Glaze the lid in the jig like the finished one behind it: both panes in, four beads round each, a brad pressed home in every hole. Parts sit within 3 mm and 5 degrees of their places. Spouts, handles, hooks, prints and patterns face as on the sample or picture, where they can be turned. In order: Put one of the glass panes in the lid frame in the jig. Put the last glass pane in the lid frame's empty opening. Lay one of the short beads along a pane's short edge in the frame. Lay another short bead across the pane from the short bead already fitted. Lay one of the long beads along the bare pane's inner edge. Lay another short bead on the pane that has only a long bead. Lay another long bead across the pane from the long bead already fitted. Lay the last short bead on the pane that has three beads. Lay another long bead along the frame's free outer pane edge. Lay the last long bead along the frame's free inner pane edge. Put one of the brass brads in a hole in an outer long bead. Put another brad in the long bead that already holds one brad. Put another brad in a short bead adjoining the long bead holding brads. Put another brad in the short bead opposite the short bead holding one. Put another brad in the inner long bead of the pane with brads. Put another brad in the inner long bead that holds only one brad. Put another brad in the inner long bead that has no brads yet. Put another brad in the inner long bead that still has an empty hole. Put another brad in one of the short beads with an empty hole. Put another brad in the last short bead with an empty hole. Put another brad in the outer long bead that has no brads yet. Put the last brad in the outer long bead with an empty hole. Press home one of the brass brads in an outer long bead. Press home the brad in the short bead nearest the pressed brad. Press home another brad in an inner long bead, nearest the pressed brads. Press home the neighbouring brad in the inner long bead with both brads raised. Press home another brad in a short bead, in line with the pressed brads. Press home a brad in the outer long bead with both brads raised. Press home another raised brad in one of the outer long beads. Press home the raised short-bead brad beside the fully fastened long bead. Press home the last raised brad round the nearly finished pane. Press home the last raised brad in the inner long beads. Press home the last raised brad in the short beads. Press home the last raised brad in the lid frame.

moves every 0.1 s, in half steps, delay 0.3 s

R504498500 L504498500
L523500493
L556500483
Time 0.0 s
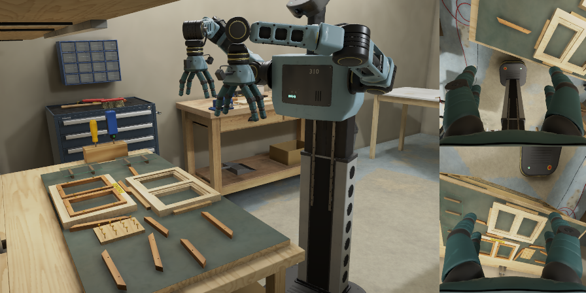C516 R476545584500600500576500435111t519434631i519566631m481566631r481434631e497488658 L510549499500600500424500565112t519566631i519434631m481434631r481566631e586506500

L597500468
L632498456
L655498447
R504498502 L667498444
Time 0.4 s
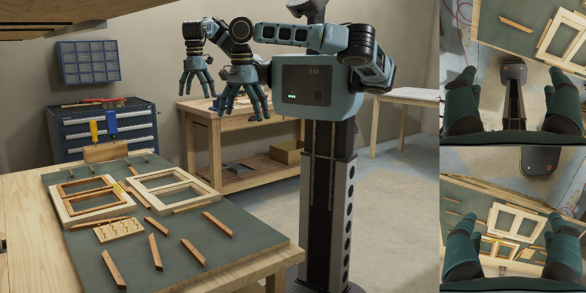C516 R476545584500600500576500435111t519434631i519566631m481566631r481434631e497488658 L514549498500600500424500565112t519566631i519434631m481434631r481566631e589506498

L669498446
L669498446e658522473
L669498446e658524489
L669500446
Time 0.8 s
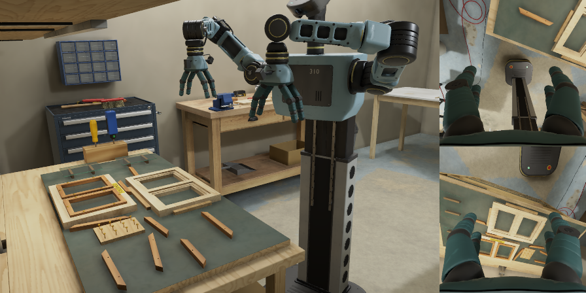C516 R477545584500600500576500435111t519434631i519566631m481566631r481434631e497488658 L538549490499600500424500565112t519566631i519434631m481434631r481566631e611506487

L669500446
L667500446
L649504452
L622510461
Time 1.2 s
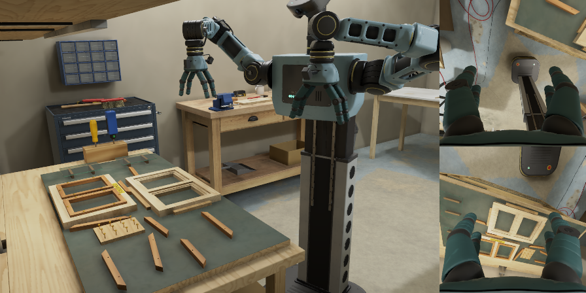C516 R476545584500600500576500435111t519434631i519566631m481566631r481434631e497489658 L564549481499600500424499565112t519566631i519434631m481434631r481566631e637509484

L584510474
L545506487
L520502496
hold
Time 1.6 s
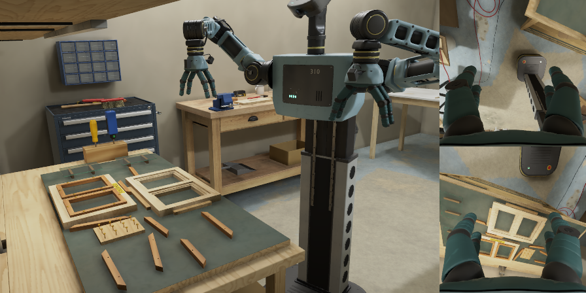C516 R477545584500600500576500435111t519434631i519566631m481566631r481434631e497489658 L587550473499600500424499565112t519566631i519434631m481434631r481566631e657518488

hold
hold
hold
hold
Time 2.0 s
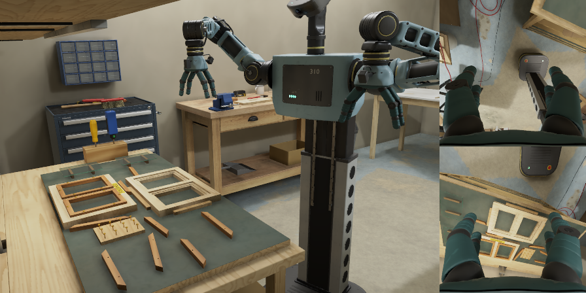C516 R476545584500600500576500435111t519434631i519566631m481566631r481434631e497488658 L591550472500600500424500565112t519566631i519434631m481434631r481566631e661520490

hold
L502498504
hold
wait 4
R493498511
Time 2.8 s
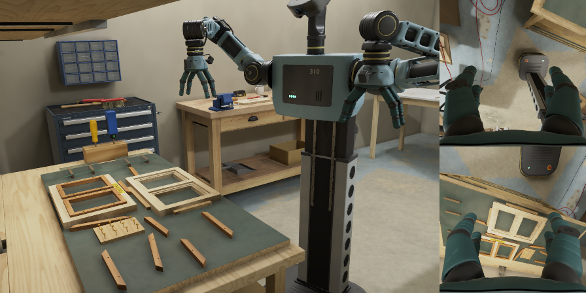C516 R477545584500600500576500435111t519434631i519566631m481566631r481434631e497488658 L591550472500600500424500565112t519566631i519434631m481434631r481566631e661520490

R473494529498502504500
R448488556497504506500
R428488587497506506500
R416494611499506506500
R416506625e514566569
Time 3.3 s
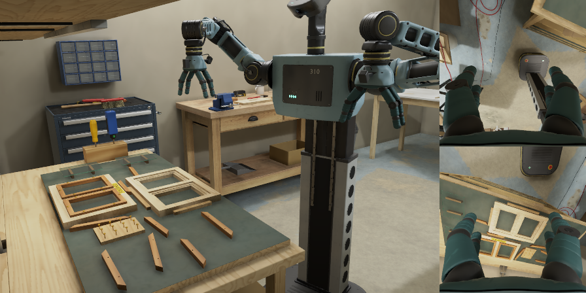C516 R474544586499600500576501435111t519434631i519566631m481566631r481434631e497489659 L591550472500600500424500565112t519566631i519434631m481434631r481566631e661520490

R426520624502502500500e509574561
R439532612504498498500e502578550
R454538590505494495500e496572537
R469534564505492495500e493558523
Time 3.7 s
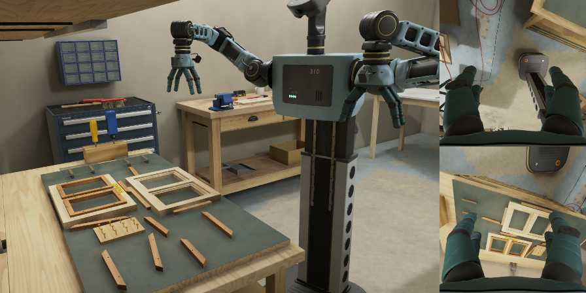C516 R461544603497600498574501432111t519434631i519566631m481566631r481434631e499498670 L591550472500600500424500565112t519566631i519434631m481434631r481566631e661520490

R483524540e491540511
hold
hold
hold
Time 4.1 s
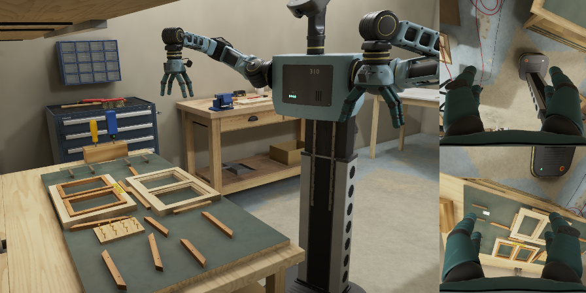C516 R453549617500600499575499434111t519434631i519566631m481566631r481434631e499509677 L591550472500600500424500565112t519566631i519434631m481434631r481566631e661520490

R502500502
R502500502
hold
B503497499
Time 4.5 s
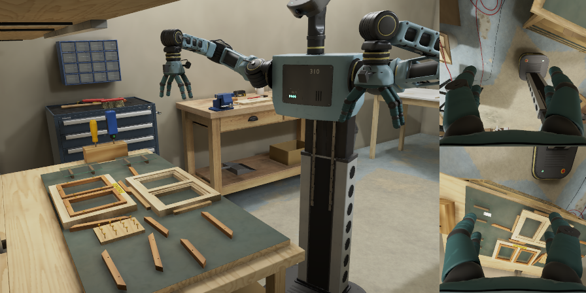C516 R453550618500600500576500435111t519434631i519566631m481566631r481434631e499512678 L591550472500600500424500565112t519566631i519434631m481434631r481566631e661520490

B509489497
B519477495
B528466493
B535458491
B538454490
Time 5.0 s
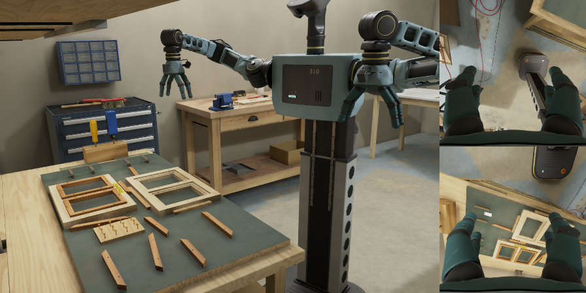C516 R452550619499600500576501435111t519434631i519566631m481566631r481434631e497512678 L590550472500600500424500565112t519566631i519434631m481434631r481566631e659520489

B540452489
B538453490
B535457491
B529465492
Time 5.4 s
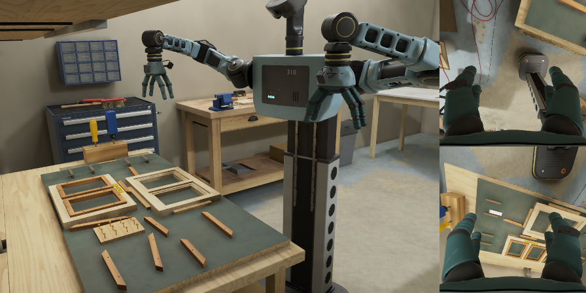C516 R430550623500600500574500433111t519434631i519566631m481566631r481434631e478512681 L564550473500600500426500567112t519566631i519434631m481434631r481566631e635520488

B521475494
B511486497
hold
hold
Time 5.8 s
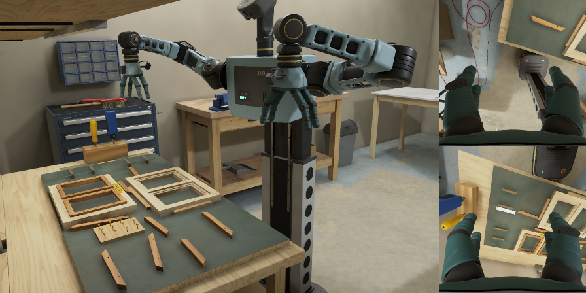C516 R407551628500600500572500431111t519434631i519566631m481566631r481434631e457512684 L537550475501600500428500569112t519566631i519434631m481434631r481566631e609520488

hold
hold
hold
hold
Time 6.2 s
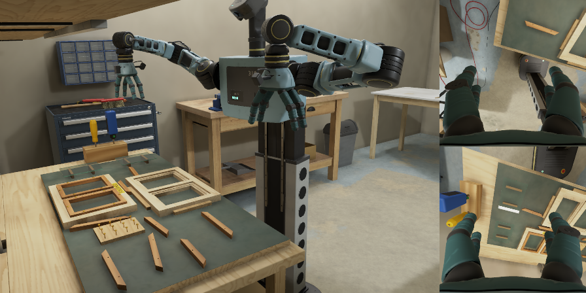C516 R404550629500600500572500431111t519434631i519566631m481566631r481434631e453512686 L533550475500600500428500569112t519566631i519434631m481434631r481566631e605520488

hold
hold
hold
hold
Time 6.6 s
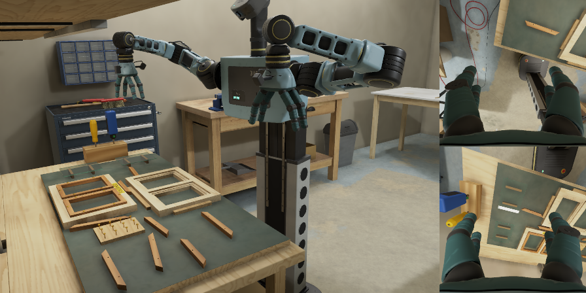C516 R403550629500600500572500431111t519434631i519566631m481566631r481434631e453512685 L532550475500600500428500569112t519566631i519434631m481434631r481566631e604520488

hold
hold
Rt500498499i500502499m500502499r500498499
Rt500491496i500510496m500510496r500490496
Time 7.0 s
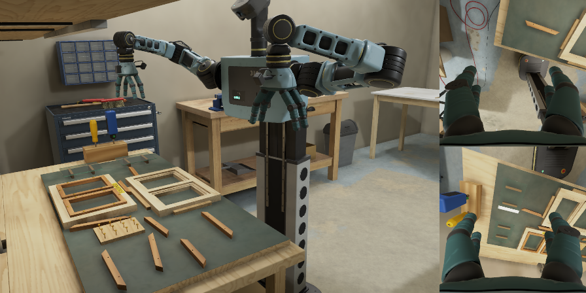C516 R404550629500600500572500431111t519434631i519566631m481566631r481434631e453512685 L533550475500600500428500569112t519566631i519434631m481434631r481566631e604520488

Rt500481489i500519489m500519489r500481489
Rt500476484i500524484m500524484r500476484
Rt500481486i500520485m500520485r500480485
hold
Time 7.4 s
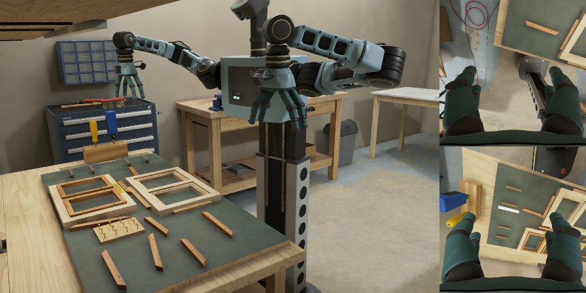C516 R403550629500600500572500431111t519431630i519568630m481568630r481432630e453512685 L533550475500600500428500570112t519566631i519434631m481434631r481566631e604520488

hold
hold
hold
R498524498500504500500t500513509i500487509m500487509r500513509
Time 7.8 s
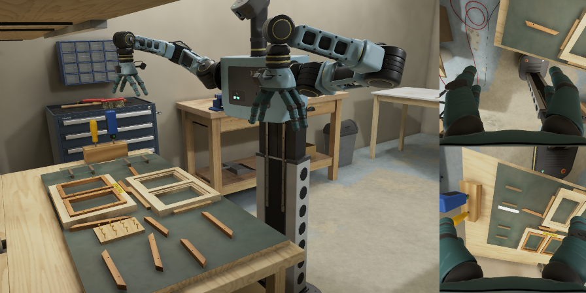C516 R403550629500600500572500431111t519407614i519592615m481592615r481408615e453512685 L533550475500600500428500569112t519566631i519434631m481434631r481566631e604520488

R491554495500508500500
R483592492500516500500t500513508i500487508m500487508r500513508
R477620489500520500500t500510506i500490506m500490506r500510506
R472638487500524500500t500506504i500495503m500495503r500505503
R470648485500524500500t500510505i500486506m500486506r500514506
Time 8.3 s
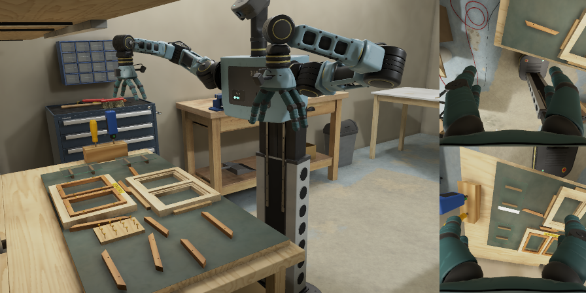C516 R403555629500600500570500429111t519417621i519583621m481583621r481417621e453512685 L533550475500600500428500569112t519566631i519434631m481434631r481566631e604520488

R470652485500524502500t500503501i500496502m500496502r500504502
R472654487498524502500t500510504i500485506m500485506r500515506
R478652488498520502500t500497499i500503499m500503499r500497499
R485644492498516502500t500505502i500491503m500491503r500509503
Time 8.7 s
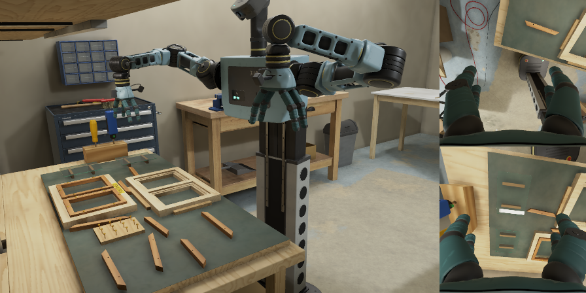C516 R398577626501600501561500421111t519428627i519572627m481572627r481428627e449514683 L533550475500600500428500569112t519566631i519434631m481434631r481566631e604520488

R491624495t500496499i500506498m500506498r500494498
R496598498t500497499
R500560498500502502500
R502530500
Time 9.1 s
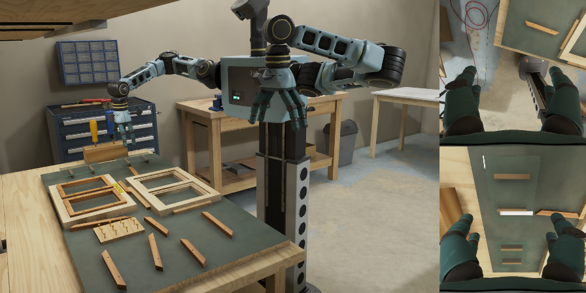C516 R394601624501600500552500414111t519431629i519566629m481566630r481434629e442521680 L533550475500600500428500570112t519566631i519434631m481434631r481566631e604520488

hold
hold
hold
hold
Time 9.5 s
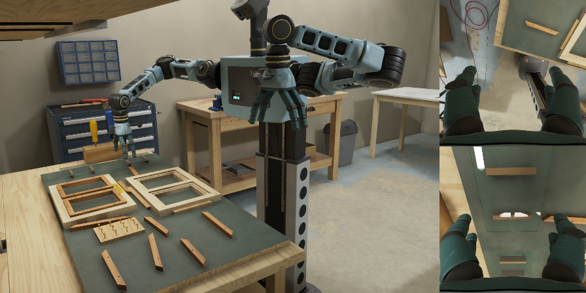C516 R393611624500600500551500414111t519427627i519572628m481572628r481428628e439526677 L533550475500600500428500569112t519566631i519434631m481434631r481566631e604520488

hold
hold
R502496500
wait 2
R502498502
hold
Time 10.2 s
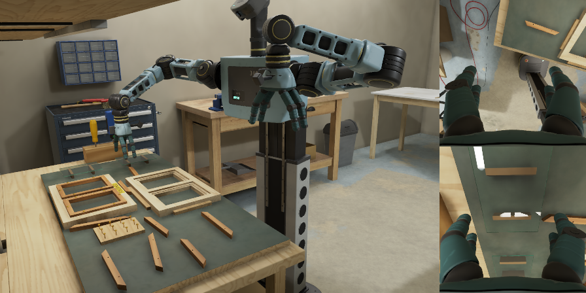C516 R393611624500600500551500414111t519427627i519572628m481572628r481428628e439526677 L533550475500600500428500569112t519566631i519434631m481434631r481566631e604520488

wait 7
R500514500
R498530500
R498544500500498500500
R498546502t500505503i500496503m500496503r500504503
R500534500t500504502i500494503m500494503r500506503
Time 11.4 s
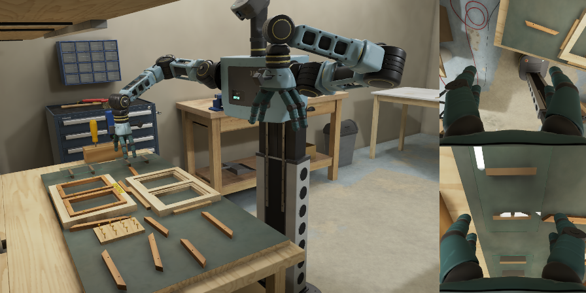C516 R393611624500600500551500414111t519427627i519572628m481572628r481428628e439526677 L533550475500600500428500569112t519566631i519434631m481434631r481566631e604520488

R502520502t500504502i500496502m500496502r500504502
hold
hold
hold
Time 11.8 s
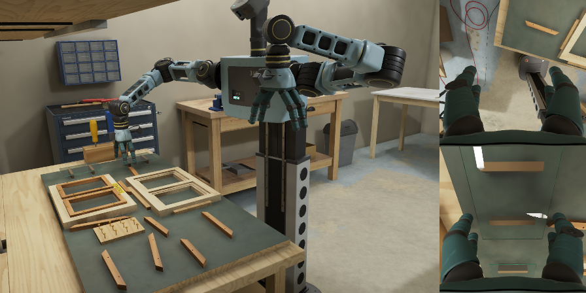C516 R393618624500600500551500414111t519430629i519570629m481570629r481430629e438530676 L533550475500600500428500569112t519566631i519434631m481434631r481566631e604520488

Rt500504501i500495501m500495501r500505501
hold
R502500500t500505501i500495501m500495501r500505501
Rt500504502i500495502m500495502r500506502
Rt500508503i500488504m500488504r500513504
Rt500513504i500480505m500480505r500520505
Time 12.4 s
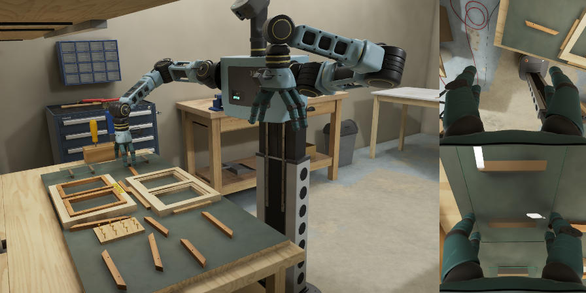C516 R393619624500600500551500414111t519435630i519565630m481565630r481435630e437530676 L533550475500600500428500569112t519566631i519434631m481434631r481566631e604520488

Rt500513503i500479505m500479505r500520505
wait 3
R506474497500496500500
R513448488500488500500
R536434462498460500500
R564436432500428500500
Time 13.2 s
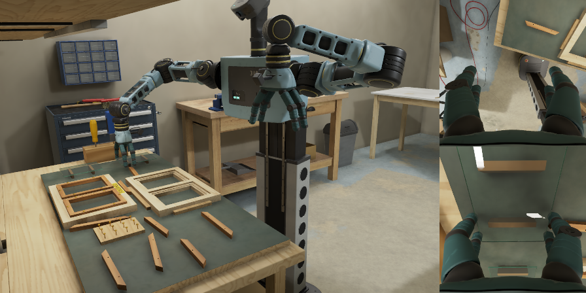C516 R393619624500600500551500414111t519437631i519564631m481564631r481436631e437530676 L533550475500600500428500569112t519566631i519434631m481434631r481566631e604520488

R589456405500402500500
R600474391500388500500
R603490385500382500500
R605496383500382498500
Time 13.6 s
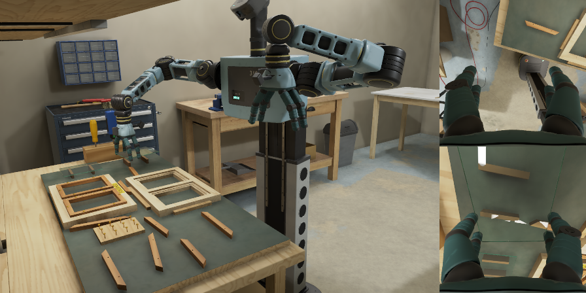C516 R399610617500600500570500429111t519437631i519564631m481564631r481436631e438527677 L533550475500600500428500569112t519566631i519434631m481434631r481566631e604520488

R605498383498380498500e462586438
R607498385498380498500e465594422
R607498385498380500500e467594407
R607498383498382500500e471592391
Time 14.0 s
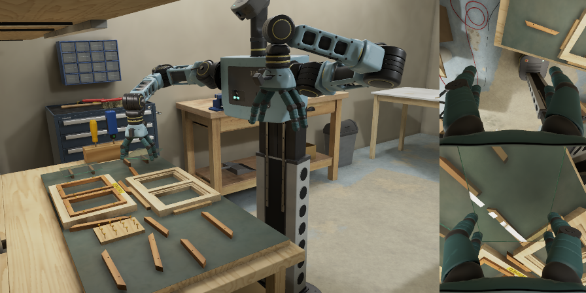C516 R415608599500600501599500486111t519437631i519564631m481564631r481436631e434536672 L533550475500600500428500569112t519566631i519434631m481434631r481566631e604520488

R605496383498382500500
R605496383498380500500
R605498385498380500500
R607498385498380500500
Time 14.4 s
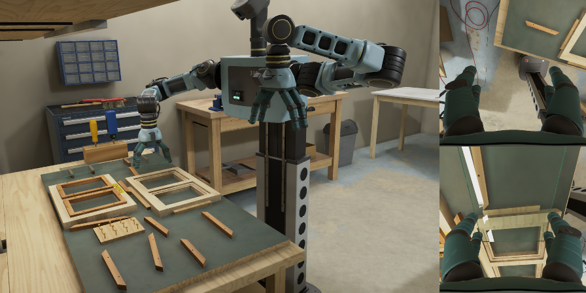C516 R432608580500600500586500551111t519437631i519564631m481564631r481436631e429551659 L533550475500600500428500570112t519566631i519434631m481434631r481566631e604520488

R607498385498380500500
R607496385498380500500
R605498385498382500500
R602502389498386500500
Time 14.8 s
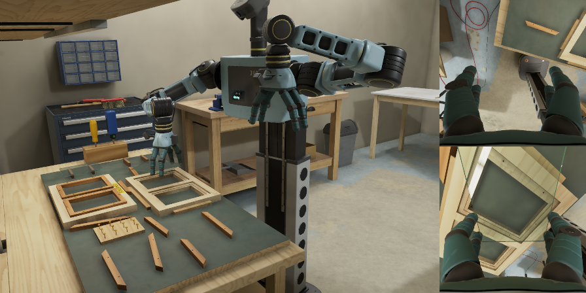C516 R449608561500600500536500593111t519437631i519564631m481564631r481436631e427562637 L533550475500600500428500570112t519566631i519434631m481434631r481566631e604520488

R584518409498406500500
R563532434498430500500
R536530464498458500500
R516520484
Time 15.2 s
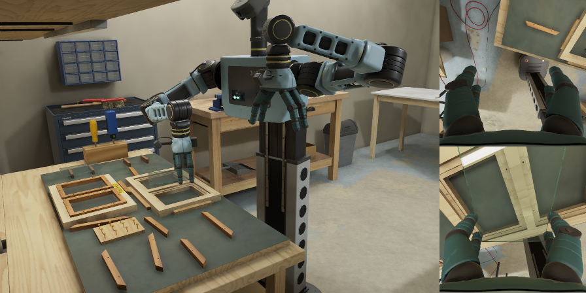C516 R465609542500600501472499596111t519437631i519564631m481564631r481436631e431565612 L533550474500600500428500569112t519566631i519434631m481434631r481566631e604520488

hold
R500502502
hold
hold
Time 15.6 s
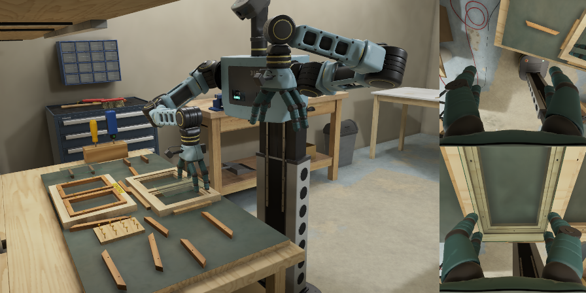C516 R471613535500600501449499586111t519437631i519564631m481564631r481436631e435565602 L533550474500600500428500569112t519566631i519434631m481434631r481566631e604520488

hold
hold
R498500504498500500500
hold
hold
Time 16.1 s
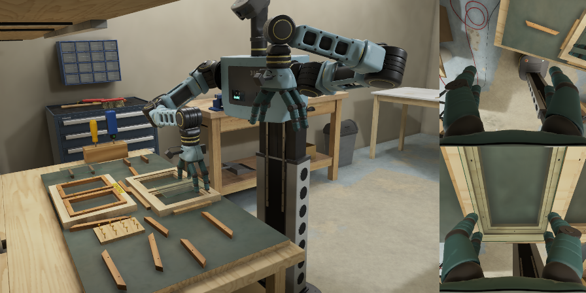C516 R472613535500600500449500586111t519437631i519564631m481564631r481436631e435565602 L533550474500600500428500569112t519566631i519434631m481434631r481566631e604520488

R498498504
hold
hold
hold
hold
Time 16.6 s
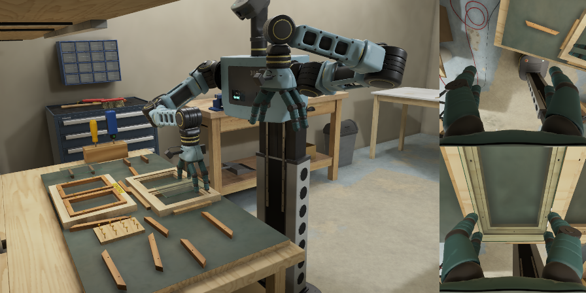C516 R471613536500600500449500586111t519437631i519564631m481564631r481436631e435565603 L533550474500600500428500570112t519566631i519434631m481434631r481566631e604520488

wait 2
R498500502503500494500
R494502501507502487500
R492506499510502481500
R492506499512502480500
R494510501508500485500
R496512502507500491500
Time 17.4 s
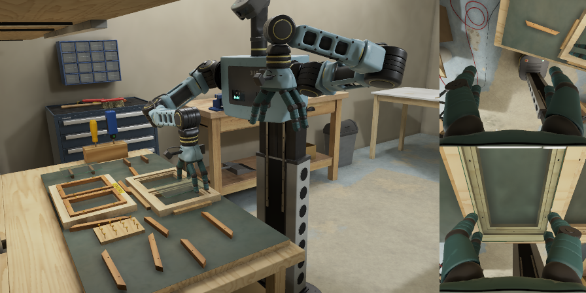C516 R471613536503600501449500586111t519437631i519564631m481564631r481436631e435565603 L533550475500600500428500569112t519566631i519434631m481434631r481566631e604520488

R497512504
R497506504
R496502502
R496500500
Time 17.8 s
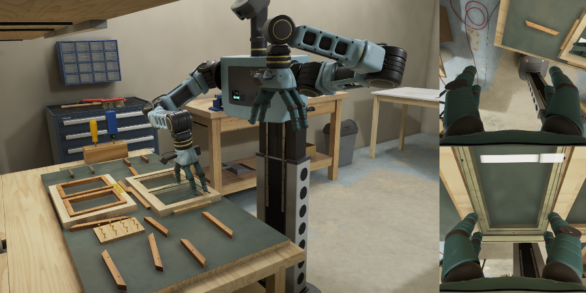C516 R470615535512599507449500586111t519437631i519564631m481564631r481436631e436566603 L533550474500600500428500569112t519566631i519434631m481434631r481566631e604520488

hold
R498498500
hold
hold
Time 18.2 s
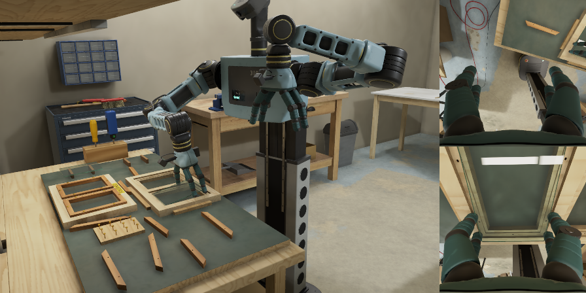C516 R469616535513599508450500586111t519437631i519564631m481564631r481436631e436566603 L533550475500600500428500569112t519566631i519434631m481434631r481566631e604520488

hold
R498500502
Rt500509503i500485504m500485504r500514504
Rt500503501i500495502m500495502r500505502
Rt500499500i500501500m500501500r500499500
Rt500497499i500503499m500503499r500497499
Rt500495498i500504498m500504498r500495498
Rt500494498i500505498m500505498r500494498
Rt500496499i500503499m500503499r500497499
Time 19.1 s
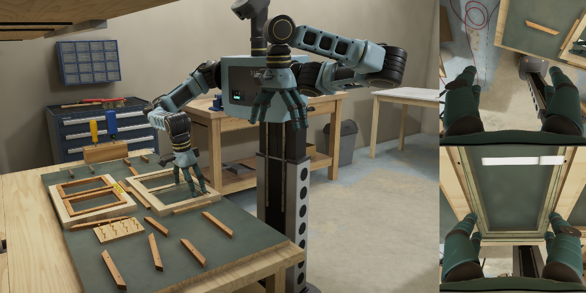C516 R469616535512599508449500586111t519435631i519566631m481566631r481435631e436566603 L533550475500600500428500569112t519566631i519434631m481434631r481566631e604520488

Rr500499499
Rt500501500
Rt500501500
hold
R498496504
R498492504
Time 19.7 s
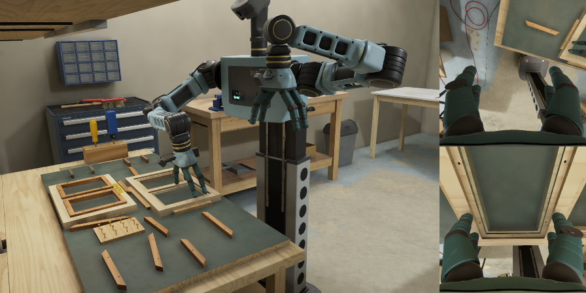C516 R469616535512599508450500586111t519430629i519570629m481570629r481431629e436566603 L533550475500600500428500569112t519566631i519434631m481434631r481566631e604520488

R500480504
R500470502
R500466502
R500466502
R500474502
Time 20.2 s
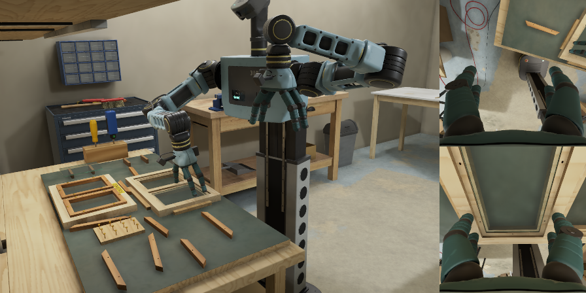C516 R469614535512599508450500586111t519430629i519570629m481570629r481430629e436565603 L533550475500600500428500569112t519566631i519434631m481434631r481566631e604520488

hold
R500492502
hold
hold
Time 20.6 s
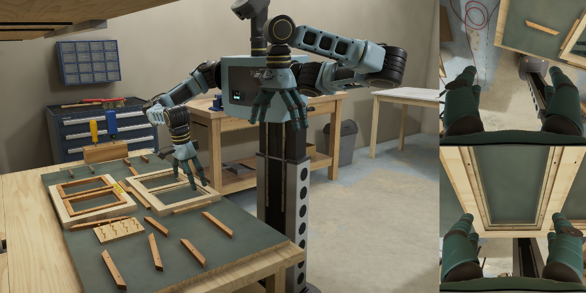C516 R469610535512599507450500586111t519430629i519570629m481570629r481430629e435564602 L533550474500600500428500569112t519566631i519434631m481434631r481566631e604520488

hold
R480488516t500497498i500503498m500503498r500496498
R456478533498500500500
R417478560498500502500
R385486580497500504500
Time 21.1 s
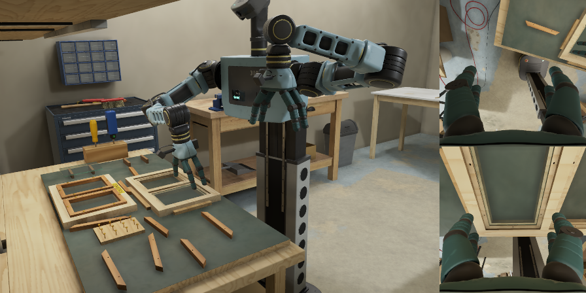C516 R469609535512599508450500586111t519430629i519570629m481570629r481430629e435563602 L533550475500600500428500570112t519566631i519434631m481434631r481566631e604520488

R362494595
R351498602498500504500
R349500605499500506500
R347500605499500506500
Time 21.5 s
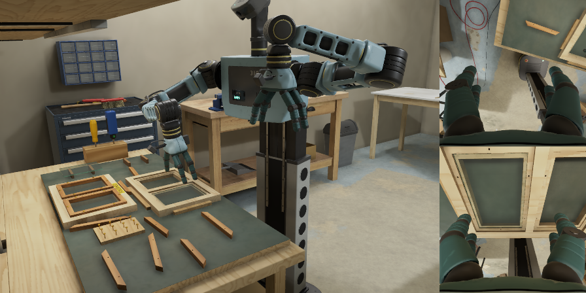C516 R458606542511599506450500586111t519427627i519573627m481573627r481427627e430561611 L533550474500600500428500569112t519566631i519434631m481434631r481566631e604520488

R349498605497500506500
R347498605497500506500
R350498607497500506500
R350500607499500506500
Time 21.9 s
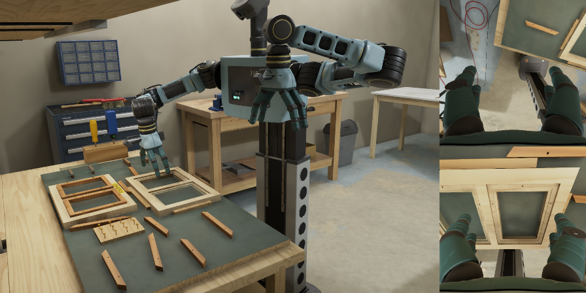C516 R434606558509599505450501586111t519427627i519573627m481573627r481427627e424556631 L533550475500600500428500569112t519566631i519434631m481434631r481566631e604520488

R349500605499500508500
R349498603
R349498605499500508500
R349498605497500506500
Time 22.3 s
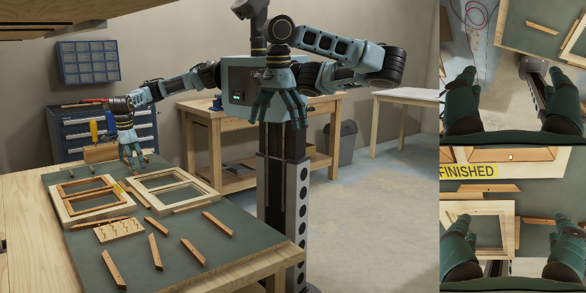C516 R410606574507600503449501586111t519427627i519573627m481573627r481427627e425550647 L533550475500600500428500569112t519566631i519434631m481434631r481566631e604520488

R349500605497500508500
R357504598
R383520580499500506500
R418534558
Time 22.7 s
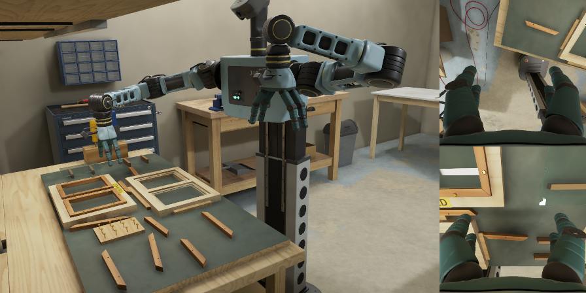C516 R385606591504600502449501586111t519427627i519573627m481573627r481427627e426546653 L533550475500600500428500569112t519566631i519434631m481434631r481566631e604520488

R454532534
R480520515500500504500
hold
hold
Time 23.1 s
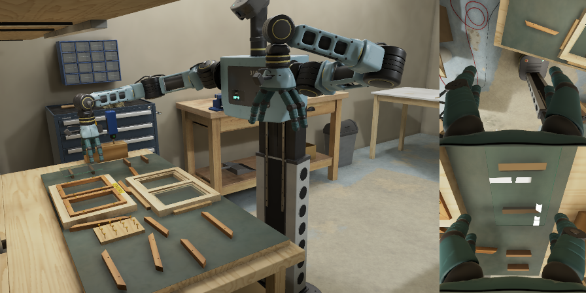C516 R364608605502600500449501586111t519427627i519573627m481573627r481427627e425547650 L533550475500600500428500570112t519566631i519434631m481434631r481566631e604520488

hold
hold
hold
R504498500
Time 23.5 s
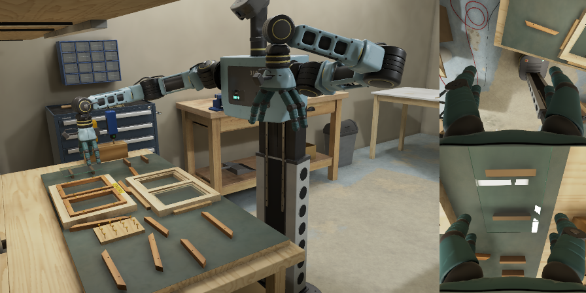C516 R361611606501600500449500586111t519427627i519573627m481573627r481427627e424547649 L533550475500600500428500570112t519566631i519434631m481434631r481566631e604520488

R506498497
R506498497
hold
hold
hold
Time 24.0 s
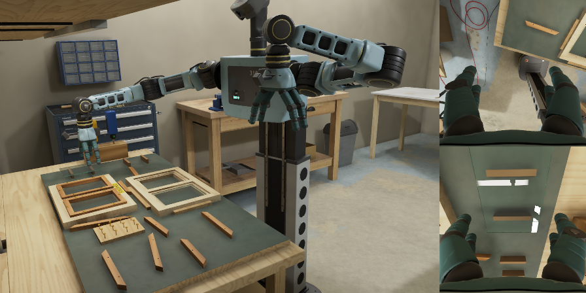C516 R362611606500600500449500586111t519427627i519573627m481573627r481427627e424547649 L533550475500600500428500569112t519566631i519434631m481434631r481566631e604520488

hold
hold
hold
hold
hold
R502498502
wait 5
R500514502
R500530502
R500544500500500502500
R500546500t500504503i500495503m500495503r500505503
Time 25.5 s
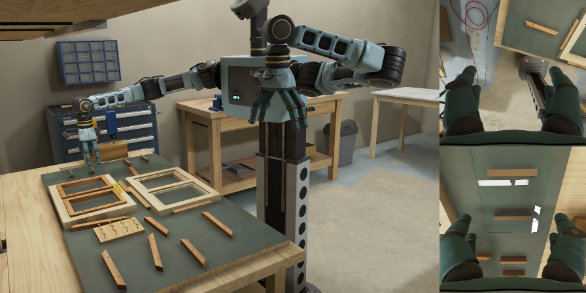C516 R362611606500600500449500586111t519427627i519573627m481573627r481427627e425547649 L533550475500600500428500569112t519566631i519434631m481434631r481566631e604520488

R500534500
R502520502t500501500i500498501m500498501r500501501
Rt500505502i500491503m500491503r500508503
Rt500501501i500499501m500499501r500502501
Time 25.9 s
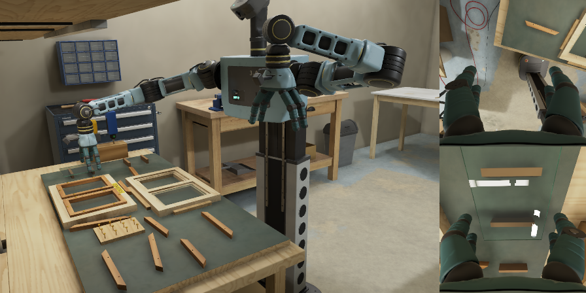C516 R361618606500600500449500586111t519429629i519571629m481571628r481429628e425549648 L533550475500600500428500569112t519566631i519434631m481434631r481566631e604520488

Rt500501501
Rt500504501i500494500m500494500r500502501
Rt500506501i500494501m500494501r500499500
Rt500503500m500494500
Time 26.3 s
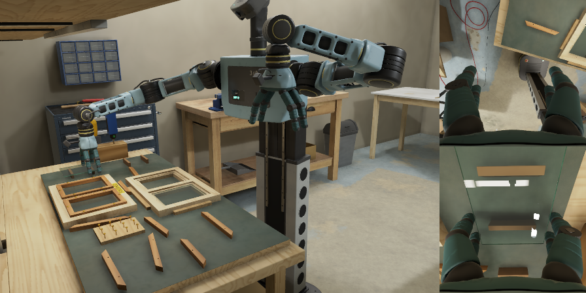C516 R361619606500600500449500586111t519432630i519567631m481567631r481433630e425550647 L533550475500600500428500569112t519566631i519434631m481434631r481566631e604520488

R502500500t500504502i500494502m500494502r500508503
Rt500509504i500486504m500487504r500515505
Rt500514505i500480505m500481505r500521506
Rr500518505
Rm500481504
hold
Rt500512503
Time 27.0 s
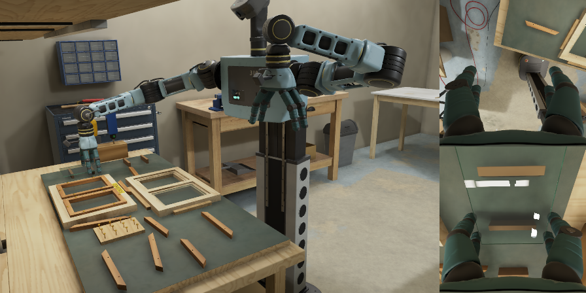C516 R361619606500600500449500586111t519435631i519563631m481563631r481435631e425550647 L533550475500600500428500570112t519566631i519434631m481434631r481566631e604520488

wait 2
R506476499
R514452496
R546434482
R585436466
R621454451
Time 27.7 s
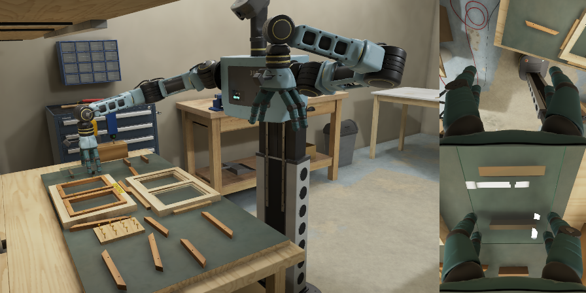C516 R362617606500600500449500586111t519435631i519563632m481563631r481435632e425549648 L533550475500600500428500569112t519566631i519434631m481434631r481566631e604520488

R642474441
R653488435
R657496433
R657500433
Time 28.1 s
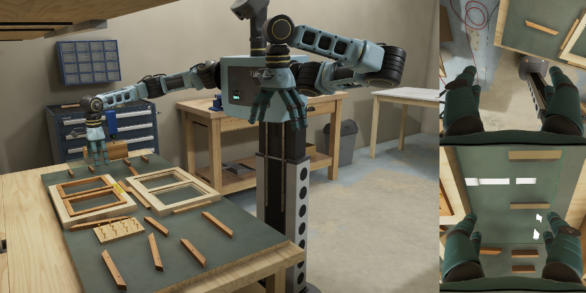C516 R374609600498600500449499586111t519435631i519563632m481563631r481435632e426546655 L533550475500600500428500569112t519566631i519434631m481434631r481566631e604520488

R657500435
R657500435
R659500435
R657500433
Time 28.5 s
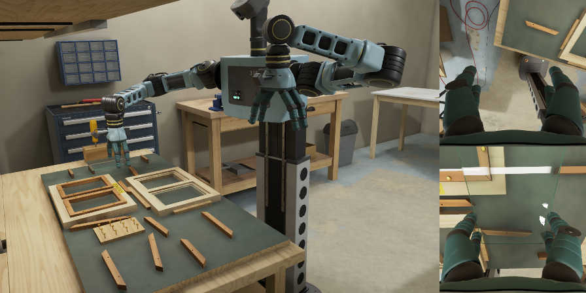C516 R401608588498600501449499586111t519435631i519563632m481563631r481435632e428545660 L533550475500600500428500569112t519566631i519434631m481434631r481566631e604520488

R657500433
R653502433e487544427
R646506438m500480504r500516504
R617518450498500498500
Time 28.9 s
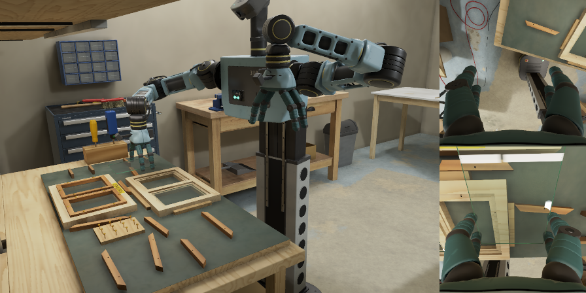C516 R423609579499600501450499586111t519435631i519563632m481563631r481435632e427548656 L533550475500600500428500570112t519566631i519434631m481434631r481566631e604520488

R585530466
R548528482
hold
hold
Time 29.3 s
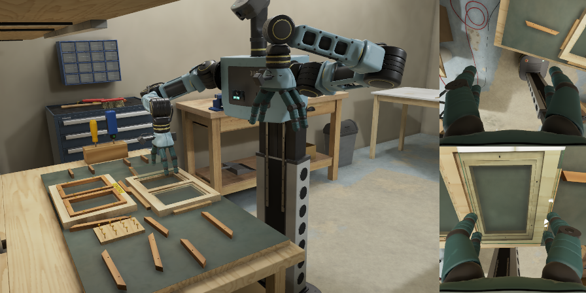C516 R445610569499600500450499586111t519435631i519563632m481563631r481435631e426556644 L533550475500600500428500570112t519566631i519434631m481434631r481566631e604520488

hold
hold
hold
hold
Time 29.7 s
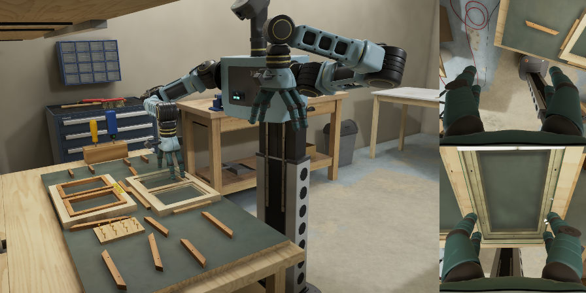C516 R449614568499600500450500586111t519435631i519563632m481563631r481435631e426559640 L533550475500600500428500570112t519566631i519434631m481434631r481566631e604520488

R498500502
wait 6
R500500504503500494500
R500502504507500487500
R500504504510500483500
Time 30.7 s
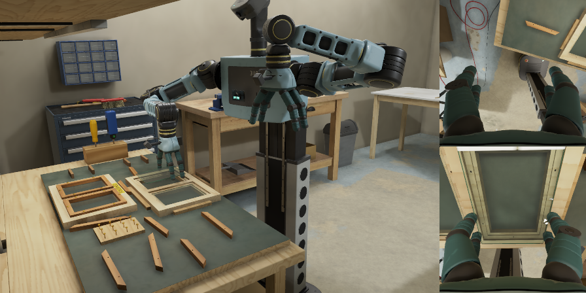C516 R449614568500600500450500586111t519435631i519563632m481563631r481435631e426559641 L533550475500600500428500569112t519566631i519434631m481434631r481566631e604520488

R500504504512498480500r500515504
R500508504508498485500
R500510504505500489500
R500510504
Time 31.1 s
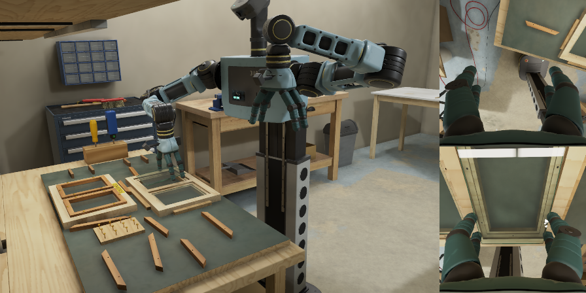C516 R449614568506600504450500586111t519435631i519563632m481563631r481435631e426559640 L533550475500600500428500569112t519566631i519434631m481434631r481566631e604520488

R498506504502500498500
R496502500
R496500498
R496500498
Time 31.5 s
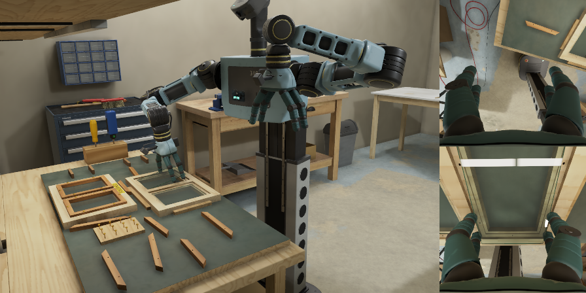C516 R449616568512599507449500586111t519435631i519563632m481563631r481435631e427560639 L533550475500600500428500570112t519566631i519434631m481434631r481566631e604520488

hold
hold
hold
hold
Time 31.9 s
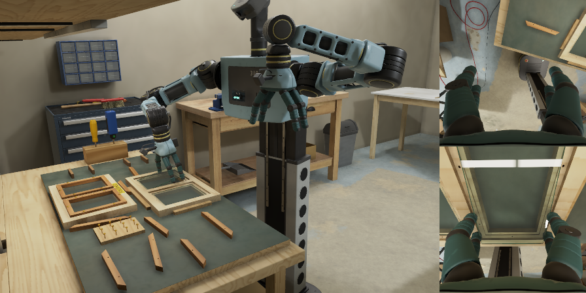C516 R448616568512599508449500586111t519435631i519563632m481563631r481435631e427560639 L533550475500600500428500569112t519566631i519434631m481434631r481566631e604520488

Rt500509503i500485503m500485504r500511503
Rt500503501i500495501m500495501r500504501
Rt500499500i500501500m500501500r500499500
R500500502t500497499i500503500m500503500r500497499
Rt500496498i500505499m500504499r500496498
hold
Ri500503498r500499499
Ri500502499
Ri500502499m500501500
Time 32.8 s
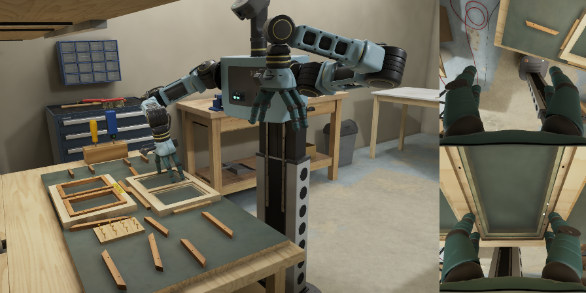C516 R448616568512599508449500586111t519432630i519565631m481566631r481431630e426560639 L533550475500600500428500569112t519566631i519434631m481434631r481566631e604520488

Ri500501500
hold
R500496502i500499500
R500492502
R500480502
R500472502i500501499m500501499
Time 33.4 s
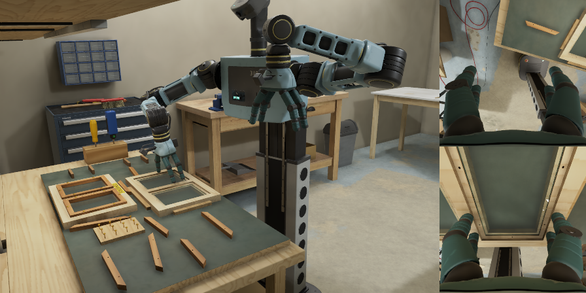C516 R448616568512599508449500586111t519430629i519569630m481568630r481431629e426560639 L533550475500600500428500569112t519566631i519434631m481434631r481566631e604520488

R500466502
R502468502
R502474502i500501500
R502484502m500501500
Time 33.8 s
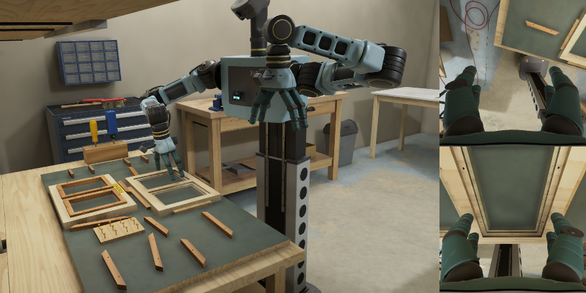C516 R448613568512599508449500586111t519430629i519569629m481569630r481431629e426559639 L533550475500600500428500569112t519566631i519434631m481434631r481566631e604520488

R500492502
R500496502
hold
hold
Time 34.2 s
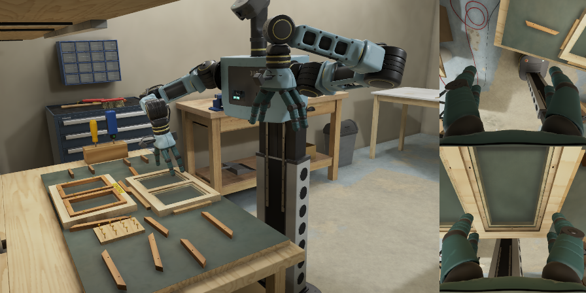C516 R448609568512599508449500586111t519430629i519570629m481570629r481431629e426558639 L533550475500600500428500569112t519566631i519434631m481434631r481566631e604520488

hold
Rt500505503i500497501m500497501r500502501
Rt500526510i500484507m500486506r500515507
Rt500553511i500466511m500462511r500534511
Rt500574499i500454510m500450509r500549509
Rt500583476i500451503m500456505r500543505
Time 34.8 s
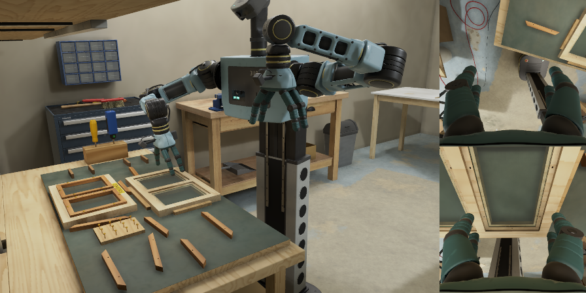C516 R448609568512599508449500586111t519433631i519568630m481569630r481432630e426558639 L533550475500600500428500569112t519566631i519434631m481434631r481566631e604520488

Rt500556476i500468500m500474501r500526501
Rt500527483i500484499m500489500r500511500
Rt499512492i500489499m500496499r500504499
Rt496505495i500479494m500496495r500508495
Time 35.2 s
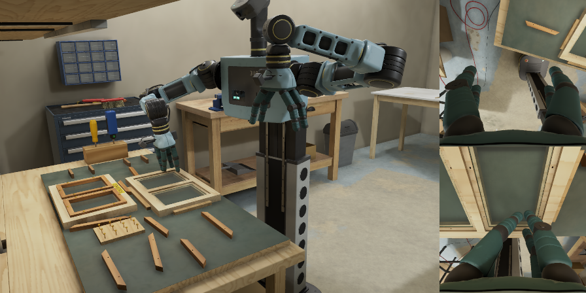C516 R448609568513599508449500586000t519516631i519526641m481521641r481478641e426558639 L533550475500600500428500569112t519566631i519434631m481434631r481566631e604520488

Rt489493500i500481484m500497484r500507483
Rt485484501i500485470m500499471r500501474
Rt487481502i500489471m500501473r500497471
Rt493488501i500494477r500496479
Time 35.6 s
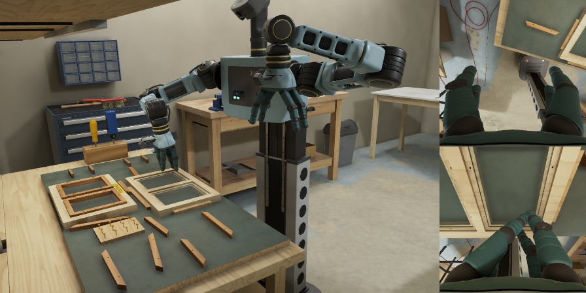C516 R448609568513599508449500586000t517518630i519527640m481512638r481488638e426558639 L533550475500600500428500569112t519566631i519434631m481434631r481566631e604520488

Rt497494500i500501490m500503492
Rt499498500i500502497m500504497r500498495
Rt499499501i500500497m500501497
R488500501498514500500t499500501i500498497m500500496
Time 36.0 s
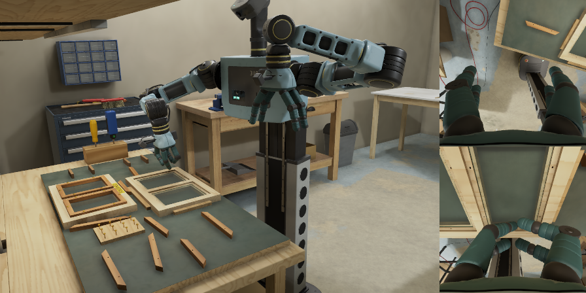C516 R448609568513599508449500586000t502500631i519514611m481512610r481489609e426558639 L533550475500600500428500569112t519566631i519434631m481434631r481566631e604520488

R464500498498538502500t499501500i500498497m500499497r500500499
R435500496499564506500
R413500494499586508500t500501500
R401500494499598510500i500499499
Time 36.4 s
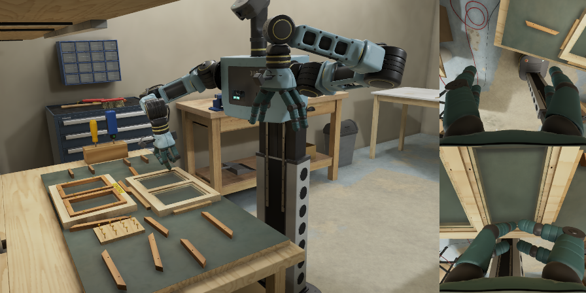C516 R447609568513599507452500588000t502499632i519514607m481513607r481487606e426558639 L533550475500600500428500570112t519566631i519434631m481434631r481566631e604520488

R397502494499604510500
R395500494499604512500
R397500494501604512500
R396500492503604512500
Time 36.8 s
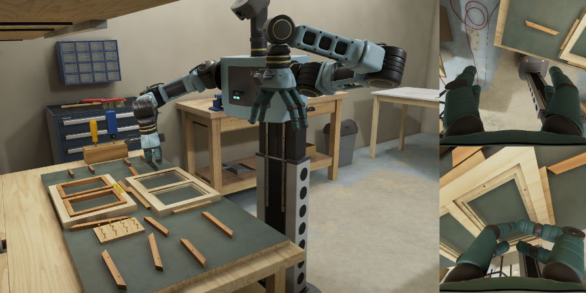C516 R434609566511599501496499600000t502500632i519513606m481513606r481487605e426556642 L533550475500600500428500569112t519566631i519434631m481434631r481566631e604520488

R396502490505606509500
R402506491505598507500
R415512494505586507500
R439516495505562505500
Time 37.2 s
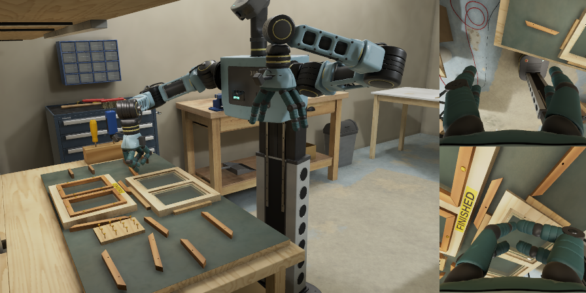C516 R417610565504600498552500586000t502500632i519513606m481513606r481487605e425556642 L533550475500600500428500569112t519566631i519434631m481434631r481566631e604520488

R466510498502536504500
hold
hold
hold
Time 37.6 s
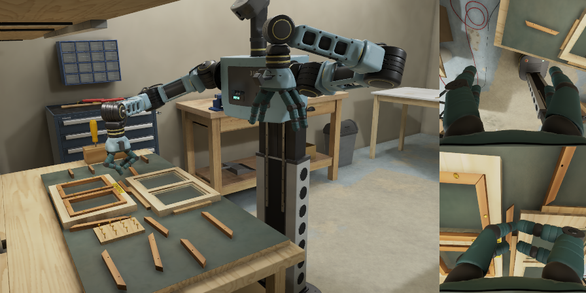C516 R403612564501600500584499554000t502500632i519513606m481513606r481487605e425557638 L533550475500600500428500570112t519566631i519434631m481434631r481566631e604520488

R502500502500500502500
hold
hold
hold
hold
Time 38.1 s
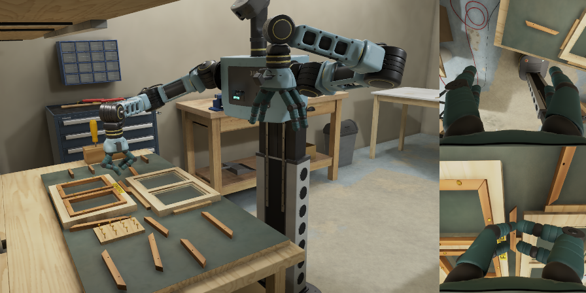C516 R402612564500600500586500551000t502500632i519513606m481513606r481487605e425557637 L533550475500600500428500569112t519566631i519434631m481434631r481566631e604520488

hold
R504510500
R504522500
R506530499
R504530502
R502524502
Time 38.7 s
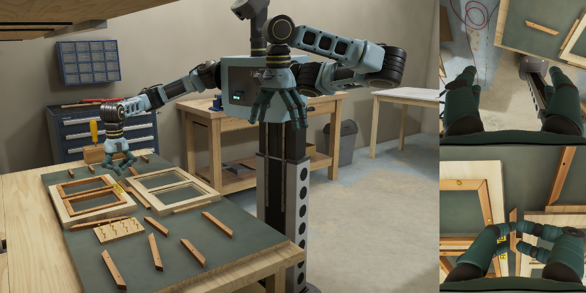C516 R402612564500600500586500551000t502500632i519513606m481513606r481487605e425557637 L533550475500600500428500570112t519566631i519434631m481434631r481566631e604520488

R500516502
R500510502
R498506504
R490504521
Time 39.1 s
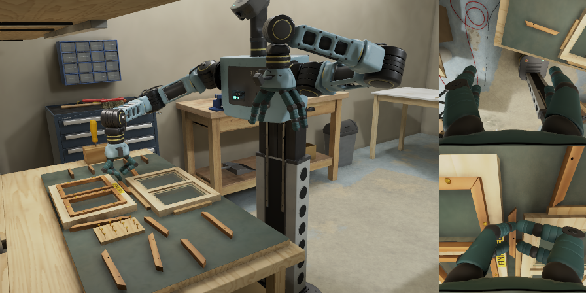C516 R403617563500600500586500551000t502500632i519513606m481513606r481487605e426559636 L533550475500600500428500569112t519566631i519434631m481434631r481566631e604520488

R479504543
R467504560t500500501
R462504569500500498500
R462504573t500499501
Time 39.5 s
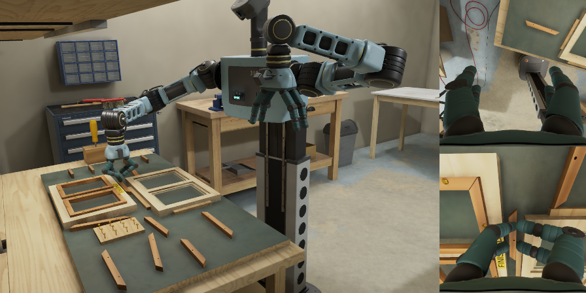C516 R402618564500600500586500551000t501501632i519513606m481513606r481487605e426559637 L533550475500600500428500569112t519566631i519434631m481434631r481566631e604520488

R462500571
R464498571
R464498569
R462498569
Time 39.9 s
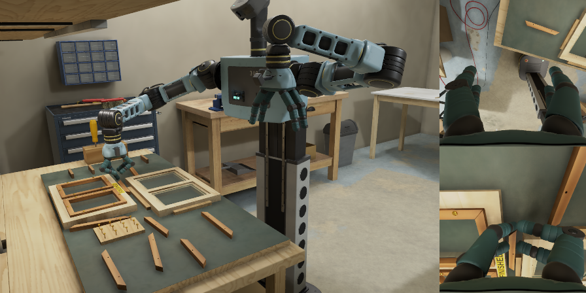C516 R397619573500600500586500551000t501501633i519513606m481513606r481487605e426557644 L533550475500600500428500570112t519566631i519434631m481434631r481566631e604520488

R462498569
R462498571
R462498569
R464498569
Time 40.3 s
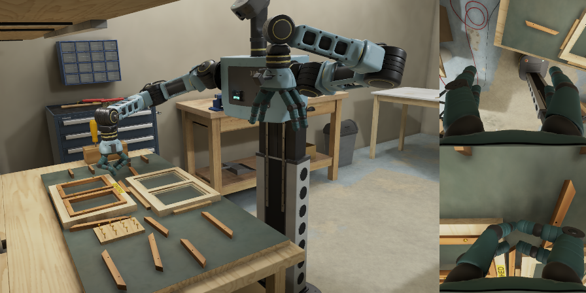C516 R391619584501600500586500551000t501501633i519513606m481513606r481487605e427553651 L533550475500600500428500569112t519566631i519434631m481434631r481566631e604520488

R467498564
R475494547
R489486525
R502472500
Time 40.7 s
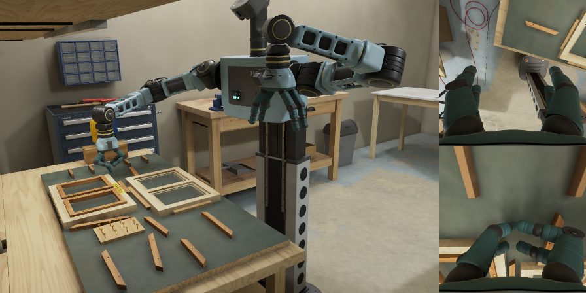C516 R384619595501600500586500551000t501501633i519513606m481513606r481487605e428550657 L533550475500600500428500569112t519566631i519434631m481434631r481566631e604520488

R514460480
R522458465
R527462455
R527474458
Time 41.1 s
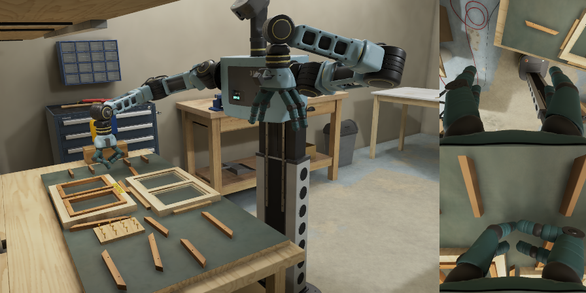C516 R381617601501600500586500551000t501501633i519513606m481513606r481487605e429548659 L533550475500600500428500569112t519566631i519434631m481434631r481566631e604520488

R522484465
R514492480
hold
hold
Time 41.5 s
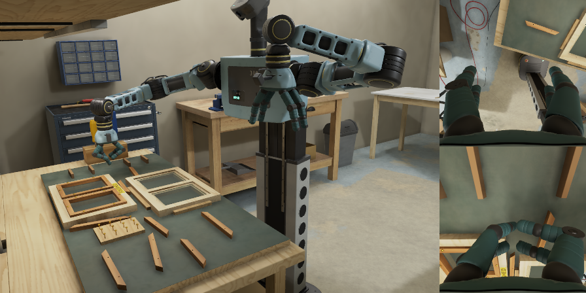C516 R385611595500600500586500551000t501501633i519513606m481513606r481487605e428548658 L533550475500600500428500569112t519566631i519434631m481434631r481566631e604520488

hold
Rt500499500r500499501
Rt502485504i500509510m500509510r500491510
Rt506455505i500536522m500536522r500464522
Rt511428494i500565515m500565515r500435515
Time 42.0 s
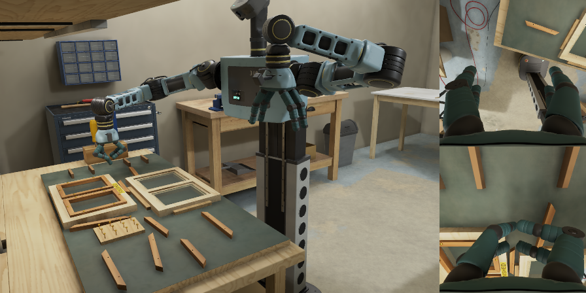C516 R386610592500600500586500551000t501501633i519513606m481513606r481487605e427549656 L533550475500600500428500570112t519566631i519434631m481434631r481566631e604520488

Rt513428481i500570498m500570498r500431498
Rt510452478i500548489m500548489r500452489
Rt506474482i500526486m500526486r500474486
Rt504489490
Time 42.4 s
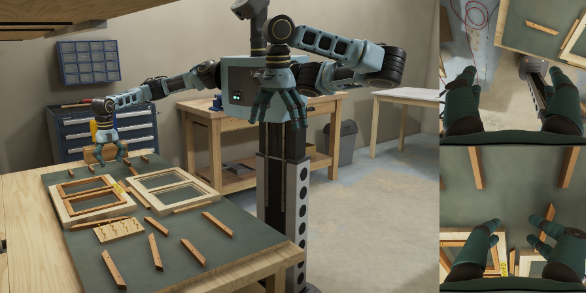C516 R386610592500600500586500551070t507457638i519543627m481543627r481457627e427549656 L533550475500600500428500569112t519566631i519434631m481434631r481566631e604520488

hold
R504498500498494500500
R509500495493464493500
R517500488486428486500t500499499
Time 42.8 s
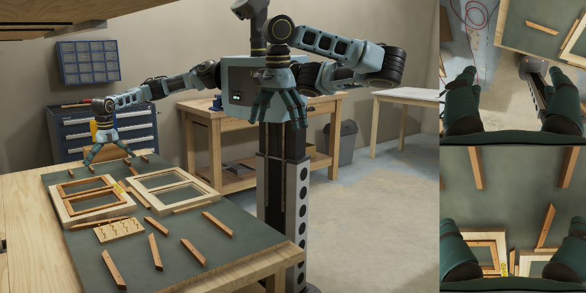C516 R386610592500600500586500551111t518407614i519592615m481592615r481409615e427549656 L533550475500600500428500569112t519566631i519434631m481434631r481566631e604520488

R522502481483400478500
R526502479483386472500
R525504477486384467500
R525504475490382467500
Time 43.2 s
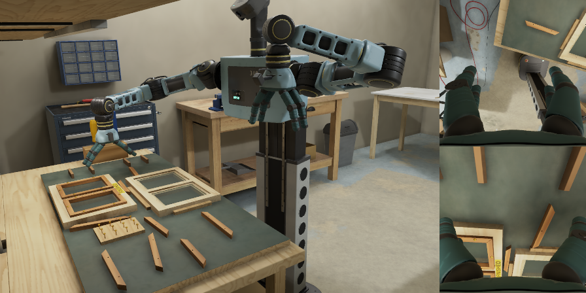C516 R387610591504600498577499563111t519407614i519592614m481594613r481409615e427549656 L533550475500600500428500570112t519566631i519434631m481434631r481566631e604520488

R527506475496382466500
R527508475502382468500
R527516475508388469500
R523522477511402473500
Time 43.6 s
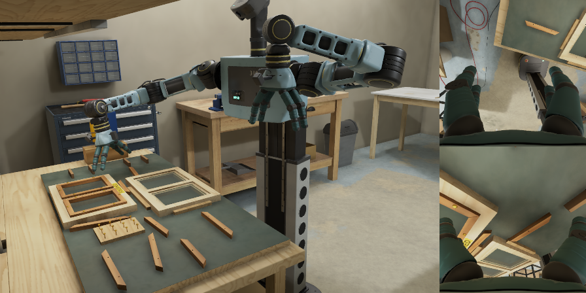C516 R391611588523597498524496597111t519407614i519592614m481594613r481409615e426552649 L533550475500600500428500569112t519566631i519434631m481434631r481566631e604520488

R516520484508432483500
hold
hold
R504500502500496500500
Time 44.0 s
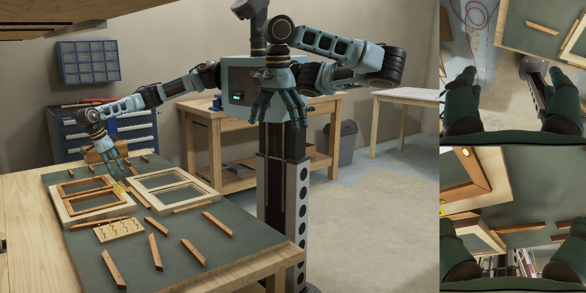C516 R396613584535592519462495592111t519407614i519592614m481594613r481409615e424555633 L533550475500600500428500570112t519566631i519434631m481434631r481566631e604520488

hold
R502498502
hold
hold
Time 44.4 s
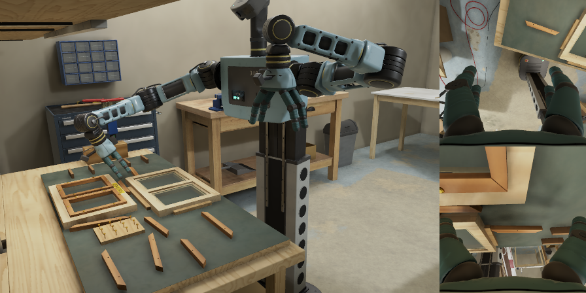C516 R397615583535590527447495585111t519407614i519592614m481594613r481409615e424556628 L533550475500600500428500570112t519566631i519434631m481434631r481566631e604520488

hold
hold
hold
hold
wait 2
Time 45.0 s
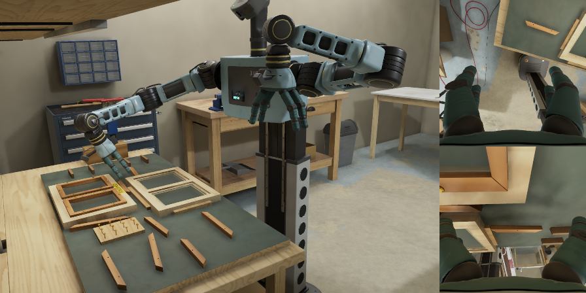C516 R397615583535590527447495585111t519407614i519592614m481594613r481409615e424556628 L533550475500600500428500570112t519566631i519434631m481434631r481566631e604520488

hold
hold
R502500502
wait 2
R502510502
R502520502
R502526502
R502526502
R502520502
R500512502
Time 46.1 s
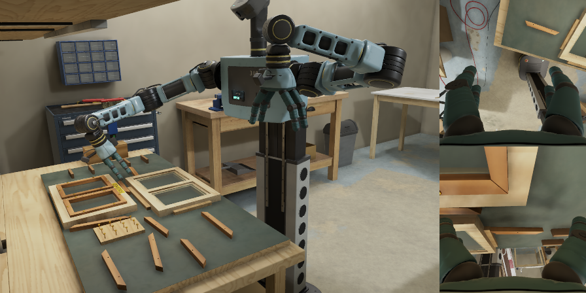C516 R397617583535590527447495585111t519407614i519592614m481594613r481409615e424556628 L533550475500600500428500569112t519566631i519434631m481434631r481566631e604520488

R497506508
R492502519
R489502525t500499499
R487500530t500499499
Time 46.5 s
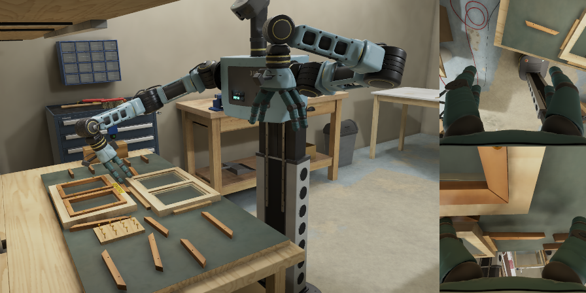C516 R397620583535590527447495585111t519407614i519592614m481594613r481409615e425557627 L533550475500600500428500570112t519566631i519434631m481434631r481566631e604520488

R485500530
R487500528t500499499
R490500521
Rt500499499
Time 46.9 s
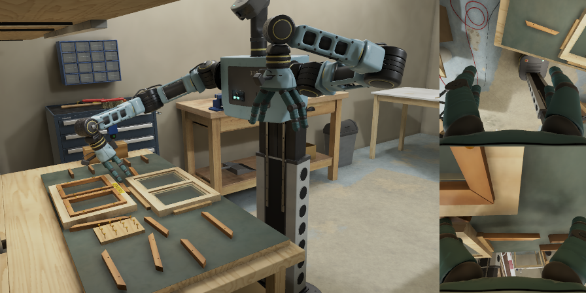C516 R395620586535590526447496585111t518406613i519592614m481594613r481409615e425557629 L533550475500600500428500569112t519566631i519434631m481434631r481566631e604520488

hold
hold
hold
R509480491500502500500
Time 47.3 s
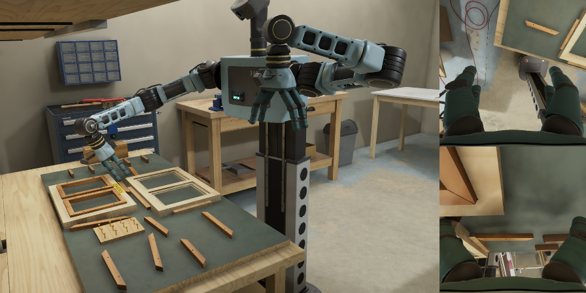C516 R393620589535590526447496585111t518405613i519592614m481594613r481409615e424556631 L533550475500600500428500569112t519566631i519434631m481434631r481566631e604520488

R519462474500502498500t500506505i500493505m500493505r500506504
R541462435498504496500t500513509i500489507m500487509
R562476396497508492500t500512508i500494504r500506504
R579490366497510490500t500505502i500495503m500495502r500506503
R584498357497510490500t500503501i500496502m500497501r500505503
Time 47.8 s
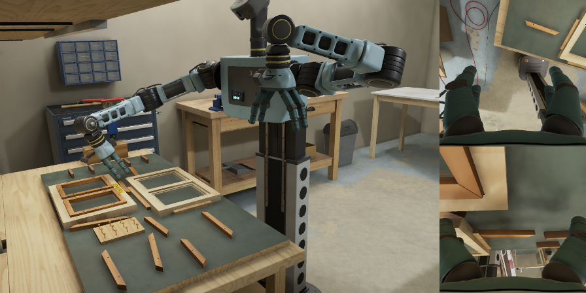C516 R394617587535590526448496585111t518409615i519590617m481591616r481411617e424556631 L533550475500600500428500570112t519566631i519434631m481434631r481566631e604520488

R574504376497508490500t500505502i500490505m500493504r500509505
R557512407497506492500t500501501i500498501m500498501r500502501
R536512445
Rm500502499
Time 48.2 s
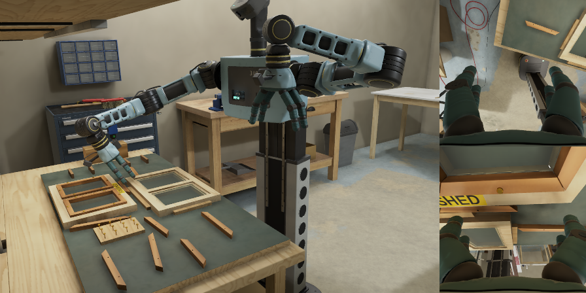C516 R406615567541588523452499588111t518419621i519582621m481582621r481418621e426557619 L533550475500600500428500569112t519566631i519434631m481434631r481566631e604520488

R507502495498502500500
R502500502
hold
hold
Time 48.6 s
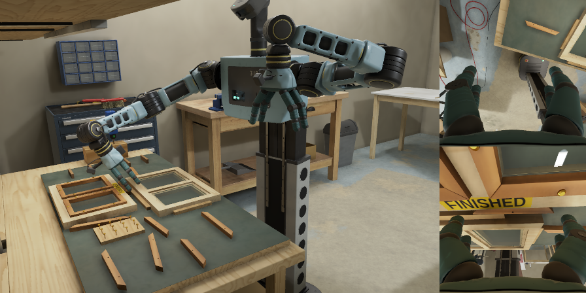C516 R412617557544587522454501589111t518419622i519581622m481581622r481420622e429558609 L533550475500600500428500570112t519566631i519434631m481434631r481566631e604520488

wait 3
R500506504
R498512504
R498514504
R500510502498500500500
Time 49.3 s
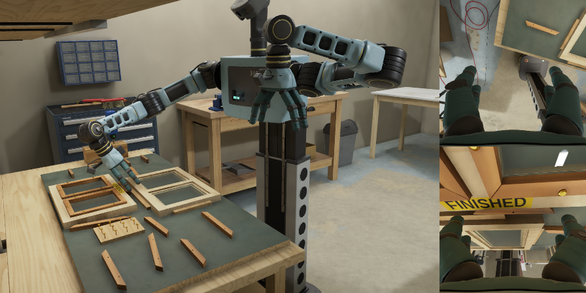C516 R412617557544587521454502589111t518419622i519581622m481581622r481419622e429558610 L533550475500600500428500569112t519566631i519434631m481434631r481566631e604520488

R500506502
hold
hold
R502500504t500505503i500495503m500495503r500505503
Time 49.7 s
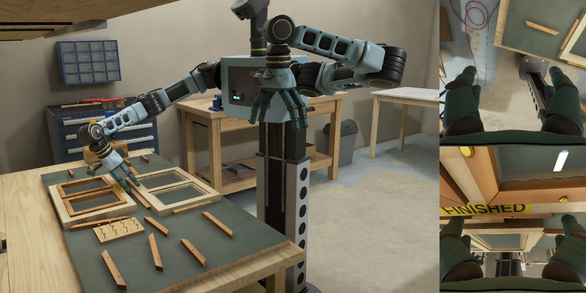C516 R412619557544587521454502589111t518419622i519581622m481581622r481419622e429559609 L533550475500600500428500569112t519566631i519434631m481434631r481566631e604520488

Rt500509506m500490506
Rt500506504i500495504m500494504r500504503
Rt500505503i500496503m500495503r500503503
Ri500496503m500497503r500503503
Ri500496503m500497502r500504503
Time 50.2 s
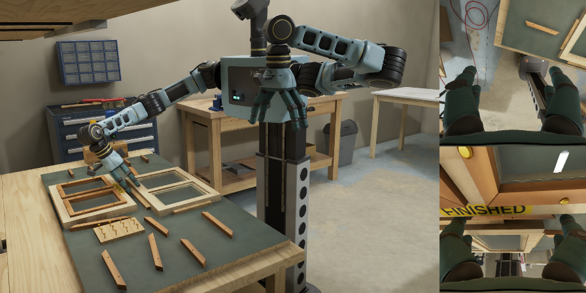C516 R412620557544588520454502589111t518423625i519578624m481577624r481422623e429559609 L533550475500600500428500569112t519566631i519434631m481434631r481566631e604520488

Rt500502501i500496502m500497501
Rt500503501i500496502m500497501r500503501
Rt500503502r500503501
hold
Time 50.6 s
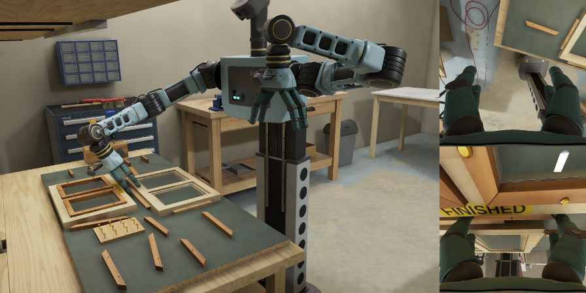C516 R412620557544588520454502589111t518428627i519574627m481572628r481426627e429559610 L533550475500600500428500569112t519566631i519434631m481434631r481566631e604520488

Rt500502501
hold
Rt500501500r500499500
hold
Rr500501500
Rt500502501i500496501r500501500
Rm500499500
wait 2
R499498508
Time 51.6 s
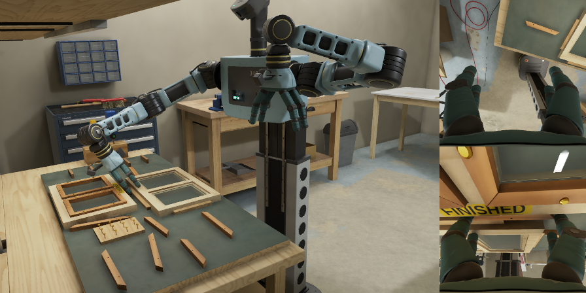C516 R412620557544588520455502589111t518429628i519572627m481569629r481430628e429559610 L533550475500600500428500569112t519566631i519434631m481434631r481566631e604520488

R495498513i500497502m500501500
R491498523t500501501i500498502r500499500
R487498530500502500500i500499501m500502500
R486498536500504500500t500502501i500498501m500499500
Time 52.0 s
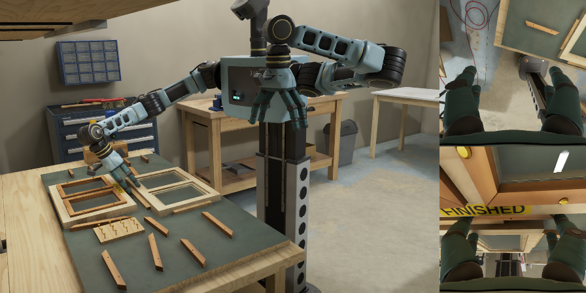C516 R411620557544588520455502589111t518429628i519572627m481568629r481430628e429559610 L533550475500600500428500569112t519566631i519434631m481434631r481566631e604520488

R484500538500506500500m500499500
R486500538500508500500m500499500
R490500535500510500500t500501501i500499501m500501500
R495498529500514500500i500499500r500499499
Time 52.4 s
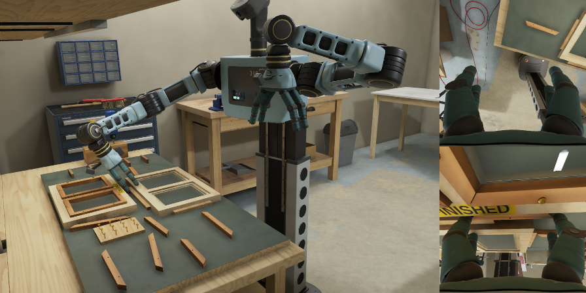C516 R409619562544588520456502590111t519428628i519571628m481569629r481429628e428559613 L533550475500600500428500569112t519566631i519434631m481434631r481566631e604520488

R501498524500514500500
R502498518500516500500t500500499i500501500m500502499r500499500
R506498513500514500500t500500499r500500501
R505500507500512500500
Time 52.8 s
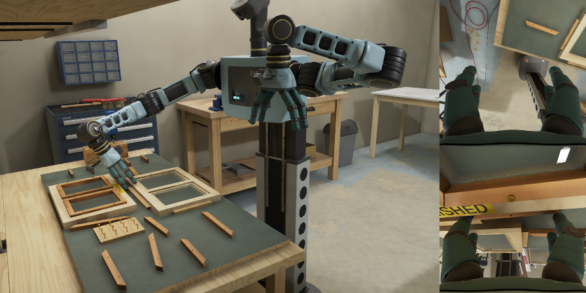C516 R407619567545588517461502592111t519429629i519571628m481570629r481428628e427559619 L533550475500600500428500569112t519566631i519434631m481434631r481566631e604520488

Rr500501500
hold
hold
hold
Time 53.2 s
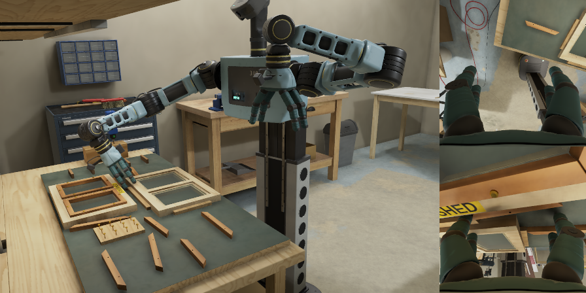C516 R408619568546588514468502595111t519429628i519572628m481571628r481428628e426560623 L533550475500600500428500569112t519566631i519434631m481434631r481566631e604520488

R497500508500496498500t500496498i500503498m500503498r500496498
R492500515500494498500
R486500522502488496500m500503498
R485500524502484496500i500501499
R486500522503480496500
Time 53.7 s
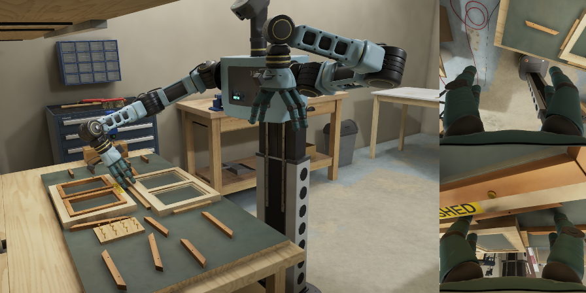C516 R408620569546587514468502595111t519427627i519573628m481573627r481427627e426560623 L533550475500600500428500570112t519566631i519434631m481434631r481566631e604520488

R490500517503478494500
R492500515503476494500
R488500516503476494500
R481500522503474496500
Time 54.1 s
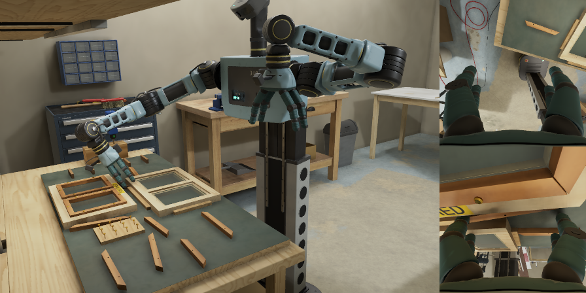C516 R405620572547586519460502592111t519425626i519575626m481575626r481425626e426559622 L533550475500600500428500569112t519566631i519434631m481434631r481566631e604520488

R473500527504474500500
R462498535502470500500
R458498537500468502500
R460498535500470502500
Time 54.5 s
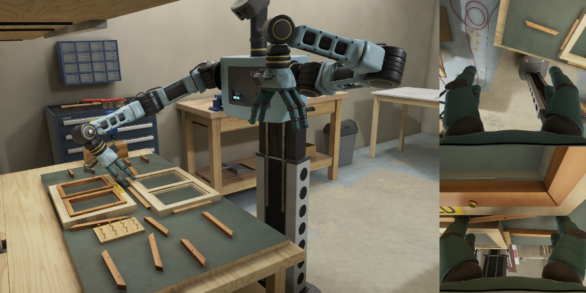C516 R403620575547584527448502586111t519425626i519575626m481575626r481425626e427558617 L533550475500600500428500570112t519566631i519434631m481434631r481566631e604520488

R467498530500476502500
R476498521500482502500
R486500514500488500500
hold
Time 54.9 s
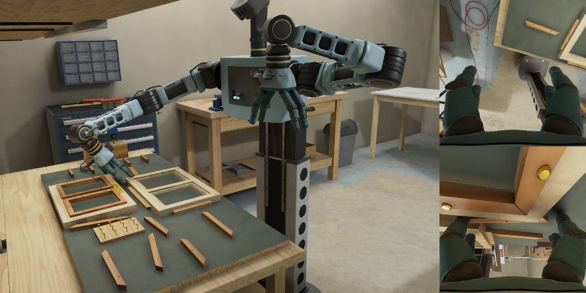C516 R396620580542584534435501576111t519425626i519575626m481575626r481425626e427556614 L533550475500600500428500570112t519566631i519434631m481434631r481566631e604520488

hold
hold
hold
R504494498t500503502i500497501m500497502r500503501
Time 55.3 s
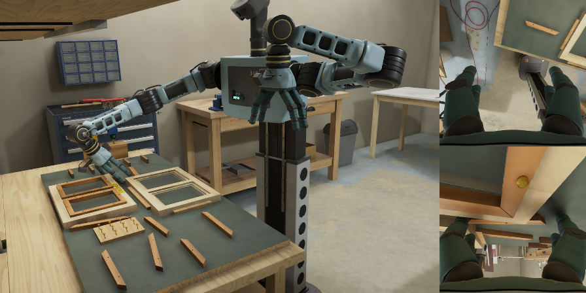C516 R393620582540584537430502571111t519425626i519575626m481575626r481425626e427555612 L533550475500600500428500569112t519566631i519434631m481434631r481566631e604520488

R505490493t500506503i500490504m500492503r500510504
R509490491t500505503i500495503m500496502r500505503
R509492491t500505503m500497502r500503502
R509494495t500504502i500499501m500500501r500501501
R508496499500502500500t500504502i500497502m500499502r500503502
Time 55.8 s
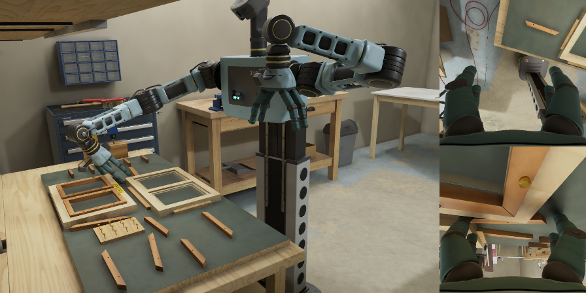C516 R393619582540584537430501571111t519429628i519570628m481571628r481430628e427555611 L533550475500600500428500569112t519566631i519434631m481434631r481566631e604520488

R509498505500510500500t500502501m500497502
R511498511500520500500t500503501i500495502m500494502r500505502
R514498514500528500500t500500501i500499500m500497501r500501500
R518498518500534500500
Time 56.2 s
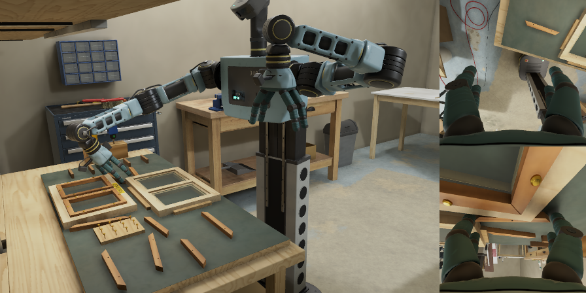C516 R394619580540584537430501572111t519433631i519567630m481570629r481433630e427555611 L533550475500600500428500570112t519566631i519434631m481434631r481566631e604520488

R518500518500536500500t500499500i500501500r500499500
R518498518500536500500
R518500518500534500500
R516498516500530500500
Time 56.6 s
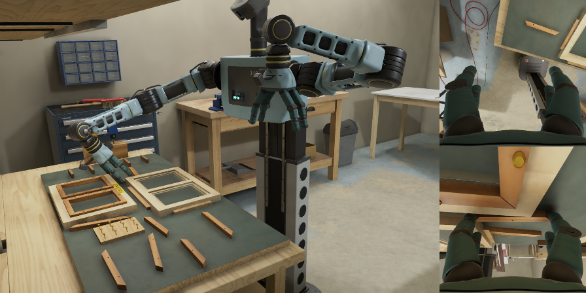C516 R396619582545584531442501581111t519434632i519566631m481566631r481434631e426556616 L533550475500600500428500569112t519566631i519434631m481434631r481566631e604520488

R514500514500522498500
R509498511500514498500
R505492505
R500486502498502502500
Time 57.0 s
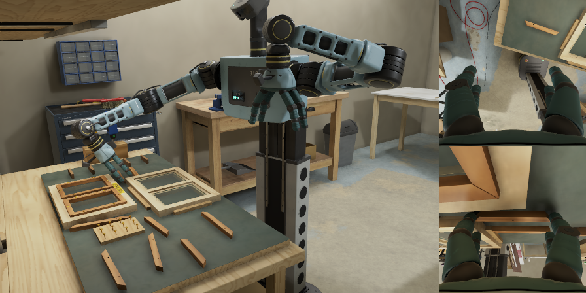C516 R399619584549584522458501591111t519434631i519566631m481566630r481434631e425557625 L533550475500600500428500569112t519566631i519434631m481434631r481566631e604520488

R502472500495502509500
R504462502492504519500
R511456505489510527500
R515456506488514534500
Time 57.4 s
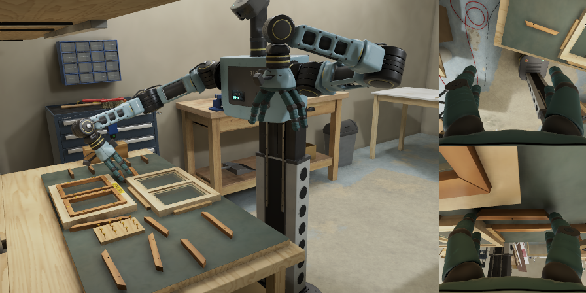C516 R399618585550584520462501592111t519434631i519566631m481566630r481434631e425557628 L533550475500600500428500569112t519566631i519434631m481434631r481566631e604520488

R513468507491512525500
hold
hold
R502498500
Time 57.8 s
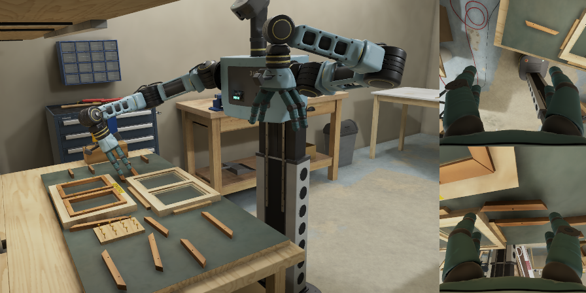C516 R400611585537592513466501594111t519434631i519566631m481566631r481434631e424554639 L533550475500600500428500569112t519566631i519434631m481434631r481566631e604520488

hold
hold
hold
hold
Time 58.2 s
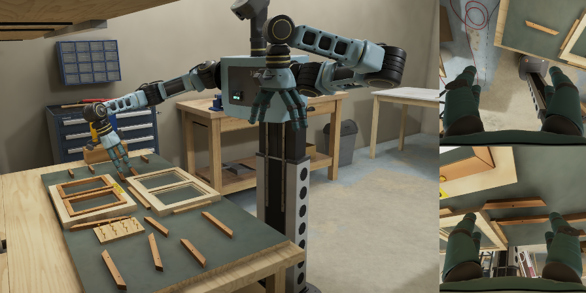C516 R401610585534593511468501595111t519434631i519566631m481566631r481434631e425553643 L533550475500600500428500569112t519566631i519434631m481434631r481566631e604520488

hold
hold
hold
hold
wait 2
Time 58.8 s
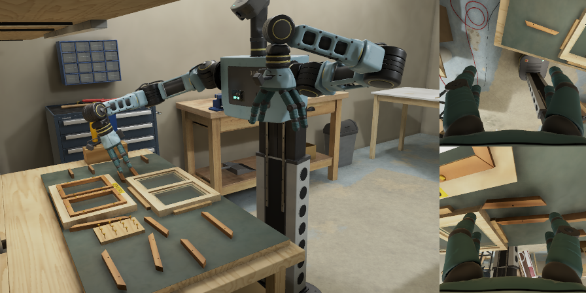C516 R401610585534593511468501595111t519434631i519566631m481566631r481434631e425553643 L533550475500600500428500569112t519566631i519434631m481434631r481566631e604520488

hold
R500498502497538510500t500512500i500488500m500487501r500512500
R498498502498574518500
R496500502499604526500t500510499i500489499m500488500r500511499
R496500500501614528500t500510499i500490499m500490499r500510499
R496502498505618528500t500511499i500489499m500490499r500511499
R496506498509620525500t500512493i500488493m500489493r500512493
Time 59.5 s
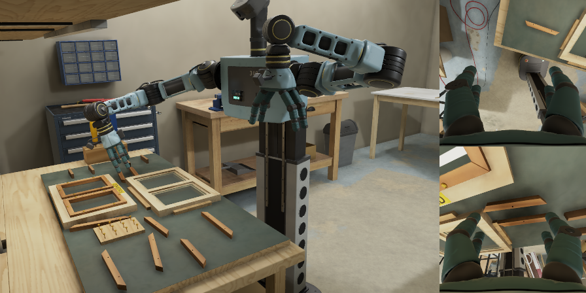C516 R400610585531595505483500599098t519443632i519558632m481557632r481442632e425552646 L533550474500600500428500570112t519566631i519434631m481434631r481566631e604520488

R496512498515620522500t500514486i500486487m500487487r500514487
R496520497518616520500t500515483i500483483m500483483r500517483
R498534496518602516500t500512487i500487486m500486486r500513486
R498544496516582512500t500509491i500490489m500490489r500509489
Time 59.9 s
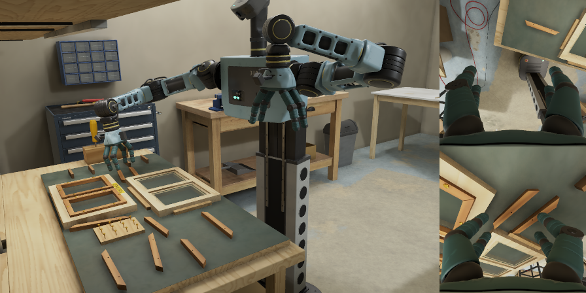C516 R399611585515599492545500589072t519456629i519545630m481545630r481455630e427549656 L533550475500600500428500569112t519566631i519434631m481434631r481566631e604520488

R498536498511552507500t500509495i500492493m500492493r500508493
R500522500t500509497i500492496m500492496r500508496
Rt500506499i500491498m500491498r500510498
Rt500505497i500493496m500493496r500507496
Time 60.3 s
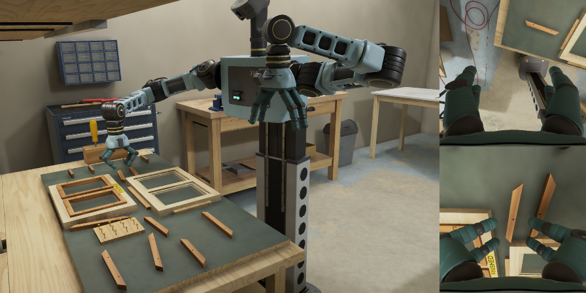C516 R398615584501600497587500549038t519473612i519528613m481528613r481472613e428551655 L533550475500600500428500569112t519566631i519434631m481434631r481566631e604520488

Rt500503500i500496500m500496500r500504500
Rt500504498i500494497m500494497r500506497
Rt500501502i500499502m500499502r500501502
Rt500503499i500495498m500494498r500505498
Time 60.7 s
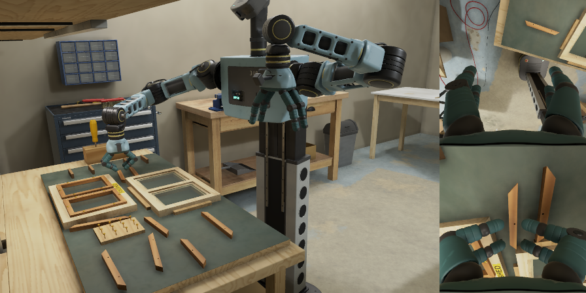C516 R398618584500600500592500539020t519482608i519518608m481518608r481482608e428553654 L533550475500600500428500570112t519566631i519434631m481434631r481566631e604520488

Rt500499502i500501502m500501502r500499502
Rt500499501
hold
hold
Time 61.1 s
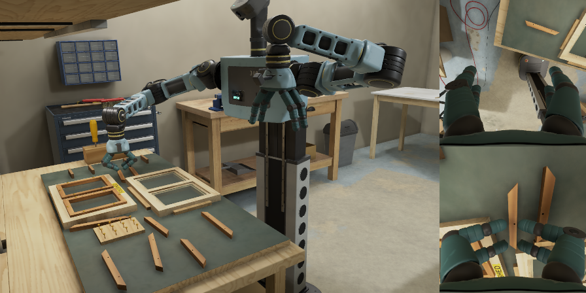C516 R398618584500600500592500539012t519486608i519514607m481513607r481486607e428553654 L533550475500600500428500569112t519566631i519434631m481434631r481566631e604520488

R500510504
R500520504500502500500r500499500
R500530504
R502532504
R502526502
R502518502
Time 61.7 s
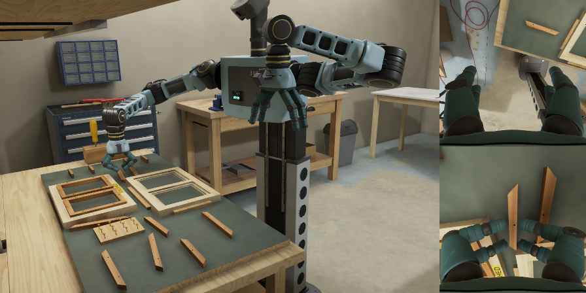C516 R398620584500600500592500539015t519484609i519515609m481515609r481484609e428553654 L533550475500600500428500569112t519566631i519434631m481434631r481566631e604520488

hold
hold
hold
Rt500505500i500495500m500495500r500505500
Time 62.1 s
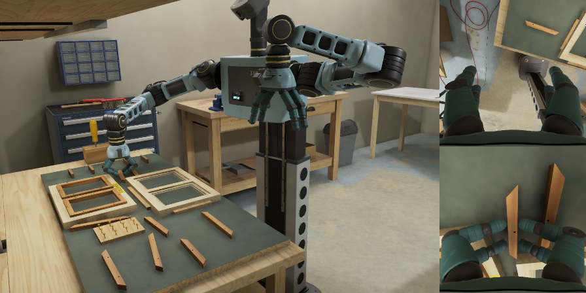C516 R398624584500600500592500538015t519484609i519515609m481516609r481484609e428554653 L533550475500600500428500569112t519566631i519434631m481434631r481566631e604520488

hold
Rt500505500i500495500m500495500r500505500
Rt500505500i500495500m500495500r500505500
Rt500500499i500501500m500499500r500505500
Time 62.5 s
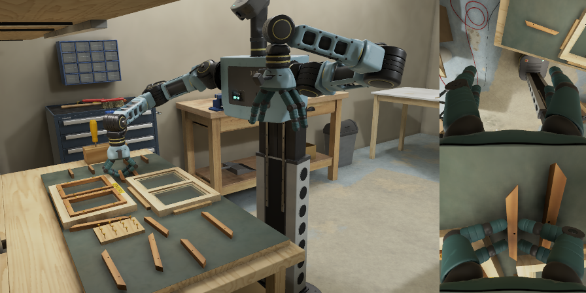C516 R398625585500600500592500538008t519488609i519512609m481512609r481487609e428555653 L533550475500600500428500569112t519566631i519434631m481434631r481566631e604520488

Rt500499500i500501500m500501500r500502500
Rt500502499i500497498m500497498r500502498
Rt500504498i500495497m500495497r500503497
hold
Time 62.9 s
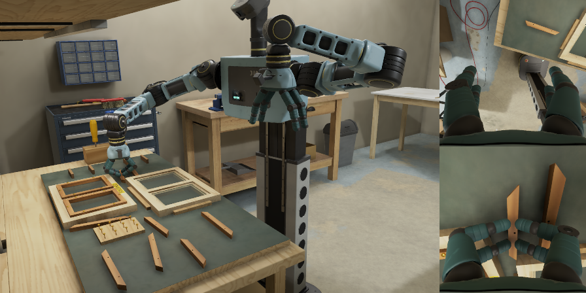C516 R398624584500600500592500538005t519490609i519511609m481511610r481490610e428554653 L533550475500600500428500569112t519566631i519434631m481434631r481566631e604520488

Rt500503498
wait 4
R504474502t500504497i500493496m500493495r500506496
R512446499t500505496i500492494m500491494r500507494
R549426490500496500500i500491494
R593426483500494500500
R638448474500490500500t500505497
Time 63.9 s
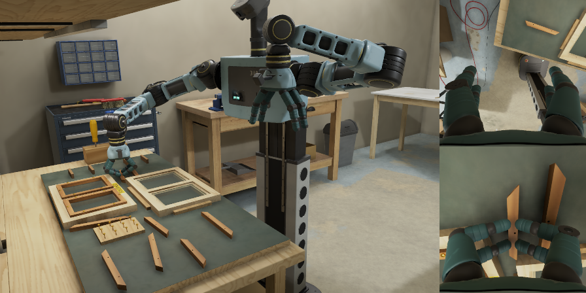C516 R398624585500600500592500538004t519490609i519511609m481511609r481490609e428554653 L533550475500600500428500569112t519566631i519434631m481434631r481566631e604520488

R661470469500490500500t500504499i500494496m500496498r500504498
R675488465500488498500i500496498m500496498
R677496467500488498500r500505498
R677502467500488498500i500495497m500495497
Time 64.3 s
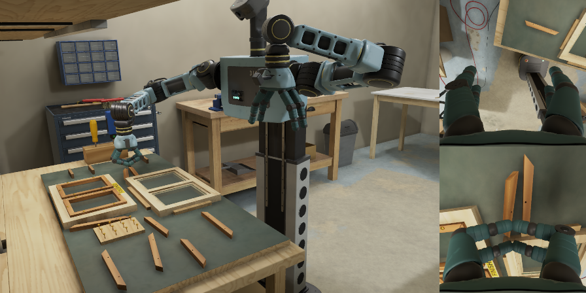C516 R412613582499600500591501541000t519493606i519506606m481505606r481494606e428551656 L533550475500600500428500569112t519566631i519434631m481434631r481566631e604520488

R672504470500488498500t500503498
R626506477r500505497
R573504487t500501500i500499500m500499500r500501500
Rt500499501i500501501m500501501r500499501
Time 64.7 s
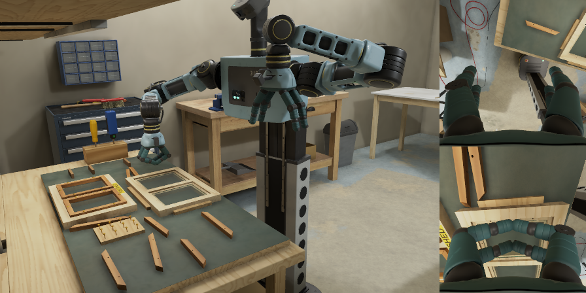C516 R436612577499600500589501546000t519494607i519506607m481506607r481494607e428555653 L533550475500600500428500569112t519566631i519434631m481434631r481566631e604520488

hold
hold
R477494509500504500500
R450490516500508500500t500498500i500502500m500502500r500498500
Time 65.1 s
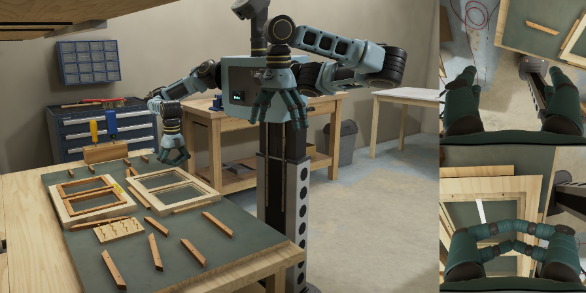C516 R452613574499600500587501549000t519494608i519507608m481506608r481493608e429561646 L533550474500600500428500570112t519566631i519434631m481434631r481566631e604520488

R409490529500512500500t500494501i500506501m500506501r500494501
R378492539500516500500t500491501i500509501m500509501r500491501
R354496546500520500500t500492501m500508501
R345498549500522500500i500505500
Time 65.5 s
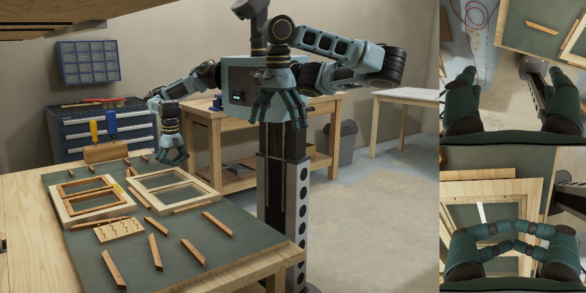C516 R449612575500600500588500548000t519492608i519508608m481507608r481492608e428560648 L533550475500600500428500570112t519566631i519434631m481434631r481566631e604520488

R343504549500522500500
R350514546500520502500
R384532538500516502500
R424546525498512502500
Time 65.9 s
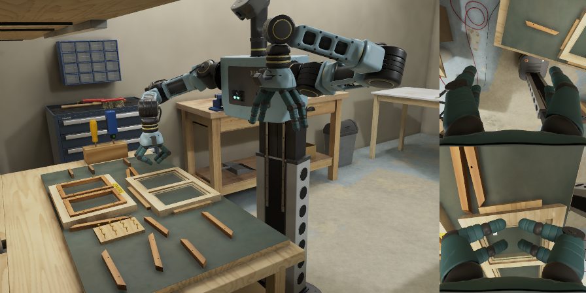C516 R428611581501600500592499539016t519483609i519516609m481516609r481484609e429552657 L533550475500600500428500569112t519566631i519434631m481434631r481566631e604520488

R463540514
R487526506
hold
hold
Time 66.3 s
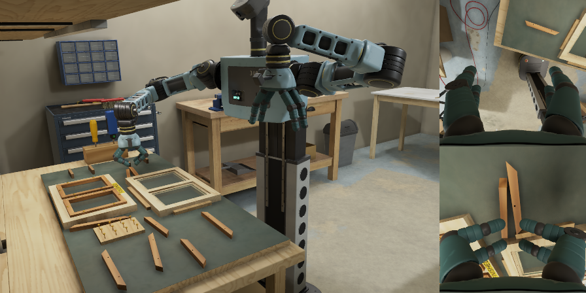C516 R408615587501600500595499530018t519483609i519517609m481517609r481483609e429550659 L533550475500600500428500569112t519566631i519434631m481434631r481566631e604520488

hold
hold
hold
hold
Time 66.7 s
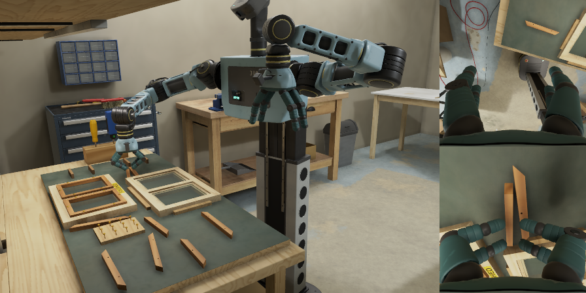C516 R406619587500600500596500529018t519483609i519517609m481517609r481483609e429551659 L533550475500600500428500569112t519566631i519434631m481434631r481566631e604520488

hold
R500480502500500502500
R496460500500500504500
R481440496496500519500
R465434490492502531500
R452448488489502542500
R450468488487502544500
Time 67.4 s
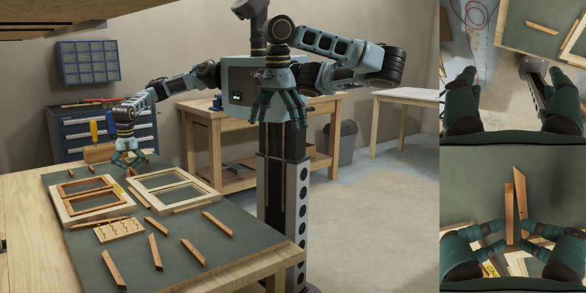C516 R405617587499600500596501529018t519483609i519517609m481517609r481483609e429550660 L533550475500600500428500569112t519566631i519434631m481434631r481566631e604520488

R465486490492500533500
R481494494494500519500
R494498499
hold
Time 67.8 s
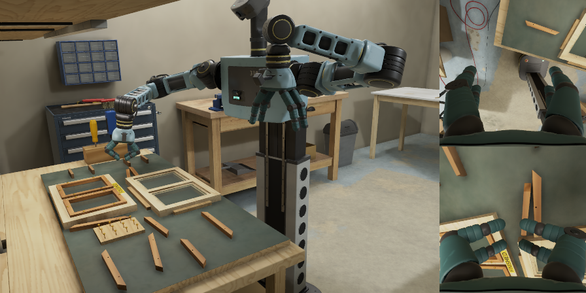C516 R398608585481598495594520527018t519483610i519517609m481517609r481483609e429547662 L533550475500600500428500569112t519566631i519434631m481434631r481566631e604520488

hold
hold
Rt500498503i500502503m500502503r500498503
Rt500489513i500512513m500512513r500488513
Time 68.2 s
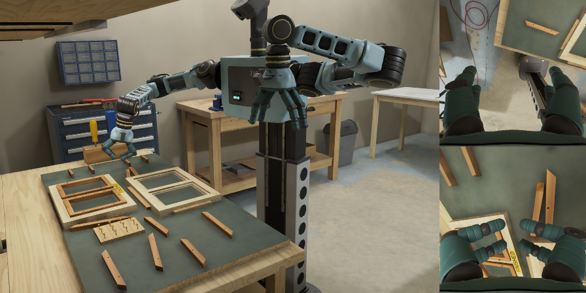C516 R396607584473596492592528527018t519483609i519517609m481517609r481483609e430546662 L533550475500600500428500570112t519566631i519434631m481434631r481566631e604520488

Rt500473520i500530521m500530521r500470521
Rt500462517i500541518m500541518r500459518
Rt500464508i500536510m500536509r500464510
Ri500523502m500524501r500477502
Rm500511499r500489499
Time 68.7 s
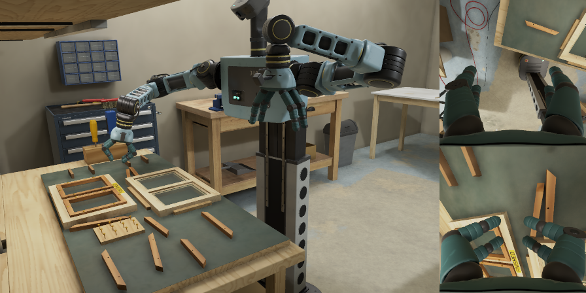C516 R396607585473596492592528527042t518470623i519529622m481528622r481472622e430546662 L533550475500600500428500569112t519566631i519434631m481434631r481566631e604520488

hold
Ri500502500r500498500
R502508502t500512500i500488500m500487500r500512500
R502526502i500488500
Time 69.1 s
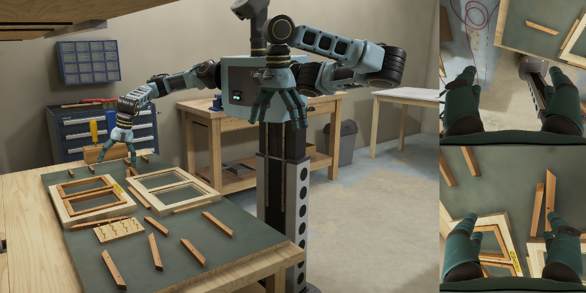C516 R396607585473596492592528527111t518435631i519564631m481565631r481436631e430546662 L533550475500600500428500569112t519566631i519434631m481434631r481566631e604520488

R502534502t500511500i500489500m500488500r500511500
Rt500511499i500490499m500489499r500510499
Rt500511500i500490500m500488500r500511500
R502502502t500511500i500489500m500488500r500511500
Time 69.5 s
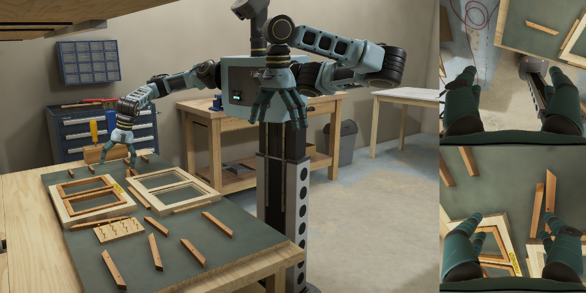C516 R396610585473596493592528527094t518445631i519556632m481555631r481445632e430547662 L533550475500600500428500569112t519566631i519434631m481434631r481566631e604520488

Rt500512500i500489500m500488500r500512500
Rt500505500i500489500m500495500r500510500
Rt500505500i500496500m500495500r500504500
Ri500496500r500503500
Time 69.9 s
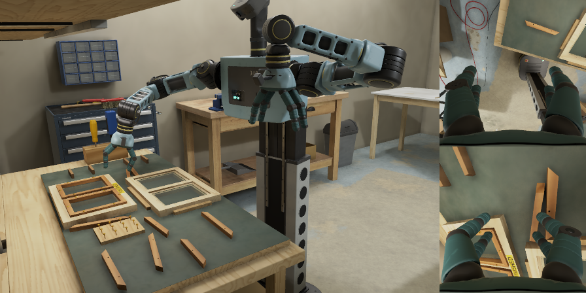C516 R396612585473596492592528527066t519460631i519543632m481540631r481458631e430548662 L533550475500600500428500570112t519566631i519434631m481434631r481566631e604520488

Rt500506499i500493499m500492499r500507499
Rt500501500i500498500m500498500r500502500
hold
Ri500501500
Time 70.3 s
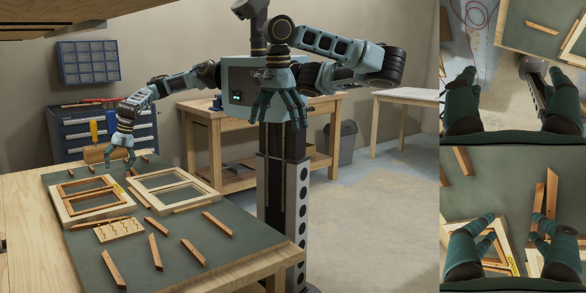C516 R396612585473596492592528527056t519465631i519537632m481536631r481463631e430548662 L533550475500600500428500569112t519566631i519434631m481434631r481566631e604520488

hold
Rm500501500
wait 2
R500510502
R500518500
R500524500498500500500
R500520500
R502514502
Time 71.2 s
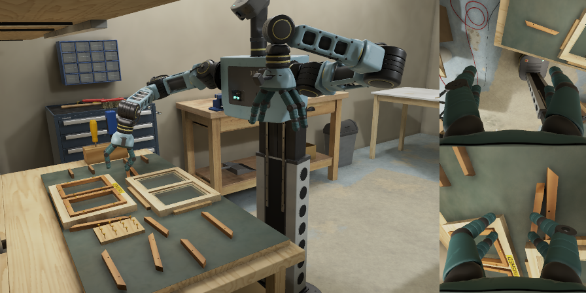C516 R396612585473596492592528527053t519465631i519535631m481535631r481465631e430548662 L533550475500600500428500569112t519566631i519434631m481434631r481566631e604520488

R502506502
R500504500i500501500
R496502498
R492502499
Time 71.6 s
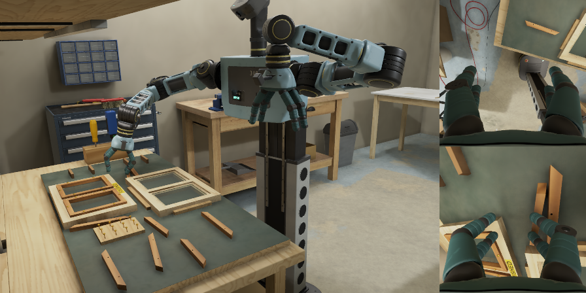C516 R395616584473596492592529527052t519465631i519534631m481535631r481465631e430549662 L533550475500600500428500569112t519566631i519434631m481434631r481566631e604520488

R490502497i500502501
R490502497m500501501
R490502497i500503501m500502501
R490502499i500503500
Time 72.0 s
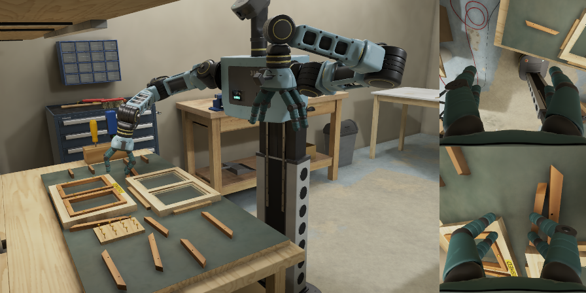C516 R395616584473596492592528527052t519465631i519534631m481534631r481465631e430549661 L533550475500600500428500569112t519566631i519434631m481434631r481566631e604520488

R490502499i500503500
R490502499
R492502499
R496502498i500500499m500500499
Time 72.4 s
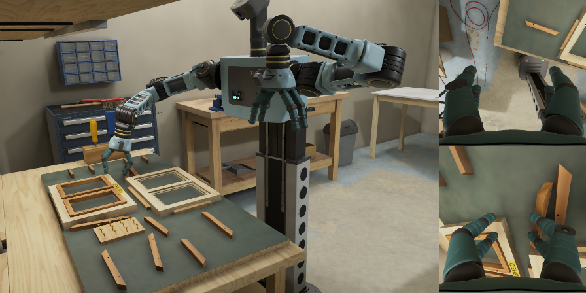C516 R393616584473596492592528527053t519465631i519535632m481535631r481465631e430550660 L533550475500600500428500570112t519566631i519434631m481434631r481566631e604520488

R498498500i500499500
R500490500
R504476502i500499500
R519458506
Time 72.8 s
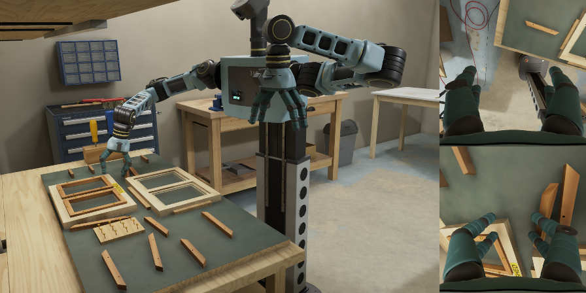C516 R391617583473596492592528527055t519465631i519537631m481536631r481465631e429551660 L533550475500600500428500569112t519566631i519434631m481434631r481566631e604520488

R531446510
R531454510
R521472508
hold
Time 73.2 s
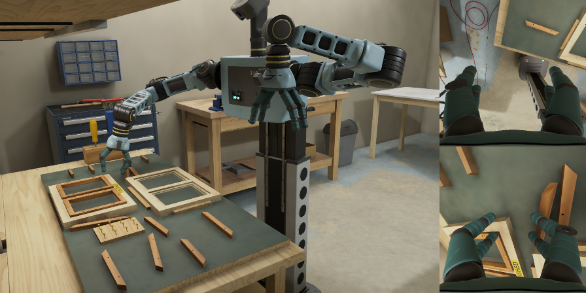C516 R392614583473596492592529527054t519465631i519536631m481535631r481465631e429550660 L533550475500600500428500569112t519566631i519434631m481434631r481566631e604520488

hold
hold
hold
hold
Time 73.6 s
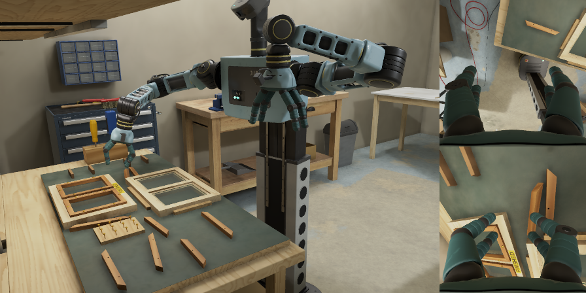C516 R396608585472596492592529527054t519465631i519535631m481535631r481465631e430547663 L533550475500600500428500569112t519566631i519434631m481434631r481566631e604520488

hold
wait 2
R508514503
R515528504502502500500
R519538506
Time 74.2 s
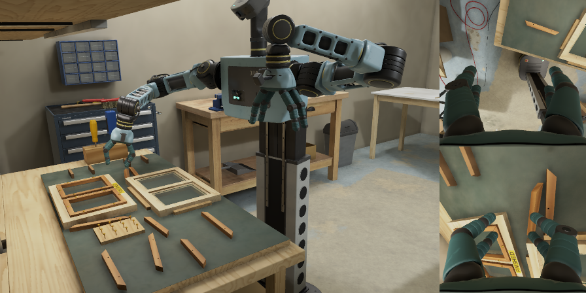C516 R396608585473596492592529527054t519465631i519535631m481535631r481465631e430547663 L533550475500600500428500569112t519566631i519434631m481434631r481566631e604520488

R517538504
R508528503500500500500
R502518502
R494508501
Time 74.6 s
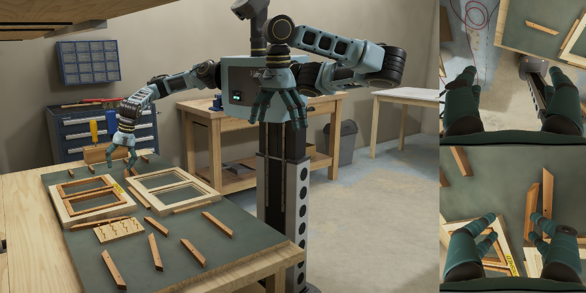C516 R397612585473596493592528526054t519465631i519535631m481535631r481465631e430548663 L533550475500600500428500569112t519566631i519434631m481434631r481566631e604520488

R488504497
R483500496
R483498496
R488490497
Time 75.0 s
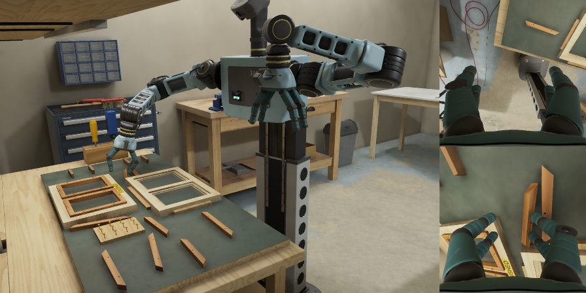C516 R397616585473596493592528526054t519465631i519535631m481535631r481465631e430549662 L533550475500600500428500569112t519566631i519434631m481434631r481566631e604520488

R494482499500500498500
R508472503504500485500
R521470508509500471500
R533476510511500458500
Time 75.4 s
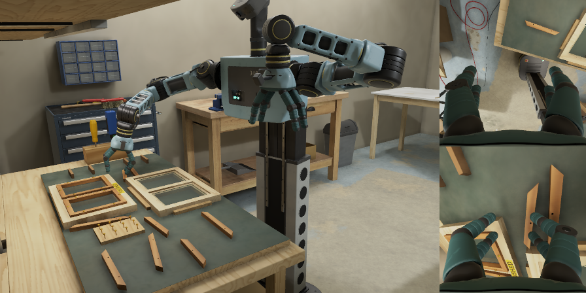C516 R395615584473596493592528526054t519465631i519535631m481535631r481465631e430550661 L533550475500600500428500569112t519566631i519434631m481434631r481566631e604520488

R535484510513500454500
R527492507510500465500
hold
hold
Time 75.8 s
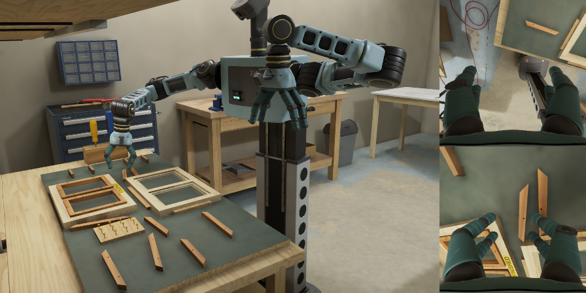C516 R398611585488599497596512527054t519465631i519535631m481536631r481465631e429549660 L533550475500600500428500569112t519566631i519434631m481434631r481566631e604520488

hold
hold
hold
Rt500498500i500501500m500501501r500498500
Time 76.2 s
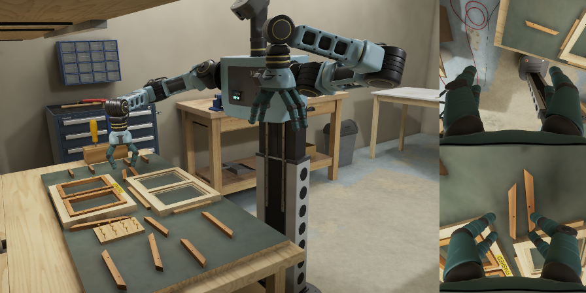C516 R401611586500600500596500527054t519465631i519535631m481536631r481465631e428550657 L533550475500600500428500570112t519566631i519434631m481434631r481566631e604520488

Rt500490502i500509502m500509502r500491502
Rt500480502i500520502m500520502r500480502
R502498502t500474500i500527500m500526500r500474500
Rt500479498i500523498m500522498r500477498
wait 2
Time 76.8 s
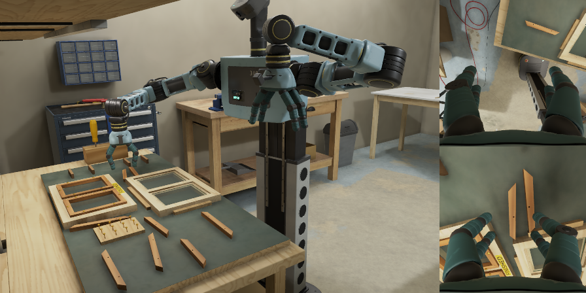C516 R401611586500600501596500527072t518455633i519543633m481544633r481457633e428551657 L533550475500600500428500569112t519566631i519434631m481434631r481566631e604520488

hold
hold
R502500502t500512500i500488500m500488500r500511500
R502502502r500512500
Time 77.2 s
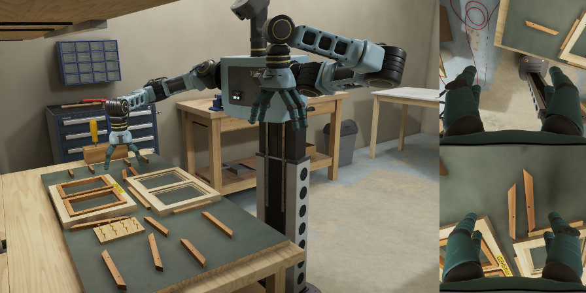C516 R401611586500600501596500527111t518434631i519566631m481565631r481435631e428550657 L533550475500600500428500569112t519566631i519434631m481434631r481566631e604520488

R502506502t500510500i500489500m500488500r500511500
R500508502t500510499i500490499m500489499r500510499
R500510502t500510499i500489499m500489497r500510499
R500510504t500511494i500489494m500488491r500510495
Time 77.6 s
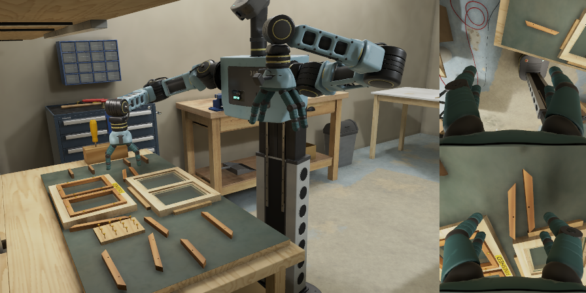C516 R401611586500600501596500527094t518445632i519556632m481555631r481444632e428550657 L533550475500600500428500569112t519566631i519434631m481434631r481566631e604520488

R502512504t500513486i500487487m500484485r500512488
R502516504498500500500t500516483i500483483m500484484r500517483
R502526502t500513486i500486485m500488487r500515485
R502534502t500509490i500490489m500492491r500511488
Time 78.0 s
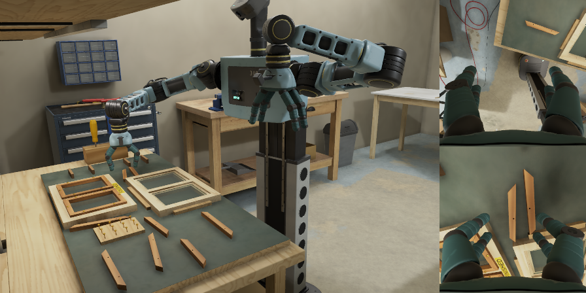C516 R401613586500600501596500527068t519458628i519543628m481541626r481456629e428551657 L533550475500600500428500569112t519566631i519434631m481434631r481566631e604520488

R502528502t500508495i500492494m500492495r500508493
Rt500509498i500492497m500491498r500508496
Rt500504499i500491498m500491499r500509498
Rt500505500i500494499m500494499r500506499
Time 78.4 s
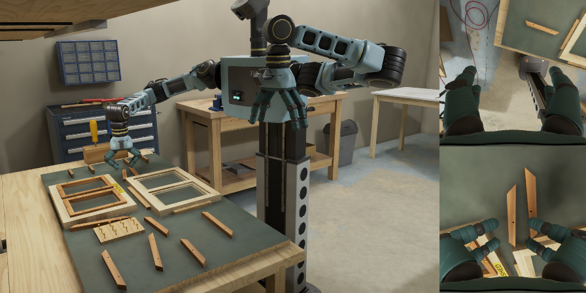C516 R401617586500600500596500527036t519474610i519527612m481526611r481473612e429552657 L533550475500600500428500569112t519566631i519434631m481434631r481566631e604520488

R502500502t500501500i500499499m500499499r500501499
Rt500504498i500496497m500495497r500504497
Rt500502498i500496498m500496498r500504498
Rt500504497i500492496m500492496r500508496
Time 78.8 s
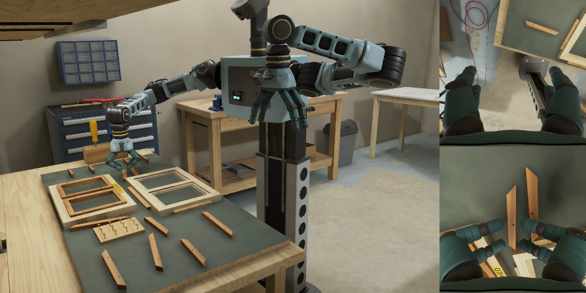C516 R401618586500600500596500527020t519482609i519518609m481517609r481481609e429552657 L533550475500600500428500570112t519566631i519434631m481434631r481566631e604520488

Rt500499501i500501501m500501501r500499501
Rt500499502i500502502m500503502r500499502
Rt500499502
hold
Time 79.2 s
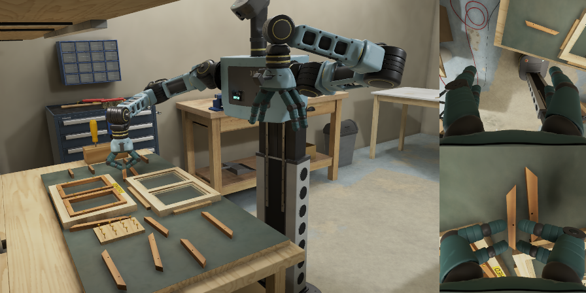C516 R401618586500600500596500527012t519485607i519513606m481512606r481486606e429552657 L533550475500600500428500569112t519566631i519434631m481434631r481566631e604520488

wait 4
R500510500
R498520498500500502500
R498530498e499508492
R500532500e499508490
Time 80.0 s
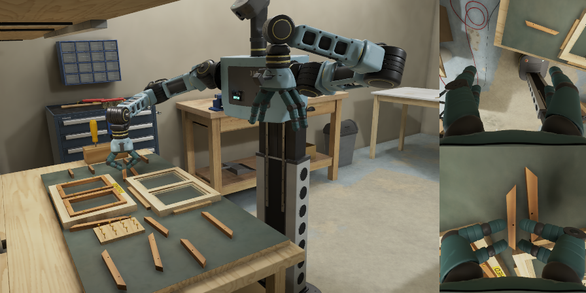C516 R401618586500600500596500527016t519484609i519516609m481516609r481484609e429552657 L533550475500600500428500569112t519566631i519434631m481434631r481566631e604520488

R500526502e499504494
R502518502
hold
hold
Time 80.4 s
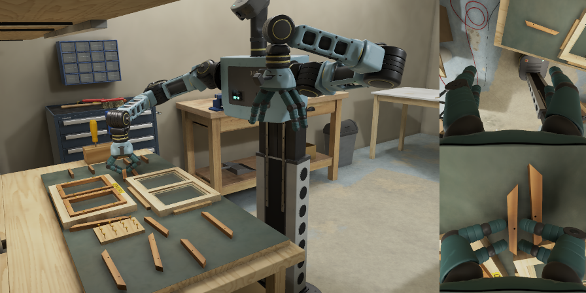C516 R401622586500600500596500527016t519484609i519516609m481516609r481484609e429554656 L533550475500600500428500569112t519566631i519434631m481434631r481566631e604520488

hold
Rt500505500i500495500m500495500r500505500
hold
Rt500505500i500495500m500495500r500505500
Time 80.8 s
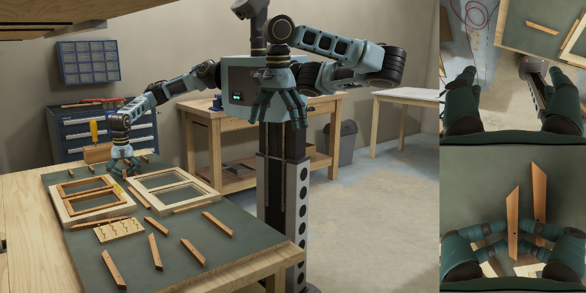C516 R401625586499600500596501527016t519484609i519516609m481516609r481484609e429554656 L533550475500600500428500569112t519566631i519434631m481434631r481566631e604520488

Rt500505500i500495500m500495500r500505500
Rt500503500i500497500m500499500r500501500
Rt500500499i500498499m500498499r500502499
R500502502t500501498i500497497m500497497r500503497
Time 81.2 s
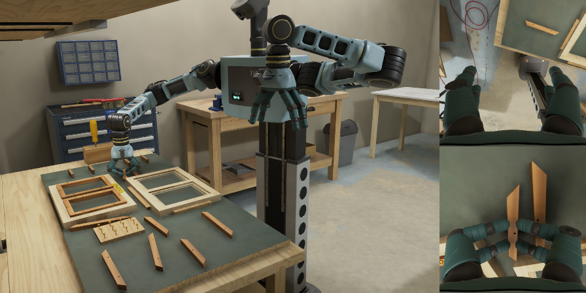C516 R401625586499600500596501527006t519489609i519512609m481511609r481489609e429554656 L533550475500600500428500569112t519566631i519434631m481434631r481566631e604520488

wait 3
R500494502t500503498i500495497m500495497r500505497
R500484502i500495496m500494496r500505496
R502466502i500494496r500506496
R504450500t500504497m500493495r500507495
R514440498500498500500i500493495
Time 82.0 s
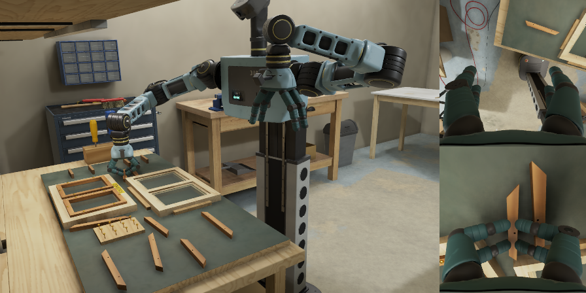C516 R401625586499600500596501527004t519490609i519511609m481510609r481490609e429554656 L533550475500600500428500569112t519566631i519434631m481434631r481566631e604520488

R530438494500496500500
R567450486500490500500
R604466476500486500500
R635482468500482498500
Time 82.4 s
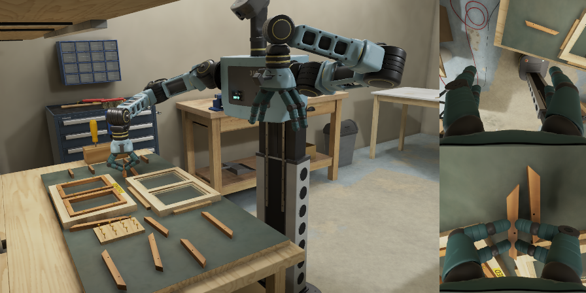C516 R401618586499600500596501527004t519490608i519511609m481510609r481490609e428552657 L533550475500600500428500570112t519566631i519434631m481434631r481566631e604520488

R653492466502480498500
R661498465502480498500
R663500465500478498500
R661502465500480498500
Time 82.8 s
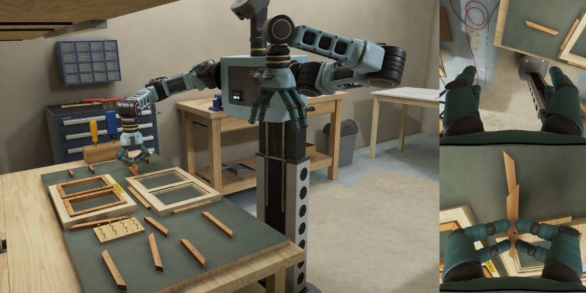C516 R414612583499600500594501533004t519490608i519511609m481510609r481490609e429550658 L533550475500600500428500569112t519566631i519434631m481434631r481566631e604520488

R653508466500480498500
R624520473500484498500
R588530481500488498500
R551526490
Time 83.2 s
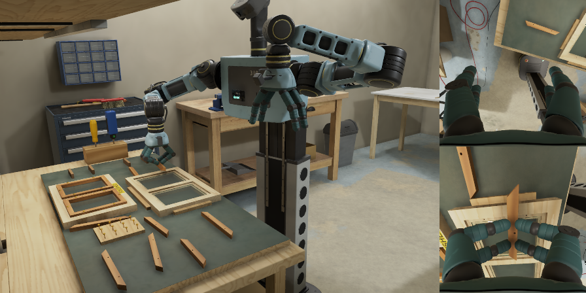C516 R440611577499600500590501544004t519490608i519511609m481510609r481490609e428556652 L533550475500600500428500569112t519566631i519434631m481434631r481566631e604520488

R524516497
hold
hold
hold
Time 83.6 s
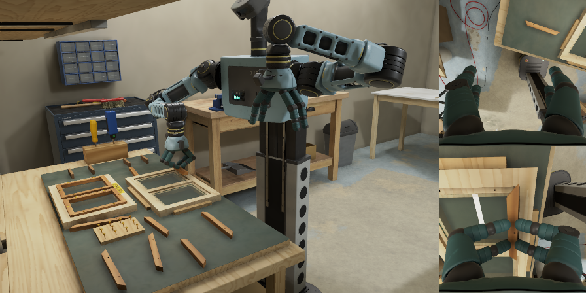C516 R457616573499600500586500551004t519490608i519511609m481510609r481490609e430565644 L533550475500600500428500570112t519566631i519434631m481434631r481566631e604520488

hold
hold
hold
R498500502
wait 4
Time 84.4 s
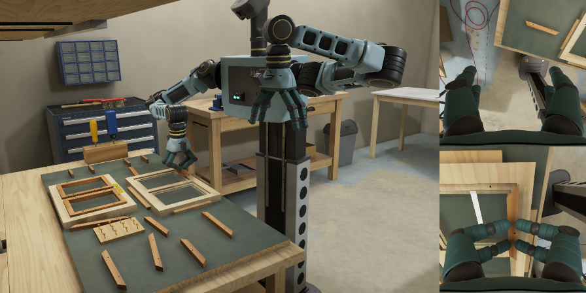C516 R457616573500600500586500551004t519490608i519511609m481510609r481490609e430565644 L533550475500600500428500569112t519566631i519434631m481434631r481566631e604520488

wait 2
R500506504503498506500
R498510504503498512500
R498516504503498512500
R498516502
R502512500500498504500
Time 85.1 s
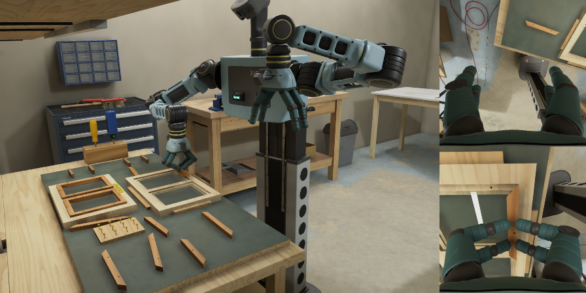C516 R457617573498600501586501551004t519490608i519511609m481510609r481490609e430565644 L533550475500600500428500569112t519566631i519434631m481434631r481566631e604520488

R506508497496498502500
R506506497494498501500
R506506499494498499500
R502506504496500497500
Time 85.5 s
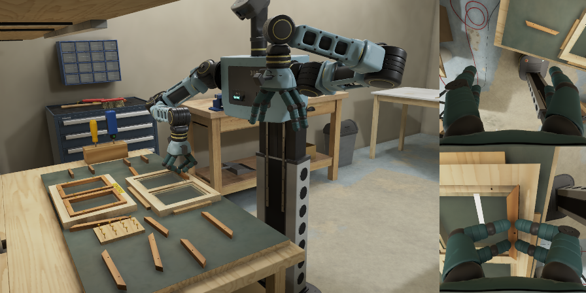C516 R456619573494600502585504552004t519490608i519511609m481510609r481490609e430566643 L533550475500600500428500569112t519566631i519434631m481434631r481566631e604520488

R503504506497502494500
R503504506499504492500
R502504504501502492500
R502504502503500492500
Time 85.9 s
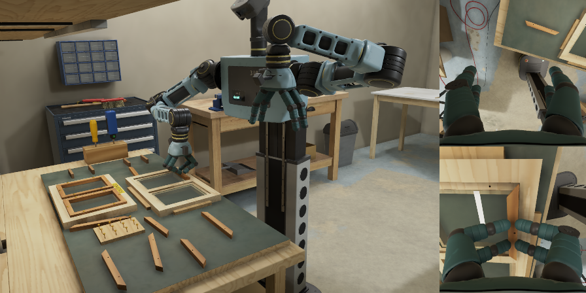C516 R457620573495600499585505552004t519490608i519511609m481510608r481490609e431566644 L533550475500600500428500570112t519566631i519434631m481434631r481566631e604520488

hold
hold
R500502502500500500500
hold
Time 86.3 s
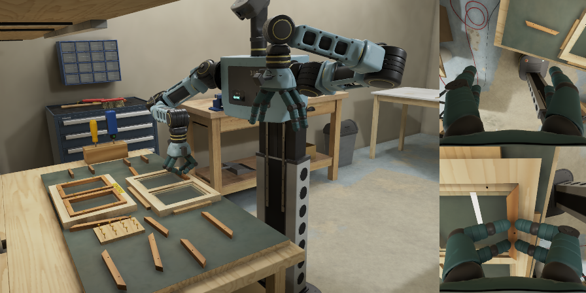C516 R457621573499600500586501551004t519490608i519510609m481510608r481490609e431566645 L533550475500600500428500569112t519566631i519434631m481434631r481566631e604520488

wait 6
Rt500502499i500496498m500496498r500504498
Rt500500501i500499500m500500499r500500499
R500500502t500498500i500502500m500502500r500498500
Rt500495500i500505500m500505500r500495500
hold
hold
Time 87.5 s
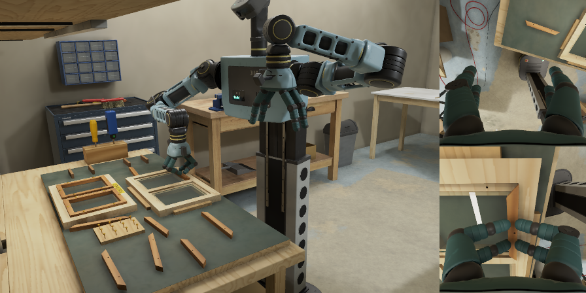C516 R457621573500600500586500551004t519490609i519510609m481510608r481489609e431566645 L533550475500600500428500569112t519566631i519434631m481434631r481566631e604520488

hold
Rt500499500m500501500
Ri500501500
hold
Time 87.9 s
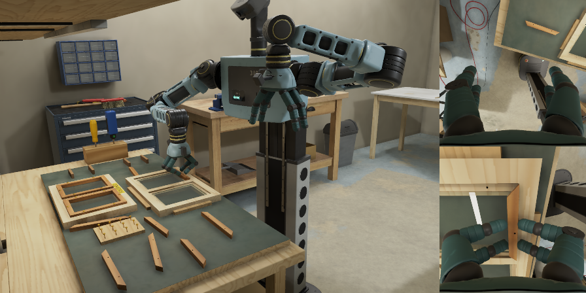C516 R457621573500600500586500551014t519485609i519515609m481515609r481485609e431566644 L533550475500600500428500569112t519566631i519434631m481434631r481566631e604520488

R502496502
R502490502
R497476504
R489462507
R462456519500502500500
R427462533500504500500
R393474547500506500500
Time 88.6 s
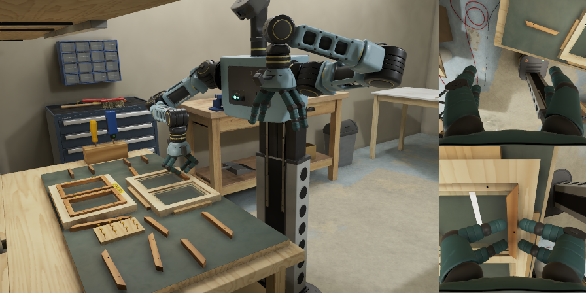C516 R457619573500600500586500551016t519484609i519516609m481516609r481484609e430565645 L533550475500600500428500569112t519566631i519434631m481434631r481566631e604520488

R372486558500508500500
R360494563500508500500
R358498563500508500500
R358500561500508502500
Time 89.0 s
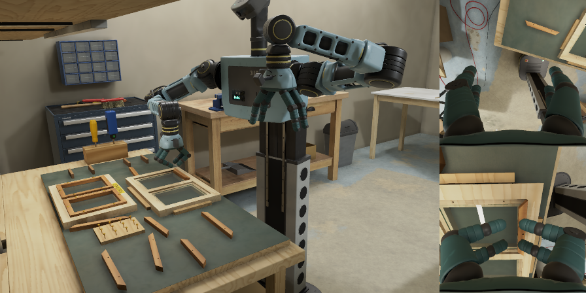C516 R448613577500600500587500550016t519484609i519516609m481516609r481484609e429559651 L533550475500600500428500569112t519566631i519434631m481434631r481566631e604520488

R362504561500508502500
R383516552500508502500
R416532540
R450536524
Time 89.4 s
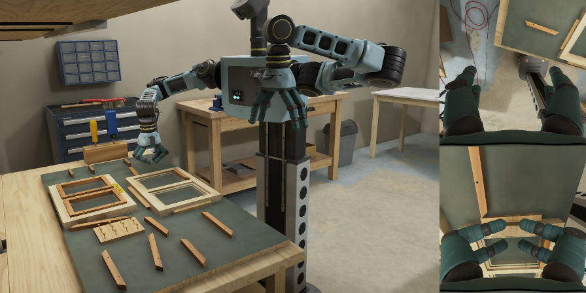C516 R425613586501600500589499546016t519484609i519516609m481516609r481484609e430548662 L533550475500600500428500569112t519566631i519434631m481434631r481566631e604520488

R477528513
hold
hold
hold
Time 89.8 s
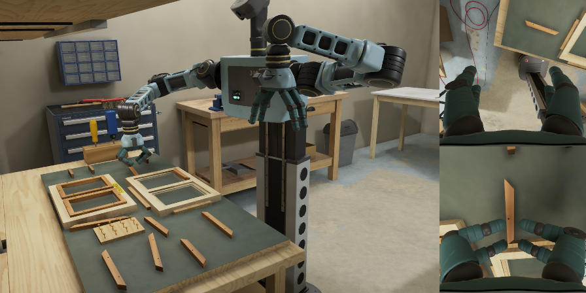C516 R409617593501600500590499543016t519484609i519516609m481516609r481484609e431546665 L533550475500600500428500569112t519566631i519434631m481434631r481566631e604520488

hold
hold
hold
R504498500
hold
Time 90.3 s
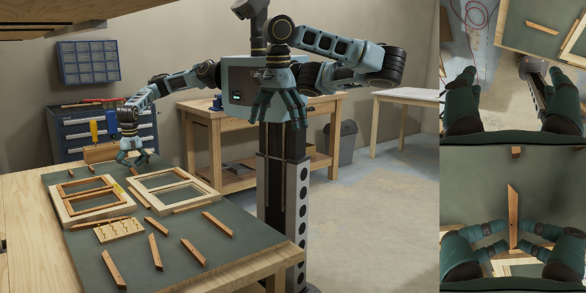C516 R408619594500600500590500543016t519484609i519516609m481516609r481484609e431546665 L533550475500600500428500569112t519566631i519434631m481434631r481566631e604520488

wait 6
R500510504
R499520506498502500500
R501530506
R500532504
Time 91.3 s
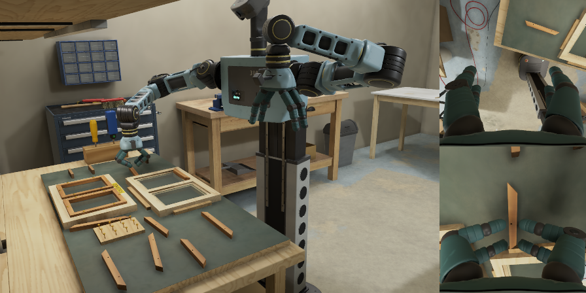C516 R408618594500600500590500543016t519484609i519516609m481516609r481484609e431546665 L533550475500600500428500569112t519566631i519434631m481434631r481566631e604520488

R502526502500500500500
R502518500
hold
hold
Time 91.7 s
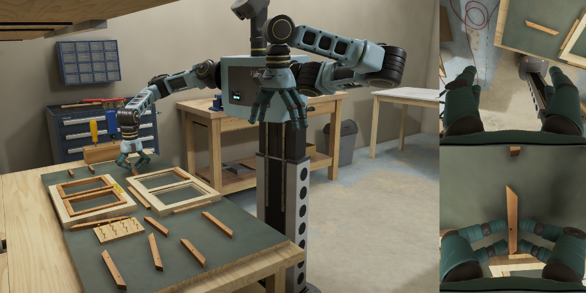C516 R408622594500600500591500542016t519484609i519516609m481516609r481484609e431547665 L533550475500600500428500569112t519566631i519434631m481434631r481566631e604520488

hold
Rt500505500i500495500m500495500r500505500
hold
Rt500505500
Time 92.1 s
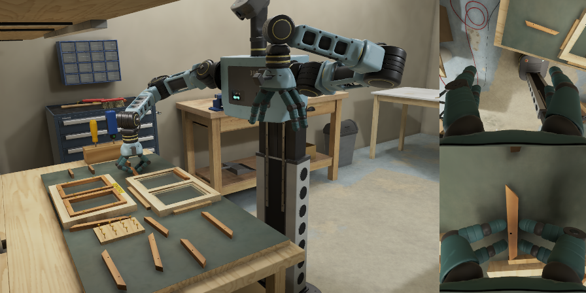C516 R408625594500600500591500543016t519484609i519516609m481516609r481484609e431548664 L533550475500600500428500569112t519566631i519434631m481434631r481566631e604520488

Rt500505500i500495500m500495500r500505500
Rt500500501i500499500m500500501r500500501
R500500502t500500499i500498499m500498499r500502499
Rt500501498i500497497m500497497r500503497
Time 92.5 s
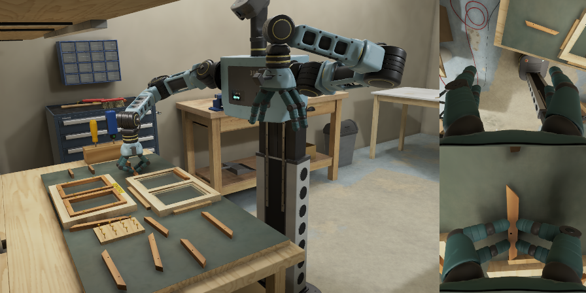C516 R408625594500600500591500543006t519489609i519512609m481511609r481489609e431548664 L533550475500600500428500569112t519566631i519434631m481434631r481566631e604520488

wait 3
R502492502t500502498i500496497m500496497r500504497
R502484502t500503498i500495497m500495497r500505497
R500466502m500494496r500505496
R502452500i500494496r500506496
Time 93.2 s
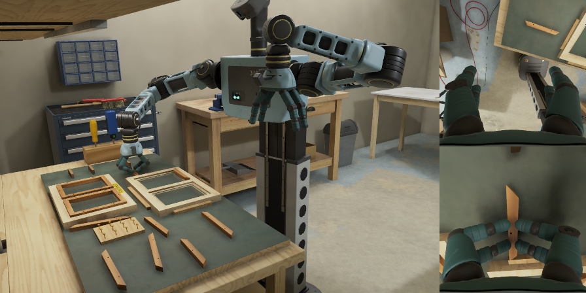C516 R408625594500600500591500543005t519490608i519511608m481511608r481490608e431548664 L533550475500600500428500569112t519566631i519434631m481434631r481566631e604520488

R505440491t500504497m500493495
R511440475500498500500
R523450439500496500500e483522460
R537466403500494500500e475546424
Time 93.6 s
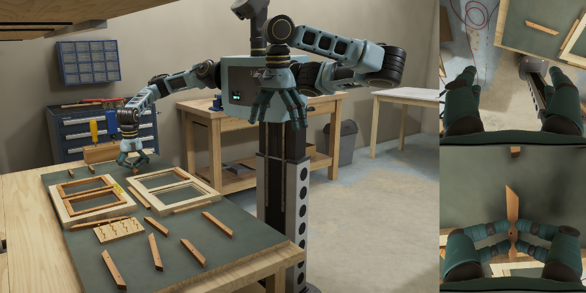C516 R408619594500600500591500542004t519490608i519511608m481511608r481490608e431547665 L533550475500600500428500570112t519566631i519434631m481434631r481566631e604520488

R549482373500492500500e471562393
R553490357500490500500
R557498354500490500500
R556502360500490500500
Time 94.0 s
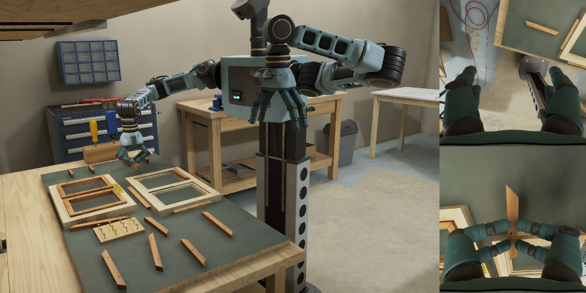C516 R412612584500600500590500544004t519490608i519511608m481511608r481490608e429549660 L533550475500600500428500569112t519566631i519434631m481434631r481566631e604520488

R545516388
R533528422498494500500
R519526457
hold
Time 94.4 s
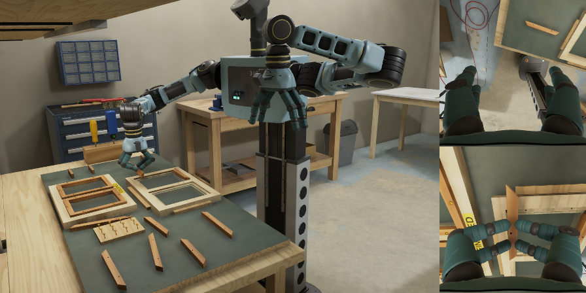C516 R420612561500600501587499549004t519490608i519511608m481510608r481490608e426559640 L533550475500600500428500570112t519566631i519434631m481434631r481566631e604520488

hold
hold
R500500502
hold
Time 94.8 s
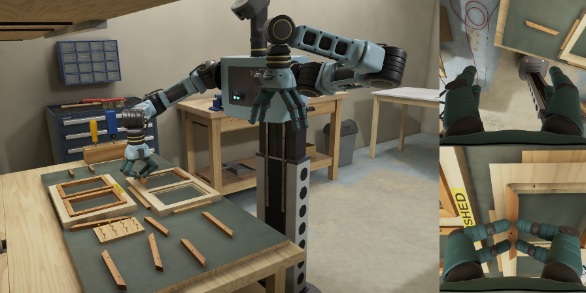C516 R424616553500600500586500551004t519490608i519511608m481510608r481490608e427562630 L533550475500600500428500570112t519566631i519434631m481434631r481566631e604520488

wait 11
R501506506506500499500
R501512510512500499500
R501516510512500501500
R501518506
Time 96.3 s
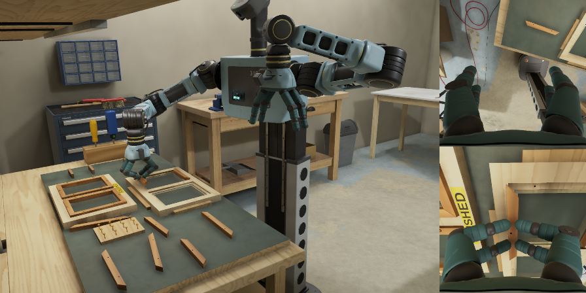C516 R423616553500600500586500551004t519490608i519511608m481510608r481490608e427563630 L533550475500600500428500569112t519566631i519434631m481434631r481566631e604520488

R502514502504502500500
R503510496502502496500
R502506496497504494500
R500504498495502495500
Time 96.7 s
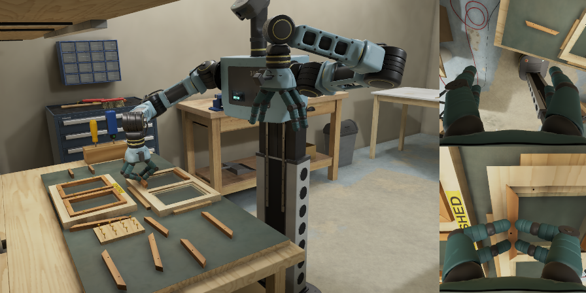C516 R423618554500600505586497551004t519490608i519511608m481510608r481490608e427563628 L533550475500600500428500569112t519566631i519434631m481434631r481566631e604520488

R498504502494500497500
R496504502492498501500
R496504502493498505500
R498506502493498507500
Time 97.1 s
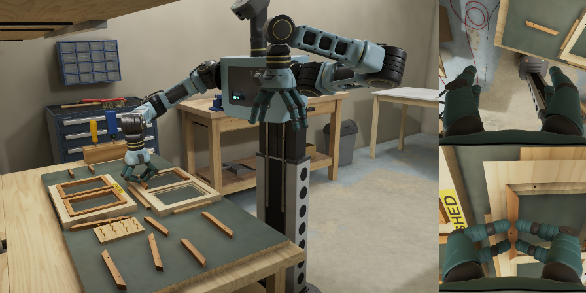C516 R424620553503600505587495550004t519490608i519511608m481511608r481490608e428564627 L533550475500600500428500570112t519566631i519434631m481434631r481566631e604520488

hold
R500504502497500504500
hold
hold
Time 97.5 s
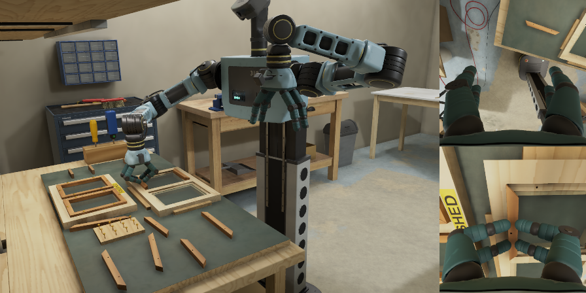C516 R423620553501600501586498551004t519490608i519511608m481511609r481490608e428564629 L533550475500600500428500569112t519566631i519434631m481434631r481566631e604520488

hold
hold
hold
hold
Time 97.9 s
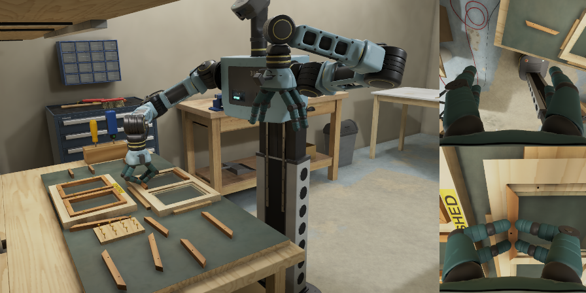C516 R423621553500600500586500551004t519490608i519511608m481511608r481490608e428564630 L533550475500600500428500570112t519566631i519434631m481434631r481566631e604520488

Rt500502499i500497498m500496498r500503498
Rt500499500i500500499m500500501r500500501
Rt500498500i500502500m500502500r500498500
Rt500496500i500505500m500505500r500495500
R500500502i500504500
Rm500503500r500497500
Rt500498500i500501500r500498500
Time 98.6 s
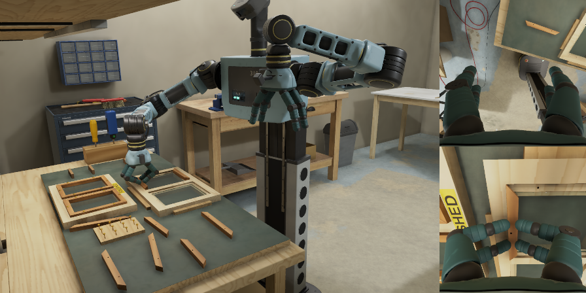C516 R423621553500600500586500551007t519488608i519512608m481511608r481489608e428564630 L533550475500600500428500569112t519566631i519434631m481434631r481566631e604520488

Rt500498501i500501501
Ri500501501m500501501
R500498502
R500494502
R500488502
R500472502r500500501
R500446504
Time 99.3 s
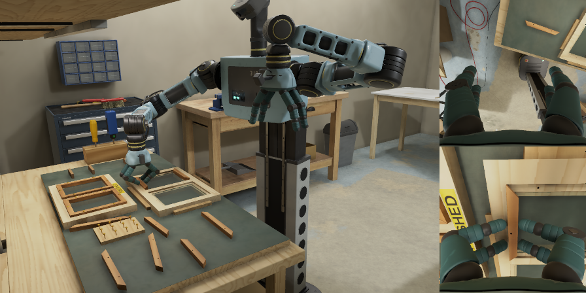C516 R423621553500600500586500551015t519484609i519515609m481515609r481484609e428564630 L533550475500600500428500569112t519566631i519434631m481434631r481566631e604520488

R497422523t500490502i500511502m500511501r500489502
R488402554t500478512i500524514m500524514r500476514
R477410597t500471520i500534521m500534521r500466521
R468438639t500462518i500539518m500539518r500461518
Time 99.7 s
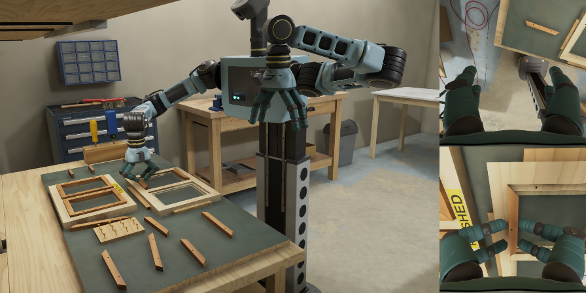C516 R423617553500600500586500551015t519484609i519516609m481516609r481484609e427563630 L533550475500600500428500569112t519566631i519434631m481434631r481566631e604520488

R461468666502500498500t500471509i500530509m500530509r500470509
R459486680t500484502i500518502
R457492684t500494500
R459492684
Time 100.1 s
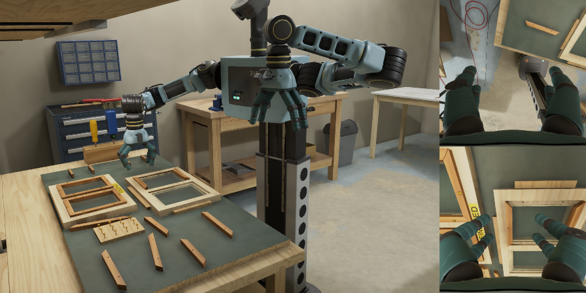C516 R419603568499600499586501551093t519444631i519554631m481554631r481446631e426553648 L533550474500600500428500570112t519566631i519434631m481434631r481566631e604520488

R459490682
R459490682
R462490670e583380569
R466492651e577408551
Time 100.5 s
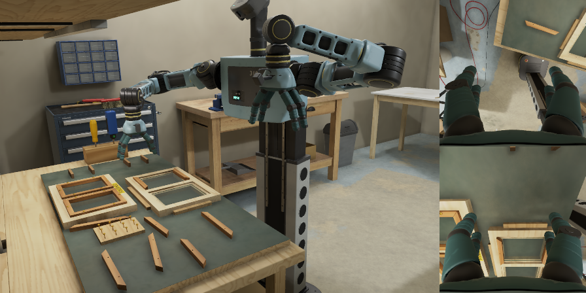C516 R413602594500600499586500551111t519434631i519566631m481566631r481434631e432540668 L533550475500600500428500569112t519566631i519434631m481434631r481566631e604520488

R473494614
R486496568
R494498531
hold
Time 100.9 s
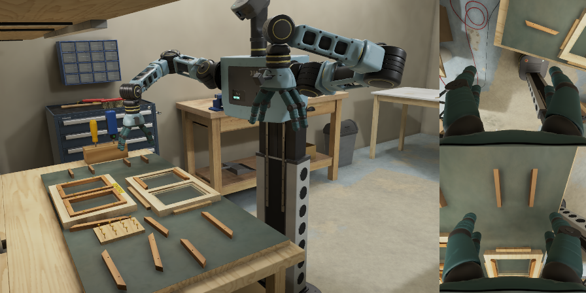C516 R407600621500600500586500551111t519434631i519566631m481566631r481434631e445519682 L533550475500600500428500569112t519566631i519434631m481434631r481566631e604520488

hold
hold
hold
hold
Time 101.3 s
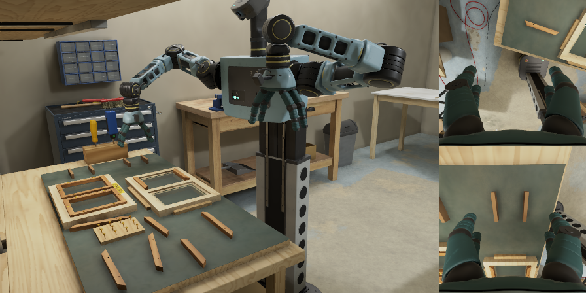C516 R405600629500600500586500551111t519434631i519566631m481566631r481434631e449515684 L533550475500600500428500569112t519566631i519434631m481434631r481566631e604520488

R504498500
hold
R504500500
hold
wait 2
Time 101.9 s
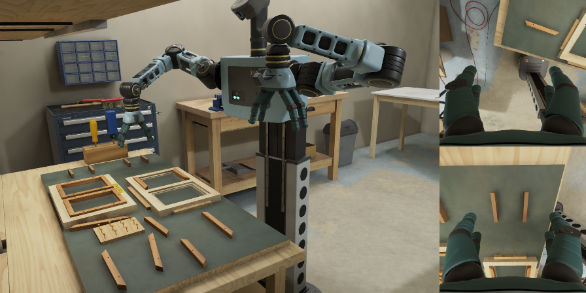C516 R405600629500600500586500551111t519434631i519566631m481566631r481434631e449515684 L533550475500600500428500569112t519566631i519434631m481434631r481566631e604520488

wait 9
L484524504500484500500t500494500i500506500m500506500r500494500
L463552506500464500500t500488500i500512500m500512500r500488500
L437586510500442500500t500488500i500512500m500512500r500488500
L419610512500426500500t500489500i500511500m500511500r500489500
L407624515498416502500t500489500i500511500m500511500r500489500
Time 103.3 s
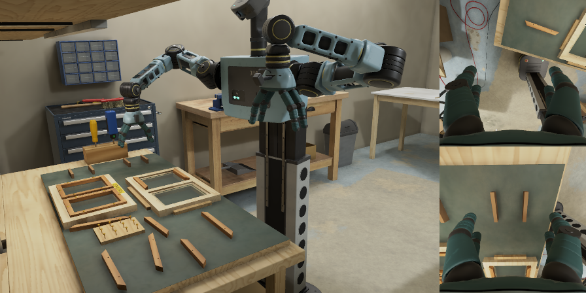C516 R405600629500600500586500551111t519434631i519566631m481566631r481434631e449515684 L533551475500600500427500568112t519564631i519435631m481435631r481565631e604520488

L401632518498412502500t500489495i500511497m500511497r500489497e418510473
R502498502 L401634518498410502500t500489488i500511491m500511491r500489491e411510476
L401636518498410502500t500484482i500514485m500514485r500486485
L401636516498408502500t500486485i500515483m500515483r500485483
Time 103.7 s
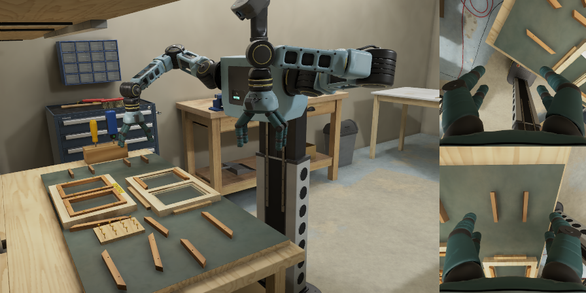C516 R405600629500600500586500551111t519434631i519566631m481566631r481434631e449515684 L521566476501600500408501538083t519549631i519450631m481450631r481550631e596521484

L403636516498410502500t500490490i500512487m500512487r500488487
L415640514498422504500t500491495i500509491m500509491r500491491
L431642512498436504500t500491497i500509495m500509495r500491495
L457628509498458504500t500491498i500509497m500509497r500491497
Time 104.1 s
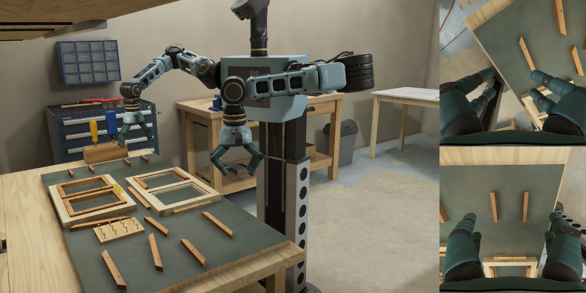C516 R405600629500600500586500551111t519434631i519566631m481566631r481434631e449515684 L505588478502600500401502489047t519530615i519466619m481466619r481534619e580523481

L479604507t500494499i500509498m500509498r500491498
L494566503t500494497i500505496m500505496r500495496
Lt500499500i500504500m500504500r500496500
Lt500497498i500506497m500506497r500494497
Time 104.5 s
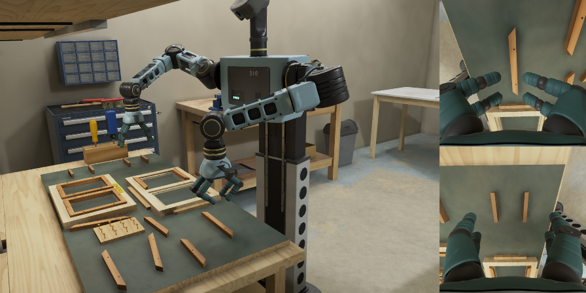C516 R405600629500600500586500551111t519434631i519566631m481566631r481434631e449515684 L492612480501600500413501451022t519518609i519479610m481479610r481521610e563533481

Lt500501501i500501501m500501501r500499501
L502500500t500501501
Li500498502m500498502r500502502
Lt500501501
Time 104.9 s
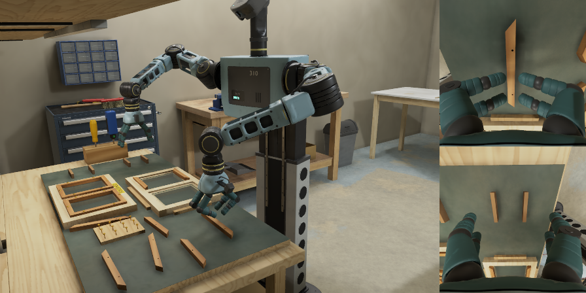C516 R405600629500600500586500551111t519434631i519566631m481566631r481434631e449515684 L491618481500600500414500450014t519515608i519484608m481484608r481516608e562535481

hold
L502500500
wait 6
L508508499500498500500
L512520499
L512530501e496506500
L508532501
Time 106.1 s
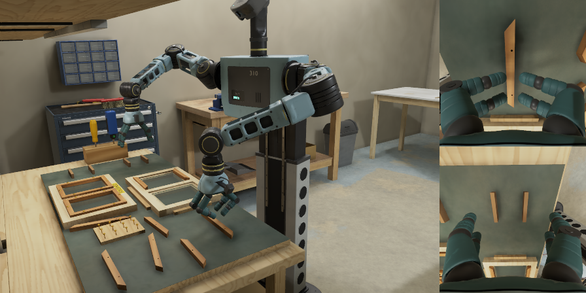C516 R405600629500600500586500551111t519434631i519566631m481566631r481434631e449515684 L491618481500600500414500450015t519516609i519484609m481484609r481516609e562535481

L504526502
L502518500
hold
hold
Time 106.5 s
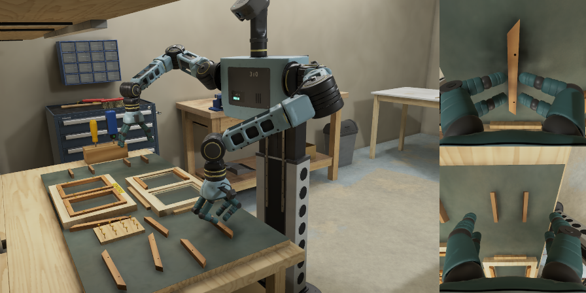C516 R405600629500600500586500551111t519434631i519566631m481566631r481434631e450515684 L492623481500600500414500449016t519516609i519484609m481484609r481516609e562536481

hold
Lt500495500i500505500m500505500r500495500
hold
Lt500495500i500505500m500505500r500495500
Lt500495500i500505500m500505500r500495500
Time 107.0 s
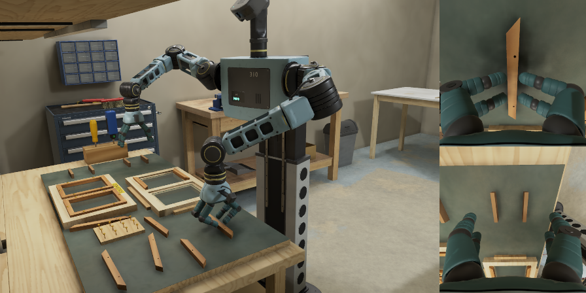C516 R405600629500600500586500551111t519434631i519566631m481566631r481434631e450515684 L492625480500600500414500449016t519516609i519484609m481484609r481516609e561537481

Lt500497500i500505500m500505500r500495500
Lt500500499i500501499m500501499r500499499
Lt500498498i500503497m500503497r500497497
Lt500497497i500504496m500504496
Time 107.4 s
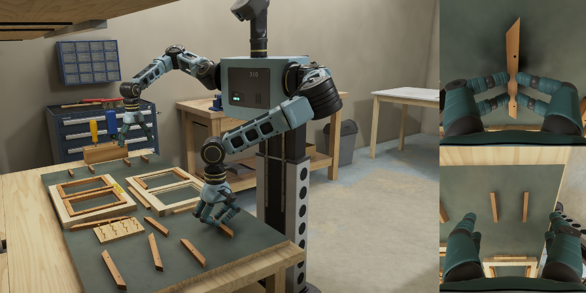C516 R405600629500600500586500551111t519434631i519566631m481566631r481434631e450516684 L492625480500600500414500449005t519510609i519489609m481489609r481511609e562537481

hold
Lt500498498
hold
hold
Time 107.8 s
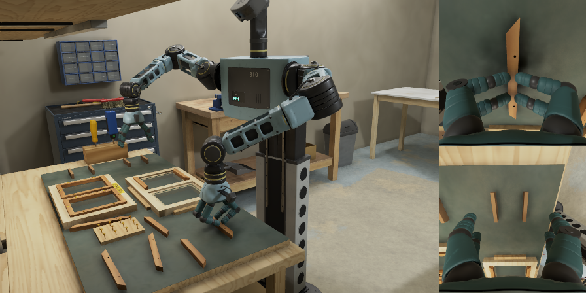C516 R405600629500600500586500551111t519434631i519566631m481566631r481434631e450516684 L492625480500600500414500449004t519510609i519489609m481490609r481510609e562537481

L502472502t500496497i500506496m500506496r500494496
L497446508500506500500t500495497i500507495m500507495r500493495
L477426541500528502500
L453428578500556500500
L431448613500582500500
L415470635500596500500
L409488646500604500500
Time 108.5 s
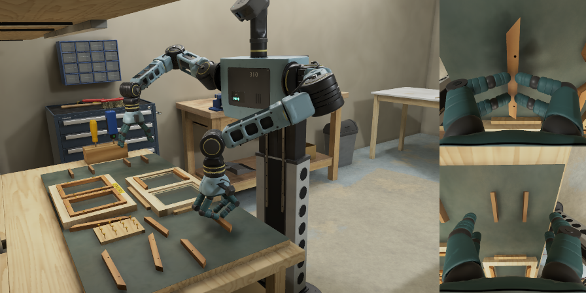C516 R405600629500600500586500551111t519434631i519566631m481566631r481434631e450516684 L491618482500600500412500452004t519510609i519490609m481490609r481510609e562534481

L405496650500608500500
L407500652500610500500e379508567
L407500652502610502500
L409500652502608502500
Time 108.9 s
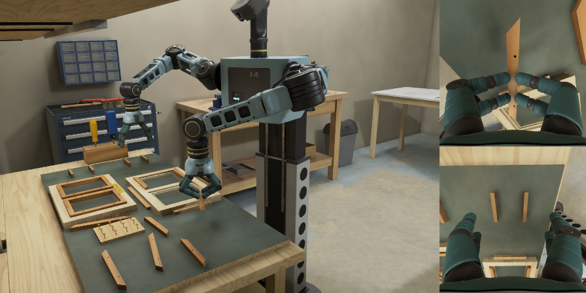C516 R405600629500600500586500551111t519434631i519566631m481566631r481434631e450516684 L478612501500600500400500499004t519510609i519490609m481490609r481510609e549533484

L412504643502602502500
L428516619500584502500
L448526589500562502500
L470526552500538502500
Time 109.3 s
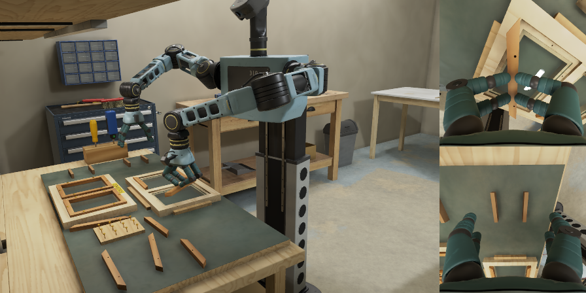C516 R405600629500600500586500551111t519434631i519566631m481566631r481434631e449515684 L461612528501600500422501562004t519510609i519490609m481490609r481510609e525535500

hold
hold
hold
hold
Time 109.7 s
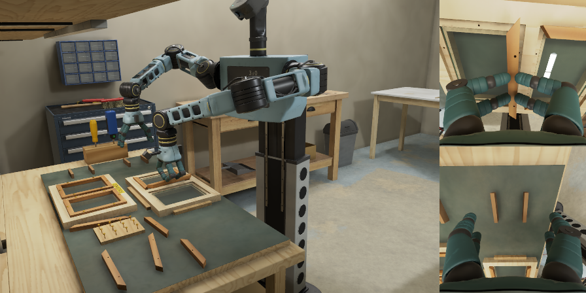C516 R405600630500600500586500551111t519434631i519566631m481566631r481434631e449515684 L452615542501600500446501584004t519510609i519490609m481490609r481510609e518538509

hold
hold
hold
hold
hold
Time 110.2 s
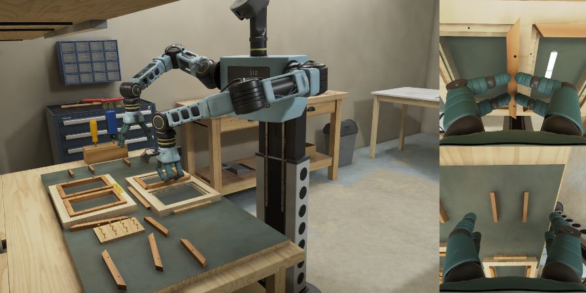C516 R405600629500600500586500551111t519434631i519566631m481566631r481434631e449515684 L452616543500600500449500586004t519510609i519490609m481490609r481510609e517539510

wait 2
L506504497496500502500
L509510495490500503500
L509514495
L508516497492500503500
L508512501496500500500
L509510505496498498500
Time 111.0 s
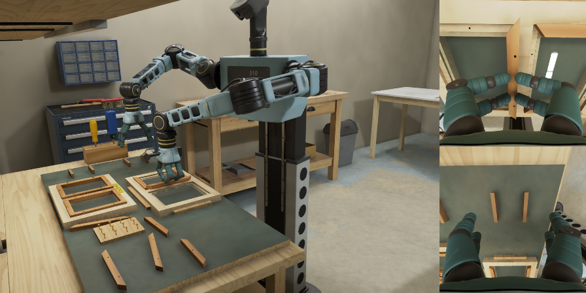C516 R405600629500600500586500551111t519434631i519566631m481566631r481434631e449515684 L452617542500600498449502586004t519510609i519490609m481490609r481510609e518539509

L507506505500498496500
L504506503502498496500
L500504502503500496500
L498504502506502497500
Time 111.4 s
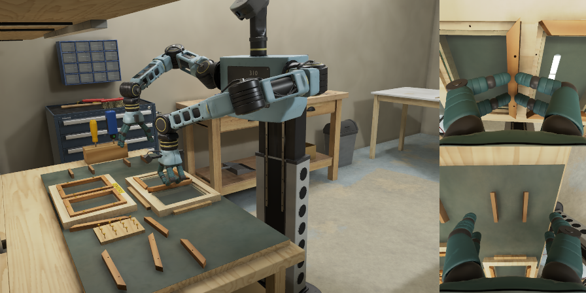C516 R405600629500600500586500551111t519434631i519566631m481566631r481434631e449515684 L453619542499600494449504586004t519510609i519490609m481490609r481510609e517539510

L500504502508502501500
L502504500509502505500
hold
hold
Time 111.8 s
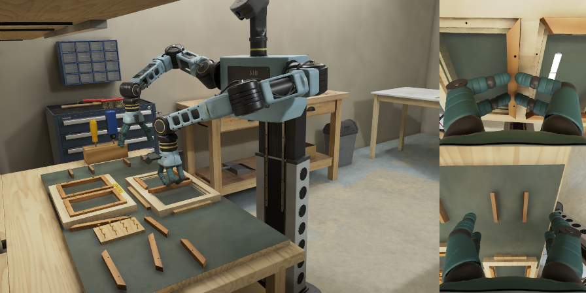C516 R405600629500600500586500551111t519434631i519566631m481566631r481434631e449515684 L453620542502600496448505586004t519510609i519490609m481490609r481510609e517540511

hold
hold
hold
hold
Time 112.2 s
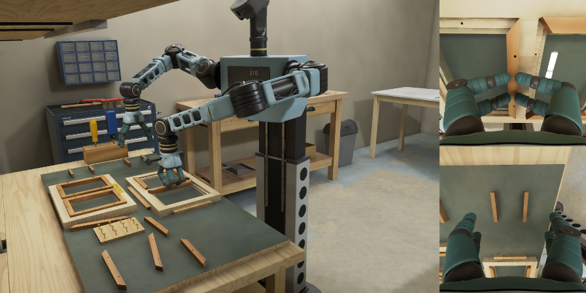C516 R405600629500600500586500551111t519434631i519566631m481566631r481434631e449515684 L453621542500600500449500586004t519510609i519489609m481490609r481510609e518541509

L504500500500500500500
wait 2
Lt500496498i500506496m500506496r500495497
Lt500499499i500502499m500502499r500498499
Lt500501500i500499500m500499500r500501500
Lt500503500i500496500m500496500r500504500
Lt500505500i500495500m500495500r500505500
hold
L502498502t500503500r500503500
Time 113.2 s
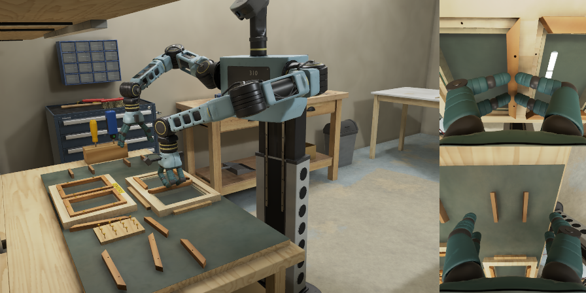C516 R405600629500600500586500551111t519434631i519566631m481566631r481434631e449515684 L453621542500600500449500586005t519511609i519489609m481489609r481511609e518541509

hold
Li500499500m500499500
L502498500
L502496500
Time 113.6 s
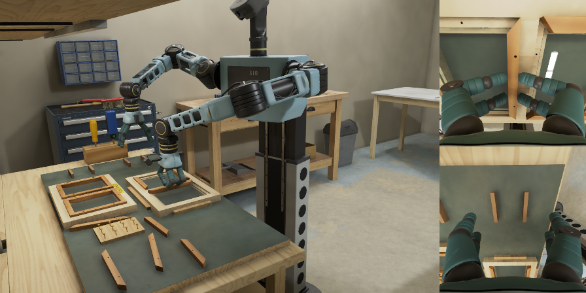C516 R405600629500600500586500551111t519434631i519566631m481566631r481434631e449515684 L453621542500600500449500586014t519515609i519485609m481485609r481515609e518541509

L502492500
L504484500
L504470500
L504452500
L502428500
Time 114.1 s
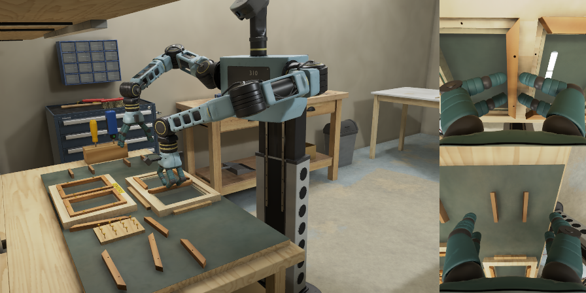C516 R405600629500600500586500551111t519434631i519566631m481566631r481434631e449515684 L453620543500600500449500586016t519516609i519484609m481484609r481516609e518541509

L502410500
L504410500502500500500
L504422502
L504450500
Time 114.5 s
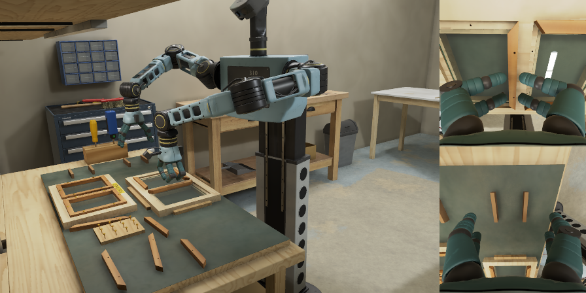C516 R405600629500600500586500551111t519434631i519566631m481566631r481434631e449515684 L453614543500600500449500586016t519516609i519484609m481484609r481516609e518538508

L504474500
L502490500
hold
hold
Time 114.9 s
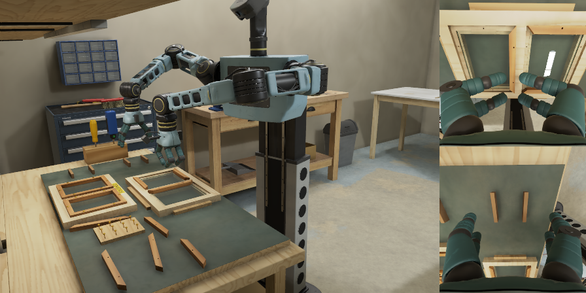C516 R405600629500600500586500551111t519434631i519566631m481566631r481434631e449515684 L453601543500600500449500586016t519516609i519484609m481484609r481516609e520531506

hold
B500501498
B499503492
B498505483
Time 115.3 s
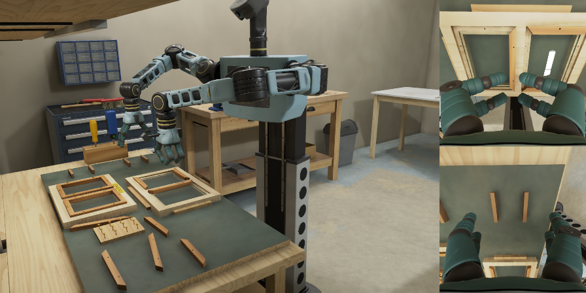C516 R405600629500600500586500551111t519434631i519566631m481566631r481434631e449515684 L453600543500600500449499586016t519516609i519484609m481484609r481516609e520531506

B496508474
B495511465
B494514456
B494517448
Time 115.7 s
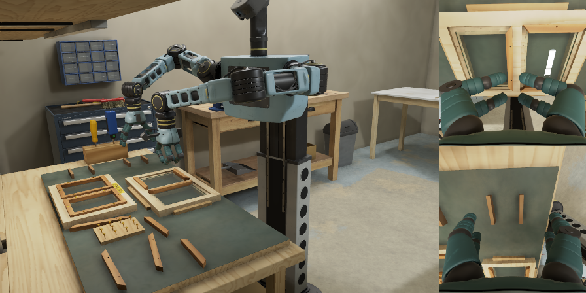C516 R407600633500600500588500548111t519434631i519566631m481566631r481434631e452515685 L452600545500600501452499588016t519516609i519484609m481484609r481516609e518531506

B493520441
B493522434
B492523428
B491524424
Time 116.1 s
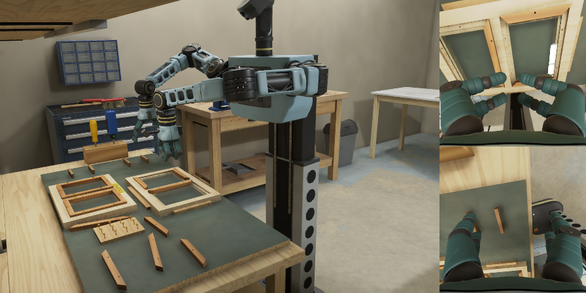C516 R419600648500600500593500536111t519434631i519566631m481566631r481434631e468515694 L452600555500600500464500593016t519516609i519484609m481484609r481516609e513531508

B491526420
B491527417
B491528415
B490528414
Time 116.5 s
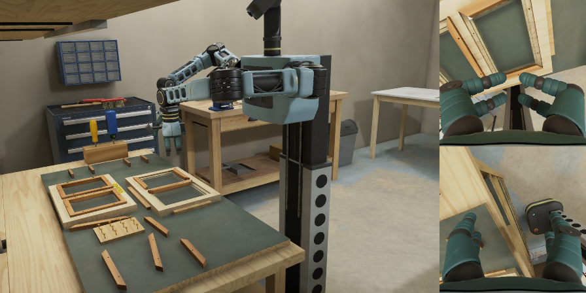C516 R440600669500600500599500516111t519434631i519566631m481566631r481434631e497515702 L453600570500600500484500599016t519516609i519484609m481484609r481516609e503531511

B490528414
B490528415
B491527418
B491526421
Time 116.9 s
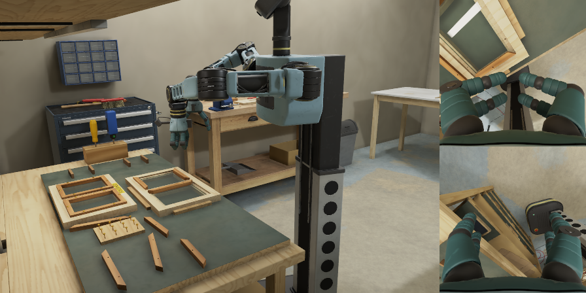C516 R475600688500600500599500488111t519434631i519566631m481566631r481434631e543515704 L460600590500600500512500599016t519516609i519484609m481484609r481516609e491531520

B492524425
B492523430
B493521436
B493519442
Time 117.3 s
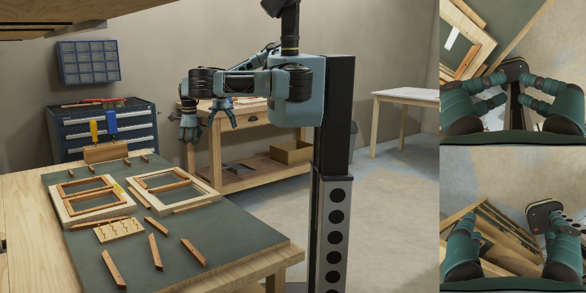C516 R503600696500600500595500468111t519434631i519566631m481566631r481434631e569515699 L468600603500600500532500595016t519516609i519484609m481484609r481516609e485531527

B494516449
B494513457
B496511466
B497508475
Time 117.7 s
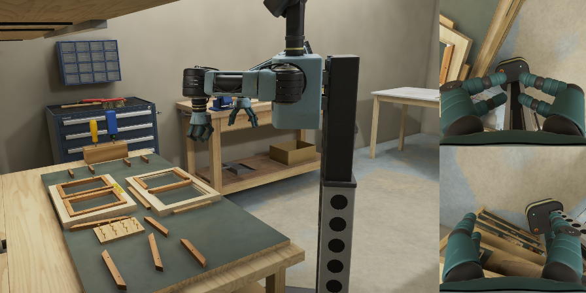C516 R528600697500600500587500451111t519434631i519566631m481566631r481434631e595515688 L478600612500600500549500587016t519516609i519484609m481484609r481516609e480531536

B498505485
hold
hold
hold
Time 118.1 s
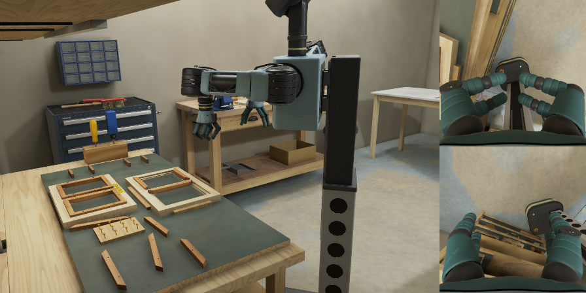C516 R541600697500600500583500444111t519434631i519566631m481566631r481434631e609515680 L483600616500600500556500583016t519516609i519484609m481484609r481516609e478531541

L491500459500502500500 B500500499
L480502414500506500500
L468504367500508500500
L461506341500510500500
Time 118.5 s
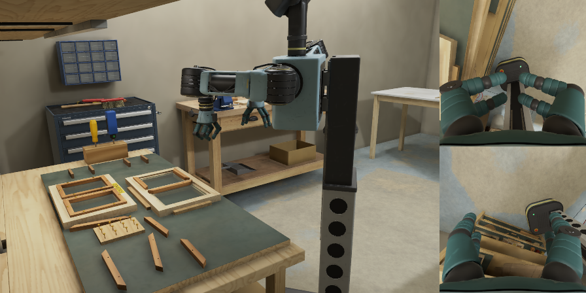C516 R542600697500600500582500443111t519434631i519566631m481566631r481434631e610515679 L483600617500600500557500582016t519516609i519484609m481484609r481516609e478531541

L457506328500512500500
L457506322498512500500
L457506322498512498500
L456506320498512498500
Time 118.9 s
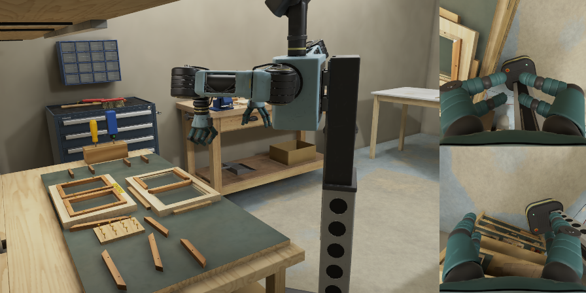C516 R542600697500600500582500443111t519434631i519566631m481566631r481434631e610515679 L478601597500600501560499580016t519516609i519484609m481484609r481516609e472529525

L456508320498512498500e537494336
L456508318498512500500
L456508318498512500500
L456508320498512500500
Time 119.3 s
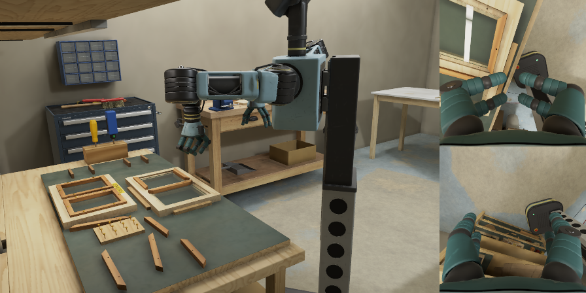C516 R542600697500600500582500443111t519434631i519566631m481566631r481434631e610515679 L471602569500600501566499575016t519516609i519484609m481484609r481516609e472529497

L456508320498514500500
L456508320498514500500
L454508320496512500500
L456508320496512500500
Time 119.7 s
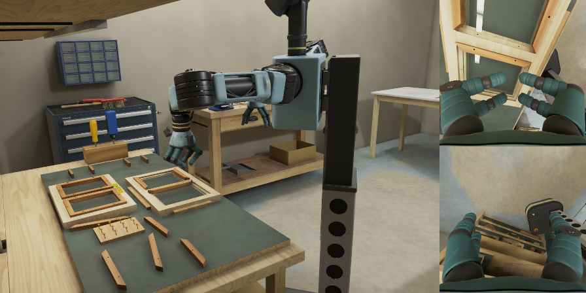C516 R542600697500600500582500443111t519434631i519566631m481566631r481434631e610514679 L464603541500600501571499571016t519516609i519484609m481484609r481516609e482529471

L456508318496512500500
L456510320498512500500
L457526328498512500500
L461546345498510500500
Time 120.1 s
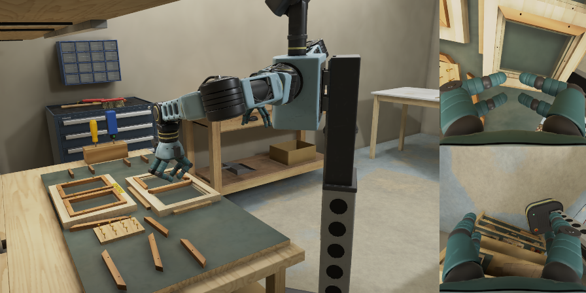C516 R542600697500600500582500443111t519434631i519566631m481566631r481434631e610514679 L456605513500600501575500566016t519516609i519484609m481484609r481516609e499532454

L475568388
L486576433498504500500
L494560470
hold
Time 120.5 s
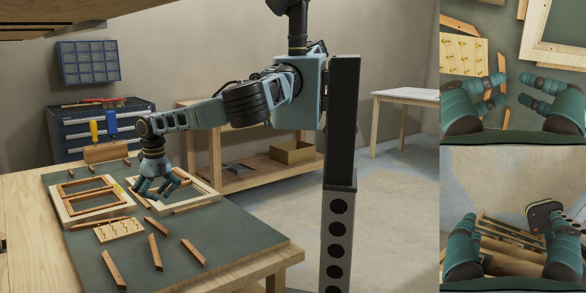C516 R542600696500600500582500443111t519434631i519566631m481566631r481434631e610514679 L450609487500600501579499561016t519516609i519484609m481484609r481516609e511534447

L502512496
hold
hold
hold
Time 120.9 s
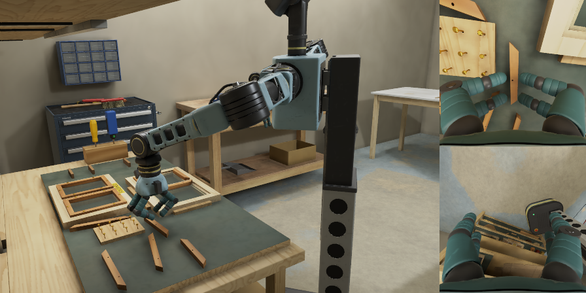C516 R542600697500600500582500443111t519434631i519566631m481566631r481434631e610515679 L448618481500600501580499560016t519516609i519484609m481484609r481516609e511534447

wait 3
L506508499
L510520499498498500500
L510530497
L506532497
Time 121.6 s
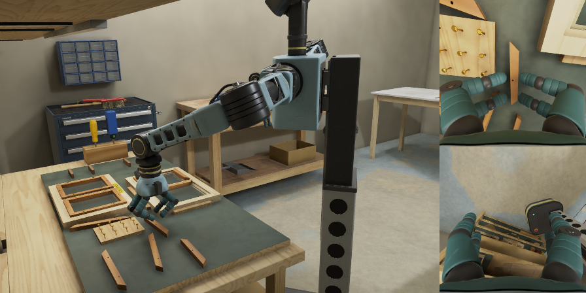C516 R542600697500600500582500443111t519434631i519566631m481566631r481434631e610514679 L448618481500600500580500560016t519516609i519484609m481484609r481516609e511534447

L504526498
L502518500
hold
L502504500
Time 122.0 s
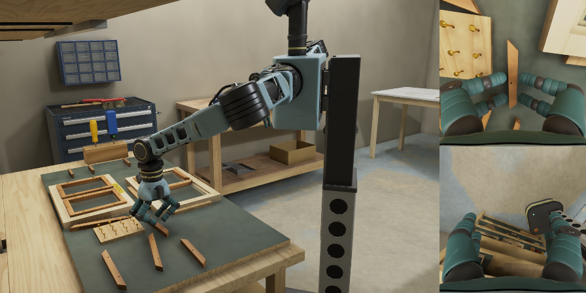C516 R542600697500600500582500443111t519434631i519566631m481566631r481434631e610514679 L449622480500600499579500561016t519516609i519484609m481484609r481516609e510535447

hold
Lt500495500i500505500m500505500r500495500
hold
Lt500495500i500505500m500505500r500495500
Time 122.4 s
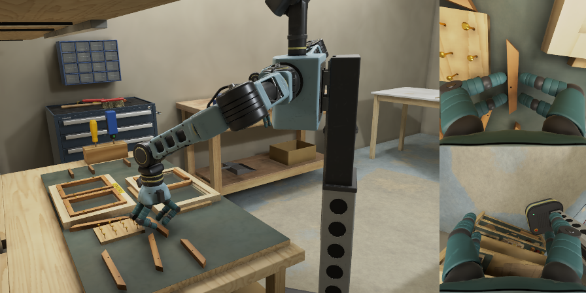C516 R542600697500600500582500443111t519434631i519566631m481566631r481434631e610514679 L449625480500600499579500561016t519516609i519484609m481484609r481516609e509535448

Lt500495500i500505500m500505500r500495500
Lt500500501i500501500m500505500r500495500
Lt500500499i500501499m500501499r500499499
Lt500498498i500504497m500503497r500497497
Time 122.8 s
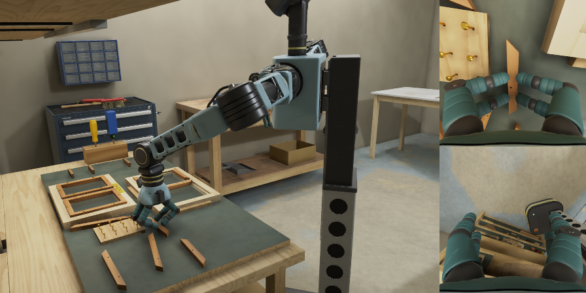C516 R542600697500600500582500443111t519434631i519566631m481566631r481434631e610514679 L449625480500600499579500561007t519511609i519488609m481488609r481512609e509535448

hold
hold
hold
hold
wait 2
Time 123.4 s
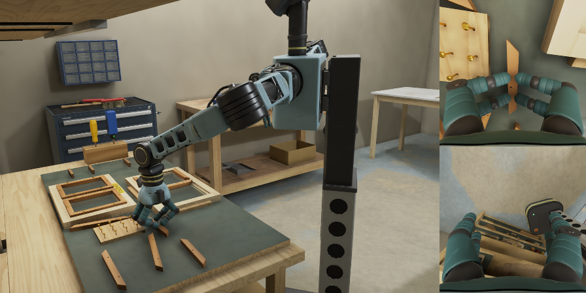C516 R542600697500600500582500443111t519434631i519566631m481566631r481434631e610515679 L449625480500600500579500561004t519510609i519489609m481490609r481510609e509535448

hold
L502476500t500497498i500506496m500505496r500495496
L501452508t500496497i500507495m500507495r500493495
L495428539500504500500
L489424576500508500500
L484444617500512500500
L479470644500514500500
L478490656500514500500
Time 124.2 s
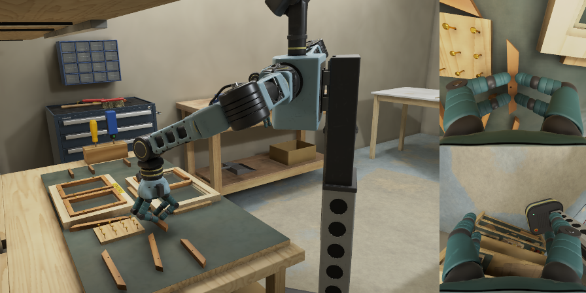C516 R542600696500600500582500443111t519434631i519566631m481566631r481434631e610515679 L449619482500600500580500561004t519510609i519489609m481490609r481510609e511535447

L480502653500514500500e399494579
L485514625502512500500e418496572
L491526590e441504559
L496524551502504500500e466506536
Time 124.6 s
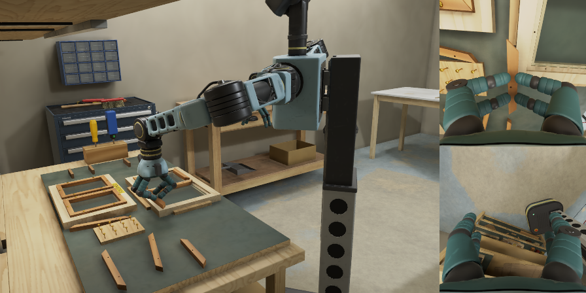C516 R542600697500600500582500443111t519434631i519566631m481566631r481434631e610515679 L446612502500600499584501555004t519510609i519489609m481490609r481510609e499534453

hold
L501506506
hold
hold
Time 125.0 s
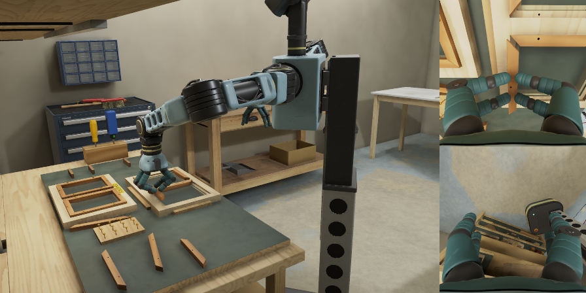C516 R542600697500600500582500443111t519434631i519566631m481566631r481434631e610514679 L443615520500600499586500550004t519510609i519489609m481490609r481510609e488534464

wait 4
L505504495498500496500
L507510491495498491500
L507516491495498491500
L503516494497498492500
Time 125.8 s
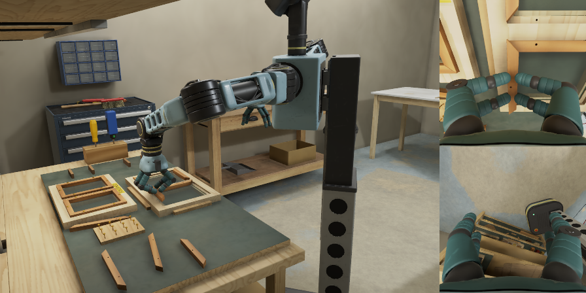C516 R542600697500600500582500443111t519434631i519566631m481566631r481434631e610514679 L443616521500600500587500550004t519510609i519489609m481490609r481510609e487534464

L500514500
L498508504504498498500
L496506502506498499500
L498504500508498501500
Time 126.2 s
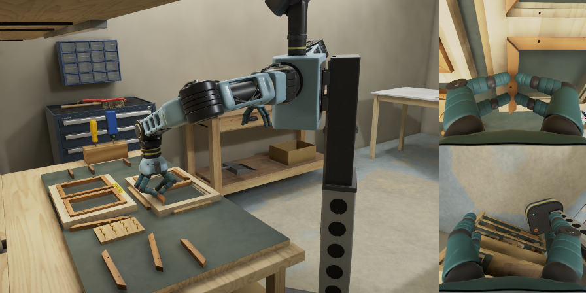C516 R542600697500600500582500443111t519434631i519566631m481566631r481434631e610514679 L444618520505600497586497551004t519510609i519489609m481490609r481510609e486535466

L500504496507500505500
L500504496503502508500
L500506496499502508500
L500504498497502508500
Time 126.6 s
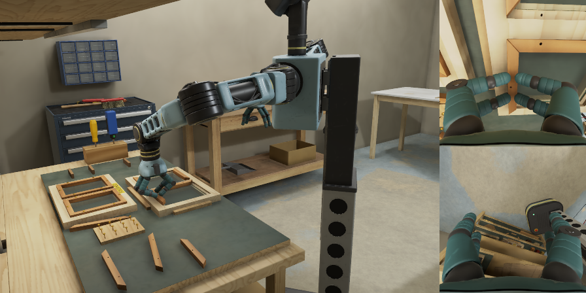C516 R542600697500600500582500443111t519434631i519566631m481566631r481434631e610514679 L443620520506600500586495552004t519510609i519490609m481490609r481510609e486536466

L502504498
hold
L500502498500500502500
hold
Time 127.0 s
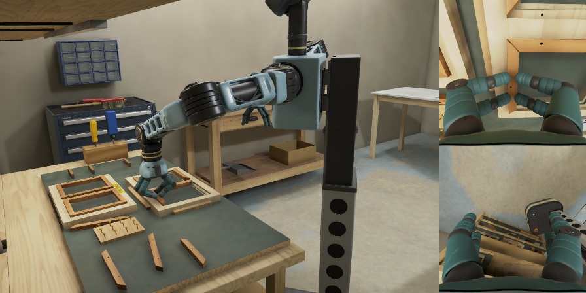C516 R542600697500600500582500443111t519434631i519566631m481566631r481434631e610514679 L443620520502600500586498551004t519510609i519490609m481490609r481510609e487536465

hold
hold
hold
hold
hold
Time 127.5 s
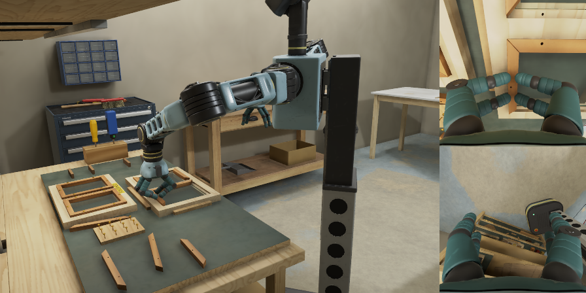C516 R542600697500600500582500443111t519434631i519566631m481566631r481434631e610514679 L443621520500600500586500551004t519510609i519490609m481490609r481510609e487536465

Lt500497498i500504497m500503498r500496498
Lt500500499i500500499m500500501r500499500
Lt500502500i500498500m500498500r500502500
Lt500505500i500495500m500495500r500505500
hold
L502500498
Li500498500m500498500r500502500
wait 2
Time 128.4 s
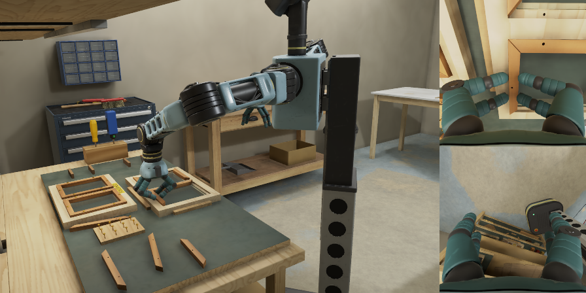C516 R542600697500600500582500443111t519434631i519566631m481566631r481434631e610514679 L443621520500600500586500551013t519515609i519485609m481486609r481514609e487536465

hold
L502496498
L502490500
L503476492500492500500
L504458479500478500500
L507454457500452500500
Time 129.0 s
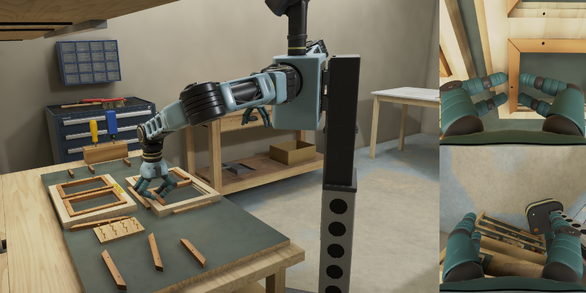C516 R542600697500600500582500443111t519434631i519566631m481566631r481434631e610514679 L443621520500600500586500551015t519515609i519484609m481484609r481516609e487536465

L510462432500424500500
L514476412500402500500
L512488402500390500500
L514496398500384500500
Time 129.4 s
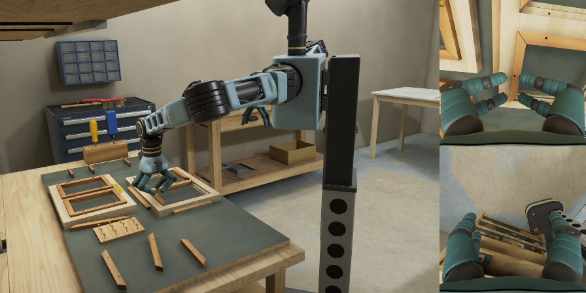C516 R542600697500600500582500443111t519434631i519566631m481566631r481434631e610514679 L444615516500600500578500563015t519515609i519484609m481484609r481516609e490535462

L514500398500382500500
L514500398500382500500
L514500398500382500500
L514498398498382500500
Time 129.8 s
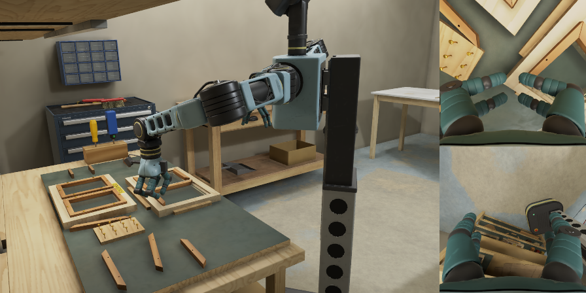C516 R542600697500600500582500443111t519434631i519566631m481566631r481434631e610514679 L446613499500600500520500598015t519515609i519484609m481484609r481516609e502534452

L514498398498382500500
L514500398500384498500
L514500398500384500500e550500482
L514500398500384500500e546502484
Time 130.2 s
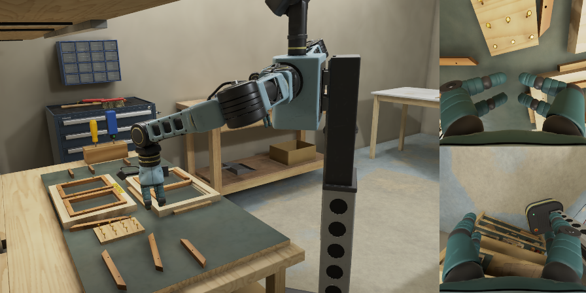C516 R542600697500600500582500443111t519434631i519566631m481566631r481434631e610514679 L448613483500600500456500590015t519515609i519484609m481484609r481516609e511534447

L514498400498382500500e545504487
L516500399500382500500e539504489
L516504399500382500500e533506492
L515516408500394500500
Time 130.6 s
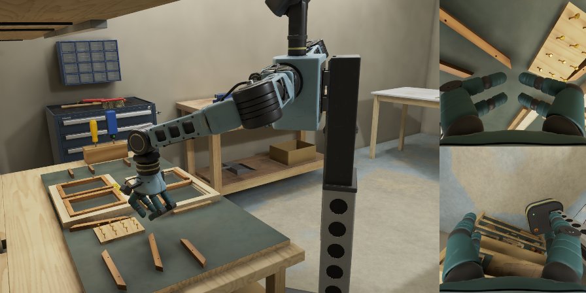C516 R542600696500600500582500443111t519434631i519566631m481566631r481434631e610515679 L449613468500600500414499552015t519515609i519484609m481484609r481516609e517534444

L511534424498414500500
L508538449498440500500
L505528471
hold
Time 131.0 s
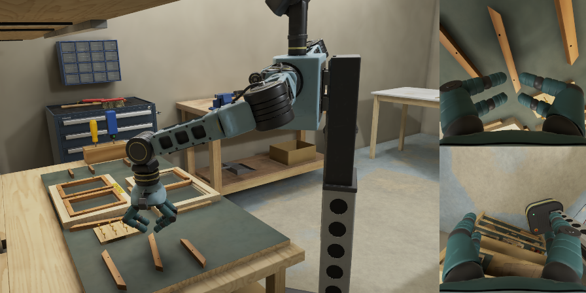C516 R542600696500600500582500443111t519434631i519566631m481566631r481434631e610514679 L452614453500600501400500491015t519515609i519484609m481484609r481516609e523534443

hold
hold
L502500500500500500500
hold
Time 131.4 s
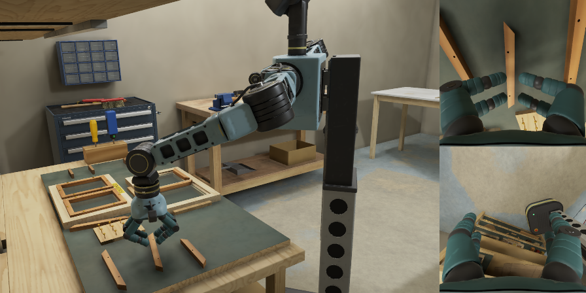C516 R542600696500600500582500443111t519434631i519566631m481566631r481434631e610514679 L452619448500600500404500472015t519515609i519484609m481484609r481516609e523534443

hold
hold
hold
L502498500
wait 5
L504498502
hold
hold
L502500500
hold
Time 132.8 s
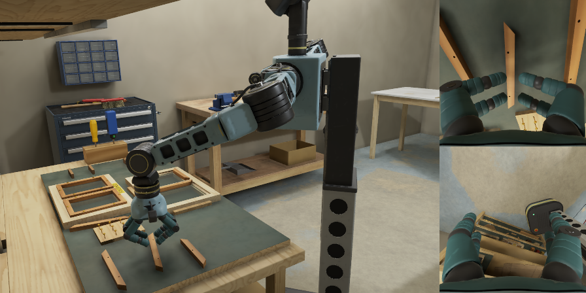C516 R542600696500600500582500443111t519434631i519566631m481566631r481434631e610514679 L452619448500600500404500472015t519515609i519484609m481484609r481516609e523534443

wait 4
L504508500500498500500
L506518501
L508528501
L506532499500498500500
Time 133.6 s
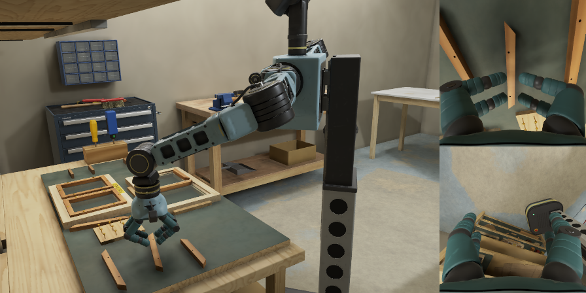C516 R542600696500600500582500443111t519434631i519566631m481566631r481434631e610514679 L453619448500600500404500471015t519515609i519484609m481484609r481516609e523534443

L504526500
L502518500
hold
hold
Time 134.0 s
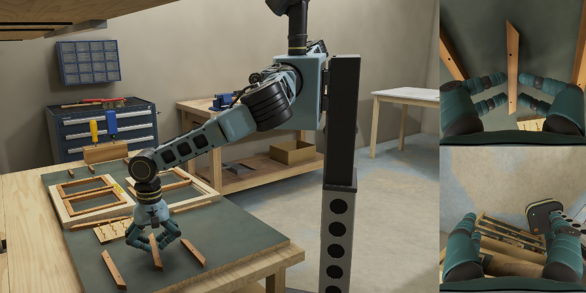C516 R542600696500600500582500443111t519434631i519566631m481566631r481434631e610514679 L453623448500600500404500470015t519515609i519484609m481484609r481516609e522535443

hold
Lt500496500i500505500m500505500r500495500
hold
Lt500496500i500505500m500505500r500495500
Lt500496500i500505500m500505500r500495500
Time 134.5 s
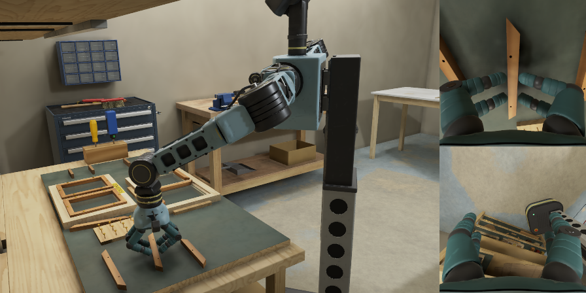C516 R542600696500600500582500443111t519434631i519566631m481566631r481434631e610514679 L453625448500600500405500470015t519515609i519484609m481484609r481516609e521535443

Lt500496501i500505500m500501500r500499500
Lt500501500i500500499m500501499
Lt500499498i500503497m500503497r500497497
Lt500498497i500504496m500504497r500496497
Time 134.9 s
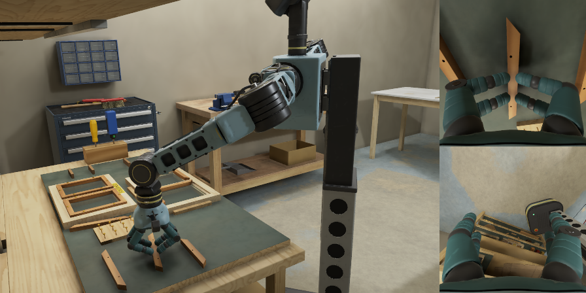C516 R542600696500600500582500443111t519434631i519566631m481566631r481434631e610514679 L453625448500600500405500470005t519511609i519489609m481489609r481511609e521535443

Li500503498
Lt500498499
hold
hold
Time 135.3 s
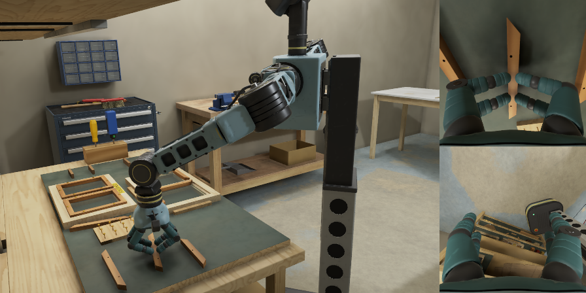C516 R542600697500600500582500443111t519434631i519566631m481566631r481434631e610514679 L453625448500600500405500470004t519511609i519490609m481490609r481511609e521535443

L502474500500502500500t500497498i500505496m500506496r500494496
L503448510500506500500t500496497i500507495m500507495r500492495
L511428543500524500500
L520426582500546500500m500508495
L529446621500568500500e518504498
L534468647500582500500
L537488661500590500500
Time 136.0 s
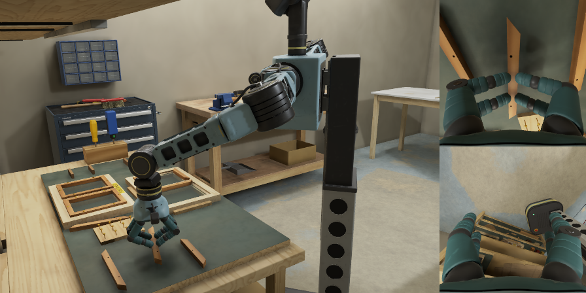C516 R542600696500600500582500443111t519434631i519566631m481566631r481434631e610514679 L453619450500600500404500474004t519511609i519490609m481490609r481511609e524534442

L538496667500594500500
L540500670502596498500
L540500670502596498500
L540502668502594498500
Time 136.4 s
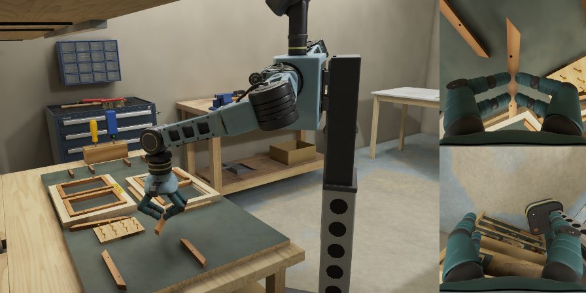C516 R542600697500600500582500443111t519434631i519566631m481566631r481434631e610514679 L458612471499600499401500514004t519511609i519490609m481490609r481511609e525534442

L539504660502590498500
L534516633502574500500
L526526598502556500500
L517526556
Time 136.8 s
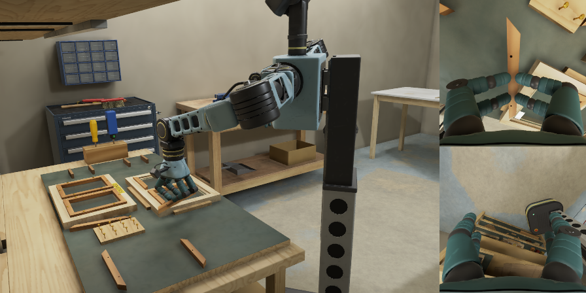C516 R542600697500600500582500443111t519434631i519566631m481566631r481434631e610514679 L464612498500600499421501562004t519511609i519490609m481490609r481511609e514534445

L509516527502516500500
hold
hold
L502500500502500500500
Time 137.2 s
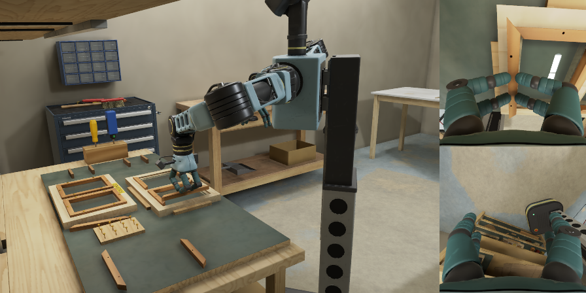C516 R542600697500600500582500443111t519434631i519566631m481566631r481434631e610514679 L468615516500600499447501585004t519511609i519490609m481490609r481511609e502535452

hold
hold
hold
hold
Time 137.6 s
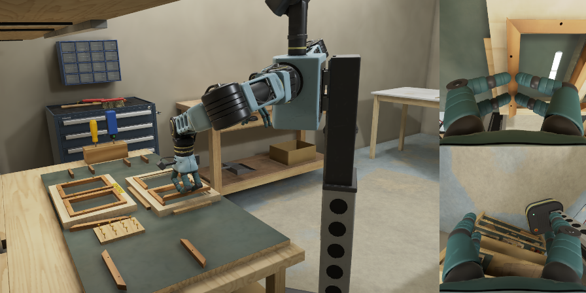C516 R542600697500600500582500443111t519434631i519566631m481566631r481434631e610514679 L468616517500600499449500586004t519511609i519490609m481490609r481511609e501536453

hold
hold
hold
L500500496
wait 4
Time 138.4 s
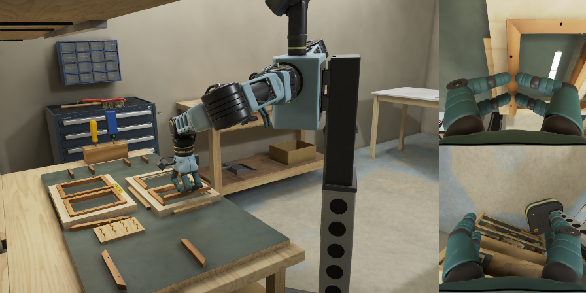C516 R542600697500600500582500443111t519434631i519566631m481566631r481434631e610514679 L468616517500600500449500586004t519511609i519490609m481490609r481511609e501536453

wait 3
L504504502506500499500
L506510501510500497500
L506514501
L504516500506500497500
L500514498504498500500
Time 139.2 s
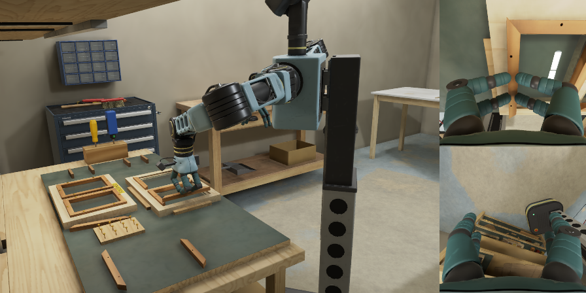C516 R542600697500600500582500443111t519434631i519566631m481566631r481434631e610514679 L468616517500600501449499586004t519511609i519490609m481490609r481511609e501536452

L497510494504498503500
L497506494503498506500
L499504494501498506500
L503504496497500504500
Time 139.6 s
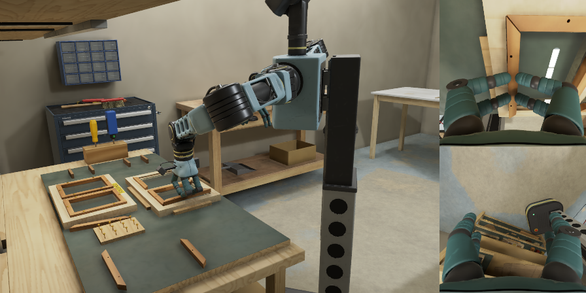C516 R542600697500600500582500443111t519434631i519566631m481566631r481434631e610514679 L468619517501600505449496586004t519511609i519490609m481490609r481511609e502536452

L506504497494502503500
L504506498492502499500
L504504500492502497500
L502504498494500497500
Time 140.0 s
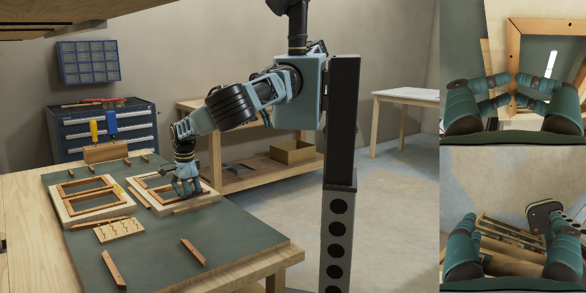C516 R542600697500600500582500443111t519434631i519566631m481566631r481434631e610514679 L468620517499600505448495586004t519511609i519490609m481490609r481511609e503536451

L502502498496500498500
hold
hold
hold
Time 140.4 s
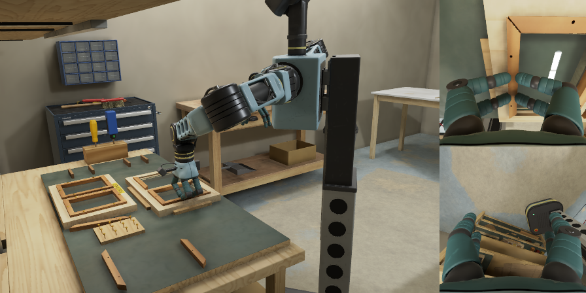C516 R542600697500600500582500443111t519434631i519566631m481566631r481434631e610514679 L468620516500600500449500586004t519511609i519490609m481490609r481511609e501537453

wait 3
Lt500498499i500503498m500504497r500496497
Lt500499500i500499500m500499500r500499500
Lt500502500i500498500m500498500r500502500
Lt500505500i500495500m500495500r500505500
hold
hold
Li500498500m500498500r500502500
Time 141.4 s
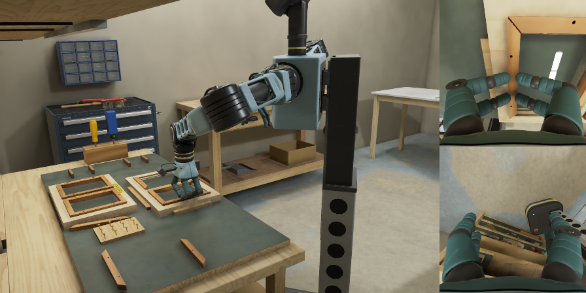C516 R542600697500600500582500443111t519434631i519566631m481566631r481434631e610514679 L468621516500600500449500586006t519512609i519489609m481489609r481511609e500537453

hold
Lm500499500
L502498500
L502494500
L502490500
L503478492500496500500
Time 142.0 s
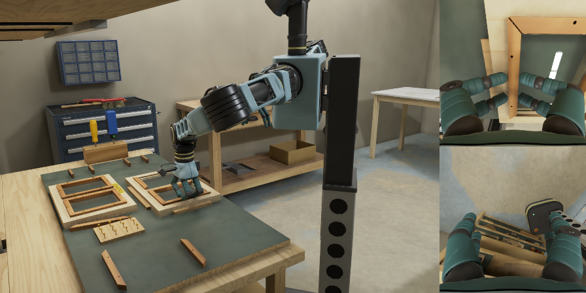C516 R542600697500600500582500443111t519434631i519566631m481566631r481434631e610514679 L468621516500600500449500586015t519516609i519484609m481484609r481516609e500537453

L504462481500490500500
L506454451500470500500
L511462410500446500500
L517476371500422500500e620488445
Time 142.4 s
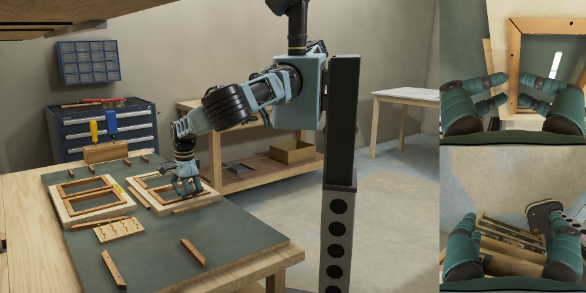C516 R542600697500600500582500443111t519434631i519566631m481566631r481434631e610514679 L468618515500600500447500585015t519516609i519484609m481484609r481516609e502536452

Re500502500 L520490347500408500500e639496449
L521496338500400500500
L523500336500398500500
L523500334500396500500
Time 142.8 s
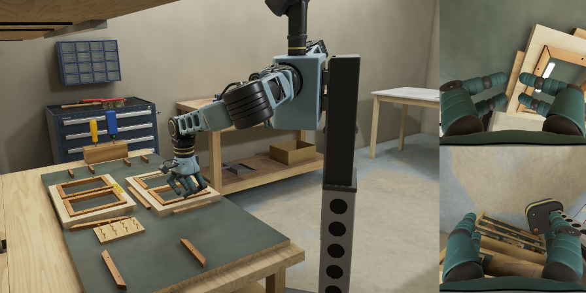C516 R542600697500600500582500443111t519434631i519566631m481566631r481434631e610514679 L470613502500600500425500566015t519516609i519484609m481484609r481516609e513534446

L520500332498396500500e606500495
L521502334498398500500e589506502
L521506336498400500500e567506504
L519518359498414500500e545506505
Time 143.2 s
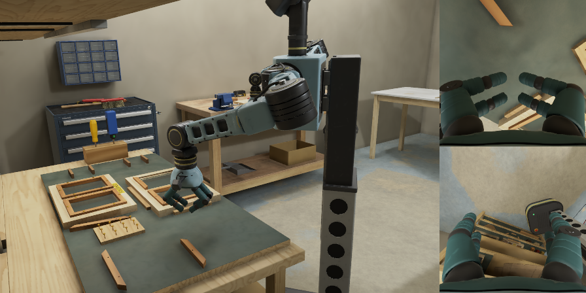C516 R542600697500600500582500443111t519434631i519566631m481566631r481434631e610515679 L473613476500600501401500516015t519516609i519484609m481484609r481516609e535534441

L514534394498434500500e518504502
L508538435498460500500e504506502
hold
L501512488498492500500
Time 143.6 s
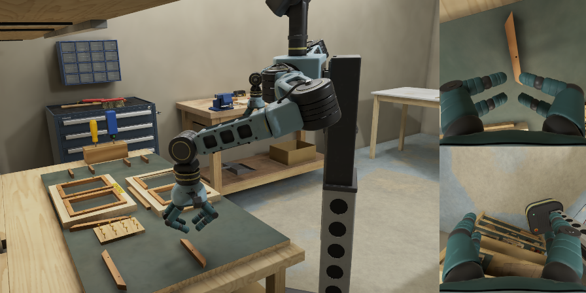C516 R542600696500600500582500443111t519434631i519566631m481566631r481434631e610515679 L476614451499600501407500464015t519516609i519484609m481484609r481516609e548534441

hold
hold
hold
hold
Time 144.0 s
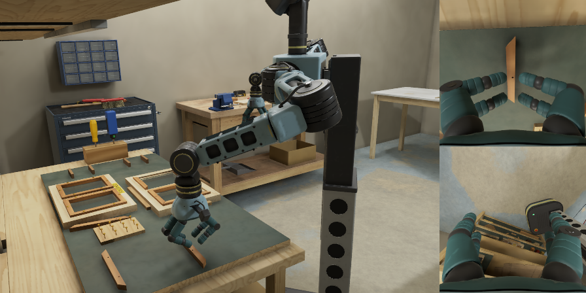C516 R542600696500600500582500443111t519434631i519566631m481566631r481434631e610514680 L477619445500600500412500452015t519516609i519484609m481484609r481516609e548535441

hold
L500500502
hold
hold
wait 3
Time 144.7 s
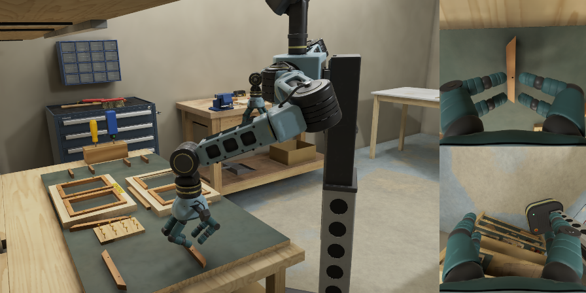C516 R542600696500600500582500443111t519434631i519566631m481566631r481434631e610514680 L477619445500600500412499452015t519516609i519484609m481484609r481516609e548535441

hold
L506508499
L510518497
L510528497502500498500
L506532497
L502528500
L500520500500500500500
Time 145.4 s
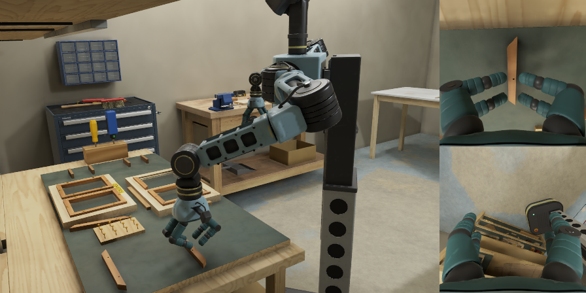C516 R542600696500600500582500443111t519434631i519566631m481566631r481434631e610514680 L478620445500600500412500452015t519516609i519484609m481484609r481516609e548535441

hold
hold
L502500500
Lt500495500i500505500m500505500r500495500
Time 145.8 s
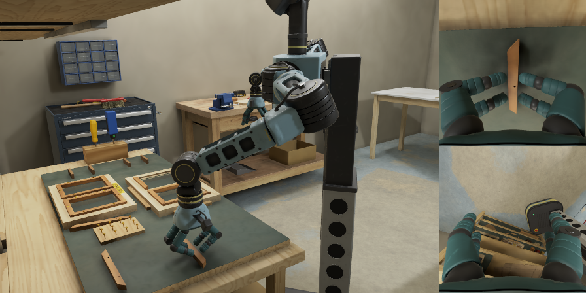C516 R542600696500600500582500443111t519434631i519566631m481566631r481434631e610514680 L478625445501600500412501452015t519516609i519484609m481484609r481516609e546535441

hold
Lt500495500i500505500m500505500r500495500
Lt500495500i500505500m500505500r500495500
Lt500500501i500500501m500505500r500495500
Lt500500499i500501499m500501499r500499499
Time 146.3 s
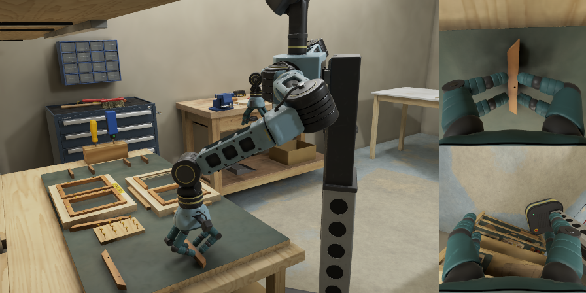C516 R542600696500600500582500443111t519434631i519566631m481566631r481434631e610514680 L478625445500600500412500452008t519512609i519487609m481487609r481513609e546535441

Lt500498498i500504497m500503497r500497497
hold
hold
hold
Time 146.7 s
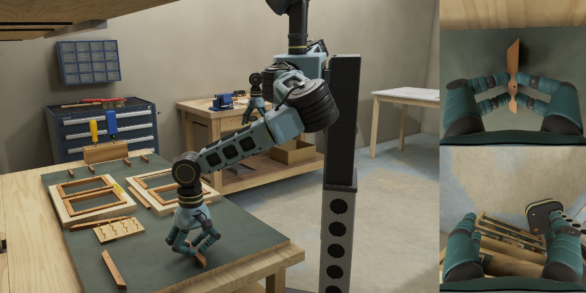C516 R542600697500600500582500443111t519434631i519566631m481566631r481434631e610514680 L478624445500600500412500452004t519510609i519490609m481490610r481511609e546535441

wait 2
L500474502500502500500t500496497i500506496m500505496r500495496
L501448508500510500500t500495497i500507495m500507495r500493495e520496502
L500428536500536500500e526492501
L502428570500566500500e518494502
L502446600500592500500e500494500
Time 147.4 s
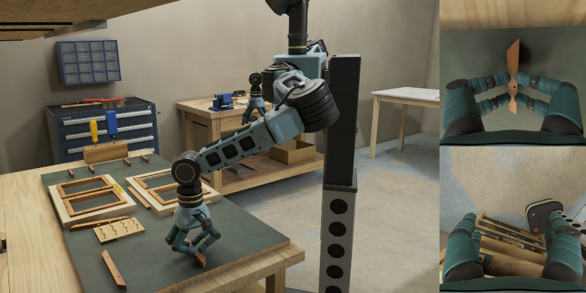C516 R542600696500600500582500443111t519434631i519566631m481566631r481434631e610514680 L478623445500600500412500453004t519510609i519490609m481490609r481510609e546535441

L502468617500608500500e480494498
L501488623502616500500e463494496
L501498625502620500500e451494496
L501500625502620500500e439496497
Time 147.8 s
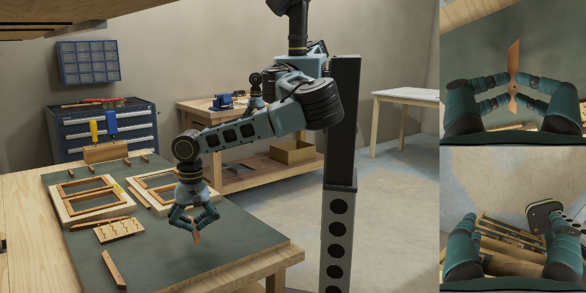C516 R542600696500600500582500443111t519434631i519566631m481566631r481434631e610515679 L478613456500600500401500486004t519510609i519490609m481490609r481510609e549534441

L501500625502618500500e429498498
L503498625502618500500e418500504
L503498625502618500500e408502509
L503500625502618500500e401506516
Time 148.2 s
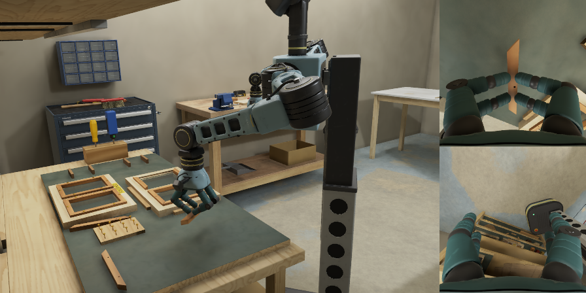C516 R542600696500600500582500443111t519434631i519566631m481566631r481434631e610515679 L478612476500600499413500550004t519510609i519490609m481490609r481510609e542533441

L503500625502618500500
L502500623502618500500
L501498623502618500500
L501500623502618500500
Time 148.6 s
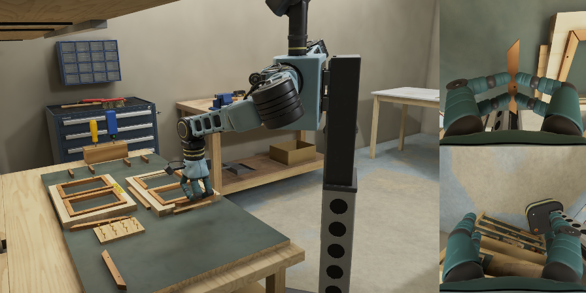C516 R542600697500600500582500443111t519434631i519566631m481566631r481434631e610515679 L478612499500600500469500595004t519510609i519490609m481490609r481510609e524533442

L501500625502618500500
L503500625502618500500e383510580
L502502621502614500500e392508587
L502514604502600500500e409508583
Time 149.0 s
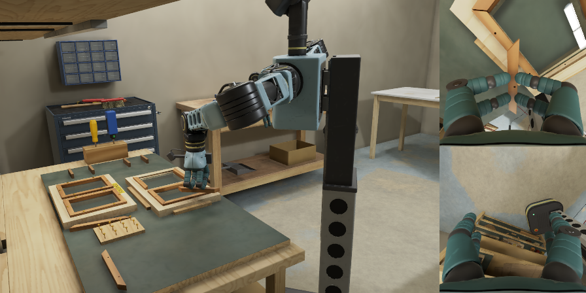C516 R542600697500600500582500443111t519434631i519566631m481566631r481434631e610515679 L477612516500600499527500596004t519510609i519490609m481490609r481510609e509535448

L502526580502578500500e432508571
L504524550502550500500
L503516524
hold
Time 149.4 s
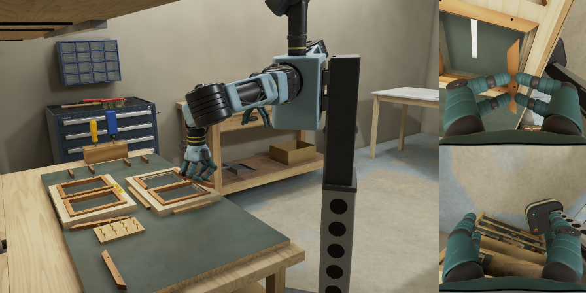C516 R542600697500600500582500443111t519434631i519566631m481566631r481434631e610514679 L477613535501600499577500563004t519510609i519490609m481490609r481510609e491536461

hold
hold
hold
hold
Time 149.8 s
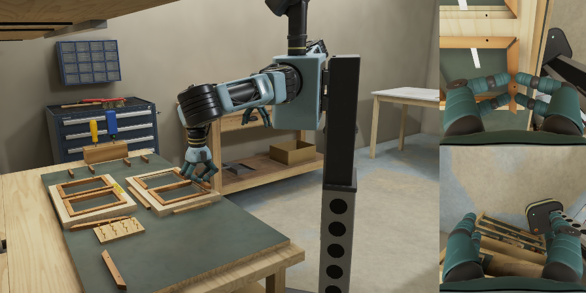C516 R542600697500600500582500443111t519434631i519566631m481566631r481434631e610514679 L477616540501600500586500550004t519510609i519490609m481490609r481510609e485537467

hold
L502498496
hold
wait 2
Lt500495496i500508494
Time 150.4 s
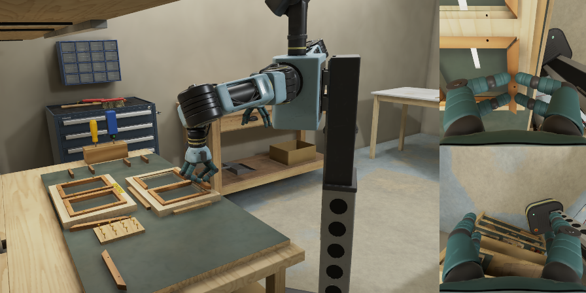C516 R542600697500600500582500443111t519434631i519566631m481566631r481434631e610514679 L477616540501600500586499550004t519510609i519490609m481490609r481510609e485537467

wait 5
L500506502503504508500
L499512506504508516500
L501518506504508516500
L500518504501506512500
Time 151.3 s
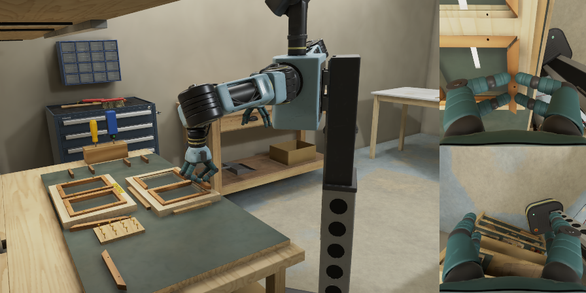C516 R542600697500600500582500443111t519434631i519566631m481566631r481434631e610514679 L477616539501600500586500550004t519510609i519490609m481490609r481510609e486537467

L502514498499500508500
L503508492498496504500
L503504492498492500500
L501502492500490500500
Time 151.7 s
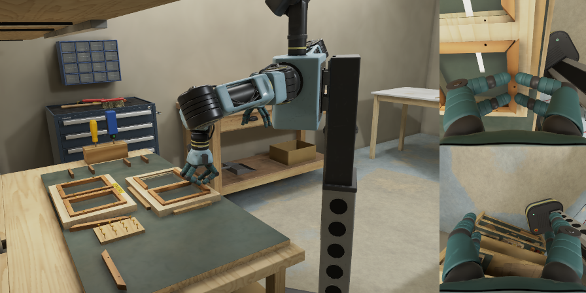C516 R542600697500600500582500443111t519434631i519566631m481566631r481434631e610514679 L477618541493600502588505547004t519510609i519490609m481490609r481510609e485538467

L502504496498492498500
L500506498496494497500
L500508500495498493500
L500506502499502490500
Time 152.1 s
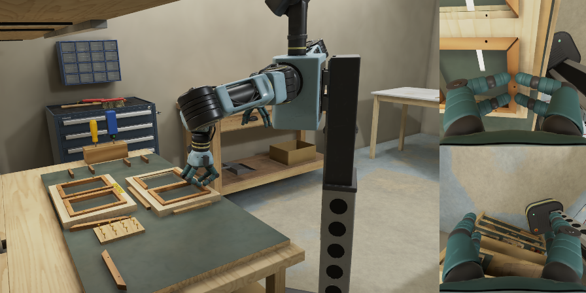C516 R542600697500600500582500443111t519434631i519566631m481566631r481434631e610514679 L477619540492600500586507550004t519510609i519490609m481490609r481510609e485539467

L502504500503502490500
L502502498505502489500
L502502498
hold
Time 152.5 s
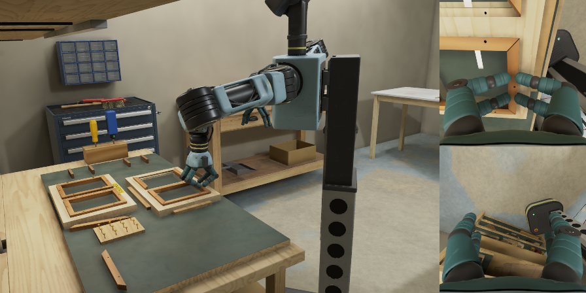C516 R542600697500600500582500443111t519434631i519566631m481566631r481434631e610514679 L477621540496600498586504551004t519510609i519490609m481490609r481510609e484539469

hold
hold
hold
hold
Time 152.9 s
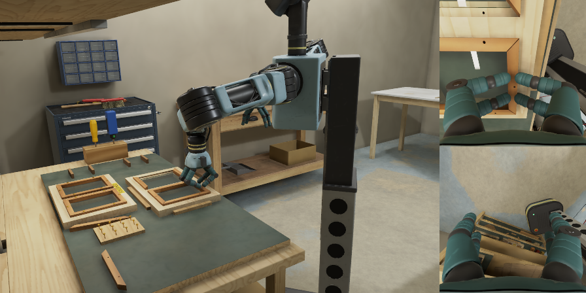C516 R542600697500600500582500443111t519434631i519566631m481566631r481434631e610514679 L477621540500600500586500551004t519510609i519490609m481490609r481510609e485539468

hold
Lt500497498i500504497m500504498r500497498
Lt500499500i500499500m500499500r500500501
Lt500502500i500498500m500498500r500502500
Lt500505500i500495500m500495500r500505500
hold
Lr500504500
Lt500502500m500498500
hold
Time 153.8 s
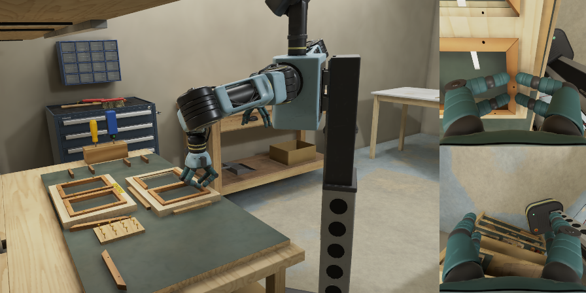C516 R542600697500600500582500443111t519434631i519566631m481566631r481434631e610514679 L477621540500600500586500551008t519512609i519488609m481488609r481512609e485539468

L502498498
hold
L502494498
L502490498
L497476492t500499500i500502499m500502499r500498499
L494460481t500497499i500504498m500505498r500495498
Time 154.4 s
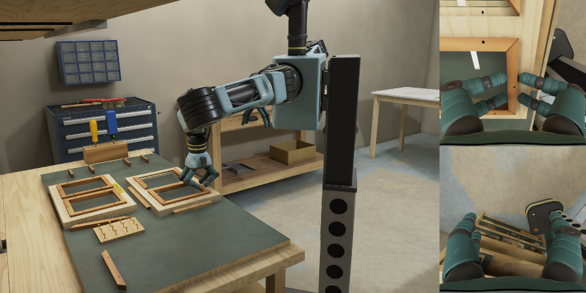C516 R542600697500600500582500443111t519434631i519566631m481566631r481434631e610514679 L477621540500600500586500551015t519516609i519484609m481484609r481516609e485539468

L480454452498500502500t500499500i500501499m500502499r500498499
L461462412497500504500i500499501m500499501r500501501
L445476376495500507500t500501501
L434490355495500509500
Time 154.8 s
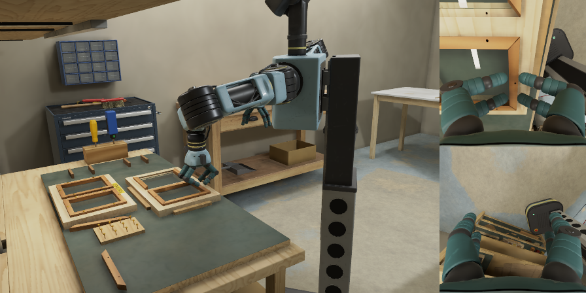C516 R542600697500600500582500443111t519434631i519566631m481566631r481434631e610514679 L477618539500600500586500551013t519515608i519486608m481486608r481514608e486538467

L431496345495500509500
L429500343493500511500
L429500341493500511500
L429500339493500511500
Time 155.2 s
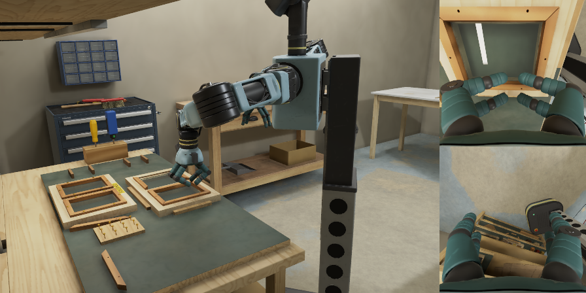C516 R542600697500600500582500443111t519434631i519566631m481566631r481434631e610514679 L469613523497600499586503551013t519515609i519485609m481485609r481515609e497535455

L429500339493500511500
L429500339493500509500
L429500341493500509500e533500490
L429500341491500511500e522502495
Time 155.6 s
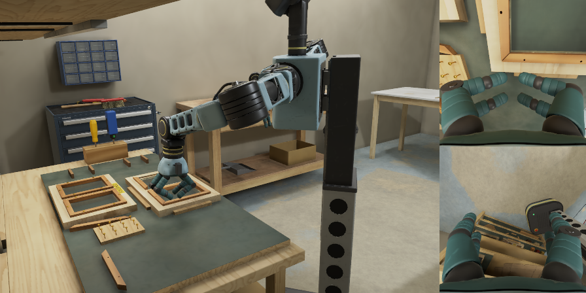C516 R542600697500600500582500443111t519434631i519566631m481566631r481434631e610514679 L457613498492600496586509550013t519515609i519485609m481485609r481515609e511534447

L429500341491500511500e510504499
L429500341491500511500e498502502
L429502343493500511500
L431506345493500511500
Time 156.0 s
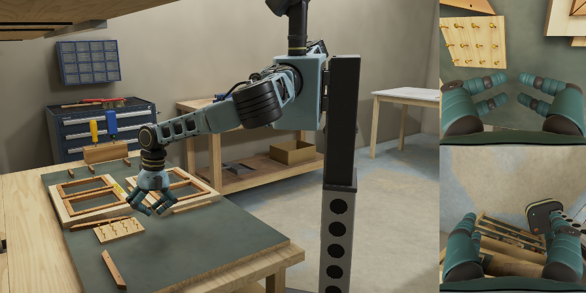C516 R542600696500600500582500443111t519434631i519566631m481566631r481434631e610515679 L446613473488599493586514550014t519515609i519485609m481485609r481515609e518534444

L440518366493500511500
L456536401
L473540441
L487530471
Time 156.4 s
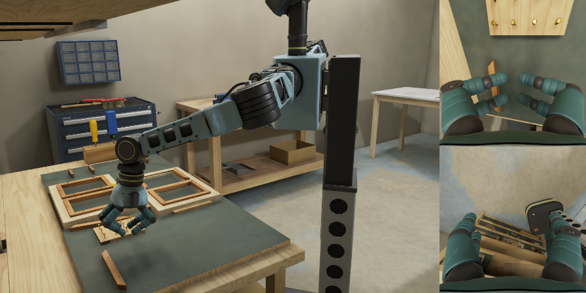C516 R542600696500600500582500443111t519434631i519566631m481566631r481434631e610514679 L435613448483598490585520549014t519515609i519485609m481485609r481515609e516534445

hold
hold
hold
hold
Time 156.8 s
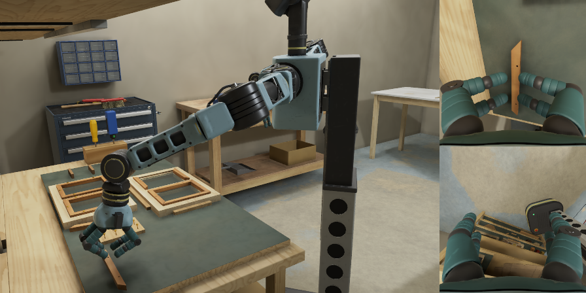C516 R542600696500600500582500443111t519434631i519566631m481566631r481434631e610514679 L429619435480597489584523549014t519515609i519485609m481485609r481515609e510535447

hold
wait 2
L504498502
hold
hold
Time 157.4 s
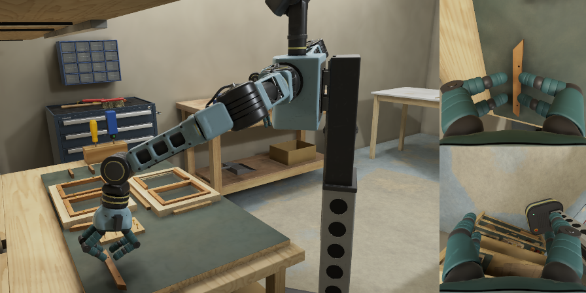C516 R542600696500600500582500443111t519434631i519566631m481566631r481434631e610514679 L428620434479597488584524549014t519515609i519485609m481485609r481515609e509535448

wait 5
L502508500500498500500
L502518500
L502528500
L502530500
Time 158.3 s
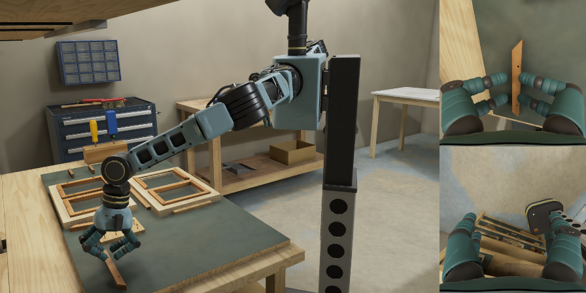C516 R542600696500600500582500443111t519434631i519566631m481566631r481434631e610514679 L429620434479597488584524549014t519515609i519485609m481485609r481515609e510535447

L502526502
L504518502
L506508503503500494500
L511500505509500487500
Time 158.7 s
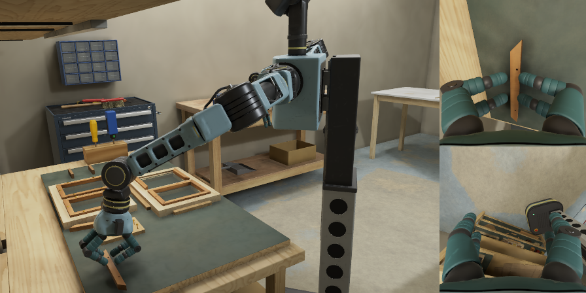C516 R542600696500600500582500443111t519434631i519566631m481566631r481434631e610514679 L429623434480597488584524550014t519515609i519485609m481485609r481515609e508536448

L513496507512500478500
L515496506515500476500
L515496508515500474500
L513496509515500476500
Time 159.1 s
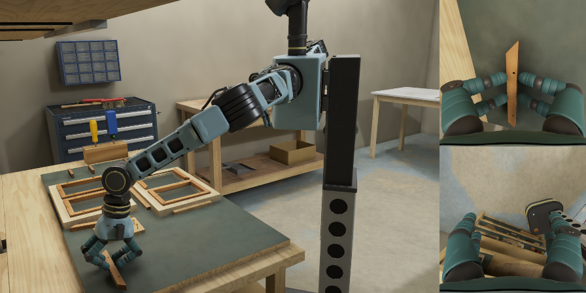C516 R542600696500600500582500443111t519434631i519566631m481566631r481434631e610514679 L429626435482598489584521550014t519515609i519485609m481485609r481515609e506536449

L511496507510500483500
hold
hold
Lt500495500i500505500m500505500r500495500
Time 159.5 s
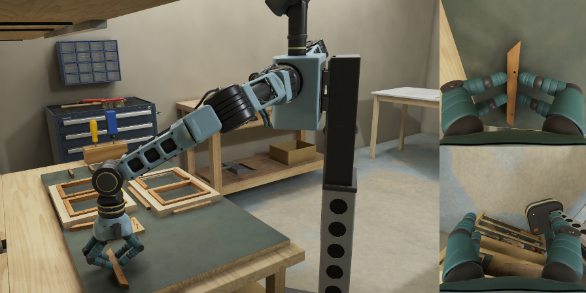C516 R542600696500600500582500443111t519434631i519566631m481566631r481434631e610514679 L432625436496600497586505551014t519515609i519485609m481485609r481515609e502537452

L502498500
Lt500495500i500505500m500505500r500495500
Lt500501500m500500499r500495500
Lt500499499i500501499m500502499r500498499
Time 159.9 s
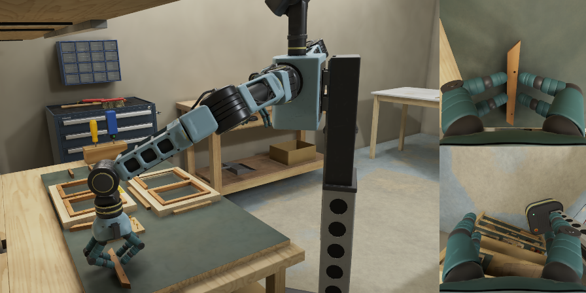C516 R542600696500600500582500443111t519434631i519566631m481566631r481434631e610514679 L432625437500600500586500551012t519514609i519486609m481486609r481514609e500538453

Lt500498498i500503497m500504497r500497497
Lt500497498
hold
hold
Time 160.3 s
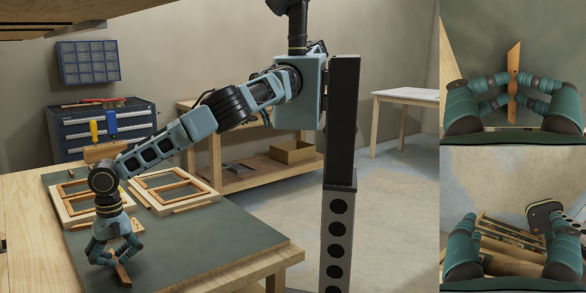C516 R542600697500600500582500443111t519434631i519566631m481566631r481434631e610514679 L432625437500600500586500551005t519511609i519489609m481489609r481510609e500538453

hold
L502472502t500497498i500505496m500506496r500495496
L501444512500496500500t500496498i500506496r500494496
L500424552500482500500t500496497m500507495
L500426599500468500500i500507495r500493495
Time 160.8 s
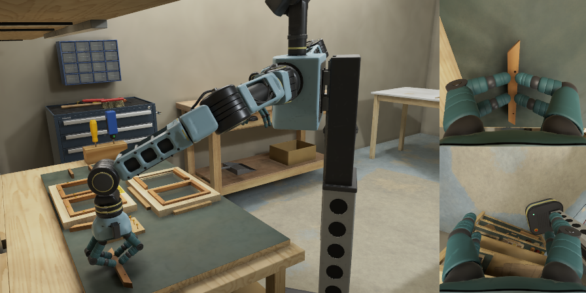C516 R542600696500600500582500443111t519434631i519566631m481566631r481434631e610514679 L432625437500600500586500551004t519510608i519489609m481489609r481510609e500538453

L499448641500454500500
L498470667500444500500
L497488682502440500500
Re500500500 L498496686502438500500e459492527
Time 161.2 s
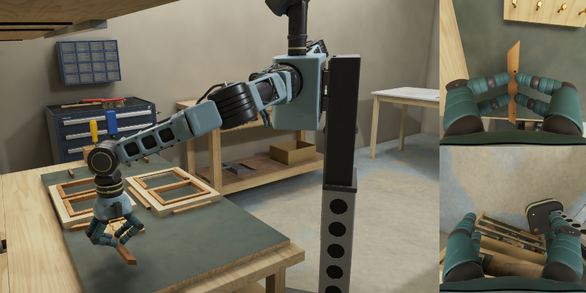C516 R542600696500600500582500443111t519434631i519566631m481566631r481434631e610514679 L432614446500600500580501560004t519510608i519490608m481489609r481510609e504535450

L498498688502438500500
L498498688502440500500
L500500685502440500500
L500500685502440500500
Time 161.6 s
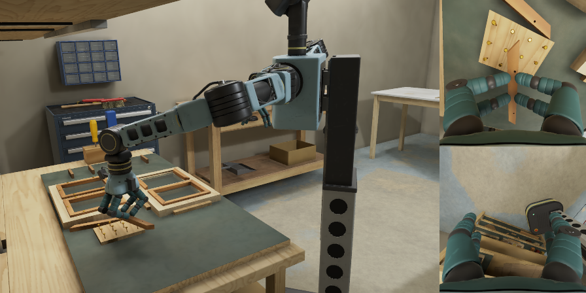C516 R542600697500600500582500443111t519434631i519566631m481566631r481434631e610514679 L431612474500600499557501582004t519510608i519490608m481489609r481510609e502534452

L500500685502438500500e421494584
L500500685502438502500
L500498685502438502500
L500500683502438502500
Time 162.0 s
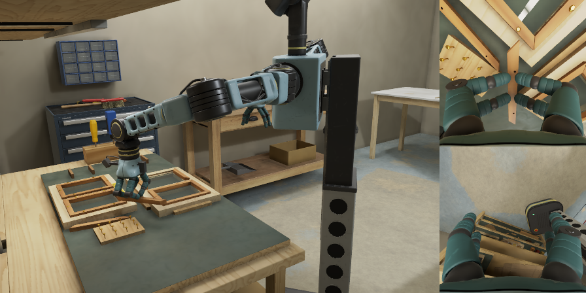C516 R542600697500600500582500443111t519434631i519566631m481566631r481434631e610514679 L430612504500600499527501596004t519510608i519490608m481489609r481510609e491533460

L498498684502438500500
L498500684502438500500
L498500684502440500500
L499504675502442502500
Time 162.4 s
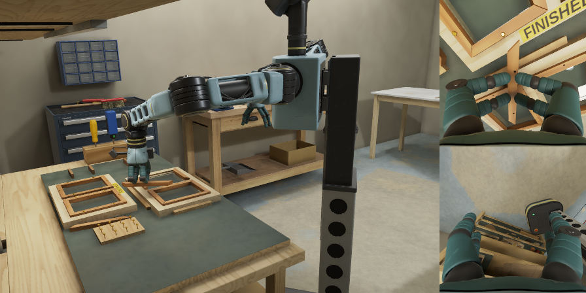C516 R542600697500600500582500443111t519434631i519566631m481566631r481434631e610514679 L429612534500600499493501600004t519510608i519490608m481489609r481510609e479533477

L499514647502452502500
L501526609500464502500
L501524562500478502500
L501516526
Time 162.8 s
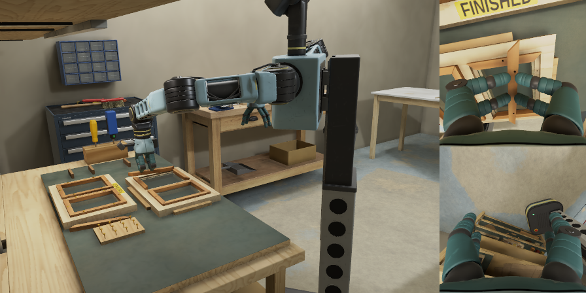C516 R542600697500600500582500443111t519434631i519566631m481566631r481434631e610514679 L428613563501600499461501592004t519510608i519490608m481489609r481510609e471535500

hold
hold
hold
hold
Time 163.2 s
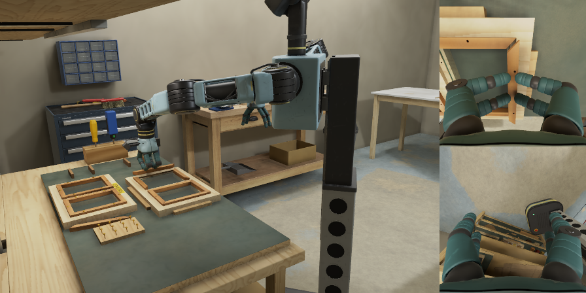C516 R542600697500600500582500443111t519434631i519566631m481566631r481434631e610514679 L428616574500600499449501586004t519510608i519490608m481489609r481510609e471539514

hold
hold
L499498494
hold
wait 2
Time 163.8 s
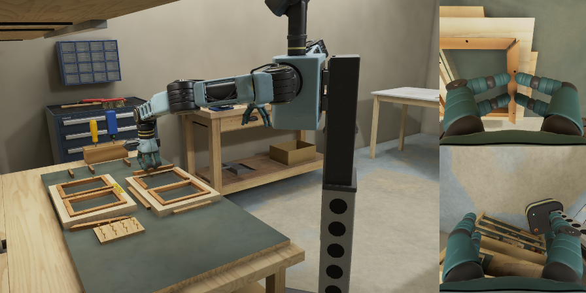C516 R542600697500600500582500443111t519434631i519566631m481566631r481434631e610514679 L428616574500600499449501586004t519510608i519490608m481489609r481510609e471539514

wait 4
L500504498494504501500
L500508498488506501500
L500512498486506502500
L500514498
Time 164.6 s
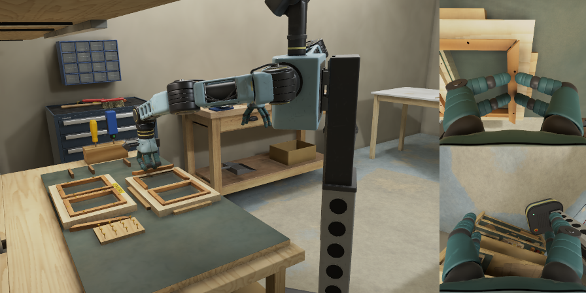C516 R542600697500600500582500443111t519434631i519566631m481566631r481434631e610514679 L428616573500600499449500586004t519510608i519490608m481489609r481510609e471539514

L504512498494498499500
L508508497498496498500
L508504497500494498500
L507502495500492500500
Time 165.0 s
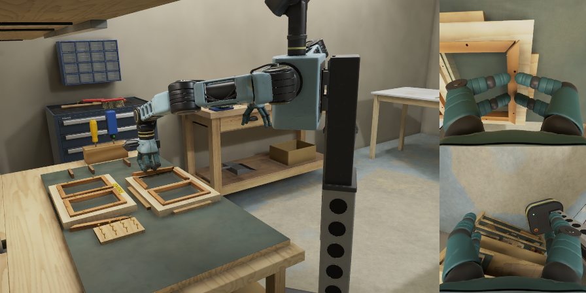C516 R542600697500600500582500443111t519434631i519566631m481566631r481434631e610514679 L428618573499600493452505587004t519510608i519490608m481489609r481510609e472540518

L505504495502494498500
L502506496
L500506496506500497500
L498506496510502499500
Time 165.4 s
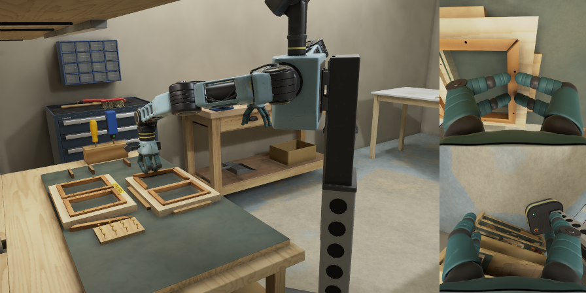C516 R542600697500600500582500443111t519434631i519566631m481566631r481434631e610514679 L429619573500600492449507586004t519510608i519490608m481489609r481510609e472540519

L500504496512500503500
L502504498511500505500
L504502498509500505500
hold
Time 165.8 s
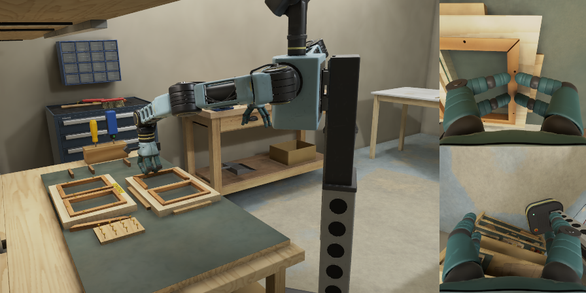C516 R542600697500600500582500443111t519434631i519566631m481566631r481434631e610514679 L429620573502600495449506586004t519510608i519490608m481489609r481510609e472541518

hold
L502500498500500500500
hold
hold
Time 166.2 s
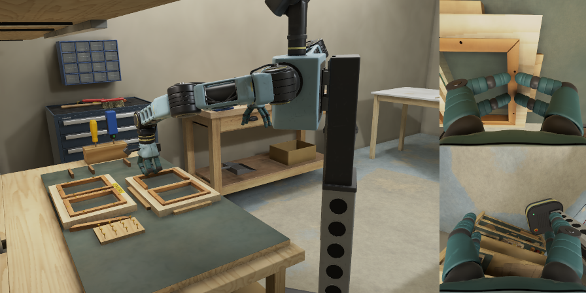C516 R542600697500600500582500443111t519434631i519566631m481566631r481434631e610514679 L429621573500600500449500586004t519510608i519489609m481489608r481510609e471541514

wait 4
Lt500498498i500504498m500504498r500497498
Lt500500499i500500499m500500501r500501500
Lt500502500i500498500m500498500r500502500
Lt500505500i500495500m500495500r500505500
hold
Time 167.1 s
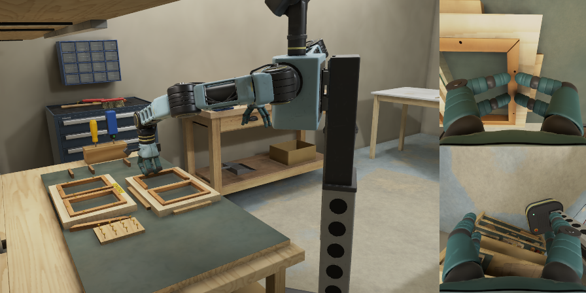C516 R542600697500600500582500443111t519434631i519566631m481566631r481434631e610514679 L429621573500600500449500586004t519510608i519489609m481489608r481510609e471541514

hold
Lr500502500
L500498498t500501500
Lt500501501
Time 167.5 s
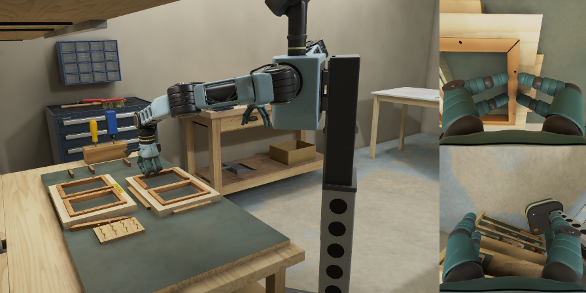C516 R542600697500600500582500443111t519434631i519566631m481566631r481434631e610514679 L429621573500600500449500586012t519514608i519486609m481486609r481514609e471541514

hold
L502494498
L502488498
L501476492t500499499i500501499m500502499r500499499
L500460480t500496497i500505497m500505497r500495497
L492454449500504500500t500498499i500502499m500502499r500498499e495466456
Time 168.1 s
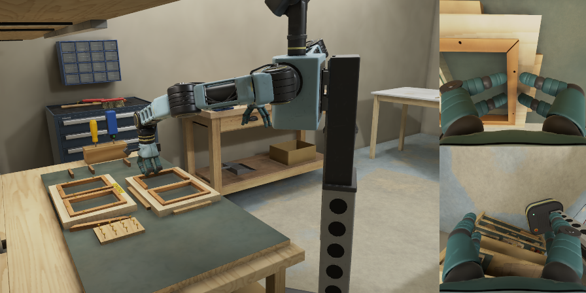C516 R542600697500600500582500443111t519434631i519566631m481566631r481434631e610514679 L429620573500600500449500586015t519516609i519485609m481484609r481516609e471541514

L483460407500506500500t500496498i500505497m500505497r500495497
L476474370500508500500t500502502i500498502m500498502r500502502
L472488346500510500500t500501502i500498502m500498502r500501502
L470494334500510498500
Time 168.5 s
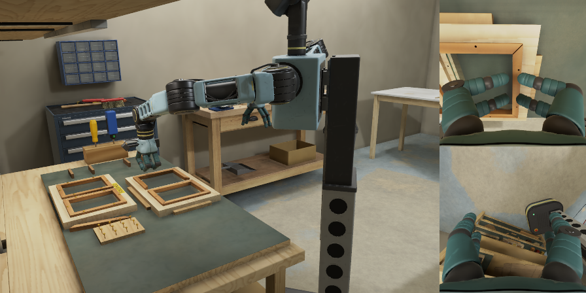C516 R542600697500600500582500443111t519434631i519566631m481566631r481434631e610514679 L428615569499600500449500586010t519514607i519487607m481487607r481513607e471538511

L470498332500512498500
L470498332500512498500
L470500332500512500500
L470500332498510500500
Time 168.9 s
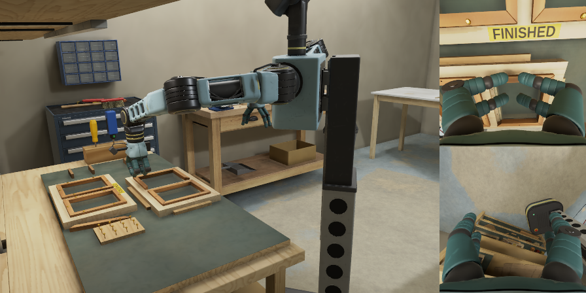C516 R542600697500600500582500443111t519434631i519566631m481566631r481434631e610514679 L423613546499600500454500589012t519514609i519486608m481486608r481514608e472535494

L470500332498510500500
L470500334498510500500
L471504338498510500500
L475516360500510500500
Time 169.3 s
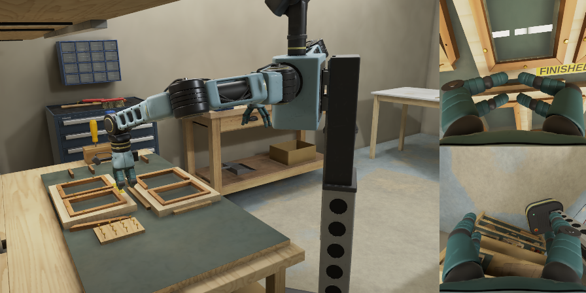C516 R542600697500600500582500443111t519434631i519566631m481566631r481434631e610514679 L418613519500600500460499592012t519514609i519486609m481486609r481514609e478535478

L482532395
L490538435
L496528468498502502500
hold
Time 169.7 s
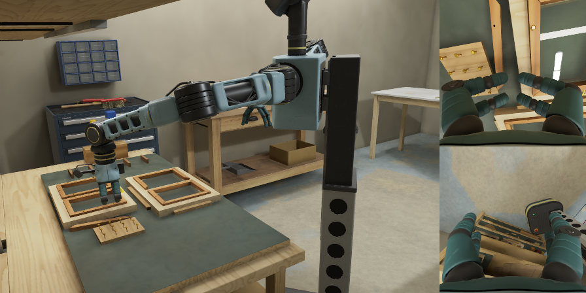C516 R542600696500600500582500443111t519434631i519566631m481566631r481434631e610514679 L413614494500600501465500594012t519514609i519486609m481486609r481514609e483536471

hold
hold
hold
hold
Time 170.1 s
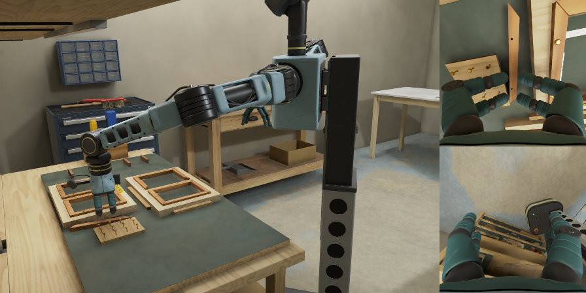C516 R542600697500600500582500443111t519434631i519566631m481566631r481434631e610514679 L412618488500600500466500594012t519514609i519486609m481486609r481514609e483538471

hold
L502498502
L502498504
hold
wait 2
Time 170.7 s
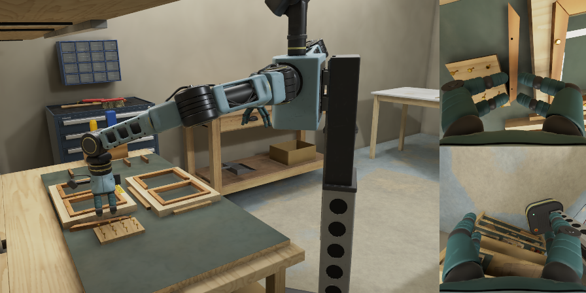C516 R542600697500600500582500443111t519434631i519566631m481566631r481434631e610514679 L412618488500600500466500594012t519514609i519486609m481486609r481514609e483538470

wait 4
L504510498
L505520495
L505530495
L503530496
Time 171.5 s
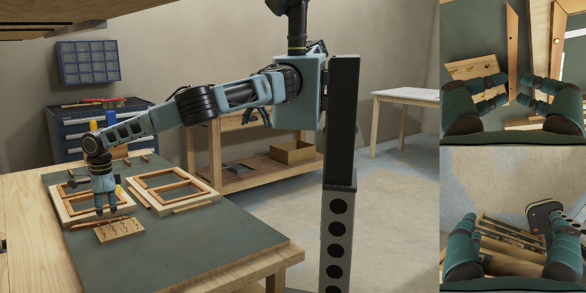C516 R542600697500600500582500443111t519434631i519566631m481566631r481434631e610514679 L412618489500600500466500594012t519514609i519486609m481486609r481514609e483538471

L502524498
L502518500t500495500i500504501m500505501r500495501
L502510500500500500500
L500504502t500495500i500505500m500505500r500495500
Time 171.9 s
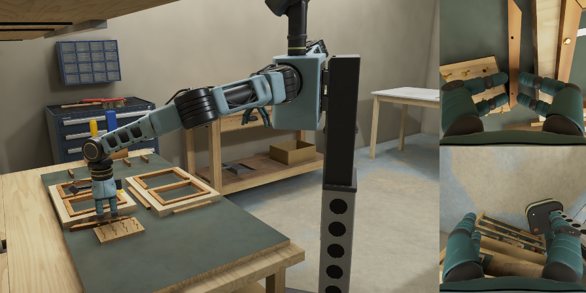C516 R542600697500600500582500443111t519434631i519566631m481566631r481434631e610514679 L413623488500600500466500594012t519514609i519486609m481486609r481514609e483540471

Lt500495500i500505500m500505500r500499500e493494509
L500500502t500499499i500501499m500501499r500499499
Lt500498498i500504497m500504497r500496497
Lt500497497i500505496m500505496r500495497
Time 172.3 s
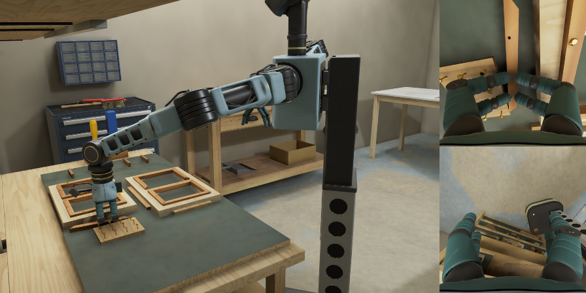C516 R542600697500600500582500443111t519434631i519566631m481566631r481434631e610514679 L413624488500600500466500594004t519510610i519489610m481490610r481510610e482541472

hold
hold
L502492500t500496497i500507495m500507495r500493496
L502484500t500495495i500509493m500509493r500492494
L502466500
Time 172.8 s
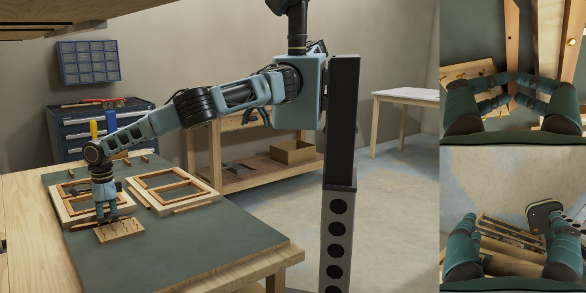C516 R542600697500600500582500443111t519434631i519566631m481566631r481434631e610514679 L413624489500600500466500594004t519510610i519489610m481490610r481510609e482540473

L504450500
L509440509500498500500t500494496i500508494
L519438526
L542452562500494498500
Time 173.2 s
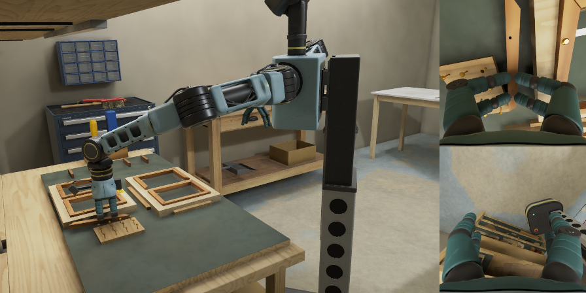C516 R542600697500600500582500443111t519434631i519566631m481566631r481434631e610514679 L413622489500600500466500594004t519510609i519489609m481490610r481510609e482539472

L564468597500492498500
L581484625500490500500
L591492638500488500500
L596498644502488500500
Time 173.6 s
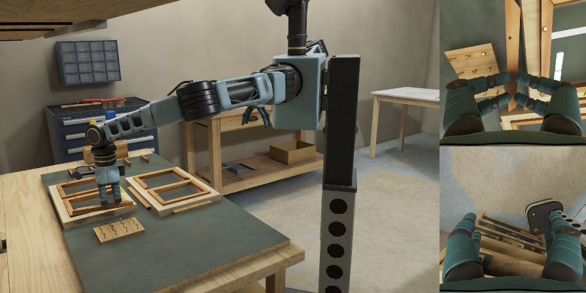C516 R542600696500600500582500443111t519434631i519566631m481566631r481434631e610514679 L417612497500600500464500593004t519510609i519489609m481490610r481510609e485534468

L596500644502488498500e479492527
L596500646502488498500
L596500644502488498500
L595502642502488498500
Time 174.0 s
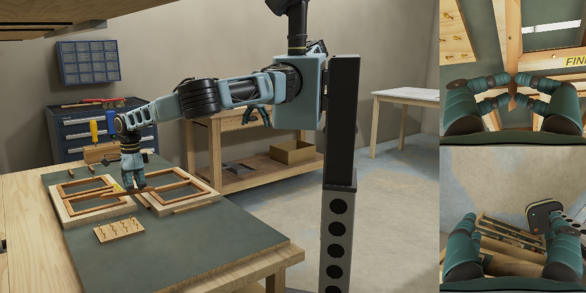C516 R542600697500600500582500443111t519434631i519566631m481566631r481434631e610514679 L430611516499600499459500591004t519510609i519489609m481490610r481510609e485533467

L590506634502488498500
L575520610502490498500
L556530580
L531528545502496500500
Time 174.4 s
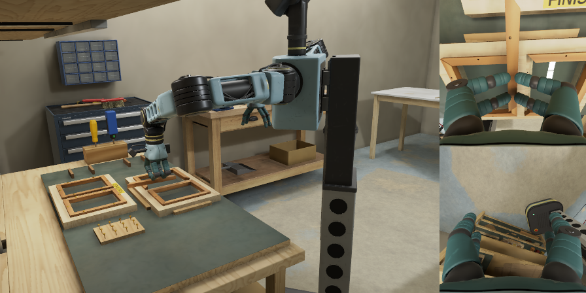C516 R542600697500600500582500443111t519434631i519566631m481566631r481434631e610514679 L444611539500600499453500588004t519510609i519489609m481490610r481510609e480532474

hold
hold
hold
L502500500
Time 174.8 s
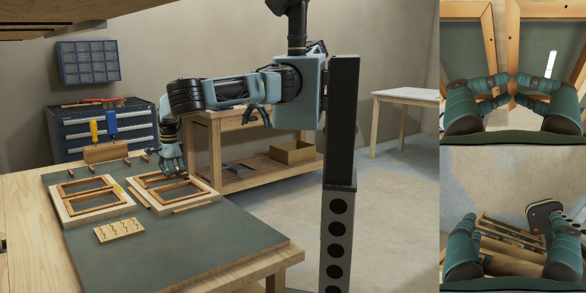C516 R542600697500600500582500443111t519434631i519566631m481566631r481434631e610514679 L453615552500600499449501586004t519510609i519489609m481490610r481510609e476535483

hold
hold
hold
hold
hold
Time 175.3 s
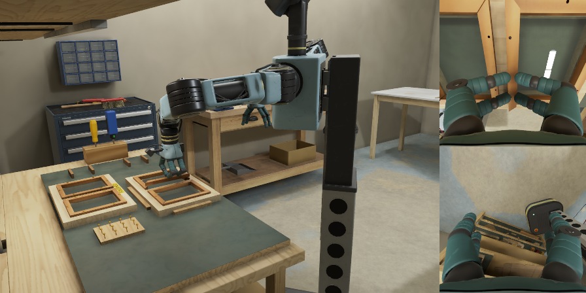C516 R542600697500600500582500443111t519434631i519566631m481566631r481434631e610514679 L453616553500600500449500586004t519510609i519489609m481490610r481510609e475535484

hold
hold
L500498496
L499498494
hold
L502500496
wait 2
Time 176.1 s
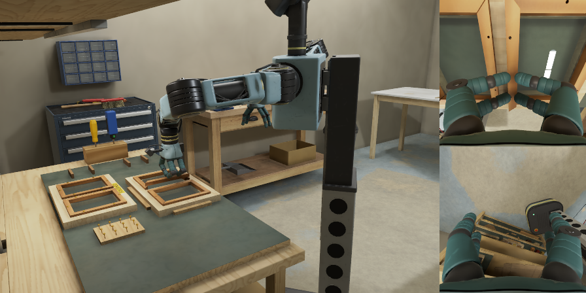C516 R542600697500600500582500443111t519434631i519566631m481566631r481434631e610514679 L453616553500600500449500586004t519510609i519489609m481490610r481510609e476535484

Lt500495497m500510492
hold
hold
L500506498503496506500
L500512496505494511500
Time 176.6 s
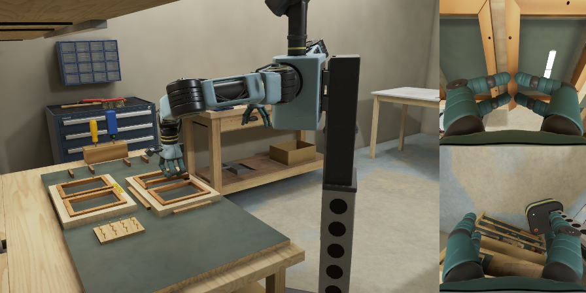C516 R542600697500600500582500443111t519434631i519566631m481566631r481434631e610514679 L453616552500600500449500586004t519510609i519489609m481490610r481510609e476535484

L500516496508494513500
L502516496
L504514498505500505500
L506508501502504502500
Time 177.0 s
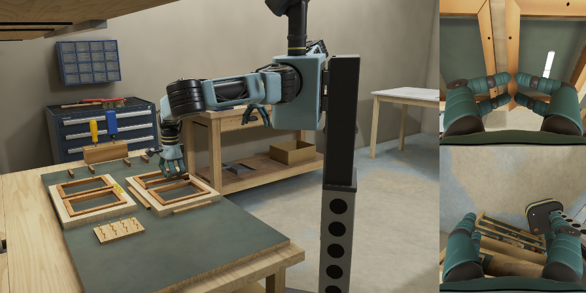C516 R542600697500600500582500443111t519434631i519566631m481566631r481434631e610514679 L452617552498600501448498585004t519510609i519489609m481490610r481510609e476535483

L506504503502506502500
L506502501502508500500
L504502500502506498500
L502504498502504496500
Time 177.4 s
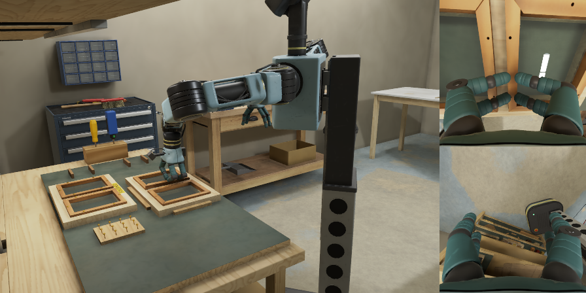C516 R542600697500600500582500443111t519434631i519566631m481566631r481434631e610514679 L453619552494600504447493585004t519510609i519489609m481490610r481510609e476536482

L500506498499500494500
L500506496497500492500
L500504498493498493500
L502502498491498493500e491496523
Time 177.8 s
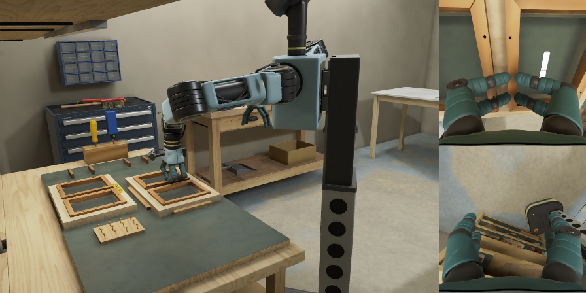C516 R542600697500600500582500443111t519434631i519566631m481566631r481434631e610514679 L453620553495600505450493587004t519510609i519489609m481490610r481510609e477537482

hold
hold
hold
hold
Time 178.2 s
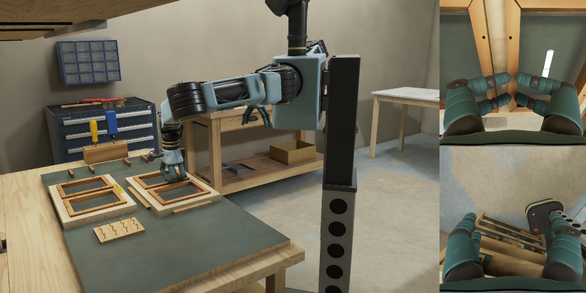C516 R542600697500600500582500443111t519434631i519566631m481566631r481434631e610514679 L453620553499600502450498586004t519510609i519490609m481490609r481510609e476537484

hold
L502502498
L502502498500500500500
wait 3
Lt500497498i500504498m500505497r500496497
Lt500500501i500500501m500500501r500500499
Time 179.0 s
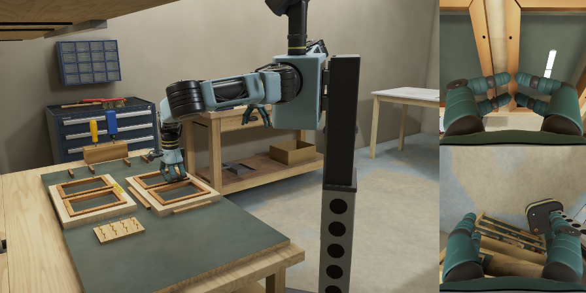C516 R542600697500600500582500443111t519434631i519566631m481566631r481434631e610514679 L453620553500600500450500586004t519510609i519490609m481490609r481510610e475536485

Lt500502500i500498500m500498500r500502500
Lt500505500i500495500m500495500r500505500
Lt500506500i500494500m500494500r500506500
Lt500505500
Lt500502500i500498500r500502500
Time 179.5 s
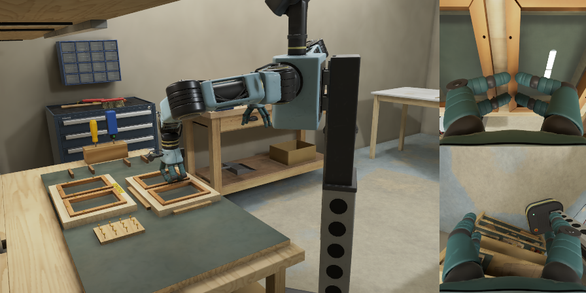C516 R542600697500600500582500443111t519434631i519566631m481566631r481434631e610514679 L453621553500600500450500586006t519511609i519489609m481489609r481511609e475536485

hold
L502498498
hold
L502494498
L502488498
L500472496
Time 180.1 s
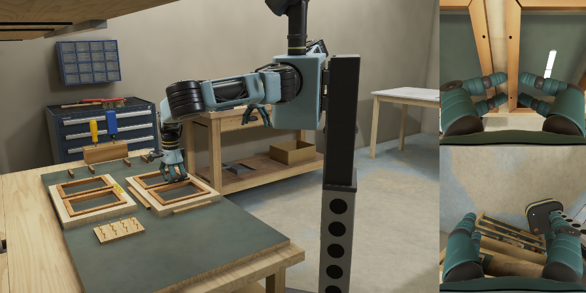C516 R542600697500600500582500443111t519434631i519566631m481566631r481434631e610514679 L453621553500600500449500586016t519517609i519484609m481484610r481516609e475536485

L499450492500498500500
L488436465503488496500
L473434425507472489500
L456448382512458482500
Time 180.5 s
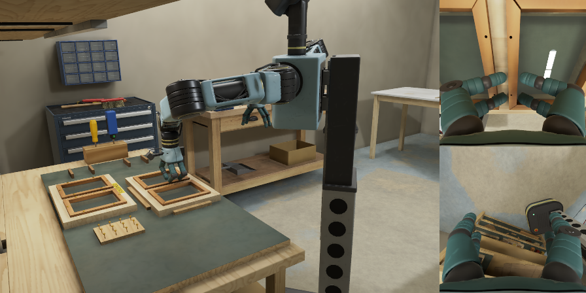C516 R542600697500600500582500443111t519434631i519566631m481566631r481434631e610514679 L453618553500600500449500586016t519517609i519484609m481484610r481516609e475536485

L444468352516446478500
L438486338520442480500
L438496332522438479500
L438500330524438483500
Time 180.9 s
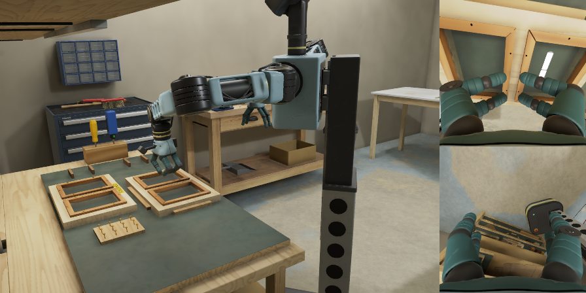C516 R542600697500600500582500443111t519434631i519566631m481566631r481434631e610514679 L449609541506600505437500578016t519517609i519484609m481484610r481516609e480533475

L438500330524438485500
L443498342523442489500
L451498363521450491500
L466498397515464494500
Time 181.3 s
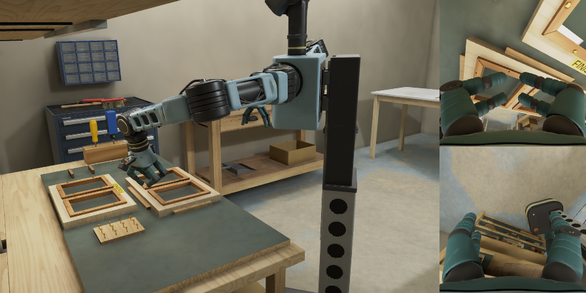C516 R542600697500600500582500443111t519434631i519566631m481566631r481434631e610514679 L438608515513597521415500552016t519517609i519484609m481484610r481516609e490534461

L481500440508478497500
hold
hold
hold
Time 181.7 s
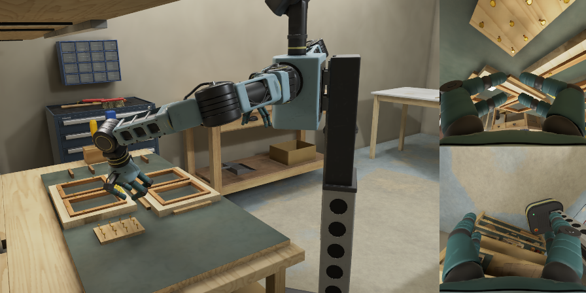C516 R542600696500600500582500443111t519434631i519566631m481566631r481434631e610514679 L431607494510593535404500528016t519517609i519484609m481484609r481516609e496535456

hold
L502498500
hold
L502498502
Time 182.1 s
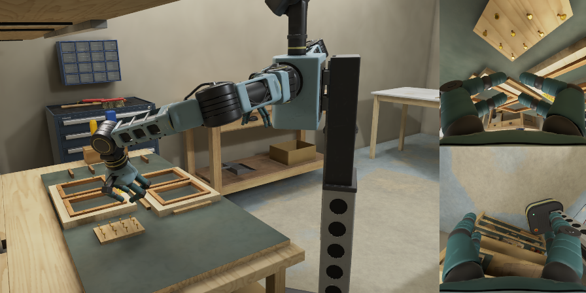C516 R542600697500600500582500443111t519434631i519566631m481566631r481434631e610514679 L430608492509593536403500525016t519517609i519484609m481484609r481516609e497535456

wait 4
Lt500501502i500498502m500498502r500502502
Lt500511513i500488513m500488513r500512513
Lt500528521i500470522m500470522r500530522
Lt500539518i500458519m500458519r500542519
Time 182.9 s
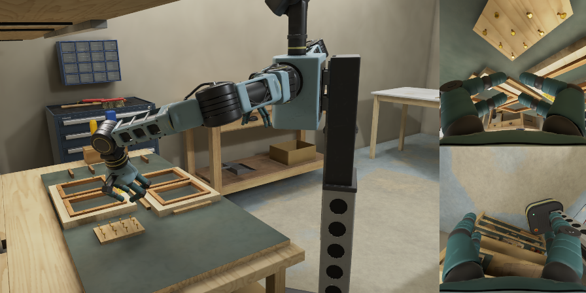C516 R542600696500600500582500443111t519434631i519566631m481566631r481434631e610514679 L430607492509593535403500525016t519517610i519484609m481484610r481516609e497535456

Lt500536508i500463509m500463509r500537509
Lt500522501i500476501m500476501r500524501
Lt500510499
hold
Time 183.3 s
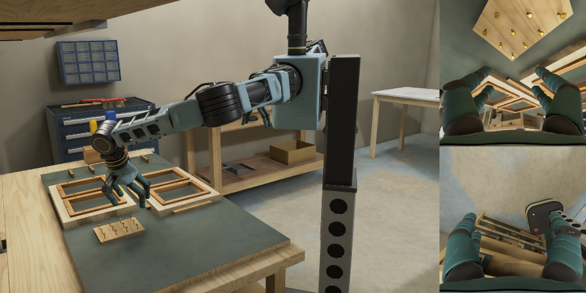C516 R542600697500600500582500443111t519434631i519566631m481566631r481434631e610514679 L430607492509593535403500525083t519550632i519451632m481451632r481549632e497535456

hold
L502510500502500500500t500488500i500512500m500512500r500488500
L502522500m500512500
L502532500t500489500i500511500m500511500r500489500
L502534500502500502500t500490499i500510499m500510499r500489499e489502507
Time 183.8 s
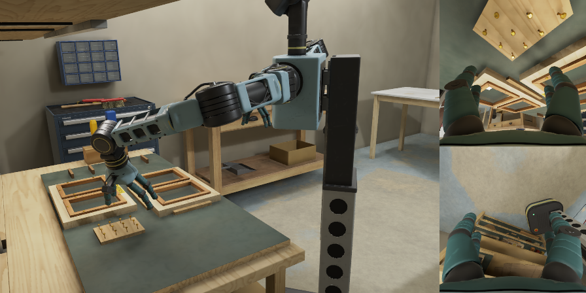C516 R542600696500600500582500443111t519434631i519566631m481566631r481434631e610514679 L430607492509593535403500525112t519566631i519434631m481434631r481566631e497535456

L502524498t500489500i500511500m500511500r500489500
Lt500489500i500511500m500511500r500488500
Lt500488500i500512500m500511500r500488500
L502500500t500489500i500511500m500511500r500488500
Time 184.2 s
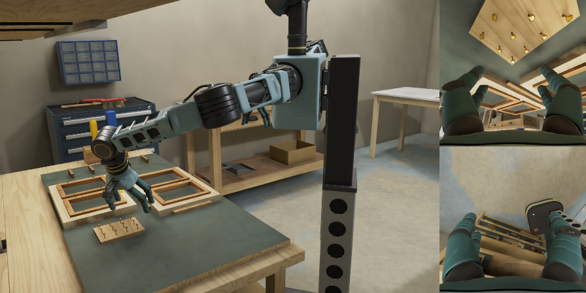C516 R542600697500600500582500443111t519434631i519566631m481566631r481434631e610514679 L430612493510593536403500525087t519551631i519448631m481448631r481552631e496536456

Lt500488500i500511500m500511500r500488500
Lt500488500i500512500m500512500r500488500
Lt500488500i500512500m500512500r500488500
Lt500487500i500512500m500512500r500488500
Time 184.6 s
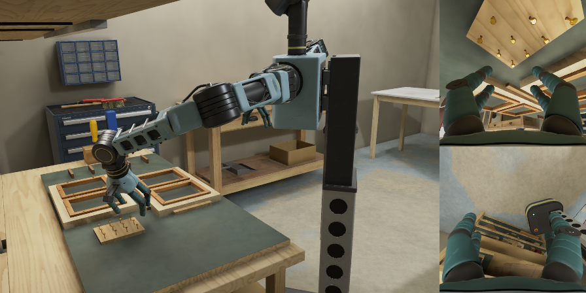C516 R542600696500600500582500443111t519434631i519566631m481566631r481434631e610514679 L430613492509593537403500525059t519536631i519462631m481461631r481538631e495536457

Lt500489500i500513500m500513500r500487500
Lt500494500i500511500m500512500r500494500
Lt500497500i500506500m500506500r500494500
Lt500497499i500503499m500503499r500496499
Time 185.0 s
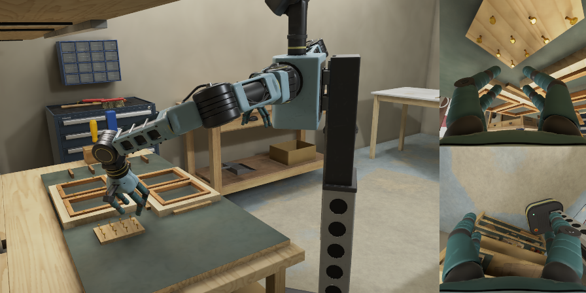C516 R542600697500600500582500443111t519434631i519566631m481566631r481434631e610514679 L430613492509593537403499525030t519521631i519475631m481474632r481524631e495536457

Lt500499500i500502500m500502500r500497500
hold
Li500501500m500501500
hold
hold
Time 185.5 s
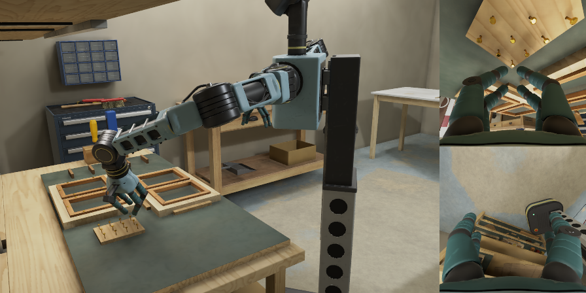C516 R542600697500600500582500443111t519434631i519566631m481566631r481434631e610514679 L430613492509593537403499525012t519514631i519485631m481485631r481515631e495536457

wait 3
L502506500
L502514500498500498500
L502518500
L502518500
hold
L502506500
hold
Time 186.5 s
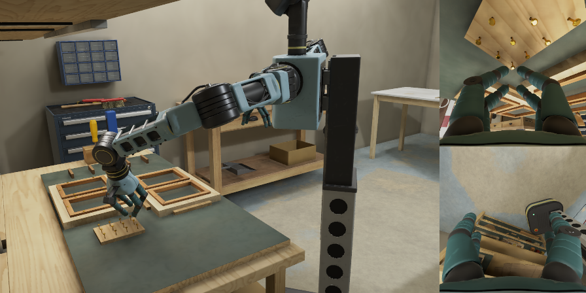C516 R542600696500600500582500443111t519434631i519566631m481566631r481434631e610514679 L430615492510593536403500525012t519514631i519486631m481486631r481514631e495536457

Lt500494500i500505500m500505500r500494500
hold
Lt500494500i500505500m500505500r500494500
Lt500498500i500501500m500505500r500494500
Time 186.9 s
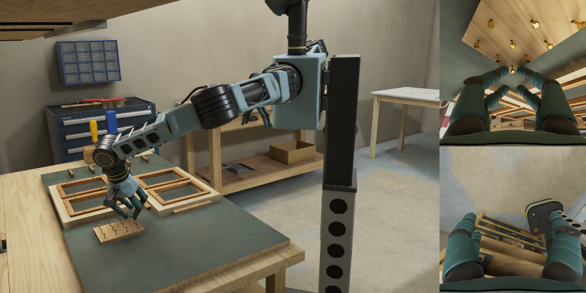C516 R542600696500600500582500443111t519434631i519566631m481566631r481434631e610514679 L430617492510593536403501525012t519514631i519486631m481486631r481514631e494537458

Lm500505500r500495500
Lt500497499i500503499m500501499r500498499
hold
hold
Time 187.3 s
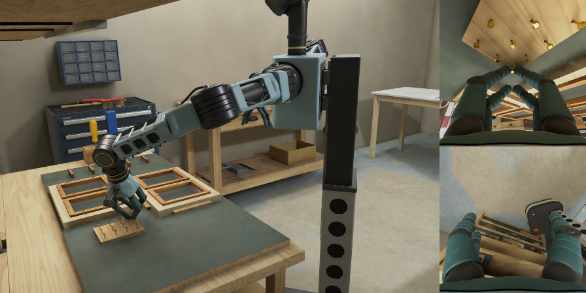C516 R542600697500600500582500443111t519434631i519566631m481566631r481434631e610514679 L430617492510593536403501525004t519509632i519489632m481491631r481508631e494537458

L502494498
L502488500
L502482500m500501500
L502474500
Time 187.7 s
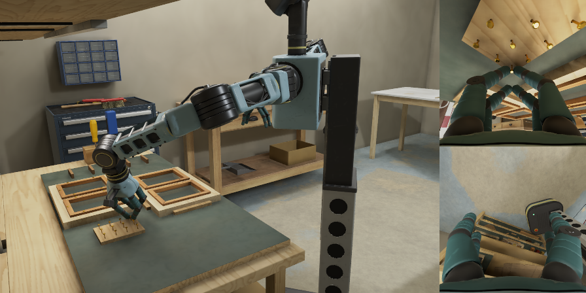C516 R542600697500600500582500443111t519434631i519566631m481566631r481434631e610514679 L430617492510593536403501525003t519508632i519489632m481492631r481506631e494537458

L501454506
L500438518
L498440565
L495456613
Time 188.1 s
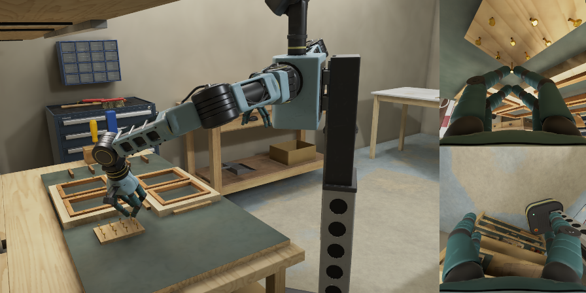C516 R542600696500600500582500443111t519434631i519566631m481566631r481434631e610514679 L430614492510593536403501525003t519508632i519489632m481492631r481506631e495536457

L492474656
L493488676
L491496682e433498576
L494498684e434496586
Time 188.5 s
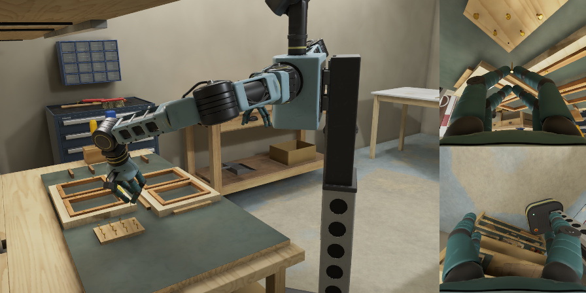C516 R542600696500600500582500443111t519434631i519566631m481566631r481434631e610514679 L429606500510593536403500525003t519508632i519489632m481492631r481506631e494534458

L494498684e435496598
L494498684e435500614
L491498682
L493500676
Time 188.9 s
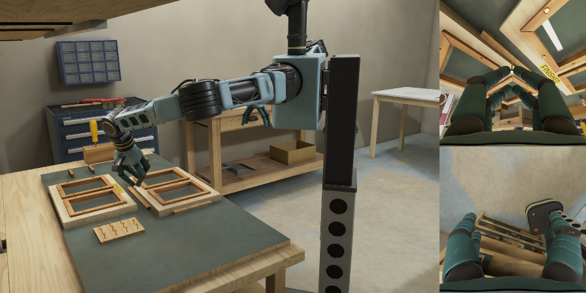C516 R542600697500600500582500443111t519434631i519566631m481566631r481434631e610514679 L427605529510593535403501525003t519508632i519489632m481492631r481506631e484534469

L493510648
L497520611
L500520564
L500514530
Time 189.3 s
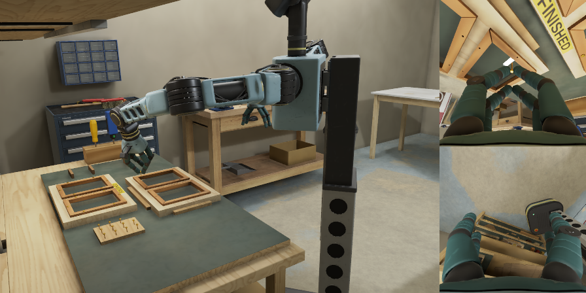C516 R542600697500600500582500443111t519434631i519566631m481566631r481434631e610515679 L426605561510593535403501525003t519508632i519489632m481492631r481507631e473535492

hold
hold
hold
hold
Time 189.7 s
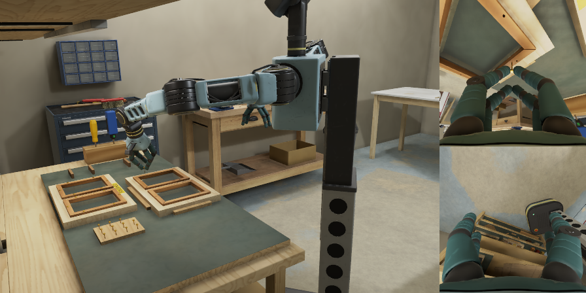C516 R542600697500600500582500443111t519434631i519566631m481566631r481434631e610515679 L425607573510593535403501525003t519508632i519489632m481492631r481507631e471537500

hold
hold
L501500494
hold
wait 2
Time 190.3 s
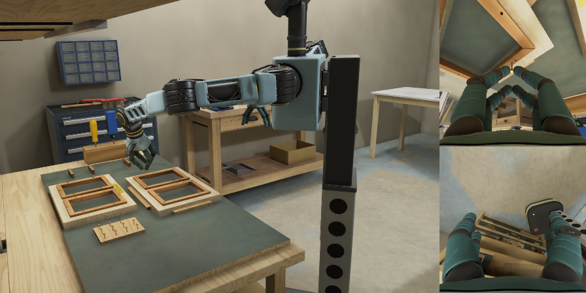C516 R542600697500600500582500443111t519434631i519566631m481566631r481434631e610515679 L425608573510593536403501525003t519508632i519489632m481492631r481507631e471537500

L502498498
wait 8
L496502500
L490506503
L491508505
L495508505
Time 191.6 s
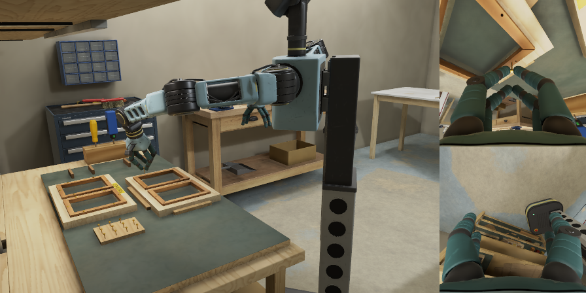C516 R542600697500600500582500443111t519434631i519566631m481566631r481434631e610515679 L425608573510593536403501525003t519508632i519489632m481492631r481507631e471537500

L500506504
L502504504
L504504502
L502504500
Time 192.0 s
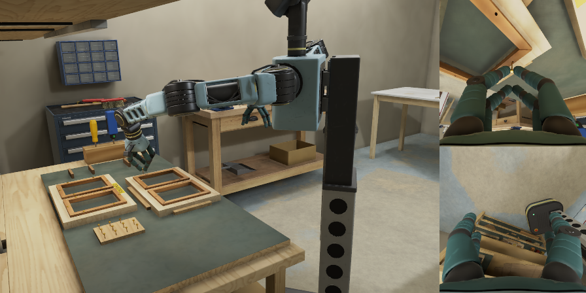C516 R542600697500600500582500443111t519434631i519566631m481566631r481434631e610515679 L423609574510593536403501525003t519508632i519489632m481492631r481507631e471538502

L502506498
L502506496
hold
L502502496
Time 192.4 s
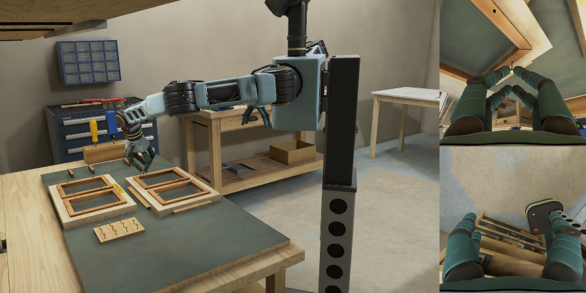C516 R542600697500600500582500443111t519434631i519566631m481566631r481434631e610515679 L424610574510593536403501525003t519508632i519489632m481492631r481507631e471538503

hold
hold
hold
hold
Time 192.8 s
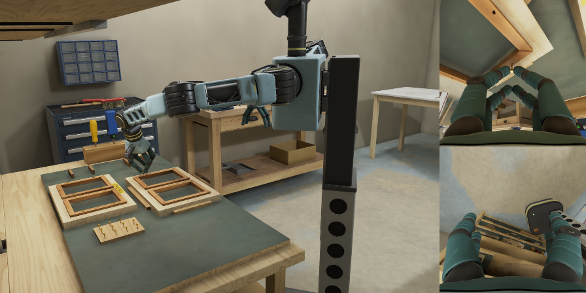C516 R542600697500600500582500443111t519434631i519566631m481566631r481434631e610515679 L424611574510593536403501525003t519508632i519489632m481492631r481507631e471539503

hold
L502504498
L502510500t500499500
Li500501500
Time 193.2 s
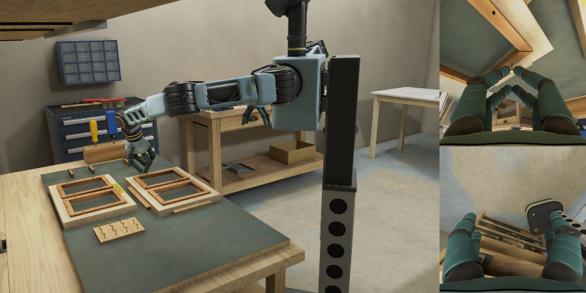C516 R542600697500600500582500443111t519434631i519566631m481566631r481434631e610515679 L424611574510593536403501525003t519508632i519489632m481492631r481507631e471539503

Lt500501500i500499500m500499500r500501500
L500500498t500503500i500496500m500496500r500504500
Lt500505500i500495500m500494500r500506500
Lt500505499i500496499r500506500
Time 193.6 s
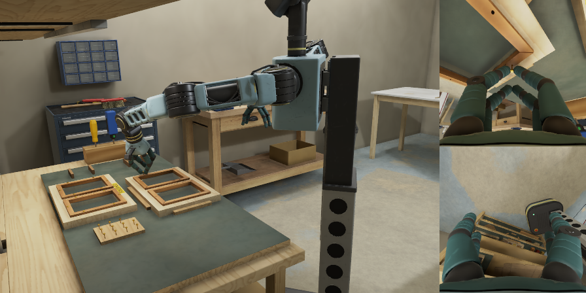C516 R542600697500600500582500443111t519434631i519566631m481566631r481434631e610515679 L424612575510593536403501525004t519509632i519488632m481492631r481507631e471540503

Li500500499
Lm500499500
hold
Lr500501500
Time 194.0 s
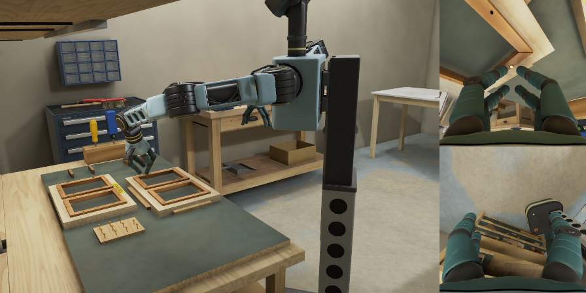C516 R542600697500600500582500443111t519434631i519566631m481566631r481434631e610515679 L423612575510593536403501525013t519514631i519484632m481487631r481512631e471540503

L502498496
L502494496t500499500
L502490498
L502484498
L503482494
L505482473
L508486447
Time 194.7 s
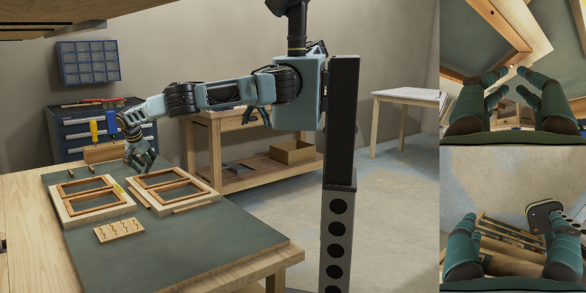C516 R542600697500600500582500443111t519434631i519566631m481566631r481434631e610515679 L423611575510593536403501525012t519514631i519485631m481486631r481514631e471539503

L511490406
L517496371
L520498347
L521500336
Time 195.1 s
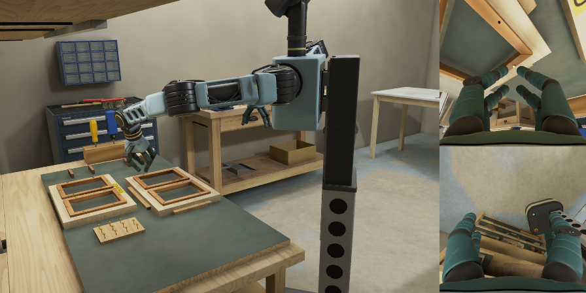C516 R542600697500600500582500443111t519434631i519566631m481566631r481434631e610515679 L424609570509593536403500525012t519514631i519485631m481486631r481514631e471538500

L520500332e553490389
L520500332e562490396
L522500330e563492406
L522500330500500500500e566492414
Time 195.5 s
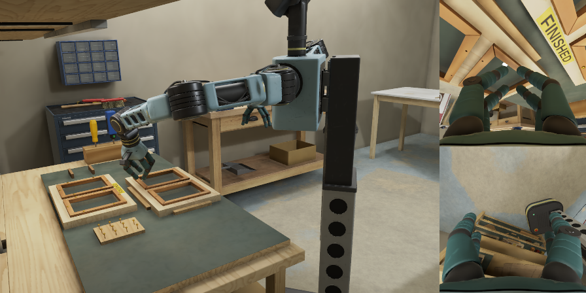C516 R542600697500600500582500443111t519434631i519566631m481566631r481434631e610515679 L427609547509593536403500525012t519514631i519485631m481486631r481514631e477536481

L522502330
L520500332
L521502334
L520506343
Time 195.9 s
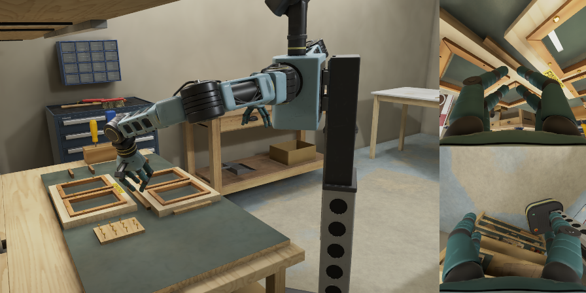C516 R542600697500600500582500443111t519434631i519566631m481566631r481434631e610514679 L430609520509593536403500525012t519514631i519485631m481486631r481514631e487535465

L517520375
L514532412
L508530451
hold
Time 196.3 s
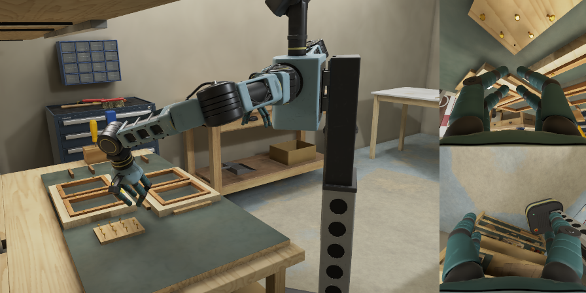C516 R542600696500600500582500443111t519434631i519566631m481566631r481434631e610515679 L433609494509593537403499525012t519514631i519485631m481486631r481514631e497535455

hold
hold
hold
hold
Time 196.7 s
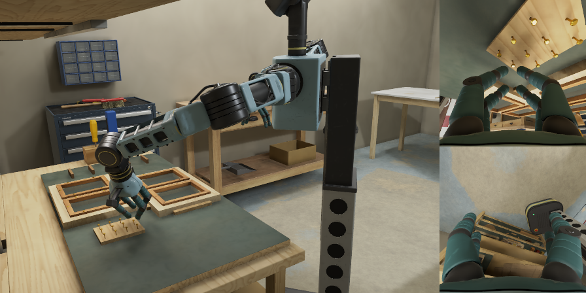C516 R542600696500600500582500443111t519434631i519566631m481566631r481434631e610515679 L434613486509593537403500525012t519514631i519485631m481486631r481514631e500536453

hold
L502500502
L502500504
hold
L502498502
hold
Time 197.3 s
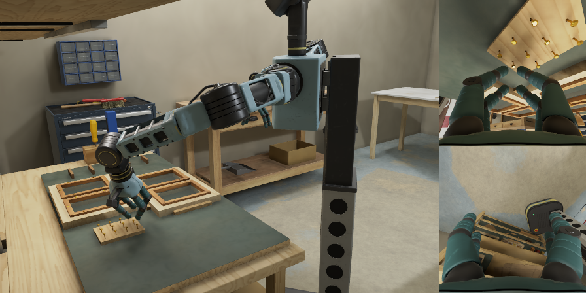C516 R542600696500600500582500443111t519434631i519566631m481566631r481434631e610515679 L434614486509593536403500525012t519514631i519485631m481486631r481514631e500536453

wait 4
L500506500
L498514500
L498518500
L500518500
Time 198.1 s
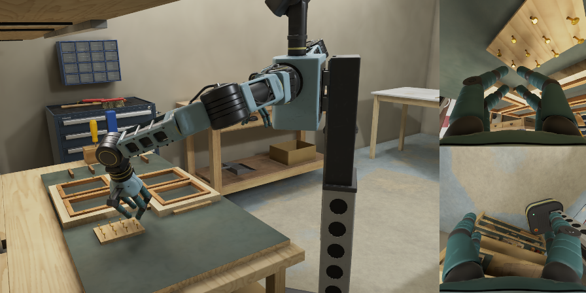C516 R542600696500600500582500443111t519434631i519566631m481566631r481434631e610515679 L434614486509593536403500525012t519514631i519485631m481486631r481514631e500536453

hold
hold
hold
Lt500495500i500505500m500505500r500495500
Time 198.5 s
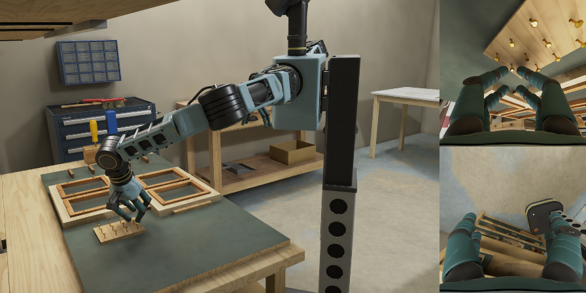C516 R542600697500600500582500443111t519434631i519566631m481566631r481434631e610515679 L434616486509593536403500525012t519514631i519485631m481486631r481514631e499536454

hold
Lt500495500i500505500m500505500
Lt500495500i500505500m500505500r500495500
Lt500500499i500500499m500505500r500495500
Lt500501499i500500499m500504500r500495500
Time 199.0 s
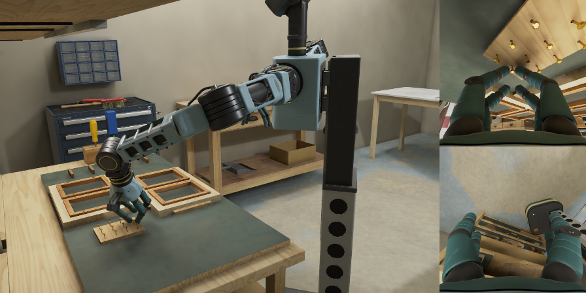C516 R542600696500600500582500443111t519434631i519566631m481566631r481434631e610515679 L434617486509593536403500525006t519510631i519488631m481489631r481511631e499536454

Lt500497499i500504498m500501499r500499499
Li500504499r500500499
Lt500497500
hold
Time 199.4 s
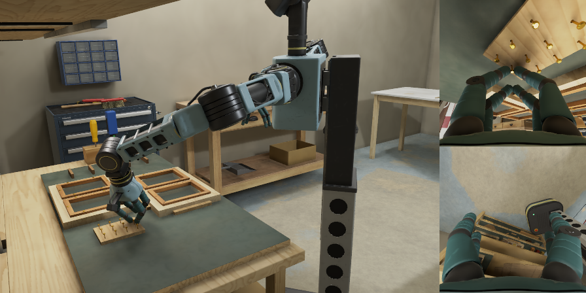C516 R542600696500600500582500443111t519434631i519566631m481566631r481434631e610515679 L434617486509593536403500525005t519510631i519489631m481493631r481507631e499536454

hold
L502494500
L502488500
L500482500
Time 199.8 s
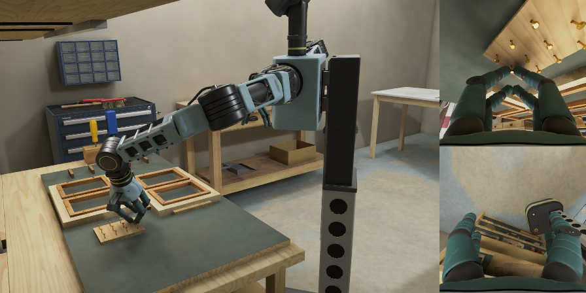C516 R542600696500600500582500443111t519434631i519566631m481566631r481434631e610515679 L434617486509593536403500525003t519508631i519489631m481493631r481508631e499536454

L502474500
L502458504
L504442514
L506442554502502500500
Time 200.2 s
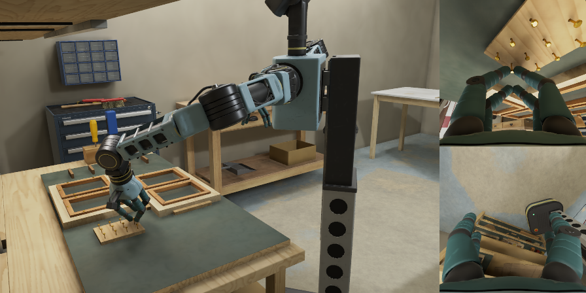C516 R542600696500600500582500443111t519434631i519566631m481566631r481434631e610515679 L434615486509593536403500525003t519508632i519489631m481493631r481508631e499536454

L513454595
L516470635
L518484655
L522492665e454496536
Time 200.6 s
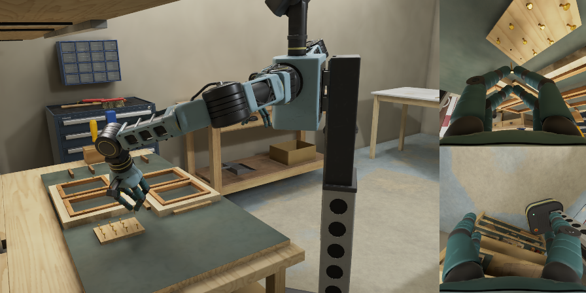C516 R542600696500600500582500443111t519434631i519566631m481566631r481434631e610515679 L434607490509593536403500525003t519508632i519489631m481493631r481508631e501535453

L522496667e445494547
L522498667e442494555
L522498667e437498566
L522498667e435496576
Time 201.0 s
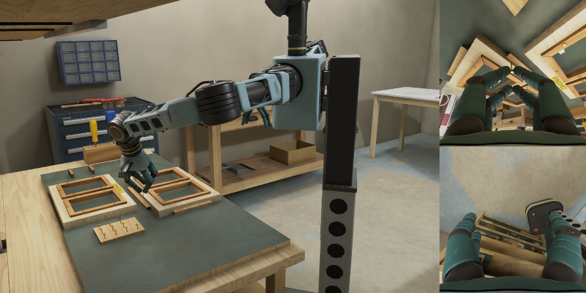C516 R542600697500600500582500443111t519434631i519566631m481566631r481434631e610515679 L437605515510593536403500525003t519508632i519489631m481493631r481508631e496534456

L522498667
L522498669
L522498669
L522500665
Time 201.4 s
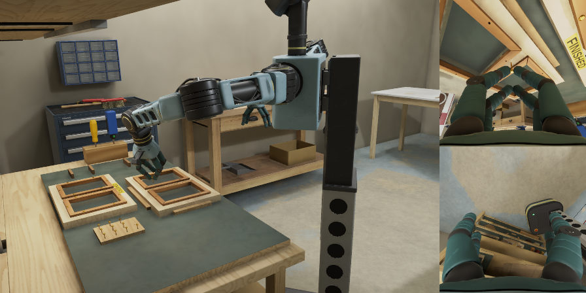C516 R542600697500600500582500443111t519434631i519566631m481566631r481434631e610514679 L439604541510593536403500526003t519508632i519489631m481493631r481508631e486534466

L521502659
L518510631
L514518597
L509518555
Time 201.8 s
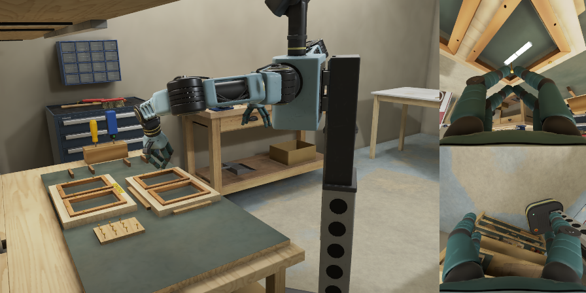C516 R542600697500600500582500443111t519434631i519566631m481566631r481434631e610514679 L442604568510593536403500526003t519508632i519489631m481493631r481508631e476534482

hold
hold
hold
hold
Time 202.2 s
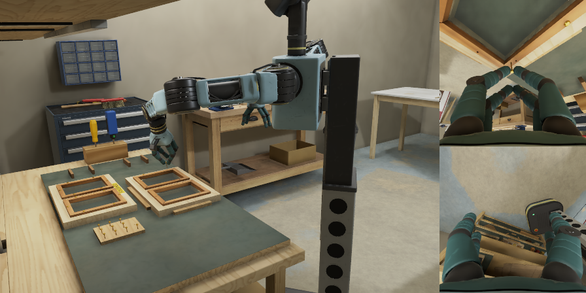C516 R542600697500600500582500443111t519434631i519566631m481566631r481434631e610514679 L444607584510593536403500526003t519508632i519489631m481493631r481508631e472536497

hold
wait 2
L499500494
hold
hold
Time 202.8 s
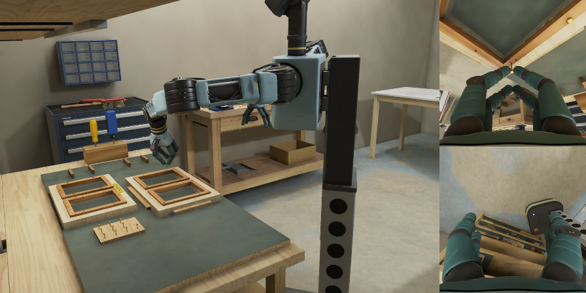C516 R542600697500600500582500443111t519434631i519566631m481566631r481434631e610514679 L444607584510593537403500525003t519508632i519489631m481493631r481508631e472536498

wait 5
L492502503
L487508506
L489510507
L495510507
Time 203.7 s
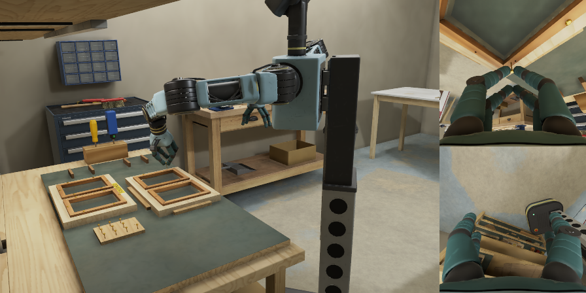C516 R542600697500600500582500443111t519434631i519566631m481566631r481434631e610514679 L444607584510593537403500525003t519508632i519489631m481493631r481508631e472536497

hold
L502504502
L504504500
L504506500
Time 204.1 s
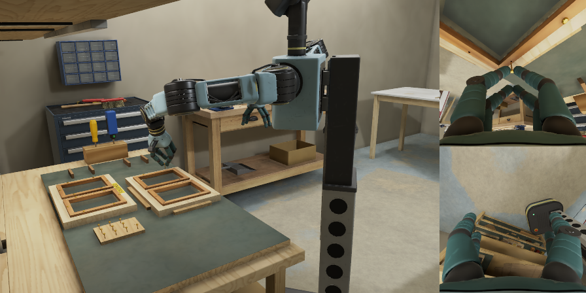C516 R542600697500600500582500443111t519434631i519566631m481566631r481434631e610514679 L442609585510593537403500526003t519508632i519489631m481493631r481508631e471537500

L504506498
L502506496
L502504496
hold
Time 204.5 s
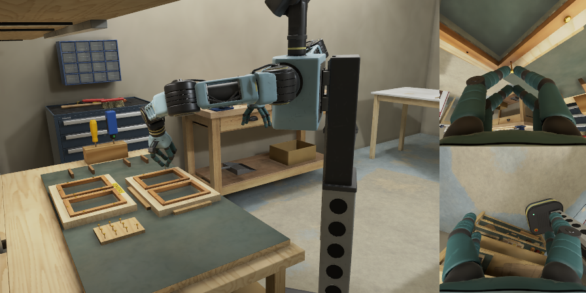C516 R542600697500600500582500443111t519434631i519566631m481566631r481434631e610514679 L443610586510593537403500525003t519508632i519489631m481493631r481508631e471538500

hold
L502500498
hold
hold
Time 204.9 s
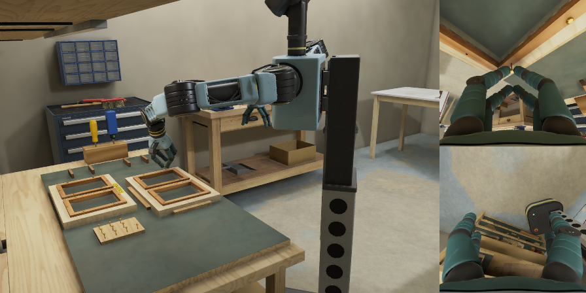C516 R542600697500600500582500443111t519434631i519566631m481566631r481434631e610514679 L443611586510593537403500525003t519508632i519489631m481493631r481508631e471538500

hold
hold
hold
L502504498
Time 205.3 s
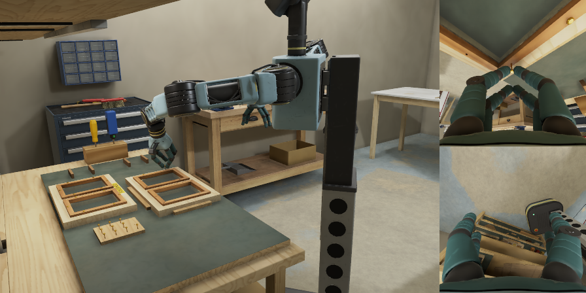C516 R542600697500600500582500443111t519434631i519566631m481566631r481434631e610514679 L443611586510593537403500525003t519508632i519489631m481493631r481508631e471538500

L502508498i500503499
Lt500499500i500501500
Lt500501500i500499500m500499500r500501500
Lt500503500i500497500m500496500r500504500
Lt500505500i500495500m500494500r500506500
Lt500505500
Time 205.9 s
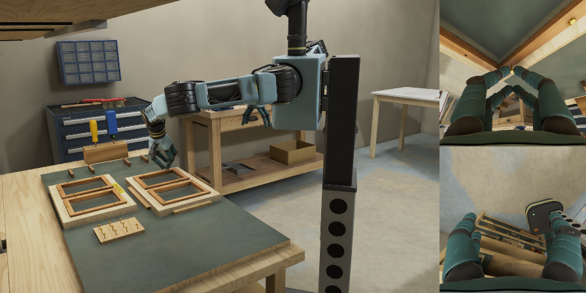C516 R542600697500600500582500443111t519434631i519566631m481566631r481434631e610514679 L443612586510593537403500525003t519509632i519489631m481493631r481508631e472539500

Li500499499
Lm500498500
hold
Lt500500499i500501500
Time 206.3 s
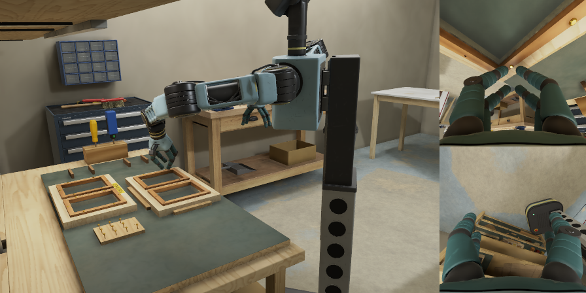C516 R542600697500600500582500443111t519434631i519566631m481566631r481434631e610514679 L443612586510593537403500525012t519513632i519485632m481488631r481512631e471539500

L502498496
L502494496
L502490498
L502484498
L501482494
L496482470
L491486439
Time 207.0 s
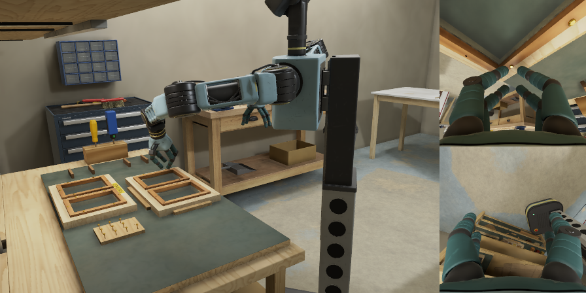C516 R542600697500600500582500443111t519434631i519566631m481566631r481434631e610514679 L443611586510593537403500525012t519515631i519486631m481486631r481514631e472538500

L481490393
L475496358e527488402
L470498332
L467500323
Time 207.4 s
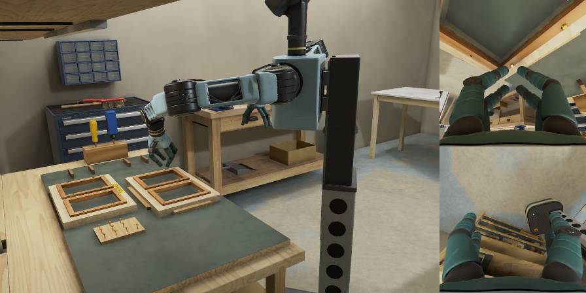C516 R542600697500600500582500443111t519434631i519566631m481566631r481434631e610514679 L442609582509593537403500525012t519515631i519486631m481486631r481514631e472537497

L467500321
L467500321498500500500
L469500320
L468500318
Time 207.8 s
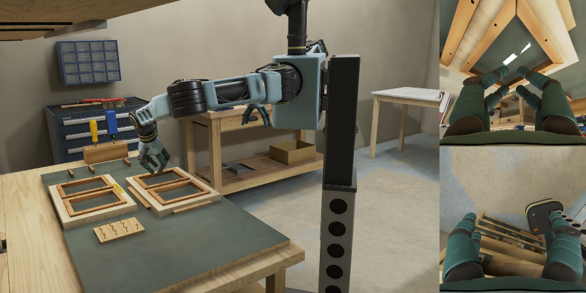C516 R542600697500600500582500443111t519434631i519566631m481566631r481434631e610514679 L438608558509592537403499525012t519515631i519486631m481486631r481514631e477535480

L468500318
L466500319
L467500321
L468504329498498500500
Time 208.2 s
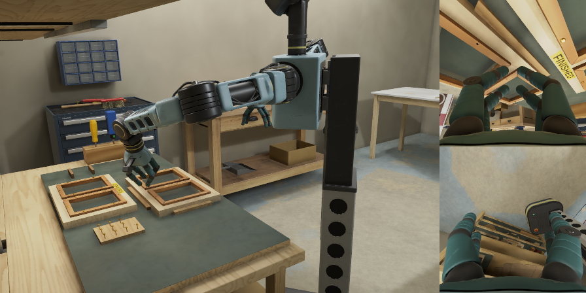C516 R542600697500600500582500443111t519434631i519566631m481566631r481434631e610514679 L432608530509593537403499525012t519515631i519486631m481486631r481514631e486536466

L475518360
L482532399
L491530443498500500500
hold
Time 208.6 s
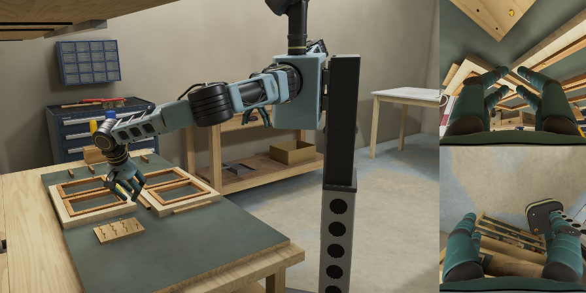C516 R542600696500600500582500443111t519434631i519566631m481566631r481434631e610514679 L427608501509592537403500525012t519515631i519486631m481486631r481514631e492536460

hold
L502500498
hold
hold
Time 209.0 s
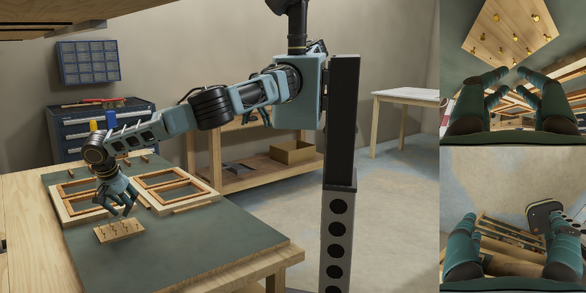C516 R542600696500600500582500443111t519434631i519566631m481566631r481434631e610514679 L424613488509593537403500525012t519515631i519486631m481486631r481514631e492538460

hold
hold
L502500502
hold
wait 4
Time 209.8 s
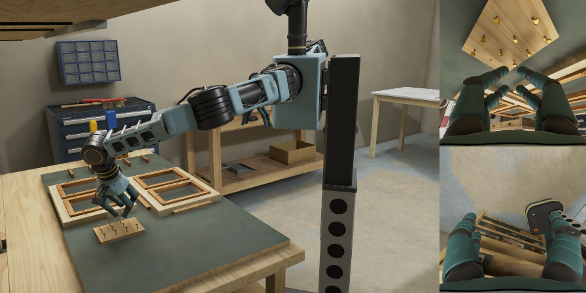C516 R542600696500600500582500443111t519434631i519566631m481566631r481434631e610514679 L424613488509593536403500524012t519515631i519486631m481486631r481514631e492538460

L502498500
hold
hold
L498508500
L496518500
L496522502
L496518502
L500512500
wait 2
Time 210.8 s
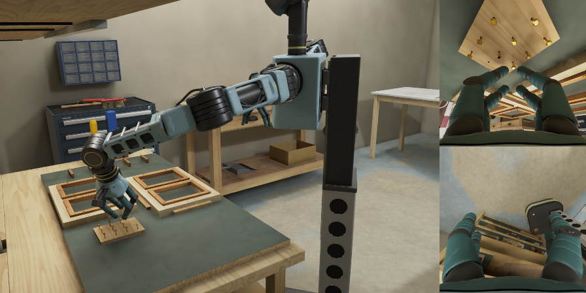C516 R542600696500600500582500443111t519434631i519566631m481566631r481434631e610514679 L424615489509593536403500525012t519515631i519486631m481486631r481514631e491539461

Lt500496500i500505500m500504500r500496500
hold
Lt500496500i500505500m500504500r500496500
Lt500496500i500505500m500504500r500496500
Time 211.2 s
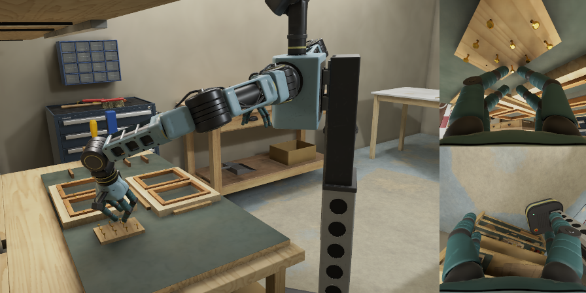C516 R542600696500600500582500443111t519434631i519566631m481566631r481434631e610514679 L423617489509593536403500525012t519514631i519486631m481486631r481514631e490539462

Lt500501500i500499500m500504500r500496500
Lt500501500i500500499m500504500r500496500
Li500500499m500504500r500496500
Lt500498499i500504499m500500499r500500499
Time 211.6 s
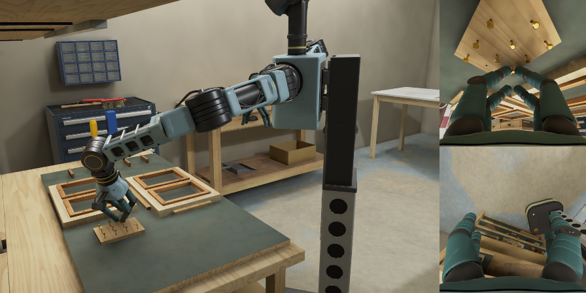C516 R542600697500600500582500443111t519434631i519566631m481566631r481434631e610514679 L423617489509593536403500524004t519510631i519490632m481491631r481509631e490539462

Lm500500499r500500499
Lt500498500
hold
hold
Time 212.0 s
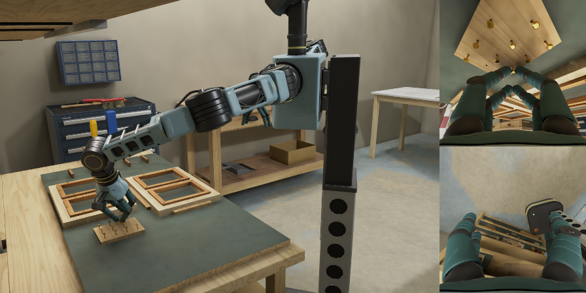C516 R542600696500600500582500443111t519434631i519566631m481566631r481434631e610514679 L423617489509593536403500524004t519511631i519491631m481493631r481507631e490539462

hold
L500494500
L500488500
L502480500
L502472502
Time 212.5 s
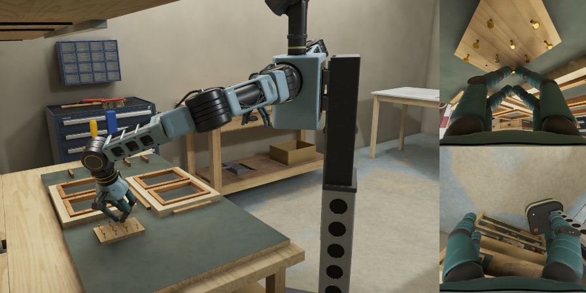C516 R542600697500600500582500443111t519434631i519566631m481566631r481434631e610514679 L423617489509593536403500524004t519511631i519491631m481493630r481508631e490539462

L503454506
L502438520e503474492
L504440564
L506456614
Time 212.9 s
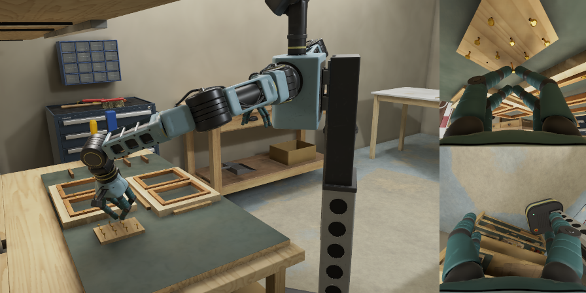C516 R542600696500600500582500443111t519434631i519566631m481566631r481434631e610514679 L423614489509593536403500524004t519511631i519491631m481493630r481508631e491539461

L507476656
L507488676
L508494684
L510496684
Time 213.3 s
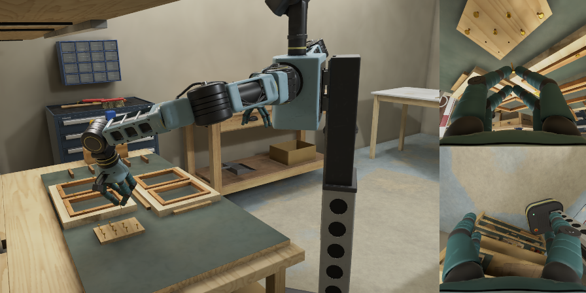C516 R542600696500600500582500443111t519434631i519566631m481566631r481434631e610514679 L423606497509593536403500524004t519511631i519491631m481493630r481508631e491535461

L510498684e442498585
L511502676502500500500
L508510648
L507520612
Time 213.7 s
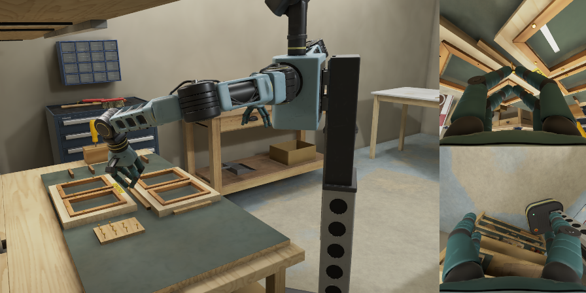C516 R542600697500600500582500443111t519434631i519566631m481566631r481434631e610514679 L424604525509593536403500525004t519511631i519491631m481493630r481508631e484535469

L504518566
L504512530
hold
hold
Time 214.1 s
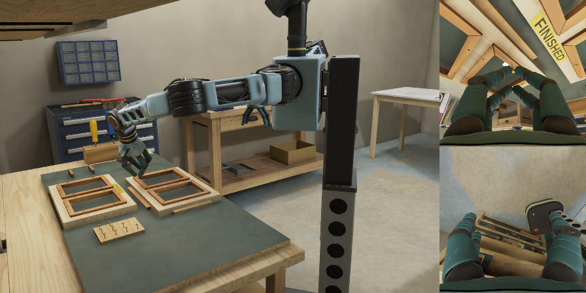C516 R542600697500600500582500443111t519434631i519566631m481566631r481434631e610515679 L425606551510593536403500525004t519511631i519491631m481493630r481508631e476535483

hold
hold
hold
hold
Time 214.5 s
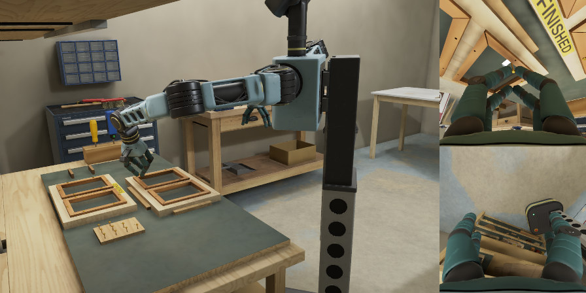C516 R542600697500600500582500443111t519434631i519566631m481566631r481434631e610515679 L425607555509593536403500525004t519511631i519491631m481493630r481508631e475536485

L502500496
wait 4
L502498498
hold
hold
L494504503
L489508505
L489510507
L495508507
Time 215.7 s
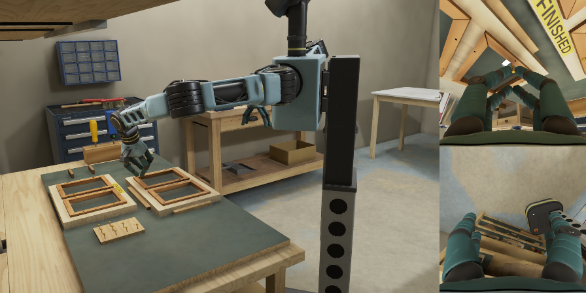C516 R542600697500600500582500443111t519434631i519566631m481566631r481434631e610515679 L425607555509593536403500525004t519511631i519491631m481493630r481508631e475536485

L500506504
L502504504
L504504502
L504504500
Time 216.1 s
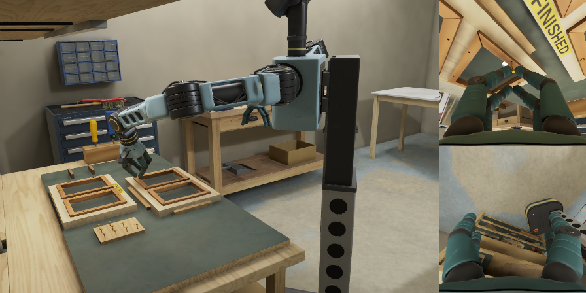C516 R542600697500600500582500443111t519434631i519566631m481566631r481434631e610515679 L423609556509593536403500525004t519511631i519491631m481493630r481508631e474537487

L506506497
L505508495
hold
hold
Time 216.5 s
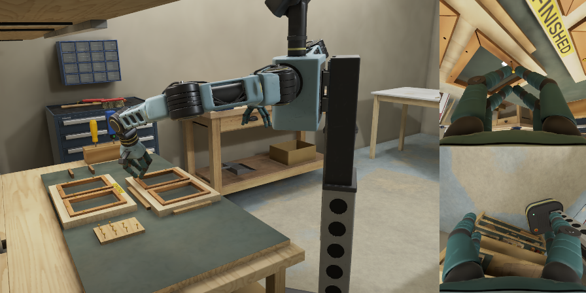C516 R542600697500600500582500443111t519434631i519566631m481566631r481434631e610515679 L424610557509593536403500525004t519511631i519491631m481493630r481508631e474538488

L502500496
hold
hold
hold
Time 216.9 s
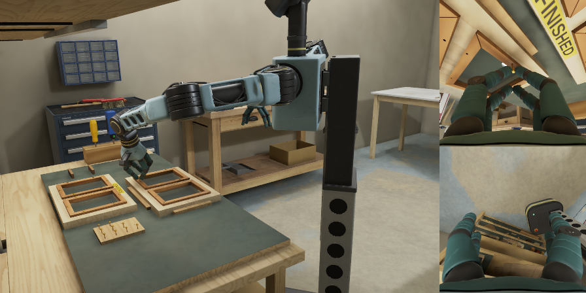C516 R542600697500600500582500443111t519434631i519566631m481566631r481434631e610515679 L424611556509593536403500525004t519511631i519491631m481493630r481508631e474538488

hold
hold
hold
hold
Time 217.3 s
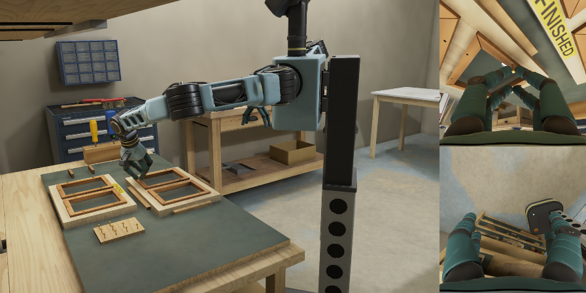C516 R542600697500600500582500443111t519434631i519566631m481566631r481434631e610515679 L424611556509593536403500525004t519511631i519491631m481493630r481508631e474538487

hold
L502504498
L504508498i500501499
Lt500499500i500501500
Lt500501500i500499500m500499500r500501500
Lt500504500i500497500m500496500r500504500
Lt500504500i500496500m500496500r500504500
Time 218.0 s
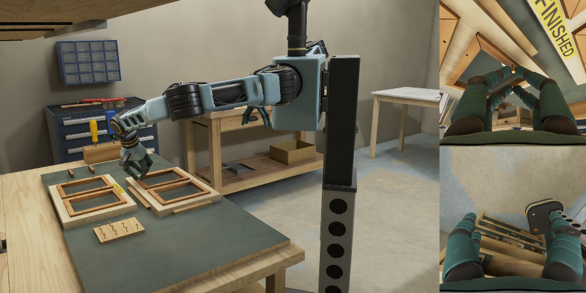C516 R542600697500600500582500443111t519434631i519566631m481566631r481434631e610515679 L424611556509593536403500525004t519511631i519491631m481493630r481508631e474538487

Lm500496500r500504500
Lt500501500m500497501r500503501
hold
Lm500498500r500502500
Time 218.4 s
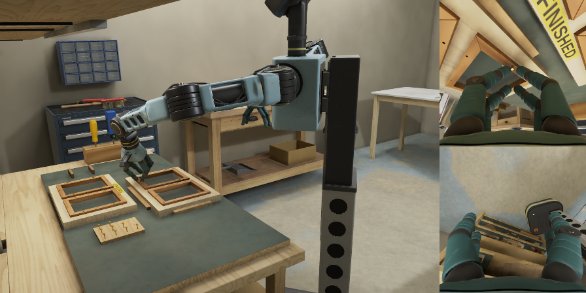C516 R542600697500600500582500443111t519434631i519566631m481566631r481434631e610515679 L424612556509593536403500525010t519514632i519488631m481489630r481511631e474539487

Lt500499500
L502498500m500499500
L502494500
L502492498i500499500
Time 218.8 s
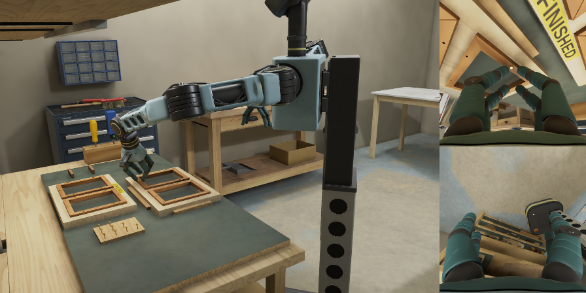C516 R542600697500600500582500443111t519434631i519566631m481566631r481434631e610515679 L424612556509593536403500525012t519515631i519486631m481487631r481513631e474539487

L500486498
L501482494
L505482473
L511484444
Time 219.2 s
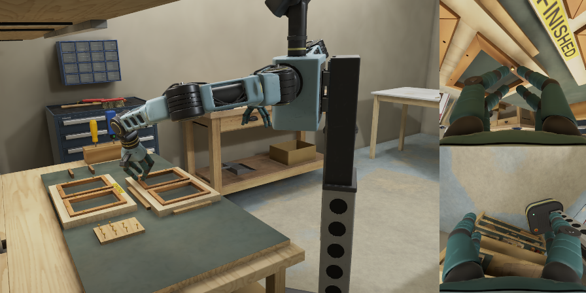C516 R542600697500600500582500443111t519434631i519566631m481566631r481434631e610515679 L424612556509593536403500525011t519514631i519487631m481486631r481514631e474538487

L519490403
L523494370
L528498346
L531500335
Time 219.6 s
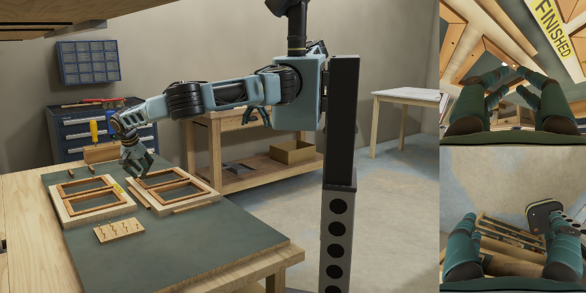C516 R542600697500600500582500443111t519434631i519566631m481566631r481434631e610515679 L425609553509593536403500525012t519514631i519486631m481486631r481514631e476537484

L532500331e570490409
L532500329
L530500331
L532502331
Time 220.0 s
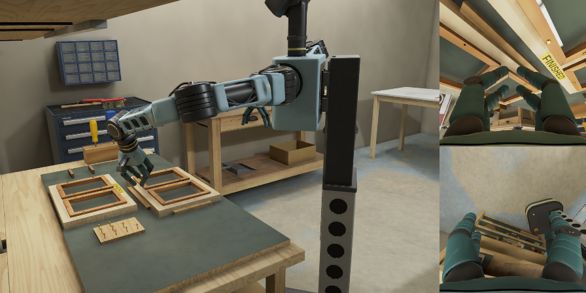C516 R542600697500600500582500443111t519434631i519566631m481566631r481434631e610515679 L428608531509593537403499524012t519514631i519486631m481486631r481514631e484536468

L531502333
L531504339
L525518370
L517532409
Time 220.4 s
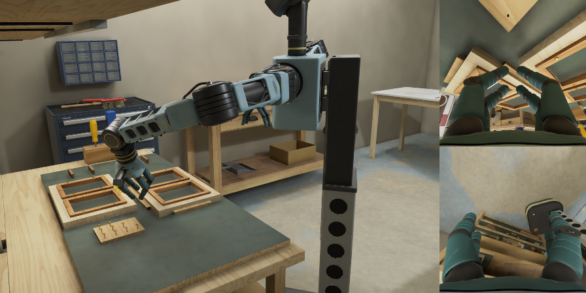C516 R542600697500600500582500443111t519434631i519566631m481566631r481434631e610515679 L433608504509593537403499524012t519514631i519486631m481486631r481514631e496535456

L510530450
L505518477
L503506492
hold
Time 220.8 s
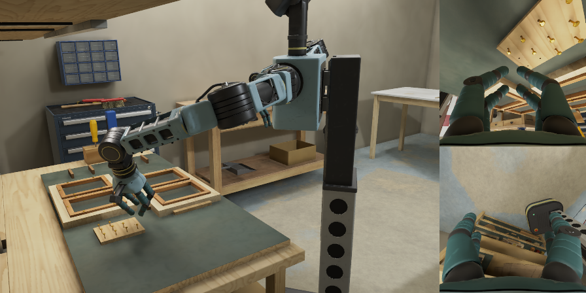C516 R542600696500600500582500443111t519434631i519566631m481566631r481434631e610515679 L437611482509592537403500524012t519514631i519486631m481486631r481514631e504535451

hold
hold
hold
hold
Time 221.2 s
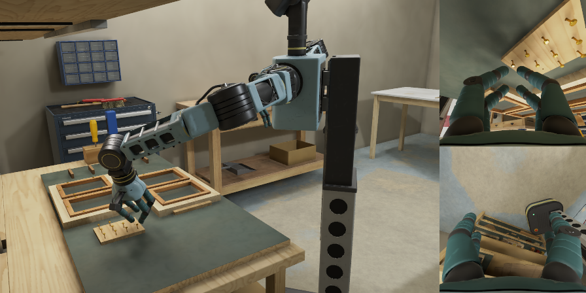C516 R542600697500600500582500443111t519434631i519566631m481566631r481434631e610515679 L438613479509593536403500525012t519514631i519486631m481486631r481514631e504535450

L502500504
hold
hold
L502498500
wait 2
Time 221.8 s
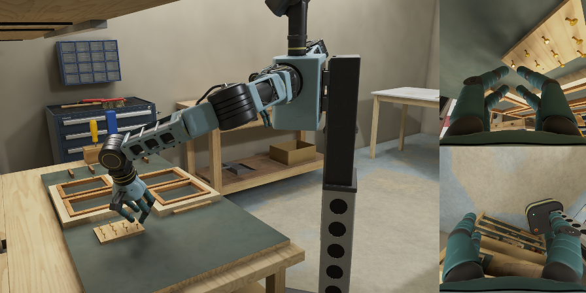C516 R542600696500600500582500443111t519434631i519566631m481566631r481434631e610515679 L438613479509593536403500525012t519514631i519486631m481486631r481514631e504535450

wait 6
L500508500500502500500
L500516502
L500522502
L500518502
L502512500
hold
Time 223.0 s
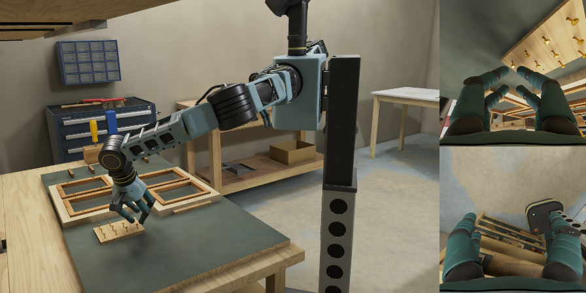C516 R542600696500600500582500443111t519434631i519566631m481566631r481434631e610515679 L438615480510593536403500525012t519514631i519486631m481486631r481514631e503536451

hold
Lt500494499i500505500m500505500r500496500
hold
Lt500494500i500505500m500505500r500496500
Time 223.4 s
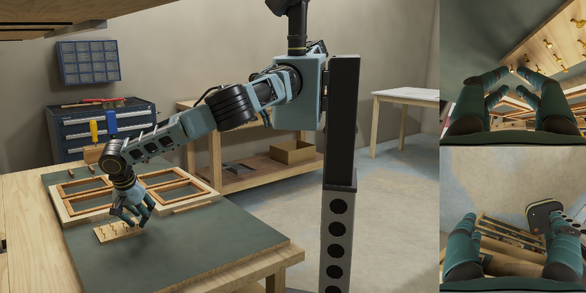C516 R542600696500600500582500443111t519434631i519566631m481566631r481434631e610515679 L438617480510593536403500526012t519514631i519486631m481486631r481514631e503536451

Lt500501500i500501500m500505500r500496500
Lt500501500m500505500r500496500
Li500500499m500504500r500496500
Lt500499500i500502499m500501500
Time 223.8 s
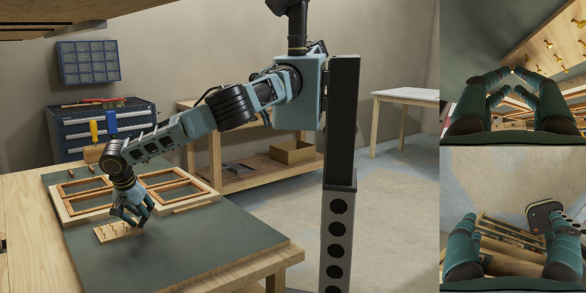C516 R542600696500600500582500443111t519434631i519566631m481566631r481434631e610515679 L438617480510593536403500525004t519509631i519489632m481490631r481511631e503536451

Li500503499m500501499r500499499
Lt500498499
Lm500502499
hold
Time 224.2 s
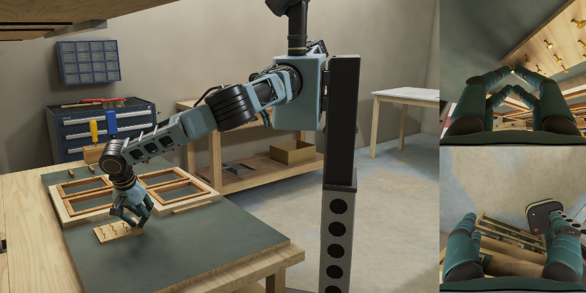C516 R542600696500600500582500443111t519434631i519566631m481566631r481434631e610515679 L438617480510593536403500525005t519510631i519489631m481493632r481508631e503536451

hold
L502494500i500503499
L502488500
L502482500
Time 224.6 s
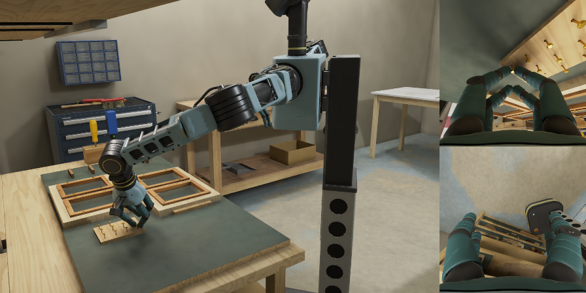C516 R542600696500600500582500443111t519434631i519566631m481566631r481434631e610515679 L438617480510593536403500525004t519510631i519490631m481494631r481508631e503536451

L502474500
L502458504
L504442514
L514442551
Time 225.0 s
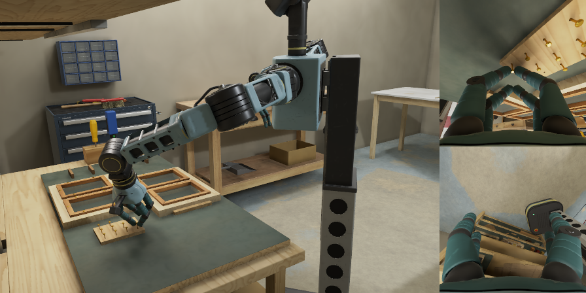C516 R542600696500600500582500443111t519434631i519566631m481566631r481434631e610515679 L438616480510593536403500525004t519510631i519490631m481494631r481508631e503536451

L525454592
L534472631
L538484651
L541494660
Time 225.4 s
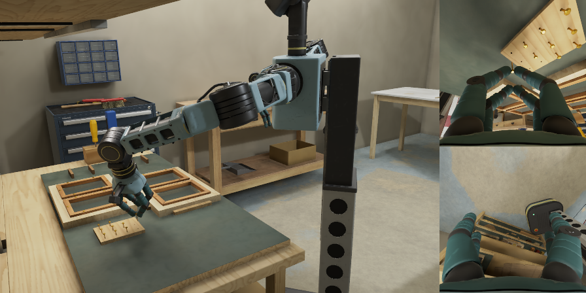C516 R542600696500600500582500443111t519434631i519566631m481566631r481434631e610515679 L438608482509593536403500525004t519510631i519490631m481494631r481508631e505535450

L543498662e460498523
L544498664e450498534
L544498664e441496543
L544498664e434500554
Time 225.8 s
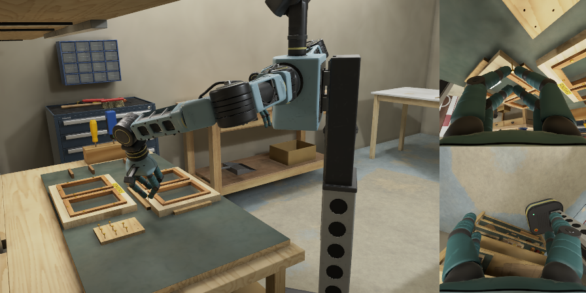C516 R542600697500600500582500443111t519434631i519566631m481566631r481434631e610515679 L443605504509593535403500525004t519510631i519490631m481494631r481508631e504534450

L542500664e427502567
L542500664e423500580
L544500664
L543500662
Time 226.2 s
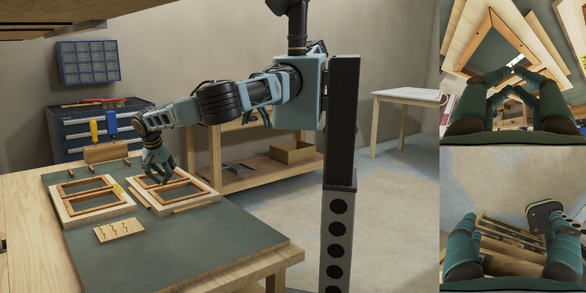C516 R542600697500600500582500443111t519434631i519566631m481566631r481434631e610514679 L450605530510593535403500525003t519510631i519490631m481494631r481508631e495534457

L541500654
L535510627
L525520594
L517520554
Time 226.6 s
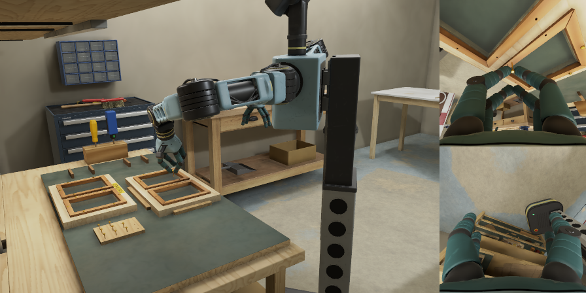C516 R542600697500600500582500443111t519434631i519566631m481566631r481434631e610514679 L456605556510593535403500526003t519510631i519490631m481494631r481508631e483534470

hold
hold
hold
hold
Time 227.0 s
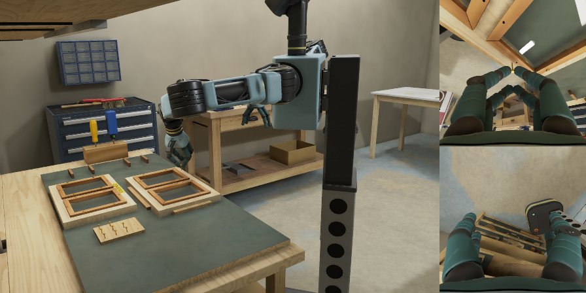C516 R542600697500600500582500443111t519434631i519566631m481566631r481434631e610514679 L460607574510593536403501526003t519510631i519490631m481494631r481508631e476536483

hold
hold
L500500498
L500500496
hold
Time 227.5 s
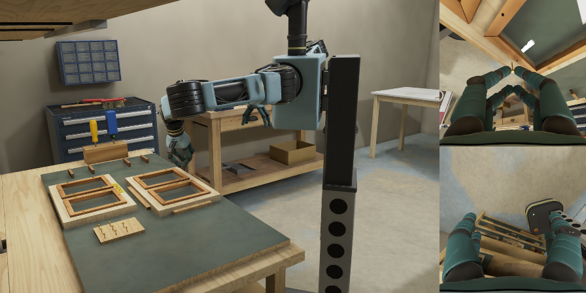C516 R542600697500600500582500443111t519434631i519566631m481566631r481434631e610514679 L460608575510593536403500525003t519510631i519490631m481494631r481508631e476536484

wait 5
L492502501
L486506504
L487508506
L493508505
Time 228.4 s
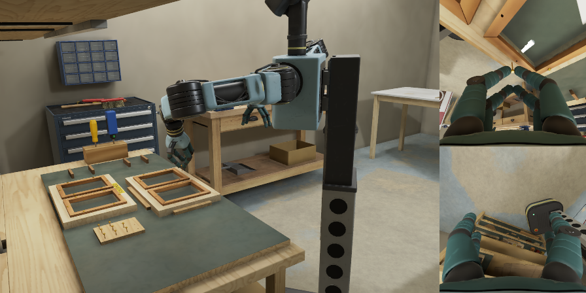C516 R542600697500600500582500443111t519434631i519566631m481566631r481434631e610514679 L460608575510593536403500525003t519510631i519490631m481494631r481508631e476536484

L498506504
L502506502
L504504502
L504504500
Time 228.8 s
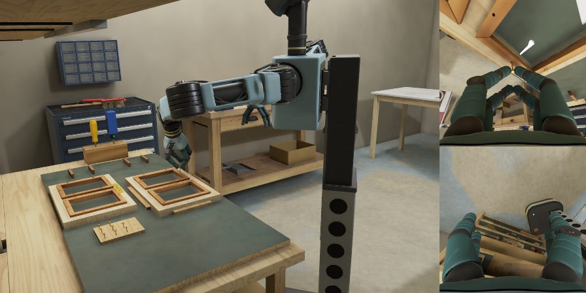C516 R542600697500600500582500443111t519434631i519566631m481566631r481434631e610514679 L458609576510593536403500525003t519510631i519490631m481494631r481508631e475537486

L504506498
L502508496
L502506496
hold
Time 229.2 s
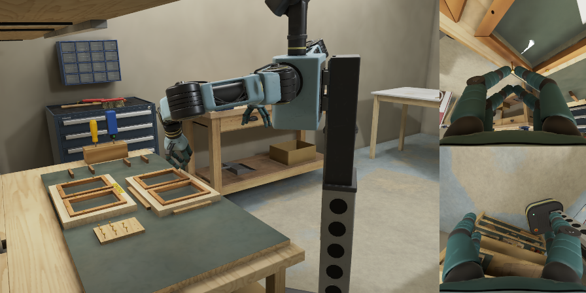C516 R542600697500600500582500443111t519434631i519566631m481566631r481434631e610514679 L458610577510593536403500526003t519510631i519490631m481494631r481508631e475538486

hold
hold
hold
hold
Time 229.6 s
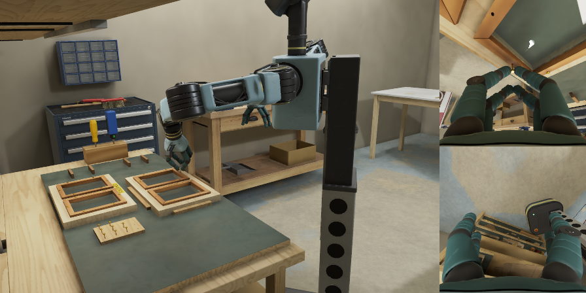C516 R542600697500600500582500443111t519434631i519566631m481566631r481434631e610514679 L459611576510593536403500526003t519510631i519490631m481494631r481508631e475538486

hold
L502504498
L502508498t500499500r500499500
L502508498i500501500m500501500
Lt500501500i500499500m500499500r500501500
Lt500503500i500496500m500496500r500503500
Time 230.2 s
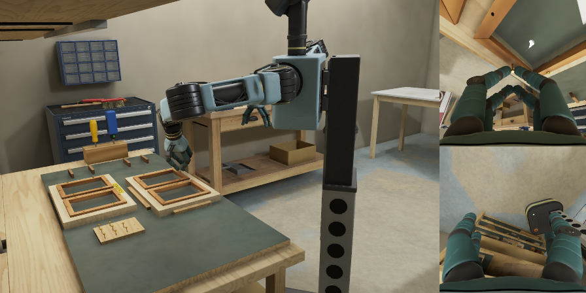C516 R542600697500600500582500443111t519434631i519566631m481566631r481434631e610514679 L459611577510593536403500525003t519510631i519490631m481494631r481508631e475538486

L502500498t500504500i500496500m500496500r500504500
Lm500494500r500504500
Li500499500m500495500r500503500
Lr500502500
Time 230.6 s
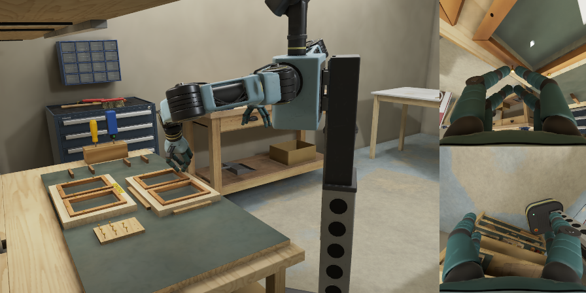C516 R542600697500600500582500443111t519434631i519566631m481566631r481434631e610514679 L459612577510593536403500525008t519512631i519488631m481492631r481510631e475539486

hold
L502498498r500501500
hold
L502494498
L502490498
L502484498
L499482494
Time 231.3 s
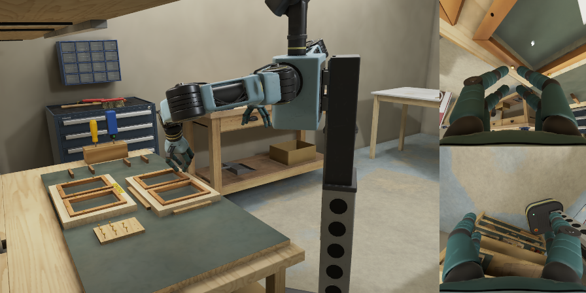C516 R542600697500600500582500443111t519434631i519566631m481566631r481434631e610514679 L459612577510593536403500525012t519514631i519486631m481486631r481514631e475539486

L492482471
L483486442e517488456
L468492397e532488428
L455496362e547492408
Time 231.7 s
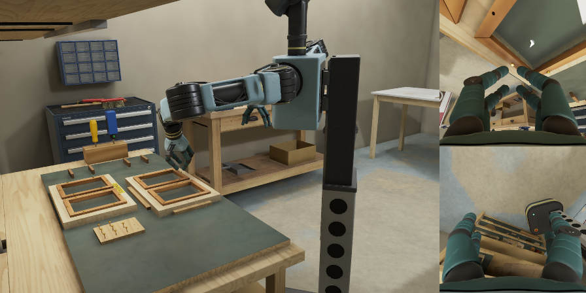C516 R542600697500600500582500443111t519434631i519566631m481566631r481434631e610514679 L459610576510593536403500525012t519514631i519486631m481486631r481514631e475538485

L448498337e559492400
L447500327
L445500325
L445500325
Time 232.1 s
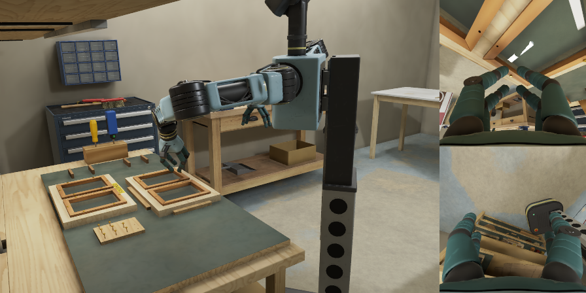C516 R542600697500600500582500443111t519434631i519566631m481566631r481434631e610514679 L454609564509593536403500525012t519514631i519486631m481486631r481514631e479536476

L445500323
L445500323
L445500323
L445500323
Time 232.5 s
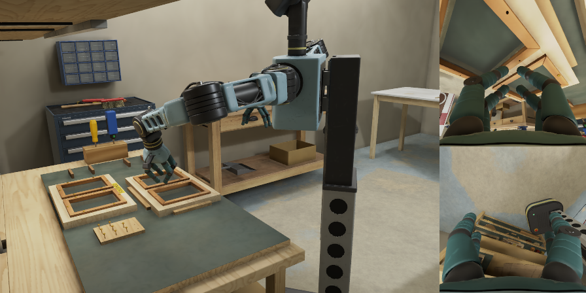C516 R542600697500600500582500443111t519434631i519566631m481566631r481434631e610514679 L445608536510592537403500525012t519514631i519486631m481486631r481514631e490536462

L445500325498498500500
L446504333
L458518364
L470532401e480506516
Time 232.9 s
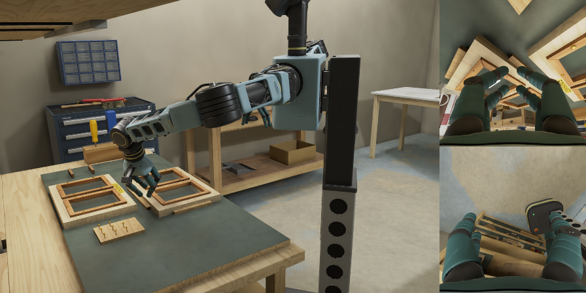C516 R542600697500600500582500443111t519434631i519566631m481566631r481434631e610515679 L436609508510592537403500526012t519514631i519486631m481486631r481514631e497536455

L483532444
hold
L497506490
hold
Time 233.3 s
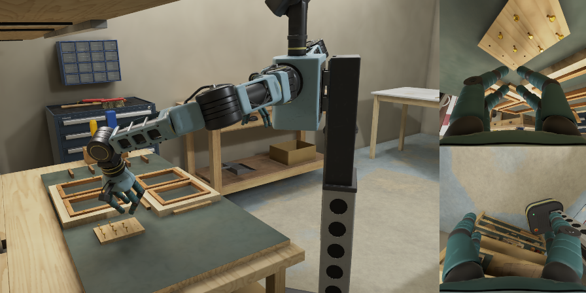C516 R542600696500600500582500443111t519434631i519566631m481566631r481434631e610515679 L429611485510592537403500525012t519514631i519486631m481486631r481514631e496537456

hold
hold
hold
hold
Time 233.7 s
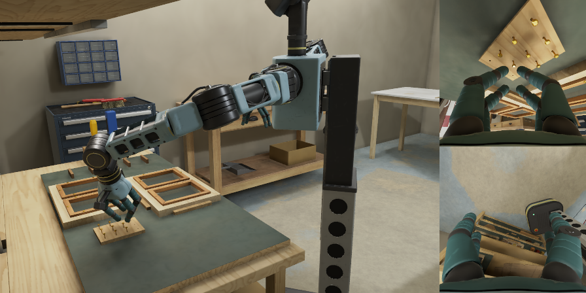C516 R542600696500600500582500443111t519434631i519566631m481566631r481434631e610514679 L428613482509593536403500525012t519514631i519486631m481486631r481514631e495537457

L504498502
hold
L504498502
hold
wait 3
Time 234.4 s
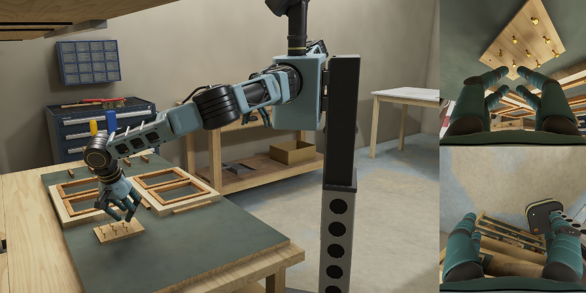C516 R542600696500600500582500443111t519434631i519566631m481566631r481434631e610514679 L428613482509593536403500525012t519514631i519486631m481486631r481514631e495537457

hold
L500508500
L498518502
L498522502
L498520502
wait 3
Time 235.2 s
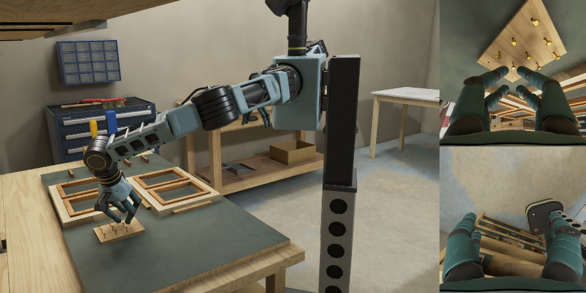C516 R542600696500600500582500443111t519434631i519566631m481566631r481434631e610514679 L428615482509593536403500525012t519514631i519486631m481486631r481514631e494538458

Lt500495500i500506500m500505500r500495500
hold
Lt500495500i500506500m500505500
Lt500499500i500501500m500505500r500495500
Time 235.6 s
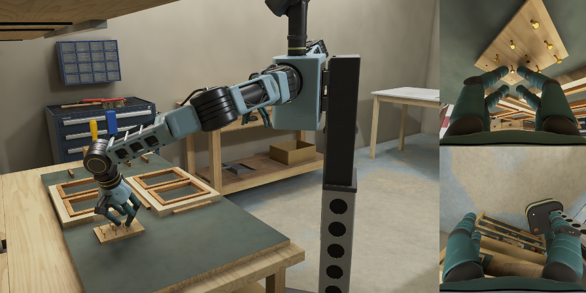C516 R542600696500600500582500443111t519434631i519566631m481566631r481434631e610514679 L427617482509593536403500525010t519513631i519487631m481487631r481513631e494538458

Lm500505500r500495500
Lr500495500
Lt500497499i500504498m500501499r500500499
Li500505499m500501499r500500499
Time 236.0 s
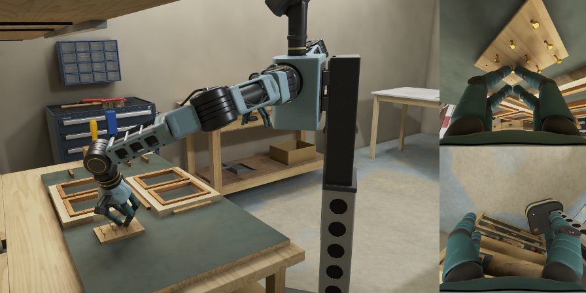C516 R542600696500600500582500443111t519434631i519566631m481566631r481434631e610514679 L427617482509593536403500525004t519510632i519490632m481492631r481508631e494538458

hold
hold
L502494500
L502488500i500504498
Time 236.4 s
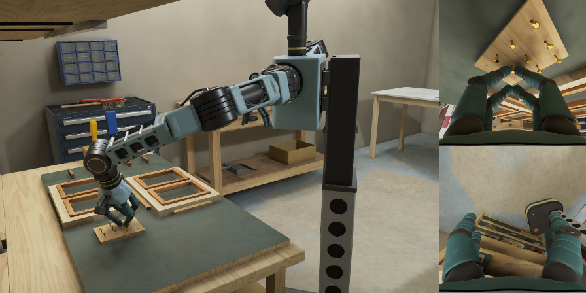C516 R542600696500600500582500443111t519434631i519566631m481566631r481434631e610514679 L427617482509593536403500525003t519510631i519490632m481493631r481508631e494538458

L502482500
L502474502
L503454506
L506438517
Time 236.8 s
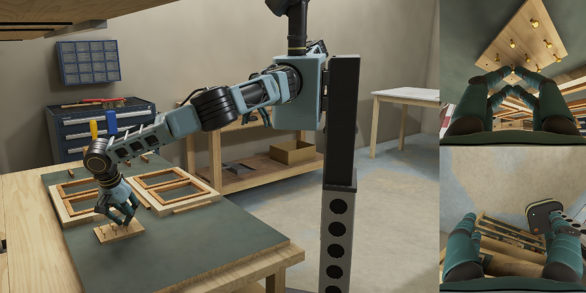C516 R542600696500600500582500443111t519434631i519566631m481566631r481434631e610514679 L427616482509593536403500525003t519510631i519491632m481493631r481508631e494538458

L515440561
L527456610
L536474651502502500500
L540488668
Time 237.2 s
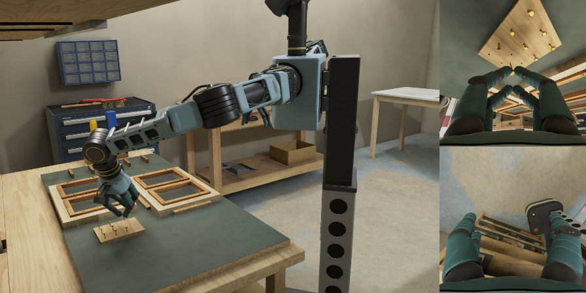C516 R542600696500600500582500443111t519434631i519566631m481566631r481434631e610514679 L428609484509593536403500525002t519510631i519491632m481493631r481508631e495536457

L541494676
L541498678502500500500e458496537
L541498678
L540500670
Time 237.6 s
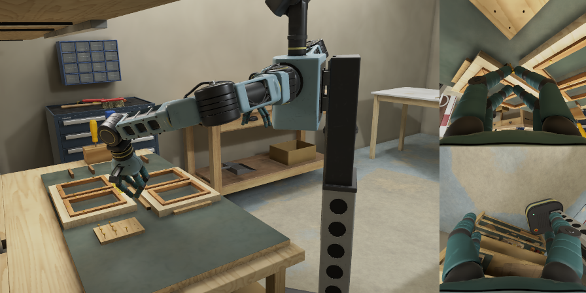C516 R542600697500600500582500443111t519434631i519566631m481566631r481434631e610515679 L432605506509593536403500525002t519510631i519491632m481493631r481508631e496535456

L535510643
L527520610
L518520564
L510512531
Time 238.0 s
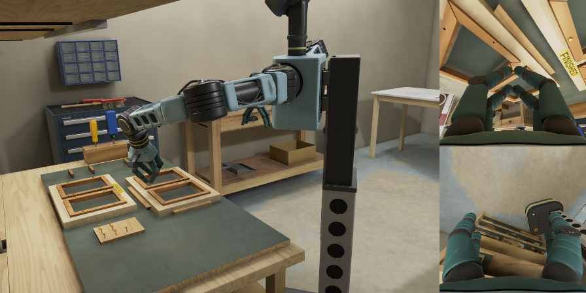C516 R542600697500600500582500443111t519434631i519566631m481566631r481434631e610514679 L438605535509593536403500525002t519510631i519491632m481493631r481508631e489534463

hold
hold
hold
hold
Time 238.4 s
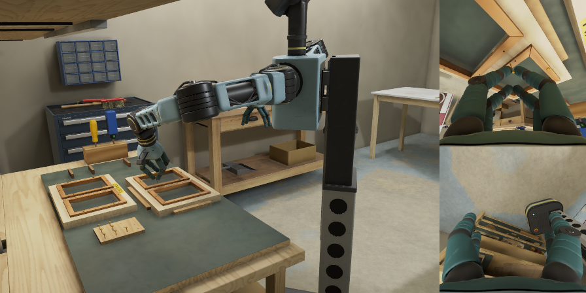C516 R542600697500600500582500443111t519434631i519566631m481566631r481434631e610514679 L441607546509593536403500525002t519510631i519491632m481493631r481508631e484536469

hold
L502500498
L502500496
hold
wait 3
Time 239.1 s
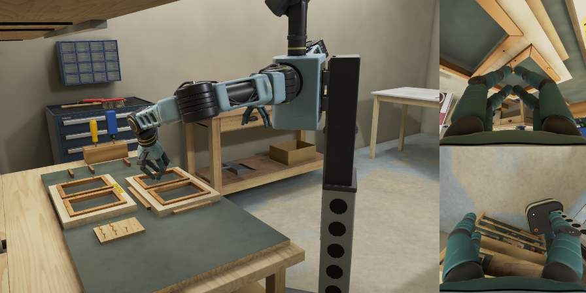C516 R542600697500600500582500443111t519434631i519566631m481566631r481434631e610514679 L441608546509593537403500525002t519510631i519491632m481493631r481508631e484536469

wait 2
L492504503
L485508506
L485510508
L491508505
L498506504
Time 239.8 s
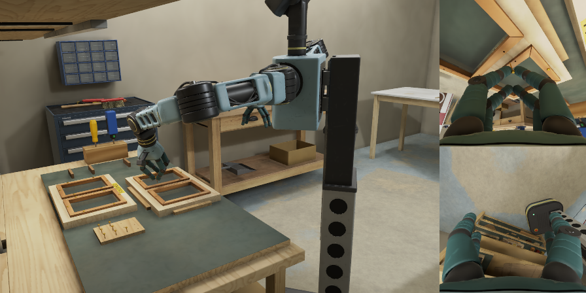C516 R542600697500600500582500443111t519434631i519566631m481566631r481434631e610514679 L441608546509593537403500525002t519510631i519491632m481493631r481508631e484536469

L502506502
L504504502
L506504499
L506506497
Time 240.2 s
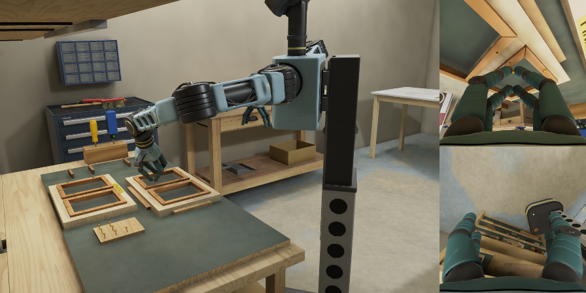C516 R542600697500600500582500443111t519434631i519566631m481566631r481434631e610514679 L438609547510593536403500525002t519510631i519491632m481493631r481508631e482537471

L505508495
L505506495
hold
hold
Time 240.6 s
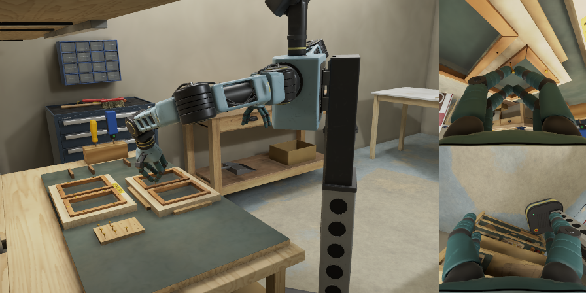C516 R542600697500600500582500443111t519434631i519566631m481566631r481434631e610514679 L439610547509593536403500525002t519510631i519491632m481493631r481508631e482537472

hold
hold
hold
hold
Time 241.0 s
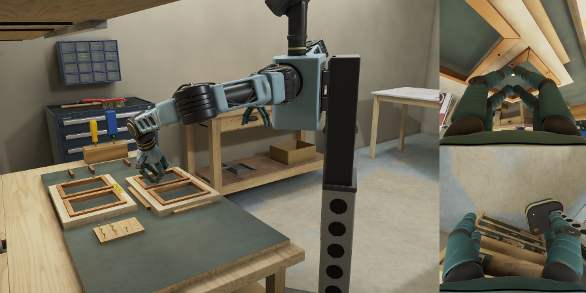C516 R542600697500600500582500443111t519434631i519566631m481566631r481434631e610514679 L440611547509593537403500525000t519508631i519492631m481493631r481508631e482537471

hold
L502494500
L502490500
L502484498
L502480498
L500472498
L498468498
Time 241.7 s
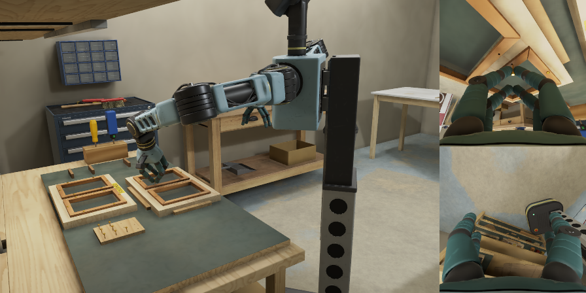C516 R542600697500600500582500443111t519434631i519566631m481566631r481434631e610514679 L440610547509593536403500525000t519508631i519492631m481493631r481508631e482537471

L494482497
L492502497
L494514497
hold
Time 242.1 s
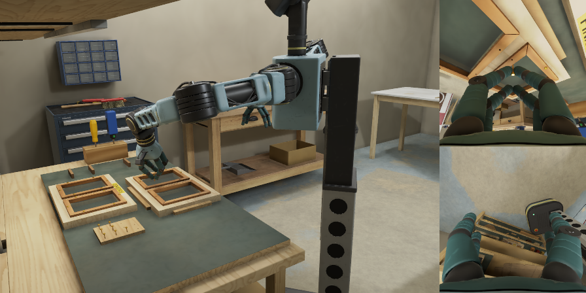C516 R542600697500600500582500443111t519434631i519566631m481566631r481434631e610514679 L439607547509593536403500525000t519508631i519492631m481493631r481508631e483536470

hold
hold
hold
hold
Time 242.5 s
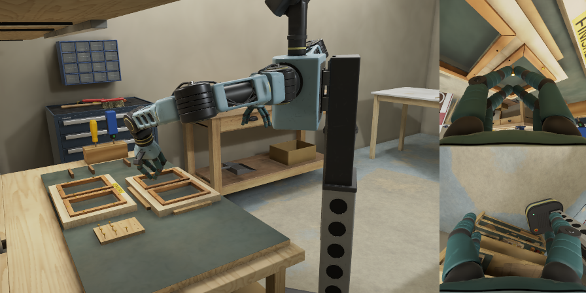C516 R542600697500600500582500443111t519434631i519566631m481566631r481434631e610514679 L438607546510593536403500525000t519508631i519492631m481493631r481508631e482536471

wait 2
L508508497
L514516498
L514518498
L510514501
L506510503
L504506503
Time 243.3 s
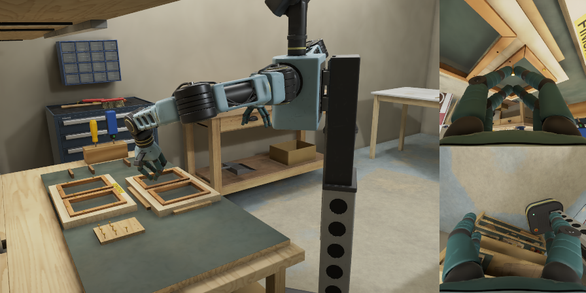C516 R542600697500600500582500443111t519434631i519566631m481566631r481434631e610514679 L439609546509593537403500525000t519508631i519492631m481493631r481508631e483537471

L502504504
L502504502
L502506500
L502506498
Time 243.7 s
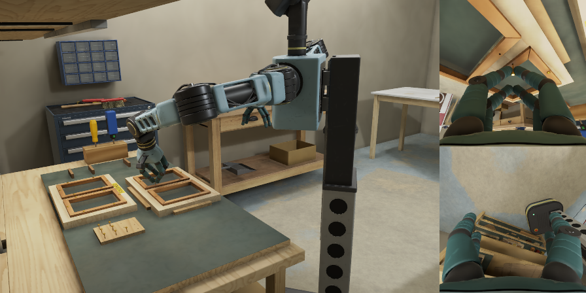C516 R542600697500600500582500443111t519434631i519566631m481566631r481434631e610514679 L440611547509593536403500525000t519508631i519492631m481493631r481508631e483537471

L502504496
hold
hold
hold
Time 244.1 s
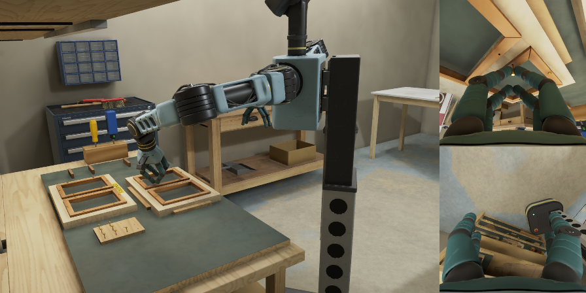C516 R542600697500600500582500443111t519434631i519566631m481566631r481434631e610514679 L440612547509593537403500525000t519508631i519492631m481493631r481508631e482538471

hold
hold
hold
L502500500
Li500501500
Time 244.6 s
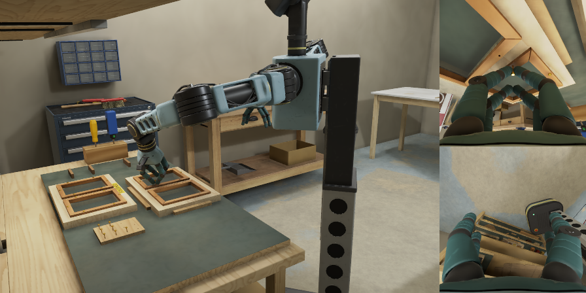C516 R542600697500600500582500443111t519434631i519566631m481566631r481434631e610514679 L440612547509593537403500525000t519508631i519492631m481493631r481508631e482538471

Lt500499500
Lt500501500i500499500m500499500r500501500
Lt500504500i500497500m500496500r500504500
Lt500506500i500495500m500494500r500506500
Li500495500m500494500
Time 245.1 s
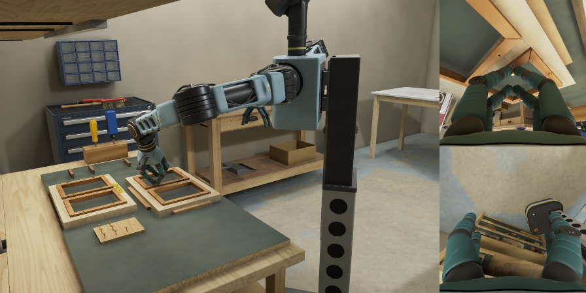C516 R542600697500600500582500443111t519434631i519566631m481566631r481434631e610514679 L440612547509593536403500525000t519508631i519492631m481493631r481508631e482538471

Lt500502500
hold
hold
hold
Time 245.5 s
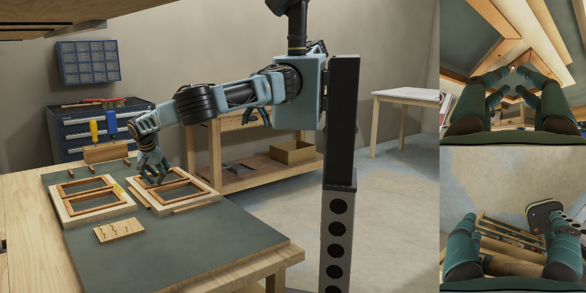C516 R542600697500600500582500443111t519434631i519566631m481566631r481434631e610514679 L440612547509593537403500525010t519514631i519487631m481487631r481513631e482538471

L502498498
L502494498
L502490498
L502484500
L502482496
L493482475500494500500e510486485
L481486446500486500500
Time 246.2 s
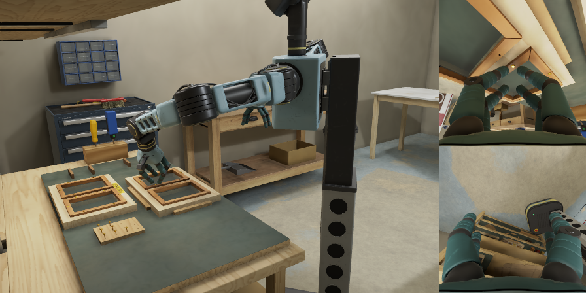C516 R542600697500600500582500443111t519434631i519566631m481566631r481434631e610514679 L440611547509593536403500525012t519514631i519486631m481486631r481514631e483538471

L465492406500476500500
L452496371500470500500
L444498348500464500500
L440498338500462500500
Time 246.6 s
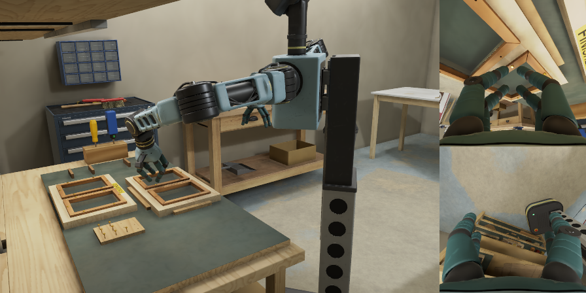C516 R542600697500600500582500443111t519434631i519566631m481566631r481434631e610514679 L438609543508593537402500521012t519514631i519486631m481486631r481514631e484536469

L438498334498460500500
L438498334498460500500
L438500336498460500500
L443504344498462500500
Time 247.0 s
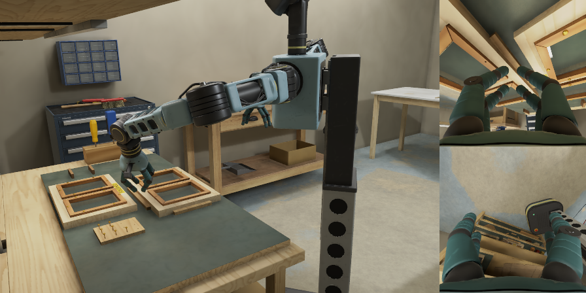C516 R542600696500600500582500443111t519434631i519566631m481566631r481434631e610514679 L428608516500592538400500499012t519514631i519486631m481486631r481514631e492536459

L455518372498470502500
L467532409498478502500
L482530448
hold
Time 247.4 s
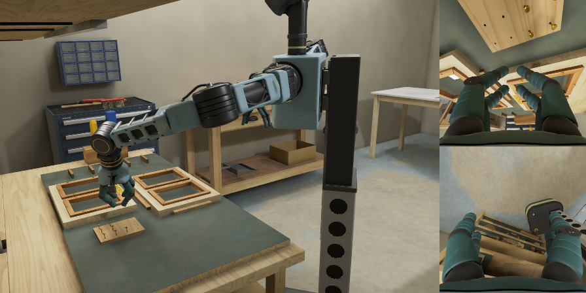C516 R542600697500600500582500443111t519434631i519566631m481566631r481434631e610514679 L419609493493593537402501480012t519514631i519486631m481486631r481514631e495536457

hold
hold
hold
hold
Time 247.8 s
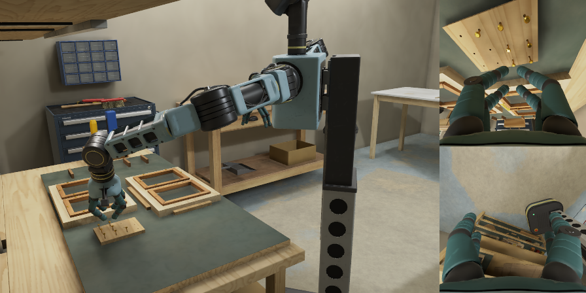C516 R542600696500600500582500443111t519434631i519566631m481566631r481434631e610514679 L416613484490593536404500473012t519514631i519486631m481486631r481514631e494538458

hold
hold
L502498502
hold
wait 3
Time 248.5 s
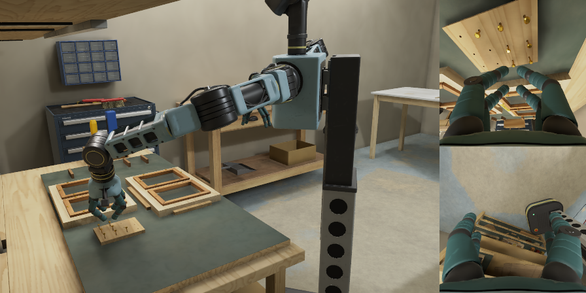C516 R542600696500600500582500443111t519434631i519566631m481566631r481434631e610514679 L416613484490593536404500473012t519514631i519486631m481486631r481514631e494538458

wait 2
L500510502
L500518502502498500500
L498522502
L498518500
L500512500500500500500
hold
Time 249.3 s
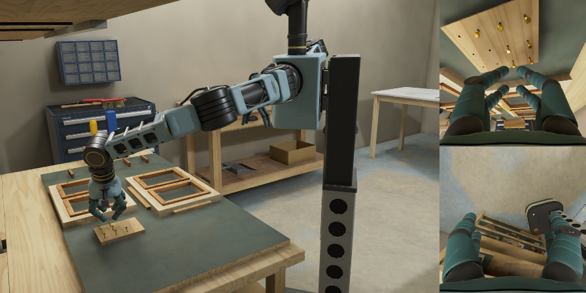C516 R542600696500600500582500443111t519434631i519566631m481566631r481434631e610514679 L416614485490593536404500473012t519514631i519486631m481486631r481514631e494538459

hold
Lt500495500i500505500m500505500r500495500
hold
Lt500495500i500505500m500505500r500495500
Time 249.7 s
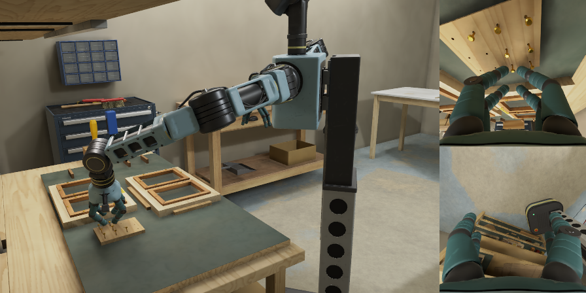C516 R542600696500600500582500443111t519434631i519566631m481566631r481434631e610514679 L415617485490593536404500473012t519514631i519486631m481486631r481514631e493539460

Lt500495500i500506500m500505500r500495500
Lt500500499i500501500m500505500r500495500
Lt500498499i500503498m500502499r500499499
Li500504498
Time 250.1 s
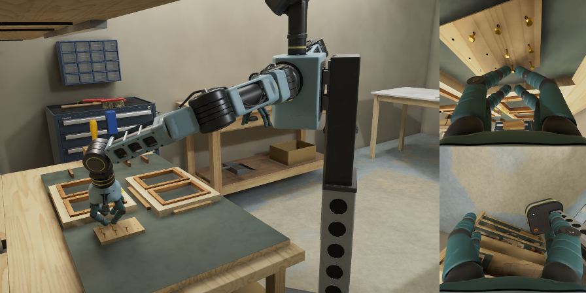C516 R542600696500600500582500443111t519434631i519566631m481566631r481434631e610514679 L415617485490593536404500473004t519510631i519490632m481490631r481510631e493539460

Lr500500499
Li500503499
hold
hold
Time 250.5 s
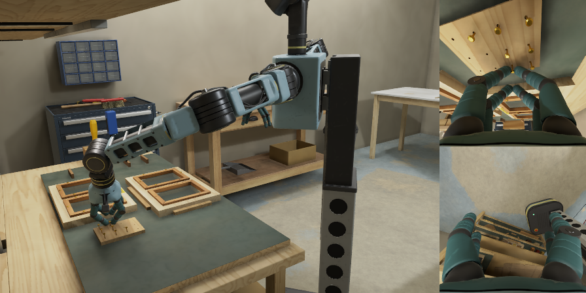C516 R542600696500600500582500443111t519434631i519566631m481566631r481434631e610514679 L415617485490593536404500473003t519510631i519490632m481493631r481508631e493539460

L502494500
L502488500
L502480500
L502474500
L504458503
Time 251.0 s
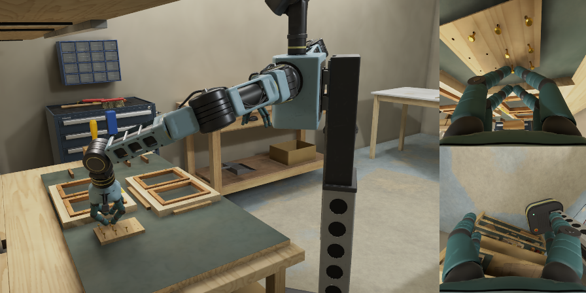C516 R542600696500600500582500443111t519434631i519566631m481566631r481434631e610514679 L415617485490593536404500472003t519509631i519490632m481493631r481508631e493539459

L507444511
L527442543
L548452581
L568470615
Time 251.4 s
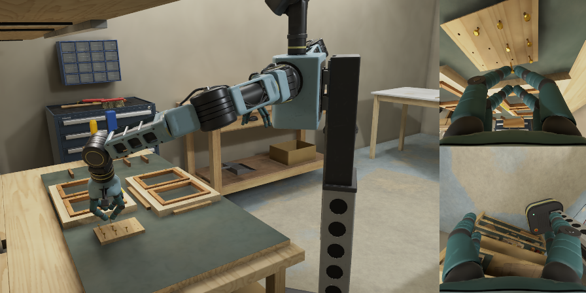C516 R542600696500600500582500443111t519434631i519566631m481566631r481434631e610514679 L415612485490593536404500472003t519509631i519490632m481493631r481508631e494538458

L578484634
L583494641e507492491
L583498643e496492500
L584498645
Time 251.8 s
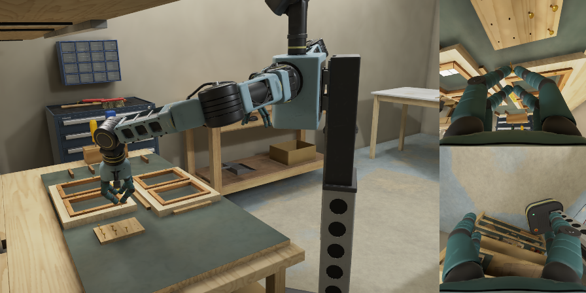C516 R542600696500600500582500443111t519434631i519566631m481566631r481434631e610514679 L422605498489593536404500472003t519509631i519490632m481493631r481508631e498535454

L586498645
L588498645
L586498645
L585500643
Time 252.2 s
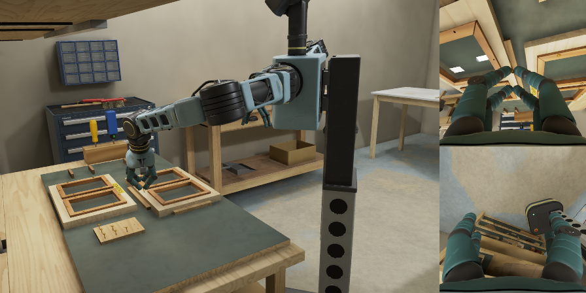C516 R542600697500600500582500443111t519434631i519566631m481566631r481434631e610514679 L435605520489593535404499472003t519509631i519490632m481493631r481508631e499534454

L581502635e442502557
L568510611e448504556
L550518581e459504547
L529518545e474504533
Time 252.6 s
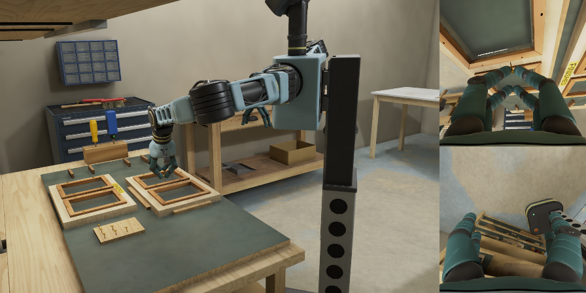C516 R542600697500600500582500443111t519434631i519566631m481566631r481434631e610514679 L448605544489593535404500472003t519509631i519490632m481493631r481508631e493534459

L516512520
hold
hold
hold
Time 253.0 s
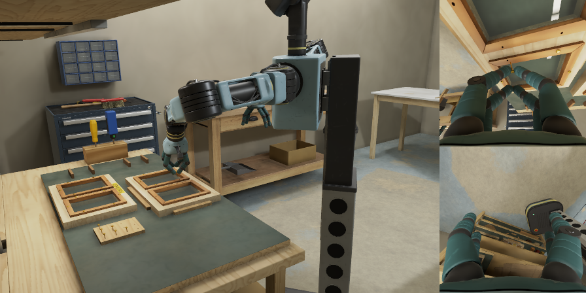C516 R542600697500600500582500443111t519434631i519566631m481566631r481434631e610514679 L456607557490593536404500472003t519509631i519490632m481493631r481508631e485535467

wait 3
L500500496
hold
L500500496
hold
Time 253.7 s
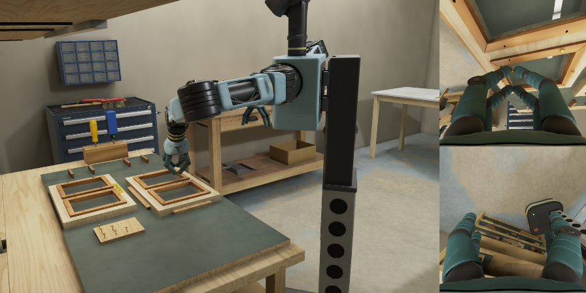C516 R542600697500600500582500443111t519434631i519566631m481566631r481434631e610515679 L456607557490593536404500473003t519509631i519490632m481493631r481508631e485535467

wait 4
L504504500
L506508501
L506510503
L504508503
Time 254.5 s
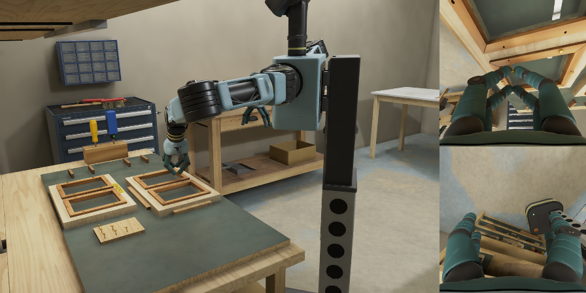C516 R542600697500600500582500443111t519434631i519566631m481566631r481434631e610515679 L456608557490593536404500473003t519509631i519490632m481493631r481508631e485535467

L500506504
L500506504
hold
L504504500
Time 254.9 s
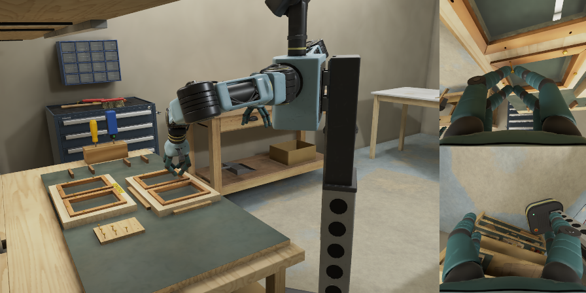C516 R542600697500600500582500443111t519434631i519566631m481566631r481434631e610515679 L456609558490593536404500473003t519509631i519490632m481493631r481508631e485536468

L506504497
L508506497
L506506497
hold
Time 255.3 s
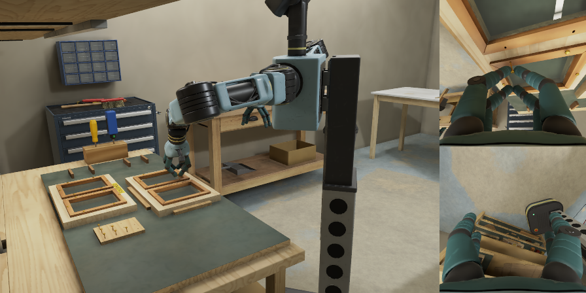C516 R542600697500600500582500443111t519434631i519566631m481566631r481434631e610515679 L456610558490593536404500473003t519509631i519490632m481493631r481508631e484536469

hold
hold
hold
hold
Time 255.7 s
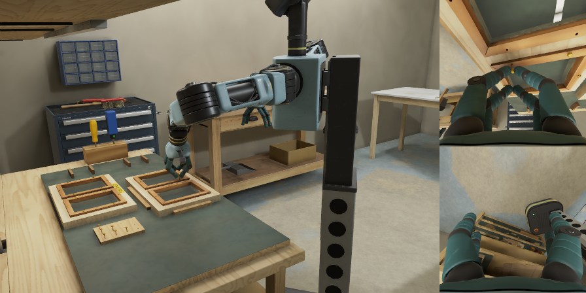C516 R542600697500600500582500443111t519434631i519566631m481566631r481434631e610515679 L457611558490593536404500472003t519509631i519490632m481493631r481508631e484536468

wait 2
L502504498
L502508498i500502499
Lt500499500i500501500
Lt500501500i500499500m500499500r500501500
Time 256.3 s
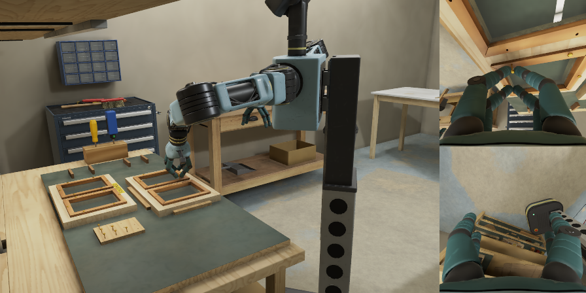C516 R542600697500600500582500443111t519434631i519566631m481566631r481434631e610515679 L457611558490593536404500473003t519509631i519490632m481493631r481508631e484536468

Lt500503500i500497500m500496500r500504500
Lt500505500i500495500m500495500r500505500
Lm500495500
Li500498499
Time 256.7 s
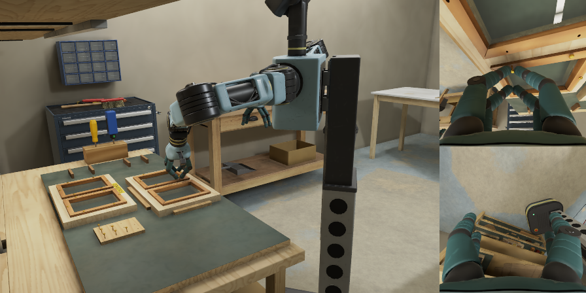C516 R542600697500600500582500443111t519434631i519566631m481566631r481434631e610515679 L457612558490593536404500473004t519510632i519489632m481493631r481508631e484537469

Lm500498500r500502500
Lm500498500
hold
L502498498
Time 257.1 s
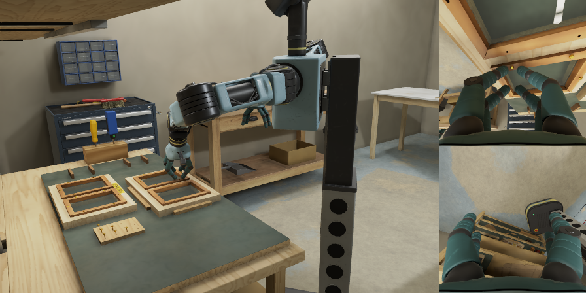C516 R542600697500600500582500443111t519434631i519566631m481566631r481434631e610515679 L457612558490593536404500473013t519515632i519485631m481487631r481513631e484537469

L502494498
L502490498
L502484498t500499499
L502482496
L495482476
L486486451
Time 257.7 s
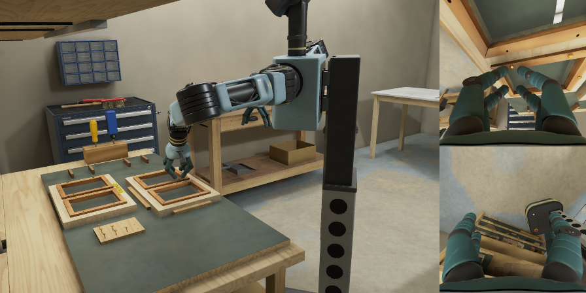C516 R542600697500600500582500443111t519434631i519566631m481566631r481434631e610515679 L457611558490593536404500472013t519515632i519485631m481486631r481514631e484537468

L471492413
L462496382
L453500359
L452500349
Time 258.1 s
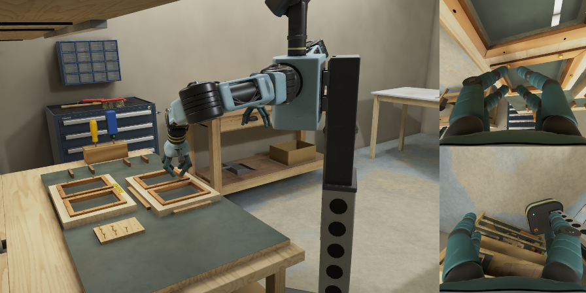C516 R542600697500600500582500443111t519434631i519566631m481566631r481434631e610515679 L456609554490593536404500473012t519514631i519485631m481486631r481514631e486536466

L449500345
L449500343
L449500343
L449498343498502500500
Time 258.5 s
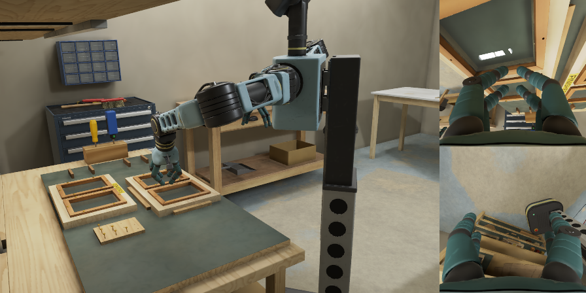C516 R542600697500600500582500443111t519434631i519566631m481566631r481434631e610515679 L449608532490592537404500473012t519514631i519485631m481486631r481514631e497535455

L449498345
L449500345
L450500347
L455506356
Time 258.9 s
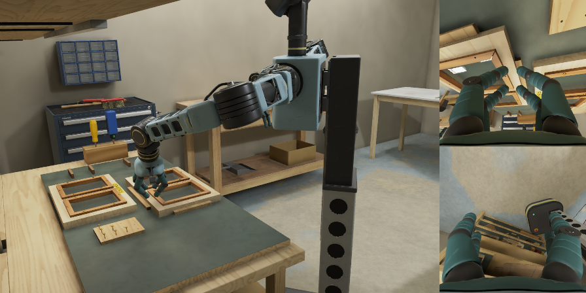C516 R542600697500600500582500443111t519434631i519566631m481566631r481434631e610515679 L440608507490593537404501473012t519514631i519485631m481486631r481514631e507535449

L464518385
L474530420
L485528456
L493518479
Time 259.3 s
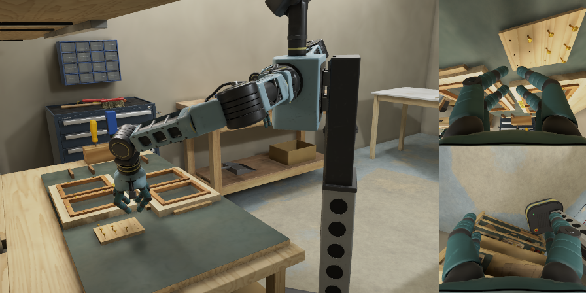C516 R542600696500600500582500443111t519434631i519566631m481566631r481434631e610515679 L432609483491593537404501473012t519514631i519485631m481486631r481514631e509534448

hold
hold
hold
hold
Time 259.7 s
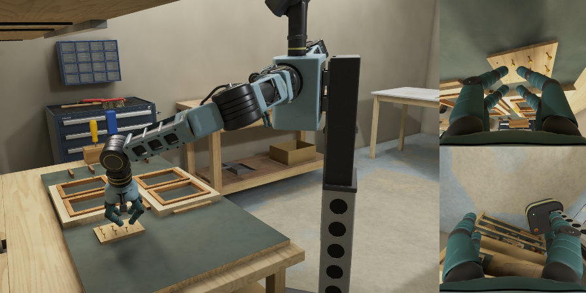C516 R542600696500600500582500443111t519434631i519566631m481566631r481434631e610515679 L429613475490593536404501473012t519514631i519485631m481486631r481514631e507535449

hold
L502500502
L502498504
hold
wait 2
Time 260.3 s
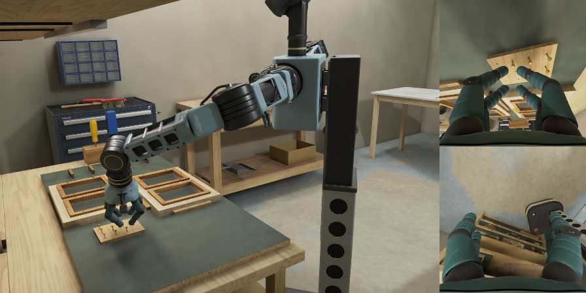C516 R542600696500600500582500443111t519434631i519566631m481566631r481434631e610515679 L430613475490593536404500473012t519514631i519485631m481486631r481514631e507535449

hold
L502500500
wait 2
L502508500
L500518502
L500522502
L500520500
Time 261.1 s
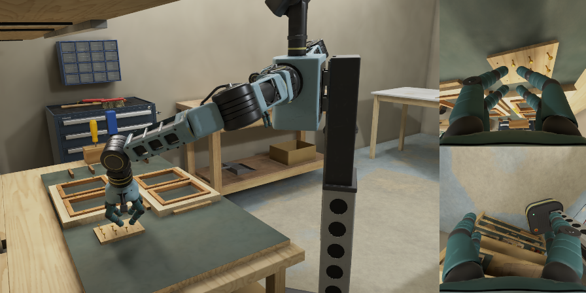C516 R542600696500600500582500443111t519434631i519566631m481566631r481434631e610515679 L430613476490593536404500473012t519514631i519485631m481486631r481514631e507535449

hold
hold
hold
Lt500496500i500504500m500504500r500496500
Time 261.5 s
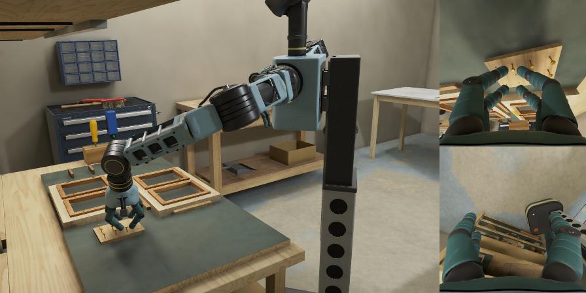C516 R542600696500600500582500443111t519434631i519566631m481566631r481434631e610515679 L429617476490593536404500473012t519514631i519485631m481486631r481514631e505536450

hold
Lt500496500i500504500m500504500
Lt500496500i500504500m500504500r500496500
Lt500498500i500502500m500504500r500496500
Lt500501500i500499500m500504500
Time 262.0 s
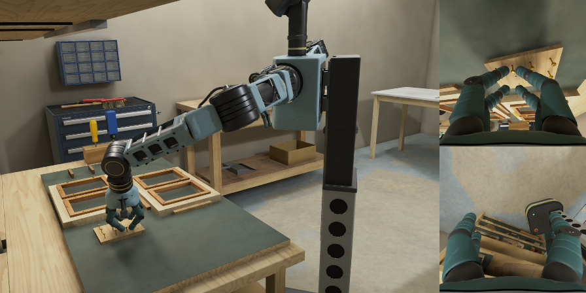C516 R542600696500600500582500443111t519434631i519566631m481566631r481434631e610515679 L429617476490593536404500473007t519511631i519488631m481488631r481512631e505536450

Lm500504501r500496501
Lt500498500i500503499m500501500r500499500
Lm500500499r500500499
hold
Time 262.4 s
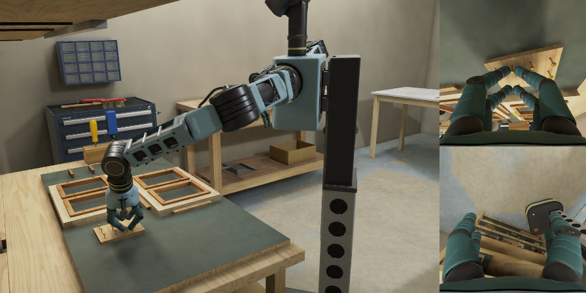C516 R542600696500600500582500443111t519434631i519566631m481566631r481434631e610515679 L429617476490593536404500473005t519510631i519488631m481493631r481507631e505536450

Lt500498499m500501499r500499499
hold
hold
L502494500i500503499
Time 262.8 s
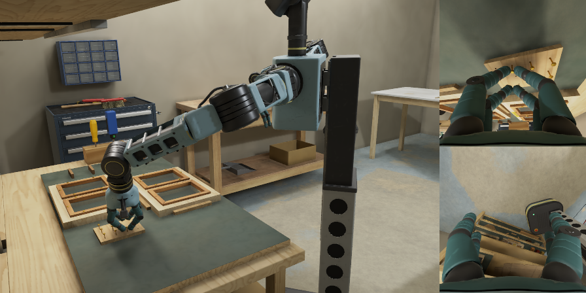C516 R542600696500600500582500443111t519434631i519566631m481566631r481434631e610515679 L429617476490593536404500473004t519509632i519489631m481493631r481508631e505536450

L502488500
L502482500
L502474502
L503454506
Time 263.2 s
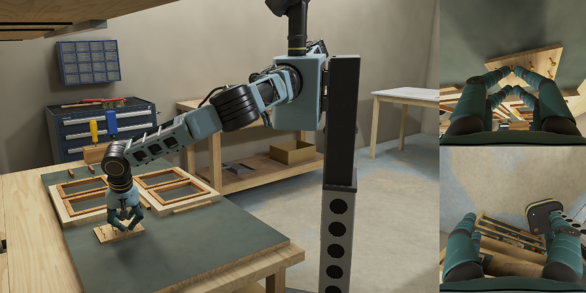C516 R542600696500600500582500443111t519434631i519566631m481566631r481434631e610515679 L429617476490593536404500473003t519509631i519489631m481493631r481507630e505536450

L504438520
L513440561
L523456610
L528474650
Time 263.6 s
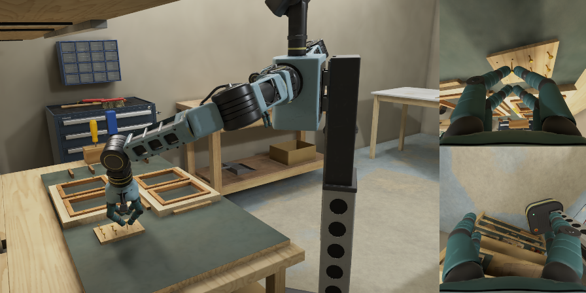C516 R542600696500600500582500443111t519434631i519566631m481566631r481434631e610515679 L429612476490593536404500473003t519509631i519489631m481493631r481507630e506535449

L532486669
L533494677502500500500
L535498679
L535498677e436506542
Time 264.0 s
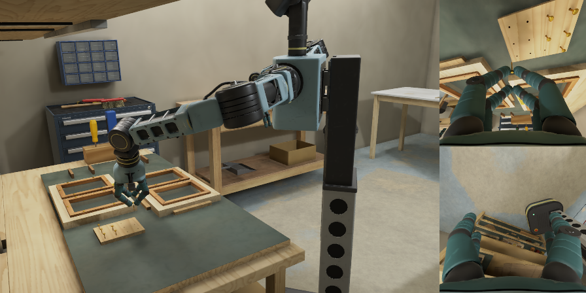C516 R542600696500600500582500443111t519434631i519566631m481566631r481434631e610515679 L432605493490593535404500473003t519509631i519489631m481493631r481507630e508534448

L536500669
L529510642
L523518606
L516520563
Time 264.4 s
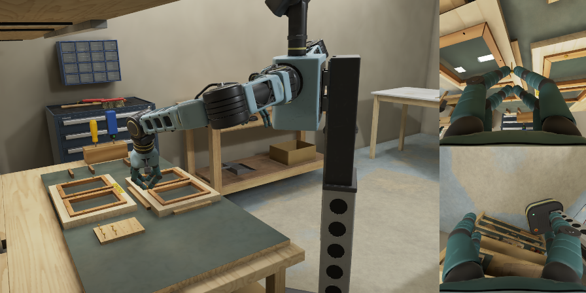C516 R542600697500600500582500443111t519434631i519566631m481566631r481434631e610515679 L437605522490593536404500473003t519509631i519489631m481493631r481507630e501536453

hold
L505504507
hold
hold
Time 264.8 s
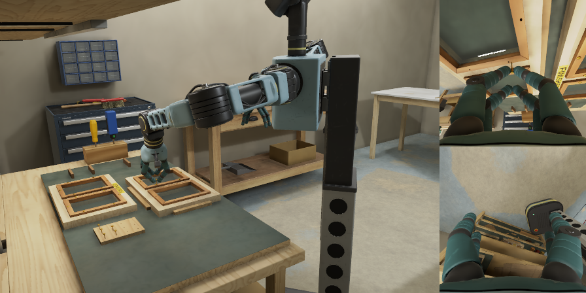C516 R542600697500600500582500443111t519434631i519566631m481566631r481434631e610515679 L440607539490593536404500473003t519509631i519489631m481493631r481507630e492537460

hold
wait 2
L500498498
hold
hold
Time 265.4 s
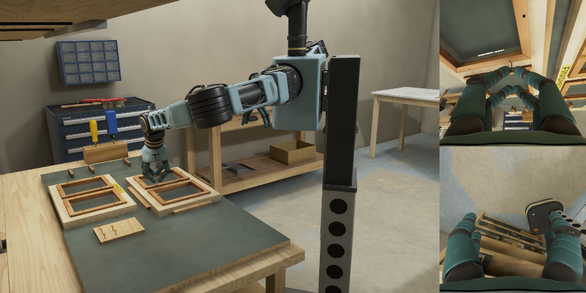C516 R542600697500600500582500443111t519434631i519566631m481566631r481434631e610515679 L441608539490593536404500473003t519509631i519489631m481493631r481507630e491537460

hold
L502500498
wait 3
L504504502
L507508505
L507510507
L505508507
L503506506
L500506504
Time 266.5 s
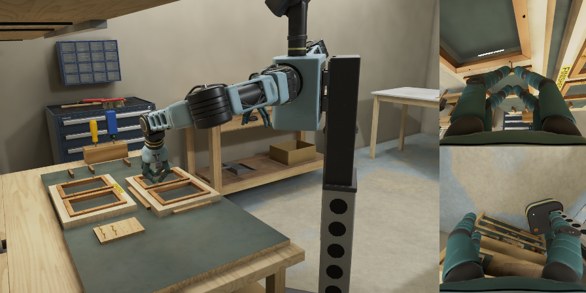C516 R542600697500600500582500443111t519434631i519566631m481566631r481434631e610515679 L441608539490593536404500473003t519509631i519489631m481493631r481507630e491537461

hold
L502504498
L503506496
L503508496
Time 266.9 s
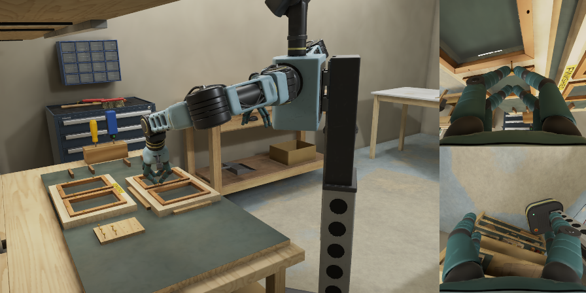C516 R542600697500600500582500443111t519434631i519566631m481566631r481434631e610515679 L441609541490593536404500473003t519509631i519489631m481493631r481507630e490538461

L503506496
hold
hold
hold
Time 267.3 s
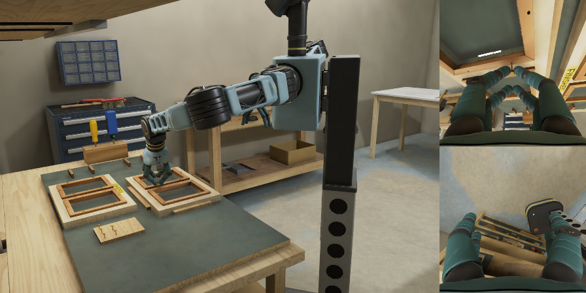C516 R542600697500600500582500443111t519434631i519566631m481566631r481434631e610515679 L441611541490593536404500473003t519509631i519489631m481493631r481507630e490538461

hold
hold
hold
hold
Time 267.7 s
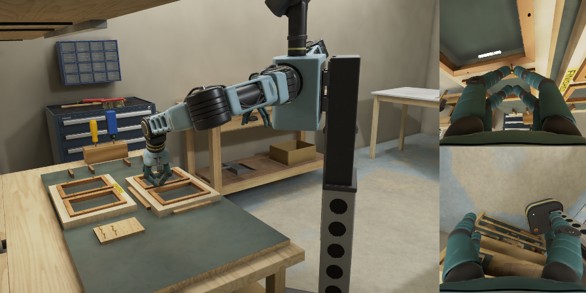C516 R542600697500600500582500443111t519434631i519566631m481566631r481434631e610515679 L441611540490593536404500473003t519509631i519489631m481493631r481507630e491538461

L502504500
L502508500t500499500
Li500501500m500501500r500499500
L502504498t500501500i500499500m500499500r500501500
Lt500503500i500496500m500496500r500504500
Lt500505500i500495500m500495500r500505500
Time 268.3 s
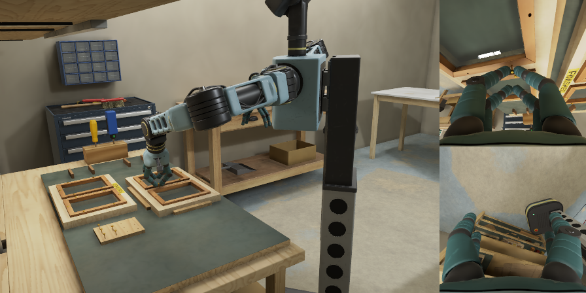C516 R542600697500600500582500443111t519434631i519566631m481566631r481434631e610515679 L441612540490593536404500473004t519509631i519489631m481493631r481507631e490538461

Li500497500m500495500
Li500500499r500503500
Lr500502500
Li500501500
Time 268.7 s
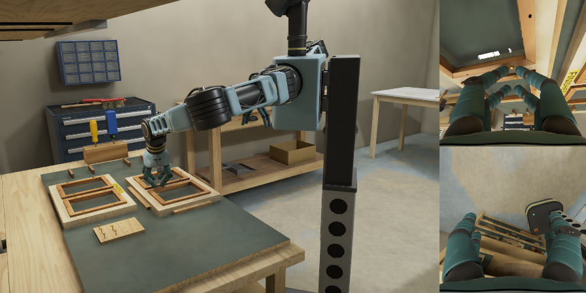C516 R542600697500600500582500443111t519434631i519566631m481566631r481434631e610515679 L441612540490593536404500473011t519513631i519485631m481489631r481511631e490539461

Lm500499500r500501500
L502498500
L502494500
L502490500
L502484498
L501482494
L493482473
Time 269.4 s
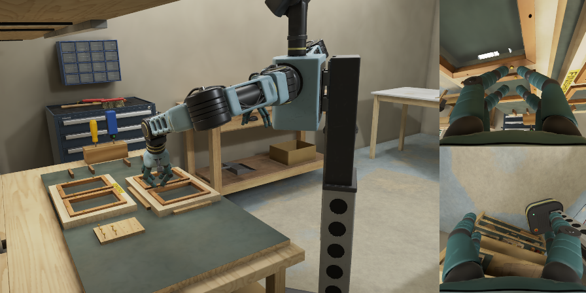C516 R542600697500600500582500443111t519434631i519566631m481566631r481434631e610515679 L441612540490593536404500473012t519514631i519486631m481486631r481514631e490538461

L483486446
L469490407
L457496374
L448498349
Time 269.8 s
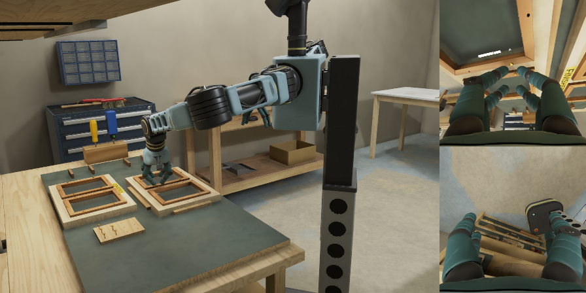C516 R542600697500600500582500443111t519434631i519566631m481566631r481434631e610515679 L441609539490593536404500473012t519514631i519486631m481486631r481514631e492538460

L444500337
L444498333
L444500335
L444498337
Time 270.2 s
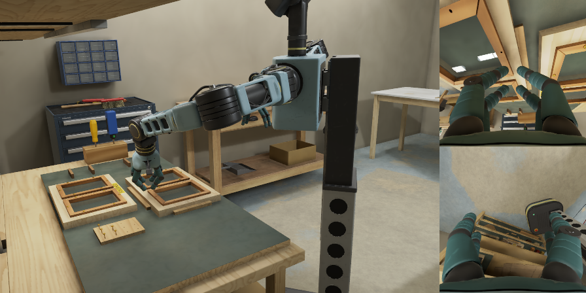C516 R542600697500600500582500443111t519434631i519566631m481566631r481434631e610515679 L435608522490593536404500473012t519514631i519486631m481486631r481514631e497537455

L447504345498500502500
L459518374e483500510
L471532411e480506516
L484528450
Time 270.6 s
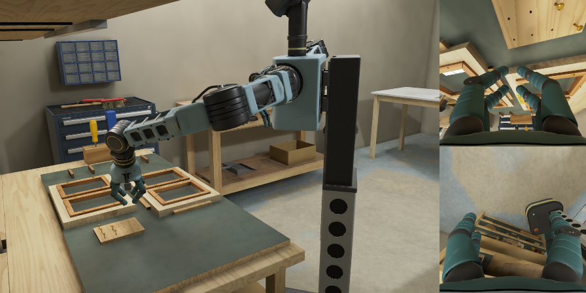C516 R542600697500600500582500443111t519434631i519566631m481566631r481434631e610515679 L426609496491593537404501473012t519514631i519486631m481486631r481514631e501537452

L493518477
hold
hold
hold
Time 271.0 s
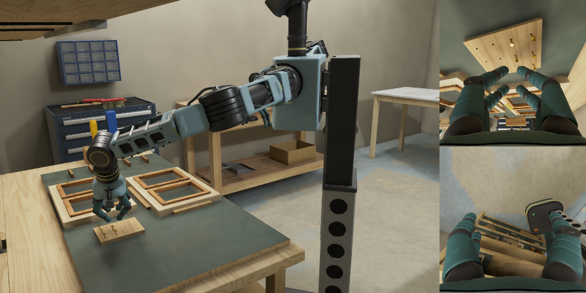C516 R542600696500600500582500443111t519434631i519566631m481566631r481434631e610515679 L420612479490592537404500473012t519514631i519486631m481486631r481514631e498537454

hold
hold
hold
L502498502
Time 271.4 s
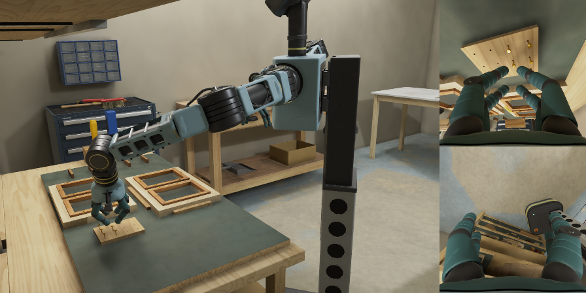C516 R542600696500600500582500443111t519434631i519566631m481566631r481434631e610515679 L420613478490593536404500473012t519514631i519486631m481486631r481514631e498538455

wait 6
L500508500
L498518500
L498522500
L498520500500498500500
hold
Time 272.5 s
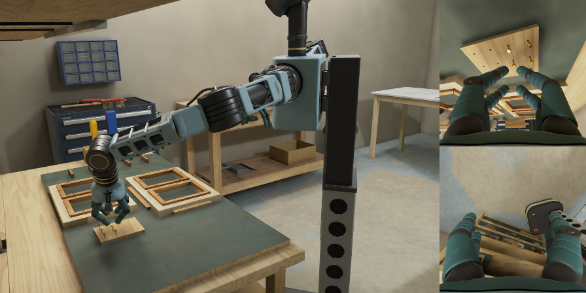C516 R542600696500600500582500443111t519434631i519566631m481566631r481434631e610515679 L420614478490593536404500473012t519514631i519486631m481486631r481514631e498538455

hold
L502500500500500500500
Lt500494500i500505500m500504501r500496501
hold
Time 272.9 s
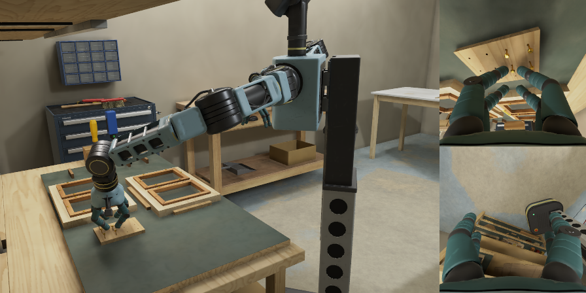C516 R542600696500600500582500443111t519434631i519566631m481566631r481434631e610515679 L419617478490593536404500473012t519514631i519486631m481486631r481514631e497539456

Lt500494500i500505500m500505500r500495500
Lt500496500m500506500r500494500
Lt500499499i500501499m500506499r500494499
Lt500497498i500504498m500502499r500499499
Lt500498499m500500499
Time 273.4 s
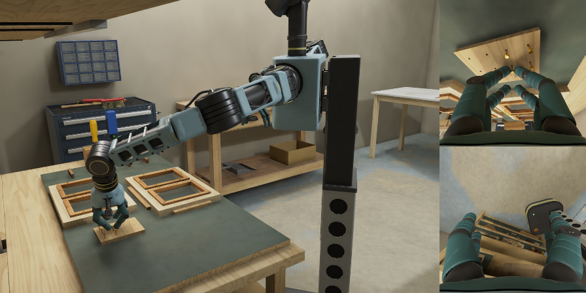C516 R542600696500600500582500443111t519434631i519566631m481566631r481434631e610515679 L419617478490593536404500473004t519509632i519489632m481490632r481510631e496539456

hold
Li500503499
hold
hold
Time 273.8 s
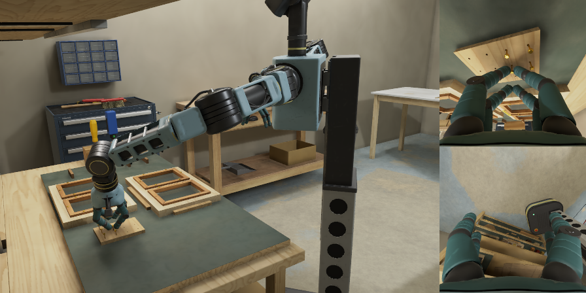C516 R542600696500600500582500443111t519434631i519566631m481566631r481434631e610515679 L419617478490593536404500473003t519508631i519489631m481493631r481508631e496539456

L502494500
L502488500
L502480500
L502474502
L502458504
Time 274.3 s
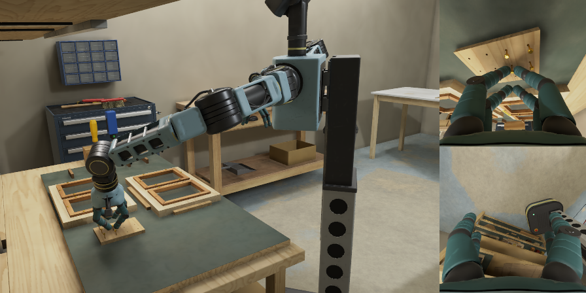C516 R542600696500600500582500443111t519434631i519566631m481566631r481434631e610515679 L419617478490593536404500473003t519509632i519489631m481492631r481508630e497539456

L507444511
L527442543
L548452581
L568470613
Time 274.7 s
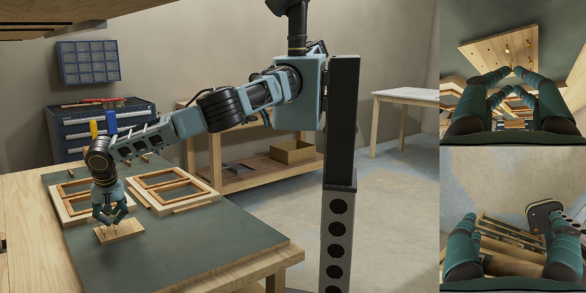C516 R542600696500600500582500443111t519434631i519566631m481566631r481434631e610515679 L419613478490593536404500473003t519509632i519489631m481492631r481508630e497538455

L578484632
L583494641
L584498645
L584498645
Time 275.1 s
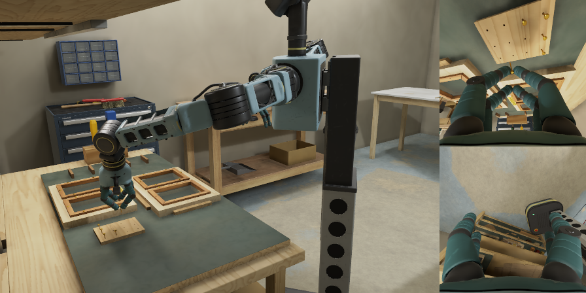C516 R542600696500600500582500443111t519434631i519566631m481566631r481434631e610515679 L424605488489593536404500472003t519509632i519489631m481492631r481508630e503535451

L586498645
L586500645
L586500645e455504529
L583500643e446504539
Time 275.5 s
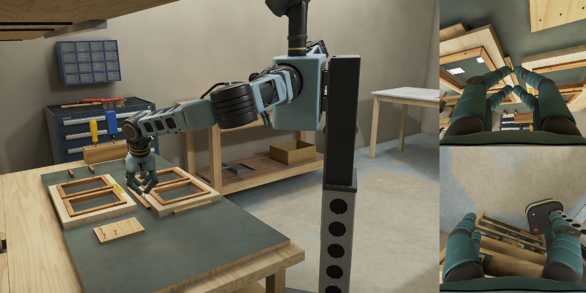C516 R542600697500600500582500443111t519434631i519566631m481566631r481434631e610515679 L437605511489593535404499472003t519509632i519489631m481492631r481508630e505535450

L580500633e441506547
L567510609e445510549
L550520581
L532520547
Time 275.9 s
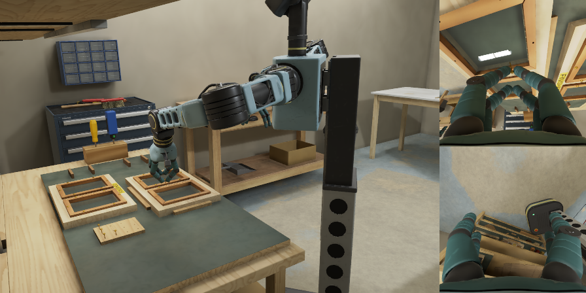C516 R542600697500600500582500443111t519434631i519566631m481566631r481434631e610515679 L450605534489593535404499472003t519509632i519489631m481492631r481508630e499536454

hold
hold
hold
hold
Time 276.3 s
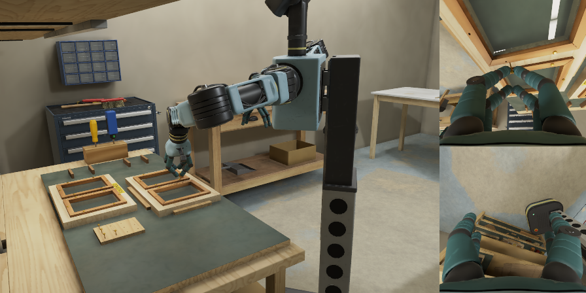C516 R542600697500600500582500443111t519434631i519566631m481566631r481434631e610515679 L459607550490593535404500473003t519508632i519489631m481492631r481508630e491537461

hold
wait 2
L500500496
hold
hold
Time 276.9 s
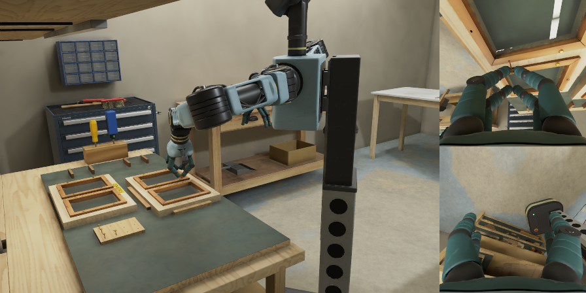C516 R542600697500600500582500443111t519434631i519566631m481566631r481434631e610515679 L460608551490593536404500473003t519508632i519489631m481492631r481508630e491538461

L500498498
hold
hold
hold
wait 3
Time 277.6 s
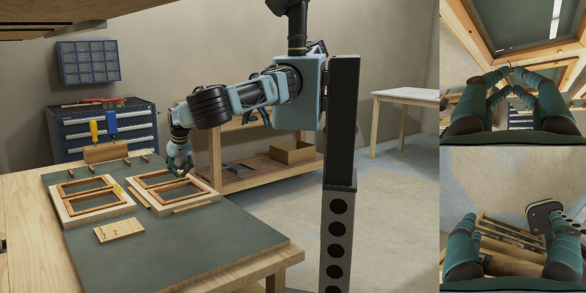C516 R542600697500600500582500443111t519434631i519566631m481566631r481434631e610515679 L459608550490593536404500473003t519508632i519489631m481492631r481508630e491538461

L504504502
L506510503
L507512505
L503510506
L501506506
L500504504
L502504502
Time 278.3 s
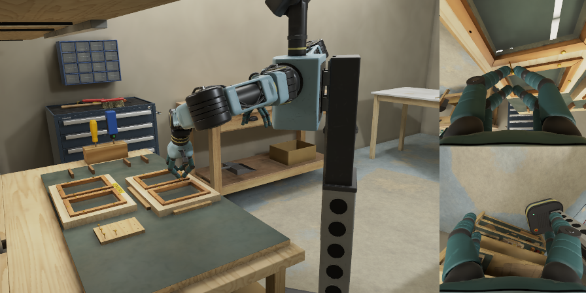C516 R542600697500600500582500443111t519434631i519566631m481566631r481434631e610515679 L460609551490593536404500473003t519508632i519489631m481492631r481508630e490538461

L504504500
L506506497
L508506497
hold
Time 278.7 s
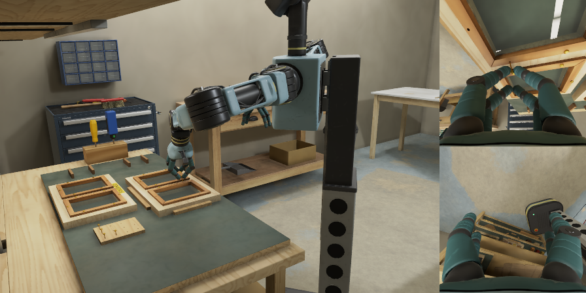C516 R542600697500600500582500443111t519434631i519566631m481566631r481434631e610515679 L460610552490593536404500473003t519508632i519489631m481492631r481508630e490539462

hold
hold
L502500498
hold
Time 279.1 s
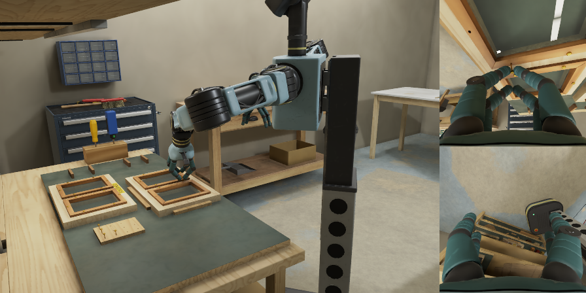C516 R542600697500600500582500443111t519434631i519566631m481566631r481434631e610515679 L461611552490593536404500473003t519509632i519489631m481492631r481508630e490539462

hold
hold
hold
hold
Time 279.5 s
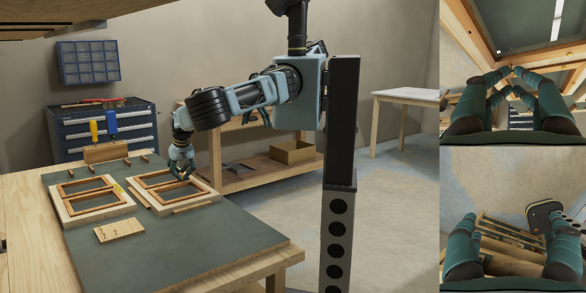C516 R542600697500600500582500443111t519434631i519566631m481566631r481434631e610515679 L461611552490593536404500473003t519509632i519489631m481492631r481508630e490539462

L502504498
L502508500i500502499
L502508500t500499500i500501500
Lt500501500i500499500m500499500r500501500
Lt500503500i500497500m500496500r500504500
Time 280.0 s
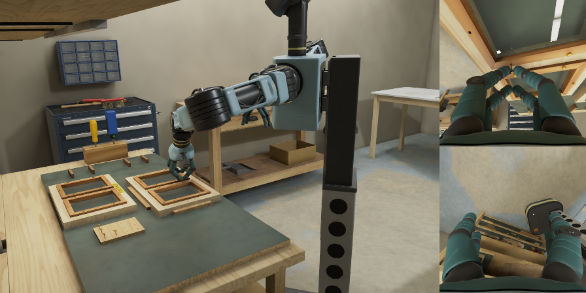C516 R542600697500600500582500443111t519434631i519566631m481566631r481434631e610515679 L461611552490593536404500473003t519509632i519489631m481492631r481508630e490539462

L502500498t500505500i500495500m500495500r500505500
Lt500505500
Li500499499m500497500
Lt500501499r500502500
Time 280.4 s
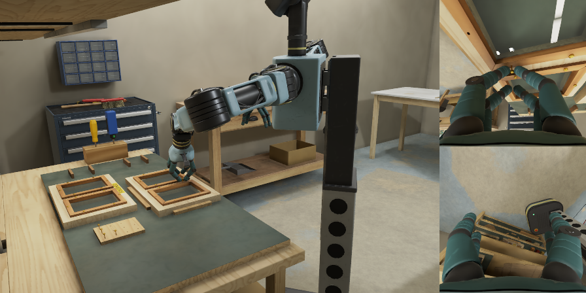C516 R542600697500600500582500443111t519434631i519566631m481566631r481434631e610515679 L461612552490593536404500473007t519511632i519487632m481490631r481510630e490539462

hold
L502498498i500501500m500499500
hold
L502494498
L502490498
L502484498
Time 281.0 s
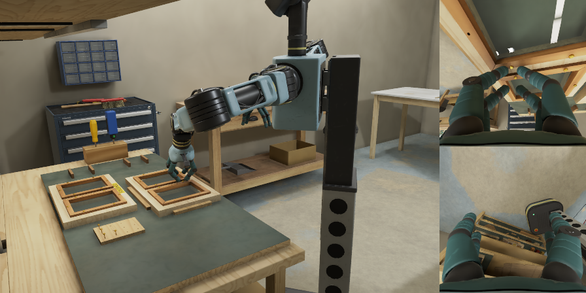C516 R542600697500600500582500443111t519434631i519566631m481566631r481434631e610515679 L461612552490593536404500473012t519514631i519486631m481486631r481514631e490539462

L500482496
L487484479500496500500
L471488457500492500500
L447492424500484500500
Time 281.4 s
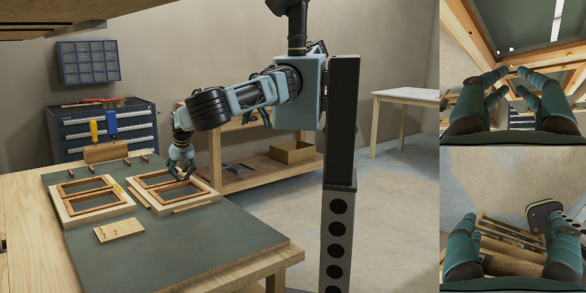C516 R542600697500600500582500443111t519434631i519566631m481566631r481434631e610515679 L461611552490593536404500473012t519514631i519486631m481486631r481514631e490539462

L425496396500478500500
L413498377500474500500
L406500368500472500500
L404500366500472500500
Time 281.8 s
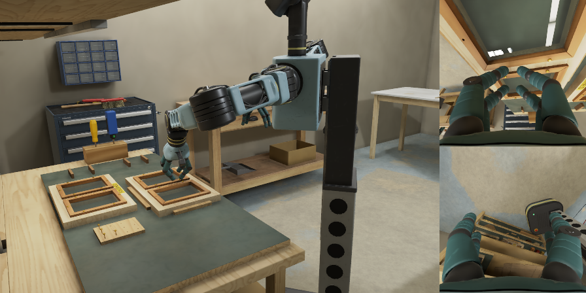C516 R542600697500600500582500443111t519434631i519566631m481566631r481434631e610515679 L455609545488593535405500468012t519514631i519486631m481486631r481514631e493538459

L403500364500472500500
L401498365500472502500
L403498364498472502500
L403498364498472502500
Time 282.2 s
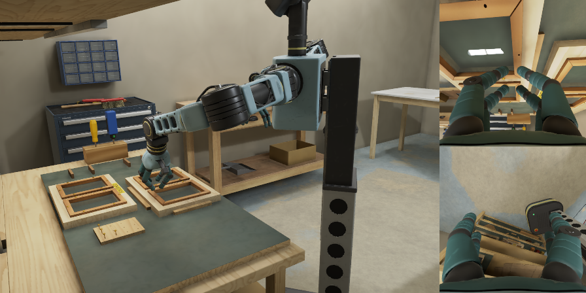C516 R542600697500600500582500443111t519434631i519566631m481566631r481434631e610515679 L440609524483593534411501454012t519514631i519486631m481486631r481514631e500537453

L403500364498472500500
L404500366498472500500e476500517
L408504374498472500500e465502526
L426516400498478502500
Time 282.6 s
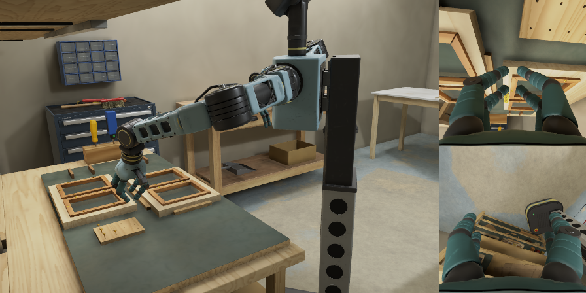C516 R542600697500600500582500443111t519434631i519566631m481566631r481434631e610515679 L424609502478593531419501441012t519514631i519486631m481486631r481514631e502536452

L449530429498484502500
L473530461
hold
L497506494
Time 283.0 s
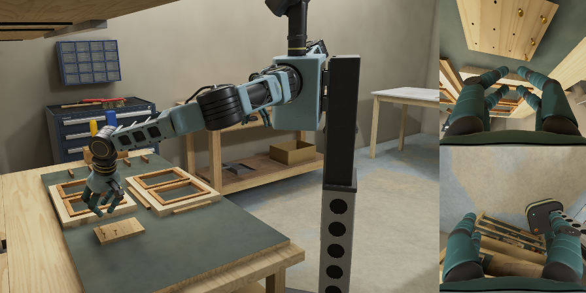C516 R542600696500600500582500443111t519434631i519566631m481566631r481434631e610515679 L410610483475593528428501431012t519514631i519486631m481486631r481514631e497537455

hold
hold
hold
hold
hold
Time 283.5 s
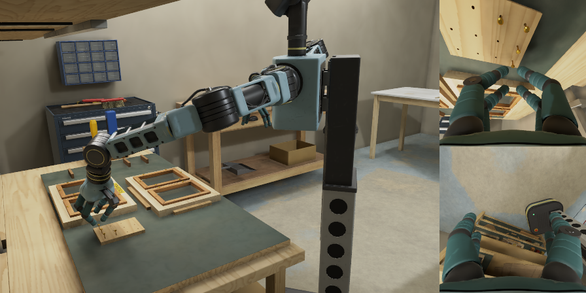C516 R542600696500600500582500443111t519434631i519566631m481566631r481434631e610515679 L408613479473593526430500429012t519514631i519486631m481486631r481514631e495538457

L502498502
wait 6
L500508500
L500516500
L498520500
L498518500
hold
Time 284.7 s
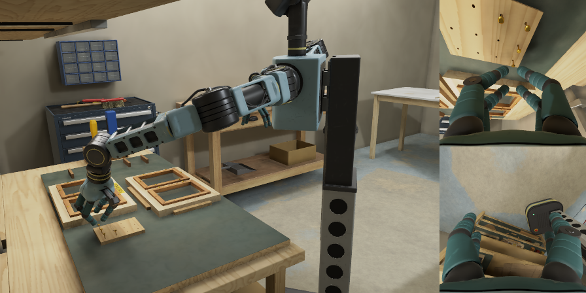C516 R542600696500600500582500443111t519434631i519566631m481566631r481434631e610515679 L408614480473593526430500429012t519514631i519486631m481486631r481514631e495538458

L502506500
hold
Lt500496500i500504500m500504500r500496500
hold
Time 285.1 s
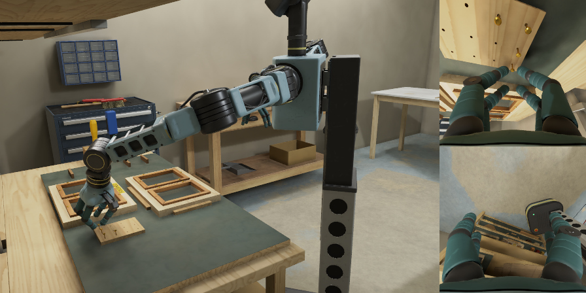C516 R542600696500600500582500443111t519434631i519566631m481566631r481434631e610515679 L407617480473593526430500429012t519514631i519486631m481486631r481514631e493540459

L502498500t500496500i500505500m500504500
Lt500496500i500505500m500504500r500496500
Lt500499500i500500501m500504500
Lt500501500i500499500m500504501r500496501
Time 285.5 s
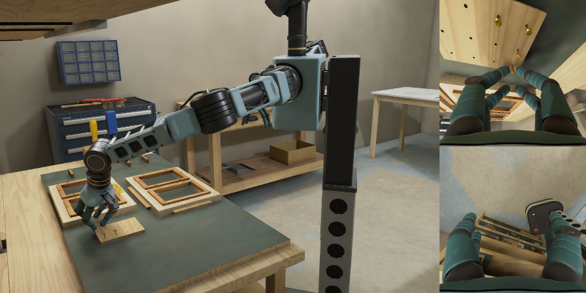C516 R542600696500600500582500443111t519434631i519566631m481566631r481434631e610515679 L407617480473593526430500429007t519511631i519488631m481489631r481511631e493540459

Lm500504500r500496500
Lt500498500i500504499m500501500r500499500
Li500504499m500501499
Li500504499
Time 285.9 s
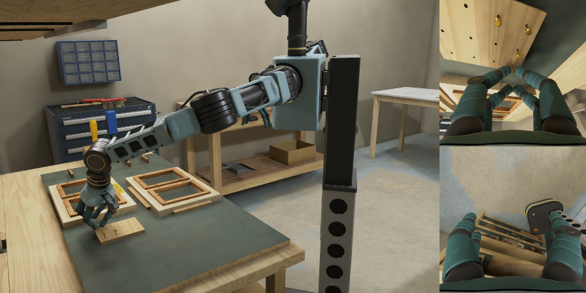C516 R542600696500600500582500443111t519434631i519566631m481566631r481434631e610515679 L407617480473593526430500429005t519510631i519489632m481493631r481508631e494540459

Lt500498499r500499499
hold
hold
L502494500
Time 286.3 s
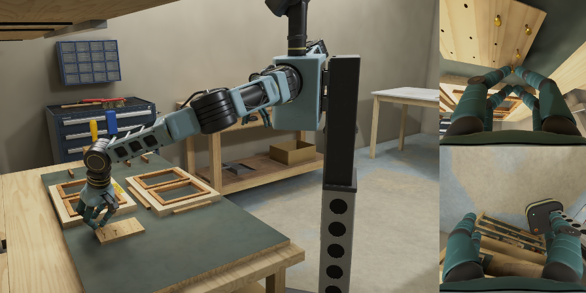C516 R542600696500600500582500443111t519434631i519566631m481566631r481434631e610515679 L407617480473593526430500429003t519510632i519490631m481493631r481508631e494540459

L502488500
L502480500
L502474500
L504460502
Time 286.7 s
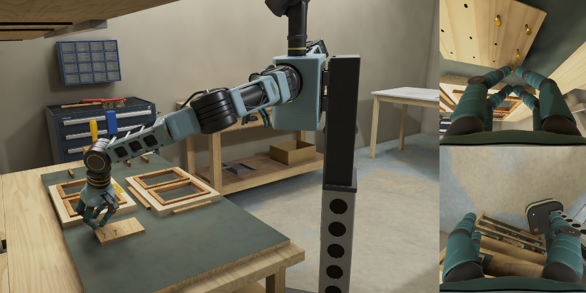C516 R542600696500600500582500443111t519434631i519566631m481566631r481434631e610515679 L407617480473593526430500429003t519510631i519490631m481493631r481508631e494540459

L509446507
L530444533
L554450564
L579468591
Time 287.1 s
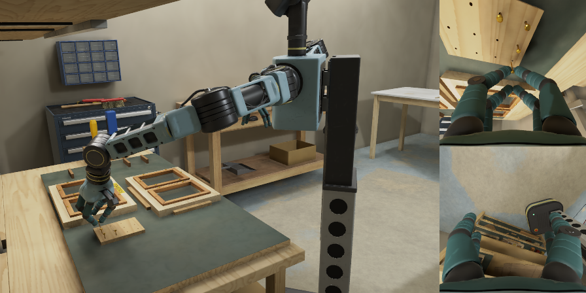C516 R542600696500600500582500443111t519434631i519566631m481566631r481434631e610515679 L407612480473593526430500429003t519510631i519490631m481493631r481508631e495538457

L593482608
L601494617502500500500
L601498619
L601500619
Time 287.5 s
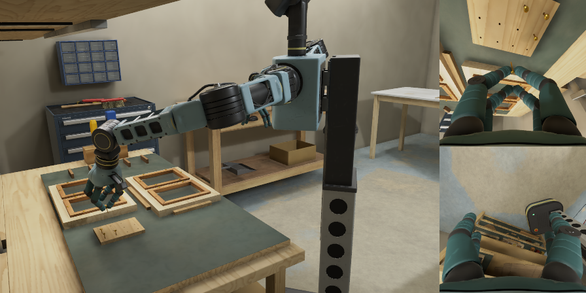C516 R542600696500600500582500443111t519434631i519566631m481566631r481434631e610515679 L415605490473593526430499428003t519510631i519490631m481493631r481508631e502535452

L596502611
L579512591
L560520567
L537520538
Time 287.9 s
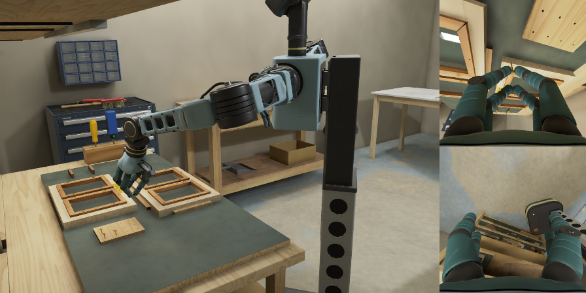C516 R542600697500600500582500443111t519434631i519566631m481566631r481434631e610515679 L429605506472593526430499428003t519510631i519490631m481493631r481508631e505535450

L518512518
hold
hold
L502500500
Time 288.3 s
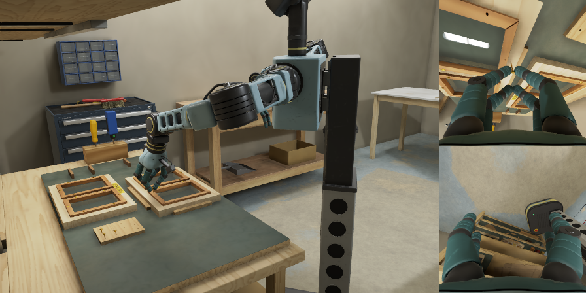C516 R542600697500600500582500443111t519434631i519566631m481566631r481434631e610515679 L439607519473593526430500428003t519510631i519490631m481493631r481508631e504536450

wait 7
L502500498
hold
hold
hold
hold
hold
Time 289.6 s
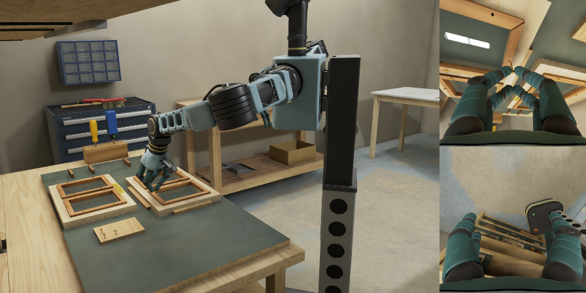C516 R542600697500600500582500443111t519434631i519566631m481566631r481434631e610515679 L440608520473593526430500428003t519510631i519490631m481493631r481508631e504536450

L502504502
L501506506
L501508506
L499508506
L498506504
L498506504
L500504502
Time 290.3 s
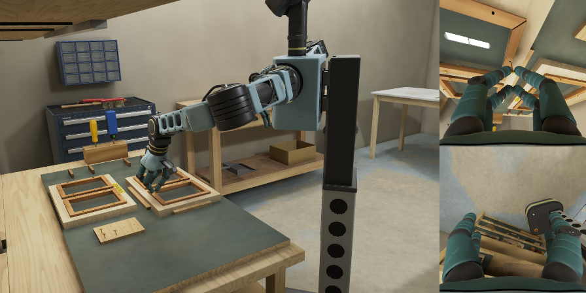C516 R542600697500600500582500443111t519434631i519566631m481566631r481434631e610515679 L440609521473593526430500429003t519510631i519490631m481493631r481508631e503536451

L504504502
L506506499
L508506499
hold
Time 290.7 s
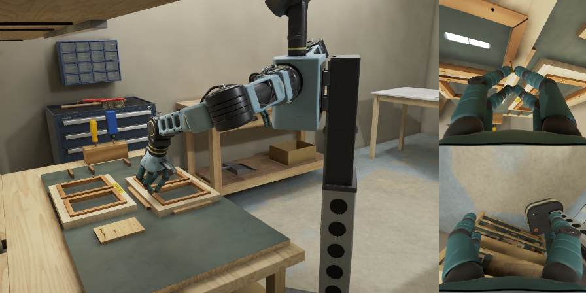C516 R542600697500600500582500443111t519434631i519566631m481566631r481434631e610515679 L440610521473593526430500428003t519510631i519490631m481493631r481508631e502536451

hold
hold
hold
hold
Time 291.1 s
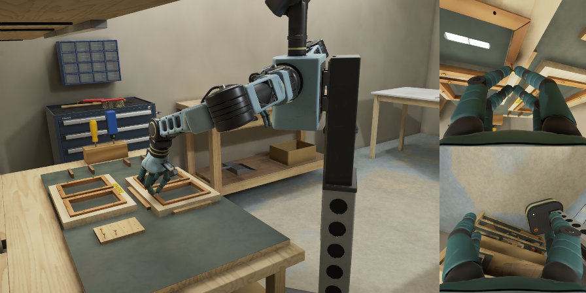C516 R542600697500600500582500443111t519434631i519566631m481566631r481434631e610515679 L440611521473593526430500428003t519510631i519490631m481493631r481508631e503537451

hold
L502506500
L502510500
L502510500t500499500i500501500r500499500
Lt500501500i500499500m500499500r500501500
Lt500503500i500497500m500496500r500504500
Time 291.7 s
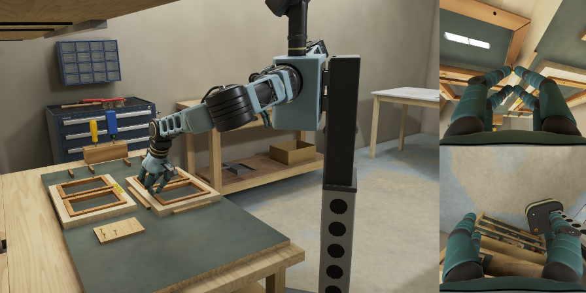C516 R542600697500600500582500443111t519434631i519566631m481566631r481434631e610515679 L440611521473593526430500428003t519510631i519490631m481493631r481508631e503537451

Lt500505500i500495500m500495500r500505500
Lm500495500r500505500
Lt500502500i500498500m500496500
Lm500497500
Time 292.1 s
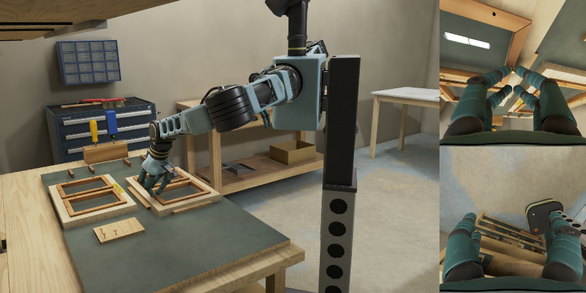C516 R542600697500600500582500443111t519434631i519566631m481566631r481434631e610515679 L440612521473593526430500428007t519512631i519488632m481491631r481510631e502537452

Li500500499r500501500
hold
L502496500
L502494500
L502490498
L502486498
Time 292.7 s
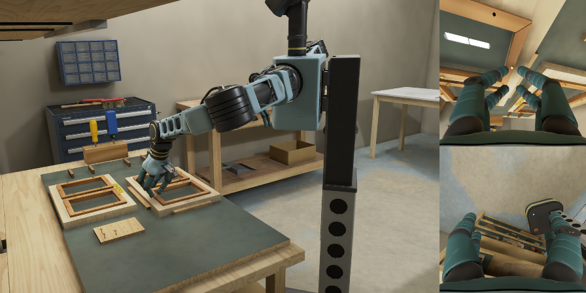C516 R542600697500600500582500443111t519434631i519566631m481566631r481434631e610515679 L440612521473593526430500428013t519515631i519486631m481486631r481514631e502537452

L499482494
L493482475500508500500
L483486446500516500500
L469492405500528500500
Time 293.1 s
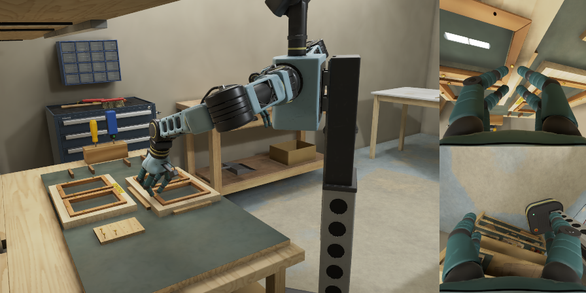C516 R542600697500600500582500443111t519434631i519566631m481566631r481434631e610515679 L440611521473593526430500428013t519515631i519486631m481486631r481514631e503537451

L456496370500538500500
L448498347500546500500
L444498337500548500500
L444498335500550502500
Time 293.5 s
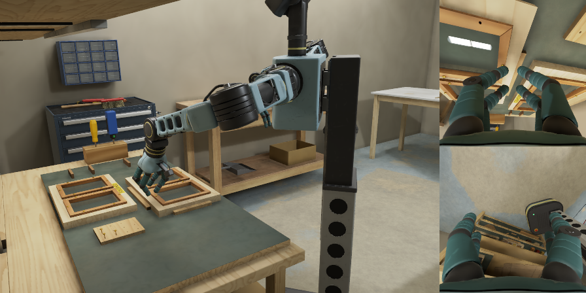C516 R542600697500600500582500443111t519434631i519566631m481566631r481434631e610515679 L438609515475593528425500434013t519515631i519486631m481486631r481514631e506536449

L445500343500548502500
L457516372498540502500e460508521
L471530409498528502500e459510525
L484530450498516502500
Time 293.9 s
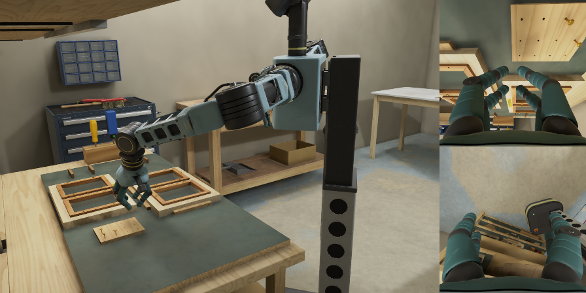C516 R542600696500600500582500443111t519434631i519566631m481566631r481434631e610515679 L430609490484593534411501454013t519515631i519486631m481486631r481514631e508535448

hold
hold
L502500498
hold
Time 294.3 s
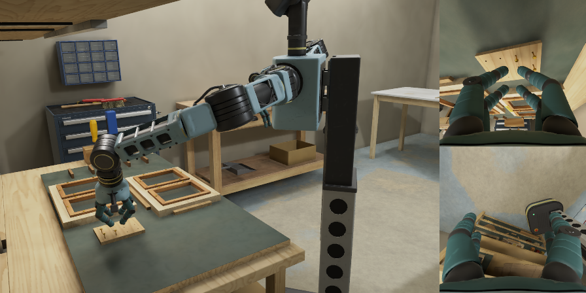C516 R542600696500600500582500443111t519434631i519566631m481566631r481434631e610515679 L423613472490592537404501472013t519515631i519486631m481486631r481514631e501537452

hold
hold
hold
hold
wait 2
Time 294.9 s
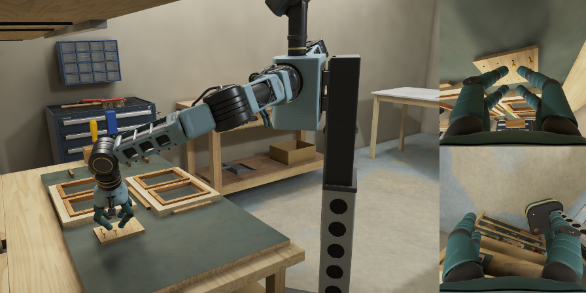C516 R542600696500600500582500443111t519434631i519566631m481566631r481434631e610515679 L423613472490593536404500473013t519515631i519486631m481486631r481514631e501537452

hold
L502500502
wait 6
L500506500
L500514500500502500500
L498520500
L500518500
hold
hold
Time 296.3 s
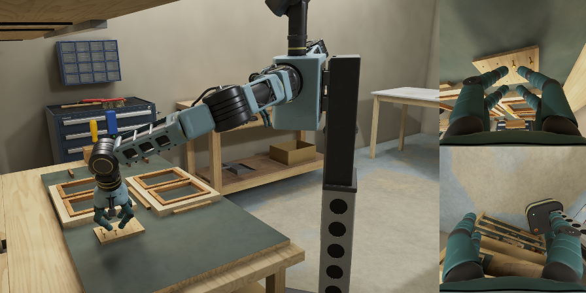C516 R542600696500600500582500443111t519434631i519566631m481566631r481434631e610515679 L423614472490593536404500473013t519515631i519486631m481486631r481514631e501537453

hold
Lt500494500i500504500m500505500r500495500
hold
Lt500494500i500504500m500505500r500495500
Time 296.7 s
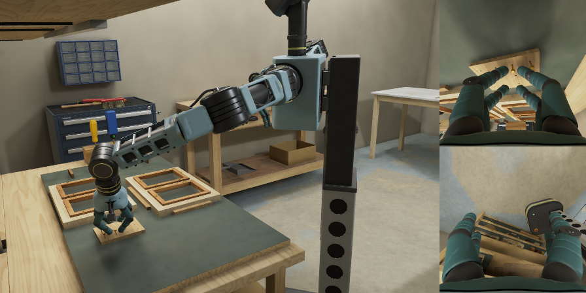C516 R542600696500600500582500443111t519434631i519566631m481566631r481434631e610515679 L423617472490593536404500473013t519515631i519486631m481486631r481514631e500538453

Lt500494500i500504500m500505500r500495500
Lt500499499i500499500m500505500r500495500
Lt500498499i500502499m500501499r500499499
Lm500500499
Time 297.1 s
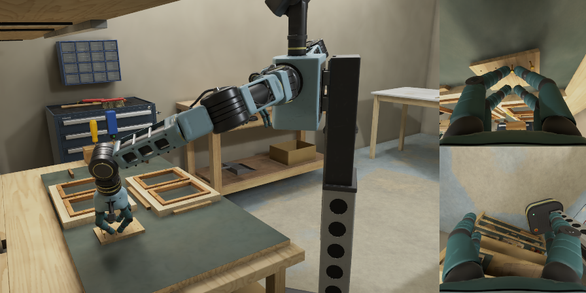C516 R542600696500600500582500443111t519434631i519566631m481566631r481434631e610515679 L423617472490593536404500473004t519509632i519489631m481491631r481509631e500538453

hold
hold
L502494500
L502488500
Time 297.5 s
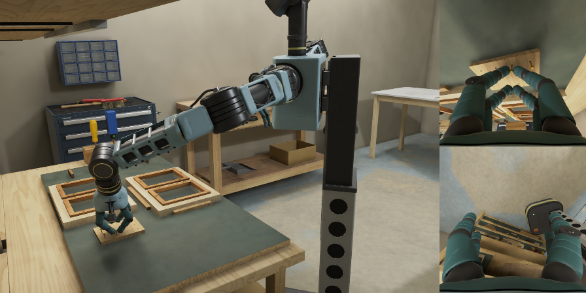C516 R542600696500600500582500443111t519434631i519566631m481566631r481434631e610515679 L423617472490593536404500473004t519508631i519488631m481492631r481508631e500538453

L502482500
L502474502
L504456503
L512440513500504500500
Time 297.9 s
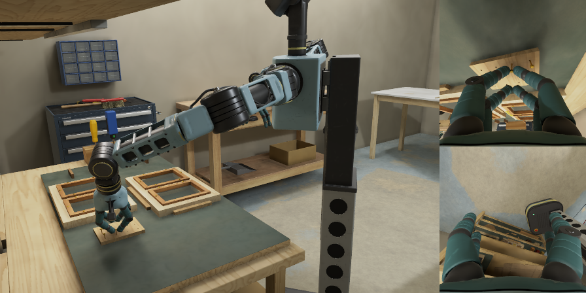C516 R542600696500600500582500443111t519434631i519566631m481566631r481434631e610515679 L423616472490593536404500473004t519508631i519488631m481492630r481508630e500538453

L535440544500514500500
L566454581500526500500
L590474612500536500500
L602486629500542500500
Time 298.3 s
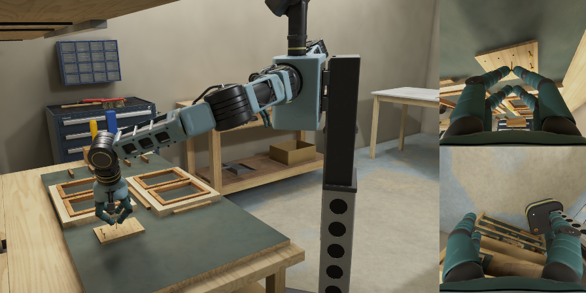C516 R542600696500600500582500443111t519434631i519566631m481566631r481434631e610515679 L424609473490593536403500474004t519508631i519488631m481492630r481508630e502536452

L609494636500546500500
L611498640502546498500
L611500640502546498500
L611500640502546498500
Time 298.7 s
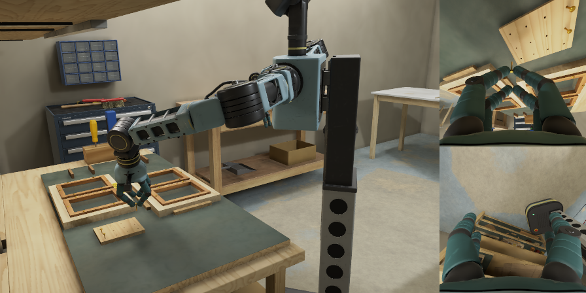C516 R542600696500600500582500443111t519434631i519566631m481566631r481434631e610515679 L437605490497593536400499493004t519508631i519488631m481492630r481508630e509534448

L611500640502546500500
L611500638502546498500
L611500638502546498500e447510528
L606502632502544498500e436510538
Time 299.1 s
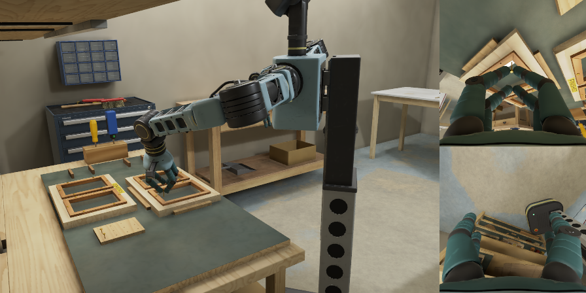C516 R542600697500600500582500443111t519434631i519566631m481566631r481434631e610515679 L454604512506593536402500518004t519508631i519488631m481492630r481508630e510534447

L590512610502536498500e436506542
L568522581502526500500e448508538
L542520547502516500500e467508526
hold
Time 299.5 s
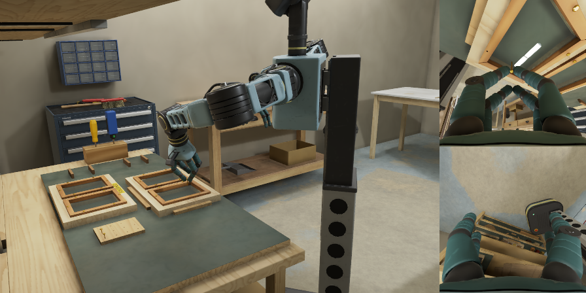C516 R542600697500600500582500443111t519434631i519566631m481566631r481434631e610514679 L471605534515593533409500541004t519508631i519488631m481492630r481508630e503535451

hold
hold
hold
hold
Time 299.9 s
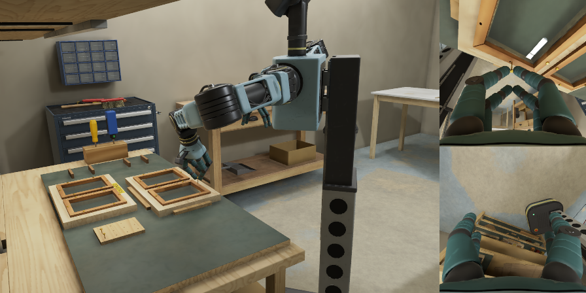C516 R542600697500600500582500443111t519434631i519566631m481566631r481434631e610515679 L478608542518593532413500549004t519508631i519488631m481492630r481508630e496537456

hold
hold
L500500498
hold
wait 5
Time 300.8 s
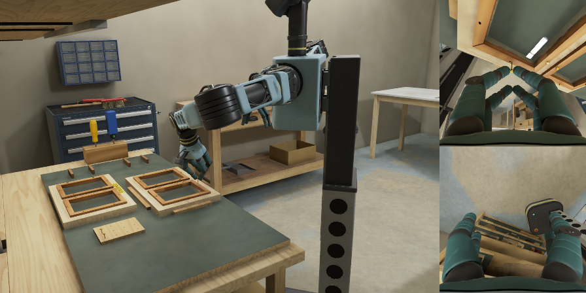C516 R542600697500600500582500443111t519434631i519566631m481566631r481434631e610515679 L478608542518593532413500549004t519508631i519488631m481492630r481508630e496537456

L506504499
L510506501
L512508503
L510508503
L508506503
L504506502
L504506502
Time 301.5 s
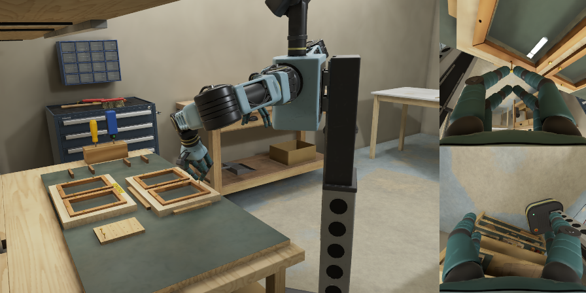C516 R542600697500600500582500443111t519434631i519566631m481566631r481434631e610515679 L479609543518593533413500549004t519508631i519488631m481492630r481508630e496537456

L502506500
L502506498
L500506496
hold
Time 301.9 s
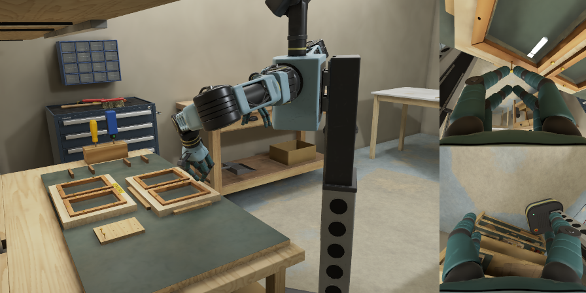C516 R542600697500600500582500443111t519434631i519566631m481566631r481434631e610515679 L479610543518593532413500549004t519508631i519488631m481492630r481508630e495537457

hold
L502502498
hold
hold
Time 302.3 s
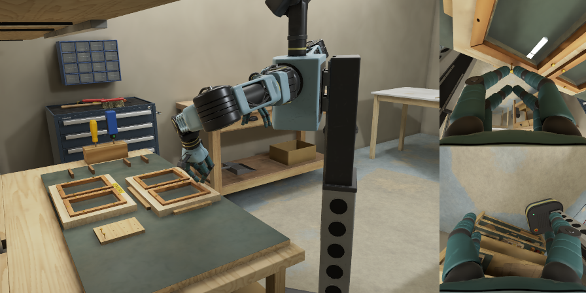C516 R542600697500600500582500443111t519434631i519566631m481566631r481434631e610515679 L479611543518593532413500549004t519508631i519488631m481492630r481508630e495538457

hold
hold
hold
hold
L500504500
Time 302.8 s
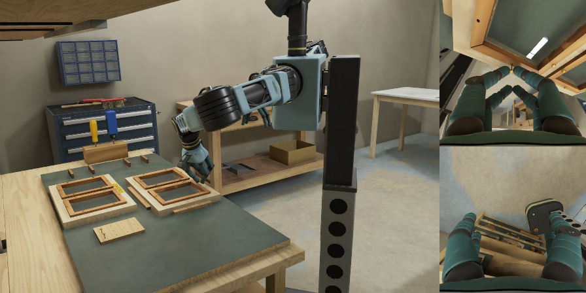C516 R542600697500600500582500443111t519434631i519566631m481566631r481434631e610515679 L479611543518593532413500549004t519508631i519488631m481492630r481508630e495538457

L500508500
Lt500499500i500501500
Lt500501500i500499500m500499500r500501500
Lt500503500i500497500m500496500r500504500
Lt500505500i500495500m500495500r500504500
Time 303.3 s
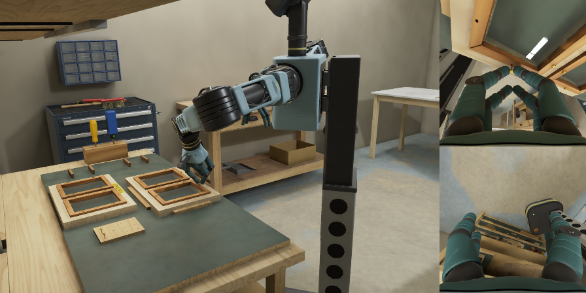C516 R542600697500600500582500443111t519434631i519566631m481566631r481434631e610515679 L479612543518593532413500549004t519508631i519488631m481492630r481508630e495538457

Lt500506500i500496500r500504500
Lt500504500i500501500
Li500502500m500498501r500502501
Lr500502501
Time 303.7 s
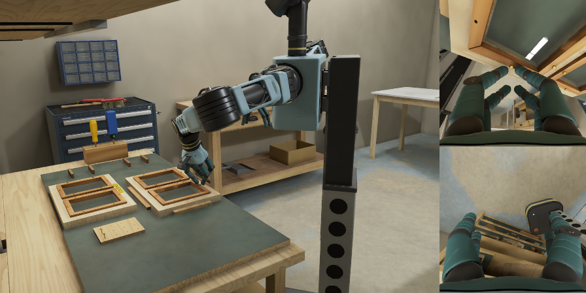C516 R542600697500600500582500443111t519434631i519566631m481566631r481434631e610515679 L479612543518593532413500549011t519512632i519485631m481489630r481511630e495538457

hold
L502498498t500499500
L502494498
L502490498
L500484498
L498482496
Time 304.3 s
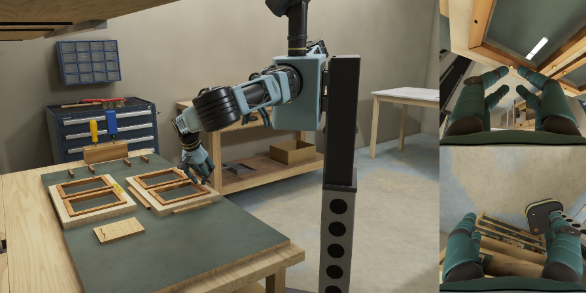C516 R542600697500600500582500443111t519434631i519566631m481566631r481434631e610515679 L479612543518593532413500549012t519514632i519486631m481486631r481514631e495538457

L482482480500492500500
L463486458500482500500
L431492426500468500500
L408496400500458500500
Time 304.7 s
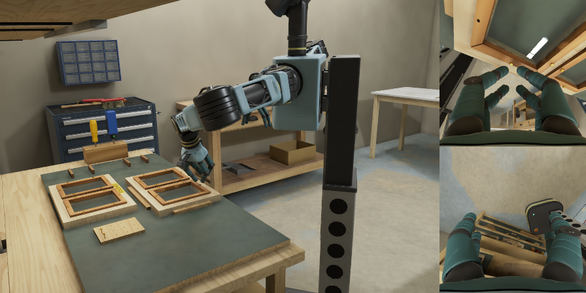C516 R542600697500600500582500443111t519434631i519566631m481566631r481434631e610515679 L479610543518593532413500549012t519514632i519486631m481486631r481514631e495538457

L391500380500450500500
L382500373500446500500
L380500371500444500500
L378500372500444500500
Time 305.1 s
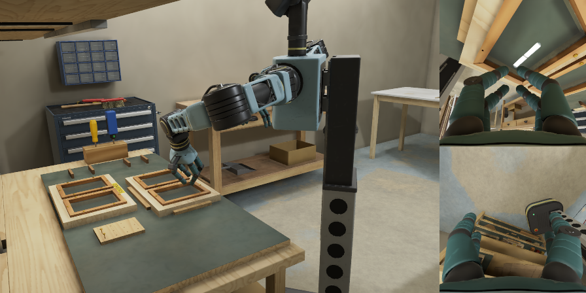C516 R542600697500600500582500443111t519434631i519566631m481566631r481434631e610515679 L468608532513593535406500533012t519514632i519486631m481486631r481514631e501536452

L378498372498444500500
L380500371498444500500
L378498372498444502500
L378500372498442502500
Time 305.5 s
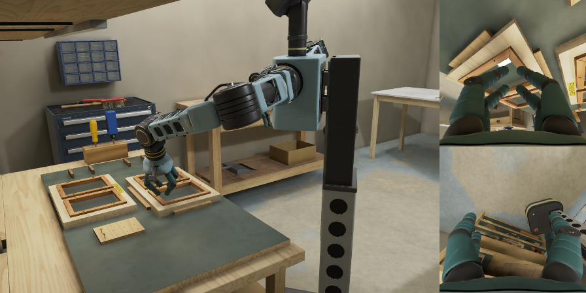C516 R542600697500600500582500443111t519434631i519566631m481566631r481434631e610515679 L448609511502592538400501504012t519514632i519486631m481486631r481514631e507535449

L380500373498444502500
L385504379498446502500e448508534
L408518402498456502500e450508536
L433532431498468502500
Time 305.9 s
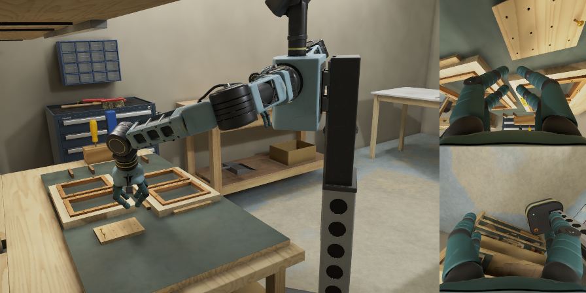C516 R542600696500600500582500443111t519434631i519566631m481566631r481434631e610515679 L428608491491593537404501473012t519514632i519486631m481486631r481514631e505536450

L461530460
L482518482496490502500
hold
hold
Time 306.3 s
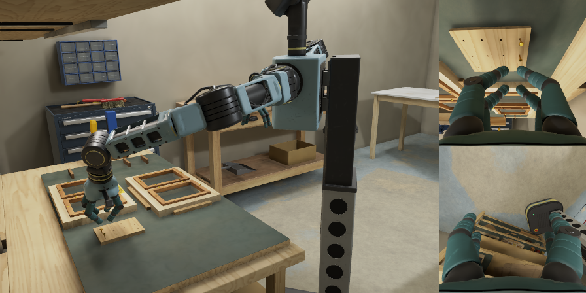C516 R542600696500600500582500443111t519434631i519566631m481566631r481434631e610515679 L413612475483593534413501452012t519514632i519486631m481486631r481514631e497537455

hold
L502500500500500500500
hold
hold
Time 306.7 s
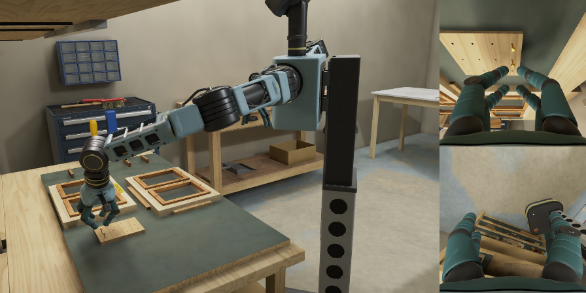C516 R542600696500600500582500443111t519434631i519566631m481566631r481434631e610515679 L412613474481593532414500449012t519514632i519486631m481486631r481514631e495538457

hold
hold
hold
L504498502
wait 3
L502498500
hold
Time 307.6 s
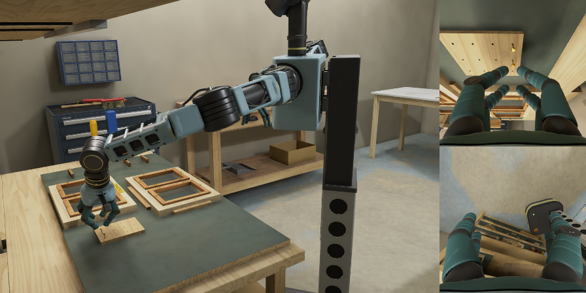C516 R542600696500600500582500443111t519434631i519566631m481566631r481434631e610515679 L412613474481593532414500449012t519514632i519486631m481486631r481514631e495538457

hold
L500506500
L500516500
L498520500
L500518500
L500510500
hold
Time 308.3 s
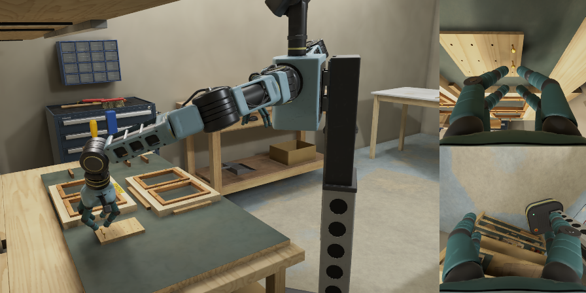C516 R542600696500600500582500443111t519434631i519566631m481566631r481434631e610515679 L412615474481593532414500449012t519514632i519486631m481486631r481514631e495538457

L502500498
Lt500494500i500506500m500506500r500495500
hold
Lt500494500i500506500m500506500r500495500
Lt500499500i500501500m500506500r500495500
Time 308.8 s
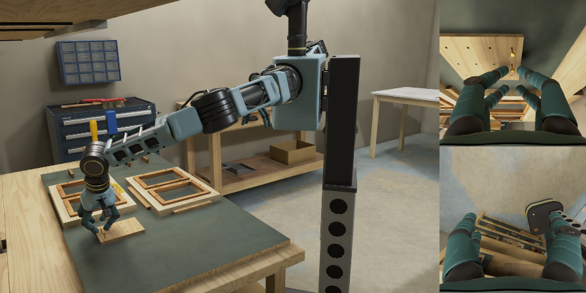C516 R542600696500600500582500443111t519434631i519566631m481566631r481434631e610515679 L411617474481593532414500449012t519514632i519486631m481486631r481514631e494539458

Lt500499499r500495500
Lt500497498i500504498m500502499r500499499
hold
Lt500497499
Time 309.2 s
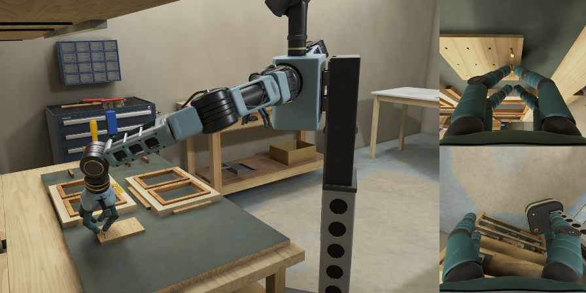C516 R542600696500600500582500443111t519434631i519566631m481566631r481434631e610515679 L411617474481593532414500449004t519509632i519489632m481493632r481508631e494539458

hold
hold
L502494500
L502488500
L502480500
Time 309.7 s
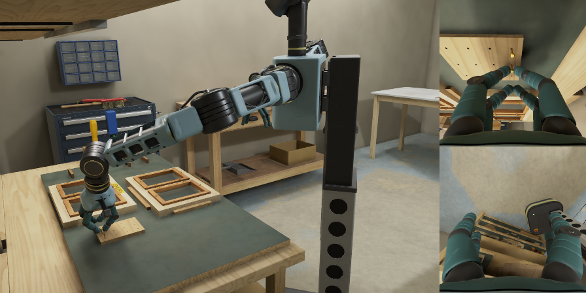C516 R542600696500600500582500443111t519434631i519566631m481566631r481434631e610515679 L412617474481593532414500449003t519509631i519489632m481494631r481508631e494539458

L502474502
L504458503500502500500
L513444509500506500500
L542442529502518500500
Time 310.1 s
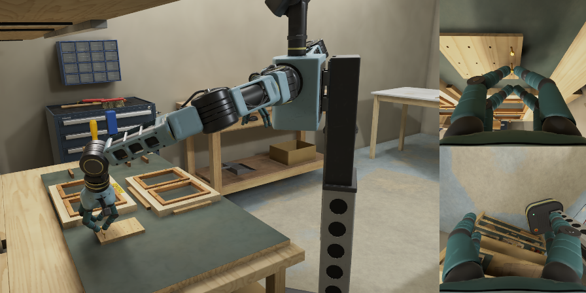C516 R542600696500600500582500443111t519434631i519566631m481566631r481434631e610515679 L411615474481593532414500449003t519509631i519489632m481494631r481508631e494539458

L577452555502534500500
L606470578502548500500
L624484592500556500500
L632494597500560500500
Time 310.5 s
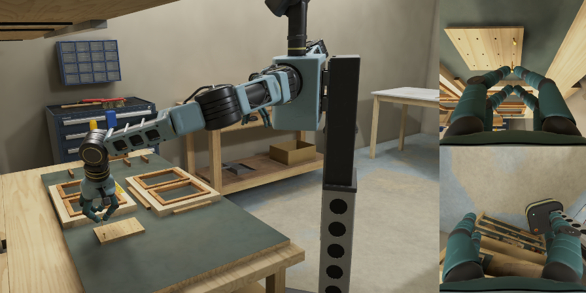C516 R542600696500600500582500443111t519434631i519566631m481566631r481434631e610515679 L413608475482593532412500452003t519509631i519489632m481494631r481508631e497536455

L635498599500562500500
L635500601502562498500
L635500601502562498500
L635500601502562498500
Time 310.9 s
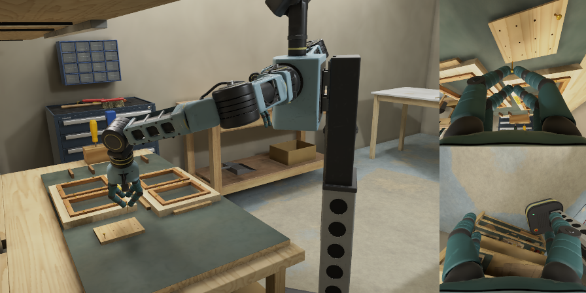C516 R542600696500600500582500443111t519434631i519566631m481566631r481434631e610515679 L431604489491593536403499477003t519509631i519489632m481494631r481508631e507534449

L635500601502562498500
L635500599502560498500
L628502596502558498500
L606510578502548498500
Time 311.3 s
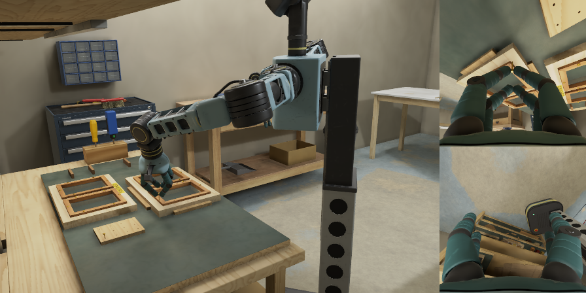C516 R542600697500600500582500443111t519434631i519566631m481566631r481434631e610515679 L452604505503593537401499510003t519509631i519489632m481494631r481508631e513533446

L579520557502536498500
L548520533502522498500
hold
L511504505
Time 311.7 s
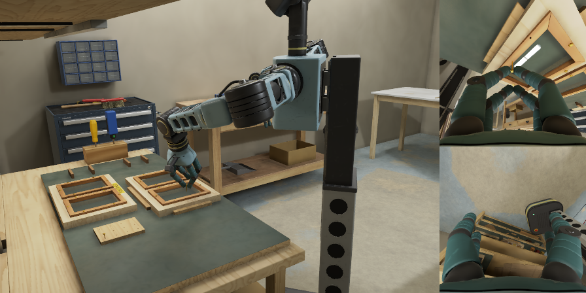C516 R542600697500600500582500443111t519434631i519566631m481566631r481434631e610515679 L472605520514593534409499541003t519509631i519489632m481494631r481508631e513534446

hold
hold
hold
hold
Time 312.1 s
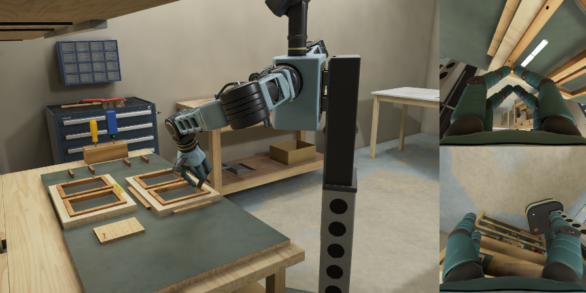C516 R542600697500600500582500443111t519434631i519566631m481566631r481434631e610515679 L478607524518593533413500549003t519509631i519489632m481494631r481508631e511534447

hold
L500500498
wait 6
L508506499
L514510500
L514512500
L512508503
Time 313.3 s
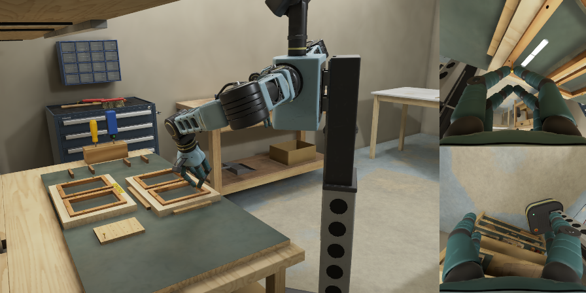C516 R542600697500600500582500443111t519434631i519566631m481566631r481434631e610515679 L478607525519593533413500549003t519509631i519489632m481494631r481508631e510534447

L508506503
L506506503
L504506502
L502506500
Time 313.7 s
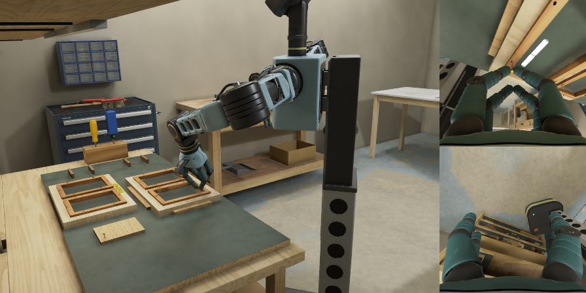C516 R542600697500600500582500443111t519434631i519566631m481566631r481434631e610515679 L479609525518593533413500549003t519509631i519489632m481494631r481508631e511535447

L502506498
L500506498
L500506498
hold
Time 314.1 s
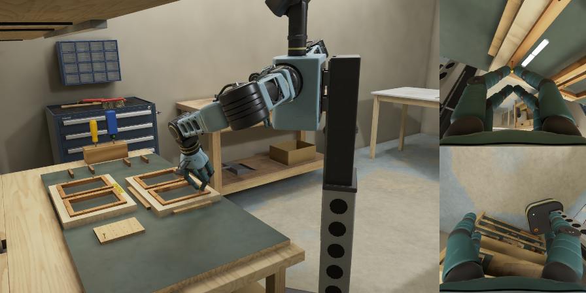C516 R542600697500600500582500443111t519434631i519566631m481566631r481434631e610515679 L480610525519593533413500549003t519509631i519489632m481494631r481508631e510535447

hold
hold
L502498498
hold
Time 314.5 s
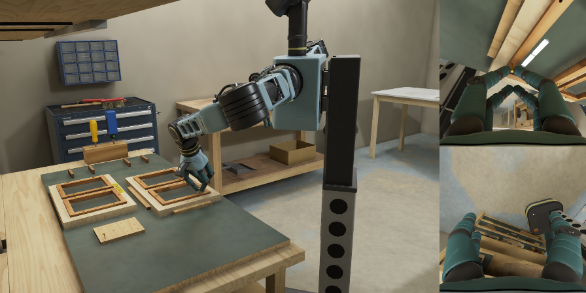C516 R542600697500600500582500443111t519434631i519566631m481566631r481434631e610515679 L480611525519593533413500549003t519509631i519489632m481494631r481508631e510535447

hold
hold
hold
hold
L502504500
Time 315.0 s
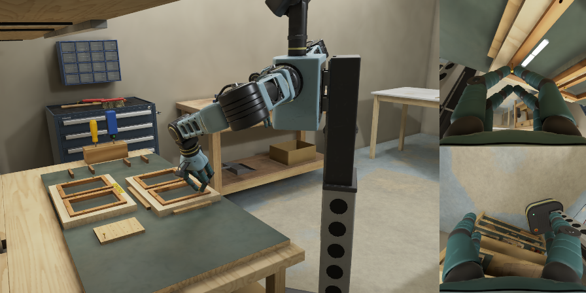C516 R542600697500600500582500443111t519434631i519566631m481566631r481434631e610515679 L480611525519593533413500549003t519509631i519489632m481494631r481508631e510535447

L502508500t500498500
Lt500499500i500501500m500500499
Lt500501500i500499500m500499500r500501500
L502502498t500503499i500497500m500497500r500504500
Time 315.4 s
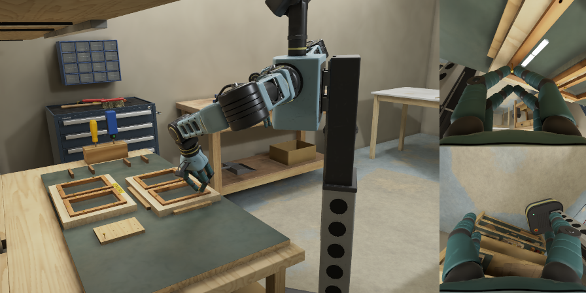C516 R542600697500600500582500443111t519434631i519566631m481566631r481434631e610515679 L480611525519593533413500549003t519509631i519489632m481494631r481508631e510535447

Lt500505499i500495499m500495500r500506500
Lm500493500r500504500
Li500499499
Lr500501500
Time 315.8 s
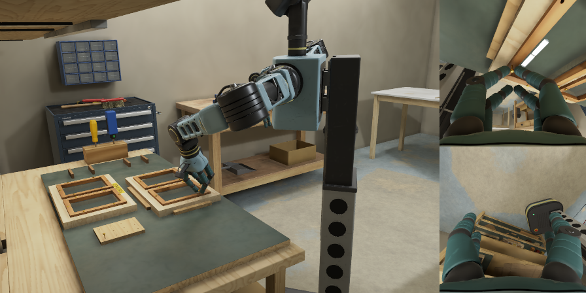C516 R542600697500600500582500443111t519434631i519566631m481566631r481434631e610515679 L480612525519593533413500549007t519511631i519487632m481492631r481510631e510535447

Li500501500
hold
L502498500
L502494498
L502490498
L502484498
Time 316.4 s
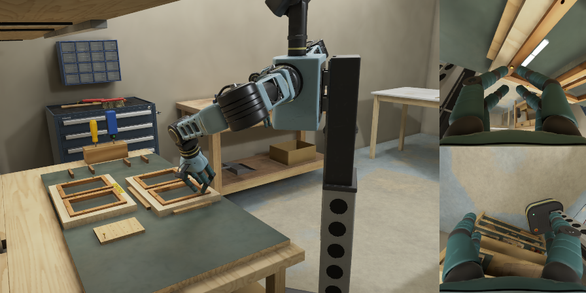C516 R542600697500600500582500443111t519434631i519566631m481566631r481434631e610515679 L480612525519593533413500549012t519514631i519485631m481486631r481514631e510535447

L498482496500498500500
L480482480500490500500
L457486459500480500500
L423492429500464500500
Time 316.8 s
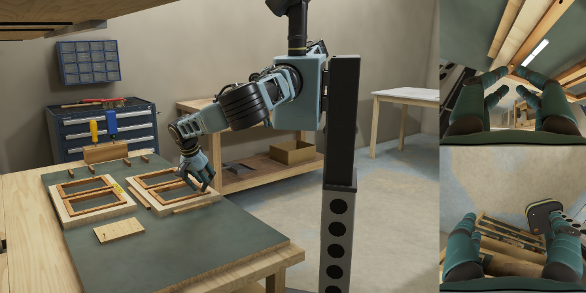C516 R542600697500600500582500443111t519434631i519566631m481566631r481434631e610515679 L480611525519593533413500549012t519514631i519485631m481486631r481514631e510535447

L398496401500450500500
L378498386500440502500
L371498376500436502500
L366498375500434502500
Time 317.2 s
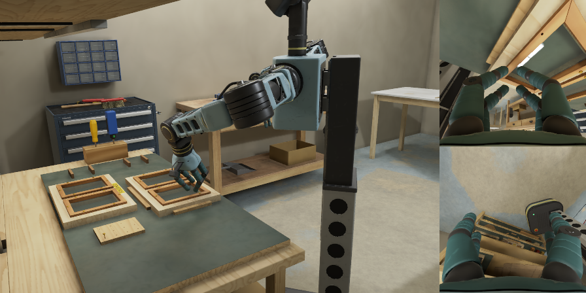C516 R542600697500600500582500443111t519434631i519566631m481566631r481434631e610515679 L469609516513593535406500534012t519514631i519485631m481486631r481514631e514533446

L366498375498434502500
L366500375498434500500
L366500375498434500500
L367500377498434502500
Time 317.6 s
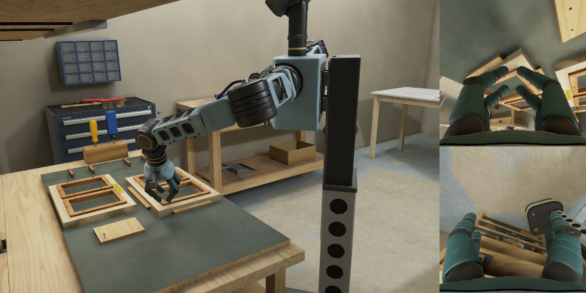C516 R542600697500600500582500443111t519434631i519566631m481566631r481434631e610515679 L451608499502592538400500504012t519514631i519485631m481486631r481514631e515533445

Re500502500 L371504382498436502500e438510536
L396518404498448502500
L423530429498462502500
L457528457496478502500
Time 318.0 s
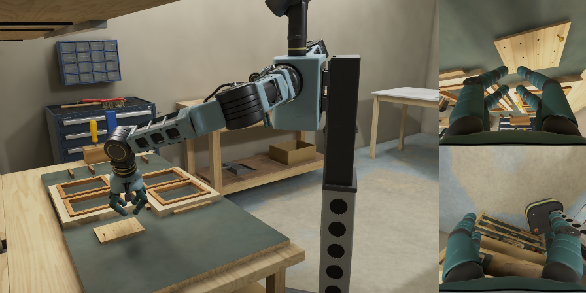C516 R542600696500600500582500443111t519434631i519566631m481566631r481434631e610515679 L429609479489592536405501469012t519514631i519485631m481486631r481514631e508535448

L480518480
hold
hold
hold
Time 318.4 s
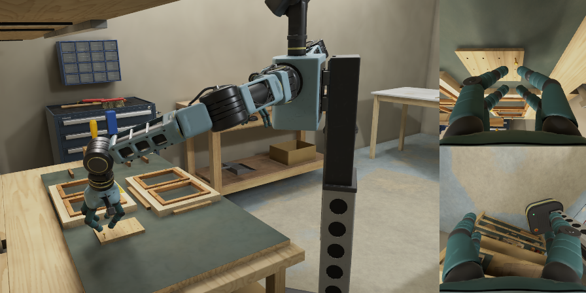C516 R542600696500600500582500443111t519434631i519566631m481566631r481434631e610515679 L416613468482593533413501450012t519514631i519485631m481486631r481514631e499537454

hold
hold
hold
hold
hold
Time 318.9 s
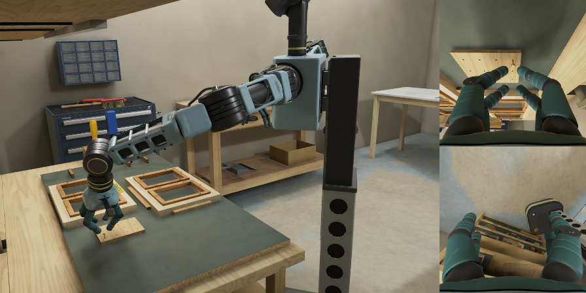C516 R542600696500600500582500443111t519434631i519566631m481566631r481434631e610515679 L416613467481593532414500449012t519514631i519485631m481486631r481514631e499537454

hold
L504498500
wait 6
L500508500
L498516500
L498520502
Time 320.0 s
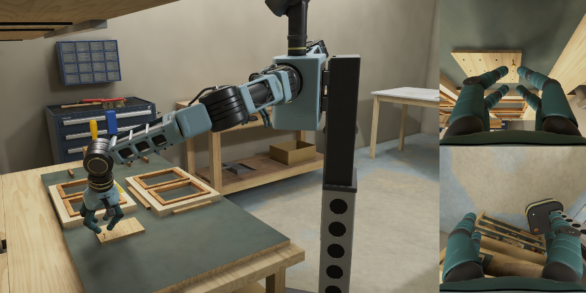C516 R542600696500600500582500443111t519434631i519566631m481566631r481434631e610515679 L416613467481593532414500449012t519514631i519485631m481486631r481514631e499537454

L498518502
L500512502
hold
hold
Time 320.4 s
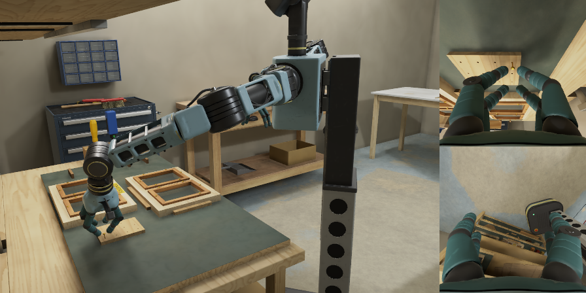C516 R542600696500600500582500443111t519434631i519566631m481566631r481434631e610515679 L416616468481593532414500449012t519514631i519485631m481486631r481514631e498538455

Lt500496500i500505500m500505500r500496500
hold
Lt500496500i500505500r500496500
Lt500496500i500505500m500505500r500496500
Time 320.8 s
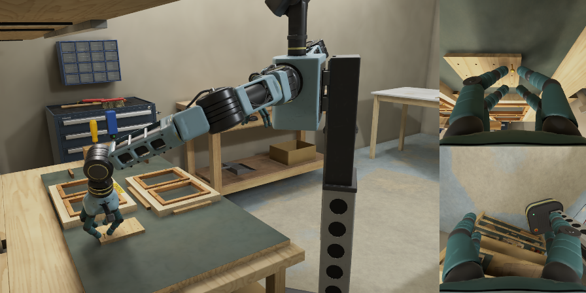C516 R542600696500600500582500443111t519434631i519566631m481566631r481434631e610515679 L415617468481593532414500449012t519514631i519486631m481486631r481514631e497538455

Lt500501500i500501500m500505500r500496500
Lt500501500i500500499m500505500r500496500
Lt500499500i500503499m500501500r500499500
Lt500497499
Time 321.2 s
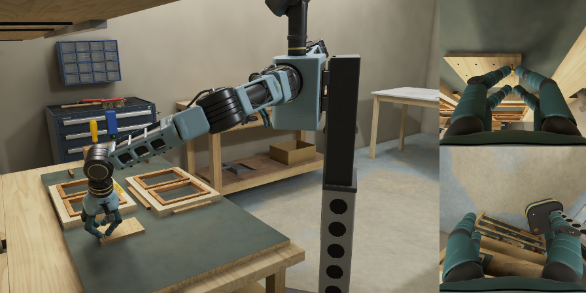C516 R542600696500600500582500443111t519434631i519566631m481566631r481434631e610515679 L415617468481593532414500449004t519510631i519490632m481492631r481509631e497538455

Lm500500499
Li500503499
hold
Lt500499500
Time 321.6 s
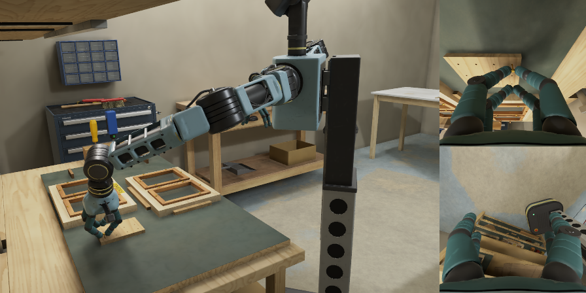C516 R542600696500600500582500443111t519434631i519566631m481566631r481434631e610515679 L415617468481593532414500449004t519510631i519490631m481493631r481508631e497538455

hold
hold
L502494500
L502488500
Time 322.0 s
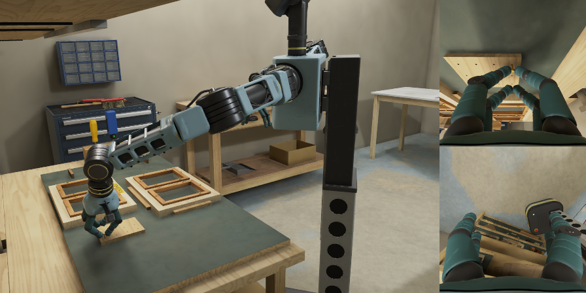C516 R542600696500600500582500443111t519434631i519566631m481566631r481434631e610515679 L415617468481593532414500449004t519510631i519490631m481493631r481508631e497538455

L502482500
L502474500
L504456503
L511440511
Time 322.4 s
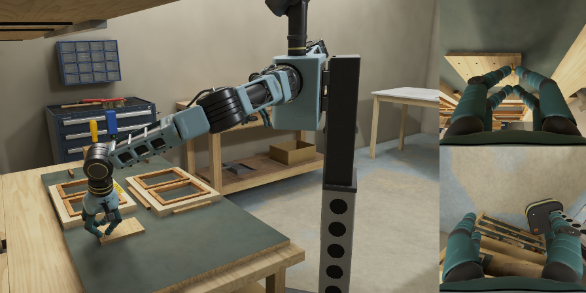C516 R542600696500600500582500443111t519434631i519566631m481566631r481434631e610515679 L415616468481593532414500449004t519510631i519490631m481493631r481508631e498538455

L539442540
L571454572
L599472601
L613484618
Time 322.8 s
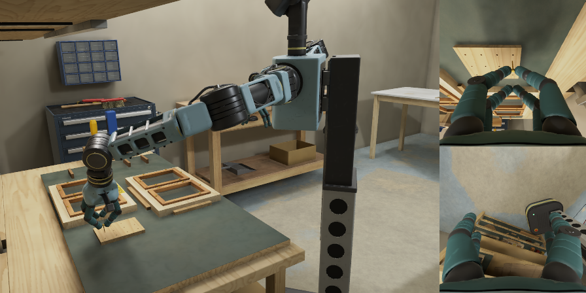C516 R542600696500600500582500443111t519434631i519566631m481566631r481434631e610515679 L416609469481593532414500449004t519510631i519490631m481493631r481508631e500536453

L620494627
L622498628
L620500627e545496487
L615502621e531500492
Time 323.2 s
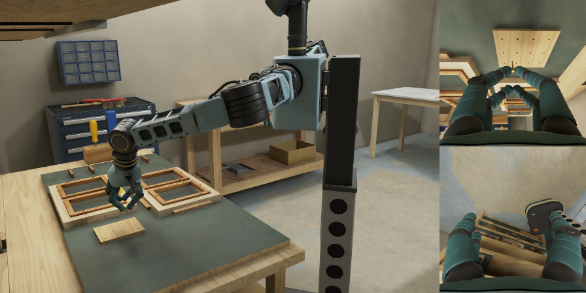C516 R542600696500600500582500443111t519434631i519566631m481566631r481434631e610515679 L430605484480593531414499449004t519510631i519490631m481493631r481508631e511534447

L596512599e518502496
L573520576e504502502
L546520545e498502502
hold
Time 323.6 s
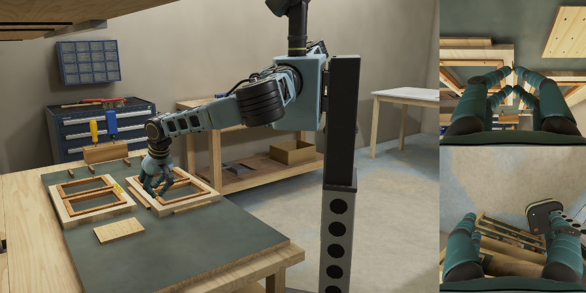C516 R542600697500600500582500443111t519434631i519566631m481566631r481434631e610515679 L448605504480593531414499449004t519510631i519490631m481493631r481508631e519533444

hold
hold
hold
hold
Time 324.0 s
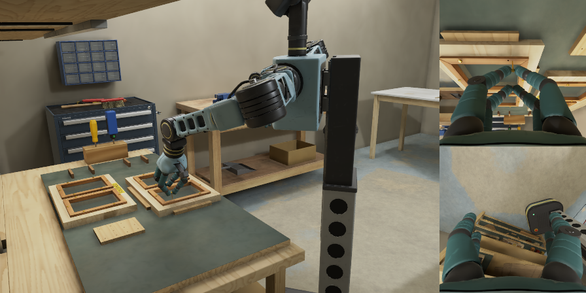C516 R542600697500600500582500443111t519434631i519566631m481566631r481434631e610515679 L456607511480593532414499449004t519510631i519490631m481493631r481508631e519533444

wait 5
L502500498
hold
hold
L502500498
hold
hold
L505504505
L507508511
L508508513
L505508509
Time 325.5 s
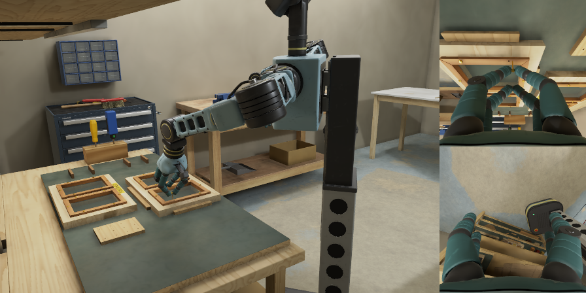C516 R542600697500600500582500443111t519434631i519566631m481566631r481434631e610515679 L456608511481593532414500449004t519510631i519490631m481493631r481508631e519533444

L503506506
L500506504
L500504502
L502504500
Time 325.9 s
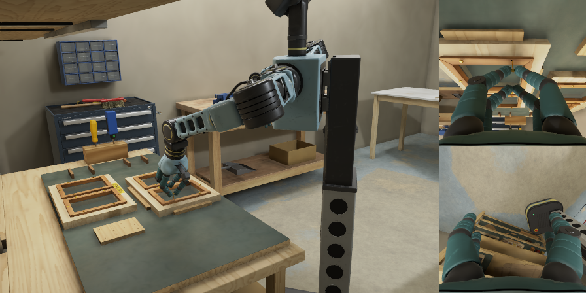C516 R542600697500600500582500443111t519434631i519566631m481566631r481434631e610515679 L456609513481593532414500449004t519510631i519490631m481493631r481508631e518533444

L504506498
L504508498
L504506498
hold
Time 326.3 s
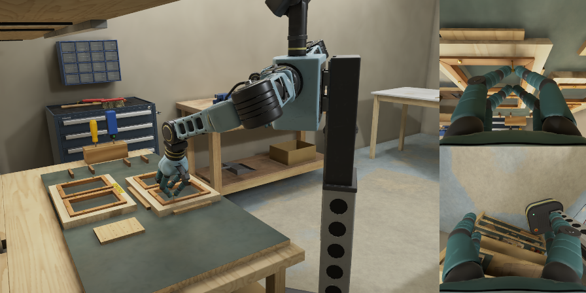C516 R542600697500600500582500443111t519434631i519566631m481566631r481434631e610515679 L456610514481593532414500449004t519510631i519490631m481493631r481508631e517534444

hold
hold
hold
hold
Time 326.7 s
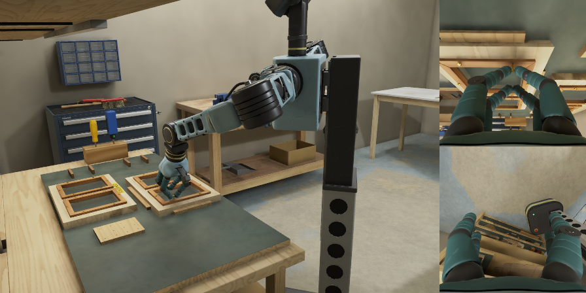C516 R542600697500600500582500443111t519434631i519566631m481566631r481434631e610515679 L457611514481593532414500449004t519510631i519490631m481493631r481508631e517534444

hold
L502504500
L502508500
Lt500499500i500501500
Lt500501500i500499500m500499500r500501500
Lt500503500i500497500m500496500r500504500
Lt500505500i500495500m500495500r500505500
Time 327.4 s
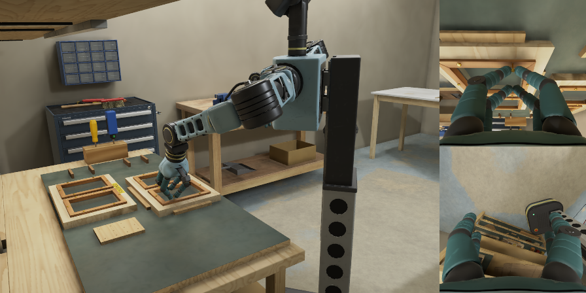C516 R542600697500600500582500443111t519434631i519566631m481566631r481434631e610515679 L457612514481593532414500449004t519510631i519490631m481493631r481508631e517534444

Lt500503500m500495500r500505500
Li500498500
Lm500498500r500502500
hold
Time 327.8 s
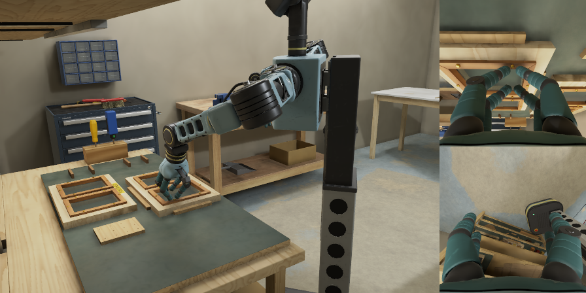C516 R542600697500600500582500443111t519434631i519566631m481566631r481434631e610515679 L457612514481593532414500449009t519513631i519488632m481490631r481511631e517534444

Lm500499500
L502498498
L502494498
L502490498
L502484500
L502482500498500498500
L505484495483500490500
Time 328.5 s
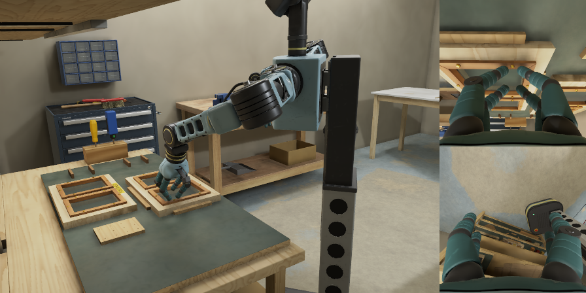C516 R542600697500600500582500443111t519434631i519566631m481566631r481434631e610515679 L457612514481593532414500449013t519515632i519486632m481486631r481514631e517534444

L507488489465500478500
L509492487450500470500
L506492485446500468500
L505494489457500477500
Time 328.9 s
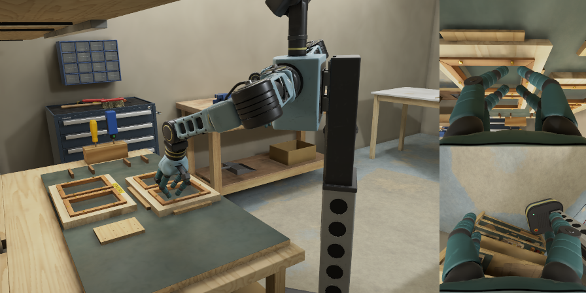C516 R542600697500600500582500443111t519434631i519566631m481566631r481434631e610515679 L457610513482594530414500449013t519515632i519486632m481486631r481514631e517534444

hold
hold
L504498498
hold
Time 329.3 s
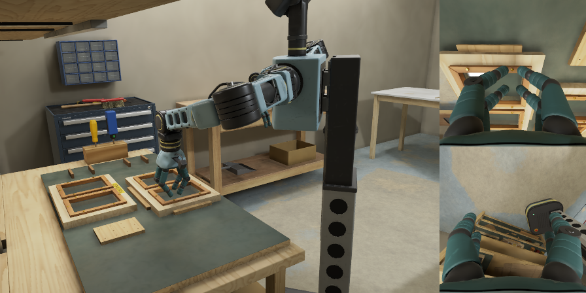C516 R542600697500600500582500443111t519434631i519566631m481566631r481434631e610515679 L458609511498600505414501449013t519515632i519486632m481486631r481514631e505535450

hold
Lt500497500m500500501r500500501
Lt500484500i500502503m500502502r500497502
Lt500466495i500502506m500500507r500500507
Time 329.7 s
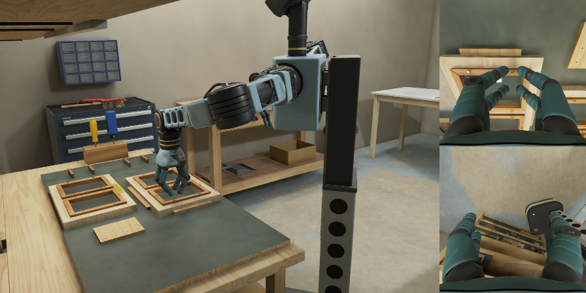C516 R542600696500600500582500443111t519434631i519566631m481566631r481434631e610515679 L458608510500600500414500449013t519515632i519486632m481486631r481514631e503535451

Lt500459489i500504507m500499508r500501508
Lt500467487i500503505m500503505r500497505
Li500508501
Lt500483488i500510500
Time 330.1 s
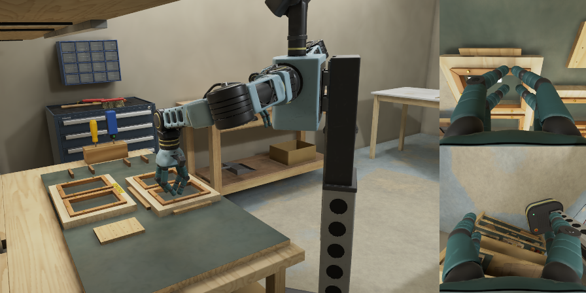C516 R542600697500600500582500443111t519434631i519566631m481566631r481434631e610515679 L458608511500600500414500449000t519499632i519486635m481486634r481513634e503535451

Lt499493494i500508500
Lt495497496i500521494m500507494r500495495
Lt491508501i500518484m500501485r500499484
Lt487513501i500514470m500497472r500503471
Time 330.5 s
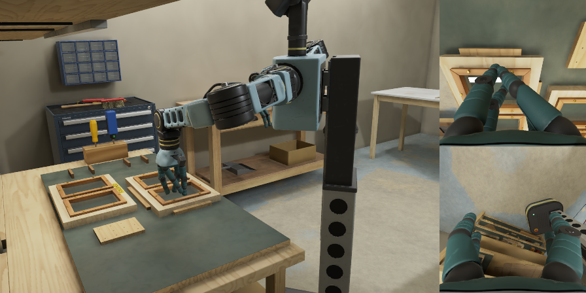C516 R542600697500600500582500443111t519434631i519566631m481566631r481434631e610515679 L458608510500600500414500449000t519481629i519470641m481489639r481511639e503535451

Lt489514501i500509468m500495474r500505474
Lt492508499i500505476
Lt495506500i500499491m500497492
Li500498497m500496497r500504497
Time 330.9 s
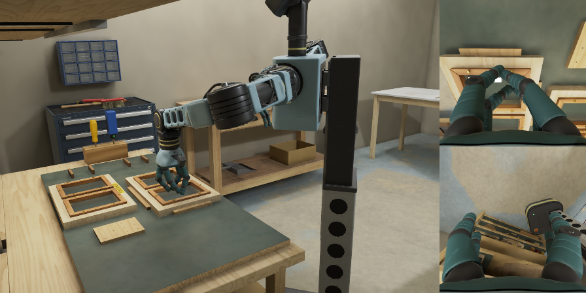C516 R542600697500600500582500443111t519434631i519566631m481566631r481434631e610515679 L458608510500600500414500449000t510490631i519481631m481492626r481508626e503535451

Lt499502501i500500497m500499497r500502497
Li500501497m500500497r500500496
Lt499499500r500499497
Li500501499
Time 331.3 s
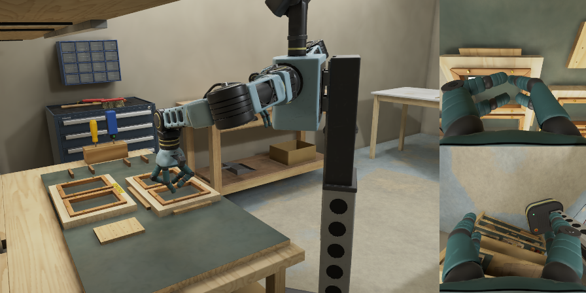C516 R542600697500600500582500443111t519434631i519566631m481566631r481434631e610515679 L458608510500600500414500449000t502500631i519485609m481488608r481512609e503535451

Lt499499501i500501499
hold
Li500501499
hold
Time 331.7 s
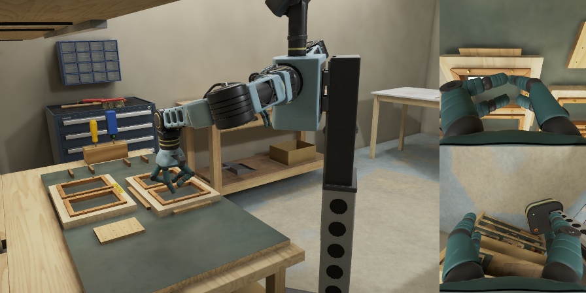C516 R542600697500600500582500443111t519434631i519566631m481566631r481434631e610515679 L458608510500600500414500449000t502500632i519486606m481488606r481513605e503535451

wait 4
L502512498
L504526500
L504534500
L502534500
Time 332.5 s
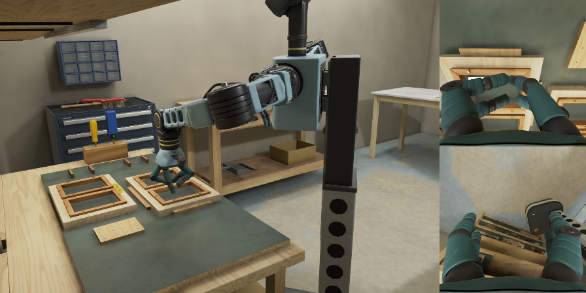C516 R542600697500600500582500443111t519434631i519566631m481566631r481434631e610515679 L458608510500600500414500449000t501499633i519487605m481488606r481512605e503535451

L502534498
L502532498t500500499
L504532500t500502500
L504534500
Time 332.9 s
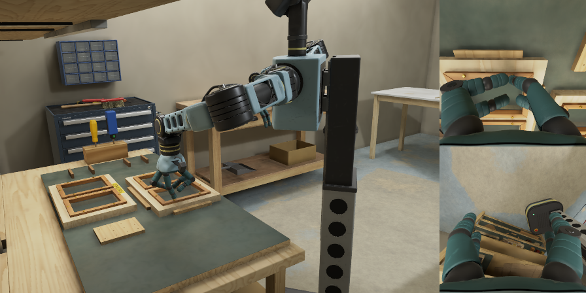C516 R542600697500600500582500443111t519434631i519566631m481566631r481434631e610515679 L458613510500600500414500449000t501499632i519487605m481488606r481512605e502536452

Lt500503501
L506530499
L498502498500500500500t500505502
L498502498
R498498498 Lt500505503
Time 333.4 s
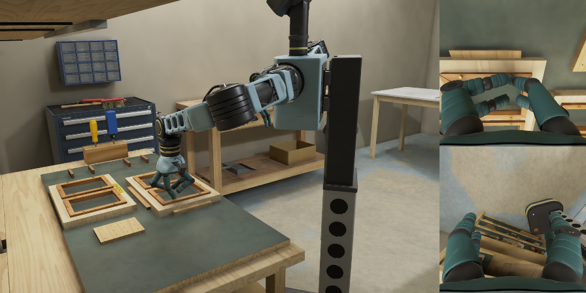C516 R543600697500600500582500443111t519434631i519566631m481566631r481434631e610515679 L458614510498600500414498449000t501497631i519487605m481488606r481512605e502536452

hold
Lt499507503
L500500498
L502488500502500498500t499508503
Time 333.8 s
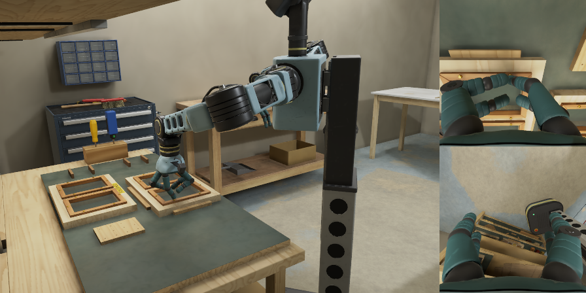C516 R542600697500600500582500443111t519434631i519566631m481566631r481434631e610515679 L458614510498600499414498449000t502496631i519487605m481488606r481512605e502537452

L504482500502500496500
L506482499t500500499
Lt500497498
Lt500496499
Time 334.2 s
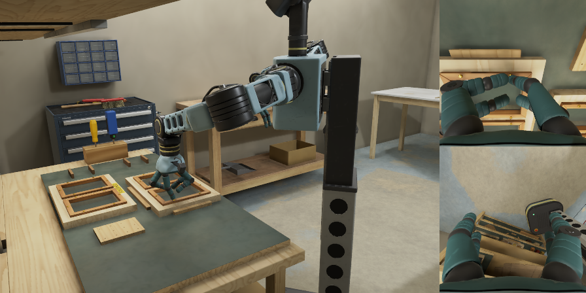C516 R542600697500600500582500443111t519434631i519566631m481566631r481434631e610515679 L458613510499600500414499449000t501502633i519487605m481488606r481512605e502537452

hold
Lt500499500
hold
hold
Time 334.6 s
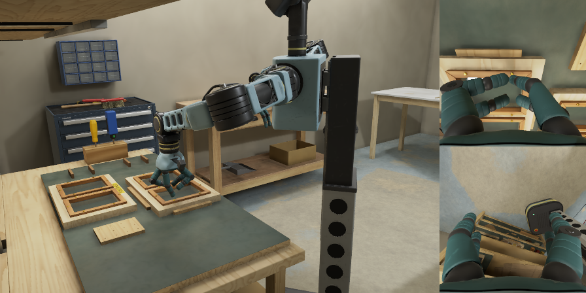C516 R542600697500600500582500443111t519434631i519566631m481566631r481434631e610515679 L458611510500600500414500449000t501501633i519487605m481488606r481512605e503536451

L502498498
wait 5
L502500500
hold
hold
hold
L468498520
L434498540
L414498553
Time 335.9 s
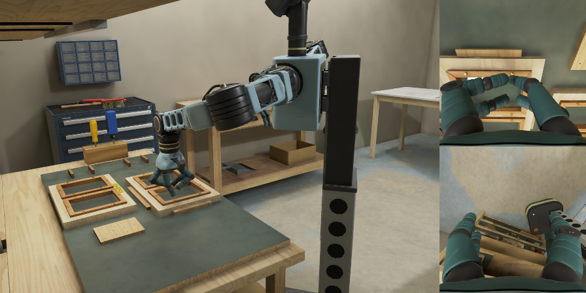C516 R542600697500600500582500443111t519434631i519566631m481566631r481434631e610515679 L458611510500600500414500449000t501500633i519487605m481488606r481512605e503536451

L416500552
L442504535
L470508518
L493516505
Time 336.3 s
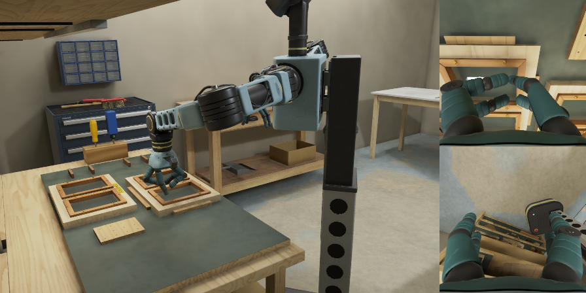C516 R542600697500600500582500443111t519434631i519566631m481566631r481434631e610515679 L450611515501600500414501449000t501500633i519487605m481488606r481512605e496537456

L500522500
L502528498
L500532500
L502534500
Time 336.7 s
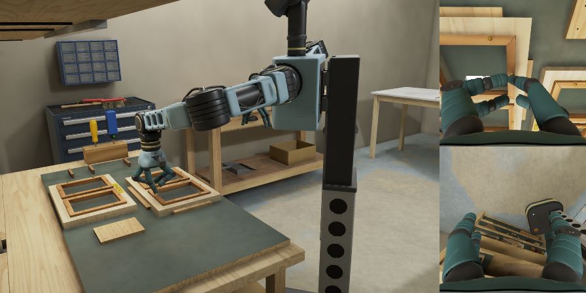C516 R542600697500600500582500443111t519434631i519566631m481566631r481434631e610515679 L443612520501600500414501449000t501500633i519487605m481488606r481512605e490539462

hold
L504532502t500503501
L504530502t500504501
L506516501t500505502
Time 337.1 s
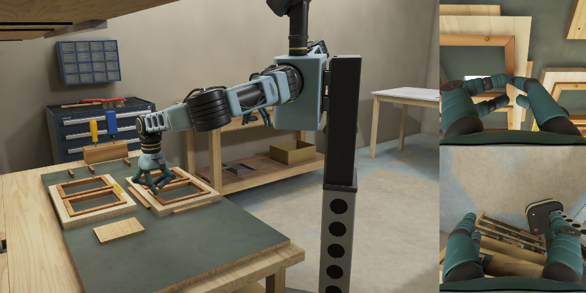C516 R543600697500600500582500443111t519434631i519566631m481566631r481434631e610515679 L442614519499600500414499449000t501497631i519487605m481488606r481512605e490539462

L506500501
L506488501
L503478506e498486500
L501478538t500503501
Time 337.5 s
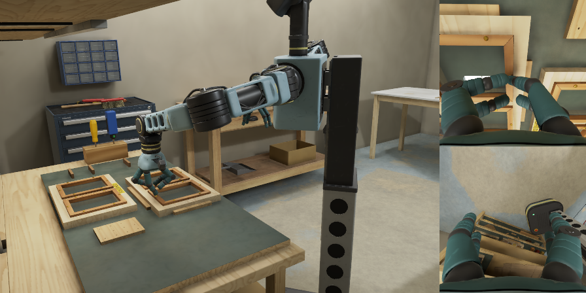C516 R543600697500600500582500443111t519434631i519566631m481566631r481434631e610515679 L442614519499600500414499449000t502497631i519487605m481488606r481512605e490540462

L501484576t500499500
L502492598
L502498598
L500504568
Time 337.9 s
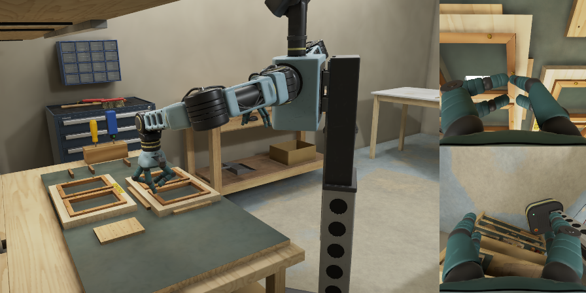C516 R542600697500600500582500443111t519434631i519566631m481566631r481434631e610515679 L442611521500600500414500449000t501502633i519487605m481488606r481512605e489538463

L502510536
L501518512
L502524500
L502530498
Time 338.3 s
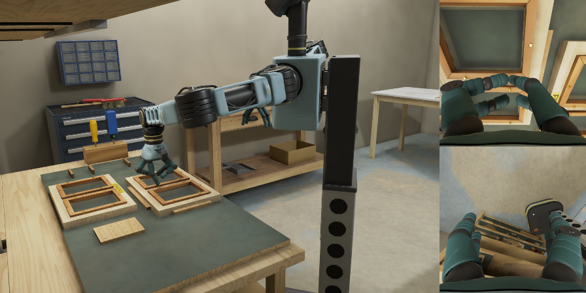C516 R542600697500600500582500443111t519434631i519566631m481566631r481434631e610515679 L442611536500600500414500449000t501500633i519487605m481488606r481512605e482540472

L502532498
L504528500
L504528500
Lt500501500
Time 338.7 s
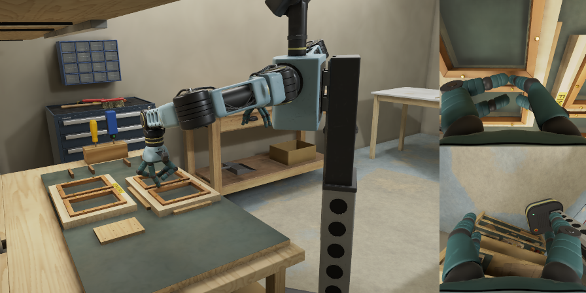C516 R542600697500600500582500443111t519434631i519566631m481566631r481434631e610515679 L442614538500600500414500449000t501500632i519487605m481488606r481512605e481541474

L504526500
L506512499
L506496499t500501501
L506482499
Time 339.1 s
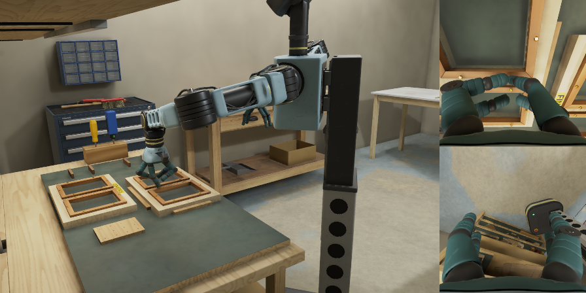C516 R543600697500600500582500443111t519434631i519566631m481566631r481434631e610515679 L442614537499600500414499449000t501499632i519487605m481488606r481512605e481541474

L502474504t500501501
L489474523
L477484543
L477498541t500499499
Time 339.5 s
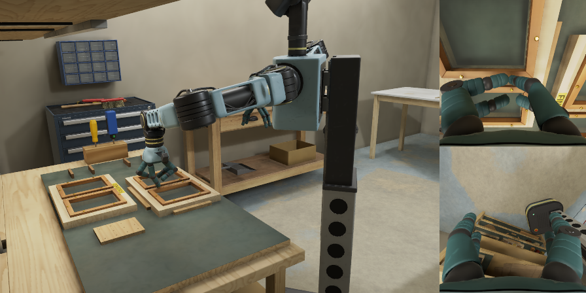C516 R542600697500600500582500443111t519434631i519566631m481566631r481434631e610515679 L442614538500600500414500449000t501500632i519487605m481488606r481512605e481541474

L485510526
L495518511
L500524500
L504528498
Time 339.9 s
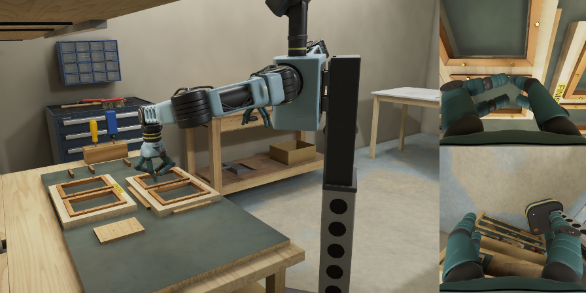C516 R542600697500600500582500443111t519434631i519566631m481566631r481434631e610515679 L439611543500600500414500449000t501500633i519487605m481488606r481512605e479541478

L502530498
L504532498
L504532498
Lt500500501
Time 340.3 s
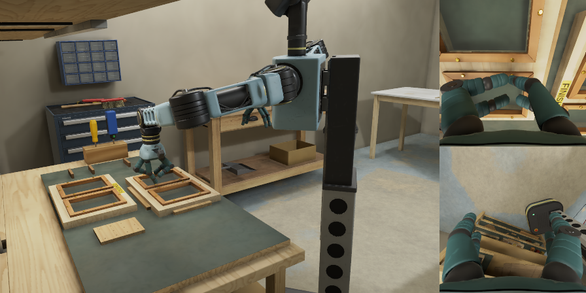C516 R542600697500600500582500443111t519434631i519566631m481566631r481434631e610515679 L438613544500600500414500449000t501499631i519487605m481488606r481512605e478542480

L506530499
L506516499t500502501
L506500499t500504502
L506486499t500505502
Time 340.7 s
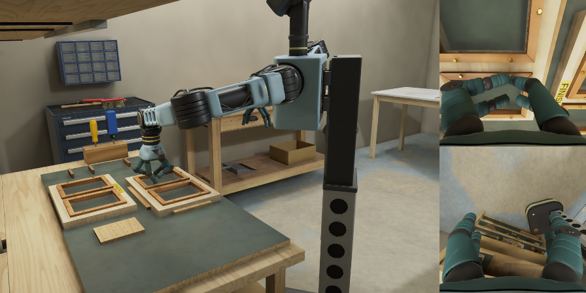C516 R543600697500600500582500443111t519434631i519566631m481566631r481434631e610515679 L438614544499600500414499449000t501497631i519487605m481488606r481512605e478542480

L506478497t500504502
L504476498
Lt500499500
hold
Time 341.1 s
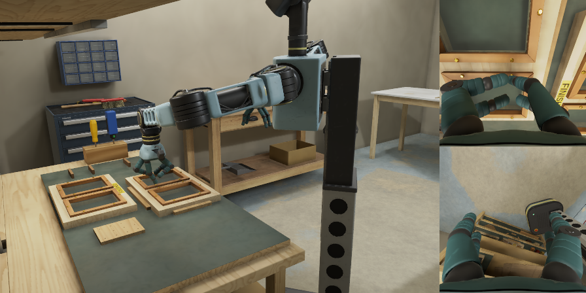C516 R542600697500600500582500443111t519434631i519566631m481566631r481434631e610515679 L438613544500600500414500449000t501499632i519487605m481488606r481512605e478542480

hold
L500500498
hold
hold
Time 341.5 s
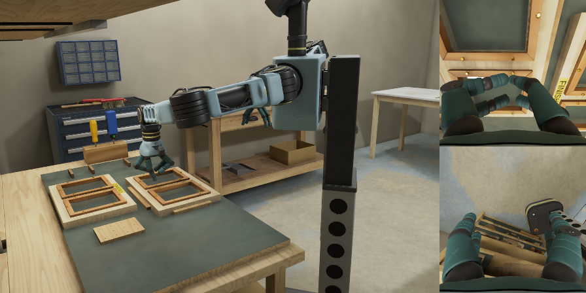C516 R542600697500600500582500443111t519434631i519566631m481566631r481434631e610515679 L439610544500600500414500449000t501500633i519487605m481488606r481512605e478541479

hold
hold
hold
L466500518e482496538
L432502538
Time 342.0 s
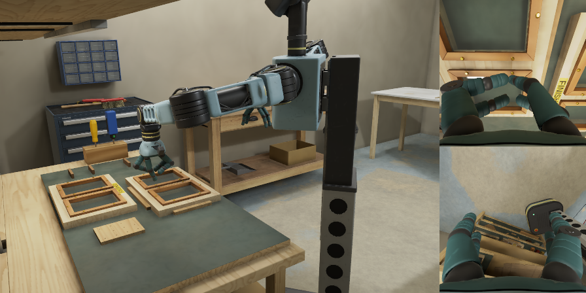C516 R542600697500600500582500443111t519434631i519566631m481566631r481434631e610515679 L439610544500600500414500449000t501500633i519487605m481488606r481512605e478541479

L411500551
L415502550
L444504535
L470510518
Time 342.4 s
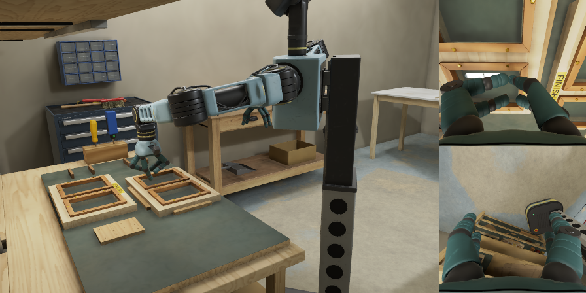C516 R542600697500600500582500443111t519434631i519566631m481566631r481434631e610515679 L433611547501600500414501449000t501500633i519487605m481488606r481512605e476541484

L490516503500498504500
L498524498
L500528498
L502530498
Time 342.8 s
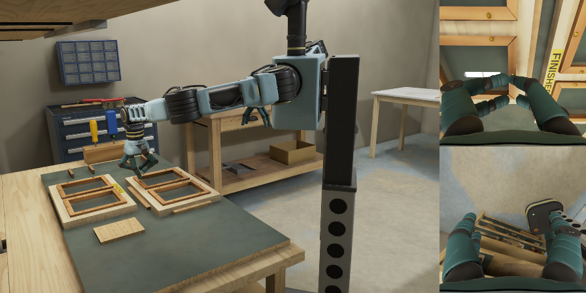C516 R542600697500600500582500443111t519434631i519566631m481566631r481434631e610515679 L423612553501600500414501449000t501500633i519487605m481488606r481512605e473542496

L502528500
L504528500
Lt500501500
L504526500
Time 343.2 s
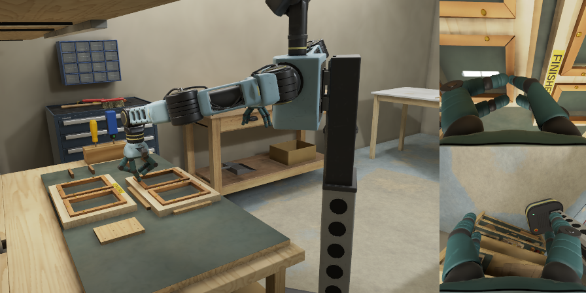C516 R542600697500600500582500443111t519434631i519566631m481566631r481434631e610515679 L423614553499600500414499448000t501499632i519487605m481488606r481512605e473543496

L504512500
L504496500t500502501
L504484500
L505474505
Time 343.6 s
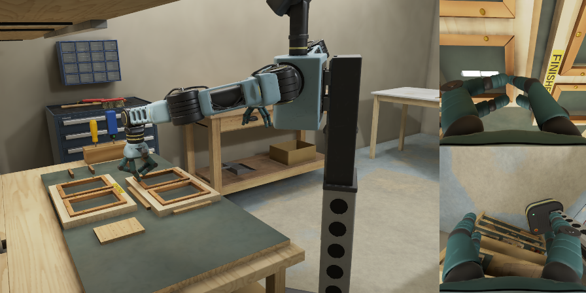C516 R543600697500600500582500443111t519434631i519566631m481566631r481434631e610515679 L423614552498600500414499448000t501498632i519487605m481488606r481512605e473543497

L503474540
L503482576
L502492598t500499500
L502498598
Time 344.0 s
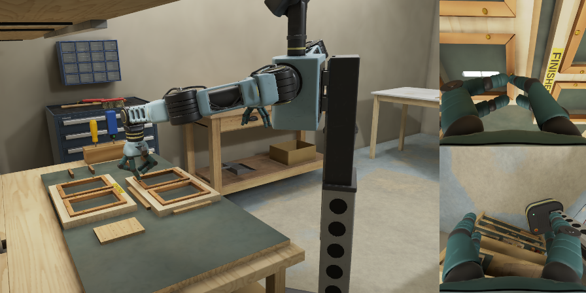C516 R542600697500600500582500443111t519434631i519566631m481566631r481434631e610515679 L423612553500600500414500449000t501500633i519487605m481488606r481512605e473543496

L500504568
L502510534
L501518508
L502524498
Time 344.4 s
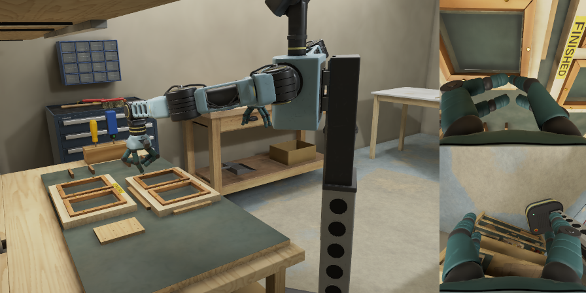C516 R542600697500600500582500443111t519434631i519566631m481566631r481434631e610515679 L423611568500600500414500449000t501500633i519487605m481488606r481512605e471542508

L502530498
L502532500
L504528500t500501500
L504528500
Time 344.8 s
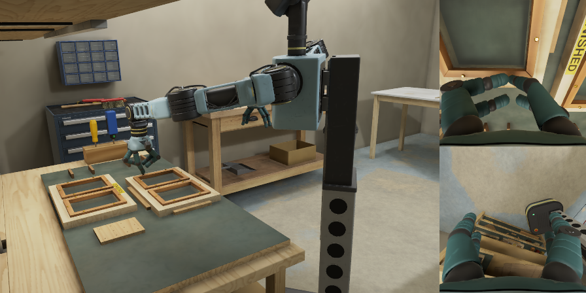C516 R542600697500600500582500443111t519434631i519566631m481566631r481434631e610515679 L423613571500600500414500449000t501500633i519487605m481488606r481512605e472544513

hold
L504526500
L504512500
L504496500t500502501
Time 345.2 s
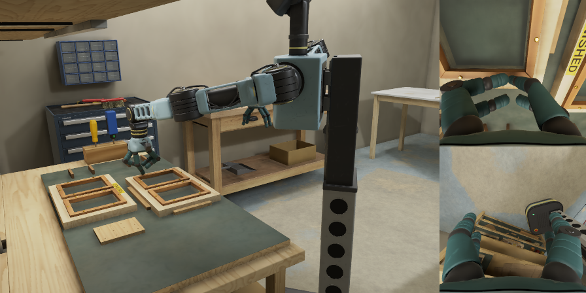C516 R543600697500600500582500443111t519434631i519566631m481566631r481434631e610515679 L422614570499600500414499448000t501499632i519487605m481488606r481512605e472544514

L504484500
L508474503
L534474516
L562482531
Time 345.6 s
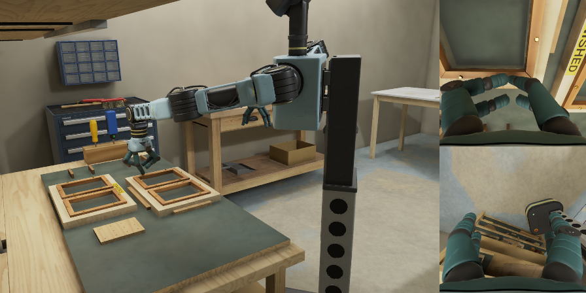C516 R542600697500600500582500443111t519434631i519566631m481566631r481434631e610515679 L422614571499600500414499449000t501500632i519487605m481488606r481512605e472544514

L582492543t500499500
L586498546
L580500543
L569502536
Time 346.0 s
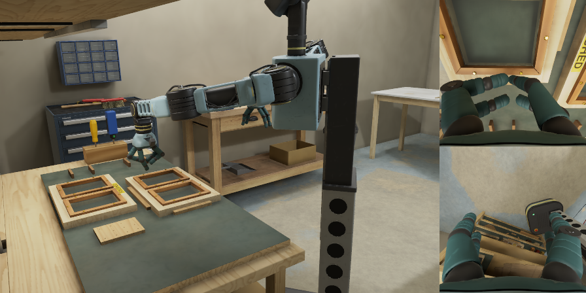C516 R542600697500600500582500443111t519434631i519566631m481566631r481434631e610515679 L428611574499600500414499449000t501500633i519487605m481488606r481512605e471543512

L547504523
L525510511
L510518503
L504524500
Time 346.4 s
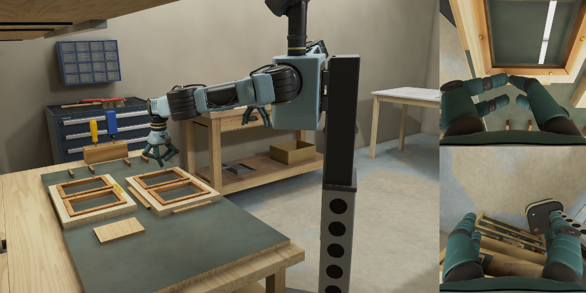C516 R542600697500600500582500443111t519434631i519566631m481566631r481434631e610515679 L440611581499600500414499449000t501499633i519487605m481488606r481512605e472543512

L502530498
L502530498
L502528498
L504530500t500501500
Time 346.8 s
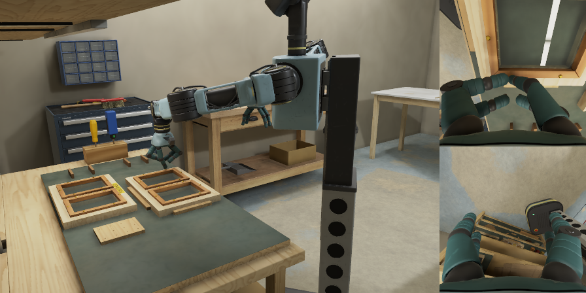C516 R542600697500600500582500443111t519434631i519566631m481566631r481434631e610515679 L442614582500600500414500448000t501500633i519487605m481488606r481512605e472544513

hold
L504526500
L498502500500500500500t500502501
hold
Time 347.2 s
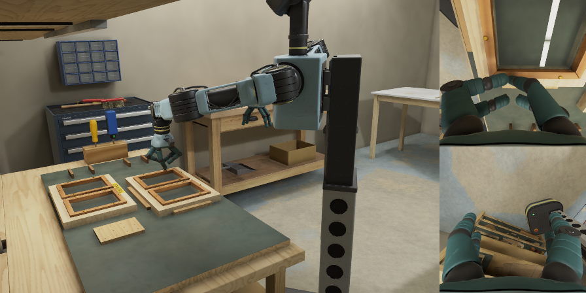C516 R543600696500600500582500443111t519434631i519566631m481566631r481434631e610515679 L441614582499600500414499448000t501498632i519487605m481488606r481512605e472545513

Lt500503501
hold
Lt499504501
hold
L502492496
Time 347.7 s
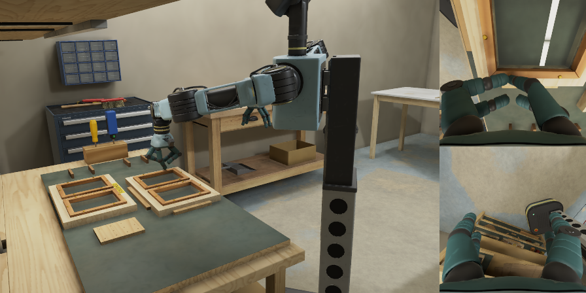C516 R542600697500600500582500443111t519434631i519566631m481566631r481434631e610515679 L441614582499600500414499448000t502498632i519487605m481488606r481512605e472545513

L505480495502502498500
L507476495
L508480497t500499500
L504490498500502498500
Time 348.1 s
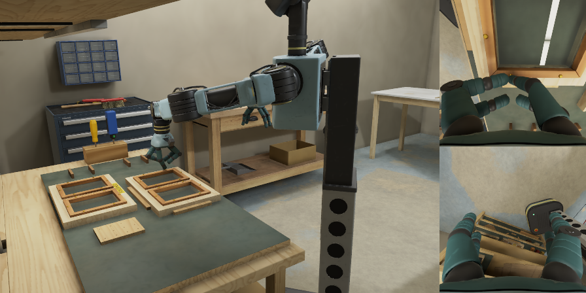C516 R542600697500600500582500443111t519434631i519566631m481566631r481434631e610515679 L441614582499600500414499448000t501500632i519487605m481488606r481512605e472545513

L502496498
hold
hold
hold
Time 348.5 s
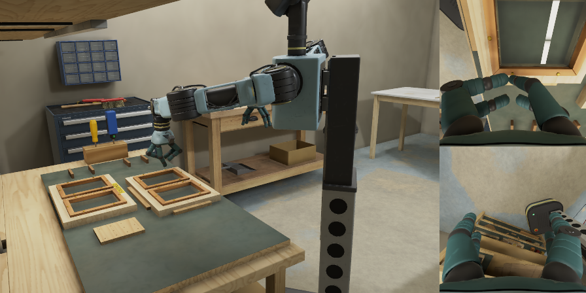C516 R542600697500600500582500443111t519434631i519566631m481566631r481434631e610515679 L442611582500600500414500449000t501500633i519487605m481488606r481512605e472543512

hold
hold
L538498477
L571498457500498500500
L592498445
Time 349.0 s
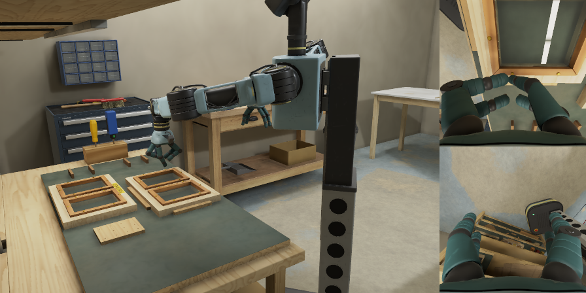C516 R542600697500600500582500443111t519434631i519566631m481566631r481434631e610515679 L442611582500600500414500450000t501500633i519487605m481488606r481512605e472543512

L590498445
L564504460
L536510478
L515520490
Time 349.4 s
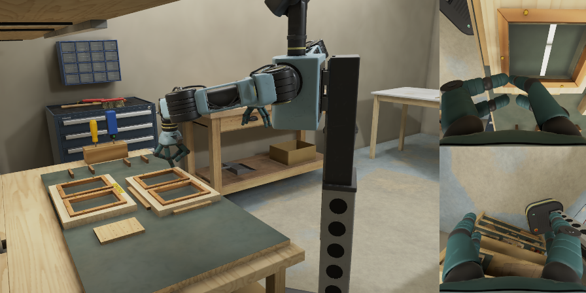C516 R542600697500600500582500443111t519434631i519566631m481566631r481434631e610515679 L452611577499600500414500449000t501500633i519487605m481488606r481512605e472543505

L505526495
L504530498500500500500
L502530498
L504528498t500499500
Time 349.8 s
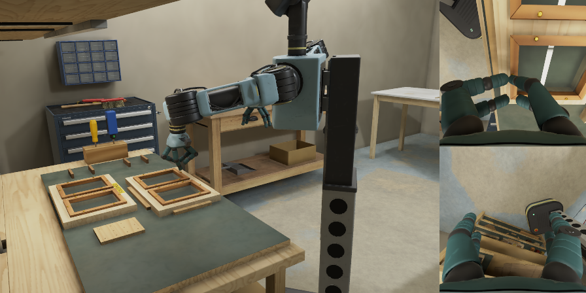C516 R542600697500600500582500443111t519434631i519566631m481566631r481434631e610515679 L458613573500600500414500449000t501500633i519487605m481488606r481512605e472544499

L504530500
hold
L504526500
L506512499
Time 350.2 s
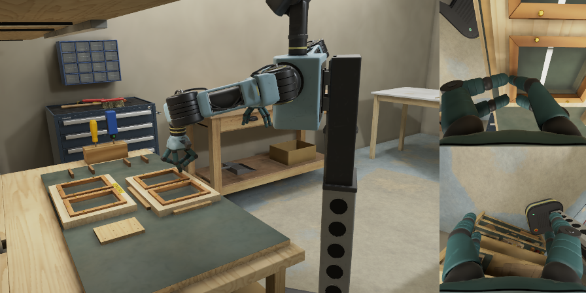C516 R543600696500600500582500443111t519434631i519566631m481566631r481434631e610515679 L457614573499600500414499449000t501499632i519487605m481488606r481512605e473545499

R498500500 L506496501
L506484501t500502501
L505474493
L505474457
L504482419t500499499
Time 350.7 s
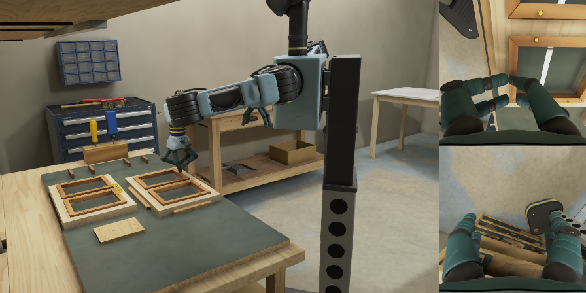C516 R542600697500600500582500443111t519434631i519566631m481566631r481434631e610515679 L457614573499600500414499449000t501499632i519487605m481488606r481512605e473545499

L504494395
L502500397
L501506427
L501512462
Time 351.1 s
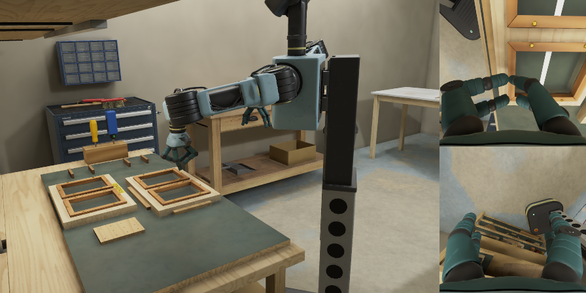C516 R542600697500600500582500443111t519434631i519566631m481566631r481434631e610515679 L458611569500600500414500449000t501500633i519487605m481488606r481512605e473543494

L503518488
L502524496
L502530498e499506506
L502532498e499506506
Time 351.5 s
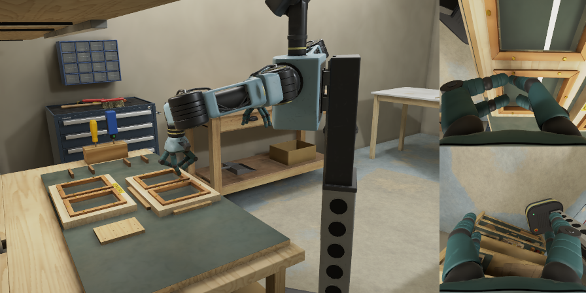C516 R542600697500600500582500443111t519434631i519566631m481566631r481434631e610515679 L458611555500600501414500449000t501500632i519487605m481488606r481512605e477542482

L504532498
L504532500t500501501
hold
L498502500500500500500
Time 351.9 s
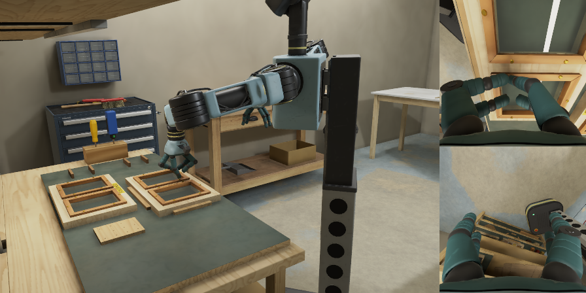C516 R542600697500600500582500443111t519434631i519566631m481566631r481434631e610515679 L458613555499600500414499449000t501498631i519487605m481488606r481512605e477543482

Lt500503502
L498502500t500504502
Lt500505502
Lt499506502
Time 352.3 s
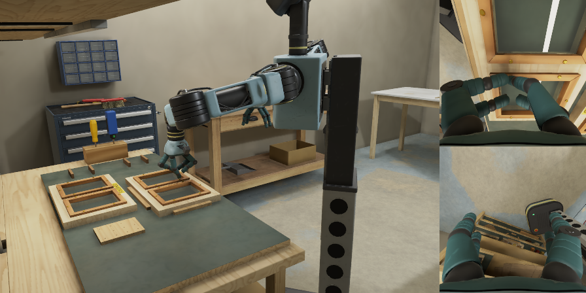C516 R542600697500600500582500443111t519434631i519566631m481566631r481434631e610515679 L458613555499600500414499449000t502497631i519487605m481488606r481512605e477543483

L500502500t499507502
L502494500500500498500
L504484500t499507502
L506482499t499502501
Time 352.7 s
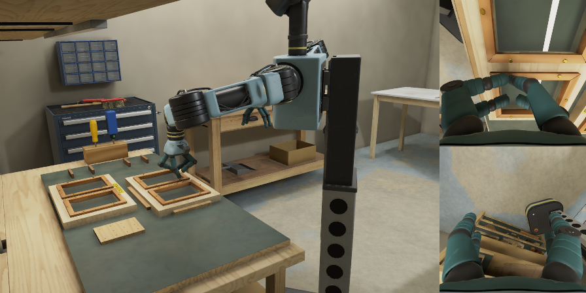C516 R542600697500600500582500443111t519434631i519566631m481566631r481434631e610515679 L458613555499600500414499449000t502497632i519487605m481488606r481512605e477543483

Lt500498499
Lt500496499
L502496498
hold
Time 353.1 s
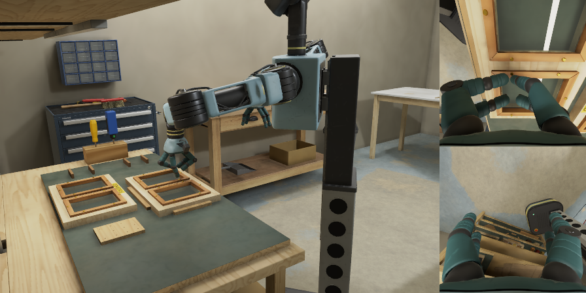C516 R542600697500600500582500443111t519434631i519566631m481566631r481434631e610515679 L458612555500600500414500449000t501503634i519487605m481488606r481512605e477542483

hold
L502500498
hold
hold
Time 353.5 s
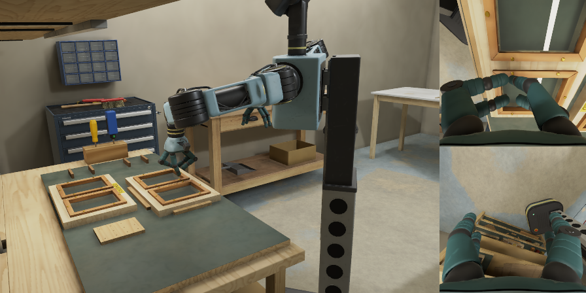C516 R542600697500600500582500443111t519434631i519566631m481566631r481434631e610515679 L458611555500600500414500449000t501500633i519487605m481488606r481512605e477542482

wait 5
L515498474
L529498452500502498500
L529502452
L518510468
L509518487
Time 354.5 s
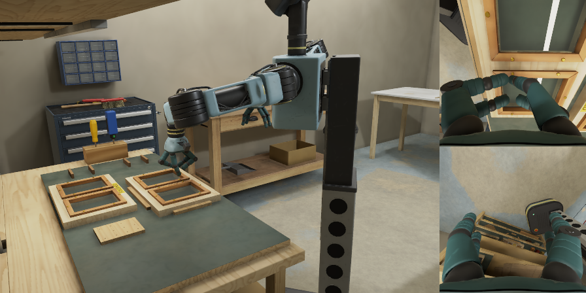C516 R542600697500600500582500443111t519434631i519566631m481566631r481434631e610515679 L458611555500600500414500449000t501500633i519487605m481488606r481512605e477542482

L502526496
L502530500
L502530498t500501500
L504528498
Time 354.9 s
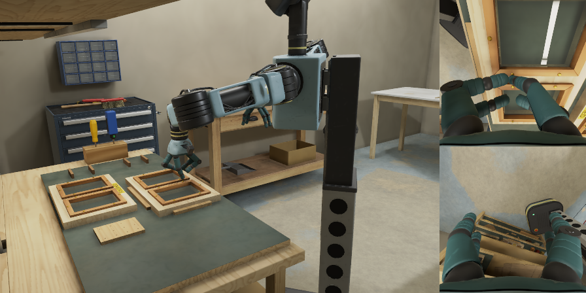C516 R542600697500600500582500443111t519434631i519566631m481566631r481434631e610515679 L462612549500600500414500450000t501500633i519487605m481488606r481512605e480542476

L504530498
Lt500501500
L506526499
L498500498500500500500t500502501
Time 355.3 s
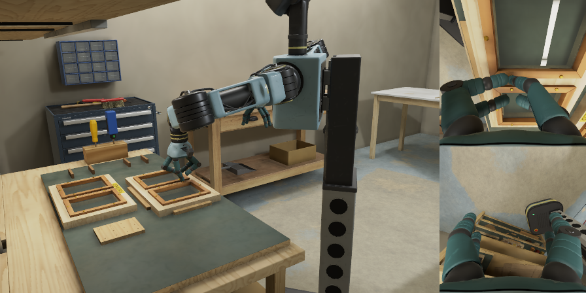C516 R543600697500600500582500443111t519434631i519566631m481566631r481434631e610515679 L461614549499600500414500450000t501499632i519487605m481488606r481512605e480542477

Lt500502501
Lt500502501
Lt500503501
hold
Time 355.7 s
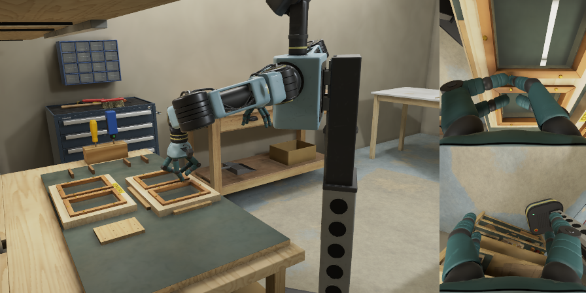C516 R542600697500600500582500443111t519434631i519566631m481566631r481434631e610515679 L461614549499600500414499450000t501498632i519487605m481488606r481512605e480543477

L502502498t500504502
L504496498
L506482497
L508476499502498498500t500503501
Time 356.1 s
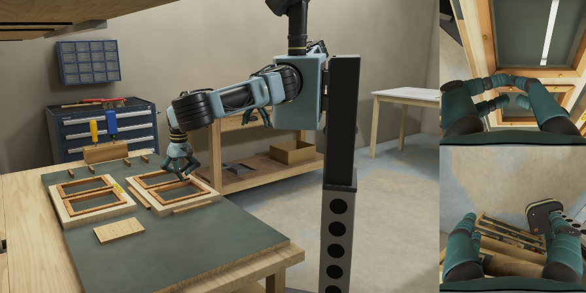C516 R542600697500600500582500443111t519434631i519566631m481566631r481434631e610515679 L461614549499600500414499450000t502499632i519487605m481488606r481512605e480543477

L508478499t499500500
Lt500498499
L504496498500500500500
hold
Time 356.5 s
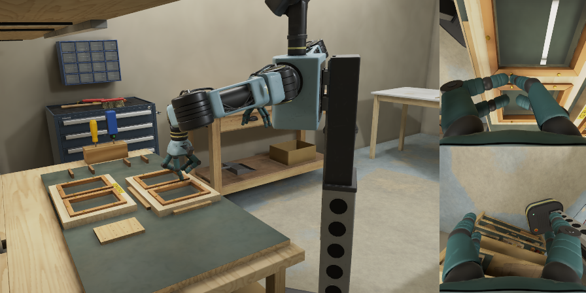C516 R542600697500600500582500443111t519434631i519566631m481566631r481434631e610515679 L462612549500600500414500449000t501502633i519487605m481488606r481512605e480542476

hold
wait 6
L536498478
L570498459
L590498447
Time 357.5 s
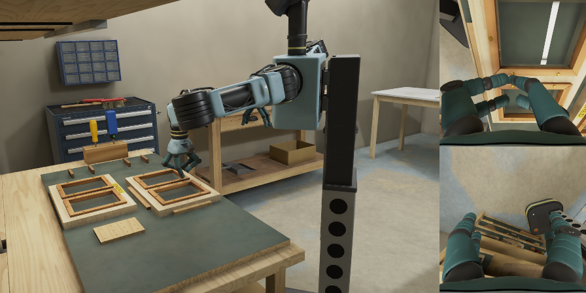C516 R542600697500600500582500443111t519434631i519566631m481566631r481434631e610515679 L462611549500600500414500449000t501500632i519487605m481488606r481512605e480541476

L588500447
L562504462
L534512480
L513520492
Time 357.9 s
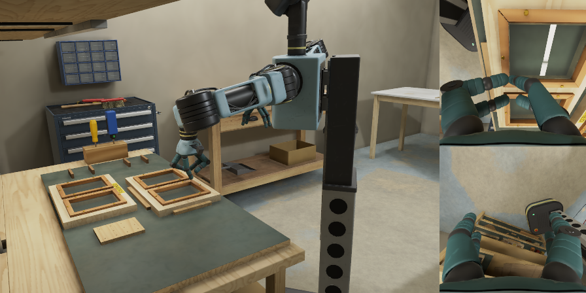C516 R542600697500600500582500443111t519434631i519566631m481566631r481434631e610515679 L472611544500600500414500449000t501500632i519487605m481488606r481512605e484541470

L504526498
L502528498
L502530496
L503532496
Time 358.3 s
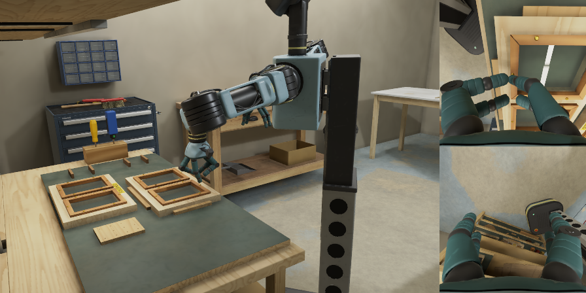C516 R542600697500600500582500443111t519434631i519566631m481566631r481434631e610515679 L477613540500600500414500449000t501500632i519487605m481488606r481512605e487541466

R500500498 L504532498
L498500498500500500500
hold
Lt500504502
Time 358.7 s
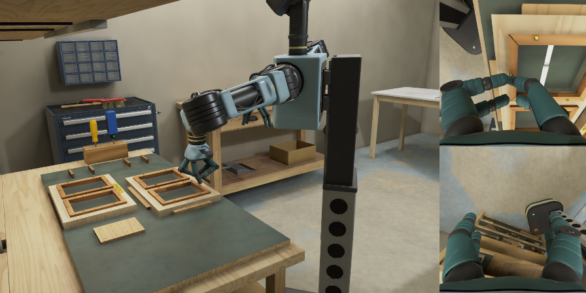C516 R543600697500600500582500443111t519434631i519566631m481566631r481434631e610515679 L477614540499600500414499449000t501496631i519487605m481488606r481512605e487542466

Lt500505502
Lt499506503
Lt499507503
L504494498500500500500t499507503
L506484497
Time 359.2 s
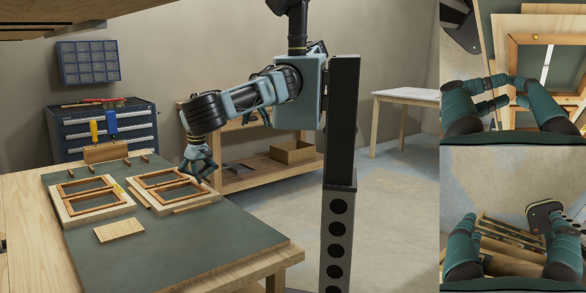C516 R542600697500600500582500443111t519434631i519566631m481566631r481434631e610515679 L477613540499600500414499449000t502496631i519487605m481488606r481512605e487542466

L508480497500500498500t500503500
Lt500499499
Lt500497498
Lt500497499
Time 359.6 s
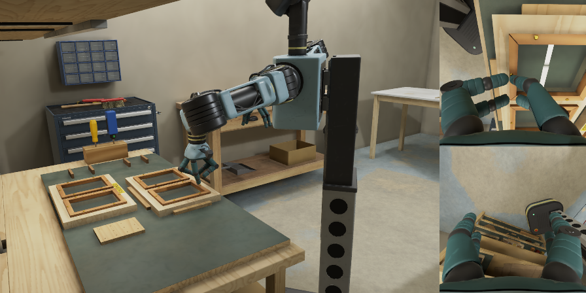C516 R542600697500600500582500443111t519434631i519566631m481566631r481434631e610515679 L477613540499600500414500449000t501503634i519487605m481488606r481512605e487542466

hold
L500500498
hold
R502498498
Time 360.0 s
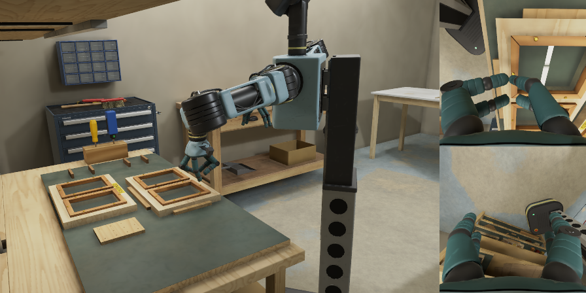C516 R542600697500600500582500443111t519434631i519566631m481566631r481434631e610515679 L478611540500600500414500449000t501500632i519487605m481488606r481512605e487541465

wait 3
L501500458
L502500419
L503500393
L504500397
L503504427
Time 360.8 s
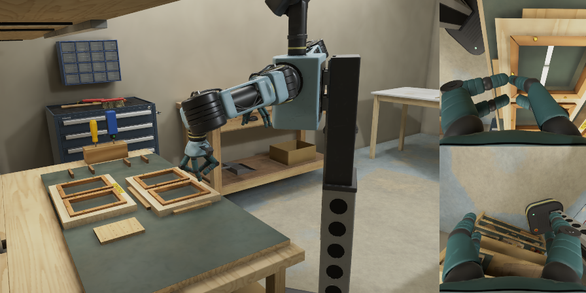C516 R542600697500600500582500443111t519434631i519566631m481566631r481434631e610515679 L477611539500600500414500449000t501500632i519487605m481488606r481512605e488541465

L501510462
L500518486
L500524498
L502530500
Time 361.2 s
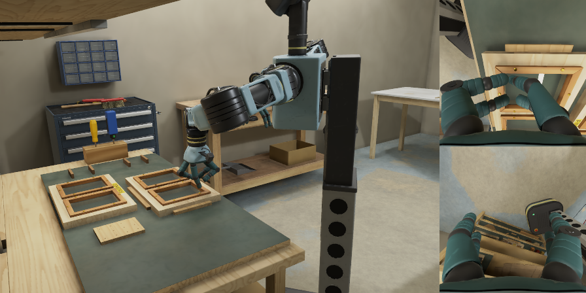C516 R542600696500600500582500443111t519434631i519566631m481566631r481434631e610515679 L478611523500600501414500449000t501500632i519487605m481488606r481512605e501537453

L504530498
L506528497
L506530499
hold
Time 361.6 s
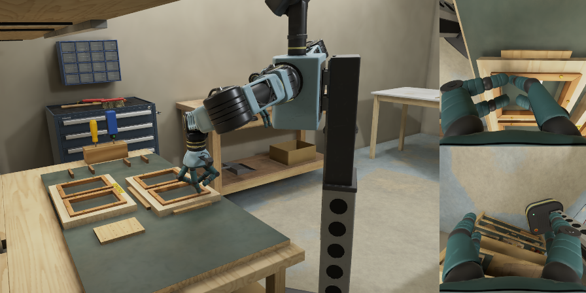C516 R542600697500600500582500443111t519434631i519566631m481566631r481434631e610515679 L477614522500600500414500449000t501499632i519487605m481488606r481512605e502538452

L498502498500500500500t500502501
hold
Lt500503501
hold
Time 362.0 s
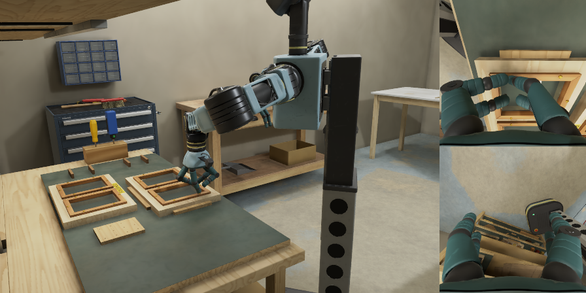C516 R543600697500600500582500443111t519434631i519566631m481566631r481434631e610515679 L477614522499600500414499449000t501498631i519487605m481488606r481512605e501538452

hold
L506488499t500505502
L508476501502500498500
L508474501
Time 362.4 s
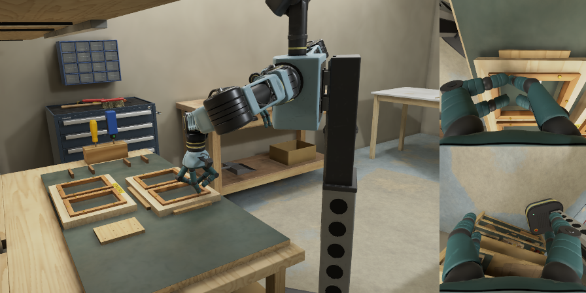C516 R542600697500600500582500443111t519434631i519566631m481566631r481434631e610515679 L477614522499600500414499449000t501497631i519487605m481488606r481512605e502538452

Lt500499500
Lt500498499
hold
L502500498
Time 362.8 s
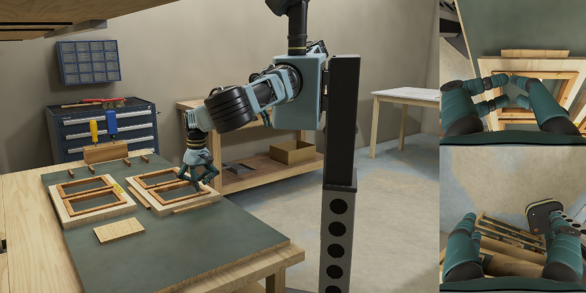C516 R542600697500600500582500443111t519434631i519566631m481566631r481434631e610515679 L478612522500600500414500449000t501502633i519487605m481488606r481512605e502537452

hold
L498490498
L490470499
L468448504
L443430509
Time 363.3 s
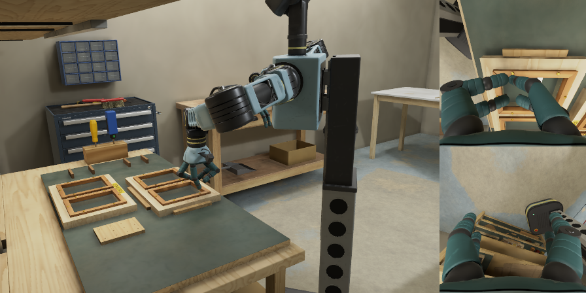C516 R542600697500600500582500443111t519434631i519566631m481566631r481434631e610515679 L478611522500600501414500449000t501500632i519487605m481488606r481512605e502537452

L427428513
L429436512
L445454509
L468472504
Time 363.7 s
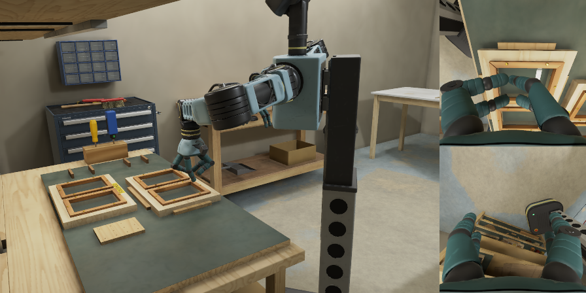C516 R542600697500600500582500443111t519434631i519566631m481566631r481434631e610515679 L472603523500600501414500449000t501500632i519487605m481488606r481512605e502536452

hold
hold
hold
hold
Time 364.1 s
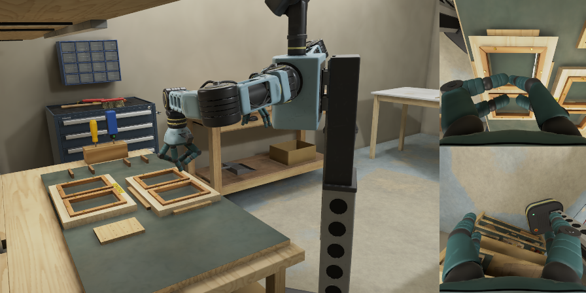C516 R542600697500600500582500443111t519434631i519566631m481566631r481434631e610515679 L463595524500600501414500449000t501500632i519487605m481488606r481512605e497535455

Lm500499500
Lt502509503i500495508m500494508r500506508
Lt507530507i500479522m500479522r500521522
Lt511550503i500459525m500459525r500541525
Lt513549498i500454517m500454517r500546517
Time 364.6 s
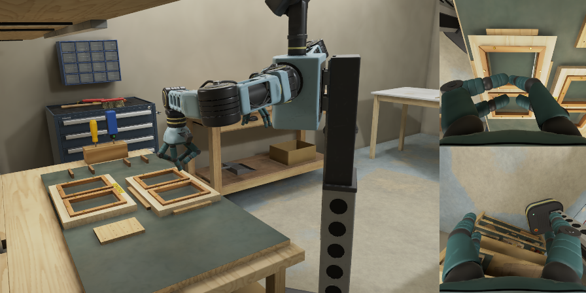C516 R542600697500600500582500443111t519434631i519566631m481566631r481434631e610515679 L463595524500600501414500449000t501500632i519487606m481487606r481513606e497535455

Lt509537493
Lt506520494i500482500m500482500r500519500
Lt503509496i500493499m500493499
hold
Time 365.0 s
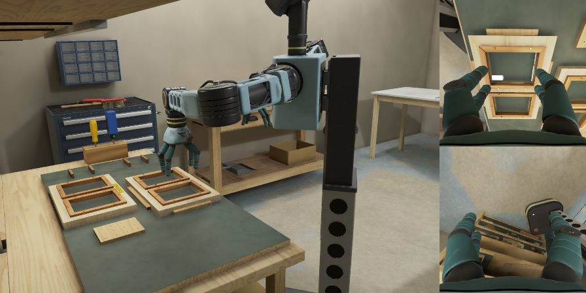C516 R542600697500600500582500443111t519434631i519566631m481566631r481434631e610515679 L463595524500600501414500449090t514552636i519446632m481446632r481554632e497535455

hold
hold
hold
hold
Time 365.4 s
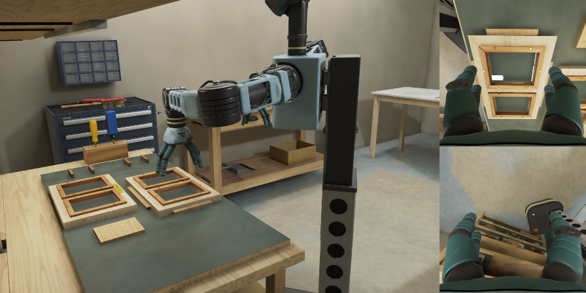C516 R542600697500600500582500443111t519434631i519566631m481566631r481434631e610515679 L463595524500600501414500449112t518566631i519435631m481435632r481566631e497535455

hold
hold
hold
hold
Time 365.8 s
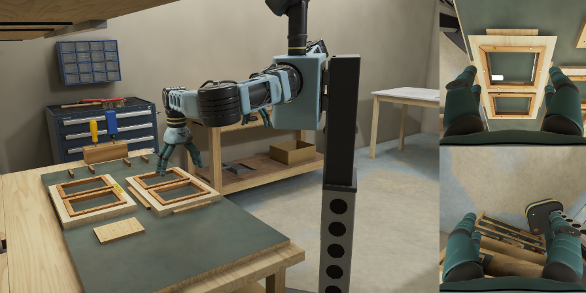C516 R542600697500600500582500443111t519434631i519566631m481566631r481434631e610515679 L463595524500600501414500449112t518566631i519435631m481435631r481567631e497535455

hold
hold
hold
hold
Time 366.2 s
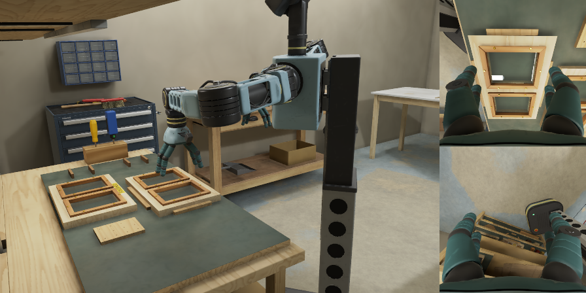C516 R542600697500600500582500443111t519434631i519566631m481566631r481434631e610515679 L463595524500600501414500449112t518566631i519435631m481435631r481567631e497535455

done
